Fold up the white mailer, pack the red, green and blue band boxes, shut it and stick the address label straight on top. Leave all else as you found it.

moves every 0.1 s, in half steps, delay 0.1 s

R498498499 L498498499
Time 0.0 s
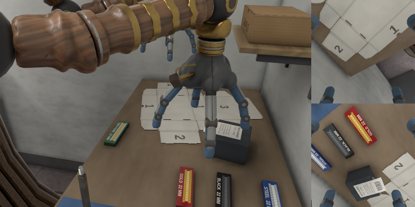C528 R530583382500600500500500600195t500390679i609500679m500609679r391500679e443520324 L515574514500600500500500400195t500610679i610500679m500390679r390500679e420537486

Lt500491504i495500502m500505502r505500502
Lt500455512i483498507m500517507r517499507
Lt500417508i445496512m499555512r555498512
Lt500391487i433495509m499567509r567497509
Lt500408472i437497502m499563502r563497502
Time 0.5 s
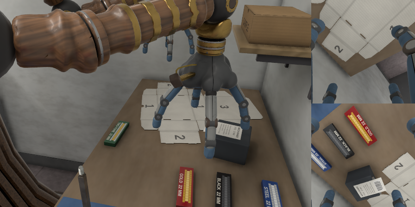C528 R530583382500600500500500600195t500390679i609500679m500609679r391500679e443520324 L515574514500600500500500400139t500567691i592498686m500408686r408499686e420537486

Li464498498m500536498r536498498
Lt500480487i493499500m500506500r506499500
Lt500494495i500500499m500500499r500500499
Lt500505504i495502491m500505491r505501491
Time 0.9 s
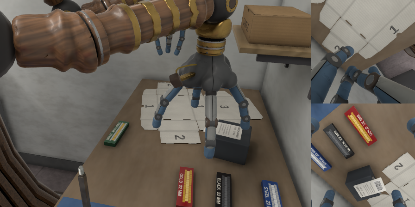C528 R530583382500600500500500600195t500390679i609500679m500609679r391500679e443520324 L515574514500600500500500400000t500476664i534495689m499466689r466496689e420537486

Lt500509506i492504468m501513468r513503469
Lt500522514i498505451m501502450r502503450
Lt500520512i506503457m501497455r493502457
Lt500521514i510502473m501504465r488501473
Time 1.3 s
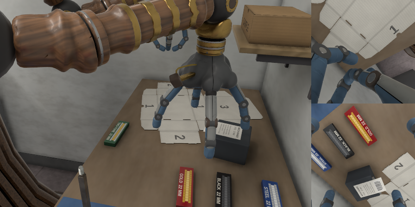C528 R530583382500600500500500600195t500390679i609500679m500609679r391500679e443520324 L515574514500600500500500400000t500484669i525499650m500468658r477499650e420537486

Lt500509505m500495490r492501490
Li504500496m500496496
Li502500498m500497496r498500498
R485500507500508500500t500506500i494500500m500494500r506500500 L502500494503510499500
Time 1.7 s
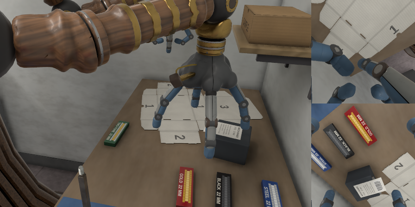C528 R530583382500600500500500600195t500390679i609500679m500609679r391500679e443520324 L515574514500600500500500400014t500500678i533500633m500466635r466500633e420537486

R466504518500518500500t500512500i489500500m500489500r511500500 L510502484506526500500
R455506525500524500500t500511500i489500500m500489500r511500500 L514502477508534501500
R453506526500526500500t500509500i489500500m500489500r511500500 L517502476508536501500
R453506526500526500500t500506500i489500500m500489500r511500500 L517504476509536499500
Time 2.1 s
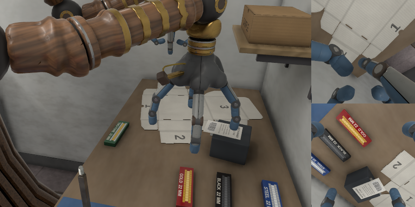C528 R524584385500600500512500599178t500401679i599500679m500599679r401500679e438524326 L517575511500600504484504401015t500500679i534500632m500466632r466500632e421537486

R455506527500524500500t500505500i489500500m500489500r511500500 L516504478509536499500
R453506526500524500500t500505500i489500500m500489500r511500500 L516502478508536501500
R453506526500526500500t500507500i489500500m500489500r511500500 L517502476506536500500
R453506526500526500500t500508500i489500500m500489500r511500500 L517504476507536498500
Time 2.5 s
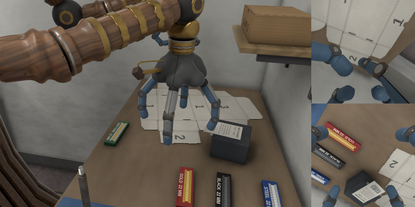C528 R513586392500600501534499594156t500409679i585500679m500585679r415500679e427532332 L522576506502599511454510412015t500500679i534500632m500466632r466500632e422537484

R453506526499524502500t500508500i489500500m500489500r511500500 L515504476509536499500
R455508527499524502500t500508500i489500500m500489500r511500500 L514502477509536499500
R455508527498526499500t500509500i489500500m500489500r511500500e469516523 L517502476509536499500
R454506524498526499500t500509500i488500500m500488500r512500500 L517504476508536501500
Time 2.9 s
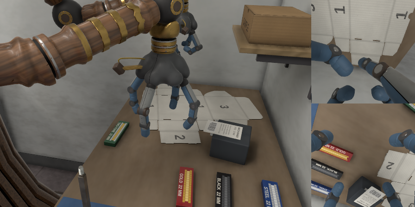C528 R503588398500600500552500585132t500420679i572500679m500572679r428500679e418537339 L526577501506599516431516429015t500500679i534500632m500466632r466500632e422537483

R454506524500524500500t500509500i488500500m500488500r512500500 L517504476508536501500
R453506526500524500500t500509500i488500500m500488500r512500500 L516502478507536498500
R453506526500526500500t500511500i487500500m500487500r513500500 L514502477507536498500
R453506526500526500500t500512500i494500500m500494500r506500500 L514502477508536501500
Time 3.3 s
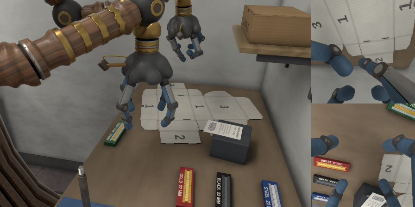C528 R493589404501600500568500573107t500431679i558500679m500558679r442500679e407541346 L531578496511597520414519453015t500500679i534500632m500466632r466500632e422537483

R453506526500526500500t500512500i494500500m500494500r506500500 L517504476508536501500
R454508524499526502500t500513500i496500500m500496500r504500500 L516504478507536498500
R453508526500524500500t500503499i493500499m500493499r507500499 L516502478507536498500
R453508526500524500500t500511496i481500494m500481494r519500494 L514502477509536499500
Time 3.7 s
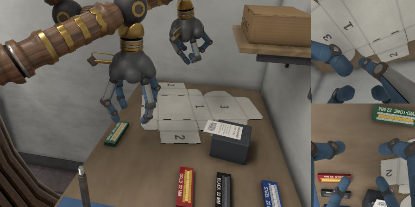C528 R484591409500600500580500560086t500445679i551500679m500551679r449500679e398543354 L534579492516596522405521476015t500500679i534500632m500466632r466500632e422537482

R453506526498526499500t500504500i500500499m500499500r501500500 L514502477509536499500
R453506526498526499500t500508499i493500498m500493498r507500498 L514504477509536499500
R453506526500526500500t500499502i509500503m500509503r491500503e440496562 L517504476506536500500
R464504517500518500500i506500502e459496545 L512502483504526499500
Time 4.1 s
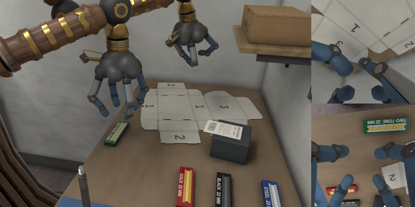C528 R473592416500600500591500541068t500454678i542500677m500541677r459500677e380544372 L539581486523595523403521509015t500500679i534500632m500466632r466500632e422537482

Re489498513 L503498492503512499500
R496500499 L499498497
hold
R496500499500500500500m500501500r499500500
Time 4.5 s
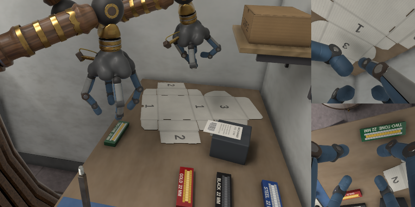C528 R470593417500600500594500535077t500451679i548500679m500548679r452500679e377543374 L540581485525594522404521518015t500500679i534500632m500466632r466500632e422537482

R496498499
hold
L494496498
hold
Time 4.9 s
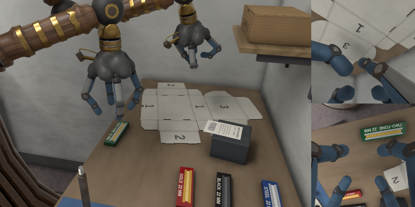C528 R470593417500600500594500535077t500451679i548500679m500549679r451500679e377543374 L540581485525594522404521518015t500500679i534500632m500466632r466500632e421537482

hold
hold
R498504499 L498502499
R498518499e506518496 L498516499e505516504
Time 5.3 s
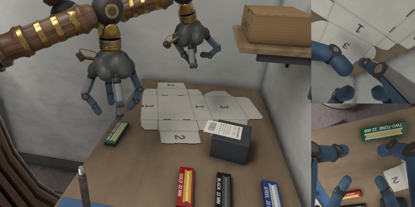C528 R470593417500600500594500535078t500451679i548500679m500549679r451500679e377543374 L540581485525594522404521518015t500500679i534500632m500466632r466500632e421537482

R497534497e506536496 L496532499e505534504
R496542499e506544496 L496540499e504542501
R498538499e506542496 L499538497e504540499
R499528497e508538496 L499530497e506534500
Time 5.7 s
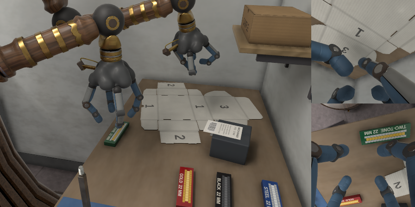C528 R470601418500600500594500535078t500451679i548500679m500549679r451500679e377550374 L540588485525594522404521518015t500500679i534500632m500466632r466500632e421543482

R497512497e508520494 L498512499
R496502499e506504496
hold
hold
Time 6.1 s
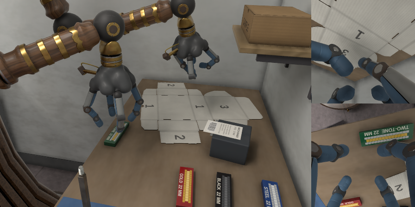C528 R470604417500600500594500535078t500451679i548500679m500549679r451500679e377554374 L540591485525594522404521518015t500500679i534500632m500466632r466500632e421548482

hold
B500500501
B500500510
B500501526
B501501541
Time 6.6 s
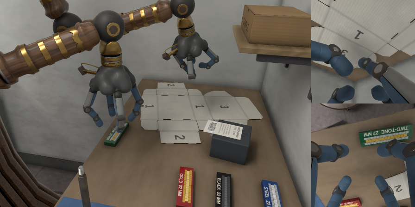C528 R470604420500600500593500537078t500451679i548500679m500549679r451500679e379554375 L539591489524594523403521516015t500500679i534500632m500466632r466500632e419548485

B501501547
B500501543
B500501528
hold
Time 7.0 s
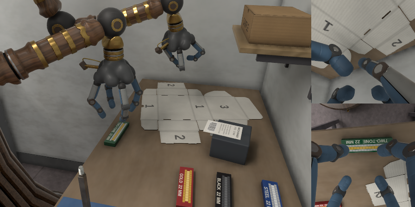C528 R469604435500600500587500549078t500451679i548500679m500549679r451500679e384554378 L528592513521594525402521503015t500500679i534500632m500466632r466500632e410548492

hold
hold
hold
hold
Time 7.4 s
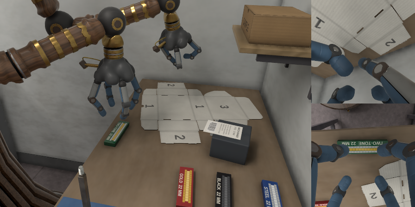C528 R469604435500600500587500550078t500451679i548500679m500549679r451500679e384554378 L527591513521594526402521502015t500500679i534500632m500466632r466500632e411548492

hold
hold
hold
hold
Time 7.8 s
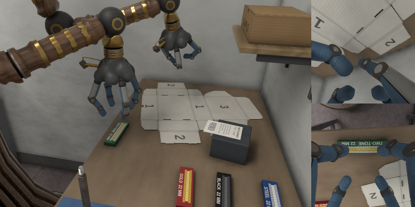C528 R469604436500600500587500550078t500451679i548500679m500549679r451500679e384554378 L527591513521594526402521502015t500500679i534500632m500466632r466500632e411548492

R497528497
R496556499500498500500
R494564500
R496560499
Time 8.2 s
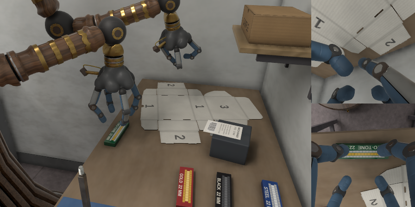C528 R469614436500600500586500551078t500451679i548500679m500549679r451500679e382554379 L527591513521594526402521502015t500500679i534500632m500466632r466500632e411548492

R496556499
R496550499
R497538497
R499524497e499500504
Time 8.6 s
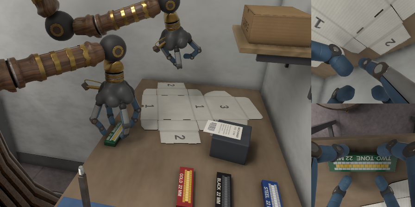C528 R468625436500600500586500551078t500451679i548500679m500549679r451500679e381554379 L527591513521594526402521502015t500500679i534500632m500466632r466500632e411548492

R498512499
R498502499500498500500
hold
Rt500503500i497500500m500497500r503500500
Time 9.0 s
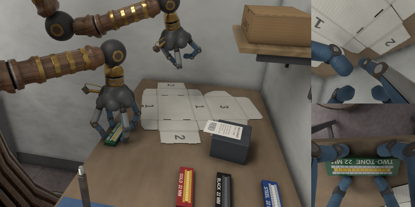C528 R468627436500600500586500551077t500451679i548500679m500548679r451500679e380554380 L527591513521594526402521502015t500500679i534500632m500466632r466500632e411548492

Rt500509500i492500500m500491500r509500500
Rt500512500i488500500m500488500r512500500
Rt500512500i488500500m500488500r512500500
Rt500500499i498500499m500498499r502500499
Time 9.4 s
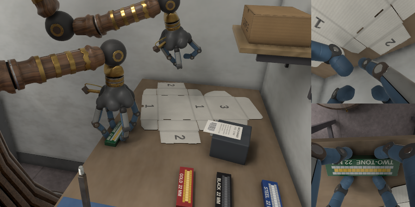C528 R469626436500600500586500551059t500461680i539500679m500540680r460500680e380554380 L527591513521594526402521502015t500500679i534500632m500466632r466500632e411548492

Rt500502497i496500496m500495496r505500496
Rt500504496i493501495m501491495r509499495
Rm501492496
Ri494502498r507499497
Rm501494498r507498498
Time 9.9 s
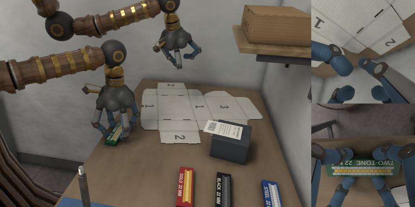C528 R468627436500600500586500551057t500461677i538499677m499538677r461501677e380554380 L527591513521594526402521502015t500500679i534500632m500466632r466500632e411548492

hold
Rr506498498
hold
R497498497
R497496497
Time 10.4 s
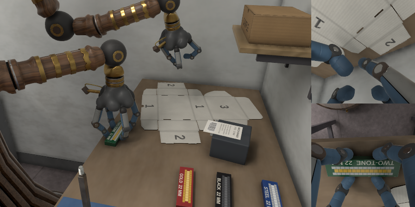C528 R468627436500600500586500551058t500461677i538499677m499538677r461501678e380554380 L527591513521594526402521502015t500500679i534500632m500466632r466500632e411548492

hold
Rm502494498r507497497
hold
hold
hold
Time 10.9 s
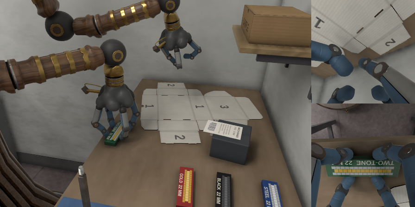C528 R468626436500600500586500551058t500461677i538499677m499538677r461500677e380554380 L527591513521594526402521502015t500500679i534500632m500466632r466500632e411548492

Re512502485
Ri494503498r506496498e517504476
Re519504475
Re519504477
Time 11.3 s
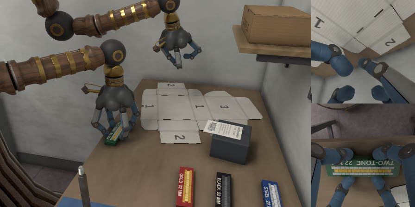C528 R468627436500600500586500551058t500461678i538499677m499538677r461500677e381554378 L527591513521594526402521502015t500500679i534500632m500466632r466500632e411548492

Re517504481
Re515504482
Re515502482
R499498497e516502484
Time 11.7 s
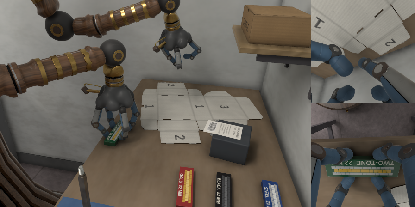C528 R468626436500600500586500551058t500461678i538499677m499538677r461500677e384555374 L527591513521594526402521502015t500500679i534500632m500466632r466500632e411548492

Re517502482
hold
Re512502489
R497494490 L501500503502506501500
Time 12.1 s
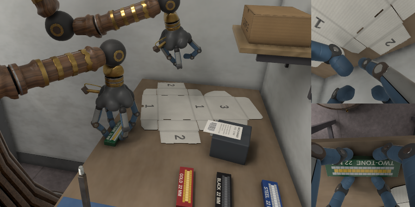C528 R468627435500600500586500551058t500461678i538499677m499538677r461500677e385555372 L527591513521594526402521502015t500500679i534500632m500466632r466500632e411548492

R495486477m503494498r507496497 L504502506504516501500
R495482465 L507504511506526500500
R492480457 L508506513508532501500
R492482451 L511506517508536501500
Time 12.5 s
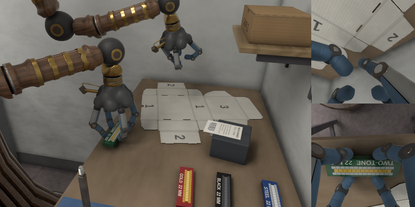C528 R468624430500600500586500551058t500461678i538499677m499538677r461500677e382555372 L529593515524594526404520517015t500500679i534500632m500466632r466500632e410548492

R494486451 L511506517508536501500
R494490451 L511508517508536501500
R494492451498502499500 L511508517508536501500
R493494453t500505498m504494498r506495498e479496493 L511508517508536501500
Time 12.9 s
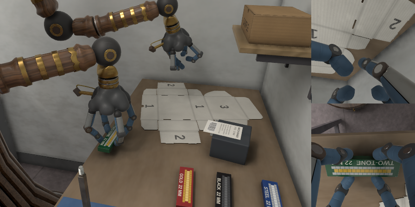C528 R466621419500600500586500551058t500461678i538499677m499538677r461500677e373554373 L532595519530592524412517545015t500500679i534500632m500466632r466500632e409548494

R492496451e484498484 L511508517508536501500
R492498451500500500500e488500481 L511506517508536501500
R494498451e488500487 L513506517508536501500
R494500449e487498489 L511506517508536501500
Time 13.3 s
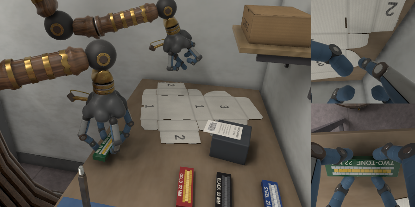C528 R465620407500600501586499551058t500461677i538499677m499538677r461500677e367553370 L536597524536591520431511571015t500500679i534500632m500466632r466500632e408548497

R494502449e487498489 L511508517506534500500
R492502451e489498488 L511506517508534501500
R492502451e489498490 L511506517508536501500
R492504449 L513506517508536501500
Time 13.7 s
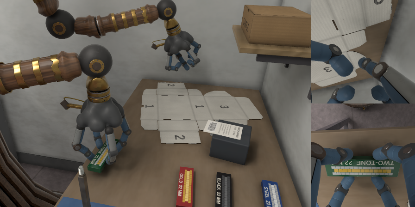C528 R464621396500600501586500551058t500461677i538499677m499538677r461500677e363552368 L539599527539591515453506588015t500500679i534500632m500466632r466500632e409547500

R492506449 L512506519508536501500
R493504453e491498490 L511506518506534500500
R494504458498502499500 L508506513506530500500
R497510472 L506504508504520501500
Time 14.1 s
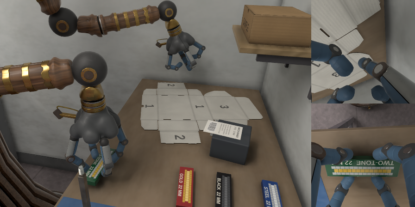C528 R462622386500600500586500550058t500461677i538499677m499538677r461500677e359551367 L542601531542590510477500597015t500500679i534500632m500466632r466500632e410546503

R498516489 L501500503502508501500
R499516497
R498512499
R498506499
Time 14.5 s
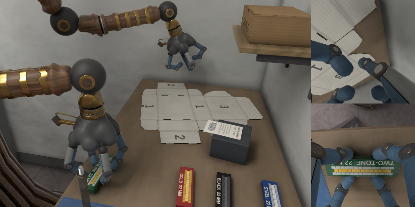C528 R462626384500600500587500550058t500461677i538499677m499538677r461500677e359551367 L542601532542590509481499598015t500500679i534500632m500466632r466500632e411546504

R498502499
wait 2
Ri495503498m504495498r506496498
Rt500502499i498501499m502498499r503498499
Rt500499500i501500500m500501500r499500500
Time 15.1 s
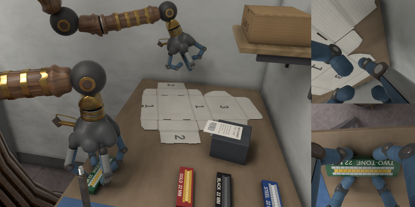C528 R462626384500600500587500550058t500461677i539499677m499538677r461500677e359551367 L542601532542590509481499598015t500500679i534500632m500466632r466500632e411546504

Rt500499500
Rt500498500i502501500m500502500r498499500
Rt500498500i502501500m501502500r498499500
Rt500496500i504501500m501504500r496499500
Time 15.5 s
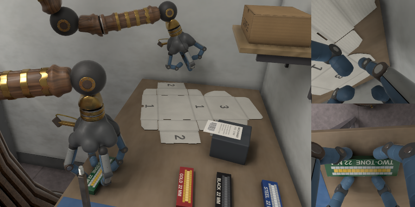C528 R462626385500600500587500550062t500459678i540499677m499540677r459500678e359551367 L542601532542590509481499598015t500500679i534500632m500466632r466500632e411546504

hold
Rm500503500r497500500
Rt500498501i503500501m500503501r497500501
Rt500498501i503500501m500503501
R498490499t500498501i503500501m500503501r498500501
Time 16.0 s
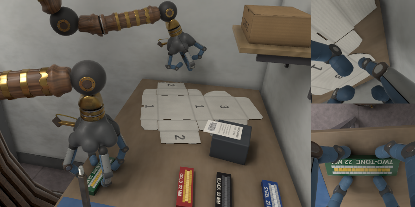C528 R462626385500600500587500550070t500454678i545500678m500545678r455500678e359551367 L542601532542590509481499598015t500500679i534500632m500466632r466500632e411546504

R498476499
R498458499t500499500r498500500
R499442497t500499500i501500500m500501500
R499424497
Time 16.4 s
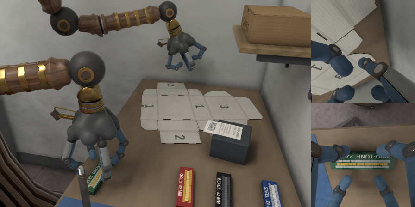C528 R462617384500600500587500550074t500453679i547500678m500547678r453500679e359551366 L542601532542590509481499598015t500500679i534500632m500466632r466500632e411546504

R498408499
R498430499
R499472497
hold
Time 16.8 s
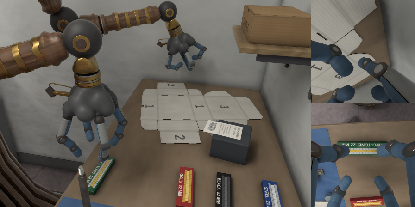C528 R462604385501600500587500550075t500452679i547500678m500547679r452500679e361552366 L542601532542590509481499598015t500500679i534500632m500466632r466500632e411546504

hold
R498500499
hold
hold
R498500499
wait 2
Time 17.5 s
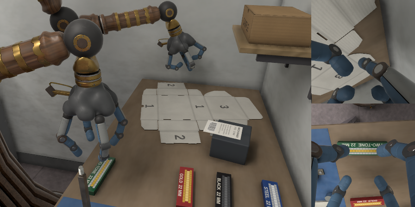C528 R462604385500600500587500550075t500452679i547500678m500547678r452500679e361552366 L542601532542590509481499598015t500500679i534500632m500466632r466500632e411546504

hold
Rt500507501i499501502m500499502r502501502
Rt500525502i495502506m500503507r506502506
Rt500550496i489504510m500489510r511503509
Rt500565481i489505509m500487509r513503508
Ri488504504m500484503
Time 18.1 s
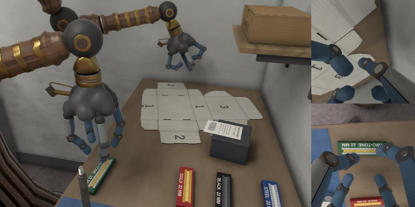C528 R462604385500600500587500550024t500500676i542503689m500544689r459502688e361552366 L542601532542590509481499598015t500500679i534500632m500466632r466500632e411546504

Rm500491500
Rt500508494m500494500r506500500
Rt500501500i496499498m500496499r505500498
Rt500495505i492498488m500488487r509499487
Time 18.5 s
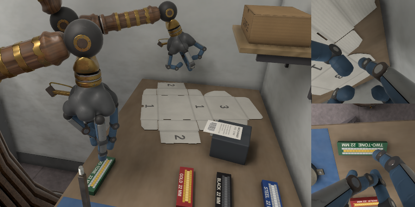C528 R462604385500600500587500550000t500525662i533505689m500535690r467503689e361552366 L542601532542590509481499598015t500500679i534500632m500466632r466500632e411546504

Rt500485511i491496467m500493465r505498467
Rt500476515i504496450m500501449r499497450
Ri512497457m500504456r492498459
Rt500480513m501499466r489499479
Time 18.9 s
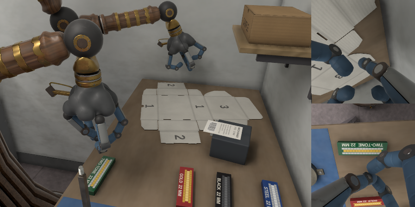C528 R462604385500600500587500550004t500506675i527501641m499530644r475500641e361552366 L542601532542590509481499598015t500500679i534500632m500466632r466500632e411546504

Rt500493503i505499492m501504489r493500495
Rt500498501i503500498m500503496r494500497
R500500500m500501498r497500496
R515504524503496497500 L497504501
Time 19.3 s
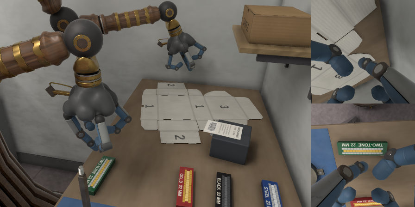C528 R462604385500600500587500550014t500500678i533500633m500534633r467500634e361552366 L542601532542590509481499598015t500500679i534500632m500466632r466500632e411546504

R538510555505492493500m500500499 L498516506
R551514573506488489500 L499522508
R553514578506488487500 L499522510
R551516579506488487500 L497524509
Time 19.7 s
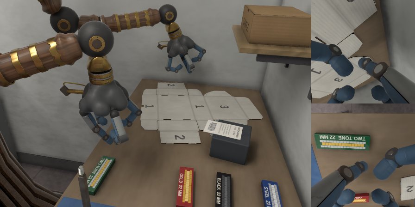C528 R473607400506600504582493556014t500500678i534500632m500534632r466500632e370554366 L542606534542590509481499598015t500500679i534500632m500466632r466500632e411546504

R552516577508488488500 L497524508
R550518575508488488500 L498522506
R550520575508488488500 L496522505
R552524575508490488500 L497524503
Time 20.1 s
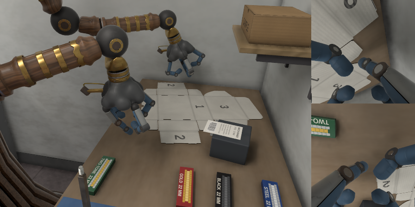C528 R485612417514599509576484563014t500500678i534500632m500534632r466500632e382555366 L542612536542590509481499598015t500500679i534500632m500466632r466500632e411545505

R552526575508490488500 L499526504
R549526572508488488500 L499524502
R545524566506490487500 L497522501
R536520555506492489500 L497518501
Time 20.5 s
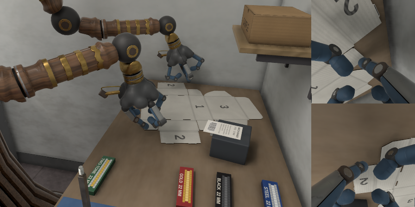C528 R495617432519597514570476567014t500500678i534500632m500534632r466500632e391556367 L542617536542590509481499598015t500500679i534500632m500466632r466500632e412545505

R529516540505494491500 L497512501
R516508522504496495500 L498504499
R504502508 L497500497
R498498499503498499500
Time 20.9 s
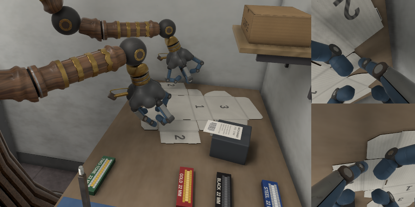C528 R501620440523596517566472569014t500500678i534500632m500534632r466500632e399555368 L542620537542590509481499598015t500500679i534500632m500466632r466500632e412545505

hold
hold
R501508498 L500508500
R503522499 L500520500
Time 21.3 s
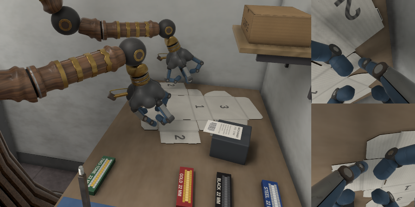C528 R501621440523596517566471570014t500500678i534500632m500534632r466500632e398555368 L542621537542590509480499598015t500500679i534500632m500466632r466500632e412545505

R501526498 L498522499
R499520497 L498518499
R499516497 L499514497
R499514497 L499512497
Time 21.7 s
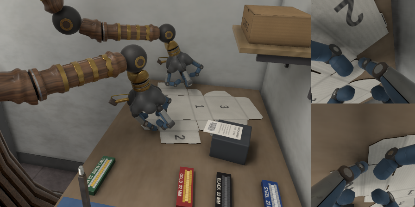C528 R501626440523596517566471570014t500500678i534500632m500534632r466500632e399555368 L542625537542590509480499598015t500500679i534500632m500466632r466500632e413545505

R498508499 L499506497
hold
Rt500499501
R499500497t500498501
hold
R502500501 L494500494
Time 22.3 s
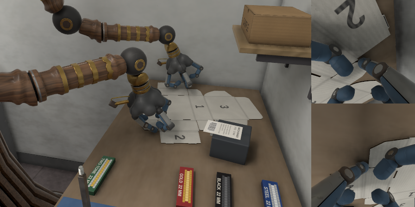C528 R501627440523596517566471570013t500502678i534500632m500534632r466500632e399555368 L542627537542590509480499598014t500500678i534500632m500466632r466500632e413545505

R508498507t500497502 L489498488
R509498510 L488498485
R509498510 L488498487
R500500500 L483498488500498500500
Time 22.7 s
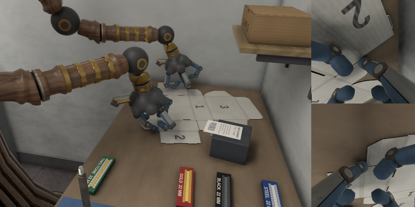C528 R503627441523596517566471570014t500500679i534500632m500534632r466500632e402555368 L541627535542590509481499598015t500500679i534500632m500466632r466500632e411546504

R489500490500498500500t500498501 L475500487500496500500
R479500480500496500500 L466500482500496500500
R475500474501494498500 L459500477500496500500t500498500
R472500471501494498500 L453500477500496500500
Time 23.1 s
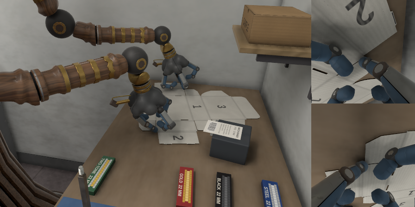C528 R500627439523596518564471571015t500500679i534500632m500534632r466500632e396555367 L535626532542590510478499598016t500502680i534500632m500466632r466500632e404549499

R470500471500494500500 L449500476500494500500t500497499
R469502468500494500500 L450500474500494500500t500496498
R467502467500494500500 L448500473499494502500t500495497
R467500467500494500500 L444500472499494502500t500494496
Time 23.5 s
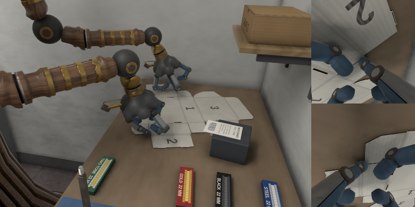C528 R494627433523595519561471574015t500500679i534500632m500534632r466500632e387556366 L525626528542590512474499597015t500501680i534500632m500466632r466500632e393553492

R467500467500494500500 L445500470500492500500t500496497
R465502467499494502500t500499500 L445502470500492500500t500500499
R467502467499494502500 L445502470499494502500t500500499
R468502470500494500500 L444500472499494502500
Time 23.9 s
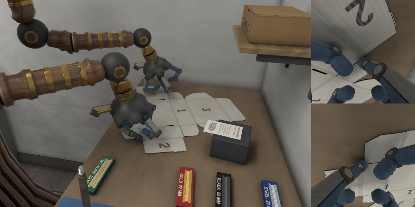C528 R487627426521596520557471577015t500499679i534500632m500534632r466500632e377555365 L513626522541590514469499595015t500500679i534500632m500466632r466500632e382555484

R467502472500494500500t500501500e461494503 L448502473500494500500t500498499
R471500473500494500500 L452502475500494500500t500498499
R472500476500494500500 L455502476t500497499
R476502479500496500500 L461502478499496502500
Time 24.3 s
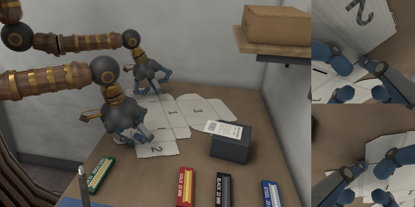C528 R481627420521596521554471579015t500500679i534500632m500534632r466500632e370554365 L503626518541590516465499594016t500501679i534500632m500466632r466500632e374556478

R481502483500496500500 L466502482499496502500
R487502489t500499500 L479502486
R493500495 L490502492t500496498
R498500499
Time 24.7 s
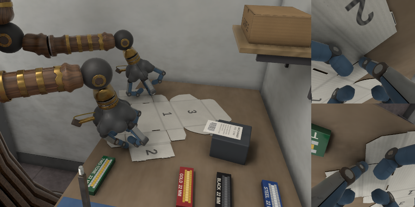C528 R477627416520595522552471580014t500500679i534500632m500534632r466500632e365553365 L496626514540590517463499593016t500501679i534500632m500466632r466500632e368555474

hold
hold
R497496497 L499496502500498500500
R494488492500498500500 L500488506
R493466489 L501466509
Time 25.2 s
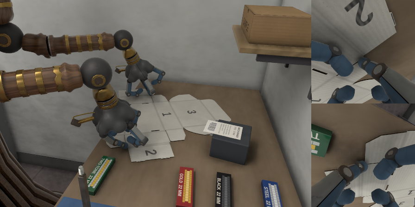C528 R477626416520596522551471581015t500499679i534500632m500534632r466500632e365553365 L496626514539590517462499593013t500498678i534500632m500466632r466500632e368555474

R491450495500502500500 L507450509498498499500t500501501
R484462522501516498500t500501500 L530464506489494501500t500502501
R477484549503530497500 L553486506479488499500t500502501
R474492563503534497500 L563496507475486500500
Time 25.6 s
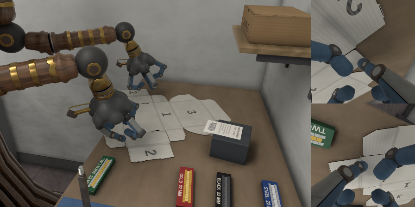C528 R474618418522595521557470576015t500500679i534500632m500534632r466500632e361552365 L501618516539591513459504591013t500499678i534500632m500466632r466500632e375556479

R473494565503534497500 L566496506475488500500
R473494565503534497500e496498499 L563496503475488500500
R472494562504536495500e506502496 L561496502475486500500
R473494560504536495500 L563498503475486500500
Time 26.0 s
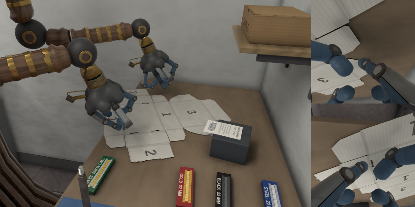C528 R470617431529594517573467560014t500500679i534500632m500534632r466500632e360551366 L514619517538592502450519585014t500500679i534500632m500466632r466500632e386554488

R473494560503534497500 L563498503477488498500
R472496562503534497500 L563500503477488498500
R474496563504534495500 L563502503475486498500e560476546
R475498561506534496500 L563502501475486498500
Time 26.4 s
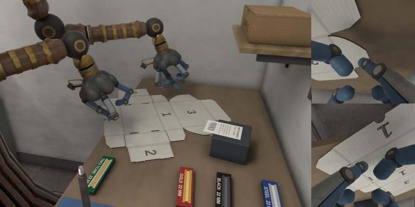C528 R463616447536593508587464534014t500500679i534500632m500534632r466500632e364552368 L530619517539591487441535573014t500500679i534500632m500466632r466500632e404549500

R472498562505536498500 L561504502477486498500
R472500562505536498500 L561504500477488498500
R475500559505534498500 L559506499477488498500
R479500550505528498500 L551504499482490498500
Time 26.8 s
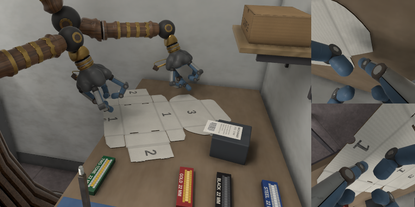C528 R458616459540592502591460512014t500500679i534500632m500534632r466500632e373554371 L543620517541588476435546560014t500500679i534500632m500466632r466500632e414544506

R482502538503522499500 L540504499485492499500
R483502532502520501500 L534504499488492498500
R484502535504520499500 L536504500488492498500
R482502538504522499500 L539506499485492499500
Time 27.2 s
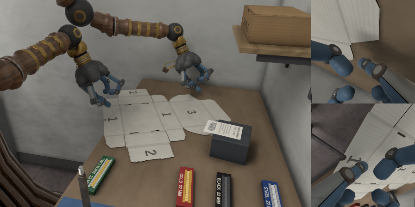C528 R454617470542590494590457491014t500500679i534500632m500534632r466500632e403554373 L554622517543584468431554548014t500500679i534500632m500466632r466500632e428535510

R486498533504518501500e593478537 L532502498487492500500
R492496518 L513500498
R494496504501502503500
R494498498
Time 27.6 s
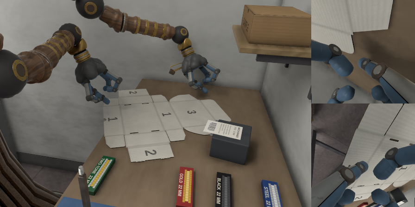C528 R453617475542590491588457481014t500500679i534500632m500534632r466500632e415552377 L561623517545582463429557541014t500500679i534500632m500466632r466500632e435530512

L497494497501500498500
hold
hold
hold
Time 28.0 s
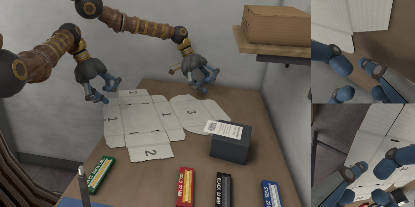C528 R452617475542590491588457481014t500500679i534500632m500534632r466500632e415552377 L560623517545581464429558541014t500500679i534500632m500466632r466500632e434530512

hold
R499498497
hold
R499498496
hold
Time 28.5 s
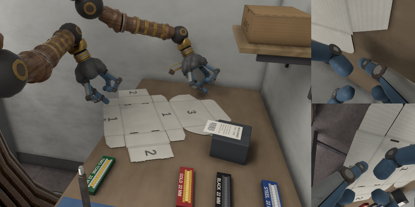C528 R452617475542591491588458481014t500500679i534500632m500534632r466500632e415552377 L560623517545581464429558541014t500500679i534500632m500466632r466500632e434531512

R499498497
hold
Rt500504498i496500510m500496510r504500511
Rt500511494i492501532m500492533r508501533
Rt500523485i494503548m499495549r505502549
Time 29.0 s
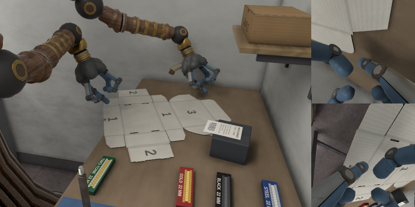C528 R452617475542591491589458481011t500502678i533500639m500533638r467500639e415552377 L560623517545581464429558541014t500500679i534500632m500466632r466500632e434531512

Rt500519488i499504543m499500543r500503543
Rt500518486i501504524m499502524
Rt500509493i499502508
Rt500506495i498501501r502500501
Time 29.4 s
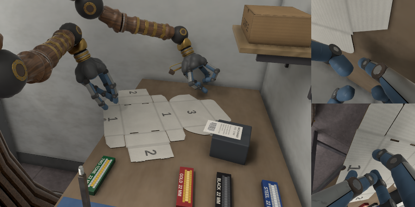C528 R452617475542591491588458481000t500527662i533505689m499535690r467503689e415552377 L560623517545581464429558541014t500500679i534500632m500466632r466500632e434531512

Rt500504497
R499500497t500502498
R497514497t500501499 L498500495
R498530495 L499502491
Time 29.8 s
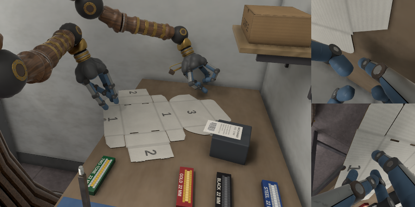C528 R452618475542591491588458481000t500527662i532505689m499536691r468503689e415552377 L560623517545581464429558541014t500500679i534500632m500466632r466500632e434531512

R498532495t500503497 L499502491500502500500
R497524497
R498516499m500497499
R498510499t500502498 L497496497
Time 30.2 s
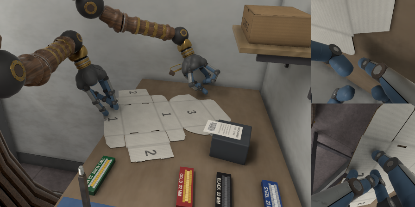C528 R452624475542590491588457481000t500527661i532505689m499536691r467503689e414552377 L560624516545581463430558541014t500500679i534500632m500466632r466500632e435530511

R499508497r502500500
R499508497m500497499
R499506497t500501499i499500500
R501504498m500498500
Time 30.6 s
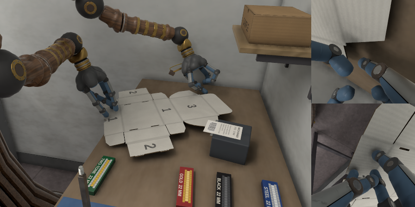C528 R452625475542590491588457481000t500527661i532506689m499535690r468504690e414552378 L560623516545581463430558541014t500500679i534500632m500466632r466500632e435530511

Rr501499500
R499502497t500501499i500500501
Rt500501499m500497499
Rt500501499
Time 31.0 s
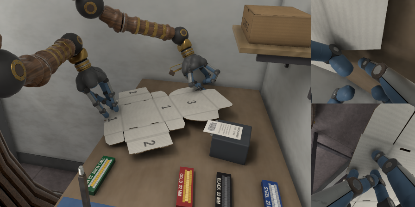C528 R452626475542590491588457481000t500526662i531506690m499536690r468504690e414552378 L560623516545581463430558541014t500500679i534500632m500466632r466500632e435530511

Ri502499500m500497499 L497498497
Ri504499501 L499502485
Ri505499501 L501504473
Ri503499500r500498500 L504502463
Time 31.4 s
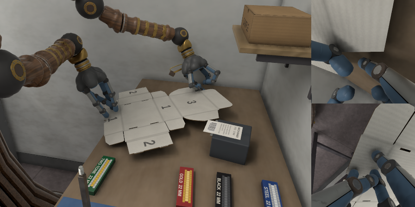C528 R452626475542590491588457481000t500526662i531506690m499535690r468504690e414552378 L561624514545581463430558541014t500500679i534500632m500466632r466500632e435530511

L507498460
Ri504499500 L507498460
Ri505500501 L505498461
Ri505501501 L502496475
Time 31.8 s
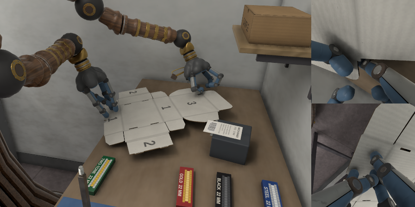C528 R452626475542590491588457481000t500526662i529505689m499535690r469504690e414552378 L562625505545582463429557541014t500500679i534500632m500466632r466500632e435531507

Rr499498500 L499496489
Ri505500501
Ri503500500
hold
R501498498i503500500r499497500
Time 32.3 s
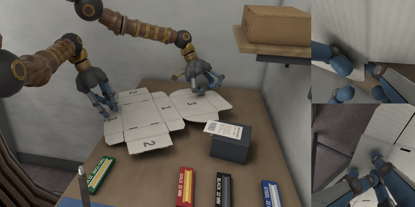C528 R452626475542590491588457481000t500526662i530505690m499535690r468504689e414552378 L563625504545581463430558541014t500500679i534500632m500466632r466500632e435532506

R501494498
R499490497i506500501
R499486497r500499500
R503480492501496498500
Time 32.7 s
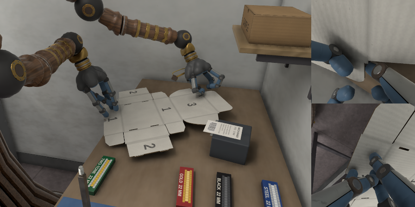C528 R452624475541591491589458481000t500526662i525505688m499535690r468502689e414552377 L563625504545581463430558541014t500500679i534500632m500466632r466500632e435532506

R508476488501494496500r500502500
R518474479500490494500
R528472469499486489500e420514474
R531478466500484487500
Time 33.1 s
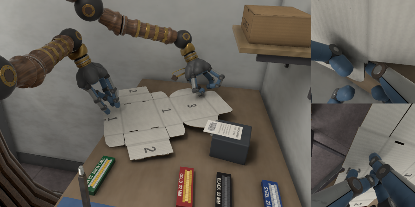C528 R455620473544590494588456485000t500526662i525505688m499535690r468503689e408553374 L563625504545581463430558541014t500500679i534500632m500466632r466500632e435532506

R528484467500484487500e377506493
R531488466501484485500e393500497
R537494460500482483500e403494494
R544498454500480483500 Lt500501500
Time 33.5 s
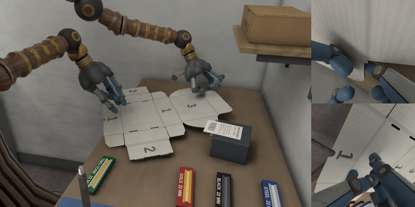C528 R463616465552585501585448497000t500526662i524505688m499535690r468503689e377555371 L562625504545581463430558541014t500500679i534500632m500466632r466500632e435532506

R544500454500478483500
R541506455500480483500
R535512459500482483500
R528520467500484487500 Lt500499499
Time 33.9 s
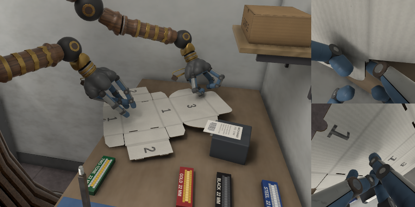C528 R472616457560580509579440509000t500526662i524505688m499535690r468503689e366553369 L563625504545581463430558541015t500501679i534500632m500466632r466500632e435531506

R515524480501490492500
R508524490 Lt500498499
R501526496
R499524497 Lt500498499
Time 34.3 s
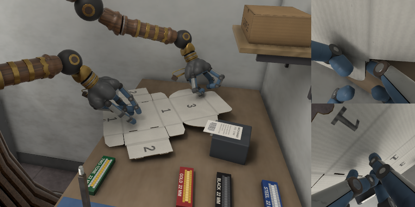C528 R477622452564576514574435515000t500526662i524505688m499535690r468503689e363552367 L563625504545581463430558541014t500500678i534500632m500466632r466500632e435531506

R497522497r501500500 Lt500499500
R499520497
R499520497
R499520497i506500501
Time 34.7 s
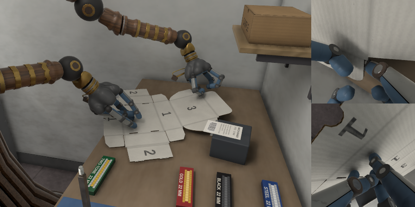C528 R477626452564575513574434515000t500526662i524506688m499535690r469508689e363552367 L563624504545581463430558541014t500499678i534500632m500466632r466500632e435531506

R501518498i508498502r499494501 Lt500500501
Ri509496502r499493501
Ri510494502
Ri511493502r499491501 Lt500498498
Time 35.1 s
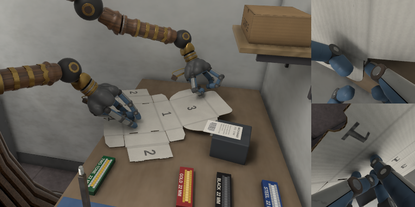C528 R476626452565575513573433515000t500526662i524509688m499535690r469511689e363552367 L562625504545581463430558541015t500500679i534500632m500466632r466500632e436531506

Ri512493502 Lt500496498
Ri513492502r498490501 L496496499503504497500t500498499
Ri514491502r497489501 L492494497512512489500t500502500
Ri515491501r496488501 L489492496519518483500t500504501
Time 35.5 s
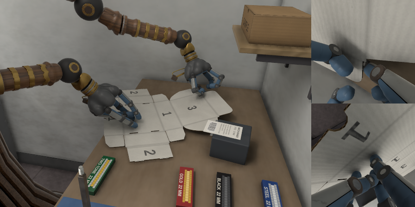C528 R477626452565575514573433515000t500526662i524509688m499535690r470511689e363552367 L562624504546581464432558545012t500498678i534500632m500466632r466500632e433533506

Ri517490502r496487501 L484492497519522481500t500502500
R501516498499500504500i518490501r497486501 L486490497517522481500t500501500
Ri519489502r496485501 L487490495517522481500
Ri522489503r495484501 L486486497517518481500t500499500
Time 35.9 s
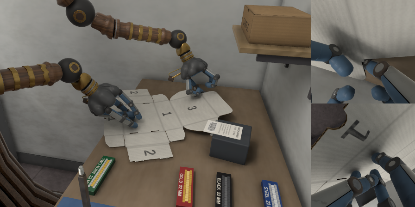C528 R477626452566574513573433515000t500526662i530508687m499535690r470509689e363552367 L560623503551579467449559563016t500501679i534500632m500466632r466500632e424539505

Ri516488503r495483501 L487470495512510483500
Ri513488503r494483501 L485454495507502486500
R496518499i511488503r494482501 L485446495505496487500t500498499
Ri510488504r494481501 L483446494505496487500t500497499
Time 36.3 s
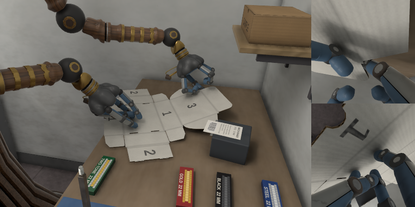C528 R477626452566574513573433515000t500526662i535507687m499535690r470508689e363552367 L557615503559575471461558571016t500502680i534500632m500466632r466500632e413545501

Rr496480501 L479448493507498486500
Ri510488504r494480501 L475450491507498486500t500497498
Ri510487503r496479501 L475450491506496487500t500498499
Rr494479501 L470446490506498487500t500498498
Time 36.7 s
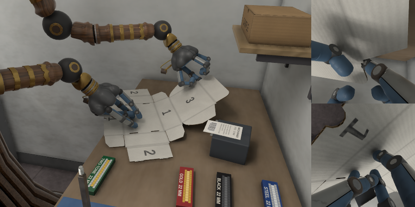C528 R477626453566574514572433515000t500526662i533506689m499535690r469507689e363552367 L552603502567570476465559573015t500501679i534500632m500466632r466500632e402550496

Ri513487503r494478501 L456434487508500490500t500497498
L443426487504502495500
Ri513487503r494478500 L437428487496506505500
Ri510487502r493477500 L436436488488510515500t500497498
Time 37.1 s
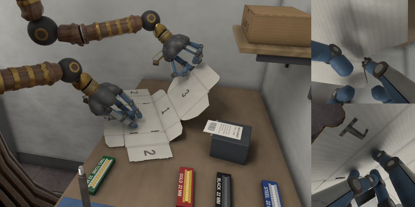C528 R477625453566574514572432515000t500526662i532506689m499535690r469506689e363552367 L543591500571567479468557575015t500501679i534500632m500466632r466500632e393553491

Ri511487502 L440446490481510523500
Ri510487502 L444456489479508529500t500497499
Rr492477501 L448464491479508531500t500496499
L450470491479506531500t500497499
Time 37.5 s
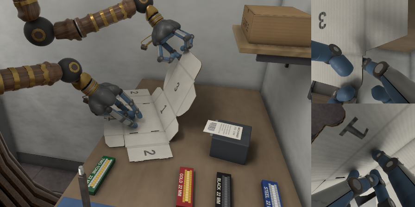C528 R478625453566574514572432515000t500526662i532505690m499535690r469505689e363552367 L529579498559574467463561571014t500500678i534500632m500466632r466500632e392553491

Rr492476500 L450474491480506533500
Ri512488502 L447474488482504534500t500498499
L439478485486502535500t500499499
Ri513488502 L431482485489500537500
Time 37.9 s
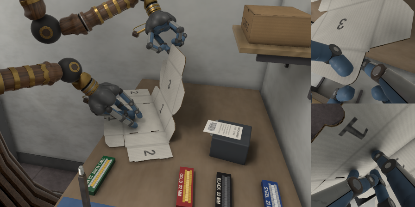C528 R478625453566574514572432515000t500526662i531505690m499535690r469505689e363552367 L517573495540579455451561563013t500499678i534500632m500466632r466500632e396552495

Rr493476500 L425486485491498537500
Rr494476500 L431492485495498532500
Ri512488502 L453498488497500522500
Rr495475500 L473502493497500514500t500501500
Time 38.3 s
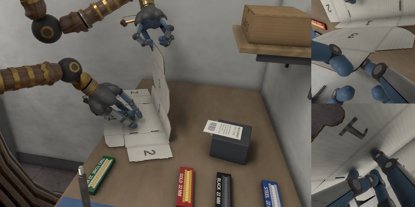C528 R478625453566573514572432515000t500526662i532505690m499535690r468505689e363552367 L500571492520585450435549558013t500498678i534500632m500466632r466500632e396552495

L480504495498500512500e499498515
Rr494475500 L480504495499500510500t500502501e494498523
Rr493475500 L480504495499500508500t500501501e490498524
Rr492475500 L481502493497500508500e489498526
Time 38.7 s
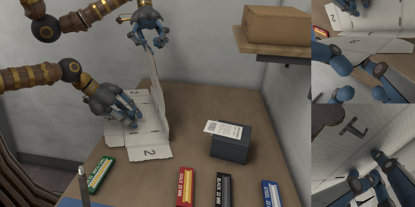C528 R478625453566573514572432515000t500526662i532505690m499535690r469504689e363552367 L496571491514585449432545557013t500499677i534500632m500466632r466500632e395552498

L481502493497498508500t500501501e488498528
Ri512489502r492474500 L479504493499498510500e486498527
L471512492498500512500e483498524
L465520490497500514500e477500524
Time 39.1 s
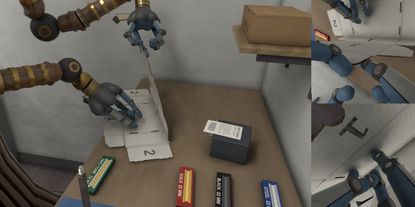C528 R478625453566573514572432515000t500526662i532505690m499535690r469504689e363552367 L491573490508585449428541556014t500500679i534500632m500466632r466500632e391551504

Rr491474500 L462524489497498516500e474500525
L462532487496498518500t500502501e475498523
L469560485496500518500t500504502i499499501e476498521
L482588485499502515500i497498502e479496529
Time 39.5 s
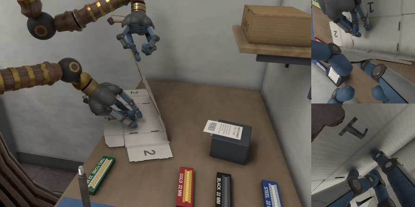C528 R478625453567573514572432516000t500526662i532505690m499535690r469504689e364552367 L482578488499584446423533554012t500497677i537501629m500466632r466500632e385551509

Rr491473500 L503606486502502511500t500505503i497497504e493488551
Ri512489501 L515596493506504508500i499500501e508476568
L520572498506502502500e513480547
Ri512490502r490473500 L517548500506500496500t500504501e509492516
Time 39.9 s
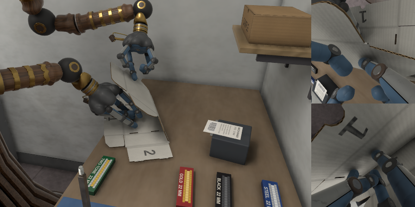C528 R478625453566573514572432515000t500526662i532505690m499535690r469504689e363552367 L482597486490585447422526557015t500500679i535499633m500466632r466500632e385548519

Ri510490501 L515540499506500494500t500502501e503502497
Ri510490502 L514538496506500494500t500505502e499504489
Rr489473500 L508526496506500496500t500507504e499504491
Ri508491502m500497500 Lt500509505e498502495
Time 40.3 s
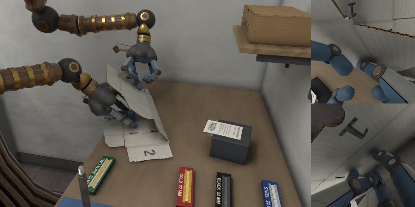C528 R478625453567573513571432516000t500526662i534505689m499535690r469504689e363552367 L485608486493587451423526558009t500495676i535500633m500466632r466500632e387547520

Ri507491502 Lt500511506
Rm500496499 Lt500512506
Ri506491502m500494499r489472500 Lt500512506
Ri508491502m500494499 Lt500513506
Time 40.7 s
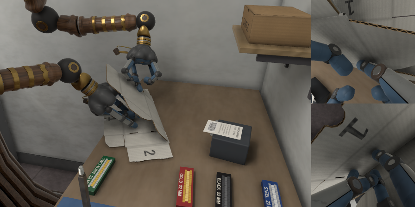C528 R478625453567573514571431516000t500526662i533505689m499535690r469504689e363552367 L485608486493587451423526558011t500496676i535500633m500466632r466500632e386547520

Rm500494499r488472500 Lt500513506
Rm500494499 Lt500512506
Rt500501499m500493498 Lt500510505
Ri508492502 Lt500510506
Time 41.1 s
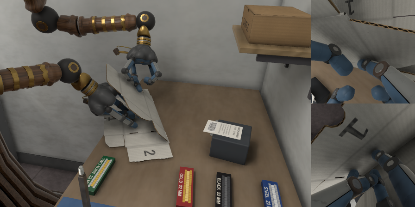C528 R478625453567573514571431516000t500526662i532505689m499535691r469504690e363552367 L485608486493587451423526558013t500498677i535500633m500466632r466500632e386547520

hold
Rm500495498 Lt500509506
Rr488471500 Lt500513507
Lt500514507
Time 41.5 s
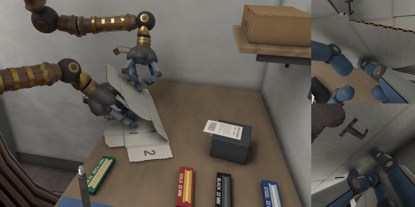C528 R478625453567573514571431516000t500526662i532505689m499532689r469504690e363552367 L485608486493587451423526558012t500497678i535500633m500466632r466500632e386547520

Ri509492502m500494498 Lt500514506
Rr486471500 Lt500516507
Rm500494498r488471499 Lt500515507
Rt500500499m501494498 Lt500514506
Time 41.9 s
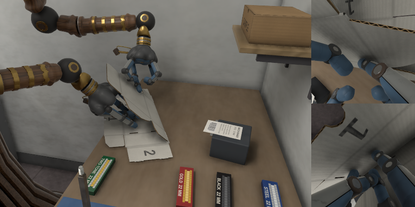C528 R478625453567573514571432516000t500526662i532505690m499531688r469504690e363552367 L486608486494587451423527558014t500500679i535500633m500466632r466500632e386547520

Rr486471500 Lt500513506
Rm500495498r487471500
Rt500501498m500496499r488471500 Lt500513506
Rm500497499r487470500
Rt500502498m500498500
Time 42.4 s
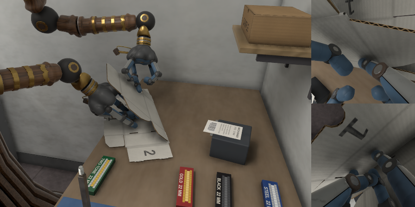C528 R478625453567573514571431516000t500525661i532505690m499530688r468504689e363552367 L486608486494587451423527558015t500500679i535500633m500466632r466500632e386547520

Ri510493502
Rr486470499
Rr484470500
Rm500496499r485470499
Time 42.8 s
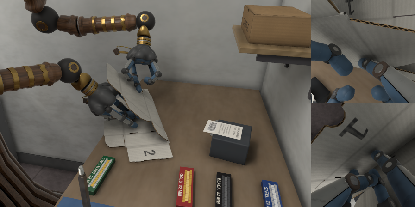C528 R478625453567573514571431516000t500525661i532505690m499531689r468504689e363552367 L486608486494587451423526558015t500500679i535500633m500466632r466500632e386547520

Rt500501499r486470499
hold
Rr489470499
Rr488470500 L495480502496500505500
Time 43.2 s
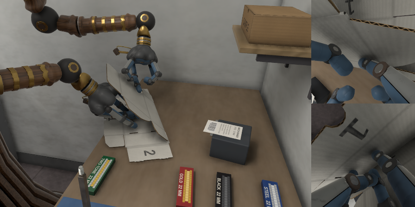C528 R477625453567573514571431516000t500525662i532505690m499531689r467504689e363552367 L486608486493587451423526558015t500500679i535500633m500466632r466500632e386547520

Rr491470500 L490444505487498514500
L489418507483498518500e524476546
Rr489470500 L496406505488498515500t500508504e528458579
Rm500500499 L508404507t500504502e527444598
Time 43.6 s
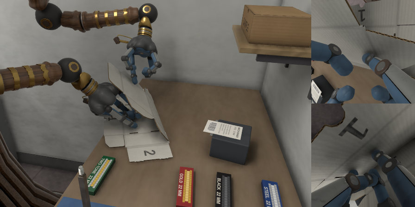C528 R478625453567573513571432516000t500525662i532505690m499531689r468503689e363552367 L483593487485582444419523554027t500513684i535500633m500466632r466500632e390542530

Rm500501499r488470500 L517408506496500501500t500501500e528448584
Ri510494502m500502499 L532414507499500489500t500498499e524462553
Rm500502500 L552422509504500476500t500496499
Rt500501499m500503501r486470499 L566438512507500468500t500488495
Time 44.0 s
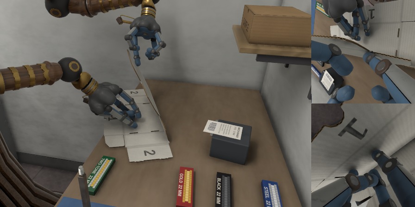C528 R478625453567573513572432516000t500526661i533505690m499533688r468503690e363552367 L491575490492583445421528554027t500512684i535500633m500466632r466500632e395533543

Rt500503498m500499500r485470499 L575460515507502468500
Ri509494502m500497500 L576480524506502470500t500493497
Rt500503498r487470500 L575492534507502473500t500497498
Rt500501500m500498500r488471500 L565498550510500476500e512482519
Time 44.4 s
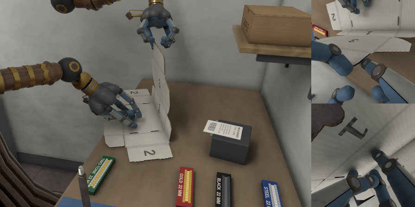C528 R478625453567573513572432516000t500528660i533505690m499533688r468503689e363552367 L505570495507586449428540557016t500502680i535500633m500466632r466500632e399531545

Ri507494501m500497499 L547504567513498481500e503482522
Rt500500499i505494500m500496499r488471499 L527502562511498487500e494488517
Rt500500499r494471498 L511500529
Rt500503497i507494501r496471498 L503498503
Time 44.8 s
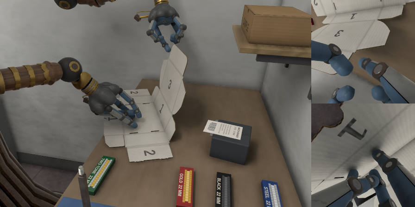C528 R478625453566573514572432516000t500527660i534505690m499532688r468503690e363552367 L515571508517588455433544560015t500500679i535500633m500466632r466500632e401527550

Rt500503498r486471499 L501498496
Rt500501500r485471499
Rr484471499 L501498498501500498500
Rr484471499
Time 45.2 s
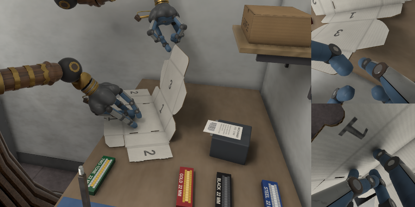C528 R478625453566574514572432516000t500528660i535505690m499533688r470503690e363552367 L515571508518588456433544560015t500500679i535500633m500466632r466500632e401527550

Rt500500499i504494501r484471498 Le501518479
Rr484472498 Le502532456
Rt500499500r484472498 Le505536449
Rt500502498i503494501r487472498 Le506532451
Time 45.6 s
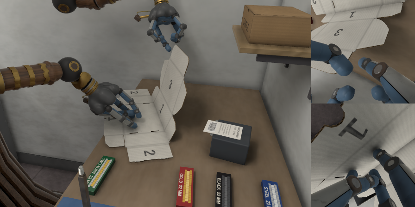C528 R477625453566573513572432516000t500527660i535505690m499532688r465503688e363552367 L515571508518588455433544560015t500500679i535500633m500466632r466500632e401532542

Ri502494501r488472499 Le508530452
Ri501494501 Le508526452
Rr490472500 Le508522454
Le509520456
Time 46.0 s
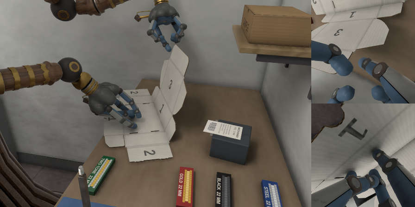C528 R477625453566574514572432516000t500528660i534505690m499532688r464503688e363552367 L515571508518588455433544560015t500500679i535500633m500466632r466500632e403538532

Ri501494500r491473500 Le510518459
Ri500494500r492473500 Le510516459
Rr492473501 Le511514462
Ri501494500r493473501 Le511512463
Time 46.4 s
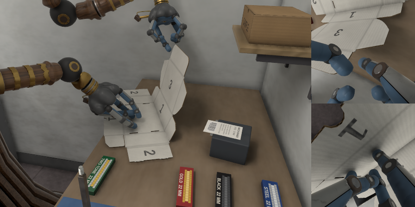C528 R477625453566574514572432516000t500528660i534506690m499532688r464503688e363552367 L515571508518588455433544560015t500500679i535500633m500466632r466500632e405542523

Rm500498499r493473501 Le510510465
Rr493473500 Le509508467
Ri499493500r493473500 Le511508468
Rt500501499i498493499m500499500 Le510508470
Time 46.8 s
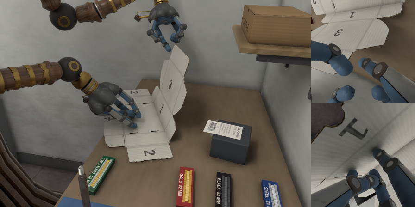C528 R477625453567574513572432516000t500528659i535506690m499532688r467503690e363552367 L515571508518588455433544560015t500500679i535500633m500466632r466500632e407543517

Ri497493499 Le510506472
Rm500499500 Le510504472
Rr490473500 Le510504472
Rm500497499 Le509504474
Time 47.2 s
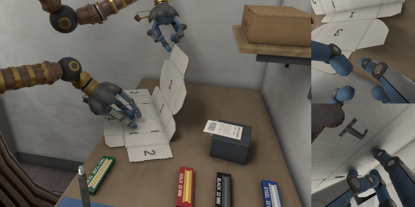C528 R477625453567574512572432516000t500528659i535505690m499533688r467503690e364552367 L515571508518588455433544560015t500500679i535500633m500466632r466500632e409545509

Ri496494499r489474500 Le509504474
Rr490474499 Le511502474
Ri496494499m500498500 Le510502476
Ri495494499m500499500r489474499 Le510500478
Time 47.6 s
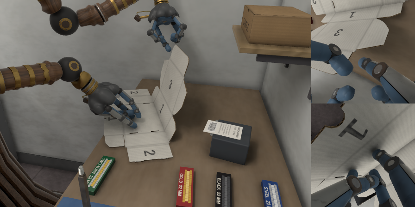C528 R477625453567574512572432516000t500528659i534505689m499533688r467503690e363552367 L515571508518588456433544560015t500500679i535500633m500466632r466500632e412546503

Rm500498500r493474499
Rt500502499i494494499m500497499
Ri494494499r494474499
Ri494494499m500496499r495474499
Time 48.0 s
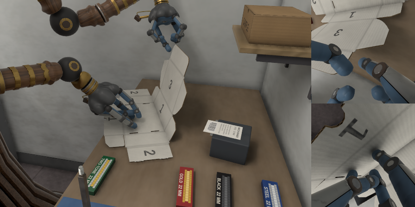C528 R477625453567574513572432516000t500528660i533505689m499533688r466503690e364552367 L515571508518588456433544560015t500500679i535500633m500466632r466500632e412546501

Rt500499500m500497500
Rt500500499m500498500r496474499
Rt500499500m500496499 Le503500492
Rt500498502m500499500r497475499
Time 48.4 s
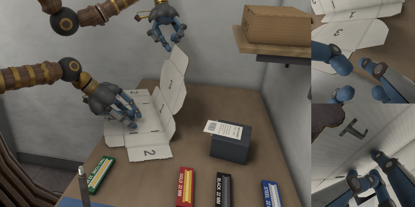C528 R477625453567574512572432516000t500527660i531505689m499533689r467503689e364552367 L515571508518588456433544560015t500500679i535500633m500466632r466500632e413545501

Rt500497503i497494500 Le506502487
Rm500499500r498475499
R497516497m500499500 L485504499503496499500
R497490497i499494500 L447518505506490496500
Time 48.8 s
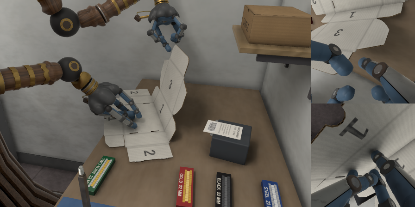C528 R477625453566574512572433516000t500525663i530504690m499533689r467503690e363553367 L514571508519588457433544559015t500500679i535500633m500466632r466500632e412546499

R497468497506500508500i501495500m500499500 L411530505507484492500
R503462497510498514500i503502500r497480499 L396534502506480489500
R513468498512496519500t500501500i504505500m500498500r499497500 L393534497505480491500
R523482500517494525500i502505500r503518501 L397538492507482492500
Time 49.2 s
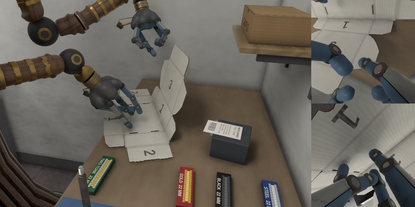C528 R478618453559579518578439514000t500525663i531502689m499533689r464478689e364553366 L493578509531588464428546552015t500500679i535500633m500466632r466500632e386555489

R531494502520492528500i501503500r504523501 L402542489507482492500
R535498504521490531500t500505496r502519500 L404542484507482492500
R535498504521490531500t500504497 L407542476505484493500e367488445
R531498502521490531500 L407544468505486493500e366478447
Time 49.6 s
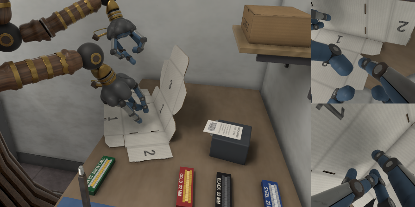C528 R485618454539586533589455511000t500526662i532505690m499534690r468502689e375555367 L473588506541587474424548544015t500500679i535500633m500466632r466500632e357555475

R529500502521490531500t500502499m500498500r500501500 L411548458506486494500e364468447
R531500502521490531500t500501499 L418550450506486494500e364458459
R529502502518492527500 L427552443505488493500e372450473
R517514500511496517500 L436558435504490495500e384448487
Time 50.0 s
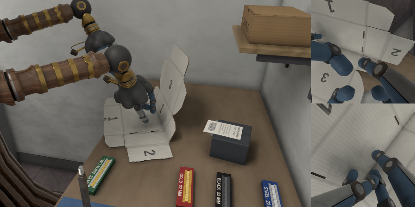C528 R490618456520586547595471512000t500527662i532505690m499536690r468503689e386555367 L457597498546587481423550539015t500500679i535500633m500466632r466500632e334549467

R505524498t500503497 L445562432504490495500e405452486
R498530499 L457564428502492494500e433460475
R496528499t500504497 L469568426501494496500
R496522501t500503498 L483570428501494496500e472480496
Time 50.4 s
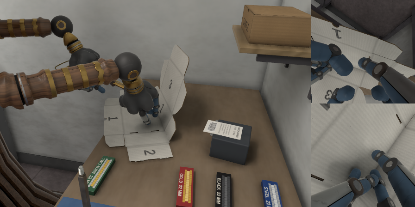C528 R492622455516585549596475512000t500527662i532505690m499535690r477506687e392556367 L446611483551585486422552534015t500500679i535500633m500466632r466500632e313538463

Rt500504497r489497504 L491564435e482490511
Rt500503497m500497499r487496504 L494552451501498498500e494496500
Rt500502497r482495505 L497536467
Rt500502498r478494505 L500518483
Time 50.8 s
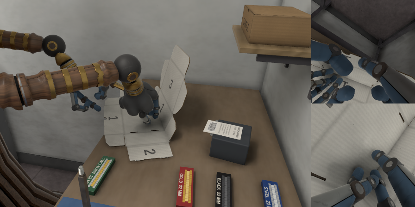C528 R492623455516586549596475512000t500527661i532505690m499536690r482507686e392556367 L444625470552584489422553533015t500500679i535500633m500466632r466500632e309535462

Rm500498499r477494506 L499504496
Rt500503497r477493506
Rt500501498r480493505
Rt500501498r479492505
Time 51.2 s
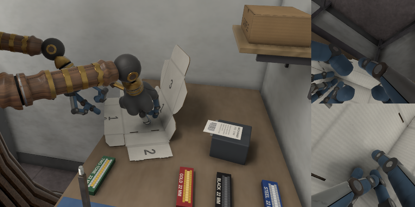C528 R492623455516585549596475512000t500528660i532505690m499535690r480506686e392556367 L444626469552584488422553533015t500500679i535500633m500466632r466500632e309535462

Rt500500499r475492506
Rt500502499r470491507 L502500501
Rm500498500r468491507 L504502501
Rr468490507
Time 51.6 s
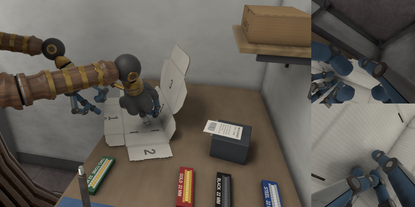C528 R492622455516585550596475512000t500527661i532505690m499535689r479506686e392556367 L444626469552584488422553533015t500500679i535500633m500466632r466500632e309535462

Rt500501499r470490506
Rt500502498m500498500r468490506
Rr462490506
Rt500501499r457489505 L499510502
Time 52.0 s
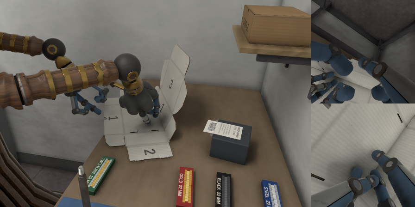C528 R492622455517585550596474512000t500528661i532505690m499536690r479505687e392556367 L444626469552584488422553533015t500500679i535500633m500466632r466500632e309536462

Rm500497500 L500528506
Rm500496499 L504536508
Rr463488506 L507534505
Rt500501499r462488506 L520524505502500501500
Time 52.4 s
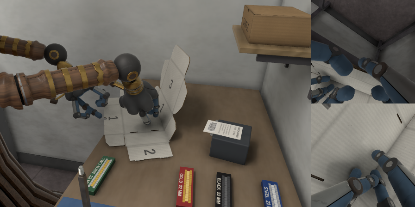C528 R492622456517585550596474512000t500527661i532505690m499535690r476505686e392556367 L445633471552584488422553533015t500500679i535500633m500466632r466500632e312537463

Rr461488506 L536510506
Rr460487506 L532496505
Rr459487506 L514484503
Rr458487506 L500478500
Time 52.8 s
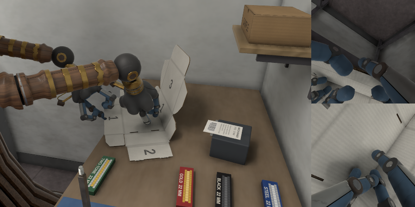C528 R492622456517585550596474512000t500527661i532505690m499535690r477504687e392556367 L451633472552585489422553533015t500500679i535500633m500466632r466500632e317540464

Rr455488505 L498472499498502499500
Rr453488505 L504464501498506499500
Rr453487504 L509460503497510501500t500498499
Rr448487504 L514460507493512502500t500496498
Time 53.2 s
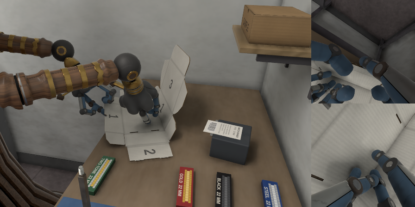C528 R492622456517585550596474512000t500527661i532505690m499535690r477504688e392556367 L451626472551585485423553536018t500504681i535500633m500466632r466500632e316540466

Rr447487503 L521460512490514503500t500494497
Rr446487503 L529460514488516504500
Rr445487503 L537464515486514504500t500493496
Rr444487503 L545470518484514503500t500492496
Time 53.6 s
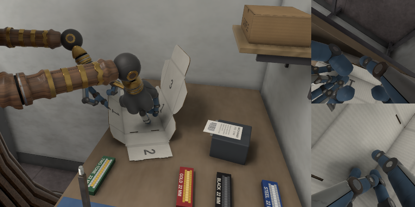C528 R492622456517585550596474512000t500527661i532505690m499535690r475504688e392556367 L456618474547584473425554539018t500504681i535500633m500466632r466500632e323545473

Rr447486503 L548478521481516506500t500492495
Rr444486503 L545486522481514506500t500492496
L539492522485512506500t500493496
Rr443486502 L532496517490512505500
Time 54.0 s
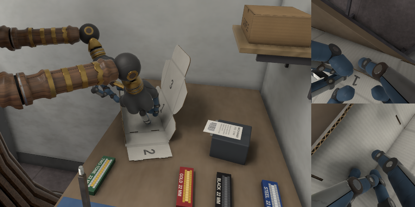C528 R492622456517585550596474512000t500527661i532505690m499535690r475504688e392556367 L465615478539581457427556540013t500499678i535500633m500466632r466500632e338551478

L530500517490510505500
L530504517490508505500
R494524494r443486502 L528506516492506506500t500497498
L528510516495502507500t500499499
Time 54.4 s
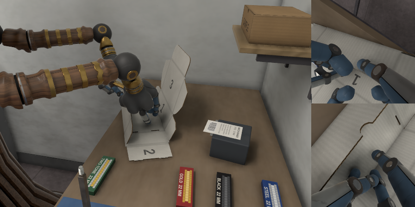C528 R492621456517585550596474512000t500527661i532505690m499535690r474504688e392556367 L470616480534579449428556540011t500497677i535500633m500466632r466500632e348553480

Rr443485502 L527512514498500506500
L519510511t500501501
L511504506
Lt500503502
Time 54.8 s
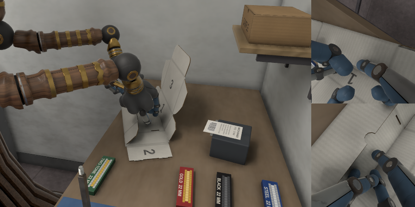C528 R492622456517585550596474512000t500527661i532505690m499535690r474504687e392556367 L474617483531579447427555540010t500496676i535500633m500466632r466500632e357555481

Rr444485503 Lt500504502
hold
Rr446485503 Lt500505502
Rr447485503 Lt500505503
Lt500505503
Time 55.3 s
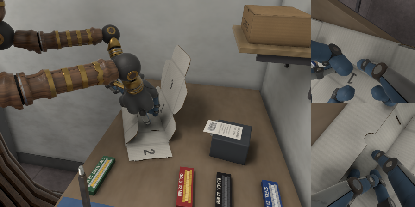C528 R492622456517585550596474512000t500527661i532505690m499535690r473504686e392556367 L474617483531579447427555540012t500497677i535500633m500466632r466500632e357555481

L500504500
Rr446485504 Lt500506503
Rr447485504 Lt500507504
Rr448485504
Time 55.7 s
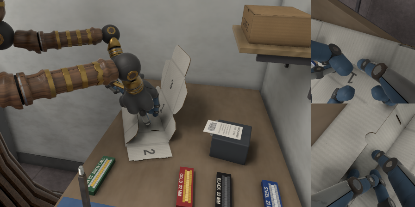C528 R492621456517585550596474512000t500527661i532505690m499535690r472503687e392556367 L474617483531579447427555540012t500498677i535500633m500466632r466500632e357555481

Rr452486504 Lt500507504
Rm500498500r456486504 Lt500507504
Rr457486504
Rr458486504 Lt500508504
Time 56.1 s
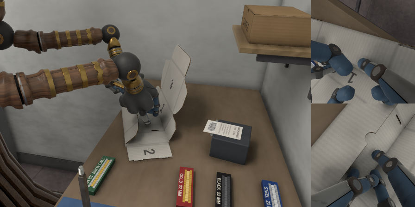C528 R492621456517585550596474512000t500527661i532505690m499536690r473503687e392556367 L474617483531579447427555540013t500499679i535500633m500466632r466500632e357555481

Lt500507503
Rm500496499r458486505 Lt500504501
Rt500501499r459487505 Lt500506502
Rr459487505 Lt500507503
Rt500503497r460487505
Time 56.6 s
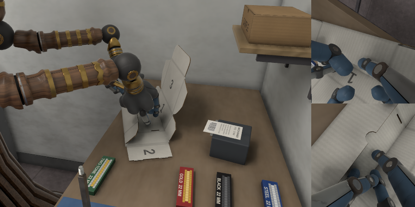C528 R492622456517585550596474512000t500527661i532505690m499535690r474503687e392556367 L474617483531579447427555540014t500500678i535500633m500466632r466500632e357555481

Rt500504497r461487505 Lt500505503
Rt500504497 Lt500505503
Rt500501499m500497499r462487505
Rm500497499r463487505 Lt500506503
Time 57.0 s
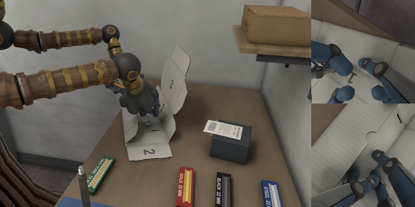C528 R492622456517585550596474512000t500528661i532505690m499536690r474503687e392556367 L474617483531579447427555540014t500500678i535500633m500466632r466500632e357555481

Rt500501498m500498499r463488506
Rr464488506
Rt500500499r464488506
Rm500495499r464488505 Lt500505503
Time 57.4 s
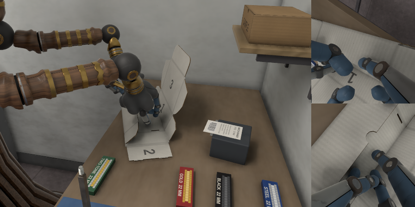C528 R492622455517585550596474512000t500528660i532505690m499535690r476503687e392556367 L474617483531579447427555540015t500500678i535500633m500466632r466500632e357555481

Rt500501499m500494499r464488505
Rr463488505
Rm500498500r461488505
Rr462489505 Lt500506503
Rm500499500r463489505 L487502495503500499500
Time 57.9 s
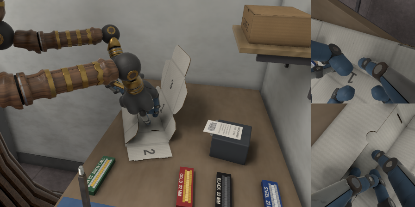C528 R492622455517585549596474512000t500527661i532505690m499535690r476503688e392556367 L474617483531579447427555540014t500500678i535500633m500466632r466500632e357555481

L466494488508498496500
Rr462489505 L451490483511496493500
Rr461489505 L445488481509496493500
Rr459489505 L446488484506498496500
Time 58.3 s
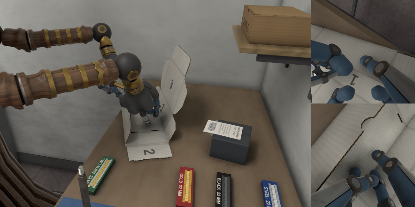C528 R492622455517585549596474512000t500527661i532505690m499535690r477503688e392556367 L465615481535581453428555542020t500506681i535500633m500466632r466500632e343552479

Rr458489505 L448488486504498499500t500497499
Rr456489504 L451484487t500495498
Rr455490504 L453476488e455482484
Rr452490504 L465478492t500497498
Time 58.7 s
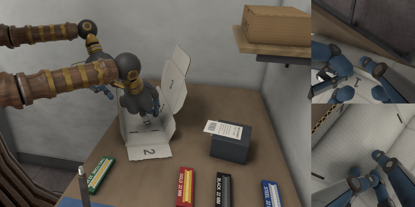C528 R492622455517585549596474512000t500527661i532505690m499535690r475503687e392556367 L454611478536582456428555542016t500501680i535500633m500466632r466500632e330548476

Rr450490504 L484490497
hold
hold
Rr451489505 L501500498
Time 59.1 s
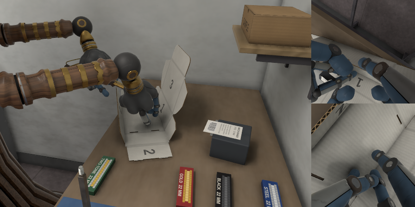C528 R492622456517585550596474512000t500527661i532505690m499535690r472504686e392555367 L452610478536582455428555542014t500500678i535500633m500466632r466500632e329547476

hold
Rr453489505
Rr455489505 L499500496
Rr457489505
Rr460489505
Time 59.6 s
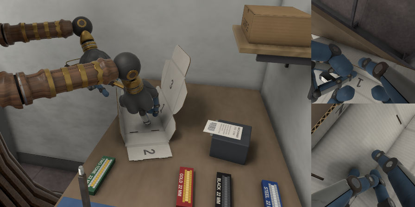C528 R492621456517585550596474512000t500527661i532505690m499535690r473503687e392555367 L452610477536582455428555542015t500500678i535500633m500466632r466500632e329547476

hold
hold
L512494519497488509500
L525488538493476519500
L529488544494472523500
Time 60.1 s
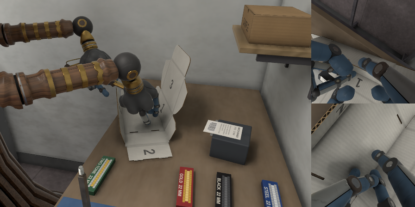C528 R492622456517585550596474512000t500527661i532505690m499535690r474504687e392555367 L454609480535583456423552537015t500500679i535500633m500466632r466500632e333549476

Rr458489505 L531488545493472525500
L532488543493472525500
L532488543494472523500
L534490543494472523500
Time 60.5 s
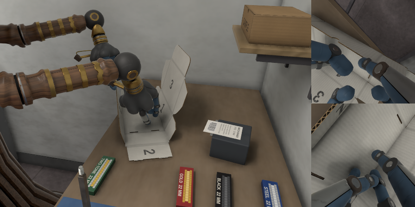C528 R492622455517585550596474512000t500527661i532505690m499535690r475503688e392555367 L460606490528586458409538515015t500500679i535500633m500466632r466500632e347553478

L536490542494472523500
Rr456489504 L537492540494472523500
Rr455489504 L539494541494470523500
L541494540494472523500
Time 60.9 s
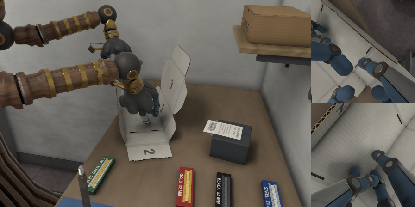C528 R492621455517585549596474512000t500527661i532505690m499535690r475503688e392555367 L468604500522589459402521492015t500500679i535500633m500466632r466500632e363555481

Rr456490504 L541494540494472523500
Rr455490504 L543494540494472523500
Rr454490504 L541496535495474521500
Rr453490504 L524498521498484512500
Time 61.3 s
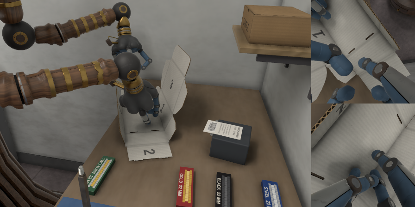C528 R492621455517585549596474512000t500527661i532505690m499535690r475503688e392555367 L478603509515590458405502470015t500500678i535500633m500466632r466500632e380555486

Rr451490504
Rr449490504
Rr448490503 L499498497
Rr447490503 L501498498500500500500t500501501m500500501r500500501
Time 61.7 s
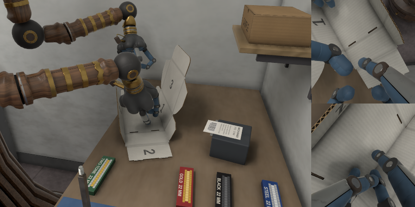C528 R492621456517585549596474512000t500527661i532505690m499535690r474503688e391555367 L479603511514590458406498466015t500500678i535500633m500466632r466500632e382555487

Rr446490503 Lt500516507i504500513m500496514r496500514
Lt500552512i524500536m500476537r476500537
Rr445490502 Lt500579507i555500545m500445545r445500545
Rr448490503 Lt500587494i568500531m500431531r431500531
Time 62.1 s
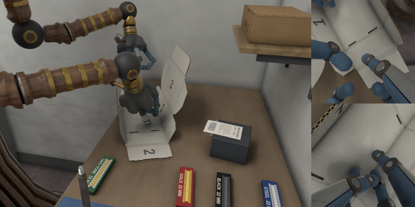C528 R492621456517585550596474512000t500527661i532505690m499535690r473503688e391555367 L479603511514590458406498466059t500533689i547500658m500454658r454500659e382555487

Rr450490504 Lt500557490i551500511
Lt500528492
Rr451490504 Lt500512495i509500498m500492498r492500498
Li504500499m500497499
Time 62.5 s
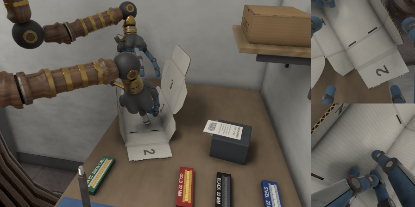C528 R492621456517585550596474512000t500527661i532505690m499535690r473503688e391555367 L479603511514590458406498466191t500604682i606500679m500393680r393500680e382555487

Rr449491503 Lt500505498i502500500
hold
Lt500500501
Rr447491503 L503508492t500499500
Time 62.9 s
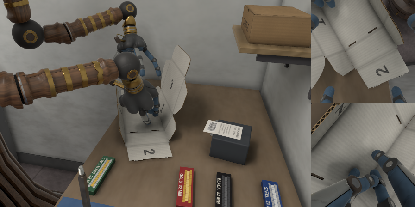C528 R492621456517585550596474512000t500527661i532505690m499535690r473503688e391555367 L479603511514590458406498466195t500611679i610500679m500390679r390500679e382555487

Rr445491502 L510528478
L514542467500502500500t500499500i499500500r501500500
Rr449491503 L515546463
L510536470500502500500t500497500i498500500m500502500r502500500
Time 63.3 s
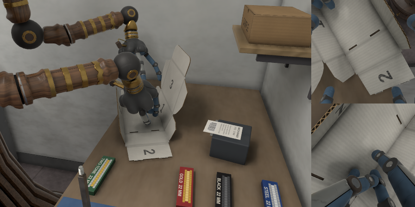C528 R492621456517585550596474512000t500527661i532505690m499535690r472503687e392555367 L482610506513590458406498467195t500610679i609500679m500390679r391500679e381555486

Rr449491504 L503518480498500499500t500496501i495500502m500506502r506500502
L499504489497498497500t500499500i499500500m500502500r502500500
Rr449491504 L498500493495498496500t500501500i496500500m500505500r504500500
Rr451491504 L498500493494500498500i498500499
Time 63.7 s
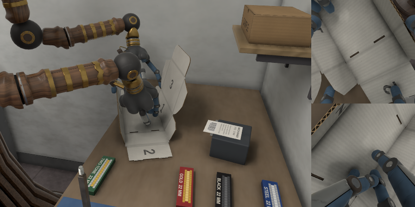C528 R492621456517585550596474512000t500527661i532505690m499535690r472503687e391555367 L483614502514589457406498467194t500607679i606500680m500394679r395500680e381555486

Rr453490504 L497502490494500498500i497500499m500504500r504500500
L497502490494500498500i497500499m500498500r505500500
Rr453490505 L498502489494500500500i496500500
Rr454490505 L499502491492500499500i495500500m500498500r506501500
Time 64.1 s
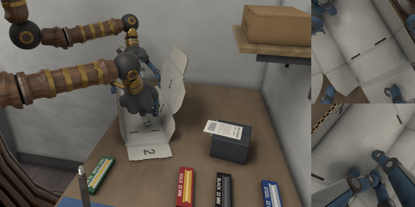C528 R492622456517585550596474512000t500527661i532505690m499535690r473504686e392555367 L482614501515587454406498467194t500608679i601500679m500395679r398499679e380555485

Rr455490505 L501502492492500497500i495500500r506501500
Rr457490505 L498504493492500497500i496500500r506501500
Rr458490505 L498502493492500497500i496500500r506501500
Rt500502499m500497500r459490505 L499502491492500497500i496500500
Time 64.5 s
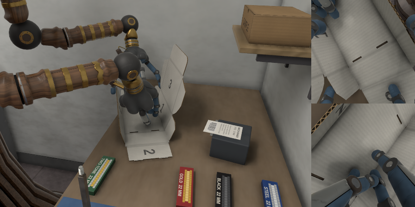C528 R492622456517585550596474512000t500527661i532505690m499535690r473504687e392555367 L483614500516585450406498467195t500609679i596500679m500393679r404500678e380555485

Rr460490506 L500502494492502497500t500495501i496500501m500506502r505500502
Rt500501499m500497499r461490506 L499502496492502497500t500491502i492500502m500512503r509500502
Rt500501499m500498499r462490506 L500502494492502499500t500488502i487500502m500518504r515500502
Rm500498499r462490505 L500502494492502499500t500489502i487500501m500516503r514500501
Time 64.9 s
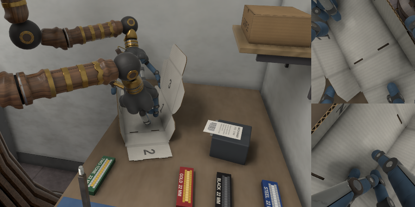C528 R492622455517585549596474512000t500527661i532505690m499536690r475504687e391555367 L483614498517583447405498468184t500603680i590500680m500399680r412500680e380555486

Rt500504496m500497499r461490505 L499500496494502498500t500490501i487500500m500515502r513500500
Rt500503497m500498500r458490505 L499498497496502499500t500489500i489500499m500511500r511500499
Rt500501499r460490505 L498498499498500499500t500488499i490500499m501511499r510500499
Rr459490504 Lt500489499i492500499m501510499r508500499
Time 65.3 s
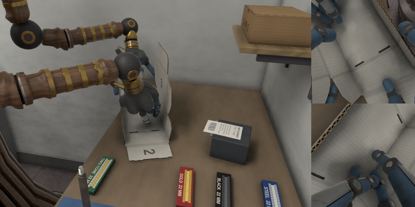C528 R492622455517585549596474512000t500528660i532505690m499537690r476503688e391555367 L483614498516581444405498469156t500590681i574500680m499414682r428500680e381555486

Rt500503497m500496499r455490504 Lt500492499i495500499m502508498
Rr451490504 L501500498498500499500t500494499i496500499m501506498r503500499
Rm500496499r447490503 L499502497496502499500t500494499r503500500
Rm500497499r446490503 L499506497494504498500t500495499i498500499m500504499
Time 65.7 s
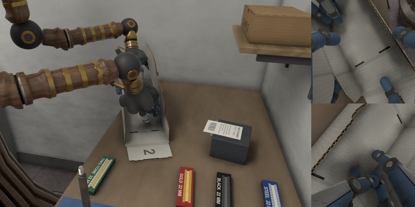C528 R492621455517585549596474512000t500528660i532505690m499536690r476503688e391555367 L483614498517580443405497469141t500581680i567500679m500421680r434500679e381555486

Rt500503497r449490503 L501508496491504497500t500496499
Rm500498499 L502508494489506496500
Rr452490504 L502510494489508496500t500499500i501500500r499500500
L502512494491508497500m501502500
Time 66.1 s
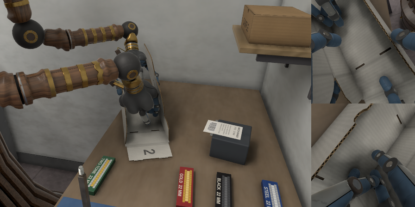C528 R492621456517585550596474512000t500529659i532505690m499536690r473504687e391555367 L483615497516575436404498473137t500578679i566500678m500422679r436500679e384555488

Rm500501501 L499512496494504498500
Rt500499500r453490504 L499514496496502499500i502500500r496500500
Rt500500499r454490504 L500518494494502498500m500502500
Rt500502498m500496499r455490504 L500518494t500499500
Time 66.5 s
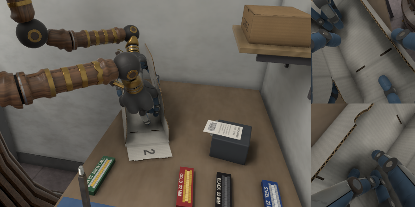C528 R492621456517585550596474512000t500528660i532505690m499538691r473504687e392555367 L483617497516572433403498476138t500579679i567500678m501422679r442501677e386554488

Rt500502499m500494499 Lm499501500r491499502
L498514493
Rt500503498
Rt500501499m500495499r456489505
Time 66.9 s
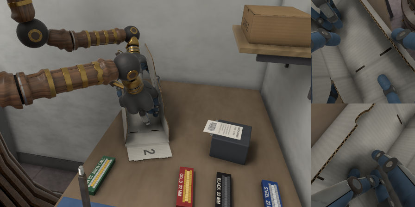C528 R492622456517585550596474512000t500528660i532505690m499537691r473504686e392555367 L483618497515573433403498476138t500580679i568500678m501422679r445501676e386554488

Rm500496499 L498508493t500499500r494499501
Rt500501499r457489506 L498500495497498501500t500499500m500501500r499500500
Rt500500499r458489506 L497490497502496501500t500501500i501500500m500499500
Rr460490506 L496482499506494502500t500502500i502500500m500498500r498501500
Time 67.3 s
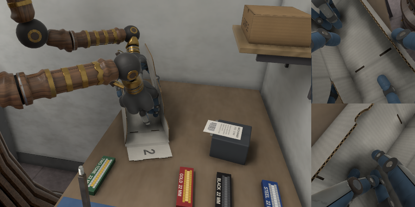C528 R492622455517585549596474512000t500528660i532505690m499536690r475503687e392556367 L483617496515574435403498475140t500580679i568500678m500421679r443501677e384555488

Rr461490505 L498480499506496502500t500503500i503500500m500498500r498500500
Rt500502498m500497499 L498488499502498501500t500503500i504500500m500498500r497500500
Rt500503498r457490504 Lt500507500i512500500m500493500r487500501
Rr458490504 Lt500513500i518500501m500486500r475500502
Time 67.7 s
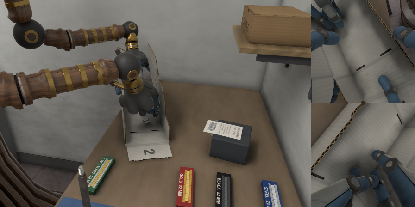C528 R492621455517585550596474512000t500528660i532505690m499536690r476503688e391555367 L483615497516576437404497472149t500585679i573500678m500416679r439501677e383555487

Rm500499500r457490504 Lt500513499i519500500m500482499r470499502
Rt500501499r455490504 Lt500511499m500490500r478499501
Rt500498501r454490504 Lt500503500m500498500r482499500
Rm500498499 Lt500499501i502500500r480499499
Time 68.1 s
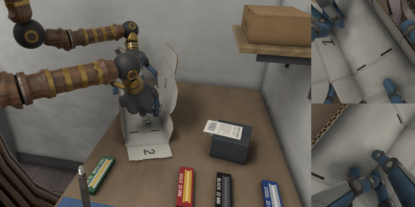C528 R492622455517585550596474512000t500528660i532505690m499537690r476503688e392555367 L483614497516576437404498472179t500600678i591500679m500401679r423501679e383555487

Rt500501499m500497499r452490504 Lt500498501r477499498
Rt500503498r449490504 Lt500498500m500503500r475498497
Rt500503498m500501500r448490504 Lt500498500r473498497
Rr447490503 L497504501502498501500t500498500r470498496
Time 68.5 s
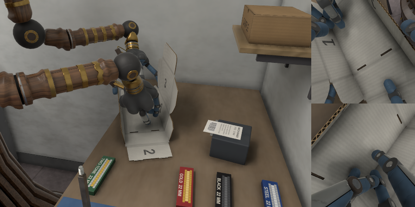C528 R492621456517585550596474512000t500529659i532505690m499536690r475503688e392555367 L483614497516576437404498472175t500598679i592500679m500403679r421501680e383555487

Rt500501499m500496500r447491503 L497498503506496502500r468498495
Rt500501499r449490504 L496496505508496503500r467498494
Rm500493499r448491504 L497494503508496501500m500501501r469499493
Rt500501499m500495499r449491504 L497498503506496500500t500493501i497500501m500504501r494501499
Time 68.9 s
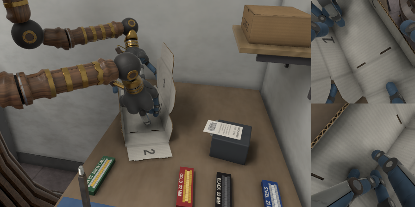C528 R492621456517585550596474512000t500528660i532505690m499537691r473503687e392555367 L483612497517580443405498469173t500597679i592500679m499404679r405499679e381555486

Rr451491504 L497500501502498501500t500489501i490500501m501511502r512501501
Rt500501499r449491503 Lt500486501i484500501m501517502r523501502
Rt500500499r447491503 Lt500488501i484500501m500518502r523501502
Rm500497499 Lt500491500i488500500m499515501r515500500
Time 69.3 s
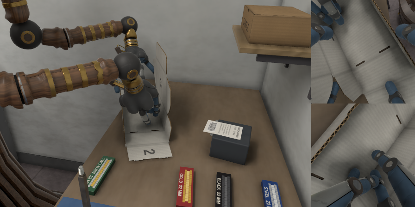C528 R492621456517585550596474512000t500528660i532505690m499536690r473503688e392555367 L482612498517581443405498468149t500585680i578500680m500416681r422500680e380555486

Rt500503497 Lt500494500i495500500m499507500r506500500
Rt500503498r446491503 Li499500499m500502499r501500499
Rt500502498m500499500 Lt500495499i500500499m500501498r501500499
Rt500503497r447491503 Lt500495499
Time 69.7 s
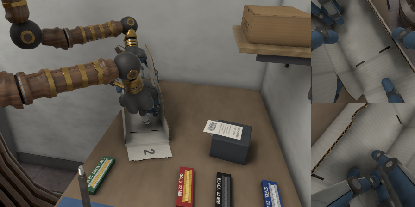C528 R492621456517585550596474512000t500529659i532505690m499536690r473503688e392555367 L482612498517581443405498468139t500580679i573500679m499421680r428500680e380555486

Rt500500499m500499500 Lt500495499m500503499
Rt500501499m500498499r448491503 Li499500500
Rm500497499r449491503
Rt500501500m500498499 Li500499500m500502500
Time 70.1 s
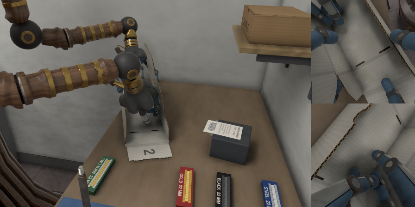C528 R492621456517585550596474512000t500528659i532505690m499537690r473503688e391555367 L482612498517581443405498469136t500577679i572500679m499421679r429500679e380555486

Rt500501499m500494499 Li501500500r499500500
Rt500502498m500493499 Lm500501500
Rt500499501r448491503 L500500500
Rt500497502m500498500 Lt500499500
Rm500498499 L500498500i501500500r499500500
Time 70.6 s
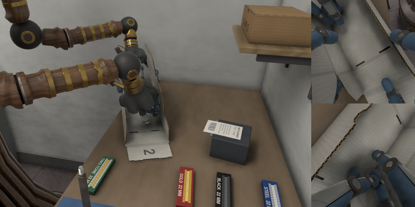C528 R492621456517585550596474512000t500527661i532505690m499535690r473503688e391555367 L482612498517581443405498469136t500577679i573500679m499421679r428500679e380555486

Rt500499501r447491503
Rt500501499
Rt500502499
Lt500499500m500501500
Rr446491503 Lt500501500m500499500
Li501500500r499500500
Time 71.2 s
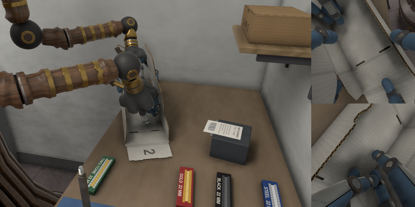C528 R492621456517585550596474512000t500527660i532505690m499535689r473503688e391555367 L482612498517581443405498469136t500577679i573500679m499421679r428500679e380555486

Lt500502500i502500500m500497500r498500500
Rt500501499m500498500r449491504 Lt500503500i503500500m500497500r497500500
Rr448491504 Lt500505500i507500500m500495500r493500500
Rr449491504 Lt500509500i512500500m500490500r487500500
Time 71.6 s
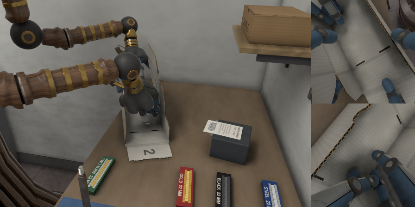C528 R492621456517585550596474512000t500528660i532505690m499535690r472504687e392555367 L483612498517581443405498469143t500580679i575500679m500417679r426500679e380555486

Rm500498500r451491504 Lt500509500i510500500m500490500
Rr453491504 Lt500507500
Lm500499500
Rm500496499r454491504 Lm500502500
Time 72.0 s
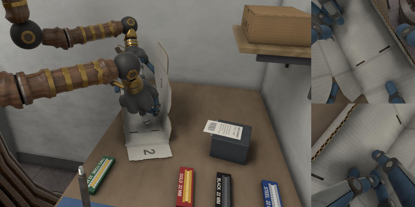C528 R492621456517585550596474512000t500528660i532505690m499537690r473504688e391555367 L482612498517581443405498469164t500591679i586500679m500407679r414500679e381555486

Lt500501500i503500500m500501500r497500500
hold
hold
Rr454491504
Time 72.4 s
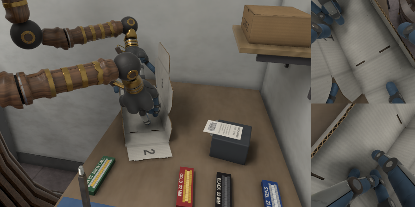C528 R492621456517585550596474512000t500528660i532505690m499535690r474504687e391555367 L483612498517581443405498469165t500592679i588500679m500407679r412500679e381555486

Rm500498500 Lt500496500i497500500m500503500r502500500
Rr455490505 Lt500491501i492500501m500509501r508500501
Rm500497500 L498500499t500487501i486500501m500515502r514500501
Rm500495499 Li488500501m500514502r513500501
Rt500501500m500496499r457490505 Lt500494500i494500500m500508501r506500500
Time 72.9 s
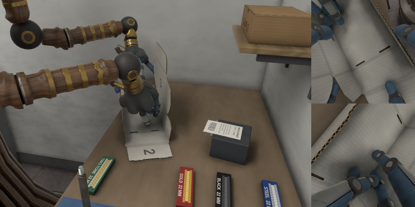C528 R492622456517585550596474512000t500527661i532505690m499537691r474503687e391555367 L482612498517581443405498469153t500586679i581500680m500413679r418500680e380555486

Rm500497499r458490505 L501502498i499500499m500503499r501500499
Rt500500499m500497499r459490505 Lt500497500m500501499
Rt500502498
Rm500497499r460490505 Lt500496500m500502500
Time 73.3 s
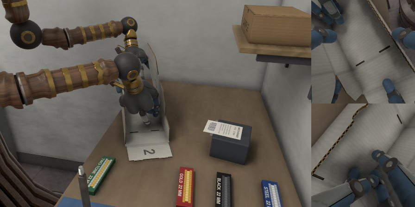C528 R492622456517585550596474512000t500527661i532505690m499536690r474503687e391555367 L483613498517581443405498469142t500580679i575500679m500419680r424500679e380555486

Rt500504496r461490505
Rt500500499m500499500 Lm500501500
Rt500500499r462490506 Lt500499500r499500500
Rt500498502r462490506 Li501500500
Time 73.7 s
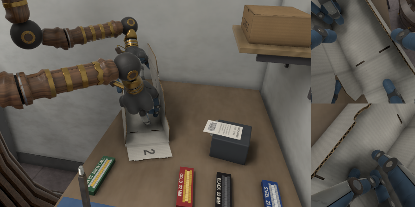C528 R492622455517585549596474512000t500528660i532505690m499537690r475503687e391555367 L483613498517581443405498469140t500579679i576500679m500419679r424500679e381555486

Rt500497503r463490506 Lm500500499
Rm500497499 Lr499500500
Rt500501499m500496499r460490505 Li501500500
Rt500502499r458490505
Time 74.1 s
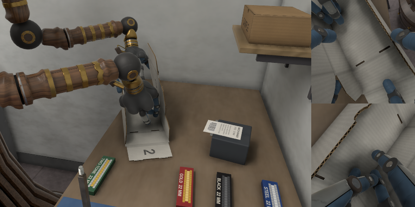C528 R492622455517585549596474512000t500525662i532505690m499535690r476503687e391555367 L483613498517581443405498469141t500579679i576500679m500418679r423500679e381555486

Rr457490505
L498502499
Rt500504497r456490504
Rt500502498r455490504
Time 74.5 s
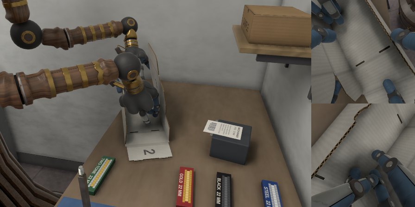C528 R492622455517585549596474512000t500527662i532505690m499535690r475503688e391555367 L482613498517581443405498469141t500579679i577500679m500418679r423500679e381555486

Rt500501499r456490504
Rm500498500r449490503
Rt500503497r448490503
Rr447490503
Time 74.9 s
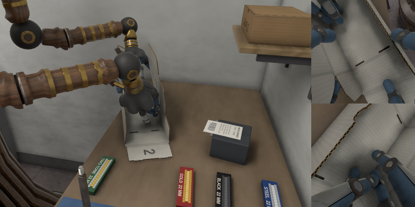C528 R492621456517585549596474512000t500527661i532505690m499536690r475503688e391555367 L482613498517581443405498469141t500579679i577500679m500418678r423500679e380555486

Rm500496499r448490503
Rr449490503 Lm500501500
Rt500502498r448490503 Lt500501500m500499500
Li502500500r498500500
Rr450490504 Lt500502500i503500500m500498500r497500500
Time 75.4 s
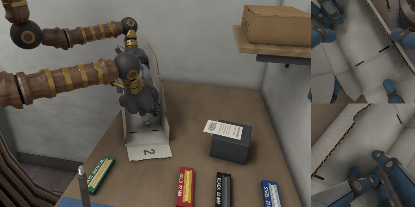C528 R492621456517585550596474512000t500527661i532505690m499535690r474503688e392555367 L482613498517581443405498469142t500579679i577500679m501417678r423500679e380555486

Rt500502499r449490503 Lt500503500i504500500m500497500r496500500
Lt500505500i505500500m500495500r495500500
Rt500502497m500497499r450490504
Rt500500499r449490504 Lt500503500m499497500
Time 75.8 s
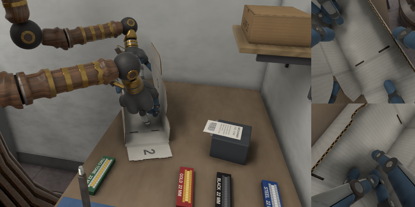C528 R492622456517585550596474512000t500527661i532505690m499535690r473503687e392555367 L482613498517581443405498469152t500584679i581500679m501413678r419500679e380555486

Rt500502498m500498500 Lm499498500
Rt500505496m500498500r452490504 Lm499499500
Lm499500500
Rt500501499r453490505 Lt500499500
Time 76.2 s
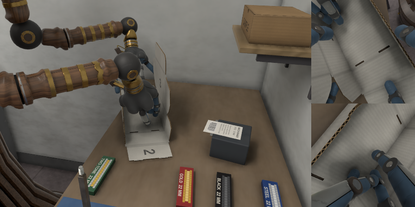C528 R492622456517585550596474512000t500528660i532505690m499536690r473504687e392555367 L482613498517581443405498469157t500587679i583500679m500410678r417500679e380555486

Rt500501498 Lm499501500
Rr454490505 Lt500498500m500502500
Rt500500499r455490505 L501500498
Rt500499500r457490505 L501502498498500499500t500498500m500502500
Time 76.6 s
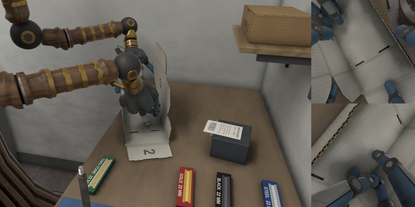C528 R492622456517585550596474512000t500527660i532505690m499536690r473504687e391555367 L482613498517581443405498469156t500586679i583500679m500410678r417500679e380555486

Rt500501499m500497499r459490505 L501504496496500499500t500498500m500503500
Rr459490505 L499506496
Rt500503498r460490505 L499508497498502499500t500498500
L499508497496504499500
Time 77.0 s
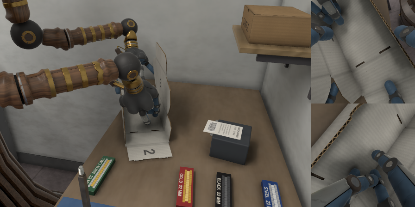C528 R492622456517585549596474512000t500526661i532505690m499535690r474503687e391555367 L483614498517579442405498469154t500585679i583500679m500411678r417500679e381555486

Rr460490505 L502510494491506497500
Rt500501499 L503514492486506497500
L501516492486508497500m500502501r495499501
Rr461490505 L501520492487506495500t500498501m500502501r492499501
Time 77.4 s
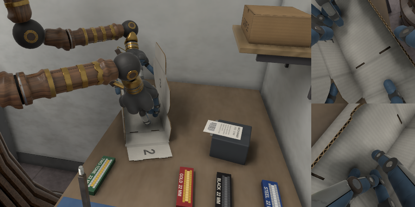C528 R492622456517585549596474512000t500527661i532505690m499535690r474504687e392555367 L483615498516576437404498473153t500585679i583500679m500412678r424501678e384555488

L501524490489504496500r488499501
Rt500502499 L499526489490504499500r483498501
L499528489488502498500r478498501
Rt500501499r462490505 L499526489t500498500m500501500r472497501
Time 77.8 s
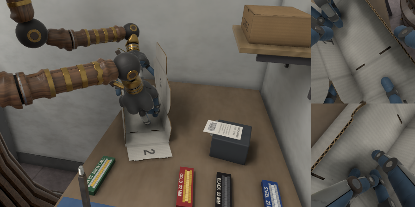C528 R492622455517585549596474512000t500527661i532505690m499535690r474504687e392555367 L483616498515574435403498476152t500585680i583500679m500413679r435501678e386554488

Rt500503498 Lr466497501
Rm500498500r462489506 Lr461497500
Rr463489506 L497522490490502499500r456498499
Rr464489506 Lr452498498
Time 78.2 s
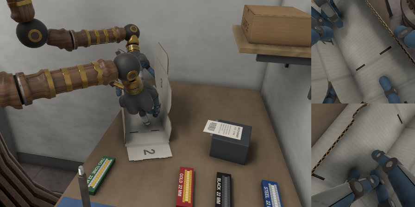C528 R492622455517585550596474512000t500528660i532505690m499536690r474504687e392555367 L483617497515574434403498476152t500584680i583500679m500413679r437500678e386554488

Rm500496499 Lr450498496
Rr461489505 Lt500498499m501500499r448497494
Rr459489505 Lt500499499r446497493
Rt500501498m500498499r458489505 Lr444497492
Rm500498500r457488505 Lt500499500r442497490
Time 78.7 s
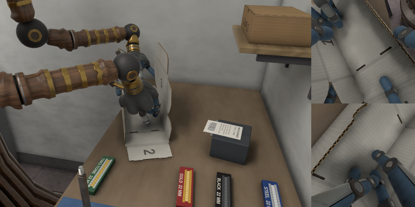C528 R492622455517585550596474512000t500528660i532505690m499536690r475504688e392555367 L483616497515574434403498476153t500584679i583500679m500412678r436500679e386554488

Rr456488504 Lt500500501r440497489
Rt500504497r455488504 Lt500501501m501501501r439497488
Rm500496499r459488505 Lr437497487
Rt500503497 Lr437497486
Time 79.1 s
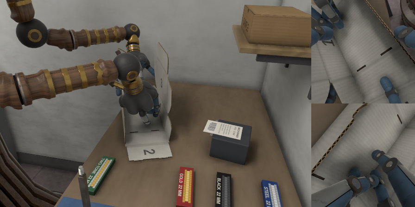C528 R492622455517585550596474512000t500528660i532505690m499537691r474504687e392555367 L483616497515574434403498476154t500585679i583500679m500412678r434500678e386554488

Rt500501499r460488505
Rm500497499r460488505 Lt500499500m500501500
Rt500501499 Lt500501500
Rm500499500 Lt500501500r439496487
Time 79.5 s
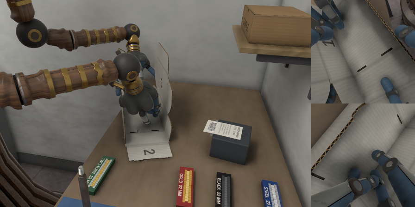C528 R492622455517585550596474512000t500528660i532505690m499536690r475504687e392555367 L483616496515574434403498476155t500586679i583500679m501412679r433500678e386554488

Lt500500499
Rr459487505 Lt500499500r439496487
Rr458487505
Rt500501499m500497499r457487505
Rr456487504
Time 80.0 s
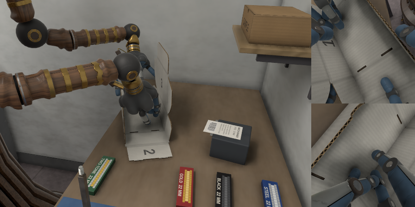C528 R492622455517585550596474512000t500528660i532505690m499537691r475504688e392555367 L483616496515574434403498476156t500587679i583500679m501412678r432500677e386554488

Rr455487504 Lt500498500
Rr454487504
Rr457487504
Rr456487504
Rm500498500r453487503 Lr439496487
Rr451487503 Lt500498501
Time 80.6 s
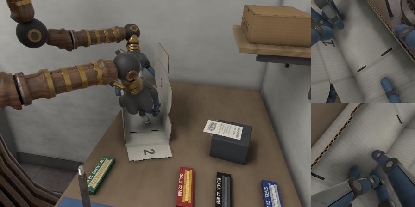C528 R492621455517585550596474512000t500528660i532505690m499536690r475504688e392555367 L483616496515574434403498476156t500587679i583500679m501412678r432500677e386554488

Rr451487503
Rr446487502
Rr444487502 Lt500498500m500502500
Rm500497500
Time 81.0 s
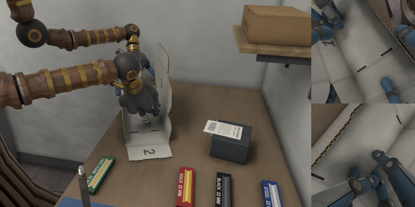C528 R492621456517585550596474512000t500528660i532505690m499537690r474504688e392555367 L483616496515574434403498476155t500586680i583500679m501412678r432500677e386554488

Rr449487502
Rm500495499r446486502
Rm500496499
Rt500501499m500494499r443486503
hold
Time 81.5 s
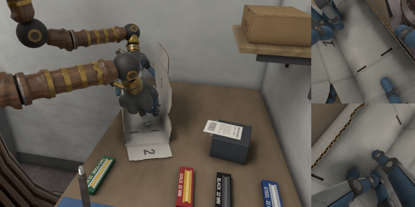C528 R492621456517585550596474512000t500528660i532505690m499537691r472504687e392555367 L483616496515574434403498476155t500586680i583500679m501412678r432500677e386554488

Rm500496499r445486503
Rt500501499r449486503 Lm499502501
Rt500500499r450486503 Lt500499500
Rr451486503
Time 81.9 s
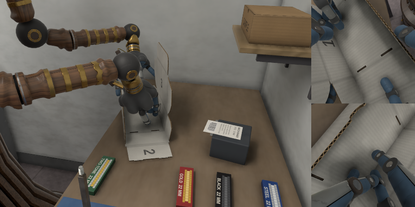C528 R492621456517585550596474512000t500527661i532505690m499536690r472504688e392555367 L483616496515574434403498476155t500586680i583500679m500412679r432500677e386554488

Rm500497499r452486503 Lm500502500
Rt500501499
Rt500502499r453486503 Lr439496487
Lm500502500
Rr453486504
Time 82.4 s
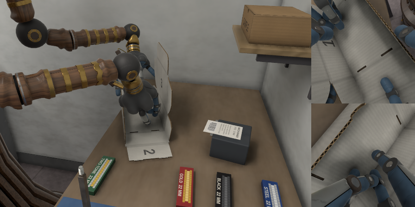C528 R492621456517585550596474512000t500527661i532505690m499535690r473504687e392555367 L483616496515574434403498476155t500586680i583500679m500412679r432500677e386554488

Rm500499500r452486504
R491498489496494501500r453486504 Lt500499499
R486458472491484497500r454486504
R487436459488476492500r457488502 Lt500499500
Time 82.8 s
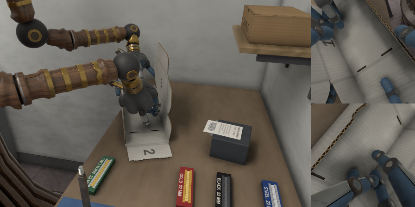C528 R491619454516586549595473516000t500528660i532505690m499536690r457498690e389556367 L483616496515574434403498476155t500587679i583500679m500412679r433500677e386554488

R488434456489470490500r483496500
R484446454491468490500r520510501
R482462454491466490500r530512501 Lr439495487
R484476454490466492500r527511500
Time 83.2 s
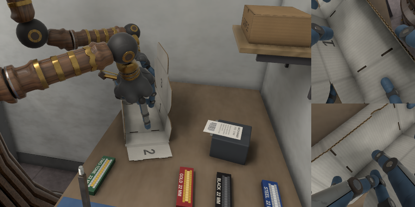C528 R487606444513588546586467539000t500528660i532505690m499536690r437496693e385555366 L483616496515574434403498476155t500587679i583500679m500412679r432500677e386554488

R484486454490466492500m500497500r522505497
R484494454491466490500r517502497 Lm500501500
R483500456491466490500m500495499 Lr439494487
R485504459491466490500m500496499
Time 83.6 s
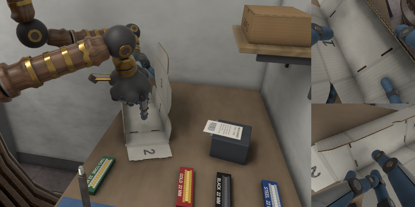C528 R484603434508590544572465559000t500527661i532505690m499537691r464503690e383555366 L484616496515574434403498476155t500587679i583500679m500412679r432500677e386554488

R484510461493468491500t500501499m500497499
R485516463493468491500m500497499
R487520464491468490500
R492526468489468490500
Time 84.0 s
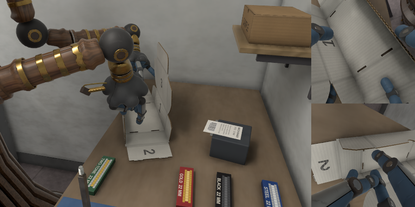C528 R481605425504591540552463577000t500527661i532505690m499536690r468503690e380555365 L483616496515574434403498476155t500587679i583500679m500412678r432500677e386554488

R497534472489468488500 Lt500498501
R504538476491470489500m500498500 Lm501501500
R509540480491474489500
R518530489493480491500
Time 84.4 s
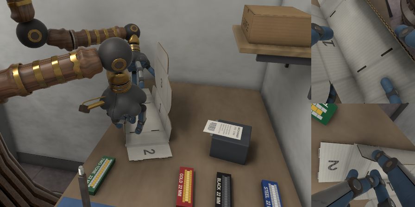C528 R480612418503594535528466590000t500527661i532505690m499536690r468503690e378555364 L483616496515574434403498476155t500586680i583500679m500412678r432500677e386554488

R527514503496488494500m500496499 Lm500501500
R533502516498492495500
R533498522499490496500 Lt500499500
R532498530499486496500
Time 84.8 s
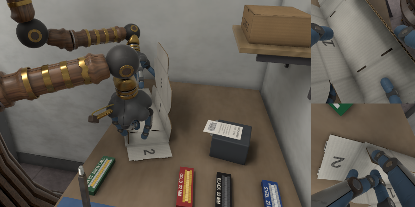C528 R486616418505595532514468593000t500527661i532504690m499536690r468503690e385555364 L483616496515574434403498476154t500586680i583500679m500412678r432500677e386554488

R533498539499482496500
R528498548498478495500i499503500 Lt500500499
R521498556497474497500
R511500559497476501500t500500499
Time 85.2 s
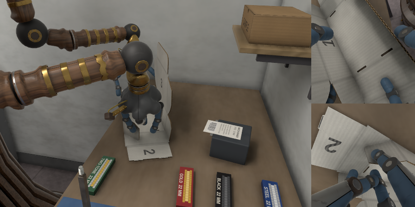C528 R492615425503595532501468595000t500527661i532503690m499536690r468503690e394555365 L483616496515574434403498476154t500586680i583500679m500412678r432500677e386554488

R504500563499480504500i500504500
R493500563499484508500
R485500561496488511500t500501499i502503500
R476504551495492515500t500502499i502503500
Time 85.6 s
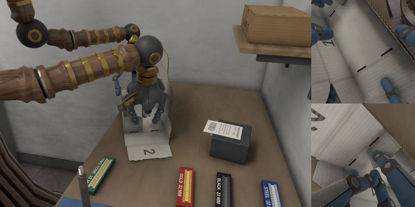C528 R493615438495595530486470594000t500527660i531505690m499535690r468503690e406554368 L483616496515574434403498476155t500587679i583500679m500412678r432500677e386554488

R469506540493494521500
R475504523492496516500i502502500
R489502509t500501499i502501500 Lt500498501
R504498495501502496500t500500499m500498499
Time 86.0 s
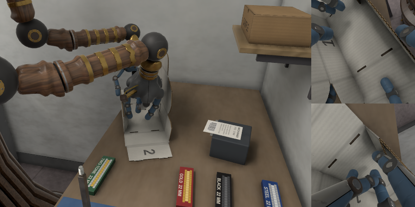C528 R487616447482595524485473595000t500527661i531507689m499535690r468503690e415552371 L483616496515574434403498476156t500587679i583500679m501412678r433500677e385554488

R517494482504504489500 Lr438494487
R525492477504504482500t500501499i502499501
R526494475505504480500m500501500 Lt500497500
R519496483503504484500i501498500 Lm499500500
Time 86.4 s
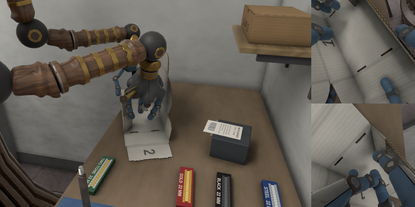C528 R491615443491596526485472595000t500527660i533507690m499535689r468503690e409554369 L483616496515574434403498476155t500587680i583500679m501412678r432500677e386554488

R508498494m500502501
R502500501t500502499
hold
Rt500501499i499500500m500497500
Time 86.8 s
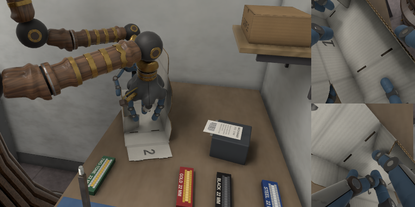C528 R493615441496596528485472595000t500528660i533505689m499538691r468503690e407554368 L483616496515574434403498476155t500586679i583500679m500412678r432500677e386554488

Rt500502499i498500500
Rm500495499 Lm500501501
R500502506t500501499i499500500m500494499
Rt500502498m500495499
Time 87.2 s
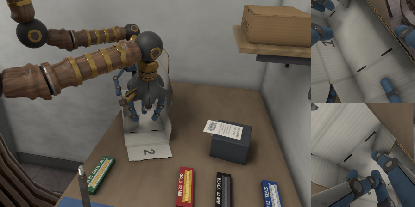C528 R493615441496596528485472595000t500528660i531505689m499538691r468503690e407554369 L483616496515574434403498476155t500586679i583500679m500411679r432500677e386554488

Ri501501501m500495499
R499500502
Ri501501500 Lr439494488
Ri501501500m500495499 Lm500502500
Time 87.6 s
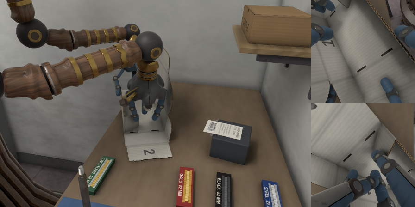C528 R493615442496596528485472595000t500528660i532505690m499537691r468503690e407554369 L483616496515574434403498476155t500586679i583500679m500412679r432500677e386554488

Rt500501499i502501500m500496499 Lt500499501
hold
Ri504500500 Lt500499500m501501499
Ri500500499 Lr439493487
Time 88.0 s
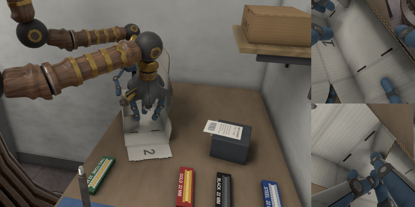C528 R493615442496596528485472595000t500528660i528505689m499536690r468503690e407554369 L483616496515574434403498476155t500586680i583500679m500412679r432500677e386554488

Ri499500499
Ri499500499m500497499 Lm500502500
Ri510500502
Rm500498499
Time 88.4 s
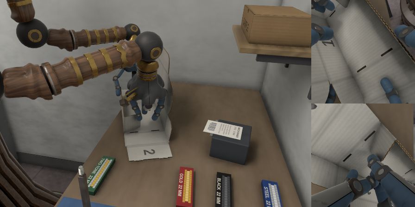C528 R493615442496596528485472595000t500528660i519505687m499536690r468503690e407554369 L483616496514574434403498476155t500586679i583500679m501412678r433500677e386554488

Rt500500499m500499500 Lt500499500
Ri512501502
Ri512501502m500495499
R502502488501496496500t500501499i512501502m500499499
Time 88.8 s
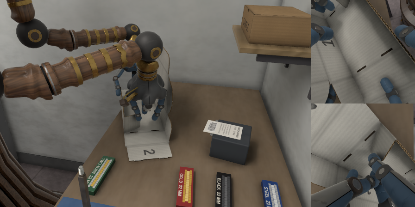C528 R493615442496596528485472595000t500528660i524505688m499537690r468503690e407554369 L483616496514574434403498476155t500586679i583500679m501412678r433500677e386554488

R508504454506488489500t500502498i512501501m500498499 Lm500502501
R514506424510482484500i508500501
R518506417508480482500t500497503i502500500m500502501 Lt500499500
R526506424505478479500i501500500
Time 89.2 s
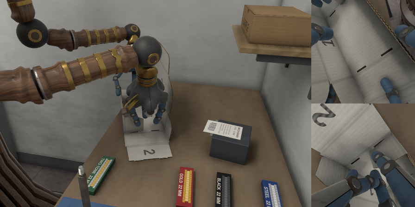C528 R496616430502595532473469591000t500528659i532506689m499536690r468503690e398555366 L483616496515574434403498476155t500586679i583500679m501412679r432500677e386554488

R538508433501476479500i499500500m500501501
R550508447499474478500t500504497m500494499
R564506469497474478500 Lr439494488
R562506498496478480500t500506495m500495499
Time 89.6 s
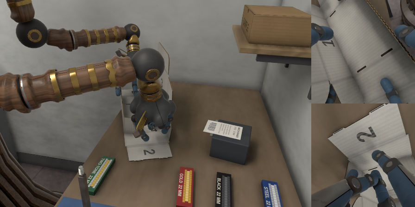C528 R505617416510593535451474583000t500527661i532506690m499536690r468503690e399555364 L483616496515574434403498476155t500586679i583500679m500412679r432500677e386554488

R542508531499486485500t500502499
R512506544499494489500t500502498
R482502528499498496500 Lm500502500
R463500508499502502500t500499500
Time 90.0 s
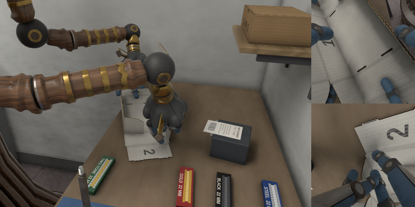C528 R513618422516592536441480578000t500528661i532506689m499536690r468503690e402555365 L484616496515574434403498476155t500587679i583500679m500412679r432500677e385554488

R462498506501506504500t500502498
R462498512501508509500t500501499
R461496522500510513500t500504497m500497499r500501500
R458494534500512517500t500501499 Lm500499500
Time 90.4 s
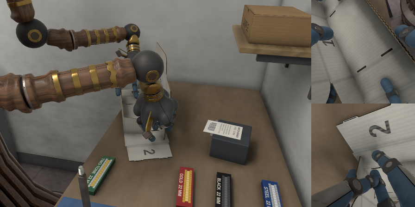C528 R505618423514592536445477580000t500527661i532506689m499536690r468502690e397555365 L483616496515574434403498476154t500587679i583500679m500413679r432500677e386554488

R460494549502516520500t500502498r501503500
R466494562501518515500m500499500
R476496570502516507500m500499500r500504500
R490500571505510498500t500501499
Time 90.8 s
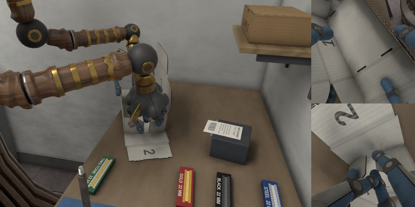C528 R496616434507593535459471587000t500528660i532506690m499536690r469502689e397555366 L483616496515574434403498476155t500587679i583500679m500412679r432500677e386554488

R512504568507502486500r499504500
R523506555506496483500r498504500
R514504528504496489500r497503501
R499492504502500501500t500501499r496501501 Lm500502500
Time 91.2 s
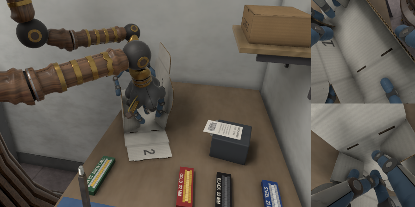C528 R498617447515591538458471586000t500528661i532505690m499537690r470506689e399555367 L483616496515574434403498476156t500587679i583500679m500411678r432500677e386554488

R484470490500506513500m500497500
R479450488497510516500r496499501
R486440493498506512500m500496499r498499500 Lm500503500
R498446482496500501500m500496499r498498500
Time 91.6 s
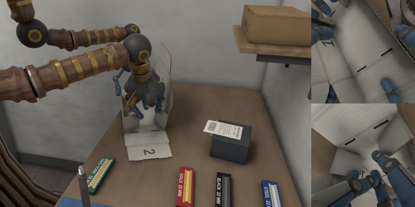C528 R495609445510592537464469588000t500527661i532505689m499537691r466506690e399555367 L483616496515574434403498476156t500587679i583500679m500411678r432500677e386554488

R506470445490496486500t500501499r501498500
R509492414485496476500m500496499r501499500 Lm500503500
R511502402484496473500
R511512402485494471500m500497499
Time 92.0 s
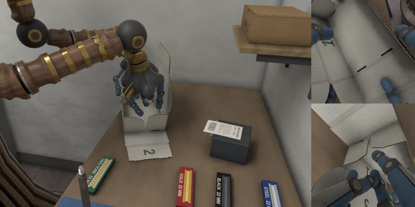C528 R497604432521593531459480589000t500527661i532506689m499535690r467504690e389556365 L483616496515574434403498476155t500587679i583500679m500412678r432500677e386554488

R512524405485494471500e421496496
R511534408484496473500
R509542419483496475500m500498500
R507546431486498478500 Lm500502501
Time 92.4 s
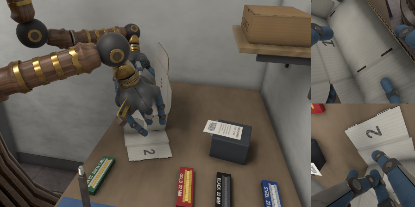C528 R500608413536590523454496588000t500527661i532506689m499535690r468504690e376555364 L483616496515574434403498476155t500587679i583500679m500412678r432500677e386554488

R506540447489498483500m500498500 Lt500498501
R504528463491498489500m500496499
Rm500496499 Lt500498500
R501506498499502497500
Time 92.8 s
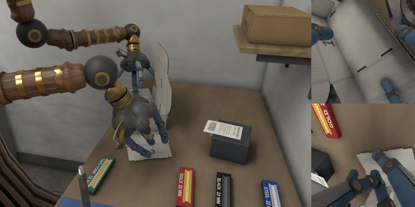C528 R501616400547587517452509587000t500527661i532506689m499536690r468504690e368553363 L483616496515574434403498476154t500586680i583500679m500412679r432500677e386554488

hold
R499500502500500500500 Lt500499500
Rt500500499 Lm500502500
hold
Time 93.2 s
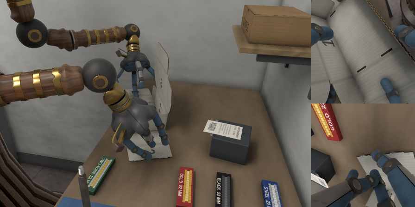C528 R501616400548586517452510587000t500527661i532506689m499535690r468504690e367553363 L483616496515574434403498476154t500586679i583500679m500412679r432500677e386554488

Rt500504496m500498499
Rt500504497
R504502501
hold
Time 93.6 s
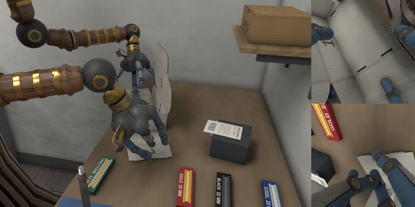C528 R501616400548586517452510587000t500528660i532506689m499535690r468504690e368553363 L483616496515574434403498476154t500586679i583500679m500412679r432500677e386554488

Rt500500499m500499500
Rt500500499
hold
Rt500503497 Lt500499500
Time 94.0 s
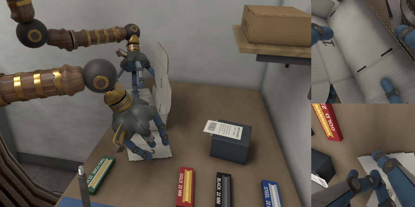C528 R502617399548586517452510587000t500527660i532506689m499536690r468504690e368553363 L483616496515574434403498476154t500586679i583500679m500412679r432500677e386554488

Rt500503498m500498500 Lt500499500m500501500r439495488
Rt500502499 Lt500499500
Lt500499500
Lt500499500
Rt500501499m500496499 Lt500499500
Lt500499500m501501499
Lt500499500
Lt500500501
Rm500498500 Lt500500501m500501500
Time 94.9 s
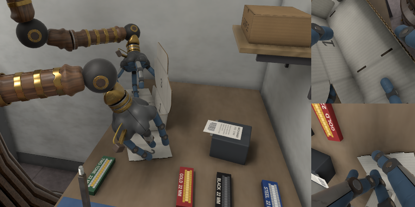C528 R502617400548586517452510587000t500528660i532506689m499536690r468504690e368553363 L483616496515574434403498476155t500586679i583500679m501412678r432500677e386554488

Lt500499500
Lt500499500
Rt500501499m500495499 Lt500499499m500501501
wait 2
Rt500501499
Rm500496499
hold
Rt500500499m500497499
hold
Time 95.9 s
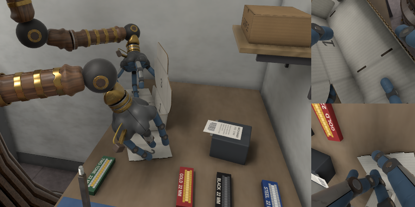C528 R502617400548586517452510587000t500527661i532506689m499535690r468504690e368553363 L483616496515574434403498476155t500587679i583500679m501412678r432500677e386554488

Rt500499501
Rt500501500m500499500
R499506502m500498500
R501516503m500498500 Lt500498501
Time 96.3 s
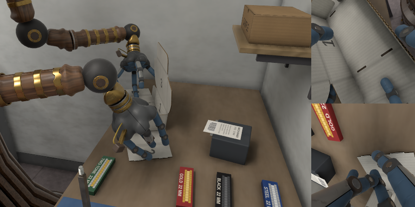C528 R502617399548586517452510587000t500527661i532506689m499536690r468504690e368553363 L483616496515574434403498476155t500587679i583500679m501412678r432500677e386554488

R501520503
R501518503
R499516502 Lm499502500
R499510502
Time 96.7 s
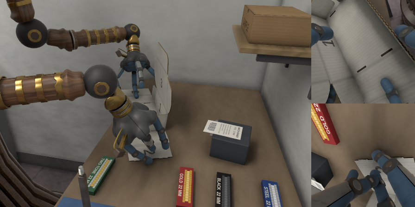C528 R502621400548586517452510587000t500527661i530506689m499536691r468504690e368553363 L483616496515574434403498476155t500586680i583500679m500412678r432500677e386554488

R500508506
R500506513i504500501 Lt500499500
R499504516
R499504516i507501501
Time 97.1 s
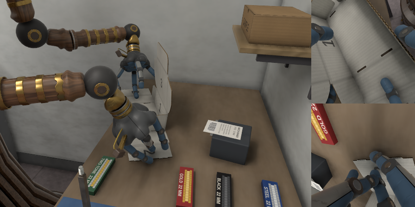C528 R502621401548586517452510587000t500527661i528503689m499536691r468504690e368553363 L483616496515574434403498476155t500587680i583500679m500412678r432500677e386554488

R499504516i507502502
R498502518i508503502
R497492514i508504502
R497482508i509505501 Lt500499499m500501501
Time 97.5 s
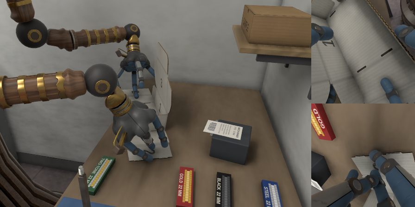C528 R501620403548586516452510587000t500527661i532502690m499536691r468504690e368554363 L483616496515574434403498476155t500587680i583500679m500412678r432500677e386554488

R499472504m500497499 Lr439495488
R501468504i503506500
R499462510i503505500 Lt500498500
R498452518i502505500
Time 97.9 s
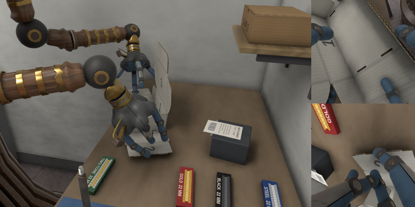C528 R501613404548586517452510587000t500527661i538504690m499536690r468504690e368553363 L483616496515574434403498476155t500587679i583500679m500412679r432500677e386554488

R495444526502500501500m500499500 Lm501501500
R495438534506498502500i501506500
R494440540511498506500i500507500 Lm501501499
R496450541516500510500i499507500m500497499 Lt500498501
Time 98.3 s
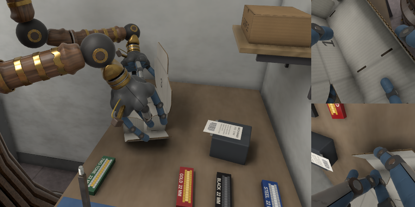C528 R500600410547586520451506587000t500527661i539504691m499537690r468504690e370554363 L483616496515574434403498476155t500587679i583500679m500412679r432500677e386554488

R498464542518502515500i498507500
R496474543521502520500i495507499
R492484546523504521500i494506499 Lr439496488
R490490547521504518500t500501499i497505499 Lm500502500
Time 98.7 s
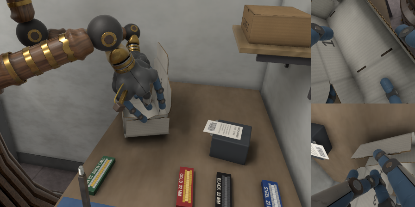C528 R498594420536588532454487588000t500527661i533507690m499535690r468504690e377555364 L483616496515574434403498476156t500587679i583500679m501412678r432500677e386554488

R489488551518504517500i497503499m500498500 Lt500497500
R487488555514504513500i491502497 Lt500497500
R491492556511502510500t500501499i502501500 Lt500497500
R493500557506502508500
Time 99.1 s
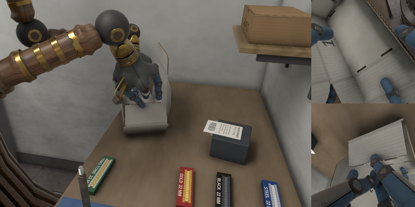C528 R496592431528587541458473587000t500528661i521508687m499536690r468504690e383555364 L483616496515574434403498476154t500586679i583500679m501412678r432500677e386554488

R493506557504502508500i511500502
R491508556502504507500i513499502m500496499 Lm500501501
R490516554498504512500i513499502
R489526549495506515500i514499502
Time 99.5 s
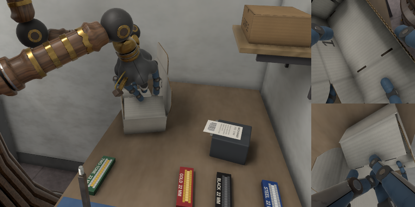C528 R493594443523588541462469588000t500528660i524507688m499535690r468504690e389556366 L483616496515574434403498476154t500586679i583500679m501412679r432500677e386554488

R490536541488508517500i513499501m500497500
R491542531481512519500i513499501m500498500
R492548523476514519500i512499500m500497499 Lm499501500
R490552516473512518500t500501499i510499500
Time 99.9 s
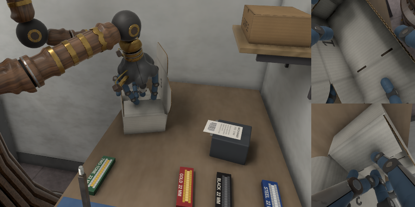C528 R491601449515594530473475593000t500527661i529506688m499537691r468504690e398555368 L483616496515574434403498476154t500586679i583500679m501412679r432500677e386554488

R493554508471508511500i514499502 Lm500500499r439495488
R496554501468502506500i509499502m500498500 Lm500499500
R499548496473502503500
R503536492482504502500m500498500 Lt500498501
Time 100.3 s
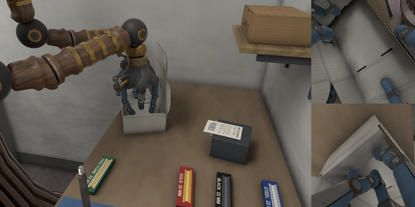C528 R490614449507600505479497598000t500527661i537507688m499536690r468504690e412553373 L483616496515574434403498476155t500586679i583500679m500412679r432500677e385554488

R505530491486504504500i502498501m500496499 Lm500501500
R507528492488504504500i501497501 Lm500503500
R504520495492504504500i499497501
Ri498497501 Lt500499500
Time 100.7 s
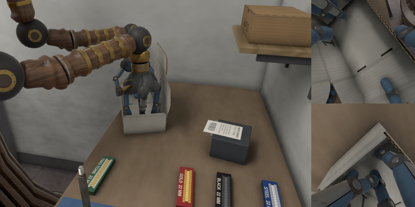C528 R491620447504600496482505598000t500527661i539506689m499535690r468504690e416552375 L483616496515574434403498476153t500586680i583500679m500413679r432500677e386554488

Ri497498501m500498499
Ri497498500
Ri495498499
Ri498498500m500501500 Lm500502500
Ri498498500m500498500 Lt500499499
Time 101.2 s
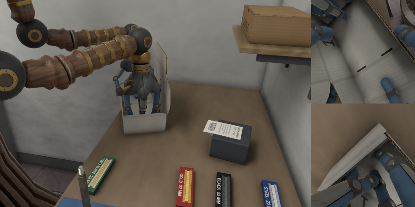C528 R491620447504600496483505598000t500528660i535505690m499535690r468504690e416552375 L483616496515574434403498476154t500587680i583500679m500413679r432500677e386554488

Ri498498500m500497500
Rt500501499i496498500m500496500 Lm501502500
Rm500498500 Lr439494488
Rt500501499i496498499m500497500 Lm501503500
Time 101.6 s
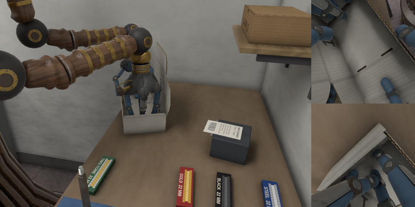C528 R491620447504600496483505598000t500527661i534505690m499536690r468504690e416552375 L484616496515574434403498476153t500587679i583500679m500414678r432500677e386554488

Ri494498498m500496499
Ri494498498
Rt500501499i500498500m500496499
Ri502498501 Lt500498501
Ri503498501
R500502494498500499500i504498501 Lm500503500
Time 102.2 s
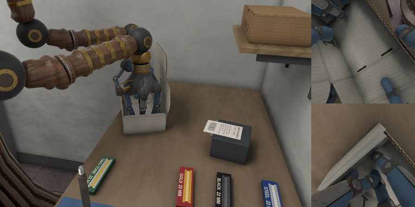C528 R491620447504600496483505598000t500527661i529505689m499536690r468504690e416552375 L484616496515574434403498476153t500587679i583500679m501414678r432500677e386554488

R499504485496500499500t500499501
R499502478
R502498477496500499500t500500499i504498500r501499500
R503496478t500501499m500497499
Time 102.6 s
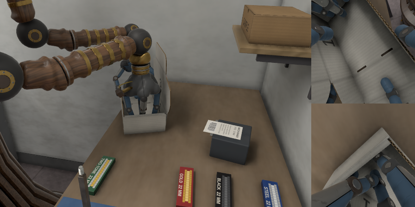C528 R491621444505600494483506598000t500526661i531505689m499536690r467505690e414552374 L484616496515574434403498476152t500587680i583500679m500415678r432500677e386554488

R505494480496500501500 Lm500502500r439494488
R503496484t500502499i501498500r500498500
Ri500496500m500498500r499496500
Rt500501499m500499500r499494500
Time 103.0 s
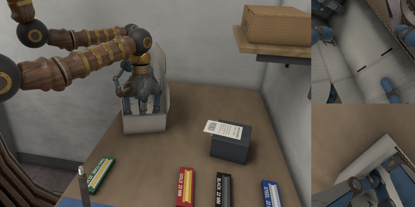C528 R491620441505600492483509598000t500528660i532509689m499536690r468508690e414552374 L483616496515574434403498476152t500587680i583500679m500415678r433500677e386554488

Rt500502498i500493501r500493500 Lt500498500
Ri499492501m500496499r500492500
Ri499491501m500497499r500491500 Lr439493488
Ri501491501r500490500
Ri501490501m500498499r500489500 Lt500499500
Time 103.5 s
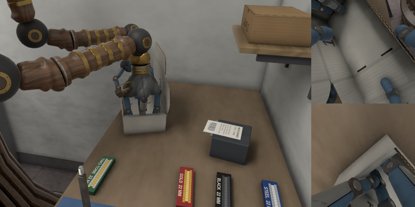C528 R491620441505600492483509598000t500528660i533509690m499536690r467508689e414552374 L483616496515574434403498476152t500586680i583500679m500414678r433500677e386554488

Rt500501499i500490500m500499500r501488500
Ri501489500r501488500
Ri499489500m500501500r501487500
Rm500499500
R503498491500502500500i499489500r501487500
Ri499489500m500498500r501487500 Lm500502501
Ri500489500r501486500
Ri499488500m500497500
Rm500496500r502486499
Ri498488499m500495499r501485499
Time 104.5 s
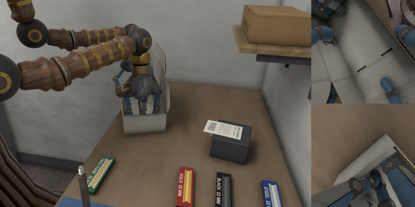C528 R491620441505600492483508598000t500528660i534506690m499538691r467505690e414552374 L483616496515574434403498476152t500587680i583500679m501414679r433500677e386554488

Ri497488499m500496499r502485499 Lm499502500
Rt500501499m500498499
Ri498489499m500495499
Rt500501499
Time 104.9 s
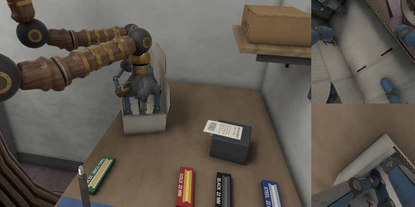C528 R491620441505600493483508598000t500528660i532506689m499537691r468505689e414552374 L483616496515573434403498476152t500587680i583500679m500414679r433500677e385554488

Ri498489499m500496499r502485499
Ri497488499m500495499
Ri496488499r501484499
Lt500500499
Rm500496499 Lm500502499
Rt500501499r502484499
Rm500497499 Lt500499500
Rr503484499
Rt500500499m500498499 Lt500499501
Rm500499500
Rt500498502
Rt500497503m500499500 Lm500502501
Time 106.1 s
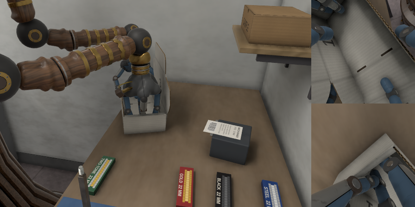C528 R491620442505600493482508598000t500527660i531505689m499537690r468504690e414552374 L483616496514574434403498476153t500587679i583500679m500415678r433500677e386554488

Rr503484499
Rt500499501i496489500m500497499
R505498487498502499500t500501500m500497500 Lt500499500
R506500489496502499500i497490500m500498500
R505500491494502500500t500502499i499490500
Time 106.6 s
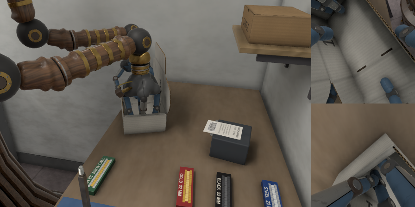C528 R491620442505600492482509598000t500527661i532505690m499537691r467504690e414552374 L483616496515573434403498476153t500587679i583500679m500414679r433500677e386554488

Rt500503498i497490499m500495499
Ri499490500
Rt500502498
R504502489
R504508489501502498500i500491500m500496499
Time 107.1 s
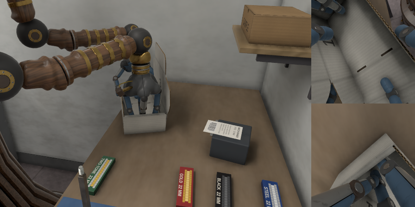C528 R491620442505599490482510598000t500528661i532505690m499537691r468503690e415552374 L483616496515573434403498476153t500587679i583500679m500414679r433500677e386554488

R504514489503502499500r503484499 Lm499502500
R504518489504502501500t500501498i500491499
R502522488506502502500i500492499r502485499
R502524488506502502500i500493499r500486499
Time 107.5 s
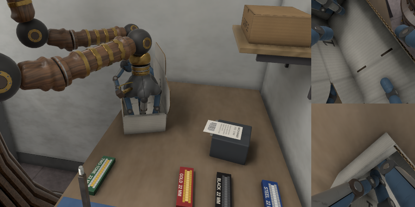C528 R492621442505600494482507598000t500528660i531503690m499536690r470502689e414552373 L483616496515573434403498476153t500587679i583500679m500414679r433500677e386554488

R500522487504502501500i499494499m500497499r500487499 Lm500502500
R501522485t500501499i499495499m500497499r498489500
Ri500496500m500498499 Lt500498500
Rt500498501i500497500m500499499r497490501
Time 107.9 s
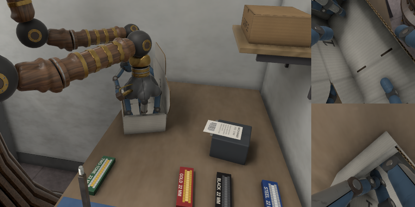C528 R492622442506600496482505598000t500530657i530502688m499537690r471500689e413553373 L483616496515573434403498476153t500586679i583500679m500414678r433500677e386554488

Rt500498501m500495499r496490501
Rt500498502i500497500m500496499r497491500 Lt500498500m500503500
Rt500496504i501498501r497491500
R500520487501502503500t500495504r496492500 Lt500498500
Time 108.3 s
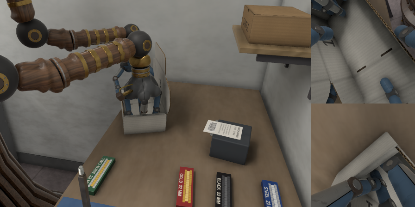C528 R492622442505600496482505598000t500532656i530503688m499537690r471501689e413552373 L483616496515573434403498476152t500586679i583500679m500414678r433499677e386554488

Rt500496503i501498501
R500520487t500495504i500499500m500497499r495492501 Lt500498500
R500524487503502503500r494493501 Lt500497500
Rt500494506
R500526487506502502500t500493506i500499500r494494501
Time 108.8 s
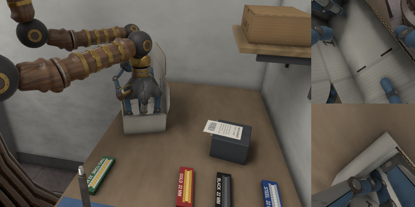C528 R492622442505600496482505598000t500533654i531504689m499537689r470501689e414552373 L483616496515573434403498476152t500585679i583500679m500414678r433499677e386554488

R500528487t500494506i501500500
Lm500504500
Rt500493506m500497500r494495501 Lr439495488
Rt500494505r494495502
Rt500494504 Lt500498500
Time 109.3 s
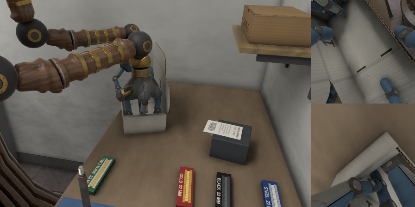C528 R492622442505600497482504598000t500534653i531505689m499539690r470502689e413553373 L483616496515573434403498476151t500585679i583500679m500414678r433499677e386554488

Rt500493506i501500501m500496499r493495502
Rt500494506r493495501 Lt500499500
R500530487t500495504i501500501r493496501
Rt500494505i501500500
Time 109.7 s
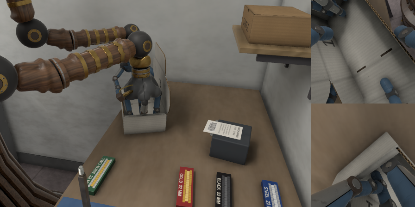C528 R492622442505600497482504598000t500535651i533505690m499539690r466503690e413553373 L483616496515573434403498476152t500585679i583500679m500414678r433499677e386554488

R499532489t500497502i499499499r495495501 Lt500499501m501505501r439496488
R501534490t500494506i493499498m500496499 Lt500500501
Rt500495504i503499500r496495500
Rt500492507m500496499
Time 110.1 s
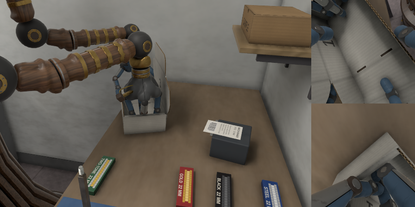C528 R492622442505600497482504598000t500537648i525506688m499540690r465503691e413553373 L483616496515573434403498476152t500586680i583500679m500414679r432499677e386554488

Rt500494505i510499501r497495500
Rt500491509i511498501r498495500
Rt500493507i511498501r499495500 Lt500500499
Rt500490510i512498501m500496500 Lr439496488
Rt500493508i512498500m500497500r500495500
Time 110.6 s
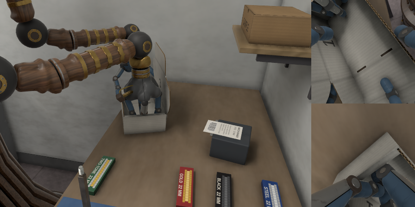C528 R492622442505600497482504598000t500538645i526506689m499541690r466504689e413553373 L483616496515573434403498476152t500586679i583500679m500414679r432499677e386554488

Rt500490511i510498499r498495501
Rt500492508 Lt500500501
Rt500490511r500495500 Lm501505500
Rt500492508i504498500
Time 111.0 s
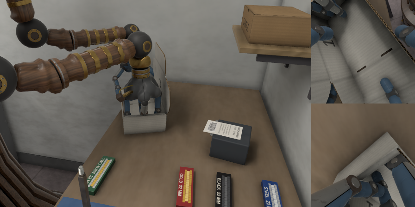C528 R492622442505600497482504598000t500538644i535506688m499542690r466504690e413553373 L483616496515573434403498476152t500587679i583500679m500414679r432499677e386554488

Rt500490511i503498501r501495500 Lt500498500
Rt500492509r502495500 Lr439497488
Rt500489511i502499502m500496499 Lm501504500
Rt500492509 Lt500498499
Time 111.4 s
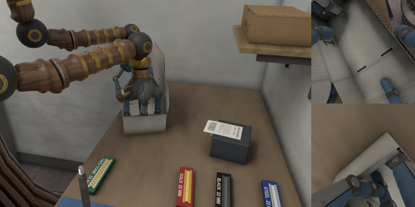C528 R492622442505600497482504598000t500538644i537505688m499542690r466503690e413553373 L483616496515573434403498476151t500586680i583500679m500415679r432500677e386554488

Rt500489511 Lt500497499m501503500
R499524489t500492509r503496500
R499514491t500489512i498499500 Lm501502500
R498504493501502503500t500490511
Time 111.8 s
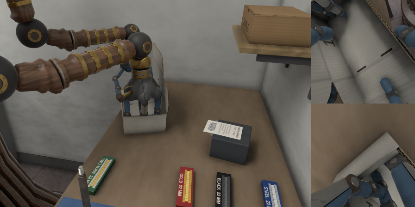C528 R492623442505600497482504598000t500537644i538505690m499541690r466502691e413553373 L483616496515573434403498476150t500586679i583500679m500416678r433500677e386554488

R500496494t500493508i494500500r503497499
R499488496500500500500t500490511i495501500r503498499 Lt500496501m501501500
R499484497i498501500
R499486497498502499500t500495506i497500499m500501501r499497500 Lt500495501m500500501
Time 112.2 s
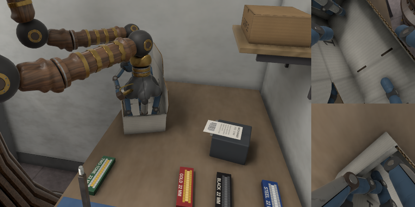C528 R491620442505600495482505598000t500529653i534505690m499539689r472503689e414553373 L484616496515574434403498476150t500587679i583500679m501416678r432500677e385555488

R500496494496502499500t500502500m500500501r497497500
R501502492496500501500t500505498i498499500m500499500 Lr439496488
R501502490494500500500t500504499m500495499r495495500 Lm500499500
R501502490494502498500t500500502m500495499r494493500
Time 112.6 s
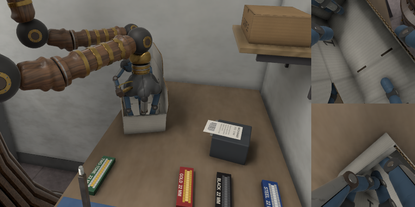C528 R491619441505600493482508598000t500529655i532508689m499539690r474506689e414552374 L483616496515574434403498476151t500586679i583500679m501416679r432500677e386554488

R502504488494502498500t500497504i498496500
R504504489t500499502i498494500r494490500 Lt500496501
Rr492489500
Ri501492500m500497500r492488501 Lt500497501
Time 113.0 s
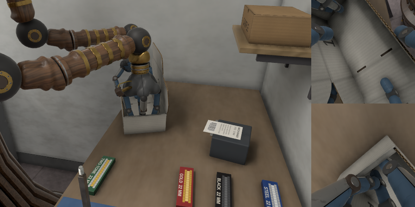C528 R491619441506599489482511598000t500529657i531510689m499536690r472508688e414552374 L483616496515573434403498476151t500585679i583500679m501415679r433500677e386554488

Ri501491500r492488501
Ri502490500r493487502 Lt500498500
Ri503490501m500499500r488486503
R505506493t500499500i503489501m500498499r487485503 Lt500498500
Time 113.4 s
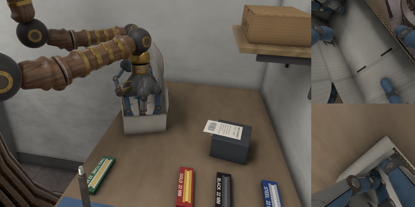C528 R491620441505599490482511598000t500529658i529509688m499537691r470508687e415552374 L483616496515573434403498476151t500586680i583500679m501415679r433500677e386554488

R504510495502502501500i503489501r488484503
R506516496506502502500i504489501r488484503 Lt500499500
R505520491508502501500i504490501m500495499
R506522489506502500500t500500501m500497500r491486502
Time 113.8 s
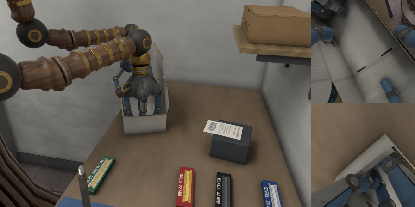C528 R491621442505600494482507598000t500530656i530504689m499536690r467503689e414552373 L483616496515573434403498476151t500586680i583500679m501415679r433500677e386554488

R503526491506502502500t500500501r492487502 L496528499
R504524489m500495499 Lt500499500
Ri503495501m500498500r496489501
Rt500499501r500490500
Ri503496501m500499500
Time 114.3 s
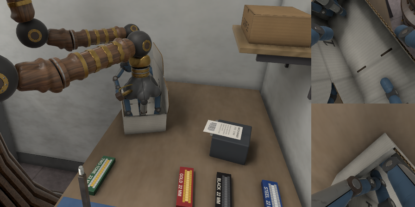C528 R491622442505600496482505598000t500531656i533503690m499540691r464501690e413553373 L483616496515573434403498476152t500586679i583500679m501415679r433500677e386554488

R504518489501502503500m500496499r501491500 Lt500499500
Rt500499501i502497501r502491500 Lt500499500
Rt500498502m500497499r503491499 Lt500499500
R502518488t500497503i501498500m500499500r505492499 Lt500499500
Rt500499501i499498500m501500500r505492499 Lt500499500
R502518488t500498501r506492499 Lt500500501
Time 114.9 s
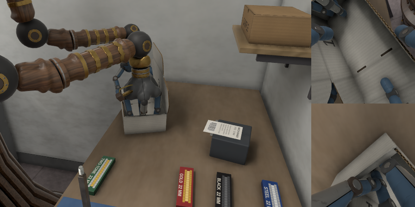C528 R491622442505600496482505598000t500532655i534503690m499541691r464502690e413553373 L483616496515573434403498476152t500586679i583500679m501415679r433500677e386554488

R502520488503502503500i499498500 Lt500500501
R502522488t500498501i497498499r505492499 Lt500499500
R502522488503502503500i495498498m500498499r504493499 Lt500500499
R502522488503502503500t500497503i498499499 Lt500500499
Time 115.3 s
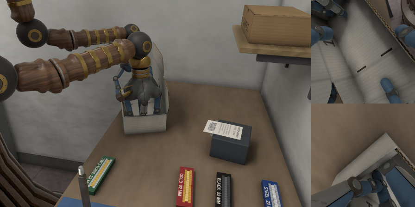C528 R492622442505600497482504598000t500535652i533504690m499542691r465502691e413553373 L483616496515573434403498476152t500587680i583500679m501415679r433500677e386554488

Rt500498502i501499500r504493499
Rm500497500r505493498 Lt500499500
R499522489t500498502m500496499r505493498 Lt500498500
Rt500498502r506493498
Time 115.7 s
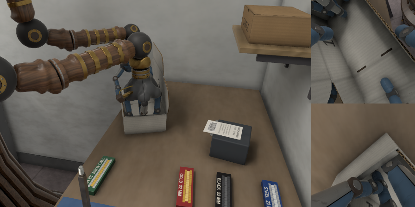C528 R492623442505600497482503598000t500536650i532505689m499542690r469503689e412553373 L483616496515573434403498476152t500587679i583500679m501415679r433500677e386554488

Rt500498502m500497499 Lt500498500
Rt500498502m500497500r505493499 Lt500498500
R499522489 Lt500497500
R499524489503502503500r504493499
R499526489t500498502m500496499r503493499
hold
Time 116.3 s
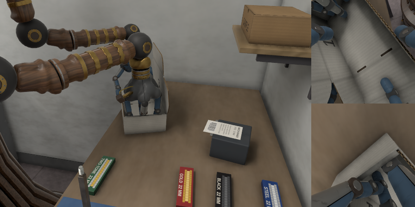C528 R492623442505600498482503598000t500537649i532505689m499543691r470503689e412553373 L483616496515573434403498476151t500586679i583500679m501415679r432500677e386554488

R499526489t500497502m500495499 Lt500497501
Rt500497502m500493499r503494500
R499526489m500491499 Lt500497500
Rt500495504r501494500 Lt500497500
Rm500490498
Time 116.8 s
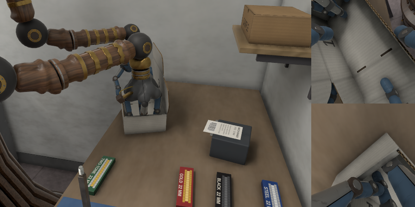C528 R492623442505600498482503598000t500537648i532505690m499542691r469503690e413553373 L483616496515573434403498476151t500585679i583500679m501415679r433499677e386554488

Rt500494505i501499500m500489498 Lt500497500
Rm500488498
Rt500493505m500497500r501494500
Rt500493506m499500500r501495500
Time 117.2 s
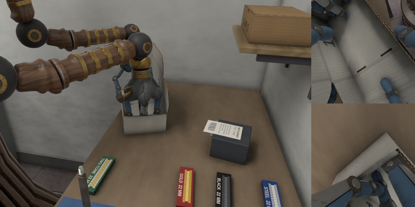C528 R492623442505600497482503598000t500537647i533505689m499542691r469502689e413553373 L483616496515573434403498476151t500585679i583500679m501415679r433499677e386554488

Rt500493505i500499500m500500499 Lt500498500
Rt500491509m500499500 Lr439498488
Rt500492508i499500500m500496499r501496500
Rt500489512m500494499 Lt500499501
Rt500491509m500493499r500496500
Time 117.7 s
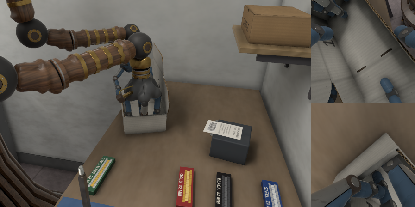C528 R492623442505600497482503598000t500538642i532505690m499542690r468503690e413553373 L483616496515573434403498476152t500586680i583500679m501415679r432500677e386554488

Rt500489512m500494499r501496499
Rt500491510m500498500 Lt500499500
Rt500486515m500499500
Rt500489512m500499500
Rt500486515r500497500 Lt500499500
Rt500489512m500499500
Rt500490511m500498500
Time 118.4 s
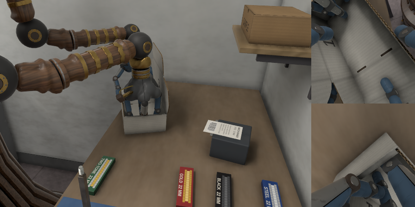C528 R492623442505600497482504598000t500538641i532505689m499543691r470503689e413553373 L483616496515573433403498476152t500586680i583500679m501415679r432500677e386554488

R500528487t500489513i500501500m500499500 Lt500499500
Rt500490512m500498500 Lt500500499
Rt500487515m500497499
Rt500490511m500495499r499498500
Rt500488513m500494499 Lt500500501
Rt500490512m500497500
Rt500487515m500499500r500498500
Rt500490512m499500500 Lt500498500
Rt500488513m500499500
Rt500490512m500497500r500499501
Rt500487515m500496499 Lt500498500
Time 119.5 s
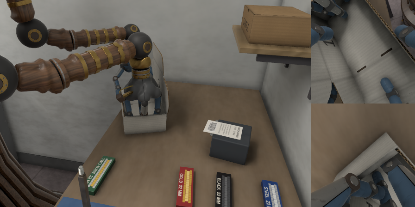C528 R492623442505600497482504598000t500538641i532506689m499543691r470503689e413553373 L483616496515573434403498476152t500586679i583500679m501415679r432500677e386554488

Rt500490512m500495499r498499501
Rt500488514m500493499r498499501 Lt500498500
Rt500490512m500498500r497499501 Lt500497500
Rt500487515m500501500r497499501
Rt500490512
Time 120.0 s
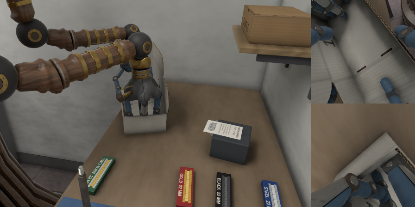C528 R492623442505600497482504598000t500538641i532506689m499543691r464503691e413553373 L483616496515573434403499476151t500586679i583500679m501415679r432500677e386554488

Rt500488514m500499500r501499500
Rt500489512m500496500
Rt500487515m500494499
Rt500490512m500494499 Lt500497500
Rt500488514m500493499 Lt500497499
Rt500489512m500498500r500500499
Rt500486516m500501500
Rt500490512m500499500 Lt500497500
Rt500488514m500498500r500500499 Lt500498501
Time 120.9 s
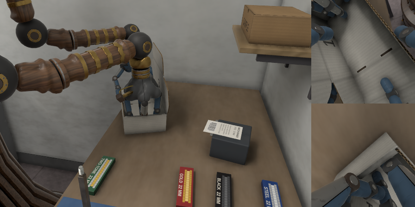C528 R492623442505600497482504598000t500538640i532506689m499543691r467503690e413553373 L483616496515573434403499476151t500585678i583500679m501415679r433500677e386554488

Rt500489513m500497500r502500499
Rt500486516m500495499
Rt500489513
Rt500487514m500493499r500500501 Lt500498501
Rt500489513m500498500
Rt500486516m500501500 Lt500499501
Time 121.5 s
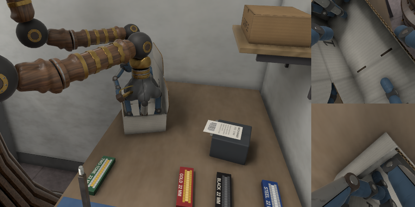C528 R492623442505600497483504598000t500538639i532506689m499542691r467504689e413553373 L483616496515573434403499476151t500586679i583500679m501415679r433500677e386554488

Rt500489513m500501500 Lt500499500
Rt500490512m500499500
Rt500488514m500497500 Lt500499500
Rt500485518m500496500
Rt500489514m500495499
Rt500490512m500495499 Lt500499500
Rt500488515m500494499
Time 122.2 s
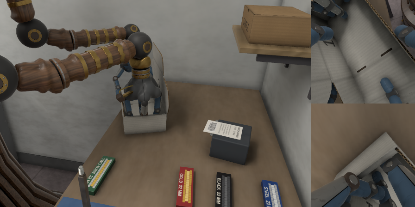C528 R492623442505600497483504598000t500538639i532506689m499543691r468504690e413553373 L483616496515573433403498476152t500586680i583500679m501415679r433500677e386554488

Rt500489513m500491498 Lt500499500
Rt500486516m500498500 Lt500500499
Rt500489513 Lt500500499
Rt500490512m500502501 Lt500500501
Rt500488514 Lt500500501
Rt500489513m500499500
R500526487t500486516m500498500 Lt500498500
R500520487t500490513m500496499
R499514489501500503500t500491512m500495499
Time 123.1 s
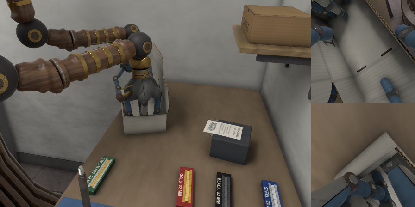C528 R492622442505600497483504598000t500537640i532506689m499544691r468504690e413553373 L483616496515573433403498476152t500586680i583500679m501415679r433500677e386554488

R499508489t500488514m500493499
R501502492t500489513m500500501 Lt500497500
R499498496504502501500t500491511m500502501 Lt500497499
R498498499t500492510m500502500 Lt500496499r439496488
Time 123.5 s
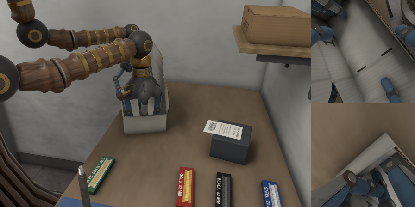C528 R492621442504600496482505598000t500534644i532506689m499544692r468504690e414553373 L484616496515573434403498476152t500587680i583500679m501415679r432501677e386554488

R499498504502500501500m500498500
R499498510 Lt500496500
R497496514t500497504 Lr439496488
R496496511502500501500t500499502
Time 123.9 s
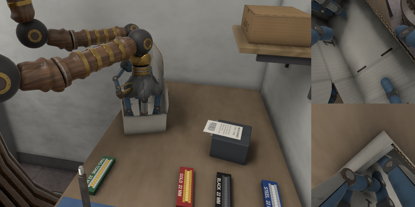C528 R491620443504600496483504598000t500527651i532506689m499543692r468504690e414552373 L484616496515574434403498476152t500586679i583500679m501415679r432500677e386554488

Rt500498504 Lt500495501
Rt500496505
Rt500496505m500499500
Rt500500503m500498500 Lr439496488
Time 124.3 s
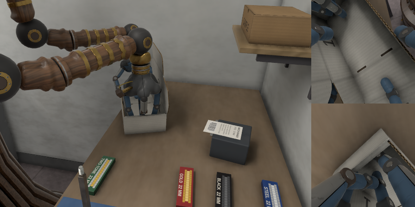C528 R491620444504600497483504598000t500524656i532506689m499543692r468504690e414552374 L483616496515574434403498476151t500585679i583500679m501415679r432500677e386554488

Rt500503501m500497499 Lt500496500
Rt500504500
Rt500503500m500496499 Lt500497501
Rt500497504m500495499
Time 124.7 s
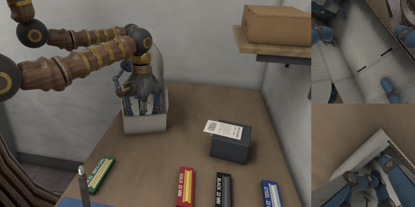C528 R491620444504600497483504598000t500527658i532506689m499539691r468504690e414552374 L483616496515574434403498476151t500585679i583500679m501415679r432500677e386554488

Rt500502500m500495499
Lt500498500
hold
Rm500497500
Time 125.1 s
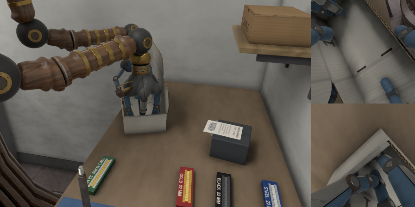C528 R491620444504600497483504598000t500527659i532506689m499536690r468504690e414552374 L484616496515574434403498476151t500586680i583500679m501415679r432500677e386554488

Lt500498500
Lr439495488
Lt500499500
Rm500495499
hold
Rt500501498m500496499
hold
Rm500497499 Lt500499500
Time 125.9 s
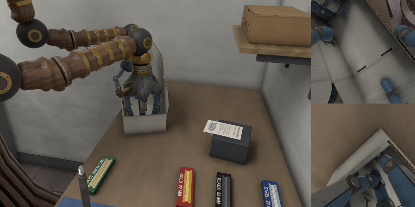C528 R491620444504600497483504598000t500527659i532506689m499537691r468504690e414552374 L484616496515574434403498476152t500586679i583500679m501415679r432500677e386554488

Rt500501499m500499499
Rt500502498m500498499
Rt500501499
Rm500499500 Lt500500501
Rt500502499
hold
Lt500499500
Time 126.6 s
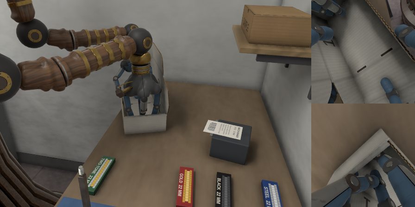C528 R491620444504600497483504598000t500528659i532506689m499537690r468504690e414552374 L484616496515574434403498476153t500587680i583500679m501415679r432500677e386554488

hold
R497498508506500500500t500501499 Lt500499499
R497494516515500499500
R497498522522500499500
R495504528525500500500
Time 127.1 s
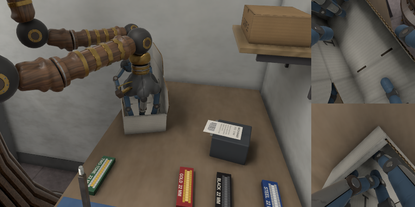C528 R490619447504600505483496598000t500528659i532506689m499537690r468504690e411553372 L484616496515574434403498476152t500587679i583500679m501415679r432500677e386554488

R494508530527498501500t500502499m500497500
R496508530530498500500
R498512523522500499500m500496499
R499522510t500501499m500496499 Lt500496501i496500500m499504500r442494490
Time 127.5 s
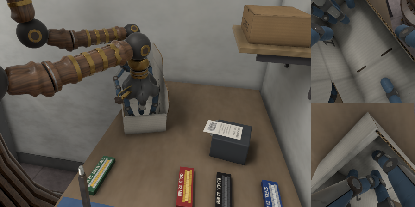C528 R489621454504597525482476595000t500528660i532506689m499538691r468504690e407554370 L484616496515574434403498476152t500587679i583500679m501415679r432500677e386554488

R499526502t500498501m500495499 L494524500t500501500i504500500m499498500r436495486
R500528500502500501500t500498501 L494516500t500510500i510500500m499492500r430495484
R499528502t500497502i501498500 L496510501t500518498i516500499m500484499r426496480
R501528504i502497501 L497510503t500516499i517500500m500484500r430497481
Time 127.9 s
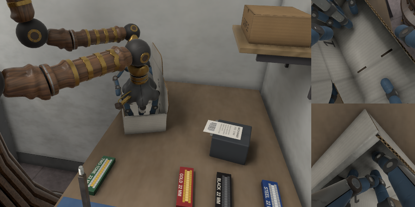C528 R489624454502596528482473595000t500527660i530509689m499536691r468504690e407554370 L483615495515573433403498476162t500592679i588500679m500411679r427498678e386554488

R501526504i503495501 L497504516494500500500t500508500m500490500r430497478
Rt500501499i503494501 L493492533497498501500t500501501i506500500m500495500r431498476
Ri504493502 L489486543504498501500r435499475
Ri505492502 L489484545509496503500t500499500
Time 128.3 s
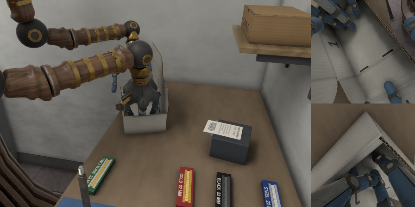C528 R489624454501596528482473595000t500526661i529510688m499536691r468504690e408554370 L483610499515573434403498476186t500603679i602500679m500397679r404496679e386554489

Rt500501499i506491502 L489480543515494505500m500501500r455501477
Ri501490500 L489478538521494507500r475502485
Ri508489502 L493474532527494507500r517503510
Ri509488502 L494476523529492508500r533503517
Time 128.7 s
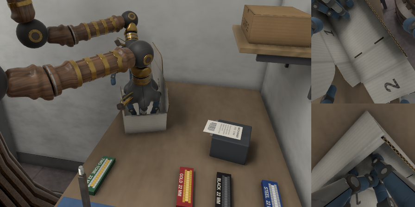C528 R490624455501596528482473595000t500526660i527510689m499536691r468503690e408554370 L481607508515582444404498472185t500603679i602500679m500398679r360497661e385555488

Ri510487502 L495484513523494508500r535502517
Ri512487502 L499492504r523501509
Ri513486502
Ri513485502
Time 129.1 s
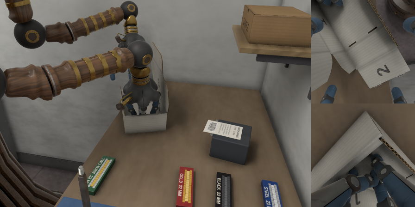C528 R490624455501596528482472595000t500526660i526509688m499536691r468503690e407554370 L480603512512590458405498467185t500603679i602500679m500398679r395500678e384555487

Ri514484501 Lt500499500
Ri515484501 Lt500491504i496500502m500504502r505500503
Ri514483500 Lt500459511i481498507m500515507r518499508
Ri511483500 Lt500424507i460496511m500544512r545498512
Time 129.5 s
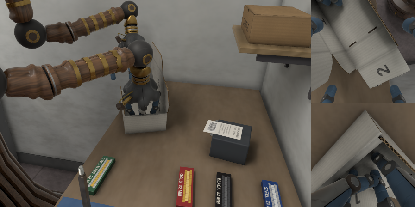C528 R490624455501596528483472594000t500526660i530509687m499536691r468503690e407554370 L480603512512590458405498468177t500597681i600500680m500400680r399500680e384555487

Ri512482501m500498499 Lt500401490i446495510m499559510r562497508
Ri512482502 Lt500407468i445497503m499550505r555498503
Ri510481502 Lt500445474i469498501m499529500r535499499
Rt500501499i509481503 Lt500479486i488499499r514499499
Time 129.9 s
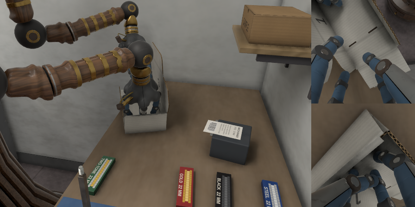C528 R490624455501596528483472595000t500527660i533508686m499535690r469503689e407554370 L480603512512590458405498468010t500485670i544495691m499455692r459497690e384555487

Ri509480503m500499500r498500500 Lt500493494i492500499m500510498r505499500
Ri509480504 Lt500495495i493500499m500508499
Rt500501499i509479504r498501500 L494500498504508495500r501500500
Ri509479504r499501500 L487500500506522489500t500499499m500503500
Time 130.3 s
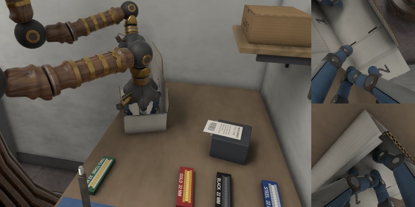C528 R490624455501596528483472594000t500527660i531507686m499536690r468503689e407554370 L480603512512590458405498468000t500473661i534495690m499464690r467496690e383555487

Ri511479504m500497500 L483500500506530487500t500496497m500504499
Ri509478503r501500500 L481500500508532488500m500503499
Rt500502499i508478502m500496499 L481500500508532488500t500498499
Rt500502499i511478502m500497499 L481500500508532488500t500499499m500505499
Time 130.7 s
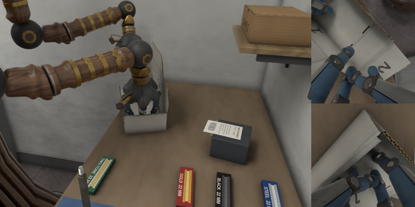C528 R490624455501596529483472594000t500527660i529507688m499537691r467504689e407554370 L476603512512591461401509491000t500472660i532495690m499463691r468496690e380555486

Rt500501499i514478502m500498500 L481500500508532488500t500501500m500504499
Ri514477502m500497500 L481502500508532488500
Ri515477502 L479502499508532488500t500498498
L478502501506532487500t500496496
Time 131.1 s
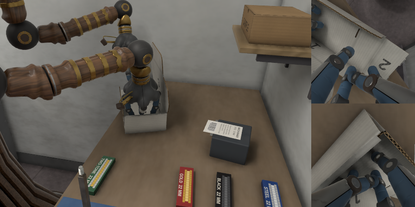C528 R490624455501596529483472594000t500527660i529507689m499538691r468504689e407554370 L472604513511592463403518517000t500474661i532495690m499465690r468496690e376555485

Ri515477502 L478504501506532487500
Ri515476502 L479506499508532488500t500499499m500502500
Rt500501499 L477508498508532488500
L478510501508532488500t500497497
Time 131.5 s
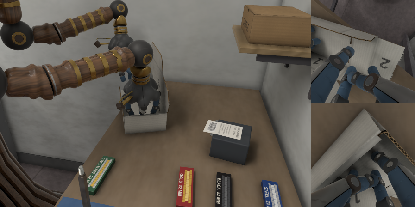C528 R490623455501596529483472594000t500526661i530506689m499538691r468504689e408554370 L467605513511593466413526541000t500473661i532495690m499464690r468496690e371556483

Ri515476502 L479512499508532488500m500504499
Rt500501499i516476502m500496498 L479514499508532488500
L483520500506532487500
Rt500500499i517475502 L487526500506530487500m500503499
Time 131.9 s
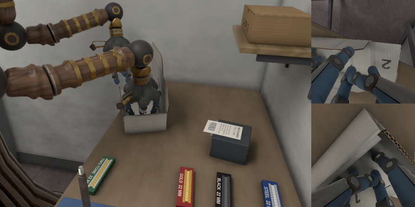C528 R490623455501596529483472594000t500526660i530506689m499536691r468504689e408554370 L462608514512594469429530563000t500472660i532495690m499464690r468496690e365555482

Rt500500499m500499500 L496530499509528486500t500497497
Rt500501499i518475502 L504534499510528484500m500502499
L515526499508522488500t500497497m500501500
Ri518475502 L528510499505514493500
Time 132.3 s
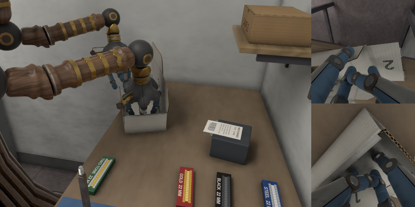C528 R490623455501596529483472594000t500527659i530506689m499536690r468504689e408554370 L462615514515595471448533579000t500472660i532495690m499464690r468496690e363555482

Rm500497499 L535500495501510496500
Ri519475502 L537498492501510496500m500501500
R494528494t500501499i520475502 L539496484504514495500m500502499
Rm500499500 L541496474504518495500
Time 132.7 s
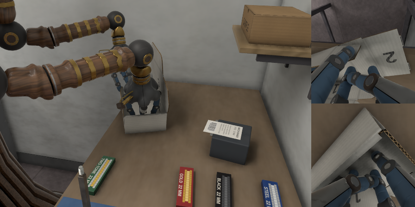C528 R490623455501596529483472594000t500527659i530506690m499535690r468504689e408554370 L469616513516594471455533583000t500472659i532496690m499463690r468496690e368556483

Ri520475501m500499500 L543496460503522497500
Rt500501499i520476501 L541498442503528499500i499497499m500499500
Ri521477501 L535498430501528503500t500501500
Rt500502499i520477501m500497500 L524500424498524506500t500499500
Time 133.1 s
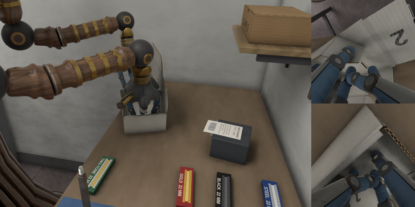C528 R490623455501596529483472595000t500527659i531504690m499536690r468504689e408554370 L479616503512595470474532591000t500471659i530497689m499463690r468496690e376555484

L507502426497516514500t500499499i501496500m500501500
Ri519477501m500496499 L486504432500510523500t500496497
Rt500502499i521478501m500496499 L482504454501506522500t500499499i500496500
Rt500501499 L490502480m500501500
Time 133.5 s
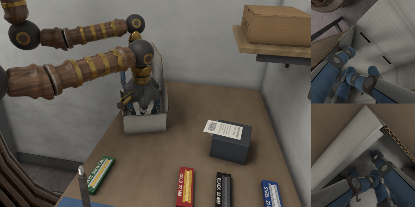C528 R490623455501596529483472595000t500528660i531504690m499537691r468504689e408554370 L479616488496595470481529594000t500470658i529494688m499462690r468496690e382555483

Ri520478501m500496499 L501498504501498498500
Ri522478501 L509494522500496487500i503499501
Rt500502497 L513492530502496482500i504501501m500503500
Rt500502498i523479501m500497500 L514492532503494480500i505501501
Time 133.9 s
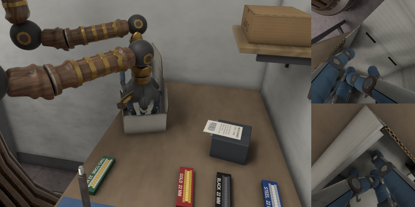C528 R490623455501596529483472595000t500528660i531504690m499536690r468504689e408554370 L480616490500595470481529594000t500470659i530492689m499461690r468496690e380555483

Rt500501499 L511494523501496484500i504502501m500502500
L505496510i504501501m500504499
Rt500501499m500498500 Li502501501m500505499
Rt500501499i524480501m500499500
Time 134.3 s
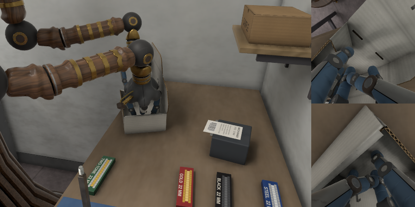C528 R490623455501596529483472595000t500527660i531504690m499538691r468504689e408554370 L483615495509595471482530594000t500471659i533494690m499462691r468496690e377555483

Rt500500499i524480500m500499500 Lm500503500
L499500497i500501500
Ri523480500 Lm500505499
Ri520481499 L499502496
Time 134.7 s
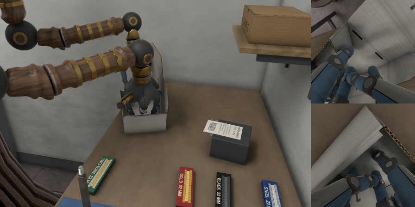C528 R490623455501596529483472595000t500526660i533504688m499540692r468504689e408554370 L483615494509595471482530594000t500471659i533495690m499461691r468496690e377555483

Ri519481501 Li500499500
Rt500502498i518481502 L499500497m500505499
Rt500502499 Lt500499499i499499500m500504499
Rt500502498i516481504
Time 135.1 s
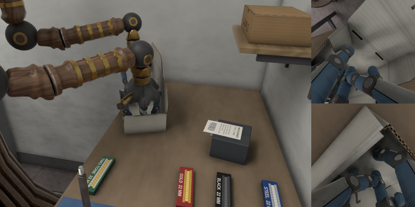C528 R490624455501596528483472595000t500526660i535504685m499540692r468504689e408554370 L483615494509595471482530594000t500471660i533495690m499463691r468496690e377555483

Rt500501499i516481505 L498500506501502498500t500500499
Ri516482505 L495502539501510492500i501499500m500502499
Ri516482505 L494504572501518485500i500499500
Ri516482504 L496506583502522482500t500498498
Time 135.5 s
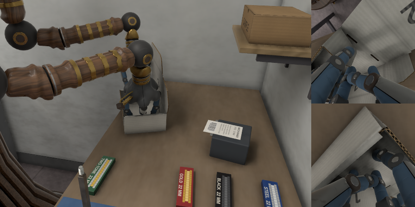C528 R490624455501596529483472595000t500526660i533504687m499540692r468504689e408554370 L482616503512595471491531595000t500472659i533494690m499464690r468496690e377555484

Ri516482504 L503506582505524480500t500499499i499500500
Ri516482504 L510506575507524481500
Ri515482503 L521504569507526479500
Ri515482503 L541504552509526480500
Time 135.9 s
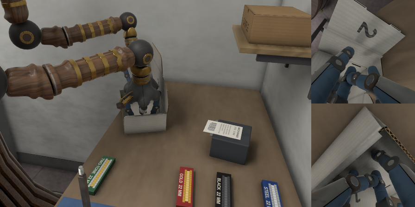C528 R490623455501596528483472595000t500526660i531504689m499540692r468504689e408554370 L485617520521593470514527595000t500471659i532494690m499464690r468496690e381555487

Ri518482502 L555506530510522482500t500498499m500502500
L551506492510516484500
Ri518483502 L531504464506508487500t500497498
L497502465t500499499m500502500
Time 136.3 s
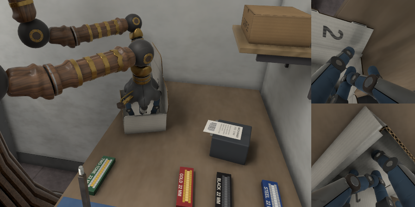C528 R490623455501596528483472595000t500526660i532505689m499540692r468504689e408554370 L495618521528592472529520594000t500471659i532494690m499463690r468496690e385554487

Ri516483503 L472498478500498500500
Ri515483503 L466498482497494503500
L467500478496492505500
Ri517483502 L469498468494490511500m500504499
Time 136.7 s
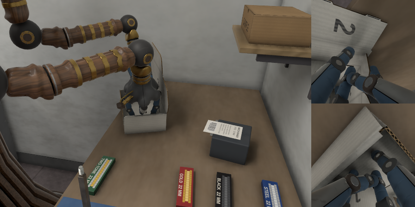C528 R490623455501596528483472595000t500526660i531505690m499540692r468504689e408554370 L488618516527592472525521595000t500471659i532494690m499462691r467498690e378555485

Ri519483502 L473494457494488513500
L478494442493484514500
Ri519484502 L486494430492482510500r501497500
L496496425495484502500m500502500
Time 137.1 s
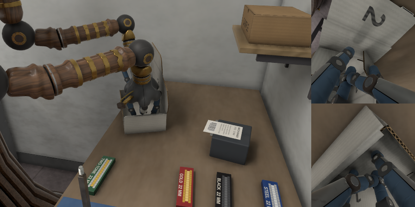C528 R490623455501596528483472595000t500526660i531505690m499540692r468504689e408554370 L484617504523593471511528596000t500471659i532494690m499463690r469499690e372556483

Ri520484502 L508500427496490492500r499496500
L529506440498498480500i498500499r498496500
L540508457500504475500m500505499
Ri521484502 L525506477501504484500t500499499i500500499r497497500
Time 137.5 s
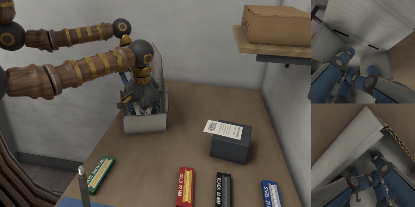C528 R490623455501596528483472595000t500526660i531505690m499540692r468504689e408554370 L489618491534589471511527596000t500471659i529495689m499462691r470496689e366555482

L505496493499500496500i503500500r497498500
L487474500499492510500i503500501
Rt500502498i522484502 L478454503497486520500t500500499r498500501
Rt500501499 L483438500498488518500i499500500r499501500
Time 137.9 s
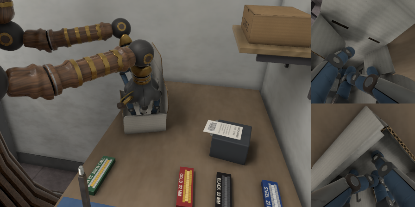C528 R490623455501596528483472595000t500526660i531505690m499540692r468504689e408554370 L488613491531591472504528596000t500471659i532495690m499463691r468494689e366555481

Rt500502498 L487436508501494509500i499500500r499502500
Rt500501499i522484501 L475452542511500493500t500498499m500503499r499502500
Rt500502498i523484501 L464472579519504483500t500499499
Rt500501499i523484501 L465492594524506481500t500499500r500501501
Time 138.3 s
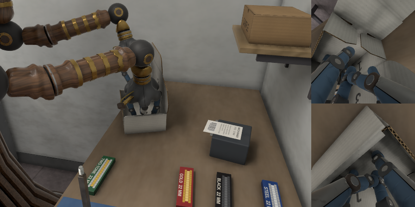C528 R491623455501596529483472595000t500526660i531505690m499540692r468504689e408554370 L483603500534592479504521598000t500472659i532495690m499464690r467496689e362555481

Ri523484501 L472508598525508483500m500501500
Ri523484500 L477522596524508485500t500497497
Ri522484500 L481534593522506484500t500499499
Ri523484500 L479544584522506486500
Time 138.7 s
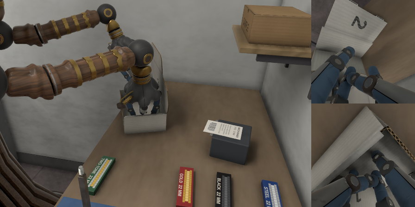C528 R490623455501596528483472595000t500526660i533505688m499540692r468504689e408554370 L478607522544589492511503599000t500471659i532495690m499462691r467496690e355554480

Ri520484501 L481548572521506488500
L487542557516504491500
Ri518484503 L489532538511502493500
Ri517484504 L494516517
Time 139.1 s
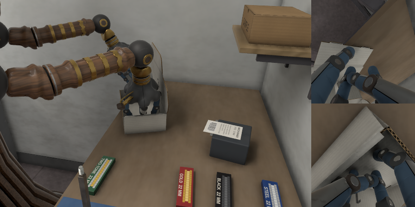C528 R490624455501596528483472595000t500526660i535505686m499540692r468504689e408554370 L475615535550587500515492599000t500471659i532495690m499462691r468496690e352554480

Ri516484505 L497504501
hold
Ri516484505
hold
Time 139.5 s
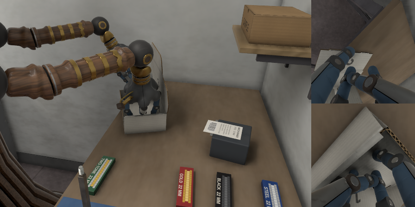C528 R490624455501596528483472595000t500526660i533505688m499540692r468504689e408554370 L475616536551586501515490598000t500471659i532495690m499462691r468496690e351554480

Ri517484504
Ri516484504 L503500499
L503498499t500499499m500503500
Ri518484503
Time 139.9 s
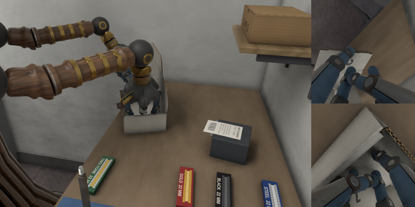C528 R490623455501596528483472595000t500526660i532505689m499540692r468504689e408554370 L475617536550586501515490598000t500471659i532495690m499462691r468496690e351554480

Ri517484503 Lm500505499
Lm500505499
Lt500499499m500504499
L498506499m500505499
Rt500502498 L498514499
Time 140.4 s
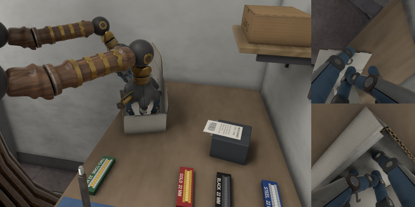C528 R490623455501596528483472595000t500526660i532505689m499540692r468504689e408554370 L475617536551586501515490598000t500472660i532495690m499463691r468496690e351554480

Rt500501499 L498518499t500500499
Rt500502498 L496518499m500504499
Rt500501499 L497514497
Rt500502498i518484503 L499508497t500503502
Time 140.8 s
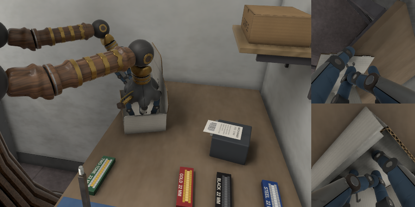C528 R490623455501596528483472595000t500526660i532505689m499540692r468504689e408554370 L475621536550586501515490598000t500473660i532495690m499464690r468496690e351554480

Rt500501499 L501504496t500503503
L501502492t500497498
Ri520484502 L503500486500498500500
Ri521484502 L501498484
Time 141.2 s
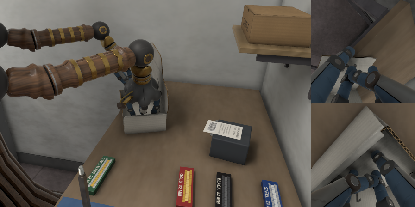C528 R490623455501596528483472595000t500526660i531505690m499540692r468504689e408554370 L475622535550586501514490598000t500473661i532495690m499465690r468496690e351554480

Ri520484502 L501498485t500498498
L501498485i501499500
Ri518484502 L500490487t500501501
Ri520484502 L500478494t500502501i502496500
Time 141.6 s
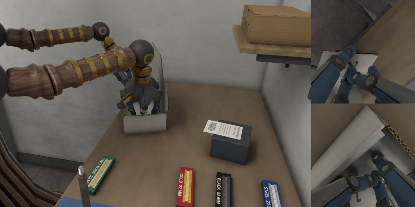C528 R491623455501596528483472595000t500526660i532505690m499540692r468504689e408554370 L475621532551586502514490599000t500472660i531498690m499464690r468496690e350554480

Ri519484502 L499470497t500501501i501494500
Rt500502498i521484502 L498468499
Rt500501499i520484502 L500462494t500498498i501493500
Rt500502498i521484502 L503454484t500499499
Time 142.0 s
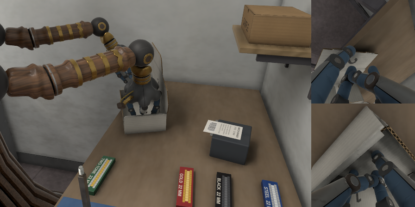C528 R490623455501596528483472595000t500526660i531505690m499540692r468504689e408554370 L475615532551586502514490599000t500474662i532496690m499465690r468496690e349553479

Rt500501499i520484501 L504444476498500499500i500499500
Rt500502498i522484501 L505438468496502499500t500498499i500503500m500503500
Rt500501499i520484501 L508440465489502501500t500498499
Ri523484501 L509448467484500503500t500499500m500504499
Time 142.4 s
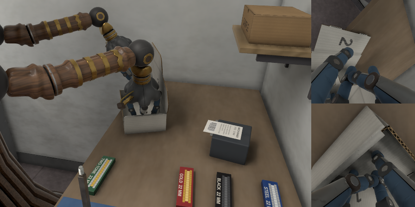C528 R490623455501596528483472595000t500526660i531505690m499540692r468504689e408554370 L476602526551586499514492599000t500473661i532493690m499464691r468496690e349553480

Ri523484501 L513462469479498505500t500497497m500503499
Ri523484500 L521474465473498510500m500502499
L522482461473498512500t500501500m500503499
Rt500502498 L519486456475498510500t500500499m500503499
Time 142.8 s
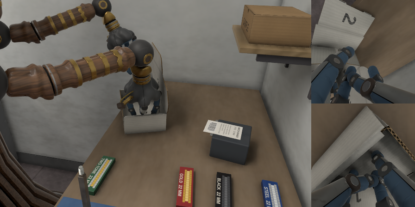C528 R490623455501596528483472595000t500526660i531505690m499540692r468504689e408554370 L479595519548587488513507599000t500472660i532495690m499463690r468496690e355555481

Rt500501499i520485501 L515488450478498507500t500498498m500502500
Rt500502498 L508488448481498506500t500499499m500502500
Rt500501499i517485504 L506490445485496506500t500499499m500502500
Rt500502498 L511496444492496506500m500504499
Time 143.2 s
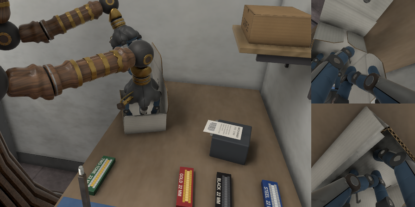C528 R490624455501596528483472595000t500526660i535505686m499540692r468504689e408554370 L482592507542587473509525596000t500473661i532495690m499463691r468496690e362555482

Rt500501499i516485505 L511504444494498506500t500499500m500504499
Rt500502498 L511506444494498504500
Rt500501499i517484505 L509514448497496508500
Ri517484505 L506524451501494515500t500498498
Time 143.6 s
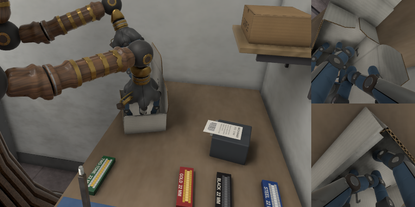C528 R490624455501596528483472595000t500526660i533505687m499540692r468504689e408554370 L485593494539587470506530595000t500473661i532495690m499465690r468496690e362555481

Ri517484504 L504532459505490521500t500499499
Ri517484504 L501540466511488523500t500498498
Ri519484503 L498546474516486522500
Rt500502498i518484503 L496548482519486524500t500498498m500503499
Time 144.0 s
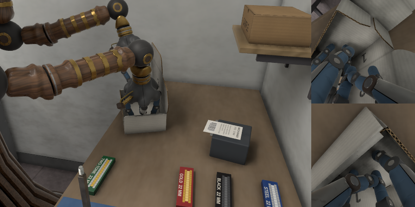C528 R490623455501596528483472595000t500526660i532505689m499540692r468504689e408554370 L485601486527594478493524597000t500473661i532495690m499464690r468496690e367556482

Rt500501499 L494552492523490521500
Rt500502498i511484501 L494552498526496517500m500502499
Rt500501499i510484501 L499546504524498517500m500501500
Rt500502498i519484502 L500536506516498514500
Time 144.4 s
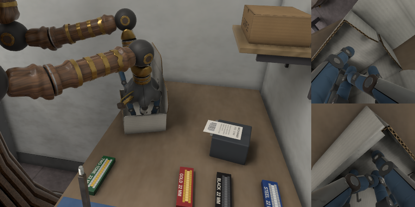C528 R490623455501596528483472595000t500526660i530505690m499540692r468504689e408554370 L484613486513599496485506599000t500472660i532495690m499465690r468496690e373556481

Rt500501499 L503528510511496512500
Rt500502498i522484502 L503528510509496511500m500501500
Rt500501499 L502520507507498509500m500502499
Rt500502499i522484501
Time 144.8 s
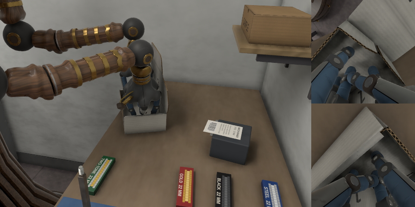C528 R490623455501596528483472595000t500526660i530505690m499540692r468504689e408554370 L484619488504600504482496598000t500472660i532495690m499463690r468496690e377555481

Rt500501499i522484501 L498500499m500502500r498500500
Ri522484501 Lm500506499r500500499
Ri522484501m500498499
Ri522484500 Lm500503500
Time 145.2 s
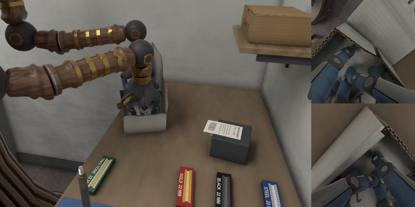C528 R490623455501596528483472595000t500526660i531505690m499540692r468504689e408554370 L484620488502600506482494598000t500472660i532495690m499464690r468496689e378555481

Ri523484500 Lm500502500
Rm500496499 Lm500503499r500500501
Rt500501498i526484501 L498500499
Ri519484503
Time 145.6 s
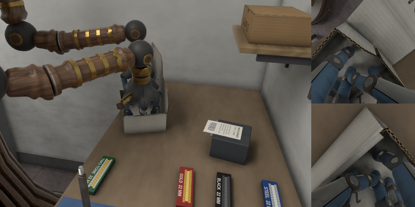C528 R490624455501596528483472595000t500525661i534505686m499539691r468504689e408554370 L484620488502600506482495598000t500472660i532495690m499464690r467496690e378555481

Ri517484504m500498499 Lm500501500
Rt500501499m500499498 Lm500501500
Rt500501498 L498496499501500498500
Rt500501499i516484505m500500498 L491480501501500490500
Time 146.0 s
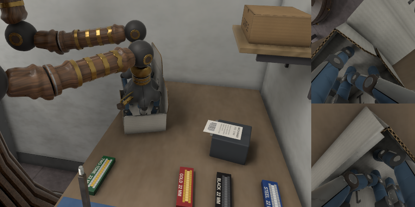C528 R490624455501596528483472595000t500525660i534505686m499536691r468504689e408554370 L484620488503600506482495598000t500472660i532495690m499463690r468496690e378555481

Rt500502499m500500499 L484462503500502481500
Ri516484505m500497499 L485440512499504478500
Rt500502499m500496499 L489428526500506477500
Rt500502499i517484504m500495499 L496434554502510477500
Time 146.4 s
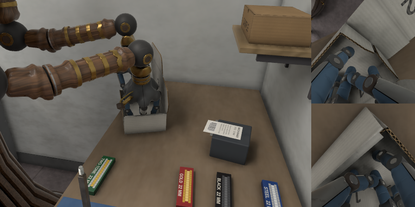C528 R490623455501596528483472595000t500527659i532505688m499536689r468504689e408554370 L482612490514599506483497599000t500472660i532495690m499463690r468496690e369556481

Ri519484503m500499500 L500454580503516480500
Ri518484503 L501482596505518480500
Ri516484503m500498500 L502508604507518479500
Rt500501500i517484503 L504526605507520481500
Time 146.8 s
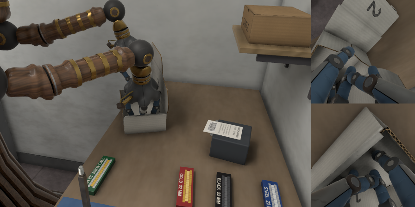C528 R490623455501596528483472595000t500528659i532505689m499534689r468504689e408554370 L482602509533594505495496600000t500472660i532495690m499463690r468496690e359555482

Ri516484503 L508536600507520481500
Ri519484502m500496499 L510544592507516481500
Ri515484502m500495499 L510548582504514482500
Ri518484502 L508542562505512487500
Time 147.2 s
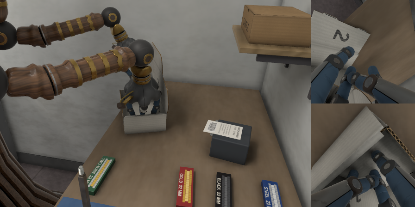C528 R490623455501596528483472595000t500528660i531505690m499534689r468504689e408554370 L484609528544590503507493599000t500472660i532495690m499463690r468496690e359555482

L506532544503508491500
Ri520484502m500499500 L503518522
Rt500500499i518484502
Ri519484502 L499498497502500501500
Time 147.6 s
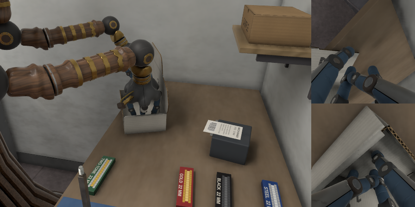C528 R490623455501596528483472595000t500528660i531505690m499534689r468504689e408554370 L486616538551586501513491599000t500472660i532495690m499463690r468496690e362555483

Ri520484502m500499500
L499502497
Rt500501499 L496512494
Rt500502499 L493518491
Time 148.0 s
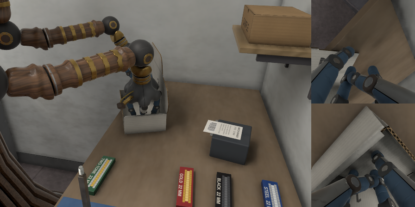C528 R490623455501596528483472595000t500527660i531505690m499535690r468504689e408554370 L486616538550586502514490599000t500472660i532495690m499463690r468496690e361555483

Ri521484502 L492518493
L493516495
Ri522485501 L497512497
Ri522485501 L499508496
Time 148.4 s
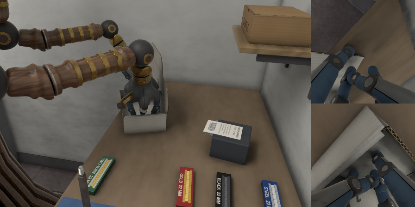C528 R490623455501596528483472595000t500528660i531505690m499536690r468504689e408554370 L484621537550586502514490599000t500472660i531495689m499463690r468496690e360555483

Ri522485501 L501506492
Ri522485501 L502504488
Ri523485500 L503502486i505498501
Ri522485500 L501502485
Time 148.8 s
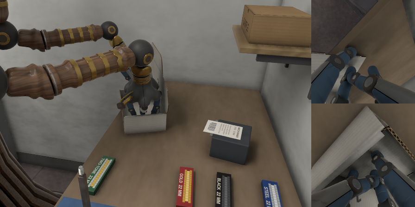C528 R490623455501596528483472595000t500528660i531505690m499536690r468504689e408554370 L485621536550586502514490599000t500472660i528497689m499463690r468496690e359555483

Ri523485500 L501502485i506497502
Ri520485501 L501498485
L501486490i508496502
Ri518485504 L499476496i503493500
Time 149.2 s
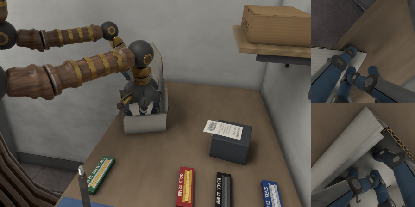C528 R490624455501596528483472595000t500528660i534505686m499536690r468504689e408554370 L485621533550586502514490599000t500472660i529499690m499463690r468496690e358555482

Ri517485505 L498468499i498493499
Ri516485505 L499464497i504493500
Ri516485505 L500456487i507493500
L500454481
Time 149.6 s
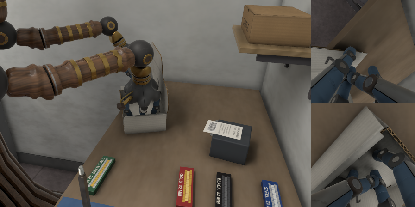C528 R490624455501596528483472595000t500528660i533505687m499536690r468504689e408554370 L485614533550586502514490599000t500472660i530496690m499463690r468496690e358555482

Ri525485504 L501472485i508493500
Ri517485504 Li509493500
Ri516485504 Li509493500
Li509493499
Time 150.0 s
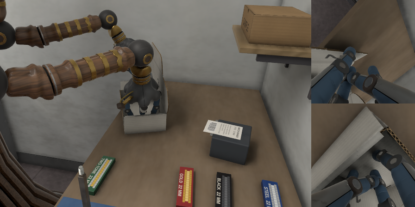C528 R490623455501596528483472595000t500528660i533505688m499536690r468504689e408554370 L485609531550586502514489598000t500472660i530496690m499463690r468496690e357555482

Ri516485503 L500494494i509493499
L497478484496500499500i502493497
Ri515485503 L495460473494502500500i506493498
L494454468491502501500
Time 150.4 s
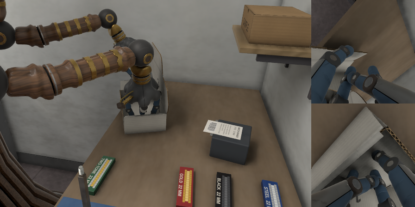C528 R490623455501596528483472595000t500528660i532505689m499536690r468504689e408554370 L485607530551586502514490599000t500472660i535495688m499463690r468496690e357555482

Ri516485503 L495456466487500502500i505493500
L493460464482498504500
Ri519485502 L492466463479498505500i502493501
Ri515485502 L488478460473498510500
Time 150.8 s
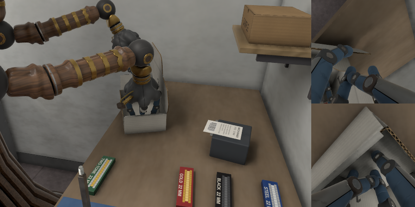C528 R490623455501596528483472595000t500528660i531505690m499536690r468504689e408554370 L483597523550587494514499599000t500472660i536495687m499463690r468496690e357555482

Ri512485502 L485490457470498513500i502494502
Ri518485502 L493492453475498510500i501496502
L502490450483496507500
Ri516485502 L508490448485496506500i500499501
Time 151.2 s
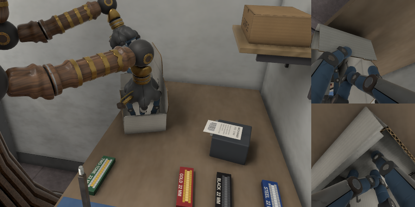C528 R490623455501596528483472595000t500528660i531505690m499536690r468504689e408554370 L481593512543587477511520597000t500472660i536491689m499463690r468496690e360555482

Ri519485502 L508492446487496506500
L510498446490498505500i500500501
L511502449494498504500i499501500
Ri516485502 L511508449495498507500i498501500
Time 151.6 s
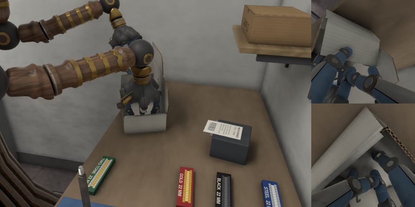C528 R490623455501596528483472595000t500528660i532505689m499536690r468504689e408554370 L483592500540587471507528596000t500472660i535492690m499463690r468496690e361555482

L509512448497496508500i500501500
Ri517485503 L506520451500494513500i499501500
Ri515485503 L504530457503492516500i500501500
L502538465508488520500
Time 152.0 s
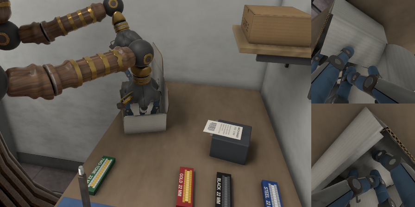C528 R490623455501596528483472595000t500528660i532505688m499536690r468504689e408554370 L485595491535589471502530595000t500472660i532495690m499463690r468496690e363555482

Ri514485503 L498544474513486524500
L496548482517486523500i502498500
Ri516485503 L496550488520488522500
Ri515485503 L495552496525494519500i505499501
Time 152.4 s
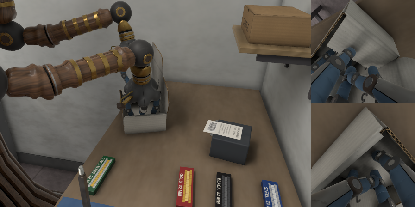C528 R490623455501596528483472595000t500528660i532505689m499536690r468504689e408554370 L484605485522596483489520597000t500472660i529495689m499463690r468496690e368556482

L497548501526498515500
Ri514485503 L500540506519498513500i506501501
Ri516485503 L501534511512498513500i506502501
Ri517485503 L502530511511498512500i505503501
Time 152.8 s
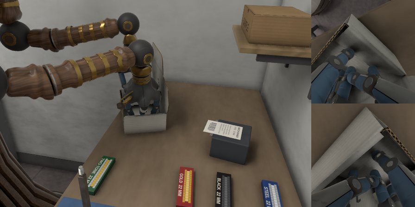C528 R490623455501596528483472595000t500528660i531505689m499536690r468504689e408554370 L483615486510600500484502599000t500472660i531492689m499463690r468496690e373556481

L503528510509498510500i503503501r498500500
Ri516485502 Li501503501
Ri514485502 L499504502i501503501
Ri512485502 Li500503500r499502500
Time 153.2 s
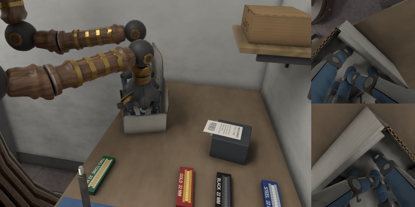C528 R490623455501596528483472595000t500528660i531506690m499536690r468504689e408554370 L484620488503600506483495598000t500472660i535494690m499463690r468495690e378555481

Ri510485501 Li500503500r500502500
Ri513485502
Ri518485502 L499500502i499502500r501502500
Ri520485503 L496502511502498501500
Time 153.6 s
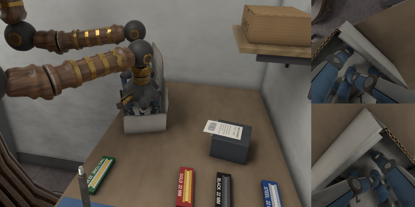C528 R490623455501596528483472595000t500528660i530505689m499536690r468504689e408554370 L484620488503600506483495598000t500472660i534495690m499463690r467496690e378555481

L493502519504498501500i498502500r502502499
L492500523504498501500
Ri522484502 L491498526504498501500i498505500
Ri523484502 L492496529i500508500r503507500
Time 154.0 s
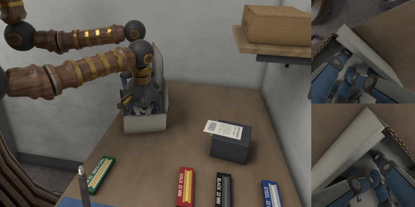C528 R490623455501596529483472595000t500528660i531506690m499536690r468504689e408554370 L483621491502600507482494598000t500472660i533489690m499463690r466490689e377555481

Ri521483502 L492494529506500500500i502509501r504508500
Ri519480502 L496496524i500509500r503509500
Ri520478502 Li497515500r501513500
Ri518477502 Li497517500r500516501
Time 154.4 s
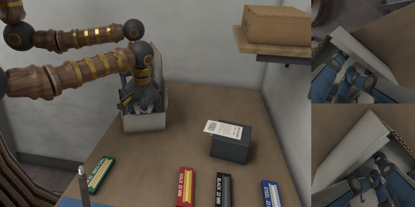C528 R490624455501596529483471594000t500528660i533511690m499536690r468504689e408554370 L482620494502600508482493598000t500472660i536484690m499463690r470487688e377555481

Ri520477501 Li495519499r500517501
Ri519476501 Li494519499r499514501
Ri521475501 Li493516499r499515500
Ri518474501 Li494517499r498516500
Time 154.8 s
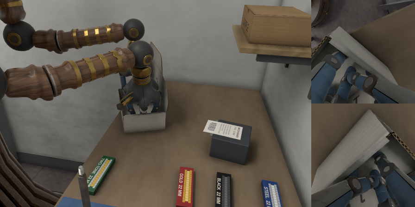C528 R490624455501596529484471594000t500528660i533511690m499536690r468504689e407554370 L482620494502600508482492598000t500472660i535490690m499463690r470492689e377555481

Ri521473500 Li493517499
Ri519472500 Li493517498r498515500
Ri522471499 Li492516498r498514500
Ri523471500
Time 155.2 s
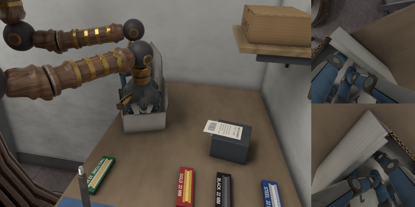C528 R490624455501596529484471594000t500528660i534511689m499536690r468504689e407554370 L482620494502600508482492598000t500472660i534495690m499463690r469497689e377555481

Rt500501499i517471500 L499498508502498501500i493512498r500511500
Rt500502499i514473501 Li493510498r501509500
Ri513473502
Ri512473502 L499498504i493508498r500508500
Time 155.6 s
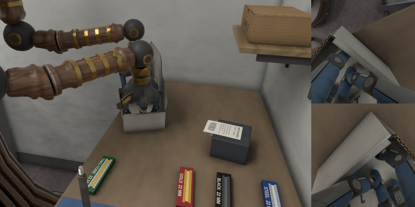C528 R490624456501596529483472594000t500529660i538506687m499536690r468504689e408554371 L482620494502600508481492598000t500472660i532499690m499463690r468500690e377555482

Rt500501499i511473503 L496500494502498501500i493507498r500507500
R494520494t500499500m500498500 L497504490502496501500i494506498r501506500
R496512492t500500499i511473502 L499506491i496505499
R496504486487498494500t500501499 L500504494502500501500i498504499
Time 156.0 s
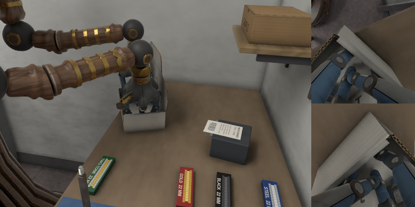C528 R490623456501596529484472594000t500528660i536504689m499537690r468504689e408554370 L481621493502600509480492598000t500472660i528503688m499463690r466503690e376555481

R497496478473496493500t500501499i510476501m500497500 L501502496504500501500i500498500r500503500
R500494475467496493500t500502499i508479500m500496499 L499502497506500500500i501496500r499502500
R503494473464496494500t500501499i506489500m500495499 L499500497506500500500i502495501r498501500
R501494479470496496500i500501500e538490511 Li504493501r499496500
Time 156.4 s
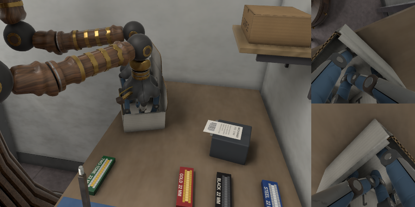C528 R490622451503599511482490598000t500528660i545479690m499537691r468504689e412553373 L481621492501599512480488597000t500472660i527502688m499463690r468504690e376556481

R500496483477498498500t500502498i500504501 Li504494501r499499500
R501498484484500499500t500501498i498506500 L498498506r499498500
R501498485490498499500t500501499i498505500 L496496511504500501500i503498501r499499500
R501498484i496504500 L495494515r498500500
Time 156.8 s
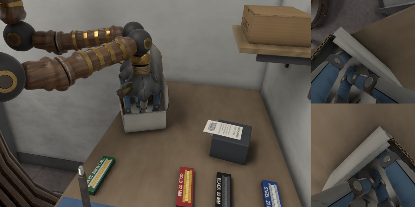C528 R491621447504600496480504598000t500528660i543488691m499537690r468504689e416552374 L481621492501599513480488597000t500472660i531495689m499463690r470498689e376556481

R501500485498500499500t500498501i497502500 L497494516
R501500485t500500499i494500499 L496492518i500504500r496503501
R501500485t500500499i492501498 L495492520i501506500r497505501
R503498486t500501499i492502498m500497499 L493494519i501507500
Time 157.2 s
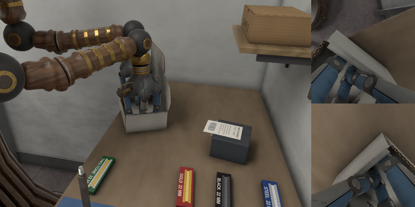C528 R491621445505600494480506598000t500528659i538501691m499536690r468505689e415552373 L481620495501599514481487597000t500472660i531488689m499463690r469491689e376555481

R503500486t500501499i494502498 L493496521t500498499r497508501
R503500486i493500498m500497499r501495500 L493498519i502508501r497509501
Rm500499500 L495500515502498501500i501509501
Ri494497499m500499500r502493500 Lt500498498i501515501
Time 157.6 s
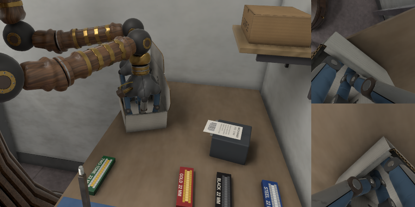C528 R491621444505600494479507598000t500531657i533507689m499537690r467510689e415552373 L481619497501599514480487597000t500471659i531486688m499463690r469490689e376556481

Ri494496499m500499500r502492500 Lt500499499i502516502r496511502
Rt500499500i494495499m500499499r503491500 Li502517502r496512502
Ri494494499r503490500 Li503514502m500502500r496513501
Rt500498501m500500499r503489500 L493504508500496500500i504515501r495514501
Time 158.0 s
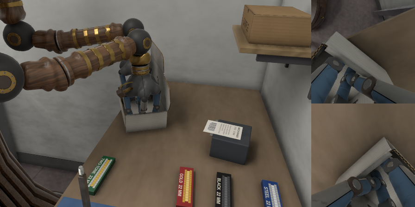C528 R491621444505600494479507598000t500532655i533508689m499539690r466510690e415552373 L481619497501599514480486597000t500471659i531488689m499462690r468490690e376556481

Rt500497503i494493499m500499500r504488499 L490506505496492499500i504516501r495515501
Rt500496505i494492499m500497500 L492506506496492501500t500499498i504517501m500505499r497516501
Rt500499502r505487499 L494504506t500499499i504517501r497517501
Rt500499502i494492499r504486499 L495506509i503517500r497517500
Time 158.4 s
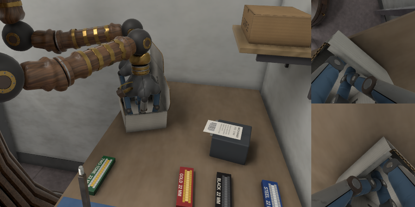C528 R491621444505600494479507597000t500532656i533507690m499539690r467509689e415552373 L480620496501599511476489596000t500471659i531493690m499462691r468494690e375556481

Rt500501499m500499500r504485500 L494510513498498499500t500499499i504515500
Rm500498500r504484499 L494512513496498499500i503514500r496515500
Rt500502497i494491498r504483499 L494514513496498501500t500499499r497514500
Rt500502498m500498500r505482499 L494516513496498501500r497514500
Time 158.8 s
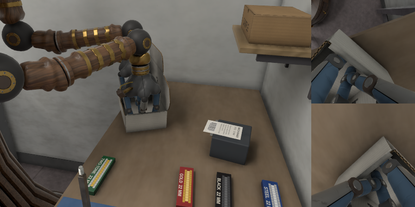C528 R491621445505600494479507597000t500532655i533507690m499540691r467509690e415552373 L480621496502600509476492597000t500471660i531496689m499463691r468497689e375555482

Rr505482499 L494520513494498498500t500499499i503512501
Rt500501499i496490499r505481499 L492520512i503511501r497513500
Rt500500501i495490499r506480498 Lt500500499i503509500r498512500
Rt500499501r506479498 Lt500500499m500503499
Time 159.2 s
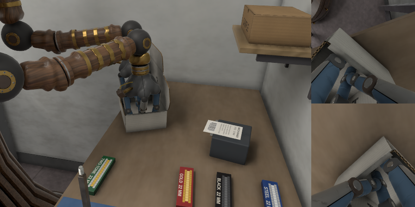C528 R491621445505600494478507597000t500532655i531507689m499541691r467509690e415552374 L481622495504600506476495597000t500470659i533498690m499462691r469498689e375555482

Rt500499501i495490499r506478498 Lt500499499i502507500r499511500
Ri496490499r505477498 Lt500502502m500502499
R505500485t500499501i496490499m500497499 Lt500503502i501506500m500505499r499510501
Rt500499501m500497499r506477498 Lt500502501i502506500m500506499
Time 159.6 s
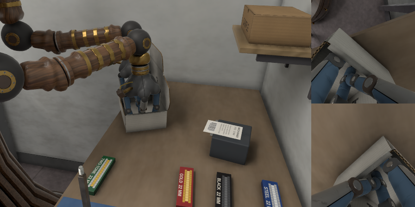C528 R491621445505600494478507597000t500531657i531506689m499540691r468507689e416552374 L481622495504600506476495597000t500469657i533498690m499462690r469498689e374556482

R509500486498502499500i497490500r506476498 L491512514i501505501m500506498r497510501
R516502491496496499500 L491508514501498503500t500505504i500504500m500505499r496509501
R518506491498496499500m500497500 L491502514501498503500i501504500m500505498r498509500
R511510487502500501500i495490499r503477498 L492496512501498503500t500506505i502504500m500502500r498508500
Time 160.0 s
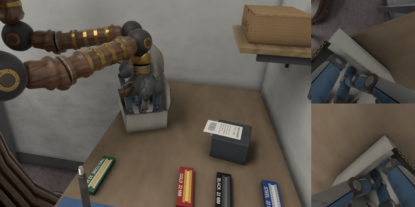C528 R492621446506600493474509596000t500531657i533505690m499539690r471504689e417552374 L481622495503600508476493597000t500468656i533497690m499463690r467499690e375556482

R505514485506504502500t500500501r503478498 L492494512502498501500t500507506i501503500r499507500
R503518484506504502500 Lt500503502r496507501
R501518484504504501500t500501500i494491498m500495499r502479498 L494498513t500508507i500503500r497507500
R501516484t500499501i497492499m500496499r496480499 Lt500503503r496507501
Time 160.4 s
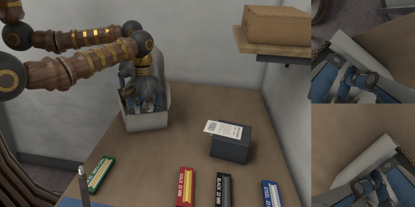C528 R493622446506600497474505596000t500531658i531503690m499540691r474502688e416552374 L480621495502600509476492597000t500469656i533496689m499462690r466498691e375556482

Rt500498501i497493499 Lt500507506m500505498r495507501
Rt500499500i498494499r498481499 Lt500501500i500503501r499507500
Rt500498501m500494499r494481500 Lt500505504m500502499r496507500
Rt500499501i500495500r493482500 Lt500499499r501506499
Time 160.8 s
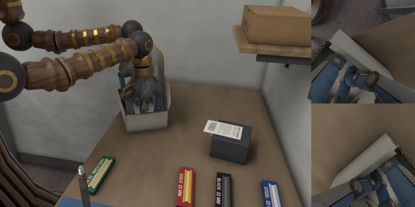C528 R493623446506600497474505596000t500532656i529503689m499539691r475501688e416552374 L480621496502600509476492597000t500469655i534495690m499465689r465497691e375556482

Rt500499501i500496500r492483501 Li497503499r501507499
R503504484501502503500r491483501 L494498511t500503503i494503498r499507500
R504490489t500498501i502497501m501497499r490484502 L495494507497496501500i495505499r501508499
R504484495499502502500m500498499r490484502 L496494505496496499500t500500499i501505500r498508499
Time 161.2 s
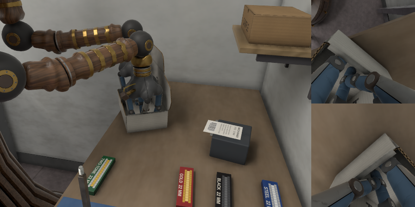C528 R493622446505600496474505596000t500531657i528502689m499538691r472500688e417552374 L480621496501600508475492597000t500469655i531494689m499463689r467496690e375556482

R504486501t500498501i503498501r492485501 L495494502496496499500t500499499i502505500r500508499
R501492496500502500500t500498502i502500500m500499500r493487501 L494496498496498499500i503505500m500502500r497508499
R500496483t500498502i501504500m500499500r493488501 L497498490498500499500t500504504i501506500
R500498470500506500500i501505500m500498500 L498500482500502500500t500500501m500503500r495507499
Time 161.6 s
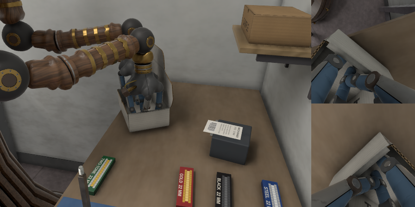C528 R493620446505600496473505596000t500529658i531501689m499538690r467497690e417552374 L481620494503600506474495596000t500469655i531494689m499463690r468498689e375556482

R499500466t500500501m500499500r495490500 L500500477500504500500t500500502i500505500r495506498
R498500463501508498500m500499500r496491500 L500500475499504502500t500499500r497505498
R499498461501508498500t500501499r496492500 L501500473499504502500t500501501r498505499
R500498464500506500500r497493500 L500500475500504500500t500503503r499505500
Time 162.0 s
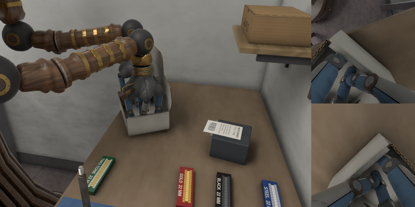C528 R492620439505600496476505597000t500529659i532505689m499538690r465498690e412553371 L481620488502600506478494597000t500470657i529495688m499463690r465498687e375556481

R500500470500506500500t500501499m500498500r498494500 L500500481500504500500t500504503r500505501
R499500478r499494500 L499500489i502504501r501504501
Rt500498502m500497500r499495500
Rt500499501m500496499r499495500 Lt500500501i503503501r502503501
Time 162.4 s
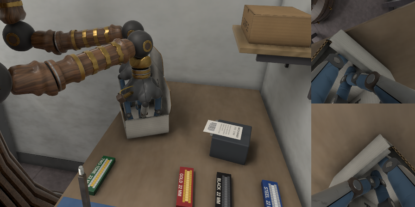C528 R492620436504600496478505597000t500529659i532505689m499539691r466500690e410554370 L482620485502600506479494598000t500471658i530496689m499464690r465499688e376555481

Rm500494499r499495500 Li505502502r502502501
Rt500499501m500494499r499496500 Lt500499500
R501498504508502501500t500500501r500496500 L496494499496498499500r502502500
R499498521519500500500t500501499r500496500 L498484495491494497500t500501500i500503500r503502500
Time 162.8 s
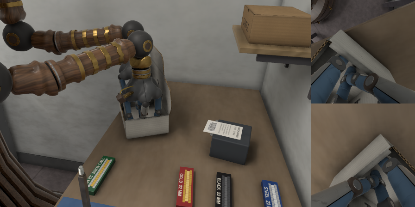C528 R492620436504600498478503598000t500528661i532505689m499537691r466500690e409554370 L482620485503600505479495598000t500470658i535496691m499464690r466499690e376556481

R498498531527498501500t500501499r500498500 L489462490486488493500t500501500i497502499r503501500
R495500534529498502500t500502498m500496499r501503500 L474434483483484488500i499498499r502498500
R495504534529498502500t500501499r502505500 L471428498481482489500i499497499r501497500
R495510532529498502500r502505500 L479438529478478497500t500499500
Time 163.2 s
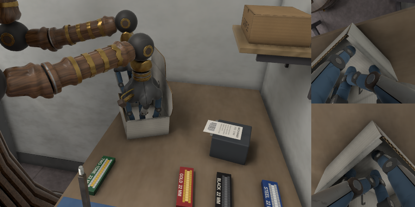C528 R491621443503599515477486596000t500528660i532505689m499537691r466499690e407554369 L479610482509599495470507595000t500471658i532497690m499464690r468499690e370556481

R498516523521498501500 L489454556475476506500
R499518510 L498466573475476510500
R499520502t500500499 L503478582476478513500
R498524499 L506486587476478513500
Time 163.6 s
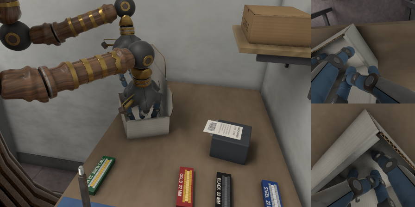C528 R491623448501596527476474594000t500528660i531506689m499537691r468503690e405554369 L477600497507597477451523584000t500470658i532495689m499464690r468497690e375555483

R497526501501500498500t500498501 L509490571482482511500
R497526501t500501499i502497501 L511494542489488507500
Rt500503498i503497501 L512498525494492504500
R499524504i504496501 L512500521494494504500
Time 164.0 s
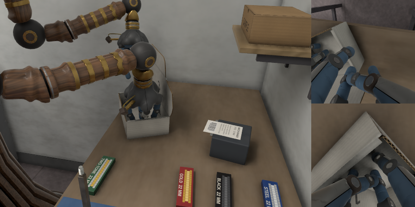C528 R491624447499596527476473593000t500528660i529508689m499536690r468503690e406554369 L479598508504594467441529575000t500470658i532495689m499464690r468497690e385554486

Rt500502498i505495501 L510500520494494504500
Rt500501499i506495502 L510498520495494502500
Rt500498502i506494502 L510498520495494502500t500501500e520496515
Rt500501499i506494502 L516498520494494504500e525494526
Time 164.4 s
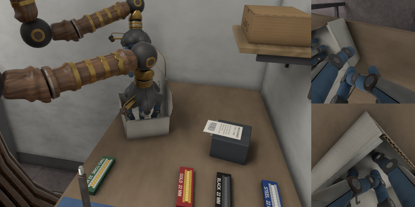C528 R491624447499596527476473593000t500528660i529508689m499536690r468503690e407554369 L482598512503593463437531571000t500471658i532495689m499464690r468497690e390554489

Ri507493501 L530500523491492507500e536490536
L546500520490488509500e549484540
Ri508493502 L551500518490488509500e553482537
Ri506493502m500497499 L552500508489490507500t500499500
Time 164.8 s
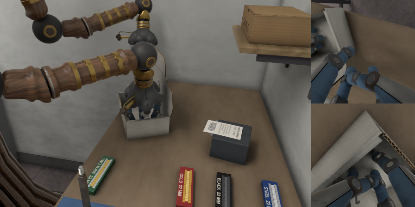C528 R491624447499596527476473593000t500528660i530507689m499536690r468503690e407554369 L489599516501590457430531565000t500471658i532495689m499464690r468497690e397551495

Ri507493502 L551500494490492505500m500503500
Ri508493502 L532502469485494501500
Ri508492502m500499499 L506504451478496497500
Ri508492502 L477504456483498494500m500502499
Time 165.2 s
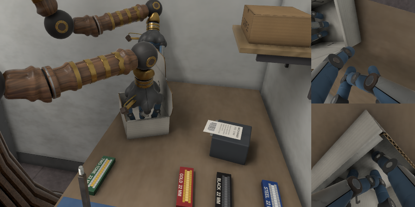C528 R491623448498596527476473593000t500528660i530507689m499536690r468503690e407554369 L497599511501584445426537556000t500471659i532495689m499463690r468497690e406548499

L455502472492498493500m500503499
Rt500497503i509492502m500498500 L445500475498494493500m500502499
L445500468505488493500m500501500
Ri510492502m500497500r498500500 L456500455506484494500m501500500
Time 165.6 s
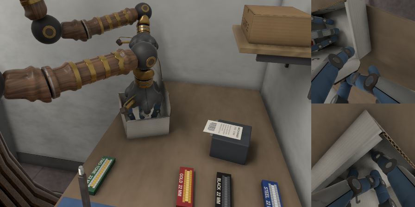C528 R491623448499596527476473593000t500527660i530506689m499536690r468503690e407554369 L489599506507582444426542552000t500471658i532495689m496463690r468497690e396552495

Rt500500499i510491502 L469500443505482498500m505500500
Rt500501499i511492502m500499500 L488496437504480499500m506501500
Rt500501500m500498500r500501500 L506494434504478501500m511500501
Rt500503498i511492503r501500500 L525492439501478503500m513499501
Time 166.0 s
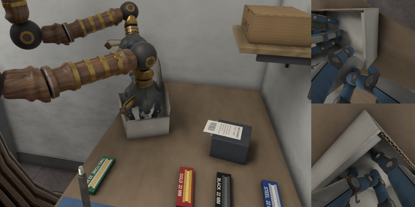C528 R491623448499596527476473593000t500526661i530505689m499535690r467503690e407554369 L484599495517585450419541541000t500471659i534495690m489469688r468497690e381555486

Rt500501499i510492502 L542492445501478504500m515500501
Rt500504497i512492503m500496499 L554498461501480504500t500500499m511503500
Rt500502498i516492503 L556504473499484502500m512503499
Rt500502499i514491502 L539502486500490500500m512502499
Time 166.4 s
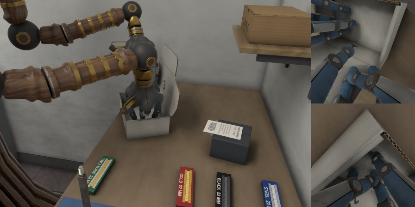C528 R492624448499596527476473593000t500527661i529507689m499535690r468503690e407554369 L495598485523586455411538526000t500473660i532495689m496468689r468497690e381555484

Rt500503497 Lm512501499
Rt500503498i514489502 Lm511500500
Ri515489502m500498500 Lm506499500
Ri516489502 Lt500499499m504499500
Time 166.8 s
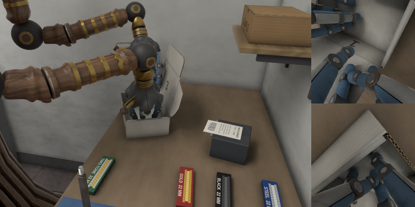C528 R491624448499596528476473593000t500528661i528507689m499536690r468503690e407554369 L497599484524586455411538525000t500473660i532495689m506467689r468497690e382555484

Ri517488502 Lm503500500
Rt500501498i518488502
Rt500502498i519488502 Lm497500500
Rt500502498i519487502 Lm495503499
Rt500500499i520487502 Lm494503499
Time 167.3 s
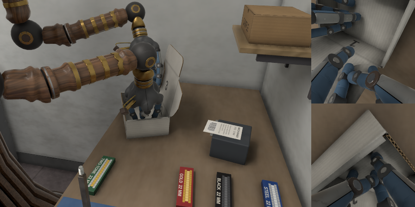C528 R491624448499596528476473593000t500527661i528507689m499537691r468503690e407554369 L497599484524586455411538525000t500473660i532495689m508467689r468497690e382555484

Rt500501499i520487501m500497499 Lm497504499
Rt500500499i522486501 Lm496500500
Rt500505495i523486501 Lm496499500
Ri520486500m500498499 Lm495498500
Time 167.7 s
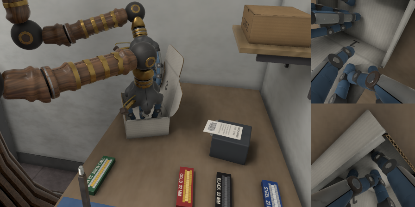C528 R491624448499596528476473593000t500526661i530507688m499535690r468503690e407554369 L497598484524586455411538525000t500473660i532495689m506468688r468497690e382555484

Rt500506494i521486502 Lm495498500
Rt500502498i519486503m500499500 Lt500500499m494500500
Rt500497503m500501500 Lt500499499m493499500
Ri517486505 Lt500500499m492499501
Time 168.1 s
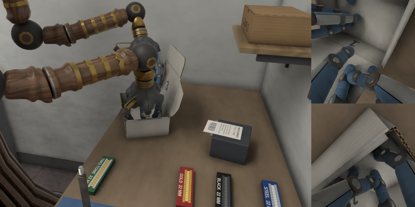C528 R492624448499596528476473593000t500528660i535506686m499537690r469503690e407554369 L497599484524586455411538525000t500473659i532495689m503468688r468497690e382555484

Rt500497503i516485505m500499500 Lt500499500m491499501
Rt500503497m500496500 Lt500499499m491500501
Rt500505496i517485505 Lt500499500m492502500
Rt500506495i517485505m500497500 Lt500499499m492501500
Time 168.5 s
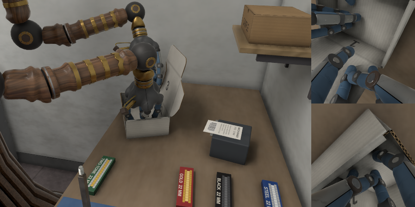C528 R492624448500596528476473593000t500527661i532506687m499536690r468503690e407554369 L496598484524586455411538525000t500473660i532495689m500467689r468497690e382555484

Ri517485505m500496499
Rt500502498i517485504m500496499
Ri515485504m500496499
Ri517485504 Lm493502499
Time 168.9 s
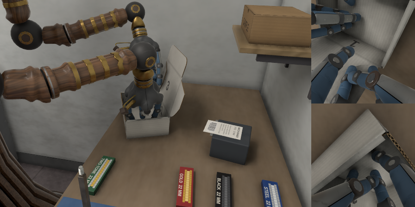C528 R491623448500596528476473593000t500528661i531506688m499536690r468503690e407554369 L496598484524586455411538525000t500473660i532495689m499467689r468497690e382555484

Rt500501499i516484503
Ri520484503 Lt500499499
Rt500500499i521484503 Lm493503499
hold
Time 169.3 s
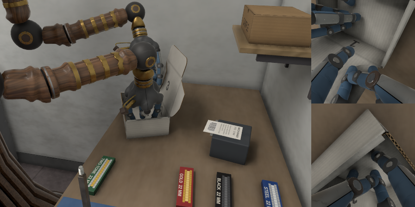C528 R491623448499596528476473593000t500527661i530506689m499536690r468503690e407554369 L496598484524586455411538525000t500473660i532495689m498468689r468497690e382555484

Rt500500499i521484503 Lt500500499m494503499
Rt500501499 Lm494504499
Rt500502499i521484503
Rt500502498i521484503 Lm496505498
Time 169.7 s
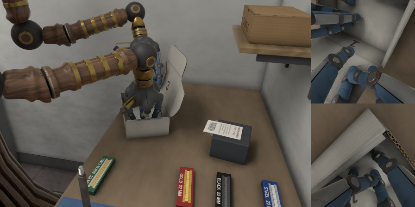C528 R492623448499596528476473593000t500526661i531506689m499536690r468503690e407554369 L497598484524586455411538525000t500474660i532495689m497469689r468497690e382555484

Rt500502498i522484503m500497499 L497500501500502500500t500500499m496506498
Rt500501500 L473498516499510497500t500499499m497507498
Rt500502499i523484503 L448494535499522496500t500500499m497506498
Rt500501499 L445496549499528496500t500499499m497507498
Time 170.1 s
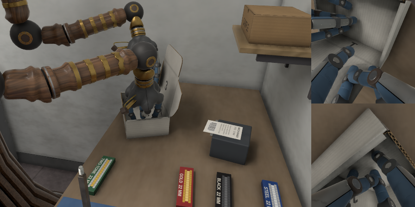C528 R492623448499596528476473593000t500527661i531506690m499535690r468503690e407554369 L493598487522586453413539530000t500475660i532495689m497470688r468497690e381555484

Rt500503497i523483503m500498500 L456502561497530497500m499503498
Rt500502498i524483503m500498500 L471506570496528499500m501498499
Rt500501499m500498500 L483506574496524501500t500499500m502496500
Rm500496499 L492502548497516501500t500500499m501495500
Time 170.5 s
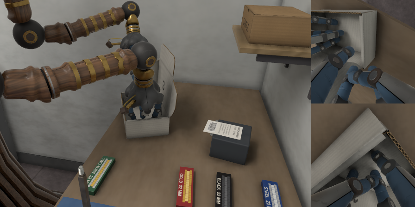C528 R492623448500596528476473593000t500527661i531505690m499537691r468503690e407554369 L483599503513584447424543548000t500474659i532495689m498469687r468497690e385554489

Ri522484502 Lt500501500
Rt500501499 L496498499t500499500m500499500
Ri519484502 Lm500501501
Rt500500499i515484502 Lt500498500
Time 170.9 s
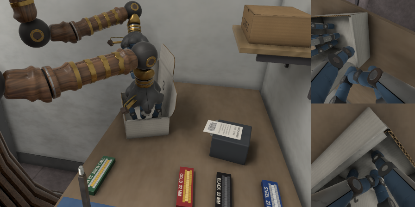C528 R492623448500596528476473593000t500527661i530505690m499535690r468503690e407554369 L483599505511584446425543550000t500474660i532495689m499466688r468497690e386554490

Ri525484502 Lt500498499m500503501
R493520495t500501499i526484502m500498500 Lt500500501m500504500
R493510495i527484502 Lt500499499m500501500
R491498495t500502498 Lt500499499m500504499
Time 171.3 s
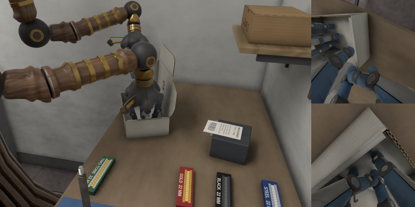C528 R492623448500596528476473593000t500526661i531505690m499535690r468503690e407554369 L483599505511584446425542550000t500473660i532495689m499467689r468497690e387554490

R491488495t500502498i525486501 Lt500499499m500501500
R493476489500504494500i515489500 L490498492506504496500t500499499m500504499
R497458478506512489500i505503500 L475498481516512491500m500501500
R498448468508518488500i490510499 L462496470524518487500t500499499
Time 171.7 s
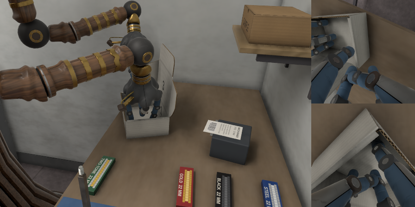C528 R491617446505596529479473594000t500526661i546489692m499536691r468503690e400555368 L481599504512586450428542556000t500473660i532495689m499467689r468497690e383555487

R499448461508518494500i489512498 L459494465529522485500
R501454460508516501500i492511498 L462496463529522485500
R506462458506516506500 L469500460528520486500
R509468456505516510500i499504499 L473500457528520486500t500498499
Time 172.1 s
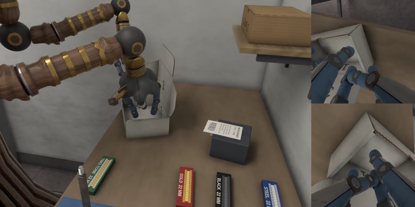C528 R492607438510594534492467594000t500526661i527504689m499536691r468503690e393556366 L473598496516593468443535575000t500473660i532495689m499466689r468497690e368556480

R513472451506514515500i499501499 L477500452528520486500
R516476446505514517500i500501499 L480500447527518484500m501502500
R523480440504514518500i509500502 L486500442527518484500t500499499
R531486435505516523500 L499504441528518486500
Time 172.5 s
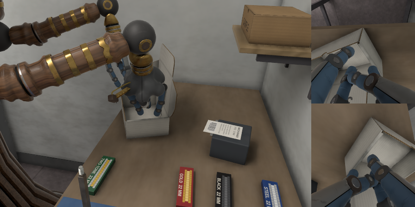C528 R495602428504593536505464593000t500526661i520505687m499536691r468503690e395556366 L469598487522596483457525587000t500472660i532495689m499465690r468497690e357555476

R545490427505518527500 L524512438528518486500m500502500
R560492430505518529500 L546526440525518490500
R572494445505518529500 L561544445520516496500
R576496469503516527500 L567558453515514501500m500504499
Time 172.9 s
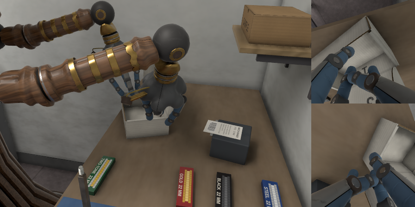C528 R508600412489590541528463589000t500526661i526505689m499536691r468503690e415553363 L479604473528596501472507596000t500473660i532495689m499464690r468497690e356555476

R573496502501514522500 L562568460509512510500
R560494523499510516500 L552564472506508515500
R540496526499506510500 L542550483500504517500
R523496519500504506500 L529536491497502514500t500499499m500502500
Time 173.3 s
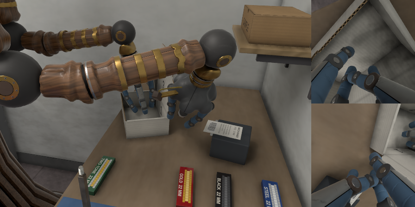C528 R522599414479588543539468586000t500526661i526505689m499536691r468503690e434547363 L491618466518598504479500598000t500473660i532495689m499465690r468497690e375556478

L511528498498502506500
L500524500
R496498501 L496524501
R494502513506500500500m500497499 L497526501i501499500m500504499
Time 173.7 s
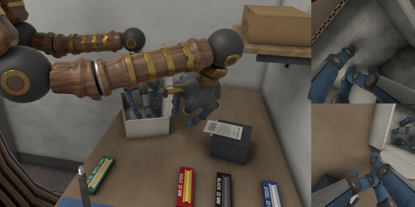C528 R522598415479588543541468586000t500526661i526505689m499536691r468503690e436546363 L492623465515599503480500598000t500473661i529496688m499464691r468497690e379555479

R486508535516500503500 L501526503t500499499i502499501
R472510537520500505500 Li506498502
R460504518515500501500 Li507497502m500503499
R447500501508502496500 Li507497502
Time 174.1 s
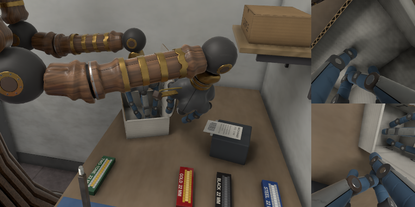C528 R516600421477582553541459582000t500527661i526505689m499535690r468503690e431548363 L492623465513599503480500598000t500473661i527496688m499465690r468497690e380555479

R439500500502506494500 Li508497502
R438500513498510493500 Li509496502m500501500
R445500530498512493500 Li510496502
R455500544499512496500m505497500 Li511496503
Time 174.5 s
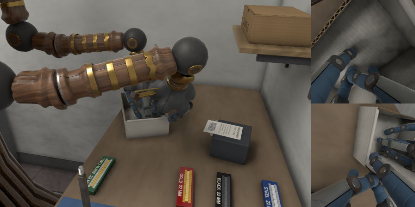C528 R505599423486583554545456578000t500527660i526505689m492534689r468503690e414553364 L492623465513599503480500598000t500473661i527496688m499464690r468497690e380555479

R470498555498510499500m506497500 Li513495503
R490494564499508502500i506501501m512499500 Li513495503m500503499
R512494563501506503500i506501501m512499500 Li511495502
R521496550503504503500m509500500 Li514495502
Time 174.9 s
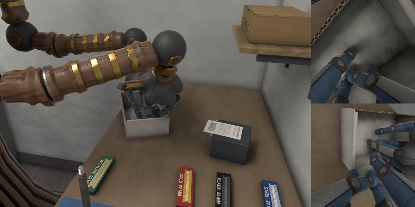C528 R502599435490583555551457574000t500526661i526505689m494531689r468503690e411554365 L493623466513599503480499598000t500473660i528496689m499465690r468497690e381555479

R512498525t500501499m510501500 Li514495502
R504498506i506500501m510501500 Lt500499499i513495502
Rm510500499 Lt500498499i514495502
Rm507498499 Li515495502
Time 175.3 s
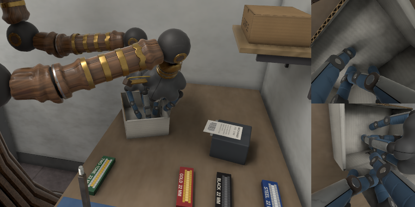C528 R504598438490582556552457574000t500526661i525505689m503533689r468503690e414553366 L493623466513599503480500598000t500473660i529495689m499465690r468497690e381555479

Rt500501499m504501500 Lt500499499i515494503
Rm502503501 Lt500498498i516494503
R500498500
Rm500502501 Lt500499499
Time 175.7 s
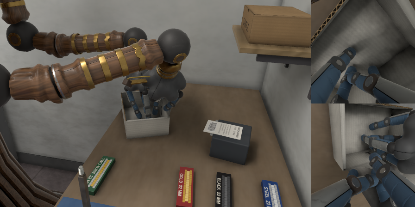C528 R504598438490582556552457574000t500526661i525505688m505533689r468503690e414553366 L493623466513599503480500598000t500472660i529495689m499464690r468497690e381555479

Rm499501500 Lt500499499i517494502
Rm498499500 Li518494502
Rm497497500
Rm496499500 Li519494502
R503500503m496496500 Li520494502
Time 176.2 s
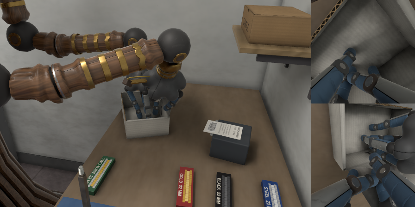C528 R504598438490582556552457574000t500526661i525505688m505533690r468503690e414553366 L493623466513599503480500598000t500472660i528495689m499464690r468497690e381555479

R518502517502506501500m495497499 Li521494502
R534506531503514503500m494497499 Li521494501
R527504526t500501499m493497499 Li522494501
R511502512500504500500m493497499r497504501
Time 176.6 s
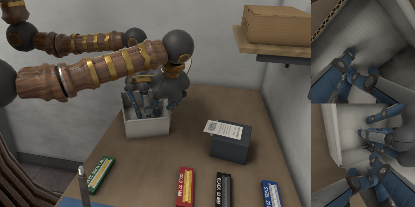C528 R509599442492581557557457570000t500526661i525505688m502532689r471499689e418552367 L493623466513599503480499598000t500472660i529495688m499464690r468497690e381555479

Rm493496499r496506501 Li518495501
Rr495506501 Li520495503
Rm494495499r496506500 Li523496504
Rr495506500 Li520496505m500503500
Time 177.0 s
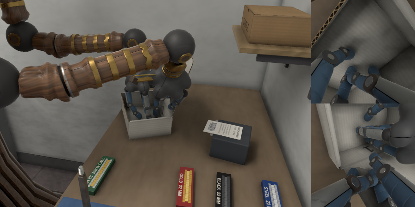C528 R509599443492582557557457570000t500525662i525505688m500532689r471501689e418552367 L493623466514599503480500598000t500472660i530494685m499465690r468497690e380555479

Rm494495499r494507501
Rt500500499m494497500 Lt500499499
Rr495507501 Lt500500499i520497506m501505499
Rm497498499r494507501 Lt500500499
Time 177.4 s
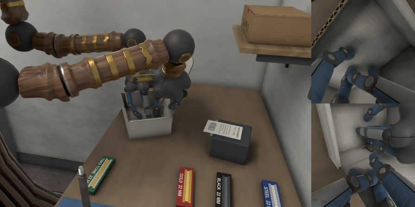C528 R509599443492582557557457570000t500524663i525505688m498533690r470502689e417552367 L493623466514599503480500598000t500473661i529493686m499465690r468497690e380555479

Rm498501500
Rt500502497m498502499r494507501 Li521498505m500503499
Rt500501498m498498498r493507501 Li520498505m500502499
Rt500502498m499497498 Li522498505m500501499
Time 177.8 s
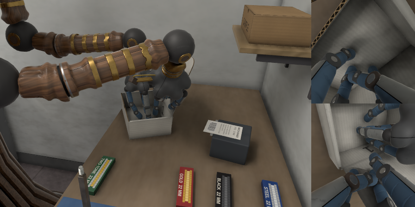C528 R509599443492582557557457570000t500525661i525505688m497533689r470503689e417552367 L493623466514599503480500598000t500474661i528494687m499466690r468497690e380555479

Rm501501500 Li522498505
Rt500502499m502506501 Li520498505
Rm502507501 Lt500498499i521498505
Li524499504m500505499
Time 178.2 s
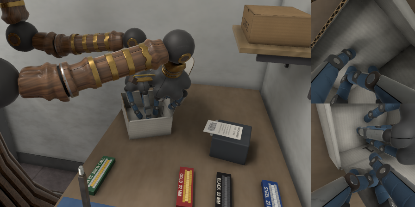C528 R509599443492582557558457569000t500526660i525505688m498535689r470503689e418552367 L493623466514599503480500598000t500473660i527494688m499466689r468497690e380555479

Rt500501499m501505501r493507501 Li528499504m500506499
Rt500502499 Li524499504
Rt500502499m500501501 Lt500500499i528499503m500501500
Rt500502499m499499501r494507501 Lt500500499
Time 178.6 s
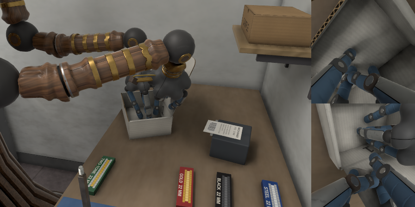C528 R509599443492582557557457570000t500528659i525505688m500539690r469503689e418552367 L493623466514599503480500598000t500473660i528494689m499466690r468497690e381555479

Rt500502499 Li530499504
Rt500503498m499496500 Lt500499499i530499505
Rt500501500m499492499 Lt500498499
Rm499490499 Li530499504
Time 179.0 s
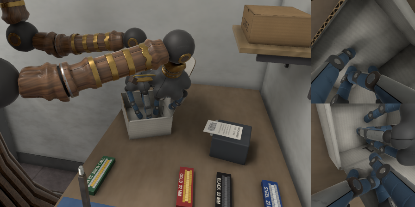C528 R509599443492582557557457570000t500529659i525505688m500538691r469503689e418552367 L493622466514599503480500598000t500473660i529494689m499466690r468497690e381555479

Rm498488498
Rt500501499m498489498 Lt500499499
Rt500501498m498491498 Li531499503m500501500
R501498498t500500499m498491497
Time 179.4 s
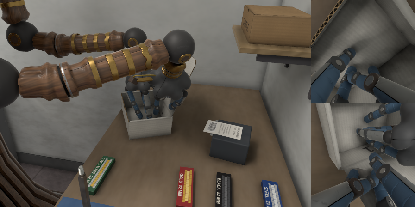C528 R509599443492582557557457570000t500527661i525505688m500537691r469504689e418552367 L494622466514599503480500598000t500473660i529494689m499465690r468497690e381555479

R485496476499494497500t500499500r495507501 Li532499503
R466494450498488495500t500500499m499498499 Li533500503
R468496434500484494500m499499499r495503502 Li534500503
R481500426499480496500m499498499r501496501
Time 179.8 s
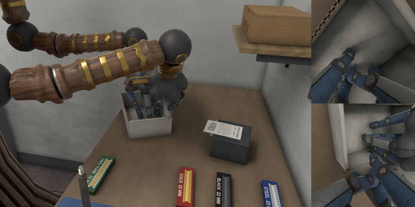C528 R504598433491582556551455574000t500527660i525505688m499535690r464510690e412554365 L494622466514599503480500598000t500473660i529494689m499464690r468497690e381555479

R499504423500480500500m500498499r504494500 Li535500503
R512504428501482503500m500500499r505494499 Lt500498499
R512502453499488502500r501497500 Li536500503
R504500482m500498499r501499499 Lt500499499
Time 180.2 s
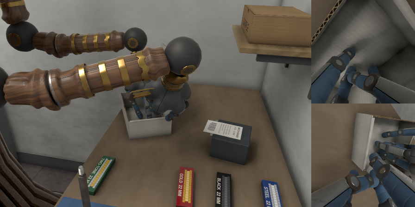C528 R505599420484582555542455579000t500527659i525505688m499534689r468504690e414553363 L494622466514599503480500598000t500472660i530495689m499464690r468497690e381555479

Rm500499500 Lt500498498i536500503
R497498503500500500500m499500500 Li536500503
Rm499500500 Lt500499499i537500503
R499498497t500501500m500499500 Lt500498499
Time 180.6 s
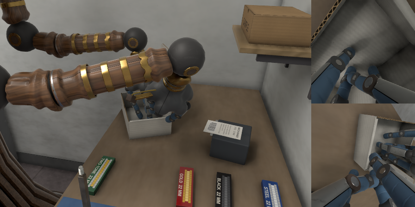C528 R505599419484582555541455579000t500527659i525505688m499534689r468504689e415553363 L494622466514599503480500598000t500472660i530495689m499464690r468497690e381555479

R497490467494502498500 L489518501
R493478434488504498500 L489508501i538500502
R489470422482506498500 L487498500t500501500i538500502
R486468423474508495500 L489492501t500499499i535500501m500502500
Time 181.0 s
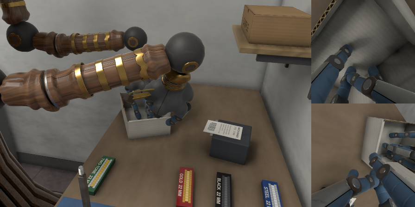C528 R504595407486586549543461581000t500528660i525505688m499535689r468504689e412554362 L493621466514599503480500598000t500472660i548494692m499464690r468497690e380555479

R486468432470510494500 L493492502i523500499
R484470442470510496500 Lt500499499i505500500m500503500
R489482464479506499500t500501499m500498500 Lt500498498i481500499m500505499
L498500499i476500499
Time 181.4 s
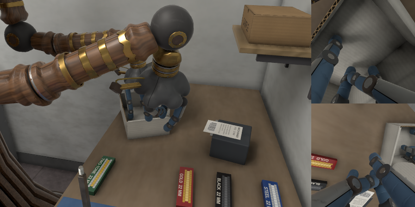C528 R502590394492594533547474584000t500528660i525505688m499535689r468504689e408554362 L493620466515599503480500598000t500472661i562494693m499462691r468497690e379556479

Lt500499499i479500498m500504499
Li490500499m500504499
hold
hold
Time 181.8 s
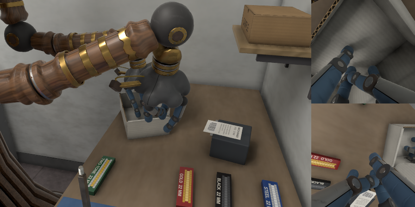C528 R502590394492595532548476585000t500528659i525505688m499535689r468504689e409554362 L493620466516599503479500598000t500473661i534494690m499464690r468497690e378555479

R496498501 Lt500500499m500503499
L497498503
hold
R497500501 L497500501t500495495m500501500
Lt500497498m500501500
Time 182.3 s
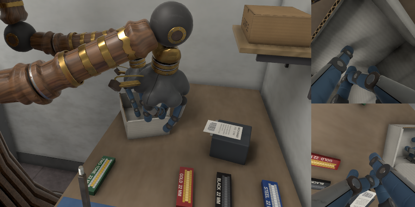C528 R502589394492595532548476585000t500528659i525505688m499535689r468504689e409554362 L492620466516599503479500598000t500473660i535494691m499465690r468497690e378555479

hold
Rt500497503i510500502m500500501r497500501 Lm500502499
Rt500469521i528499504m500518503r478499503 Lt500501501
Rt500431531i555497501m500537501r451497500 Lt500500499m500501500
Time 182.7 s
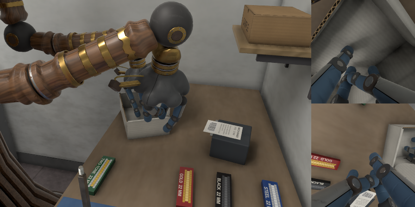C528 R502589394492595532548476585000t500521666i530505690m499539691r463504690e409554362 L492620466516599503479500598000t500472660i535494691m499464690r468497690e378555479

Rt500398523i576495492m501561493r441497494 Lm500503500
Rt500399501i569496486m501557488r447497489 Lt500500499
Ri543497487m501541488r462499488 Lt500498499m500503500
Rm500521492r478499492 Lm500504499
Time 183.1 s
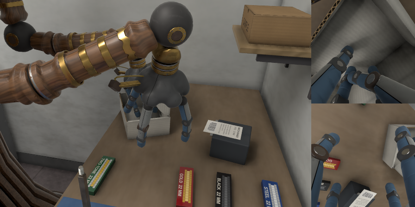C528 R502590394492595532548476585163t500414687i599501686m500596685r406500685e408554362 L492620466516599503479500598000t500473660i535494691m499464690r468497690e378555479

Rt500485495m500509496 Lt500498499
hold
R501500498498502499500t500503498i496500499m500496499r504500499 L493494502501498498500m500503499
R505502493496504499500t500512499i490500500m500490500r510500500 L479482505501496492500
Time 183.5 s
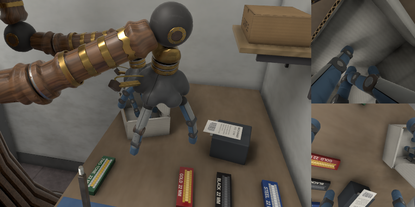C528 R502590394492595531548476584195t500392680i608500680m500608679r392500679e409554362 L492620466516599504479500598000t500472660i535494691m499464690r468497690e377555479

R508502490494506498500t500512499i490500499m500489499r511500499 L469472510500494487500m500502500
R508504488494508500500t500508499i490500499m500489499r511500499 L468468514500492487500m500501500
R510504489494508500500t500505500i490500500m500489500r511500500 L472468514499490489500
R513506488494508500500t500504500i488500500m500488500r512500500 L474468514499490489500m500503499
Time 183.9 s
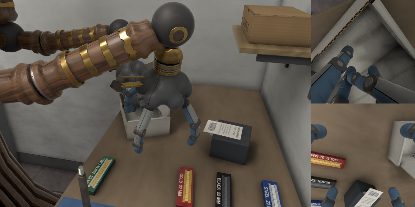C528 R504591391493596528552479583170t500406679i596500679m500595679r405500679e409554362 L487614468524597504474502597000t500472660i535494691m499463690r468497690e368556478

R515506488494510500500t500505500i488500500m500487500r513500500 L473468518499490489500
R513506488492510497500t500506500i489500500m500488500r512500500 L470470519499490491500m500502499
R511506487492510497500t500507500i488500500m500488500r512500500 L470472519499490491500
R511508487494510500500t500508500i488500500m500488500r512500500 L470472519499490491500
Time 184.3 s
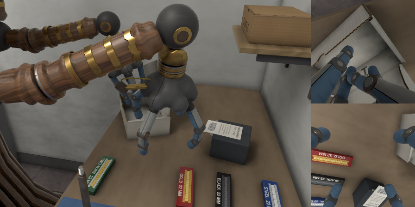C528 R508593388496597523559484579146t500413679i580500679m500579679r421500679e411554362 L480606473532595506466506594000t500472660i535494691m499464690r468497690e355554476

R513508486494508500500t500509500i488500500m500488500r512500500 L469476521497488490500
R513508486492508499500t500509500i488500500m500488500r512500500 L471480524496488492500t500499499e458490486
R513508488492510499500t500509500i488500500m500488500r512500500 L472484526498488493500m500502500e461490484
R512510489492510499500t500509500i488500500m500488500r512500500 L473488529498486493500
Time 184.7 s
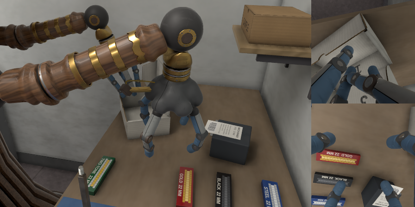C528 R511595385497598518564488576120t500424679i566500679m500564679r436500679e413553362 L474601478537593507458510590000t500471659i535494691m499464690r468497690e345552474

R512510489494508498500t500510500i488500500m500488500r512500500 L476490532496486492500t500499499
R510510489494508498500t500512500i488500500m500488500r512500500 L478494533496488494500
R510510489494508500500t500512500i494500500m500495500r505500500 L484494535496488494500
R510510489494506500500t500512500i495500500m500495500r505500500 L486496535496486494500
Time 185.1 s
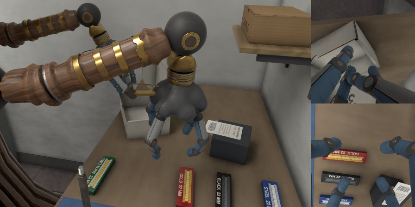C528 R514597382498599514568491572096t500436679i554500679m500552679r448500679e414553362 L470600484540591507451514586000t500471660i535494691m499463690r468497690e340551472

R510510489494506498500t500512500i496500500 L489496538496486494500
R508510490494508498500t500502499i495500499m500495499r504500499 L489498537496486494500
R507510492496508501500t500504499i490500498m500491498r509500498 L491500537496486494500
R507510492496506501500t500504500i499500500m500500501r501500500 L493498538494488494500
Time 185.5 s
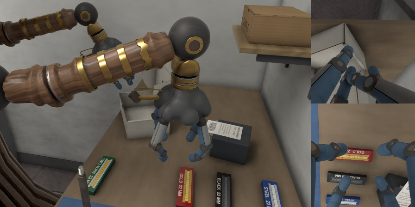C528 R517600380499600510573494569080t500446678i547500678m500546678r453500678e416552361 L468599494544590509442521579000t500471660i535494691m499463690r468497690e335549470

R509512493496504499500t500504500i498500500m500498500r502500500 L493498538494488494500
R507512492496506499500t500500501i504500501m500504501r496500501 L493500538496486494500
R505510491494506498500t500501500 L491500537496486494500
R507512492494504498500 L492500535496488494500
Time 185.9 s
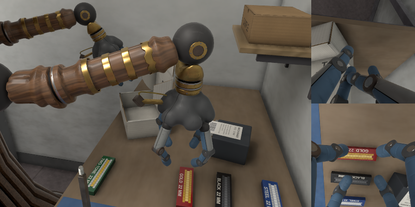C528 R519603378500600507575496566077t500450679i547500679m500546679r453500678e417552361 L467599501546588509436526572000t500471660i535494691m499463690r468497690e335549469

R506512494496504501500 L494500536496488494500
R506510494496506501500 L496500537496486494500
R507512492496506499500 L496500535496486492500
R505512491496504499500 L496500535496488492500
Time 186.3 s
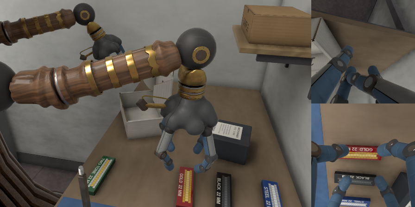C528 R521606376500600503578498563077t500451679i548500679m500548679r452500679e418552362 L467599509549586511430532565000t500471660i535494691m499463690r468497690e334549467

R505508493498504499500 L495500532496488494500
R504508495498504499500 L496498530498488495500
R504508495498504499500 L495498526498490495500
R504506495498504499500 L497500522497492497500
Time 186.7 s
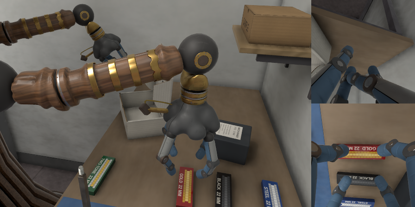C528 R522609374500600501580499560077t500451679i548500679m500548679r452500679e419552361 L466600517552584513426537556000t500471660i535494691m499463690r468497690e334548466

R501504496498502499500 L499500516499494497500
hold
hold
L496498501
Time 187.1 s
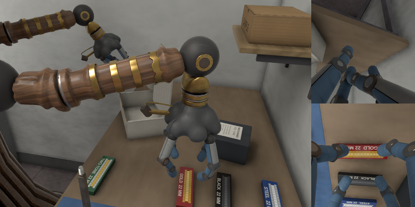C528 R523609374500600500580500560077t500451679i548500679m500548679r452500679e420551361 L466600519553584514425538554000t500471660i535494691m499463690r468497690e335549466

hold
hold
R500500500
hold
hold
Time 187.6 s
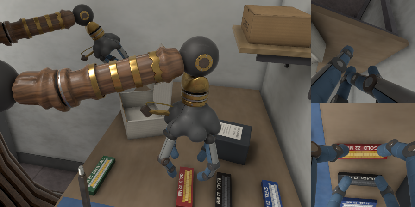C528 R523609374500600500580500560077t500451679i548500679m500548679r452500679e420551361 L466600519553584514425538554000t500471660i535494691m499463690r468497690e334548466

R498496499
L498500499
hold
R498502499
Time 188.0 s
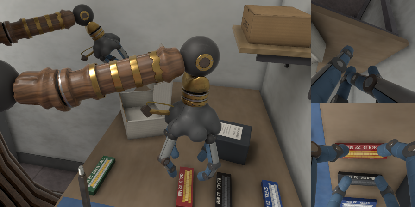C528 R523609374500600500580500560077t500451679i548500679m500548679r452500679e420551361 L466600519553584514425538554000t500471660i535494691m499463690r468497690e334548466

R498520499
R500540500
R500550500
R500550500
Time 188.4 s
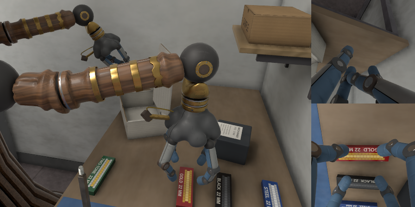C528 R523615374500600500580500560077t500451679i548500679m500548679r452500679e420551361 L466600519553584514425538554000t500471660i535494691m499463690r468497690e334548466

R498542499
R498534499
R497526501
R497518501
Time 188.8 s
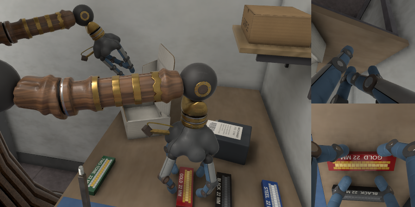C528 R523624374500600500580500560077t500451679i548500679m500548679r452500679e420551362 L466600519553584514425538554000t500471660i535494691m499463690r468497690e334548466

R498508499
R498502499
hold
Rt500504500i495500500m500495500r504500500
Rt500510500i490500500m500490500r510500500
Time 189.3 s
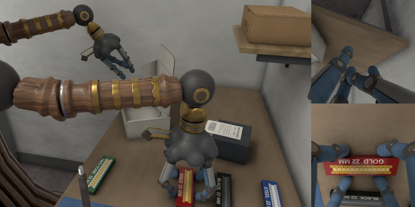C528 R523627374500600500580500560077t500451679i548500679m500548679r452500679e419552362 L466600519553584514425538554000t500471660i535494691m499463690r468497690e334548466

Rt500511500i488500500m500488500r511500500
Rt500511500i489500500m500489500r511500500
Rt500501499i497500499m500497499r502500499
Rt500503497i493501496m500493496r506500496
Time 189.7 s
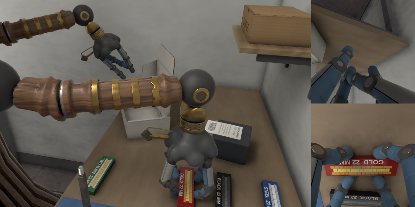C528 R523627374500600501580500560059t500461679i540499680m500540680r460500679e419552362 L466600519553584514425538554000t500471660i535494691m499463690r468497690e334548466

Rt500505496i490501494m500489494r510499494
Ri491502496m501490496r510499496
Rt500506498r507498498
Rm503492497
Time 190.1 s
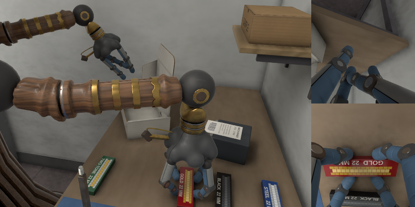C528 R523627374500600500580500560057t500461677i537499677m498538678r462501677e419552362 L466600519553584514425538554000t500471660i535494691m499463690r468497690e334548466

hold
hold
R489486509
R474474519498496499500
R460462529498492499500
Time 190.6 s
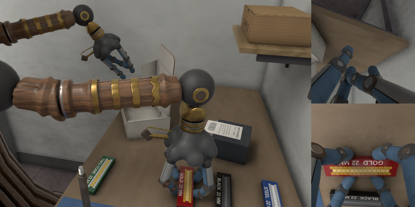C528 R522625375500600500580500560057t500461678i538499677m499538678r462501677e417552362 L466600519553584514425538554000t500471660i535494691m499463690r468497690e334548466

R449454537500492500500m504492497r507497497
R437450546500490500500
R430452554499488502500
R427458559499486502500
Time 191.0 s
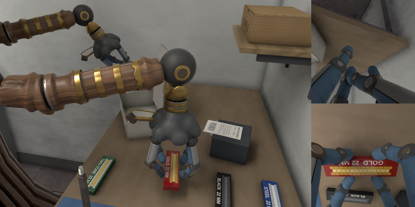C528 R510615384501600500575500566057t500461678i538499678m499538678r462501677e406554364 L466600519553584514425538554000t500471660i535494691m499463690r468497690e334548466

R427464564502486501500i493504497r507496498
R427472570502486501500
R428478574501486503500
R435482579499488502500
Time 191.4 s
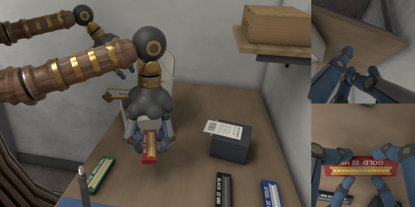C528 R494608399501600500568499573057t500461678i538499677m499538678r462501677e395555365 L466600519553584514425538554000t500471660i535494691m499463690r468497690e334548466

R438484580499488502500
R445488587502488501500
R451492591502488501500m504492497r507495498
R459496594499488502500
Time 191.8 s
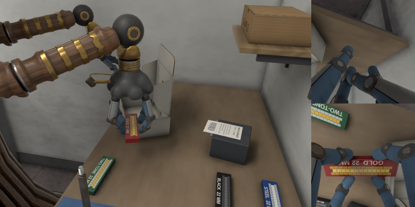C528 R482605416501600500562500579057t500461678i538499677m499538678r462501677e392555366 L466600519553584514425538554000t500471660i535494691m499463690r468497690e335549466

R467496596500490500500
R474498599502492501500
R480498601502492501500
R486498601502492501500
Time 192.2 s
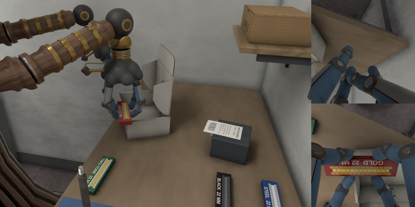C528 R474605440500600499555501584057t500461678i538499677m499538678r462500678e402555371 L466600519553584514425538554000t500471660i535494691m499463690r468497690e335549466

R489498593502492501500
R493498557
R499496516i493505498m505492497r507494497
hold
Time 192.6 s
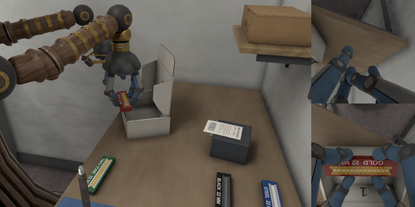C528 R472605457500600499551501586057t500461678i538499677m499538678r462500678e410553375 L466600520553584514425538554000t500471660i535494691m499463690r468497690e334548466

hold
hold
hold
R501500498
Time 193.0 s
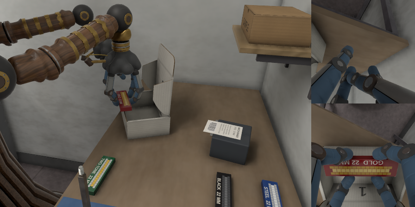C528 R472604456500600500551500586057t500461678i538499678m499538678r462500677e410553375 L466600519553584514425538554000t500471660i535494691m499463690r468497690e334548466

R501500498
hold
hold
R526500505i492505497m506492497e531494502
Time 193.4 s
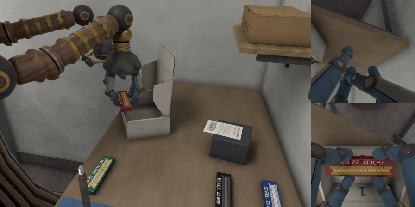C528 R472605456500600500551500586057t500461678i538499678m499538678r462500677e410553375 L466600520553584514425538554000t500471660i535494691m499463690r468497690e334548466

R554504510
R564508512
R557516513502502501500
R544530509
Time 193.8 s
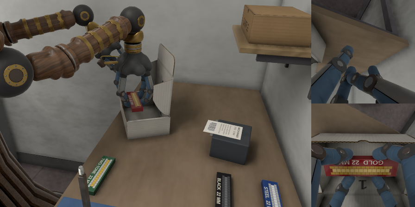C528 R485607460500600500552501586057t500461678i538499678m500538678r462500677e422550378 L466600520553584514425538554000t500471660i535494691m499463690r468497690e335549466

R528542504
R514552503
R504556499501500498500
R499550497
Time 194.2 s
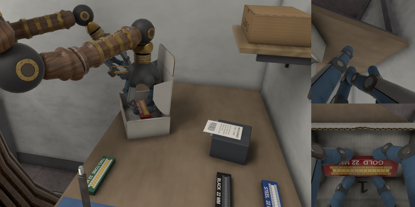C528 R490619461500600500552500585057t500461678i538499678m500538678r462500677e425549379 L466600519553584514425538554000t500471660i535494691m499463690r468497690e334549466

R499538497
R499526497
R498518499
R498508499
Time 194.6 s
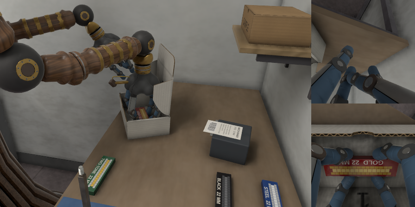C528 R490625460500600500552500585057t500461678i538499678m500538678r462500677e424549379 L466600520553584514425538554000t500471660i535494691m499463690r468497690e334549466

R499500497
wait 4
R498498499
hold
hold
hold
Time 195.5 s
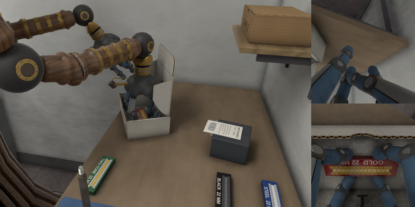C528 R490626461500600500552500585057t500461678i538499678m499538678r462500677e424549379 L466600520553584514425538554000t500471660i535494691m499463690r468497690e334549466

Rt500503499i496503499m503496499r503497499
Rt500500499i499500500m500499500r501500500
Rt500499500i501500500m500501500r499500500
Rt500498500i502500500m500502500r498499500
Rt500498500i503501500m501503500r498499500
Rt500497500i503501500m501503500r497499500
Rt500496500i504501500m501504500r496499500
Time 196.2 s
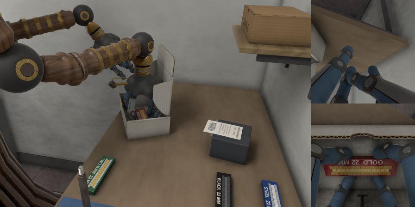C528 R490626461500600500552500585062t500458678i540498678m499540678r460501678e424549379 L466600519553584514425538554000t500471660i535494691m499463690r468497690e334549466

Rt500497500
Rt500499500r499500500
Rt500501500
R499490497
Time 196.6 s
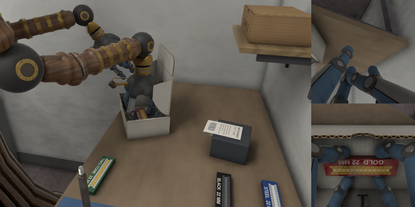C528 R490626461500600500552500585068t500455678i544499678m500543678r457500678e424549379 L466600519553584514425538554000t500471660i535494691m499463690r468497690e334549466

R497474497
R496452499t500499500i502500500m500502500r498500500
R494432498t500498501i502501501m500503501r497500501
R481424493i502501501
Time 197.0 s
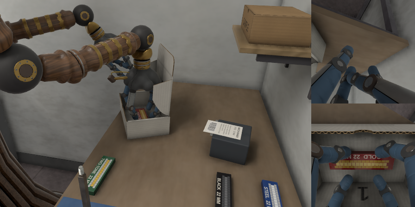C528 R489619461500600500552500585069t500455678i544499678m500544678r456500678e424549379 L466600520553584514425538554000t500471660i535494691m499463690r468497690e334549466

R458428487i502501501r498500501
R432446483t500499500
R412472478
R424490457497502501500t500497500i502500500m500503500r497500500
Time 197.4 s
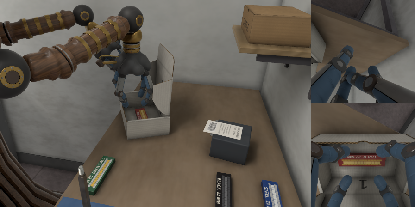C528 R476605457501600501552499585073t500454679i546500679m500546679r454500679e413552375 L466600520553584514425538554000t500471660i535494691m499463690r468497690e334549466

R459498424497506501500
R487500402499510502500i502500500
R496502397499510502500
R497502398498512499500
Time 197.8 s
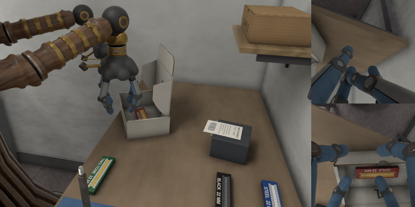C528 R471604438500600501557499582078t500451679i548500679m500549679r451500679e396555369 L466600519553584514425538554000t500471660i535494691m499463690r468497690e335549466

R495502399498514499500
R493502398497516501500
R491504397497520501500
R489506399498522499500
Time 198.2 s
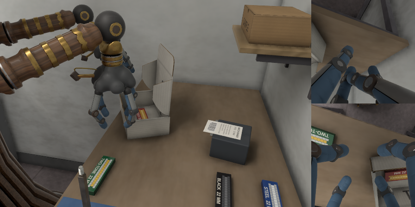C528 R470605416500600501567499574078t500451679i549500679m500549679r451500679e381555365 L466600519553584514425538554000t500471660i535494691m499463690r468497690e335549466

R484508399498524499500
R480510400498528499500
R476514405498530499500
R476516417497528501500e449490508
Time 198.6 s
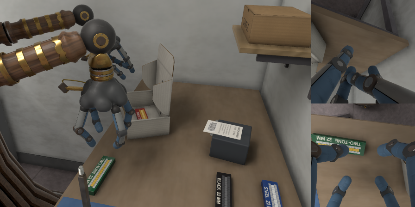C528 R466607394500600501581499559078t500451679i549500679m500549679r451500679e367553364 L466600519553584514425538554000t500471660i535494691m499463690r468497690e335549466

R478514435497522501500
R485510457498514499500
R494504481498506499500
hold
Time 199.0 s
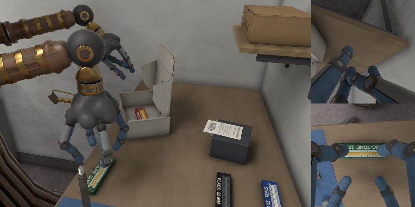C528 R463609384500600500587500549078t500451679i549500679m500549679r451500679e361552365 L466600519553584514425538554000t500471660i535494691m499463690r468497690e335549466

hold
hold
L498498499
R496502501
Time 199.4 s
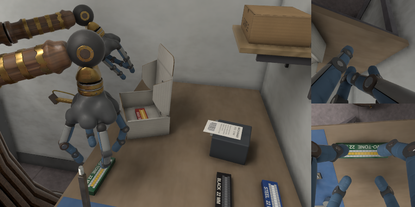C528 R463609384500600500587500549078t500451679i549500679m500549679r451500679e361552365 L466600519553584514425538554000t500471660i535494691m499463690r468497690e335549466

R497522501
R499542502
R499550502500498500500
R497550501
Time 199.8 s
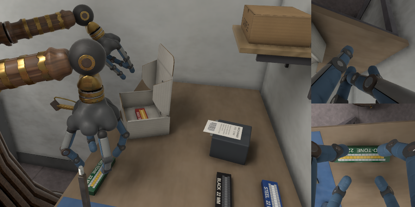C528 R463616385500600500587500549078t500451679i549500679m500549679r451500679e361552365 L466600519553584514425538554000t500471660i535494691m499463690r468497690e335549466

R498542499
R498534499
R498526499
R498518499
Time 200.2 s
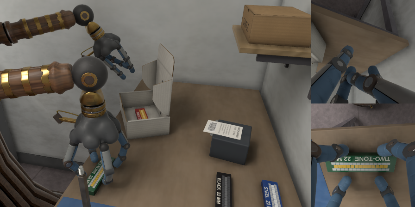C528 R463626385500600500587500550078t500451679i549500679m500549679r451500679e361552365 L466600519553584514425538554000t500471660i535494691m499463690r468497690e335549466

R498508499
hold
Rt500502500i497500500m500497500r503500500
Rt500508500i492500500m500492500r508500500
Rt500512500i488500500m500488500r512500500
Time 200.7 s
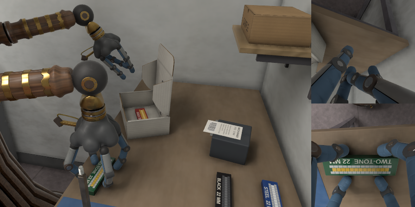C528 R463627385500600500587500550076t500452679i548500679m500548679r452500679e361552365 L466600519553584514425538554000t500471660i535494691m499463690r468497690e335549466

Rt500512500i488500500m500488500r512500500
Rt500500499i498500499m500498499r502500499
Rt500503498i494500497m501494497r507500497
Rt500506497i490500495m501489495r511499495
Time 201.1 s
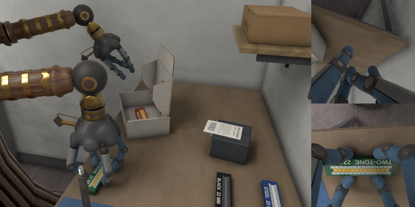C528 R463627385500600500587500550060t500460679i540500679m499540679r460501679e361552365 L466600519553584514425538554000t500471660i535494691m499463690r468497690e335549466

Rt500507497i490501496m501490496
hold
Ri491502497r509498497
hold
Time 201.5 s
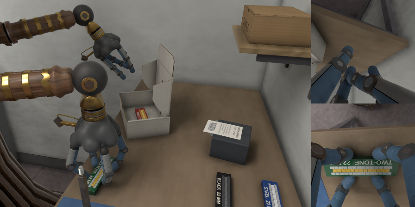C528 R463627385500600500587500550057t500461678i538499678m499538678r462501678e361552365 L466600519553584514425538554000t500471660i535494691m499463690r468497690e335549466

Rr509497497
hold
R500496500500498500500
R503486510500496500500
R507474522500492500500
R512460534500488500500
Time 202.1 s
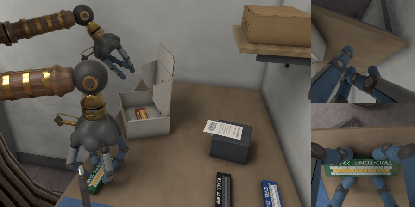C528 R463625387500600500585500552057t500461678i538499678m499537678r462501678e363552365 L466600519553584514425538554000t500471660i535494691m499463690r468497690e335549466

R516450546500484500500
R519446562500480500500t500506498i492503497m503493497r509496496
R521446573500476500500
R520452583502476501500
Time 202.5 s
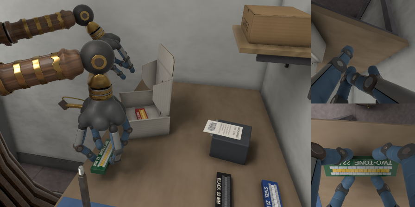C528 R467616396500600499579500561057t500461678i538499678m499537678r462500678e368554364 L466600519553584514425538554000t500471660i535494691m499463690r468497690e335549466

R513460589502478501500
R508470592502480501500
R507478596503480499500
R505486597503482499500
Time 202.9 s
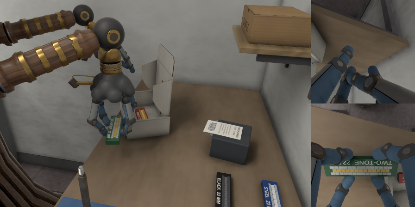C528 R471607416500600500567500574057t500461678i538499678m499537677r462500678e382555365 L466600519553584514425538554000t500471660i535494691m499463690r468497690e335549466

R502490598500486500500
R500492597500488500500
R500494597502488501500i492504497r509495497
R503496596504488501500
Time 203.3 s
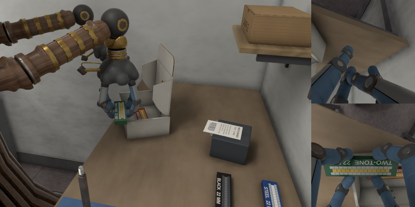C528 R472605438501600499558501581057t500461678i538499678m499537677r462500678e397555369 L466600519553584514425538554000t500471660i535494691m499463690r468497690e335549466

R505496591504490501500
R503498554
R499498516
R496498499503500499500
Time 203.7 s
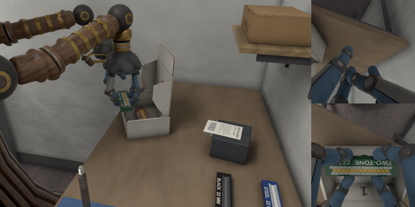C528 R473604456500600499552501585057t500461678i538499678m499537677r462500678e411553375 L466600520553584514425538554000t500471660i535494691m499463690r468497690e335549466

Rm504493498r509495497
hold
hold
R501500498
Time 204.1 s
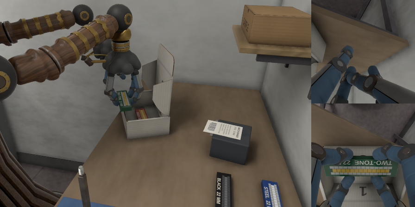C528 R472604456500600500552500585057t500461678i538499678m499538678r462500678e411553375 L466600519553584514425538554000t500471660i535494691m499463690r468497690e334549466

R501500498
R501500498
hold
R499498497
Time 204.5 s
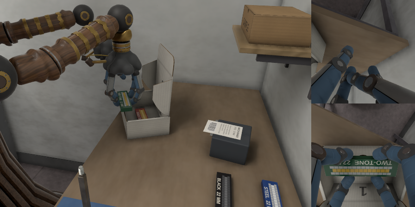C528 R473605457500600500552500585057t500461678i538499678m499538678r462500678e411553375 L466600520553584514425538554000t500471660i535494691m499463690r468497690e335549466

hold
hold
R522500503
R547504510m505493498r509494497
R557508513
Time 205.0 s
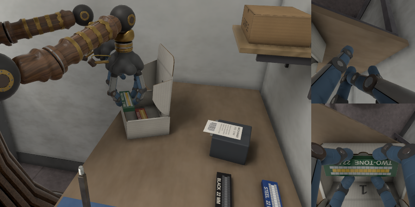C528 R478605458500600500552500585057t500461678i538499678m499538678r462500678e415552376 L466600519553584514425538554000t500471660i535494691m499463690r468497690e335549466

R552512514
R544522509
R532532505
R518542502
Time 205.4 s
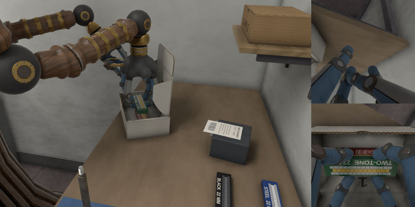C528 R488611460500600499552501585057t500461678i538499678m499538678r462500678e424549379 L466600520553584514425538554000t500471660i535494691m499463690r468497690e334549466

R508546501
R503540499
R501530498
R499522497
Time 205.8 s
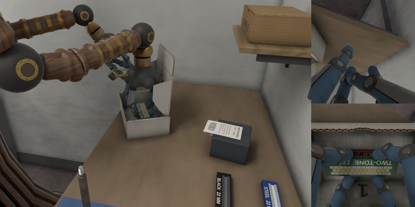C528 R490620461500600500552500585057t500461678i538499678m499538678r462500678e424549380 L466600520553584514425538554000t500471660i535494691m499463690r468497690e334549466

R499516497
hold
hold
Ri492503497m506493497r509494496
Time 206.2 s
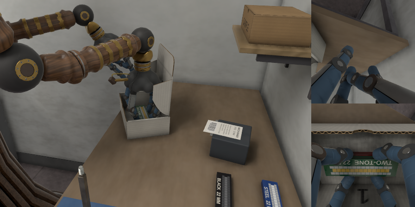C528 R490622461500600500552500585057t500461678i538499678m499538678r462500678e424549380 L466600520553584514425538554000t500471660i535494691m499463690r468497690e334549466

hold
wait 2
R496498499
R496496499
hold
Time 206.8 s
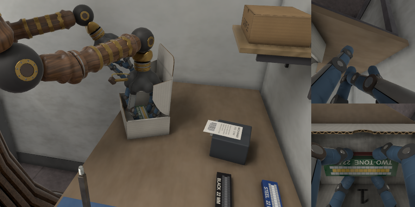C528 R489622461500600500552500585057t500461678i538499678m500537678r462500678e424549380 L466600520553584514425538554000t500471660i535494691m499463690r468497690e334549466

hold
hold
Lt500505505i505501501m500498501r495500501
Lt500535522i524502501m501479501r476501502
Lt500573530i550504497m501461499r455502499
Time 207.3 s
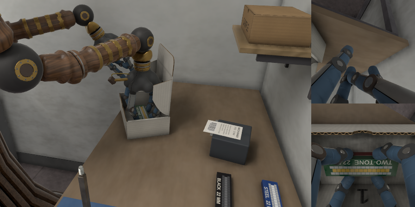C528 R489622461500600500552500585057t500461678i538499678m500537678r462500678e424549380 L466600520553584514425538554002t500480667i540495691m499459691r462497691e334549466

Lt500604521i562504492m501438491r434503491
Lt500602499i556504487m501451491r449502491
Li536502488m500462489r462501489
hold
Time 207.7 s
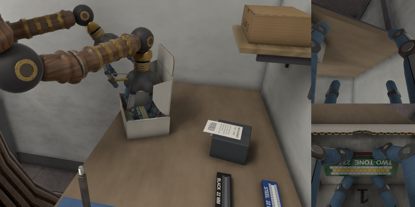C528 R489622461500600500552500585057t500461678i538499678m500537678r462500678e424549380 L466600520553584514425538554167t500590686i599500684m500404685r404500684e334549466

Lt500511496
Lt500505498i502500499
Rt500503499i496502499m503497499r504497499 Lt500496499i495500500m500505499r504500499
Rt500501500i499500500m500499500r501500500 Lt500488500i489500500m500511500r510500500
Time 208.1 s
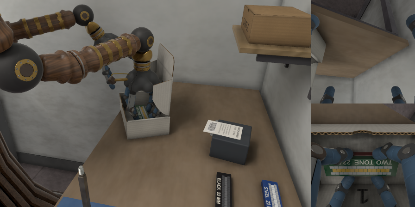C528 R489622461500600500552500585057t500461678i538499678m500537678r462500678e424549380 L466600520553584514425538554195t500608679i608500679m500392679r392500679e334549466

Rt500499500i501500500m500501500r499500500 Lt500487500i489500500m500511500r511500500
Rt500498500i502500500m500502500r498499500 Lt500491499i490500499m500510499r511500499
Rt500498500i502501500m501502500r498499500 Lt500495499i490500499m500510499r511500499
Rt500497500i503501500m501503500r497499500 Lt500497500i489500500m500510500r511500500
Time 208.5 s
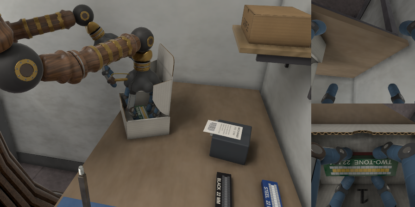C528 R489622461500600500552500585061t500458678i540498678m499539678r459500678e424549380 L466600520553584514425538554167t500594679i594500679m500407679r407500679e334549466

Rt500496500i504501500m501504500r496499500 Lt500495500i488500500m500512500r512500500
Lt500493500i488500500m500512500r513500500
Ri503501500m500504500r497500500 Lt500492500i488500500m500511500r512500500
Ri502501500r498500500 Lt500492500i488500500m500512500r512500500
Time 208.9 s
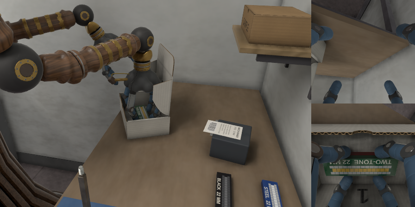C528 R489622461500600500552500585068t500455678i544499678m500543678r456499678e424549380 L466600520553584514425538554149t500588679i581500679m500419679r420500679e334549466

Rt500499500i502501500m500503500r498500500 Lt500492500i488500500m500512500r512500500
Ri502500501m500502501 Lt500491500i488500500m500512500r512500500
Lt500491500i488500500m500512500r512500500
Lt500491500i488500500m500512500r512500500
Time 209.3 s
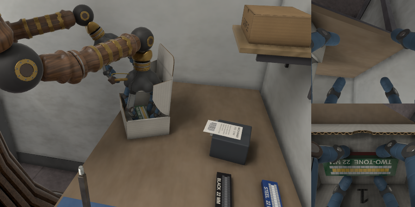C528 R489622461500600500552500585073t500454678i547500679m500546679r454499678e424549380 L466600520553584514425538554122t500576679i565500679m500434679r436500679e334549466

Lt500490500i488500500m500512500r512500500
Lt500488500i495500500m500510500r505500500
Lt500488500i495500500m500505500r505500500
Lt500488500i496500500m500504500
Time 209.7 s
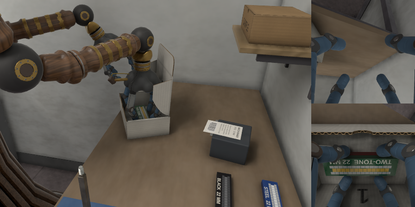C528 R489622461500600500552500585073t500454678i547500679m500546679r454499678e424549380 L466600520553584514425538554098t500564679i556500679m500446679r445500679e334549466

Lt500499500i497500500
Lt500497499i491500498m500508498r509500498
Lt500495500i499500500m500501500r501500500
Lt500495499i497500499m500503499r503500499
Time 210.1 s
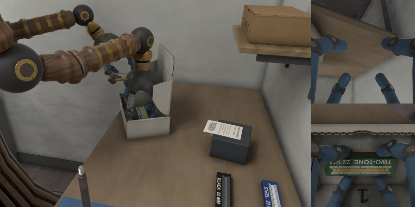C528 R489622461500600500552500585073t500454678i547500679m500546679r454499678e424549380 L466600520553584514425538554087t500557679i550500678m500451678r451500678e334549466

Lt500492498i492500498m500507498r507500498
Lt500500501i501500500m500498500r498500500
R498490499 Lt500500501i504500501m500496501r496500501
R498476499
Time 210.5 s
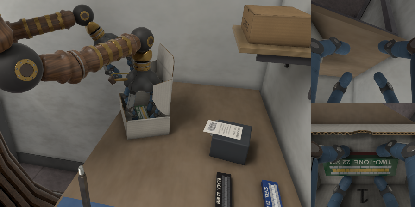C528 R489622461500600500552500585073t500454678i547500679m500546679r454499678e424549380 L466600520553584514425538554079t500551678i547500677m500453677r453500677e334549466

R497460497
R493444495
R477438492
R453442488
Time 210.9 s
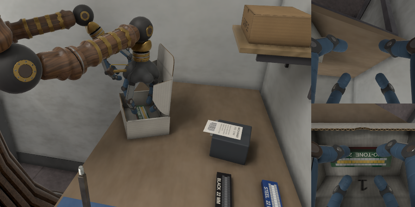C528 R488612461501600500552499585073t500454678i547500679m500546679r454499678e423549379 L466600520553584514425538554084t500552679i552500679m500449679r449500678e334549466

R430458482
R414478479
R432492457499502502500t500498501i502500500m500502500r497501501
R472498422499506502500
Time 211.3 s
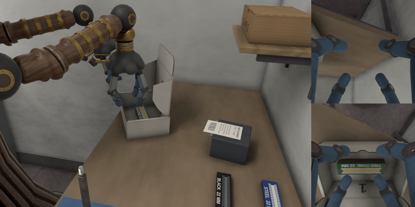C528 R472604455501600500553499585074t500453679i547500679m500547679r454500679e409553374 L466600520553584514425538554084t500552679i552500679m500449679r449500678e334549466

R503500399499508502500r498500500
R516502393497508501500t500499500
R524500394498510499500
R532500397498510499500
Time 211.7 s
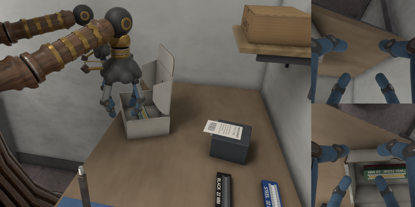C528 R475604432500600501558499581077t500452679i549500679m500548679r452500679e396555368 L466600519553584514425538554084t500552679i552500679m500449679r449500678e335549466

R540498402498510499500
R551498408497510501500
R561498415497512501500
R568498420498512499500
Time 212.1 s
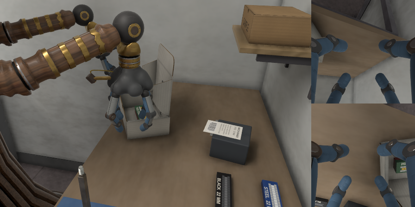C528 R487604412500600500565500576077t500451679i549500679m500548679r452500679e396555366 L466600519553584514425538554084t500552679i552500679m500449679r449500678e335549466

R574498426498510499500
R579498432498510499500
R583496438501512498500
R586496441501512498500
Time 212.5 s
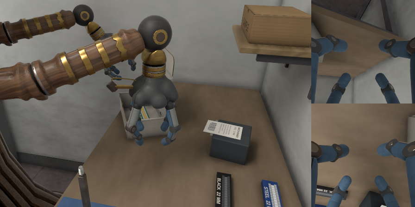C528 R505604397500600500571500570077t500451679i549500679m500548679r452500679e407554365 L466600519553584514425538554084t500552679i552500679m500449679r449500678e335549466

R587498445498510499500
R590498449498510499500e579482485
R591498451501510498500e581478481
R591498451501510498500
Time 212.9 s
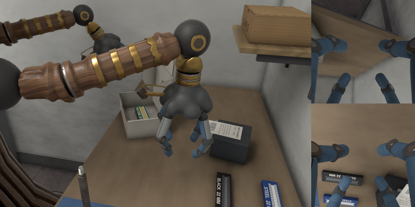C528 R525604385499600500576500565077t500451679i549500679m500548679r452500679e425550362 L466600519553584514425538554084t500552679i552500679m500449679r449500678e335549466

R592500456499510497500
R593502456499510497500
R592506456501510498500
R593508458501510498500
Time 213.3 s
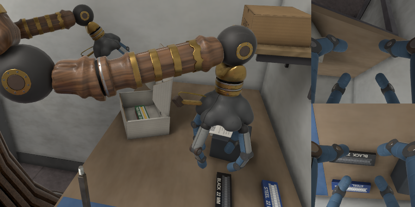C528 R546605375499600500581501558077t500451679i549500679m500548679r452500679e444542359 L466600519553584514425538554084t500552679i552500679m500449679r449500678e334549466

R592510460499508497500
R590512459499508496500
R580512464501508496500
R564510474501508498500
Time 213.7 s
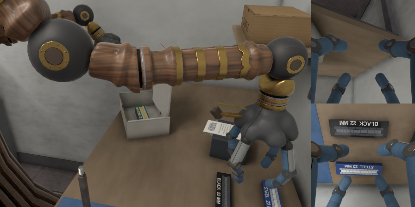C528 R566608365499600500585501553077t500451679i549500679m500548679r452500679e463528357 L466600519553584514425538554084t500552679i552500679m500449679r449500678e334549466

R539504484
R515500494
hold
R496498501499500497500
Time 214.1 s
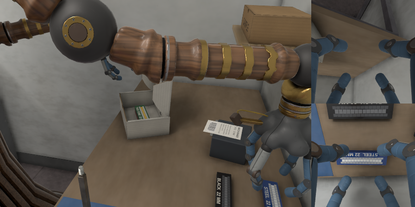C528 R572609363499600500586500551077t500451679i549500679m500548679r452500679e469523357 L466600519553584514425538554084t500552679i552500679m500449679r449500678e334549466

hold
R497504501 L498504499
R497518501e504512499 L500518500e502520507
R497532501e504532499 L499534502e502538507
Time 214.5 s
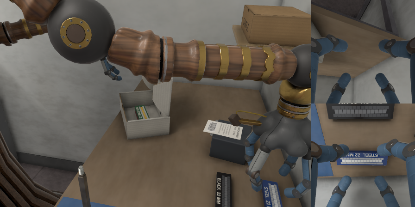C528 R572611363500600500586500551077t500451679i549500679m500548679r452500679e469524357 L466602519553584514425538554084t500552679i552500679m500449679r449500678e334550466

R497540501e504540501 L497540501e503546503
R499534502e504536501 L498536499e504542501
R497522501e504524501 L498524499e504530501
R496508499 L498508499
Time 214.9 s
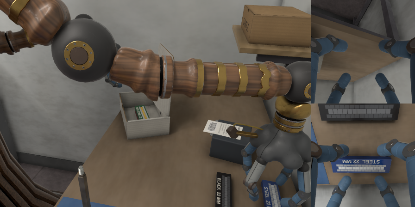C528 R572619363500600500586500551077t500451679i549500679m500548679r452500679e469533357 L466610519553584514425538554084t500552679i552500679m500449679r449500678e334558466

hold
hold
R497498501
hold
R503500499t500503500i496500500m500497500r503500500
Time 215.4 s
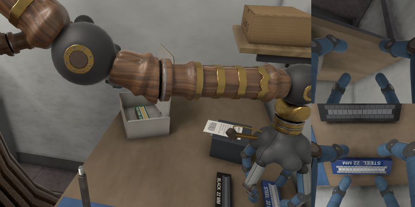C528 R572619363500600500586500551077t500451679i549500679m500548679r452500679e469533357 L466610519553584514425538554084t500552679i552500679m500449679r449500678e334558466

R517510493t500504499i495500499m500495499r504500499
R527518490t500501500i499500500m500499500r500501500
R520522492500502500500t500501500i498500500m500498500r501500500
R508522496i500501500m501500500
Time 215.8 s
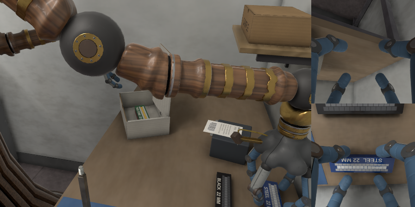C528 R576622362500600500586500551072t500454679i546500679m500545679r454500678e476525358 L466610519553584514425538554084t500552679i552500679m500449679r449500678e334558466

R501518498
R498512499
hold
Rm499500500
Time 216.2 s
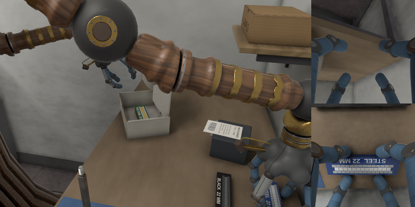C528 R577627361500600500586500550071t500455679i545500679m501545679r454500678e478522358 L466610519553584514425538554084t500552679i552500679m500449679r449500678e334558466

hold
Rt500504500i496500500m499497500r503500500
Rt500510500i491500500m500491500r508500500
Rt500511500i489500500m500489500r511500500
Rt500501499i498500499m500498499r502500499
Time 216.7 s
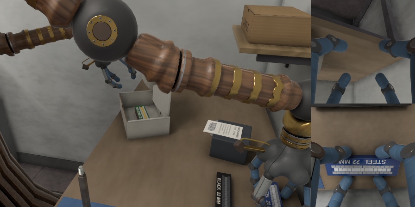C528 R577627361500600500586500550061t500460679i541500679m500541679r458500679e478523358 L466610519553584514425538554084t500552679i552500679m500449679r449500678e334558466

Rt500501497i495500497m500495497r505500497
Rt500505496i491500495m501491495r509499495
Ri491501496
Rm501493497r507499497
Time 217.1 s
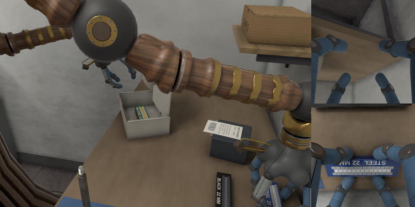C528 R577627361500600500586500550057t500461677i538499677m499538677r461501677e478523358 L466610519553584514425538554084t500552679i552500679m500449679r449500678e334558466

Rr507498498
Ri493502498m502493498
hold
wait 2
R497496503
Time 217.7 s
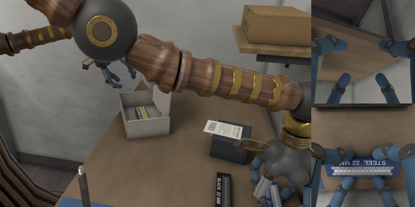C528 R577627361500600500586500550057t500461677i538499678m499538677r461501677e478523358 L466610519553584514425538554084t500552679i552500679m500449679r449500678e334558466

hold
hold
Ri493503498r507497498
hold
R496494501
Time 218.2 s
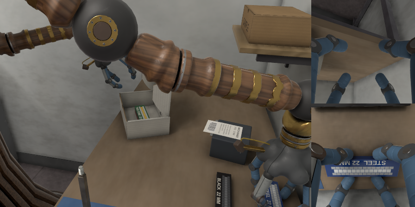C528 R577627362500600500586500550057t500461677i538500678m499538678r461500677e478522359 L466610519553584514425538554084t500552679i552500679m500449679r449500678e334558466

R496488501e500492500 L497494501
R496476501e502478501 L497480501e504482501
R496462501e504462501 L497462501e506468502
R498448499i493503497m503493497r507496497e502458501 L498450499e505462504
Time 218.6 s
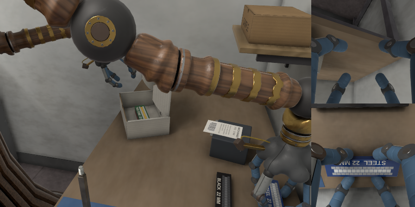C528 R577623362500600500586500550057t500461677i538500678m499538678r461500677e477520358 L466606519553584514425538554084t500552679i552500679m500449679r449500678e334555466

R496450499e502458501 L498454499e505464504
R496456501e506456502 L497460501e506464502
R497460501e508452503 L499464502e506464502
R497460501e508452503 L500462500e506464502
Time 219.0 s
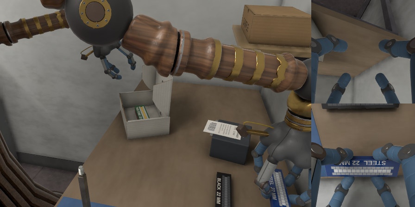C528 R577613362500600500586500550057t500461677i538500678m499538677r461500677e477512358 L466596519553584514425538554084t500552679i552500679m500449679r449500678e334546467

R497464501e508450503 L498466499e504462501
R497476501e513450505 L497480501e504466501
Re511466504 L497494501
hold
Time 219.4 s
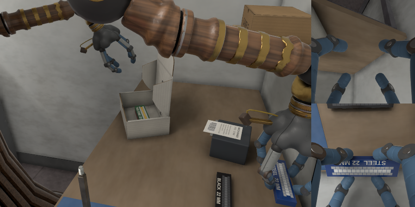C528 R577608362500600500586500550057t500461677i538500678m499538677r461500677e477505358 L466591519553584514425538554084t500552679i552500679m500449679r449500678e334540467

Rm504493498r507496498
hold
hold
R476496509500498500500
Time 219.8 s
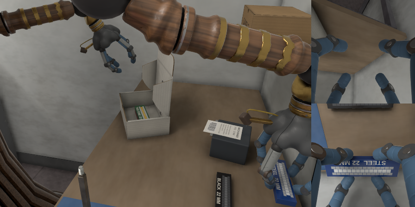C528 R577608362500600500586500550057t500461677i538500678m499538677r461500677e478505358 L466591519553584514425538554084t500552679i552500679m500449679r449500678e334540466

R453496520500496500500
R431496529501494498500
R420494536501492498500
R410496541500490500500
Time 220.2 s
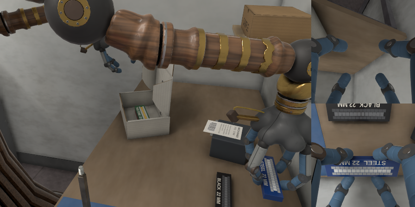C528 R566607366501600500585499553057t500461677i538500678m499538678r461500677e460522358 L466591519553584514425538554084t500552679i552500679m500449679r449500678e334540466

R404496545499490502500m505493497r507495497
R399496547499490502500
R399496547499490502500
R400496550499490502500
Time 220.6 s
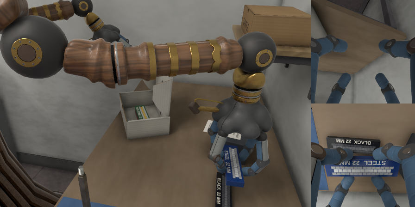C528 R548606375501600500581499559057t500461677i538500678m499538677r461500677e444533360 L466591519553584514425538554084t500552679i552500679m500449679r449500678e334540467

R399496552501490503500
R399498552501490503500
R401498553499488502500
R401496554499488502500
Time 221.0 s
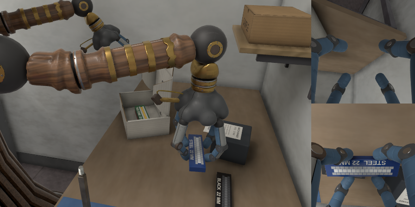C528 R524606388501600500576499566057t500461678i538500678m500538677r461500677e420543363 L466591519553584514425538554084t500552679i552500679m500449679r449500678e334540467

R403496555499490502500
R406496558500490500500
R409496562502488501500
R411498562501488503500
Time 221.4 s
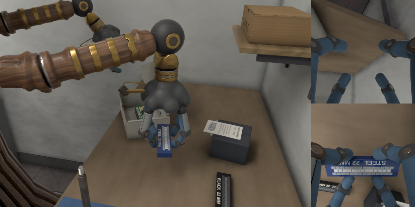C528 R503605401501600500570499572057t500461678i538500678m500538677r461500677e403546365 L466591519553584514425538554084t500552679i552500679m500449679r449500678e334540467

R413498567500490500500
R420496572500490500500
R426496578500488500500t500505499i492504498r506494498
R438498587501488503500
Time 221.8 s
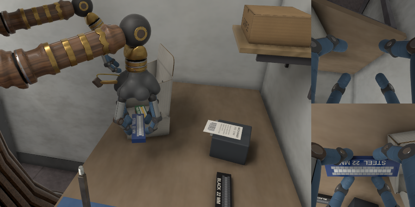C528 R485605416502600500563499577057t500461678i538500678m500538677r461500677e392547366 L466591519553584514425538554084t500552679i552500679m500449679r449500678e334540467

R448498594501490503500
R461498601499490502500
R470498604500490500500
R480498605502490501500
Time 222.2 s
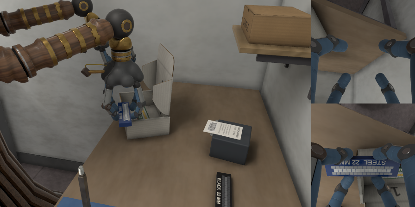C528 R474605438501600499557500582057t500461678i538500678m499538677r461499677e399546369 L466591519553584514425538554084t500552679i552500679m500449679r449500678e334540467

R487496605502490501500
R493496574
hold
R500498500504500501500t500505498i492504497m506494498
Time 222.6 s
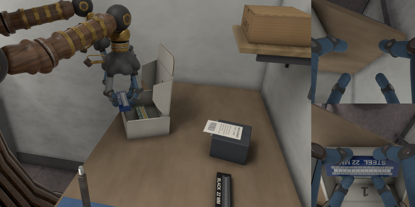C528 R472605457501600499552501585057t500461678i538500678m499538677r461499677e409545374 L466591520553584514425538554084t500552679i552500679m500449679r449500678e334540467

hold
hold
R518500504
R545502511
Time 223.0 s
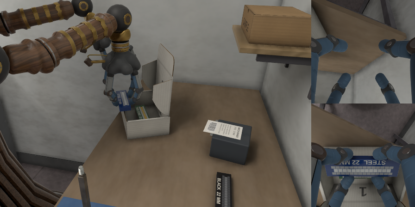C528 R472605457500600500552500585058t500461678i538500678m500538677r461499677e410544375 L466591519553584514425538554084t500552679i552500679m500449679r449500678e334540467

R559506512
R559512512
R547524510
R533536507
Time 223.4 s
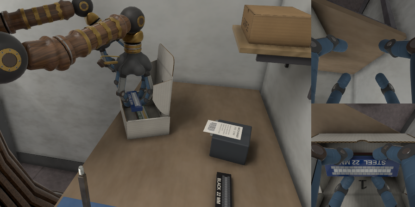C528 R485607460500600500552500585058t500461678i538500678m500538677r461499677e421541378 L466591520553584514425538554084t500552679i552500679m500449679r449500678e334540467

R518540502
R507536498
R501528498
R499518497
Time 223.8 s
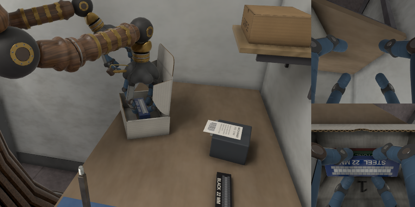C528 R489616461500600500552500585058t500461678i538500678m500538677r461499677e424540380 L466591520553584514425538554084t500552679i552500679m500449679r449500678e334540467

R499510497
hold
hold
hold
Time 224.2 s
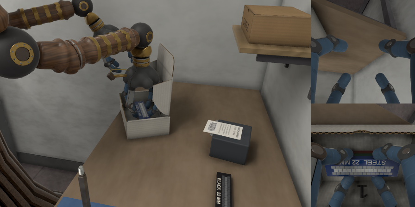C528 R489618461500600500552500585058t500461678i538500678m500538677r461499677e423540380 L466591520553584514425538554084t500552679i552500679m500449679r449500678e334540467

hold
R499498497
R499498496
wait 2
R499500497m504495498r505496498
Rt500502499i497502498m502498499r502498499
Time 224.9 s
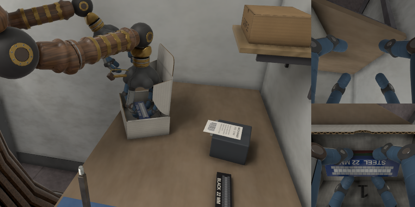C528 R489619461500600500552500585058t500461678i538500678m500538677r461499677e423540379 L466591520553584514425538554084t500552679i552500679m500449679r449500678e334540467

Rt500499500i501500500m500501500r499500500
hold
Rt500498500i502500500m501502500r498499500
Rt500497500i503501500m501502500r498499500
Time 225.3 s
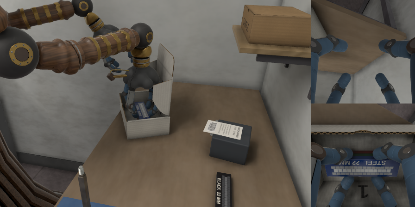C528 R489619460500600500552500585060t500460678i539499678m499539678r460500678e423540379 L466591520553584514425538554084t500552679i552500679m500449679r449500678e334540467

Rt500496500i504501500m501504500r496499500
Rt500493501i508501501m501508501r492500501
hold
Rr496500501
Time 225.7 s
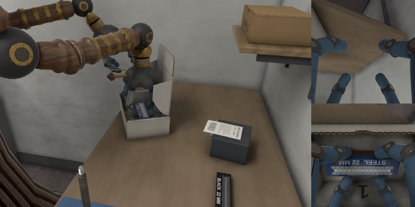C528 R489619460500600500552500585072t500454679i545500678m500545678r454499678e423540379 L466591520553584514425538554084t500552679i552500679m500449679r449500678e334540467

hold
R498490499
R498480499
R497470497
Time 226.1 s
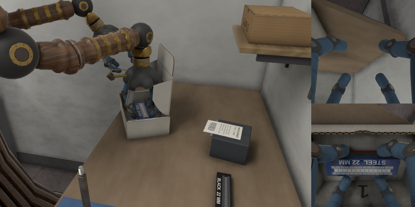C528 R489617461500600500552500585077t500452679i548500679m500548678r451499679e423541379 L466591520553584514425538554084t500552679i552500679m500449679r449500678e334540467

R493462495r500501500
R483448494
R471438492t500499500i501500500m500501500r499500500
R455444489t500494500i507500500m500507500r494500500
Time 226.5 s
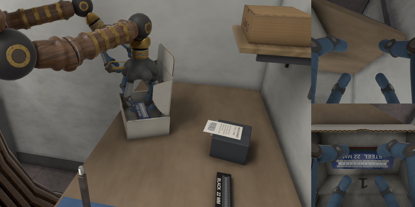C528 R486608460501600500552499585077t500452679i548500679m500548678r451500679e420542378 L466591520553584514425538554084t500552679i552500679m500449679r449500678e334540467

R441460486t500488500i512500500m500512500r488500500
R453478488t500484500i516500500m500516500r484500500
R479492493t500483500i518500500m500518500r482500500
Rt500482500i519500500m500519500r481500500
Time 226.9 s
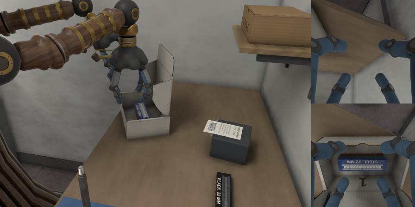C528 R477600458501600500553499585099t500440679i559500679m500559679r441500679e414544376 L466591520553584514425538554084t500552679i552500679m500449679r449500678e334540467

Rt500482500i519500500m500519500r481500500
Rt500482500i519500500m500519500r481500500
Rt500482500i518500500m500518500r482500500
Rt500483500i518500500m500518500r482500500
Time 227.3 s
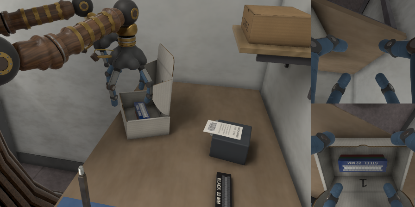C528 R477600458500600500552500585150t500415680i584500679m500584679r416500679e414544376 L466591520553584514425538554084t500552679i552500679m500449679r449500678e334540467

Rt500484500i518500500m500518500r482500500
R498500499t500488499i514500499m500514499r486500499
Re507492498 L499500497e502494501
Rt500496500m500503500r497500500e506486496 Le500488500
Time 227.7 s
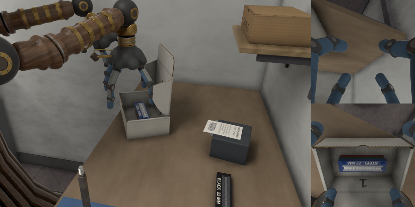C528 R477600458500600500552500585189t500396679i605500679m500605679r395500679e414543375 L466591520553584514425538554084t500552679i552500679m500449679r449500678e334539467

Rt500498500e501482498 Le500482500
Re498480499 Le500480500
Re498476499 Le500476500
R499500497e498472499 Le502470501
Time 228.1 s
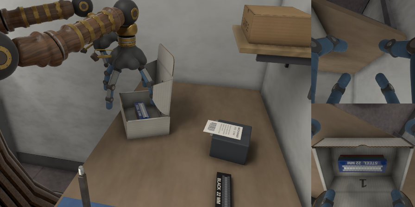C528 R477600458500600500552500585194t500393679i606500679m500607679r393500679e414539375 L466591519553584514425538554084t500552679i552500679m500449679r449500678e334535467

Re498466499 Le502466501
Re498464499 Le502464501
Re497462501 Le502462501
Re497460501 Le504462501
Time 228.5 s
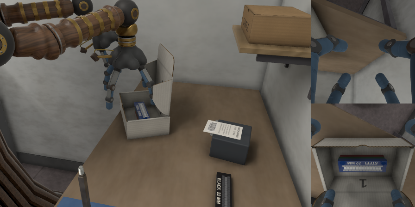C528 R477600458500600500552500585194t500393679i606500679m500607679r393500679e413531375 L466591519553584514425538554084t500552679i552500679m500449679r449500678e334527467

Re500460500 Le504462501
Re502460501 Le506462502
Re502460501 Le506462502
Re504460501 Le505462504
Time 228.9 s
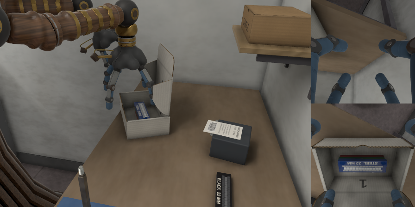C528 R477601458500600500552500585194t500393679i606500679m500607679r393500679e414522375 L466591520553584514425538554084t500552679i552500679m500449679r449500678e335518467

Re503460503 Le505462504
Re505458504 Le508462503
Re508458503 Le509462503
Re507460505 Le509466503
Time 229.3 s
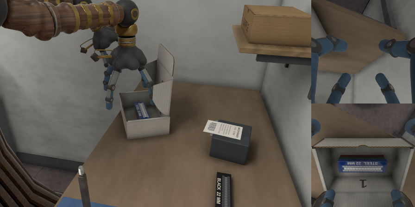C528 R477601458500600500552500585194t500393679i606500679m500607679r393500679e414515376 L466591519553584514425538554084t500552679i552500679m500449679r449500678e336512467

Re505466504 Le508472503
Re505474504 Le508478503
R497496497e504478501 Le506482502
Re504484501
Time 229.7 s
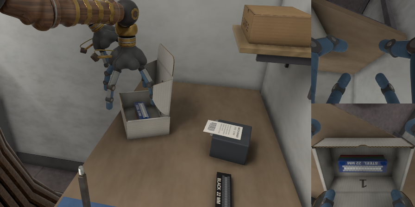C528 R477601458500600500552500585194t500393679i606500679m500607679r393500679e416506377 L466591519553584514425538554084t500552679i552500679m500449679r449500678e337504468

L497496497
hold
L498496499
hold
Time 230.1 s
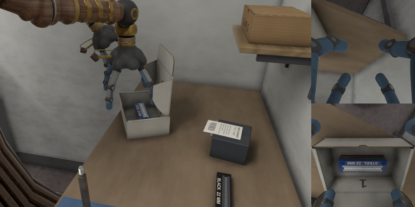C528 R477600458500600500552500585194t500393679i606500679m500607679r393500679e416505377 L466591519553584514425538554084t500552679i552500679m500449679r449500678e337503468

hold
R496498492500490494500 L529466483498500506500
R494500487498480487500 L562434467494500511500
R492502487497476484500 L575424460494502513500
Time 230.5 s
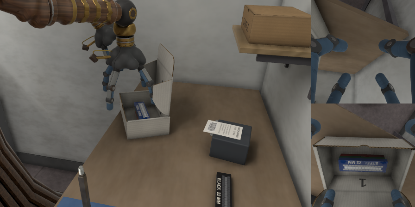C528 R477600456505600500546498589194t500393679i606500679m500607679r393500679e412506375 L473584516550586512424536553084t500552679i552500679m500449679r449500678e342505469

R495500490497476484500 L573426460495502513500
R495500496497476484500 L571426459495502513500
R494502500497476484500 L570426457494502513500
R495502502498474482500 L570428452492502512500
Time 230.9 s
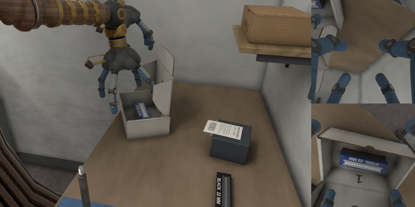C528 R476601456517599499528496596194t500393679i606500679m500607679r393500679e406507373 L488569507541591508421531553084t500552679i552500679m500449679r449500678e358508475

R496502505498474482500 L571432448492502512500
R497504503497474484500 L570436444494504513500
R499504502497474484500 L572442438494504511500
R499504502498474482500 L574456433497502509500
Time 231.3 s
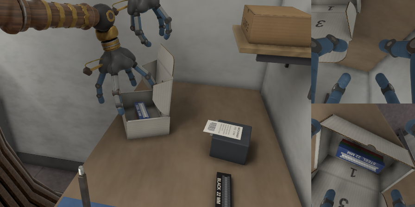C528 R476602457529596502506496600194t500393679i606500679m500607679r393500679e400508372 L504555495533594503419526553084t500552679i552500679m500449679r449500678e379509481

R501504503498474482500 L575470429498500506500
R500506500500474483500 L576488427501500503500
R503506499499476485500 L575502431504500501500
R503506499498480487500 L564508438504498499500
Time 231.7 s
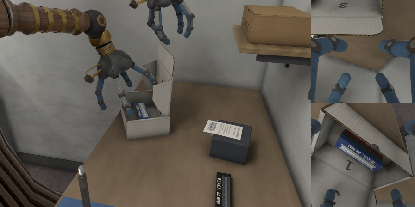C528 R478604458539592507486498599194t500393679i606500679m500607679r393500679e394509370 L521552480529596504418523553084t500552679i552500679m500449679r449500678e399506483

R502506501499484489500 L552510448505498498500
R500504500501490492500 L536510464
R501502498500494494500 L523506476
R498500499 L511502487501500498500
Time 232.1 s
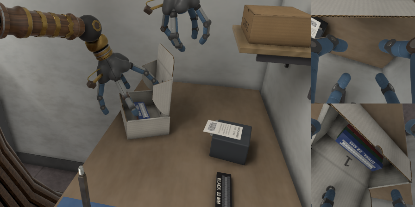C528 R479605458544589511477500597194t500393679i606500679m500607679r393500679e391509369 L531555471529595507418522553084t500552679i552500679m500449679r449500678e408503483

hold
hold
hold
R510506501
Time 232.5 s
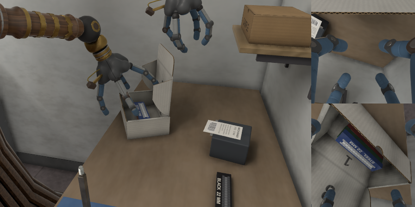C528 R478605458544589511477500597194t500393679i606500679m500607679r393500679e391509369 L531555471530595507418522553084t500552679i552500679m500449679r449500678e408503482

R521514505 L498502499
R523516506 L492510497500502500500
R518516504 L484518497499502502500
R508518501 L480520495
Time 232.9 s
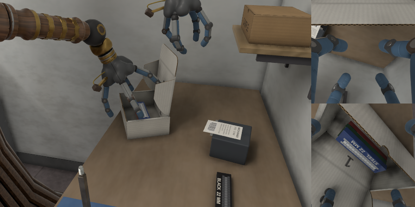C528 R483608459545589511477500597194t500393679i606500679m500607679r394500679e397508371 L530557471529595507418521553084t500552679i552500679m500449679r449500678e407503482

R501518498 L479518495499500502500
R499516497 L473512493
Rr498501499 L469506491501500504500i504504501
Rt500502500m502499500 L467504491501500504500i505504502
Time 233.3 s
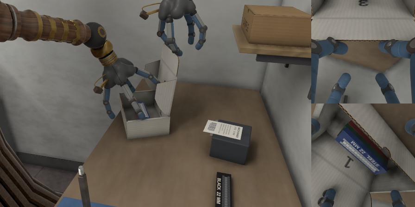C528 R483609460546588510476501597195t500392678i606500679m498607679r396499680e398508371 L524558469527596505417520553083t500552679i548497678m500449679r449500678e404504482

Rm503499500r495501498 L469502491501500504500i506505502
Rt500503501m504499501 L467502491502500505500
Rr492501497 L465504490502500505500i506504501
Rm505498501r490501497 L465504490501502504500
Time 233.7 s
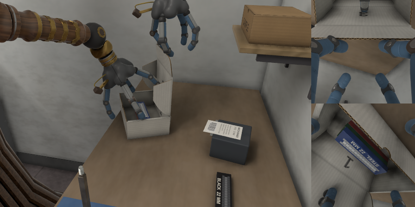C528 R483609460546588511476501597195t500392678i606500679m498608679r400500680e398508371 L518559468524597505417518552083t500552679i550500679m500449679r449500678e400505481

Rr487501497 L465506492500502506500
Rt500503502m506498501r484500496 L467508493500500506500
Rt500504502r481500495 L471510492500500506500i505503501
Rm507498501r477500493 L481508493
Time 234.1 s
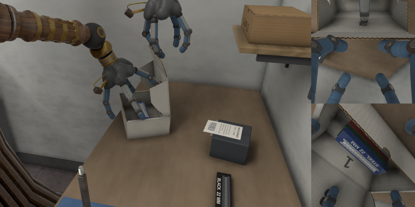C528 R483609460547588511476501597195t500392679i606500679m497607679r405500682e398508371 L511560466520598504416515552083t500552679i551500679m500449679r449500678e396506481

Rm508498501r474500492
Rt500504501m508497501r472500490
Rm509497501r470500489 L498500499
Rr468500488 Li506504501
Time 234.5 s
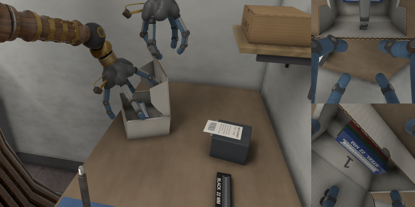C528 R483609460547588511476501597195t500392679i606500679m497607679r405500682e398508371 L510561466519598504416514552083t500552679i551500679m500449679r449500678e396506481

Rt500505501m510497501r466500487
Rr464500485
Rm511497501r463500484
Rm512497501r462500483
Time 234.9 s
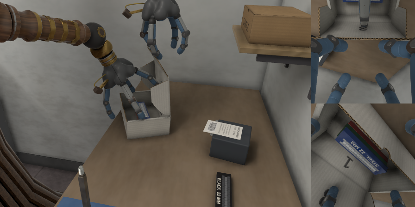C528 R483609459546588510476501597195t500392678i606500679m497608679r403500682e398508371 L510560466519598504416514552083t500552679i551500679m500449679r449500678e396506481

Rm512496501r460499482
Rt500506502m513496501r459499481
Rr458499480
Rm514496500r456499478
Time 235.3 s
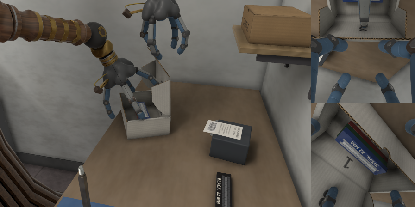C528 R483609459545589510476501597195t500392678i606500679m497608679r402500682e398508371 L510560466519598504416514552083t500552679i552500679m500449679r449500678e396506481

Rr455499477
Rm515495501r454499476
Rr453499475 L494502498i505503500
Rt500506502m515495501r458500476 L487506495500502500500
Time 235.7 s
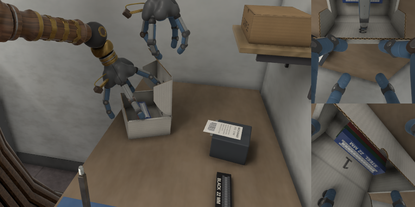C528 R483609459545589510477501597195t500393678i606500679m499608678r393500678e399508371 L510560466519598504416514552083t500551679i552500679m500449679r449500678e395506481

Rm515495501 L479510493
Rr477500485 L479516495499502502500i502501500
Rm510494502r497500498 L484518497498502506500i497498500
Rm509494502r506500505 L490514499500500506500i496497500r500501500
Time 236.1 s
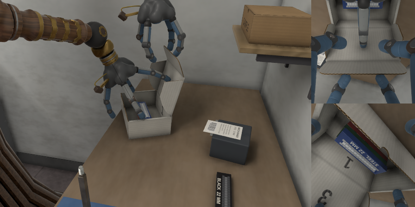C528 R484609460546588510478500598195t500393679i606500679m504608678r359500660e399508371 L506564465517598503416513553084t500552679i556502679m499448679r448499679e392507480

Rm508493502r513500510 L496506499m501500500
Rt500503502i497500501m500493502r527500517 L498502499499500502500i498499500
Rt500505503i491500503m497489504r534500518 Lr500501501
Rt500509503i486500504m496485504r533500514 L500500500m502500501
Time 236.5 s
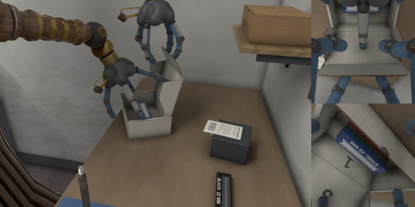C528 R484609460546588510478500597195t500392679i604500680m502607679r381500675e399508371 L506565465516599503416512553084t500552679i552500679m500448679r448500679e393507480

Rm498485504r523500508 Lm501500500
Ri492500502m500485504r513500504
Lm499500500
Rt500507502i500500499m501488503r501500500 L501492498m499500500r500500499
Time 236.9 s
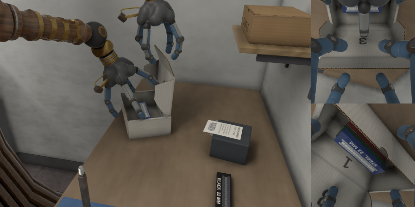C528 R483609460545589510476501597193t500393679i592500683m499605679r404500683e399508371 L506565465516599503416512553084t500552679i552500679m501448679r448500679e393507480

R499516496t500505502i504500499m501491503r496500499 L501476498
Rt500503501i507500498m501494502r493500498 L506460500
Rt500502501i508500498m502496501r492500498 L514448503
Ri507500498m502497501r493500498 L529452508
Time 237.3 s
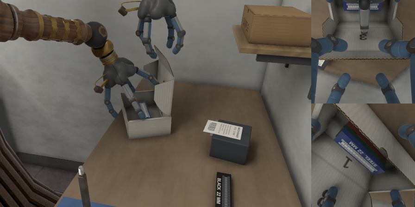C528 R483609460545589510476501597194t500393679i597500681m498606679r399500682e399508371 L507557465516599503416512553084t500552679i552500679m500448679r448500679e396506481

Rt500501501i505500499m502497501r495500499 L549472511501500498500
Rt500502500i505500499m502498501r497500498 L563490513
L565500514501500496500
Ri503500499 L563502513502500494500
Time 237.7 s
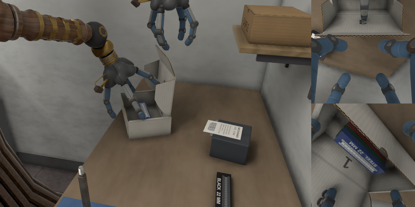C528 R484609460545589510476501597195t500392679i603500680m498607678r397500680e399508371 L520553468517598504416513553084t500552679i552500679m500448679r448500679e407503482

Rm502498501r498500499 L563502513502500494500
L547508510
Rm502498501 L516520503499500496500
L492528497
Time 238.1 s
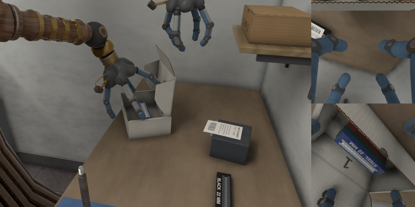C528 R484609460545589510476501597195t500393678i605500679m498607678r396500680e399508371 L530556470520598504417514553084t500552679i552500679m500448679r448500679e414500483

L484528497
Ri501500500 L482522496
Rt500501501 L473514493
L469504491
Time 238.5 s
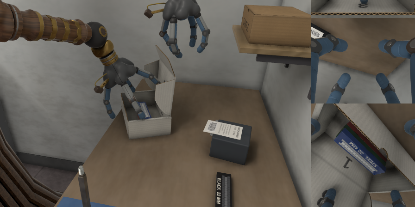C528 R484609460545589510476501597195t500392678i606500679m498607678r396500680e399508371 L526561469521598504417515553084t500552679i552500679m500448679r448500679e409502482

L467500491
L467502493
Rm502499501 L468504493499500502500
Rr498500499 L469506491501500504500
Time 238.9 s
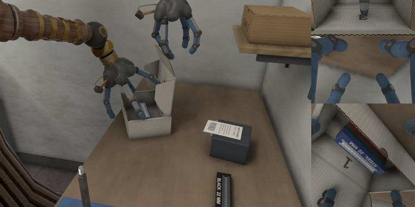C528 R484609460545589510476501597195t500392679i606500679m498607679r397500680e399508371 L519561468521598504417515553084t500552679i551500679m500448679r448500679e403504482

L469510491500500506500
L475510491
L489504496499500502500
hold
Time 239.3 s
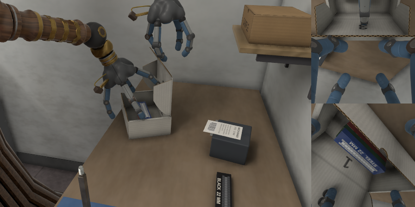C528 R483609460546588510476501597195t500392679i606500679m498607679r399500680e398508371 L514563466518598504416513553084t500552679i550499679m500448679r448500679e400505481

L498500499i502501500
hold
hold
L489504496499500502500i503502500
L480510495
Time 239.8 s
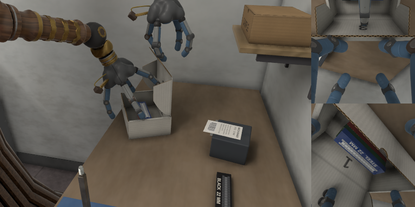C528 R483609460546588510476501597195t500392679i606500679m498607679r399500680e398508371 L514563466517598504416513553084t500552679i551499679m500448679r448500679e400505481

L480514495500500506500
L482518496499500510500
L492524497497500514500i502501501
L498526499497500516500
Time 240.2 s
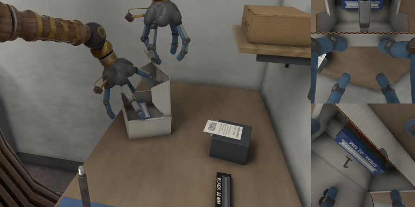C528 R483609460546588510476501597195t500392679i606500679m497607679r402500681e398508371 L510567466510599503415507553082t500550678i552501678m500448679r448500679e401505481

L501518498497500509500
hold
Lt500503501
Li501500501
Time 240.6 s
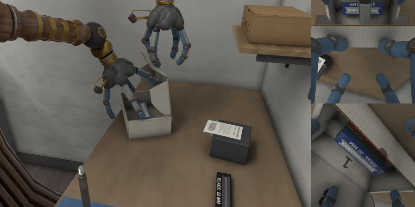C528 R483609460546588510476501597195t500392679i606500679m497607679r403500681e398508371 L510569466505600501415504553082t500550678i552501679m500448679r448500679e404504481

L498504499
L500508500t500504501
L503514499500502500500
L510520501499502504500
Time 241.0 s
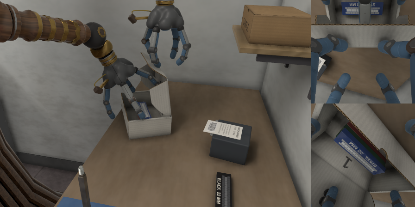C528 R483609460546588510476501597195t500392679i606500679m497607679r404500681e398508371 L510569466505600501415503553083t500551678i552500679m500448679r448500679e405504482

L518520504498500506500t500504501
L518518504498500506500i502500500
L514516503t500504502
L508510501498500499500
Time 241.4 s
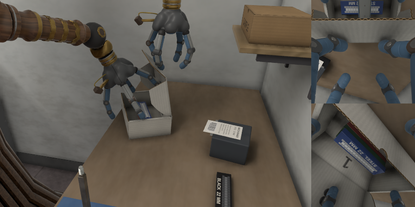C528 R483609460546588510476501597195t500392679i606500679m497607679r404500681e398508371 L514572466500600500415500553084t500551679i552500679m500448679r448500679e412501482

L504504499
L500494500
L496484499
L492480497t500503500i499500500
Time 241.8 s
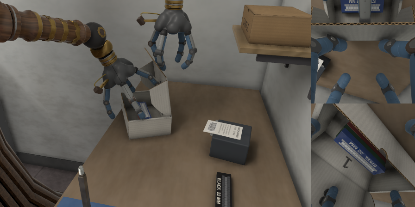C528 R483609460546588510476501597195t500392679i606500679m497607679r403500681e398508371 L515571466500600500415500553085t500552680i553500679m500448679r448500679e412501482

L489482496
L484486497
L482490496
L487496495
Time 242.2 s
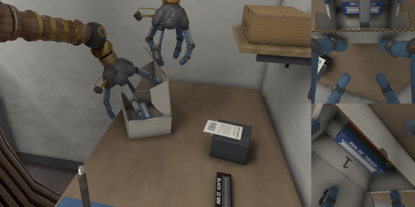C528 R483609460546588510476501597195t500392679i606500679m497607679r403500681e398508371 L512568466501600500415501553084t500552679i552500679m500448679r448500679e410502482

hold
hold
hold
L492494497499500504500
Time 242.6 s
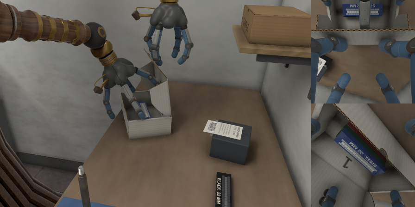C528 R483609460546588510476501597195t500392679i606500679m497607679r404500681e398508371 L511568466501600500416501554084t500552679i552500679m500448679r448500679e408503482

L489490496499500508500
L487492495499500510500
L487498495497498509500
L486506497497498508500
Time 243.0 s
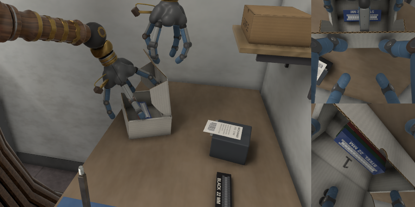C528 R483609460546588510476501597195t500392679i606500679m497607679r404500681e398508371 L509566465495600499416496554084t500552679i552500679m500448679r448500679e410502482

L486514497
L492520497499500502500t500503500
L496522499
L502524501
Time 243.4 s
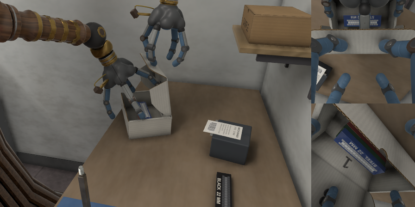C528 R483609460546588510476501597195t500392679i606500679m497607679r404500681e398508371 L507569465491600498416494553085t500553678i552500679m500448679r448500679e410502482

L506524502i499500500m500502500r501500500
L504516501t500496500i493500499m500507499r506500499
L502510501t500491498i488499497m500513497r512500497
L500506500t500489497i485500496m500514495r514500496
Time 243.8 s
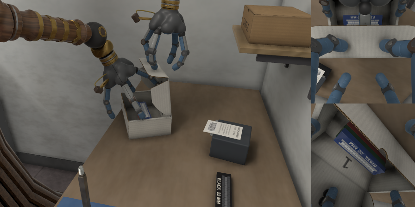C528 R484609460545589510476501597195t500392679i606500679m497607679r402500681e399508371 L508572465491600498416493553078t500551678i546500678m500454678r453500678e411502482

Lt500501501i505500501m500494501r495500501
hold
Lt500508503
L506510502500500500500t500507502i507500502
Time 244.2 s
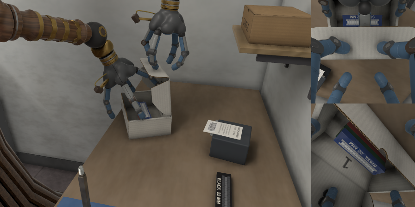C528 R484609460545588510476501597195t500392679i606500679m497607679r402500681e399508371 L508572465491600498416494553080t500549678i548500678m500450679r450500678e411502482

L513518505499500502500
L517520506499500504500t500504501i504499501
L520518505i504498501
L516520503499500502500i503497501
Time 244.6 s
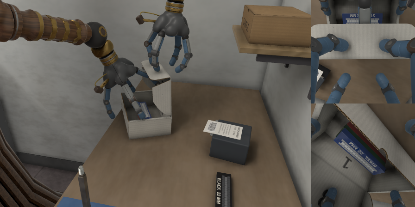C528 R484609460545589510476501597195t500392679i606500679m497608679r398500680e399508372 L511575466488599497416491553085t500554679i551502678m500448679r449500678e417499482

L511520504499500502500
L506518502t500501501i503496502
Lt500500501
Li503495503
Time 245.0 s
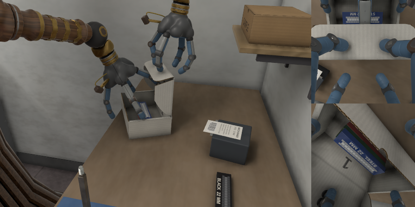C528 R484609460545589510476501597195t500393679i606500679m497608679r397500680e399508372 L513575466485599496416489554085t500553679i551502678m500448679r449500678e421497483

hold
R499512496 Li504494502
R503502497 L496510499t500499500i504494502
R503492497 L496504499
R486486493
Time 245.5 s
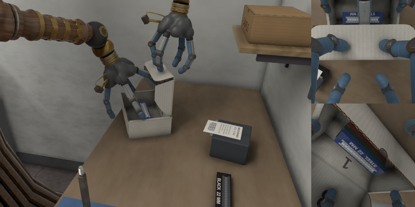C528 R484609460544589510476501597195t500393679i606500679m498608679r397500680e399508371 L513575466485599496416490554084t500552679i550500678m500448679r449500678e420498483

R462484487502504501500t500503500i493500501m501493501r500499500
R457482479509508511500t500507501i488500502m500488502r506500502 Li506496503
R469486479511508517500t500510502i484500503m500484503r511500503 L497506497
R488494487t500508502i487500502m500487502r511500503 Li505496502
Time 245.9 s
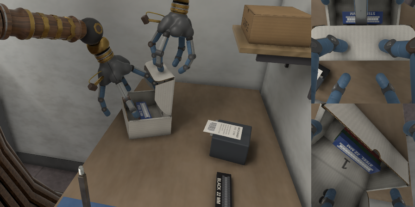C528 R477606456539591512480495598181t500398680i598500680m500599680r399500680e389509368 L513575466486599496416490554084t500552679i553500680m500448679r449500678e419498483

R499500496501502503500t500496499i506500498m500506498r494500498 Li503496501
Rt500498498i504500497m500504497r496500497 Lt500500499
Rt500504498i499500497m500499497r502500497 Li502496500
Rt500513499i492500499m500492499r508500499
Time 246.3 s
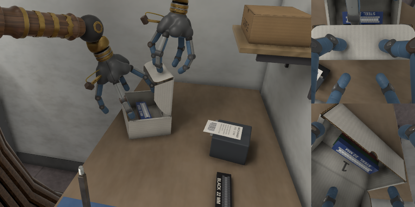C528 R477605456537592513481493598177t500400680i596500680m500596680r401500680e389509368 L513575466486599496416490554084t500552679i554500680m500448679r449500678e420498483

R496500499t500514499i489500499m500489499r510500499 Li501497499
R499498497t500510500i488500500m500488500r510500500 L496498499500500500500i500497500
Ri488500500m500488500r511500500 Li500497500
Rt500504500i487500500m500487500r512500500 L501500498i500498500
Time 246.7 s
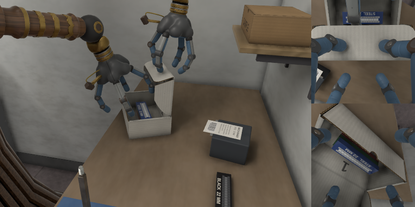C528 R477605456537592513481493598148t500415679i582500679m500583679r413500679e389509368 L512575466485599495417490554084t500552678i554499679m500448679r449500678e420498483

R498500499t500505500i488500500m500488500r511500500 L501502498
Rt500507500i488500500m500488500r511500500 Li499499500
Rt500508500i488500500m500488500r512500500 Lt500499501
Rt500509500i488500500m500488500r512500500
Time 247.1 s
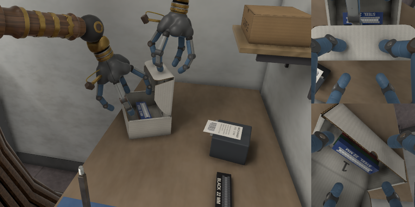C528 R477605456537592513481493598130t500420679i570500679m500570679r425500679e389509368 L513575466485599495417490554084t500552678i553499679m500448679r449500678e420498483

R494496494502502505500t500509500i488500500m500488500r512500500 L500504500
R488492487507506511500t500511500i488500500m500488500r512500500 L500508500503498497500i498500500
R485490482509508516500t500512500i488500500m500488500r512500500 L500512500504498495500
R486490480511508518500t500512500i488500500m500488500r513500500 L500514500
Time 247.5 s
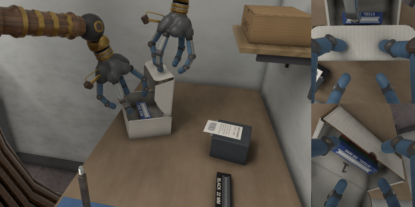C528 R475605454534593515484490598104t500432679i555500679m500556679r439500679e387509368 L513575466485599496416490554083t500552679i553499679m500448679r449500678e420498483

R484488473512510521500t500512500i488500500m500488500r513500500 L500514500503498497500
R484484461513512524500t500512500i488500500m500488500r513500500 L499512502i498500501
R487480447514514526500t500513500i488500500m500488500r513500500 L499514502t500500499i497499501
R494476432514516528500t500513500i488500500m500488500r513500500
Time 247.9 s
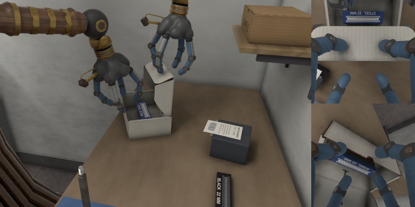C528 R471601447518596522496478597071t500450679i540500679m500540679r456500679e380509366 L513576466486599496416490553084t500552679i553500678m500448679r449500678e420498483

R503474418508518526500t500513500i495500500m500494500r512500500 Li496499501
R510470410500522523500t500513500i495500500m500495500r506500500
R514468405495522520500t500503499i497500499m500497499r503500499 Li496498501
R519470403491522514500t500503498i492500497m500492497r508500497
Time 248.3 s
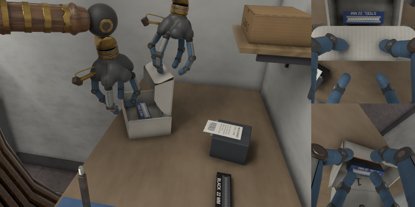C528 R471595429504597526515474595046t500466679i531500679m500531679r468500679e376508365 L513576466486599495416490553085t500553679i553501678m500448679r448500678e420498483

R523474402488522511500t500503500i499500500m500499500r502500500 Li495498501
R527480404487522508500t500503500i498500499m500498499r503500499 Lt500498500i495497501
R532488403487522506500t500505499i495500498m500496498r505500498
R533492404490522505500t500508497i490500495m500489495r511500495
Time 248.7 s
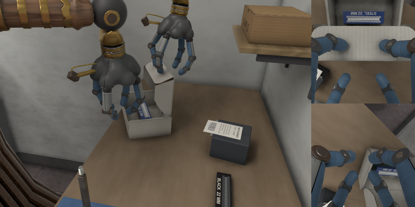C528 R476590410501598519531481593040t500468679i528500678m500528678r471500678e376508365 L513576466486599495416490553084t500552679i553501678m500448679r449500678e420498483

R527496429492518504500t500499500i502500501m500501501r499500500 Li495497501
R513498469t500501500i501500500m500500501r501500500
Rt500497502i508500504m500508504r492500504
hold
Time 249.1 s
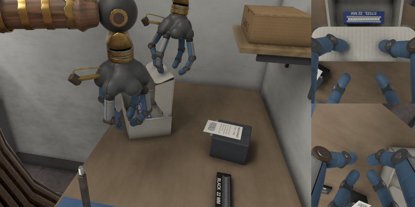C528 R481589394500599515542486590034t500471677i525500677m500524677r476500676e379509365 L513576466486599495416490553083t500551679i552500678m500448679r449500678e420498483

R497500503 Li496497502
hold
Ri501500500m500501500r499500500
R499502504 Lt500501500
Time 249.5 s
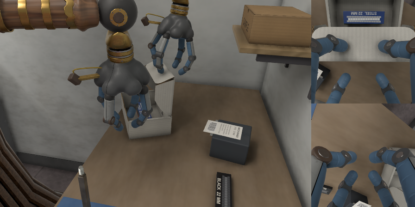C528 R481589395500599514542487590039t500470679i529500679m500529679r471500679e379508365 L513576466486599495416491553083t500551679i552500679m500448679r449500678e420498483

hold
hold
hold
L487516500506500500500t500499500i496499500m500502500r501500500
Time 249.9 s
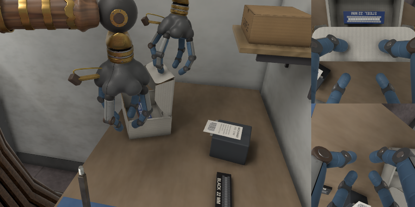C528 R481589395500599514542487590040t500470679i530500679m500529679r470500679e379509365 L513576466486599495416491553084t500552679i551500679m500448679r449500678e420498483

L475518498504500506500t500496499i492500498m500506498r505500499
L472518496504500508500t500493498i488500497m500511497r510500498
L473514497504498508500t500495499i489500497m500508498r508500498
L472514496504498506500t500494499i487500497m500509498r509500498
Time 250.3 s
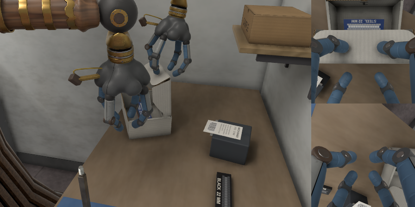C528 R481589395500599514542487590040t500470679i530500679m500529679r470500679e379509365 L508578464479598494417485553069t500546677i546500677m500457677r456500677e420498482

R497498501 L470514496503500503500t500497500i493500499m500503500r503500500
L467514497503500503500t500495499i491499499m500505499r505500499
L467516497t500498500i495499500m500502500r502500500
L468516495503500492500m500501500r501500500
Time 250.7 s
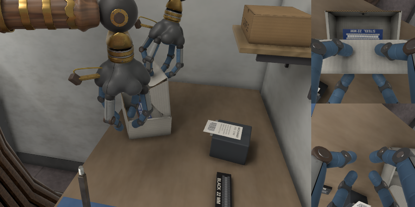C528 R481589395500599514542487590040t500470679i530500679m500529679r470500679e379509365 L501581463476597494417482553060t500541677i539501676m500462676r461500676e415500482

L464516494505500485500
L462516493506500483500i498499500
L464518494507500481500
L466520495506500477500m501500501
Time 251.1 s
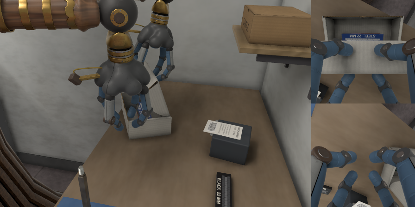C528 R481589395500599514542487590040t500470679i530500679m500529679r470500679e379509365 L494584462488599498416491553060t500541677i540502677m499461676r461500676e400505481

L467522493507500475500
L468522493507500473500
L470520494507500475500
L480514497503500484500
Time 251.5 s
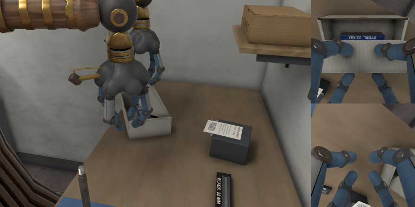C528 R481589395500599514542487590040t500470679i530500679m500529679r470500679e379509365 L488588460506600502415504553061t500541677i541502677m499461677r460499677e382509479

hold
hold
hold
hold
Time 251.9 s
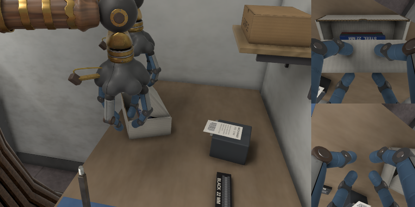C528 R481589395500599514542487590040t500470679i530500679m500529679r470500679e379509365 L487589460509600502415506553061t500541677i541502677m499461677r460499677e379509479

hold
hold
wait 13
L490514499504500489500
L482526498507500479500
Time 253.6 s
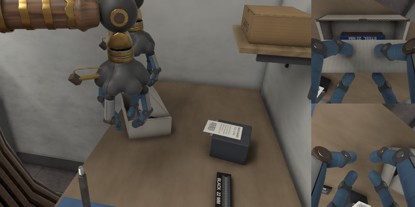C528 R481589395500599514542487590040t500470679i530500679m500529679r470500679e379509365 L488589460509600502415506553061t500541677i541502677m499461677r460500677e379509479

L476530496507500475500
L478528497507500473500
L482528498506500477500
L485526499505498480500
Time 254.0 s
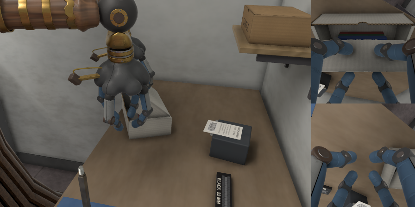C528 R481589395500599514542487590040t500470679i530500679m500529679r470500679e379509365 L484594459526596507418518554061t500542677i541503677m499460677r460500677e366509477

L488526498505498480500
L488524498505500480500
L488522498503500484500i496497499
L490520499502500488500
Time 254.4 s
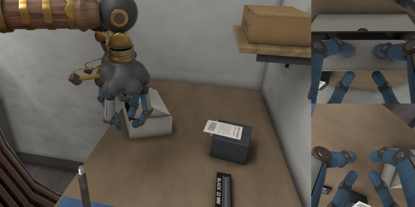C528 R481589395500599514542487590040t500470679i530500679m500529679r470500679e379509365 L481600459540591510421529554062t500542677i541503678m498460677r460500676e355508477

L492518499504500489500
L492516499504500489500
L494512500501500496500
L496510501498500506500
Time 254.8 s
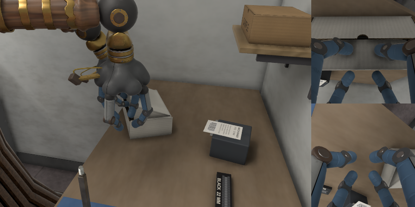C528 R481589395500599514542487590040t500470679i530500679m500529679r470500679e379509365 L479603458547587512424534555063t500542677i541502678m498460678r460499677e352507477

L498506499497500508500t500501501i498498500m502500500r499501501
L498506499497500509500t500504501i503498501m502496501r495501502
L497506501497500516500t500506501i507498501m502492501r492501502
L497506501495500520500t500504501i506497501r493501502
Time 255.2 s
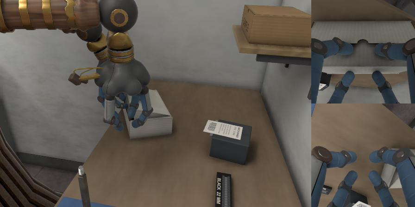C528 R481589395500599514542487590040t500470679i530500679m500529679r470500679e379509365 L479605458541591510422530555067t500544678i543502678m498458678r458499678e355508477

L496504499495500521500t500504500i506498500m502491501r492501501
L494504500494500523500t500503500r494501501
L496504501494500523500t500502500i502500500m502495501r495501501
L498504499496500524500r496501500
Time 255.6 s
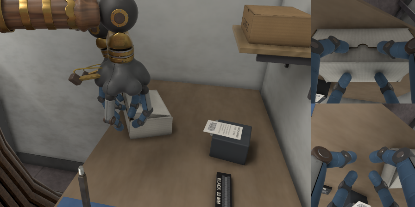C528 R481589395500599514542487590040t500470679i530500679m500529679r470500679e379509365 L478606458528596507418520554079t500549678i549500679m500450679r450500679e361509477

L500504500496500524500r498501500
L500506500494500523500r501500500
L498506499496500518500m501500500r503500500
L498504499497500514500
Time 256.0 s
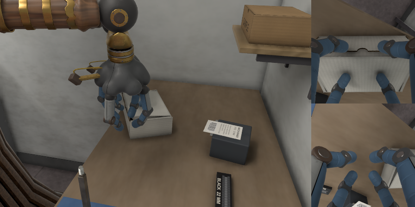C528 R481589395500599514542487590040t500470679i530500679m500529679r470500679e379509365 L477607458510599503415507553082t500550679i550500679m500448679r448500679e373509478

L498506499498500512500m501501500
L497506501496500511500m501502500
L497506501
L497506501m501503500
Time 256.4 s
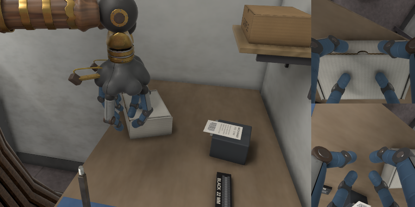C528 R481589395500599514542487590040t500470679i530500679m500529679r470500679e379509365 L477608458502600501415501553082t500550679i550500679m500448679r450500679e378509478

L496508499
L496508499
Lr500499500
L496508501501500503500
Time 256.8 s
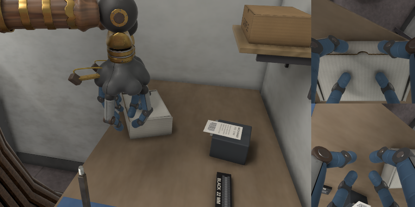C528 R481589395500599514542487590040t500470679i530500679m500529679r470500679e379508365 L477609458502600501415501553080t500550679i550500679m501450679r450501679e378509478

hold
Lm500501501
R501498503 L495504502t500498500i497500500m499502501r502499500
R512496513494494494500 L501490511t500492500i492500500m499507500r508499500
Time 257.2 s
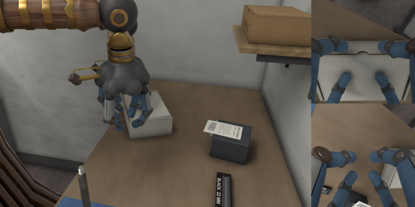C528 R481589395500599514542487590040t500470679i530500679m500529679r470500679e380509365 L477609458502600501415501553080t500550679i550500679m501450678r451501679e378509478

R526494524486486487500 L510474520t500488500i488500500m499512500r511500500
R534492531479484482500 L521460526500500500500t500488500i488500500m500512500r511500500
R539490535477482479500 L522456529501500498500t500499499i497500499m500503499r503500499
R539490535477480479500 L521458531t500496498i492500497m500508497r508500497
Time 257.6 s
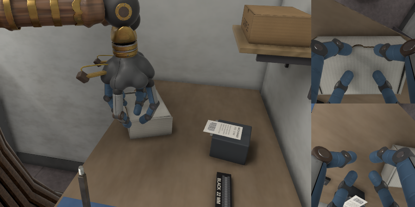C528 R487589399508600505534493594040t500470679i530500679m500529679r470500679e382509365 L480604461501600501415501553059t500539679i539500679m500460679r460500679e379509479

R539492535477482479500 L522460529t500497500i497500500m500504500r504500500
R539492535478482478500 L524462529t500497500i497500500m500503500r502500500
R541492535478480478500 L524464529t500497499i495500499m500505499r504500499
R539492533477482479500 L523466531t500500501i500500501m500500501r500500501
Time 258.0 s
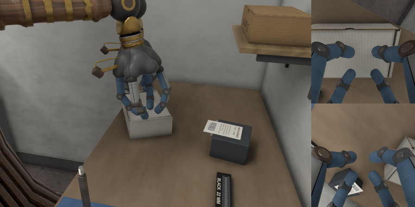C528 R498587407526596488517507598040t500470679i530500679m500529679r470500679e390509366 L486595469502600501415501553050t500535678i534500678m500465678r465500678e382508480

R539492535477482479500 L523468531500498500500t500500501i499500500m500501500r501500500
R539492535477480479500 L523468531t500497500i496500499m500504499r504500499
R539492533479480480500 L525468532t500499500i499500500m500501500r500500501
R539492533480480478500 L523470531t500501500i502500501m500498501
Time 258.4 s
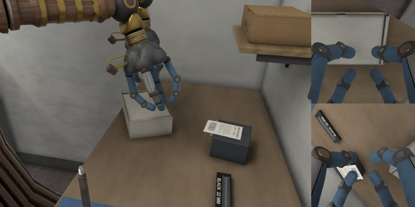C528 R507585414540589478507521597040t500470679i530500679m500529679r470500679e396509367 L491588475502600501415501552048t500534678i532500678m500467678r467500678e385508481

R540492531478482478500 L525470532t500502501
R537494534477482479500 L525470532i503500501
R539494533479480480500 L525470532499500502500r499500500
R539492533479480480500 L527470533
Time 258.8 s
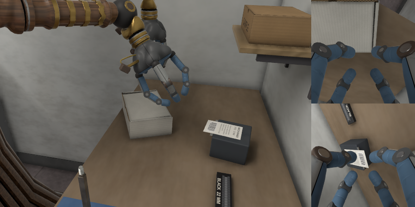C528 R518583422559575470496539592040t500470679i530500679m500529679r470500679e405508372 L497581483502600501415501552050t500535679i534500679m500465679r466500679e392507483

R538492530477482479500 L526472534
R538494530478480478500 L526472534
R537494528481482481500 L521474531
R519494517489488490500 L513482517
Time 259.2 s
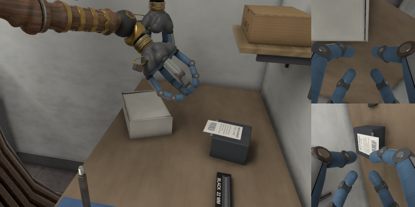C528 R527582428572561468491554584040t500470679i530500679m500529679r470500679e411506375 L503576490501600500415501552050t500535679i534500679m500465679r465500679e397506485

R505496504 L503494503502498501500
hold
R497498497501500498500
hold
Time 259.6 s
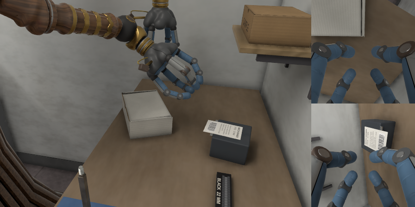C528 R530581431577556469490559580040t500470679i530500679m500529679r470500679e414505376 L505574493501600501414500551050t500535679i534500679m500465679r465500679e400505485

L498498499
hold
hold
R499498497
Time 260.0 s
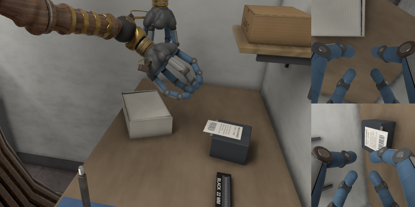C528 R530581431577556469490559580040t500470679i530500679m500529679r470500679e414505376 L505574493501600501414500551050t500535679i534500679m500465679r465500679e400505485

R498496495 L499498497
hold
hold
R499500497
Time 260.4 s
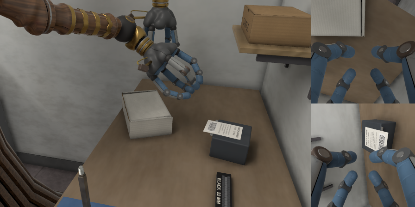C528 R530581430577556469490559580040t500470679i530500679m500529679r470500679e413506376 L505574493501600501414500551050t500535679i534500679m500465679r465500679e400505485

hold
R499502497 L499502497
R498514499e511514499 L497514497e506514502
R498530499e511532499 L496530499e505532504
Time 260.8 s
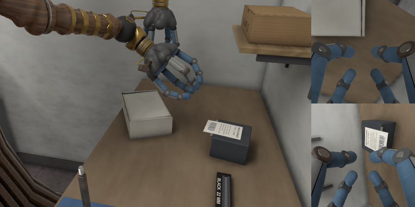C528 R530582430577556469490559580040t500470679i530500679m500529679r470500679e414507376 L505574493501600501414500551050t500535679i534500679m500465679r465500679e400506485

R499544497e508540501 L498544499e506540502
R499548497e507538505 L501546498e506540500
R499544497e507538505 L499542497e506538502
R498540499e506538502 L498540499e504538501
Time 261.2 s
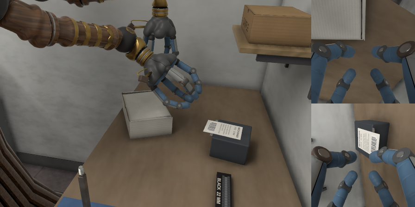C528 R530592430577556469490559580040t500470679i530500679m500529679r470500679e415516376 L505585493501600501414500551050t500535679i534500679m500465679r465500679e400515486

R496536499e504538501 L496538499e504538499
R496534499e504538501 L497534497e504538501
R499524497e501540498 L498524499e506538502
R499510497e501524498 Le506522502
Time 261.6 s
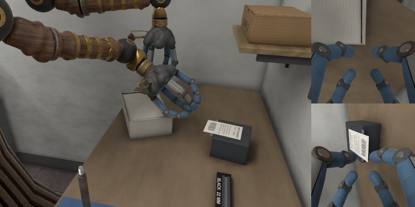C528 R530600430577556469490559580040t500470679i530500679m500529679r470500679e414525376 L505593493501600501414500551050t500535679i534500679m500465679r465500679e400524486

Re504506501
L499498497
hold
hold
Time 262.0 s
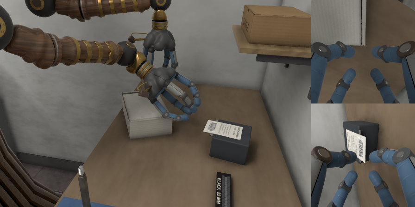C528 R530601430577556469490559580040t500470679i530500679m500529679r470500679e414526376 L505594493501600501414500551050t500535679i534500679m500465679r465500679e400525486

R513514494
R525528488
R532530486
R533528484
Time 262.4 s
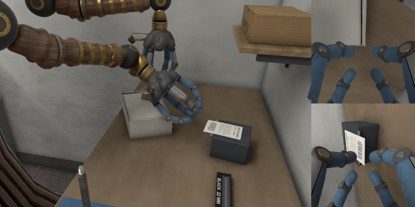C528 R533604429577555469490559580040t500470679i530500679m500529679r470500679e417525377 L505594493501600501414500551050t500535679i534500679m500465679r465500679e400525486

R533524484501502503500
R533522484 L496498499
R531516485
R526510486
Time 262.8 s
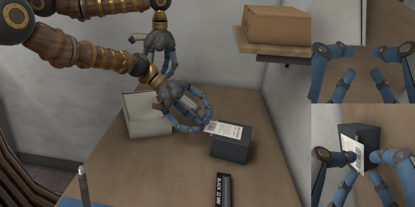C528 R542611425576556468491559580040t500470679i530500679m500529679r470500679e427521380 L505594493501600501414500551050t500535679i534500679m500465679r465500679e400525486

R520506490
R513502492
R506500496
hold
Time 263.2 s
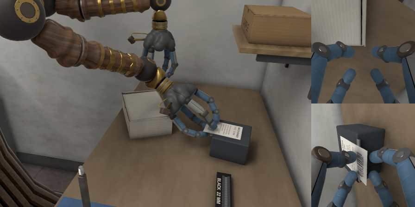C528 R546612423576556468491559581040t500470679i530500679m500529679r470500679e430520381 L505594493501600501414500551050t500535679i534500679m500465679r465500679e400525486

hold
Rt500502500i498500500m500497500r503500500
Rt500505500i495500500m500495500r505500500
Rr505500500
Rt500505500i495500500m500495500r506500500
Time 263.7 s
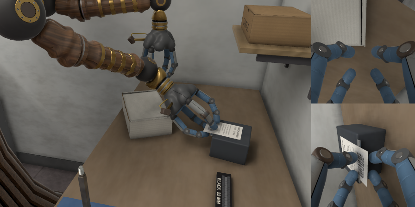C528 R546612423576556468490558581032t500474679i526500679m500526679r474500679e430520381 L505594493501600501414500551050t500535679i534500679m500465679r465500679e400525486

Rt500505500i495500500m500495500r506500500
R499498497t500505500i495500500m500495500r500500499
Rt500505500i495500500m500495500
Rt500505500i495500500m500494500
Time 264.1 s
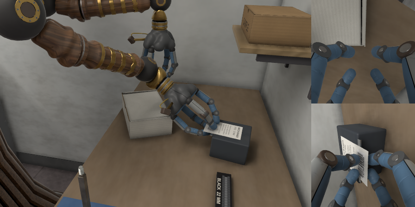C528 R547612423576556468490558581022t500479679i521500679m500520679r476500679e430520381 L505594493501600501414500551050t500535679i534500679m500465679r465500679e400525486

Rt500499500i495500500m500494500
Rt500499500i494500500m500494500
Ri494500499m500494499
Ri494500500m500494500
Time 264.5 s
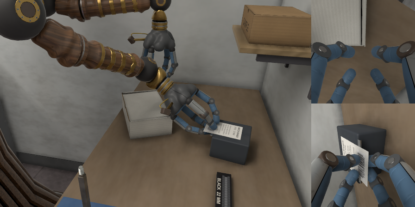C528 R547612423576556468490559580015t500479679i515500679m500514679r475500678e430520381 L505594493501600501414500551050t500535679i534500679m500465679r465500679e400525486

Ri494500500m500494500r499500501
Ri495500500m500494500
Rt500501499m500496498
Rt500506497i492501494m501491494r507500496
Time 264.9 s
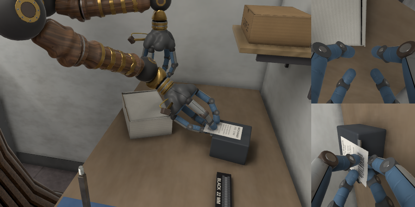C528 R547612423576556468490559580012t500479679i511499680m499510681r474500679e430520381 L505594493501600501414500551050t500535679i534500679m500465679r465500679e400525486

Rt500507496i490501493m501490493r509500495
Rt500508496i490501493m502489493r509500495
Rt500508496i490502494
Rt500509496i489502494m502488493r506502498
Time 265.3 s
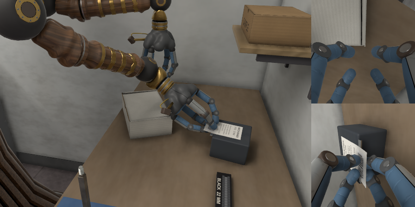C528 R547612423576556468491559580009t500480678i509498678m498509679r479499676e430520381 L505594493501600501414500551050t500535679i534500679m500465679r465500679e400525486

Ri488502493m502487493r506502498
R496500501t500510495i487502492m502486491r507502497
R491496501t500511494i486502491m502485490r508502496
R484490503i485502491m502484490r509502496
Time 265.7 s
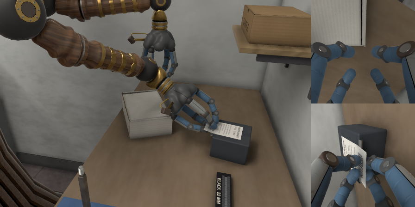C528 R547612423576556468491559580007t500482678i509498678m498508678r481498676e430520381 L505594493501600501414500551050t500535679i534500679m500465679r465500679e400525486

R476482509t500511494i483502490m502483489r509502496
R468476512
R467468510i484502490m503483489r506502497
R470466508
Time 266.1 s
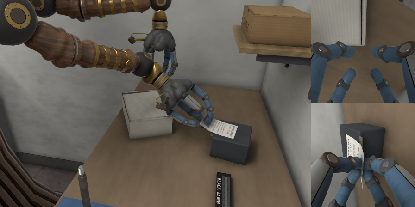C528 R541607426576557468490558581003t500485676i508498678m497508678r484498675e423523378 L505594493501600501414500551050t500535679i534500679m500465679r465500679e400525486

R473466510
R473468510499500497500
R471470511498500495500
R466474514498500493500
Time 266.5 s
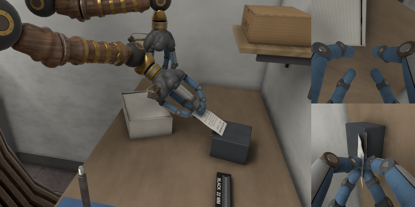C528 R535600428577555468491559580003t500485676i508498678m497508678r484498675e417525376 L505594493501600501414500551050t500535679i534500679m500465679r465500679e400525486

R464476513497500490500
R462478512497500490500
R461480514497502490500
R464484513496502492500t500507496i486502491m503485490r504503498
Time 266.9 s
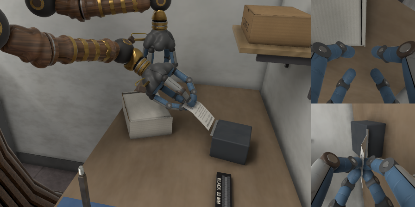C528 R527595431580550467495561579003t500485676i508498678m497508678r484498675e412526375 L505594493501600501414500551050t500535679i534500679m500465679r465500679e400525486

R478490507496500494500t501506497i488502492m503486492r502503499
Rt501504498i490502494m503488493r500503500
hold
R499498497
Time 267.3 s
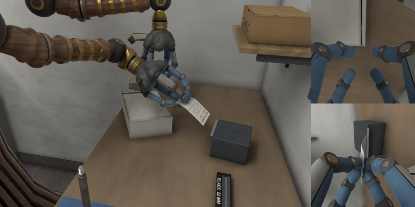C528 R525594433581547466496563578004t500485677i508498678m497508678r483499675e411526376 L505594493501600501414500551050t500535679i534500679m500465679r465500679e400525486

R493498502500498500500
R471498517498486499500
R446500532496472499500
R432502538496466501500t501505497i488502493m503487492r502503499
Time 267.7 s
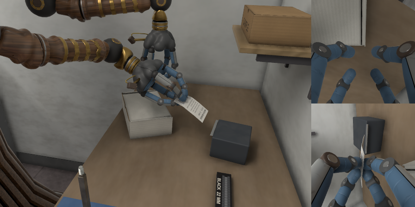C528 R521594436584547472490563577004t500485677i508498678m497508678r483499675e408527375 L505594493501600501414500551050t500535679i534500679m500465679r465500679e400525486

R431500540496464501500t501507496i487502492m503485491r504503498
R435500541496464499500t501508495i485501490m503483489r505503497
R438502540496466499500t501508495i484501490r506503497
R438502540494466498500t501508495
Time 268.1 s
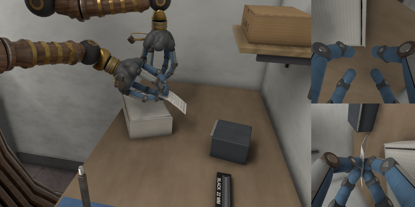C528 R505594447588547496468566568003t500485676i508499678m497508678r484499675e387529368 L505594493501600501414500551050t500535679i534500679m500465679r465500679e400525486

R438502540494464498500
R438502540496466499500t501508496
R441500537496468499500t501508496
R452500528498474499500t501506497i487501492m503485491r503503499
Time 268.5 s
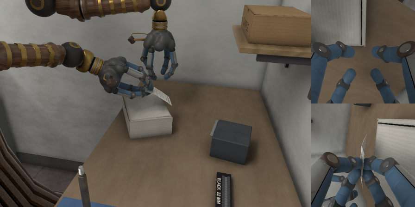C528 R491594457587547517452569555003t500485676i508499678m497508678r484499675e375528363 L505594493501600501414500551050t500535679i534500679m500465679r465500679e400525486

R466500520498480499500t501505497i489501493m503487493r501503500
R483498511t501504497m503488493r500503500
R492500504i489501494
Rt501505498
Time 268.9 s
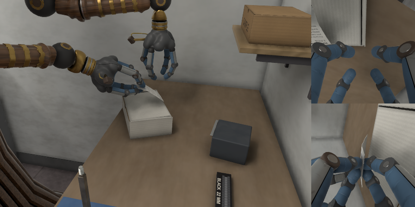C528 R487594460585547524448570549003t500485676i508499678m497508678r483499675e372528362 L505594493501600501414500551050t500535679i534500679m500465679r465500679e400525486

Rt501505498
R499500497t501505498
R496510499500498500500t501505497
R494520498t501505497 L498500493t500497500i497500500m500502500r503500500
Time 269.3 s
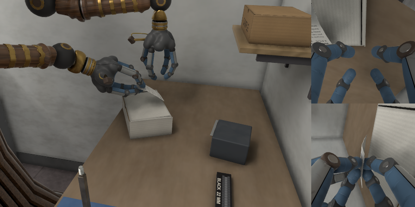C528 R487595460585547524448570549003t500485677i508499678m497508678r483499675e372528362 L505594493501600501414500551050t500535679i534500679m500465679r465500679e400525486

R494522498t501505497 L504504472t500495500i495500500m500504500r505500500
R492524499t501505497 L509508448t500495500m500505500
R490524499t501505497 L512510436500502500500t500495500i495500500m500505500r505500500
R491524495t501505497 L508514433497502501500t500498499i498500499m500501499r502500499
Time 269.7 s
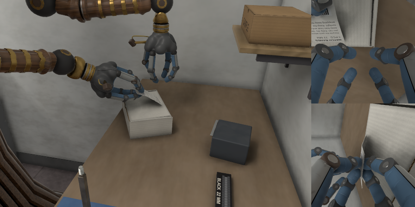C528 R485601460585547524448570549003t500485677i508499678m497508678r483499675e374528362 L507596483500600501415500552040t500529679i530500679m500470679r470500679e402525484

R493522495t501505497 L507516437t500495498i493500497m500506497r507500497
R492520497t501505497 L506520439t500499500i499500500m500501500r501500500
R494512498t501505497 L505526443t500497499i496500499m500505499r505500499
Rt501505497 L501532448t500495498i493500497m500507497r507500497
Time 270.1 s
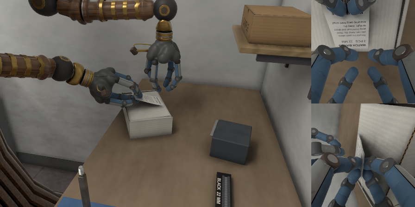C528 R484606460585547524448570549003t500485677i508499678m497508678r483499675e375528362 L509601470500600500415500552034t500526678i526500678m500473678r474500678e405524482

Rt501505497 L498526470t500501501i502500501m500499501r499500501
Rt501505497 L495518490i504500502m500497502r496500502
Rt501505497 L494514498t500504502
Rt501505497r500504500 L494514500
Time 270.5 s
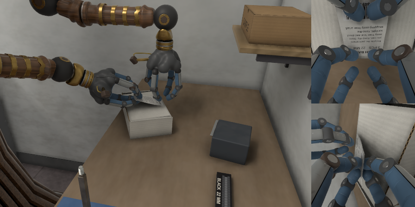C528 R484606460585547524447570549003t500485677i508499678m497508678r483499675e375528362 L508606466500600500415500552034t500527679i527500678m500473678r473500679e406524481

Rt501505497 L496514501
Rt501505497 L496516499
Rt501505497 L499516497
Rt501505497 L498516499
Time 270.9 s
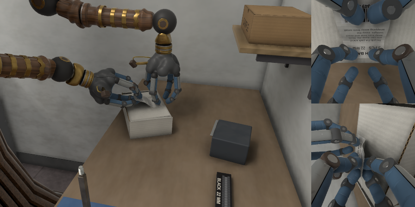C528 R484606460585547524448570549003t500485676i508499678m497508678r482499675e375528362 L508608466500600500415500552035t500527679i527500678m500473679r473500679e406523481

Rt501505497i488501492m503487492r502504499 L496518499
Rt501506496i486501491m503485491r504504498 Lt500501501
Rt501508495i485501490m503483489r506504497
Rt501508495i484501490
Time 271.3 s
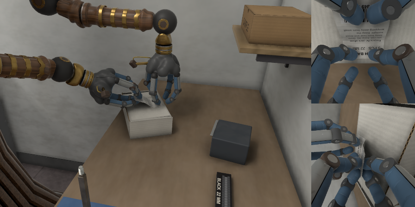C528 R484606460585547524447569549003t500486676i508499678m497508678r483499675e375528363 L508609466499600500415499552034t500527678i527500678m500473679r473500679e407523481

Rt501506497i488501493m503487492r505503498
Rt500502499i496500498m501496498r501501499 Lt500502501i501501502
Rt500499500i501500500m500501500r499500500
Rt500498500i501500500m500501500r498500500 Lt500502502
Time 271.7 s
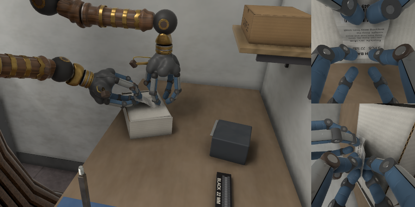C528 R484606460585547525447569549005t500485676i509499678m497509679r483498675e375528363 L508609466499600500415499552035t500527678i527500678m500473679r473500679e407523481

Rt500498500i502500500m500501500r497501501
Rr498501500 Li502500502
Rm500500499
Rt500501500
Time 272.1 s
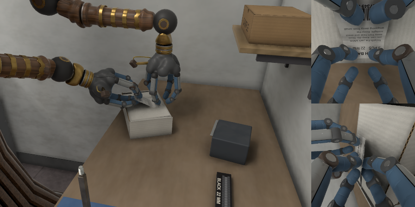C528 R484606460585547525447570549008t500483676i510499678m496511679r480499675e375528363 L508608466499600500415499552035t500527679i527500678m500473679r473500679e407523481

Rt500502499
Rt500503500 Lt500503501i503501502
R496500499t500502500i501499500r501500500 Lt500503502
R492500497r502500500
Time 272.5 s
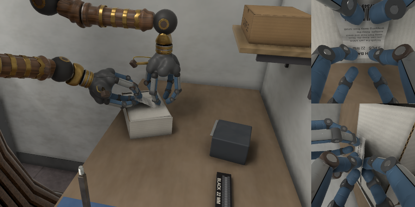C528 R484606460585547525447570549007t500485677i510500678m496511679r480499675e375528363 L508608466499600500415499552035t500527679i527500678m500473679r473500679e407523481

R489498496r504500500
R483498494t500501499i500498499r504500500 L496518499t500503502
R479498493r505500500
R477498494r504500500 Li504500502
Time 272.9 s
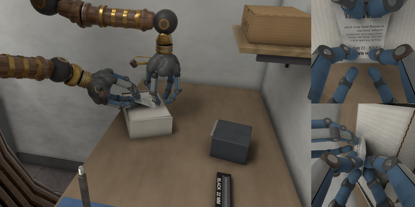C528 R482606459585547525447570549007t500486676i514500679m497512679r484499675e373528362 L508608465499600500415499552035t500527679i527500678m500473679r473500679e407523481

R473498493i497498497
R469498491i495498496m499497498 Li504500503
R465498492i494498496m499496498
R463498491i493498496r502500499 Lt500505502
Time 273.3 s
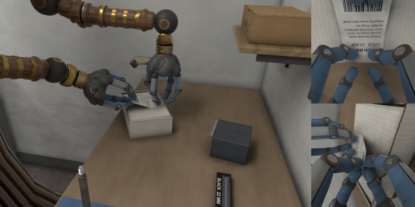C528 R478606458585547525447569549006t500486676i514498679m497512679r486498676e371527361 L508608465499600500415499552034t500526678i526501678m500473679r473500679e407523481

R464498494i493499496 Li506500503
R478498497i494500497m499497498r503501498 Li506499503
Ri494500497 Li507499503
Ri493500497 Lt500506503
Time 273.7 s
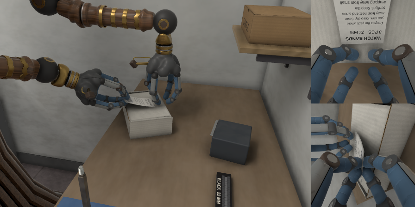C528 R473605457585547525448570549006t500485676i512497678m497511678r486498676e367527359 L508609465500600500415500552034t500526678i526501678m500473679r473500679e407523481

Rm499497499r503501498 Lt500507503i508499503
Ri493501497r504502498
R498500499 Li508498504
Lt500508503i509498504
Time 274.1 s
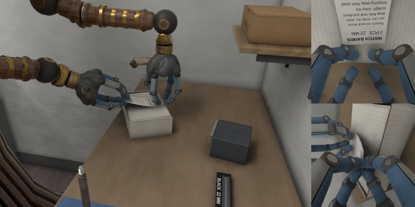C528 R473606457585547524448570549006t500485676i511498678m497511679r486498676e367527359 L508609465499600500415500552034t500526678i526501678m500473679r473500679e407523481

Rt500497502i496502498m503495498r499502501 L496512501
Rt500501500i493502496m503491495r503501499 L496502501t500508504
Rt500504498i489501493m502487492r507501496 L497486501t500508504i510497504
Ri490501494m502488493 L504462501
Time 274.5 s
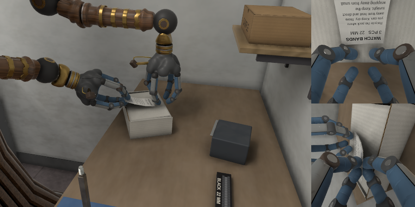C528 R473606457585547524447569549005t500485677i510498677m499509678r486499676e367527359 L508608465500600500415500552040t500533681i533499681m500473679r473500679e406523481

R498494499i489502494 L515448505t500498499i499500499
R498486499r506501497 L527454507t500495497i494501497
R500476500t500504498 L526472505t500494497i493502497
R506468502 L514488503
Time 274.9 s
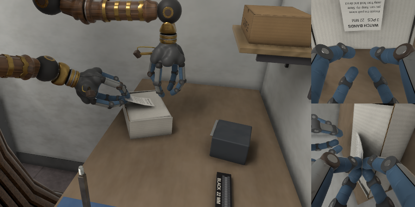C528 R473604457585547524447570549004t500485676i510498677m498509678r486498675e366527359 L513599467500600500415500552038t500530680i531499680m500473679r473500679e409523481

R512464502500502500500
R518462504 Li499500500
R523468508501502498500
R530480510501504498500
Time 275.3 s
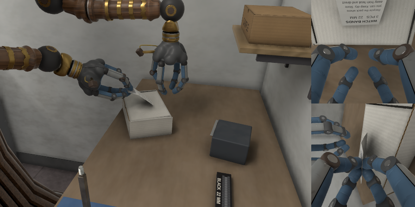C528 R477595458585547523448570550004t500485676i510498677m498509678r487498676e366526359 L514598467500600500415500552035t500528679i528500679m500473679r473500679e410522482

R533488509500504500500
R529494508
R518496504
hold
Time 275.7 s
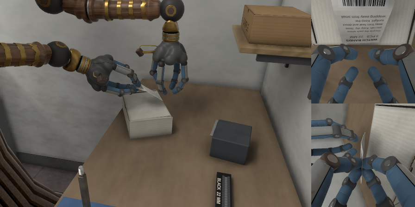C528 R483594460586547522449570551004t500485676i510498677m498509678r487498676e371527361 L514598467500600500415500552035t500528679i528500679m500473679r473500679e410522482

R499498497
hold
hold
R498514499
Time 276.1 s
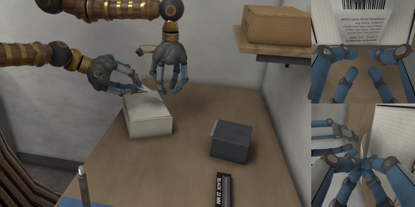C528 R483594460586547522449570551004t500485676i510498677m498509678r487498676e371527361 L514598467500600500415500552035t500528679i528500679m500473679r473500679e410522482

R496526501
R492530499
R489528496
R484526497
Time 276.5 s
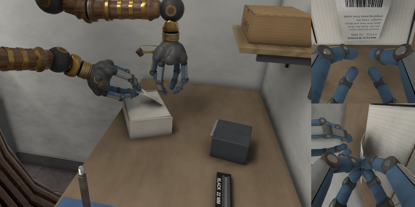C528 R482600460586547522449570551004t500485676i510498677m498509678r487498676e372528362 L514598467500600500415500552035t500528679i528500679m500473679r473500679e410522482

R482526496r506500497
R486520497
R491514497
R494506498t500505497
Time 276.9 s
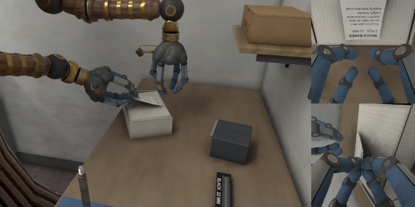C528 R480604460586547522449570551004t500485676i510498677m498509678r487498675e373528362 L514598467500600500415500552035t500528679i528500679m500473679r473500679e410522482

hold
R498500499
Rr505501498
L494500498
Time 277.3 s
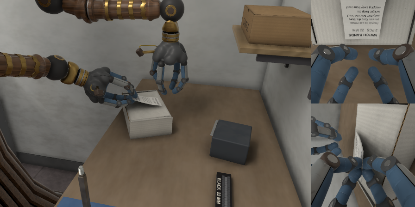C528 R480605459586547522449570551004t500486676i510498677m498509678r487498675e373528362 L514598467500600500415500552035t500528679i528500679m500473679r473500679e410522482

L480512495
Rr505501497 L467524491
L469530491
L479530495
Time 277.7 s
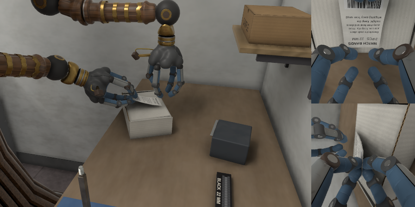C528 R480605459586547522449570551004t500486676i510499677m498509678r487498676e373528362 L509603466500600500415500552035t500528679i528500679m500473679r473500679e406524481

L489524496
L494520498
L496516499
L496516499
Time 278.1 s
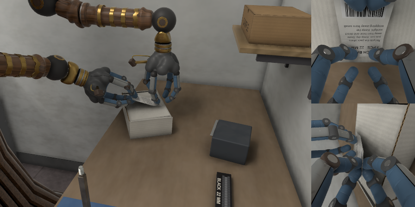C528 R480605459586547522449570551004t500486676i510499677m498509678r487498676e373528362 L507608465500600500415500552035t500528679i528500679m500473679r473500679e405524481

Rt500504498r505502497 L498514499
Rt500505497i487501492m502487492r507502496 L498516499
Rt500506497i485501491m502486491r509503495 L498518499
Rt500507496i484501490m502484490r511503494
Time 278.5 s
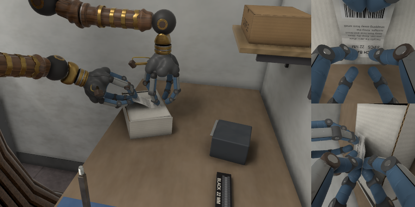C528 R480605459586547522449570551002t500486676i510499678m498508678r487497676e373528362 L507609465500600500415500552035t500527678i527500678m500473679r473500679e406523481

Lt500501501
Lt500499500i498500500m500503499r503500499
Rt500505498i488500493m501488493r508502496 Lt500496499i494500498m500508497r508500497
Rt500502499i496500498m500496498r503501499 Lt500493497i489500495m500512494r512500494
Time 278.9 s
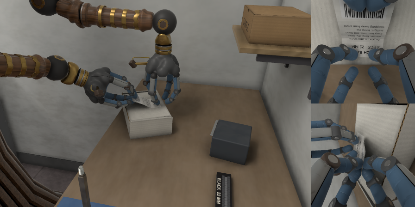C528 R480605459586547522449569551002t500487676i510499678m498508677r487497676e373528362 L507609465499600500415499552032t500527678i526500677m500475678r475500678e406523481

Rt500499500i501500500m500501500r499500500 Lm500509495
Rt500499500i501500500m500501500r499500500 Lt500496499i495500498m500504498r506500497
Rt500498499i502500499m500502499r498500499 Lt500500501i500500501m500500501r503501499
Rt500498500i503500500r497500500 Lt500509505i511500505m500489505r490501504
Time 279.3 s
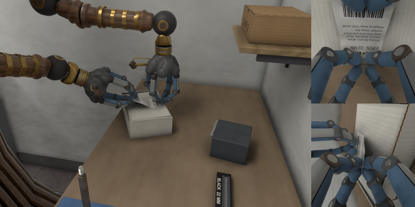C528 R480605460586547522449570551006t500485676i512499678m498511678r486497676e373528362 L507610466499600501415499552016t500519674i517500674m500483674r481499675e406523481

Rt500494501i508500500m500507500r493501501 Lt500512507i513500506m500488505r488501505
Rt500494502i512500500m501512501r491502502 Lt500513508i514500507m500486506
Rt500495502i514500501m501512501r493502502 Lt500514507i514499506m500494503r496500502
Rt500497501i513499501m501508501r497502502 Lt500514507i513499506m500499501r501500500
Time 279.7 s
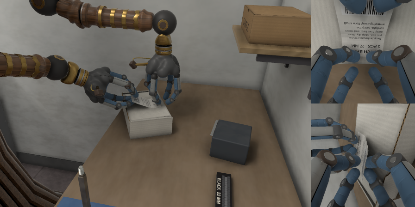C528 R480605460586547522449570551022t500479678i521501677m499520678r478498677e373528362 L508609465500600500415500552032t500523677i524500677m500471679r470500680e406523481

R498500499t500498501i510499502m501504501 L498500499500500500500t500514506i513499505
Rm502504502r500501501 Lt500514506r502500499
Li508500503
R498500499i501499501m502505502 Lt500506502
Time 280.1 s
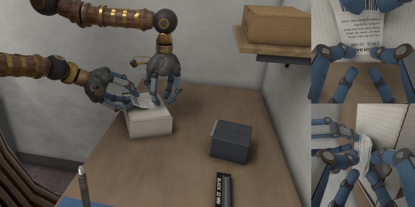C528 R480605460586547522449569551024t500477679i529500679m499521678r477500679e373528362 L508608465499600500415499552040t500532681i532500680m500472679r472500679e407523481

Ri500499501m502506502 Li504500502
R498500499i499499501m502506502 L496506501t500504501i503500501
R498498499i498499501m502507502 L496498501t500503501i502500501
R498494499i497499500 L496490501t500502500i501500500
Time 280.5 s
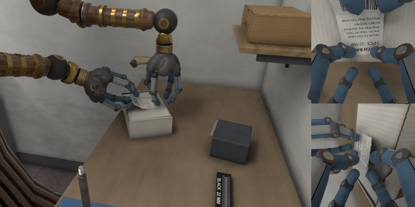C528 R480605460586547522449569551025t500477679i528500679m500522678r477500679e373528362 L508608465500600500415500552042t500533681i533500681m500472679r472500679e407523481

R499492504500502500500i497499500m502507502 L496484499t500499499i498500499
R498494506500504500500i496500499m502505502 L492482499t500495498i495500498
R499496508501506498500 L479488499t500494498i495500498
R501498511501508498500i495502499m500501501 L470494496
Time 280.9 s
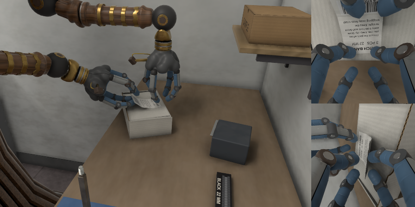C528 R480603460586547520450569552031t500477679i527498680m501527680r477500679e374528362 L507605465500600500415500552040t500531680i531500680m500472679r472500679e405524481

R502500513500506500500 L466500495
R501500509500506500500i496502499m499499500 L470502494
Rm499498499 L485500495
Ri497502498m499497499
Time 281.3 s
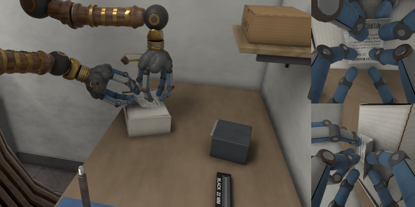C528 R480603463587546516453569555031t500476679i523500679m501527680r477500679e379529365 L501605464500600500415500552037t500528679i528500679m500472679r472500679e398526480

Ri500501499m499497499 L498500499
Ri501500500
hold
hold
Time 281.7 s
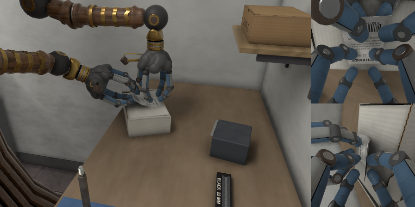C528 R480603463587547516453569555028t500476679i523501679m500524679r477500679e379529365 L501605464500600500415500552037t500528679i528500679m500472679r472500679e398526480

Ri501499500 L522492510501502498500t500501500i501500500r499500500
L544488519499504497500t500503500i502500500m500498500r497500500
Ri501500500 L548498519
L540510512i502500500
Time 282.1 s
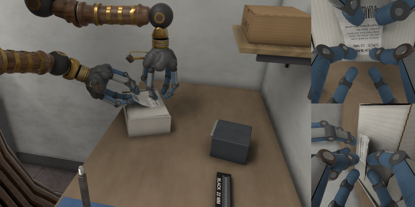C528 R480603462587547516453569554028t500477679i523500679m500524679r477500679e379529365 L508604467501600499416501554040t500531679i530500679m500471679r470500679e405524481

L521518505
L504520499
L498518499
L498514499
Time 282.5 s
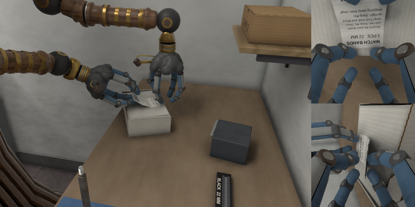C528 R480603462587547516453569554028t500477679i524500679m500524679r477500679e379528365 L511608468501600500416501554041t500531679i531500679m500470679r469500679e409523482

R499498502500502500500 L498512499
R501500504500504500500 L498512499500500500500
R501500504500506500500
R501500504500506500500 Li500501501
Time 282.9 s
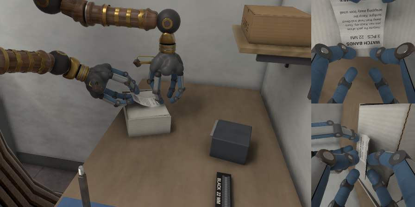C528 R480603463587546514454570555028t500477679i524500679m500524679r477500679e380529366 L511608468500600500416500554041t500530678i531499678m500470679r469500679e410522482

R499500504499506502500
R497498503500506500500
R499498502500504500500 Li500501501
R499500504500504500500
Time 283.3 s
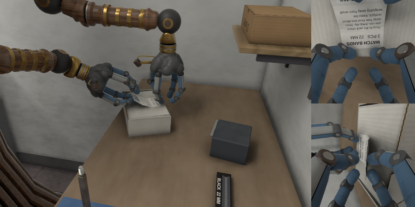C528 R480603464588547510457570557028t500477679i524500679m500524679r477500679e385529368 L512608468500600500416500554041t500530678i531499678m500470679r469500679e410522482

Lt500501501i500502501
hold
hold
R501500492500492500500
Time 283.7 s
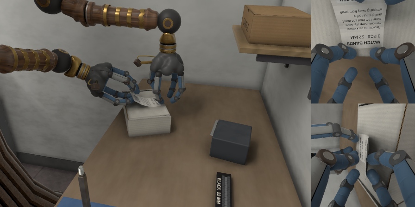C528 R480603464588546509458570558028t500477679i524500679m500524679r477500679e386529368 L512608468500600500416500554041t500531679i531500679m500470679r469500679e410522482

R505500485500482500500 Li501502501
R505500480500478500500
R505500480500478500500
R506500483500480500500 Lt500501501
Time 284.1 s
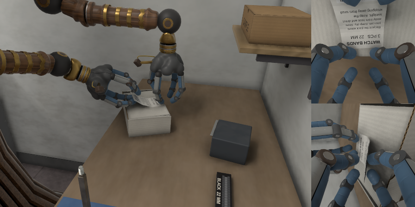C528 R481604461585547522449569551028t500477679i524500679m500524679r477500679e375528363 L512608468500600500416500554041t500531679i531500679m500470679r469500679e410522482

R505500485501484498500
hold
R499500497500498500500
hold
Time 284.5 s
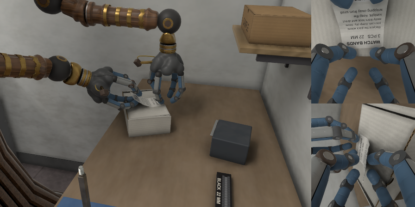C528 R482604460584547528446570547028t500477679i524500679m500524679r477500679e371528361 L512608468500600500416500554041t500531679i531500679m500470679r469500679e410522482

Rt500502500i498500500m500497500r502500500
Rt500504500i495500500m500494500r505500500
Rt500504500
Rt500505500i495500500m500494499r505500500
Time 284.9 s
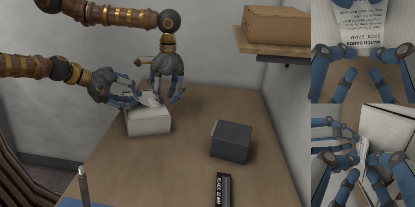C528 R482604460584547528445570547020t500480679i520500679m500520679r480500679e371528361 L512608468500600500416500554041t500531679i531500679m500470679r469500679e410522482

Rt500505500i495500500m500494499r505500500
Rt500505500i495500500m500494500r505500500
Rt500505500i495500500m500495500r505500500
Rt500505500i494500500m500495500r506500500
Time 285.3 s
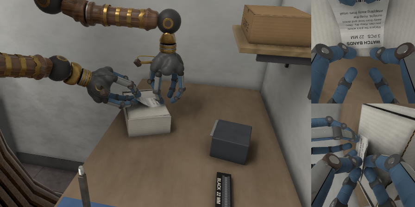C528 R482604460584547528446570547010t500485679i516500679m500514679r485500679e371528361 L512608468500600500416500554041t500531679i531500679m500470679r469500679e410522482

Rt500505500i497500499m500494499r506500499
Rt500505500i499500499m500494500r501500499
Rt500501499i496500498m500497499r504501498
Rt500505497i489500495m500492495r511500495
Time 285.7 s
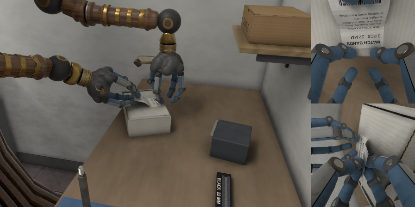C528 R482604460584547528446569547002t500489680i515500680m500511680r486500680e371528361 L512608468500600500416500554041t500531679i531500679m500470679r469500679e410522482

Rt500509493i483500491m500486490r518500490 Li502502502
Rt500512492i480500488m500481487r521500487
hold
Rm501483489r519501488 Lt500501501
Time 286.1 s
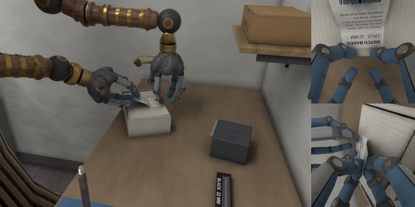C528 R482604460584547528445569547000t500490678i511501678m499510678r488499679e372528361 L512608468500600500416500554041t500531679i530500679m500470679r469500679e410522482

hold
hold
R502490501 Li502502501
R506482502
R508480503
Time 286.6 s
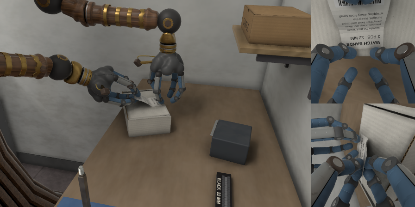C528 R483602460584547528445569547000t500490678i511500678m500510678r488500679e371528361 L512608468500600500416500553041t500531679i531500679m500470679r469500679e410522482

R510480501
R508480501
R504478501
R499478502
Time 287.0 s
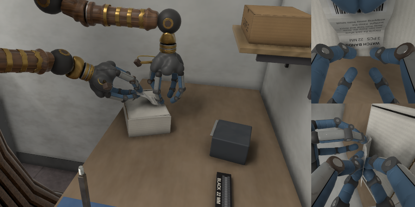C528 R485598460584547528445569547000t500490678i511500678m500510678r489500679e371527360 L512608468500600500415500553041t500531679i531500679m500470679r469500679e410522482

R497478501 Lt500500501
R496478501
R494482498 Li503502501
R496488499
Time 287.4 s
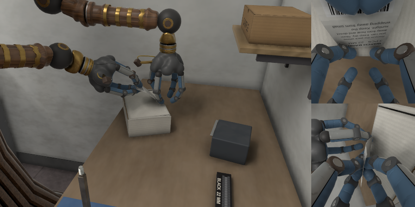C528 R484593460584547528445569547000t500490678i511500678m500510678r489500679e369527360 L512608468500600500415500553041t500530679i531500679m500470679r469500679e410522482

hold
Lt500501500
Rr518500489
L496512499
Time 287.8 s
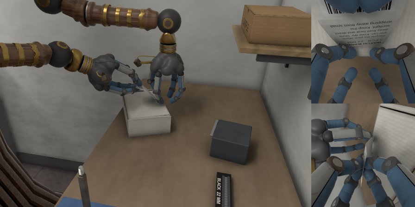C528 R484593460584547528445570547000t500490678i511500678m500510678r488500679e369527360 L512608468500600500415500553041t500531679i531500679m500470679r469500679e410522482

Lt500501501
R498498499 L496506499
R498496499 L496494499
R499494502500502500500 L497478501
R498494506500506500500 L505462504501502498500i500499500
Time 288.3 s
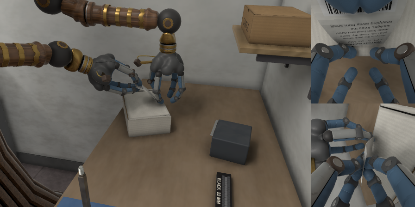C528 R484592460584547528445569547000t500490678i511500678m500510678r488500679e369527360 L512607468500600500416500554042t500532680i533502680m500470679r469500679e409523482

R497496509500510500500 L507456505t500499499i498498499
R499498510500512500500 L504462501
R500500506500510500500 L502474501
R499500502
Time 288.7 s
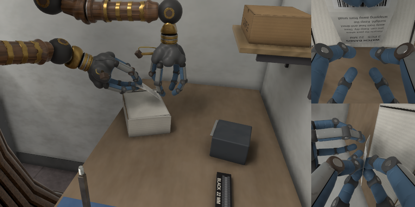C528 R484592462585547522449569550000t500490678i511500678m500510678r488500679e372528362 L513600469501600500416501554041t500531679i532500679m500470679r469500679e409522482

hold
hold
hold
R506502502
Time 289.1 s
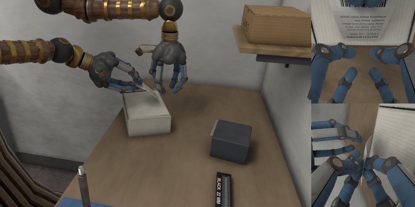C528 R484592463586547521450569551000t500490678i511500678m500510678r488500679e373528362 L513598469501600500416500554041t500531679i531500679m500470679r469500679e409522482

R512508502
R510518501
R504524501
R494520500
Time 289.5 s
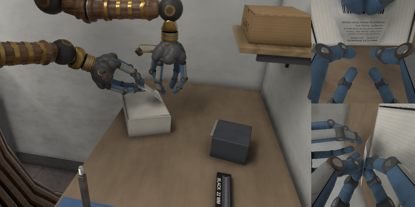C528 R486595463586547520450569551000t500490678i511500678m500510678r488500679e377528364 L513599469501600500416500554041t500531679i531500679m500470679r469500679e409522482

R484512497
R480514495
R482520496
R485524495
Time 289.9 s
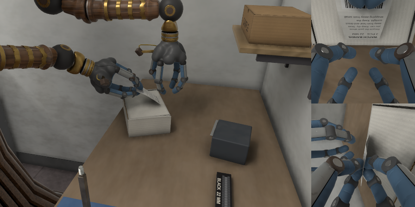C528 R484599463586547520450569551000t500490678i511500678m500510678r488500679e376528363 L513598469501600500416500554041t500531679i531500679m500470679r469500679e409522482

R487524495m502484490r517500490
R488522498
R492516499
R494508498
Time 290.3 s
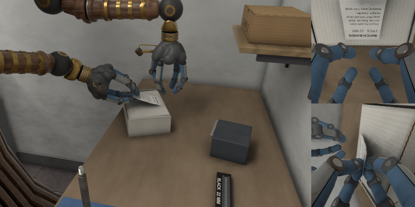C528 R481604462586547521450569551000t500490678i511500678m500510678r488500679e377528363 L513599469501600500416500554041t500531679i531500679m500470679r469500679e409522482

hold
hold
hold
L483512494
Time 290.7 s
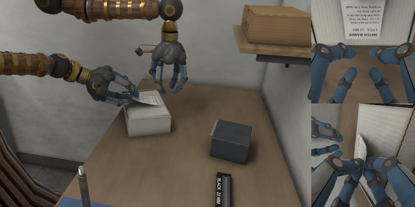C528 R481605462586547521450569551000t500490678i511500678m500510678r488500679e377528363 L513598469501600500416500554041t500531679i531500679m500470679r469500679e409522482

L469524491
L469530491
L481528493
L489526496
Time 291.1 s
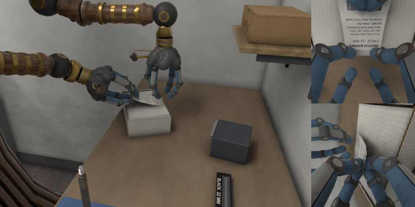C528 R481605462586547521450569551000t500490678i511500678m500510678r488500679e377528363 L508604467501600500416500554041t500531679i531500679m500470679r469500679e405524481

L494520498t500502500i501500500m500497499r498500500
R502500501 L498516499
L498516499m500498500
R500498500 L498514499i501500500
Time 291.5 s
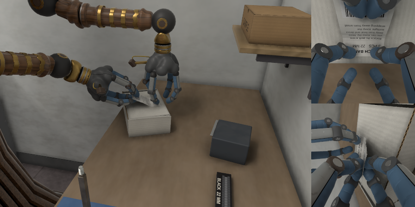C528 R481605462586547520450569552000t500490678i511501678m500510678r488499679e377528364 L507608467500600500416500554045t500532679i532500678m500467679r468500679e405524481

R502500501 L498518499
R504500501 L498518499i502499501
R506500502 Lt500501501
hold
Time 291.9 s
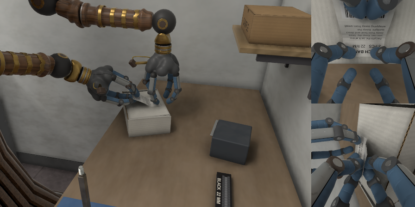C528 R482604462586547521450569552000t500490678i511500678m500509678r488499679e378528364 L507609467500600500416500554045t500532678i532500678m500467679r467500679e406523481

Li502500502
L496518499499500497500t500502502
Li503499503
Rt500509495i486500492m502488493r513501493
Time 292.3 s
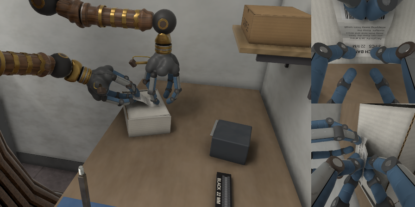C528 R482604462586547521450569552000t500490678i511500678m500509678r488499679e378528364 L507609467499600500416499554045t500532678i532500678m500467679r467500679e406523481

R506500500t500503499i495500498m501496498r504500498
R508500501t500499500i501500500m500501500r499500500
Rt500499500m500501500r499500500 Li504499503
R504500501t500498499i501499499m500501499r499501499
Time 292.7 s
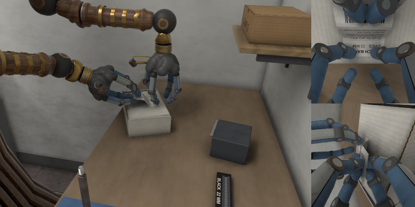C528 R483604462586547521450569552003t500488679i513501679m500511679r487498680e378528364 L507608467499600500416499555045t500532678i532500678m500467679r467500679e406523481

Rt500498499i502499499m499502499r498501499 Lt500503502
R500500500t500495499i505499499m499507499r494501499 Li505499503
Rt500494500m499510500r494501500
Rt500495501i504500500m499511501r495501500
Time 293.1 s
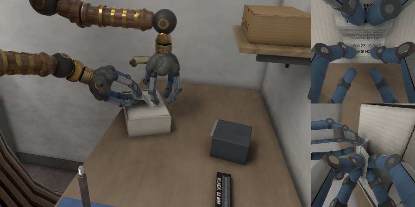C528 R483604462586547520450569552011t500483678i517501678m501514676r482499678e379528364 L508608467499600500416499555045t500532679i531501678m500467679r467500679e406523481

Ri503499501m499511503 Li506498503
Rm498510503
Rm497509503
R491498501m496507503
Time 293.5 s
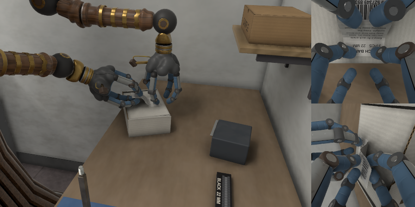C528 R483604462586547520450569551021t500481679i521500679m501521678r480500679e378528364 L508608467499600500416499555045t500532679i532501679m500467679r467500679e406523481

R488500498m499499501 Li507497503
R486500497m501495500
R489500496i498501499m502494499
R491498497m501496499
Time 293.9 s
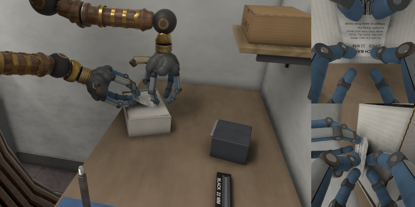C528 R480604462586547521450569551021t500481679i521500679m500521679r480500679e377528363 L508608467499600500416499554045t500532679i532500678m500467679r467500679e406523481

R492498497 Lt500504502
Li508497503
R498500499
hold
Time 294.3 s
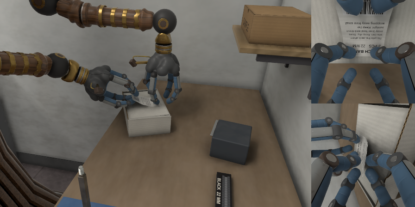C528 R480604462586547521450569551019t500481679i520500679m500520679r480500679e376528363 L508608467499600500416499554045t500532679i532500678m500467679r467500679e406523481

hold
R488498498 Li509497504
R479498495 Lt500505502
R471500492
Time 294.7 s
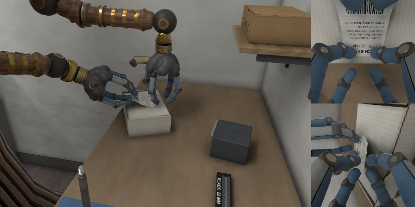C528 R477604461586547521449569551019t500481679i520500679m500520679r480500679e374528362 L508608467499600500416499554045t500532679i532500678m500467679r467500679e406523481

R467498493 L496518499
R456494491e463494489 L496512501
R450490487t500497500i503500500m500503500r497500500 L494502500i510497504
R446482479501500498500t500491500i509500500m500509500r492500500 L490490499
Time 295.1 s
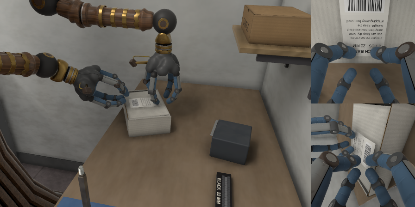C528 R468603459586547521449569551020t500480679i520500679m500520678r479500679e366527359 L508608467500600500416500554047t500534680i534499679m500467679r467500679e406524481

R445472470t500486500i514500500m500514500r487500500 L482478496i508498503
R452466456t500483500i517500500m500518500r483500500 L471470492t500498499i501500500
R466462446e445478456 L457468489t500497499i494502498
R485462433e453476452 L447480488t500497499i493502497
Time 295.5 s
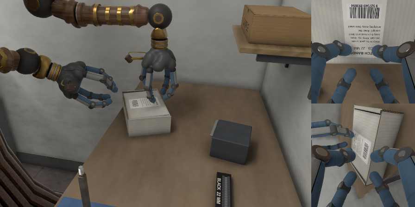C528 R459597452586547521449569551051t500464679i534500678m500534678r466500678e356524353 L503604466501600500416501554048t500536680i540498682m500467679r467500679e401525481

R501464424 L445494487t500498499i494502498
R514468418 L447506488
R523470415i501500500 L449512489
R528474419 L461518491i499500499
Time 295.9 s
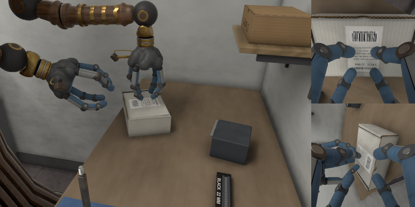C528 R460589435586547521449569551060t500460679i539500679m500540678r461500678e345518343 L491603464501600500416501554046t500533679i533500679m500467679r467500679e389527480

R529478428 L475524493
R527482441 L488522498
R519486456 L494518500t500502500i502500500m500498500r498500500
R510492476 L496516501
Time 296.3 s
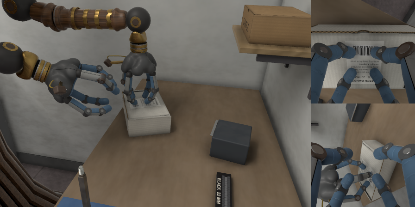C528 R467584419586547521449569551060t500460679i540500679m500540678r461500678e339513334 L487608463501600500416500554046t500533679i533500679m500467679r467500679e384528479

L498514499
L498512499
L496514501
L496514501m499497501r498499501
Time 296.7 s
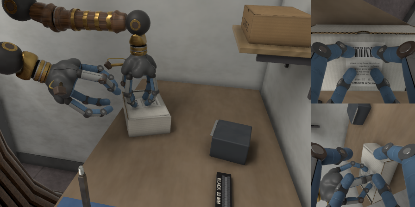C528 R467584418586547521450569552060t500460679i540500679m500540678r461500678e339513334 L487609463501600500416501554047t500535679i534500679m501467678r467501678e384528479

Lm499497501r498498501
Lm499496501r497498501
Lm499496502r497498502
Li501501501
Lm498496503
R499500502 Lt500501501m498495503r496498503
hold
Lm498494503r495497503
hold
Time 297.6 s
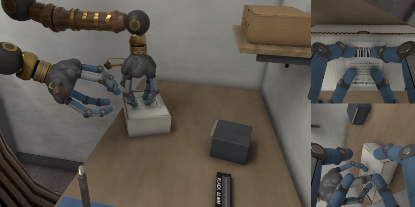C528 R467584418586547521450569552060t500460679i540500679m500540678r461500678e339513334 L487609463502600500416501554047t500534679i534500679m501467678r467501678e384528479

Lm498493503
Lr494497503
L496512501i502501501
L496504501m497492503
L498498499r494497503
R499500502 L500490500i500500499r494498502
L501480511t500505499i504500499m500490501r490499501
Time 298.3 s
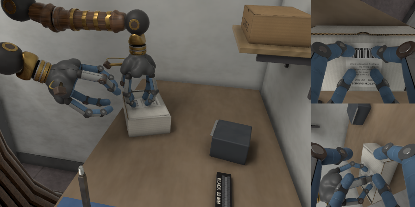C528 R467584418586547521450569552060t500460679i540500679m500540678r461500678e339513334 L486608463501600500416501554052t500535679i536501680m499464680r465499680e383528479

L503474527497500501500t500510500i509500500m501491499r490501499
L504468548t500515500i515500500m502490498r489502498
L506460568496500501500t500515500i516500500m502489498r488502498
L507460583m501492499
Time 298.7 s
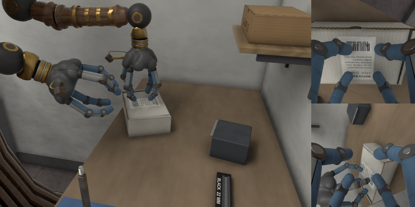C528 R467584418586547521450569552060t500460679i540500679m500540678r461500678e339513334 L488602470500600498416501554076t500547679i546500679m499452680r452499679e384528480

L510462592496500499500r495501500
L513468598496500499500
L512474599496500499500
L510478599496500499500
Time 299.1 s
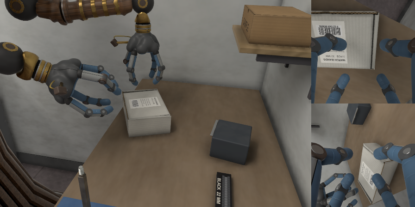C528 R467584418586547521450569552060t500460679i540500679m500540678r461500678e339513334 L490594491501600495416504554089t500554679i555500679m500445679r445500679e387528484

L510480599496500499500
L511482601496500499500
L511484601496500499500
L507490577496500499500
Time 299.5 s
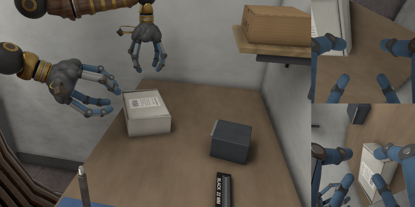C528 R467584418586547521450569552060t500460679i540500679m500540678r461500678e339513334 L493591511502600491416507554090t500555679i555500679m500445679r445500679e392527487

L503496535
hold
hold
hold
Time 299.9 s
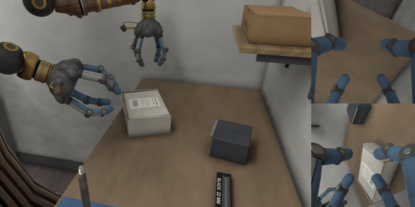C528 R467584419586547521450569551060t500460679i540500679m500540678r461500678e339513334 L494590521503599489416508554090t500555679i555500679m500445679r445500679e395526490

hold
hold
hold
hold
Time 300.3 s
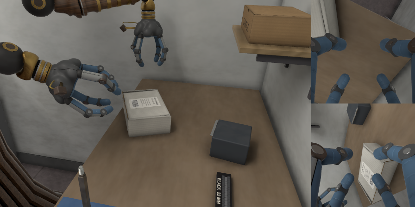C528 R467584418586547521450569552060t500460679i540500679m500540678r461500678e339513334 L494590521503599489416508554090t500555679i555500679m500445679r445500679e395526490

hold
hold
L498498499
hold
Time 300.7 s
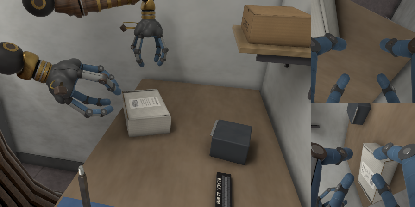C528 R467584419586547521450569551060t500460679i540500679m500540678r461500678e339513334 L494590521503599489416508554090t500555679i555500679m500445679r445500679e395526490

hold
hold
hold
hold
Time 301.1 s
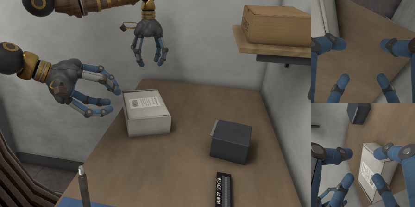C528 R467584419586547521450569551060t500460679i540500679m500540678r461500678e339513334 L494590521503599489416508554090t500555679i555500679m500445679r445500679e395526490

done
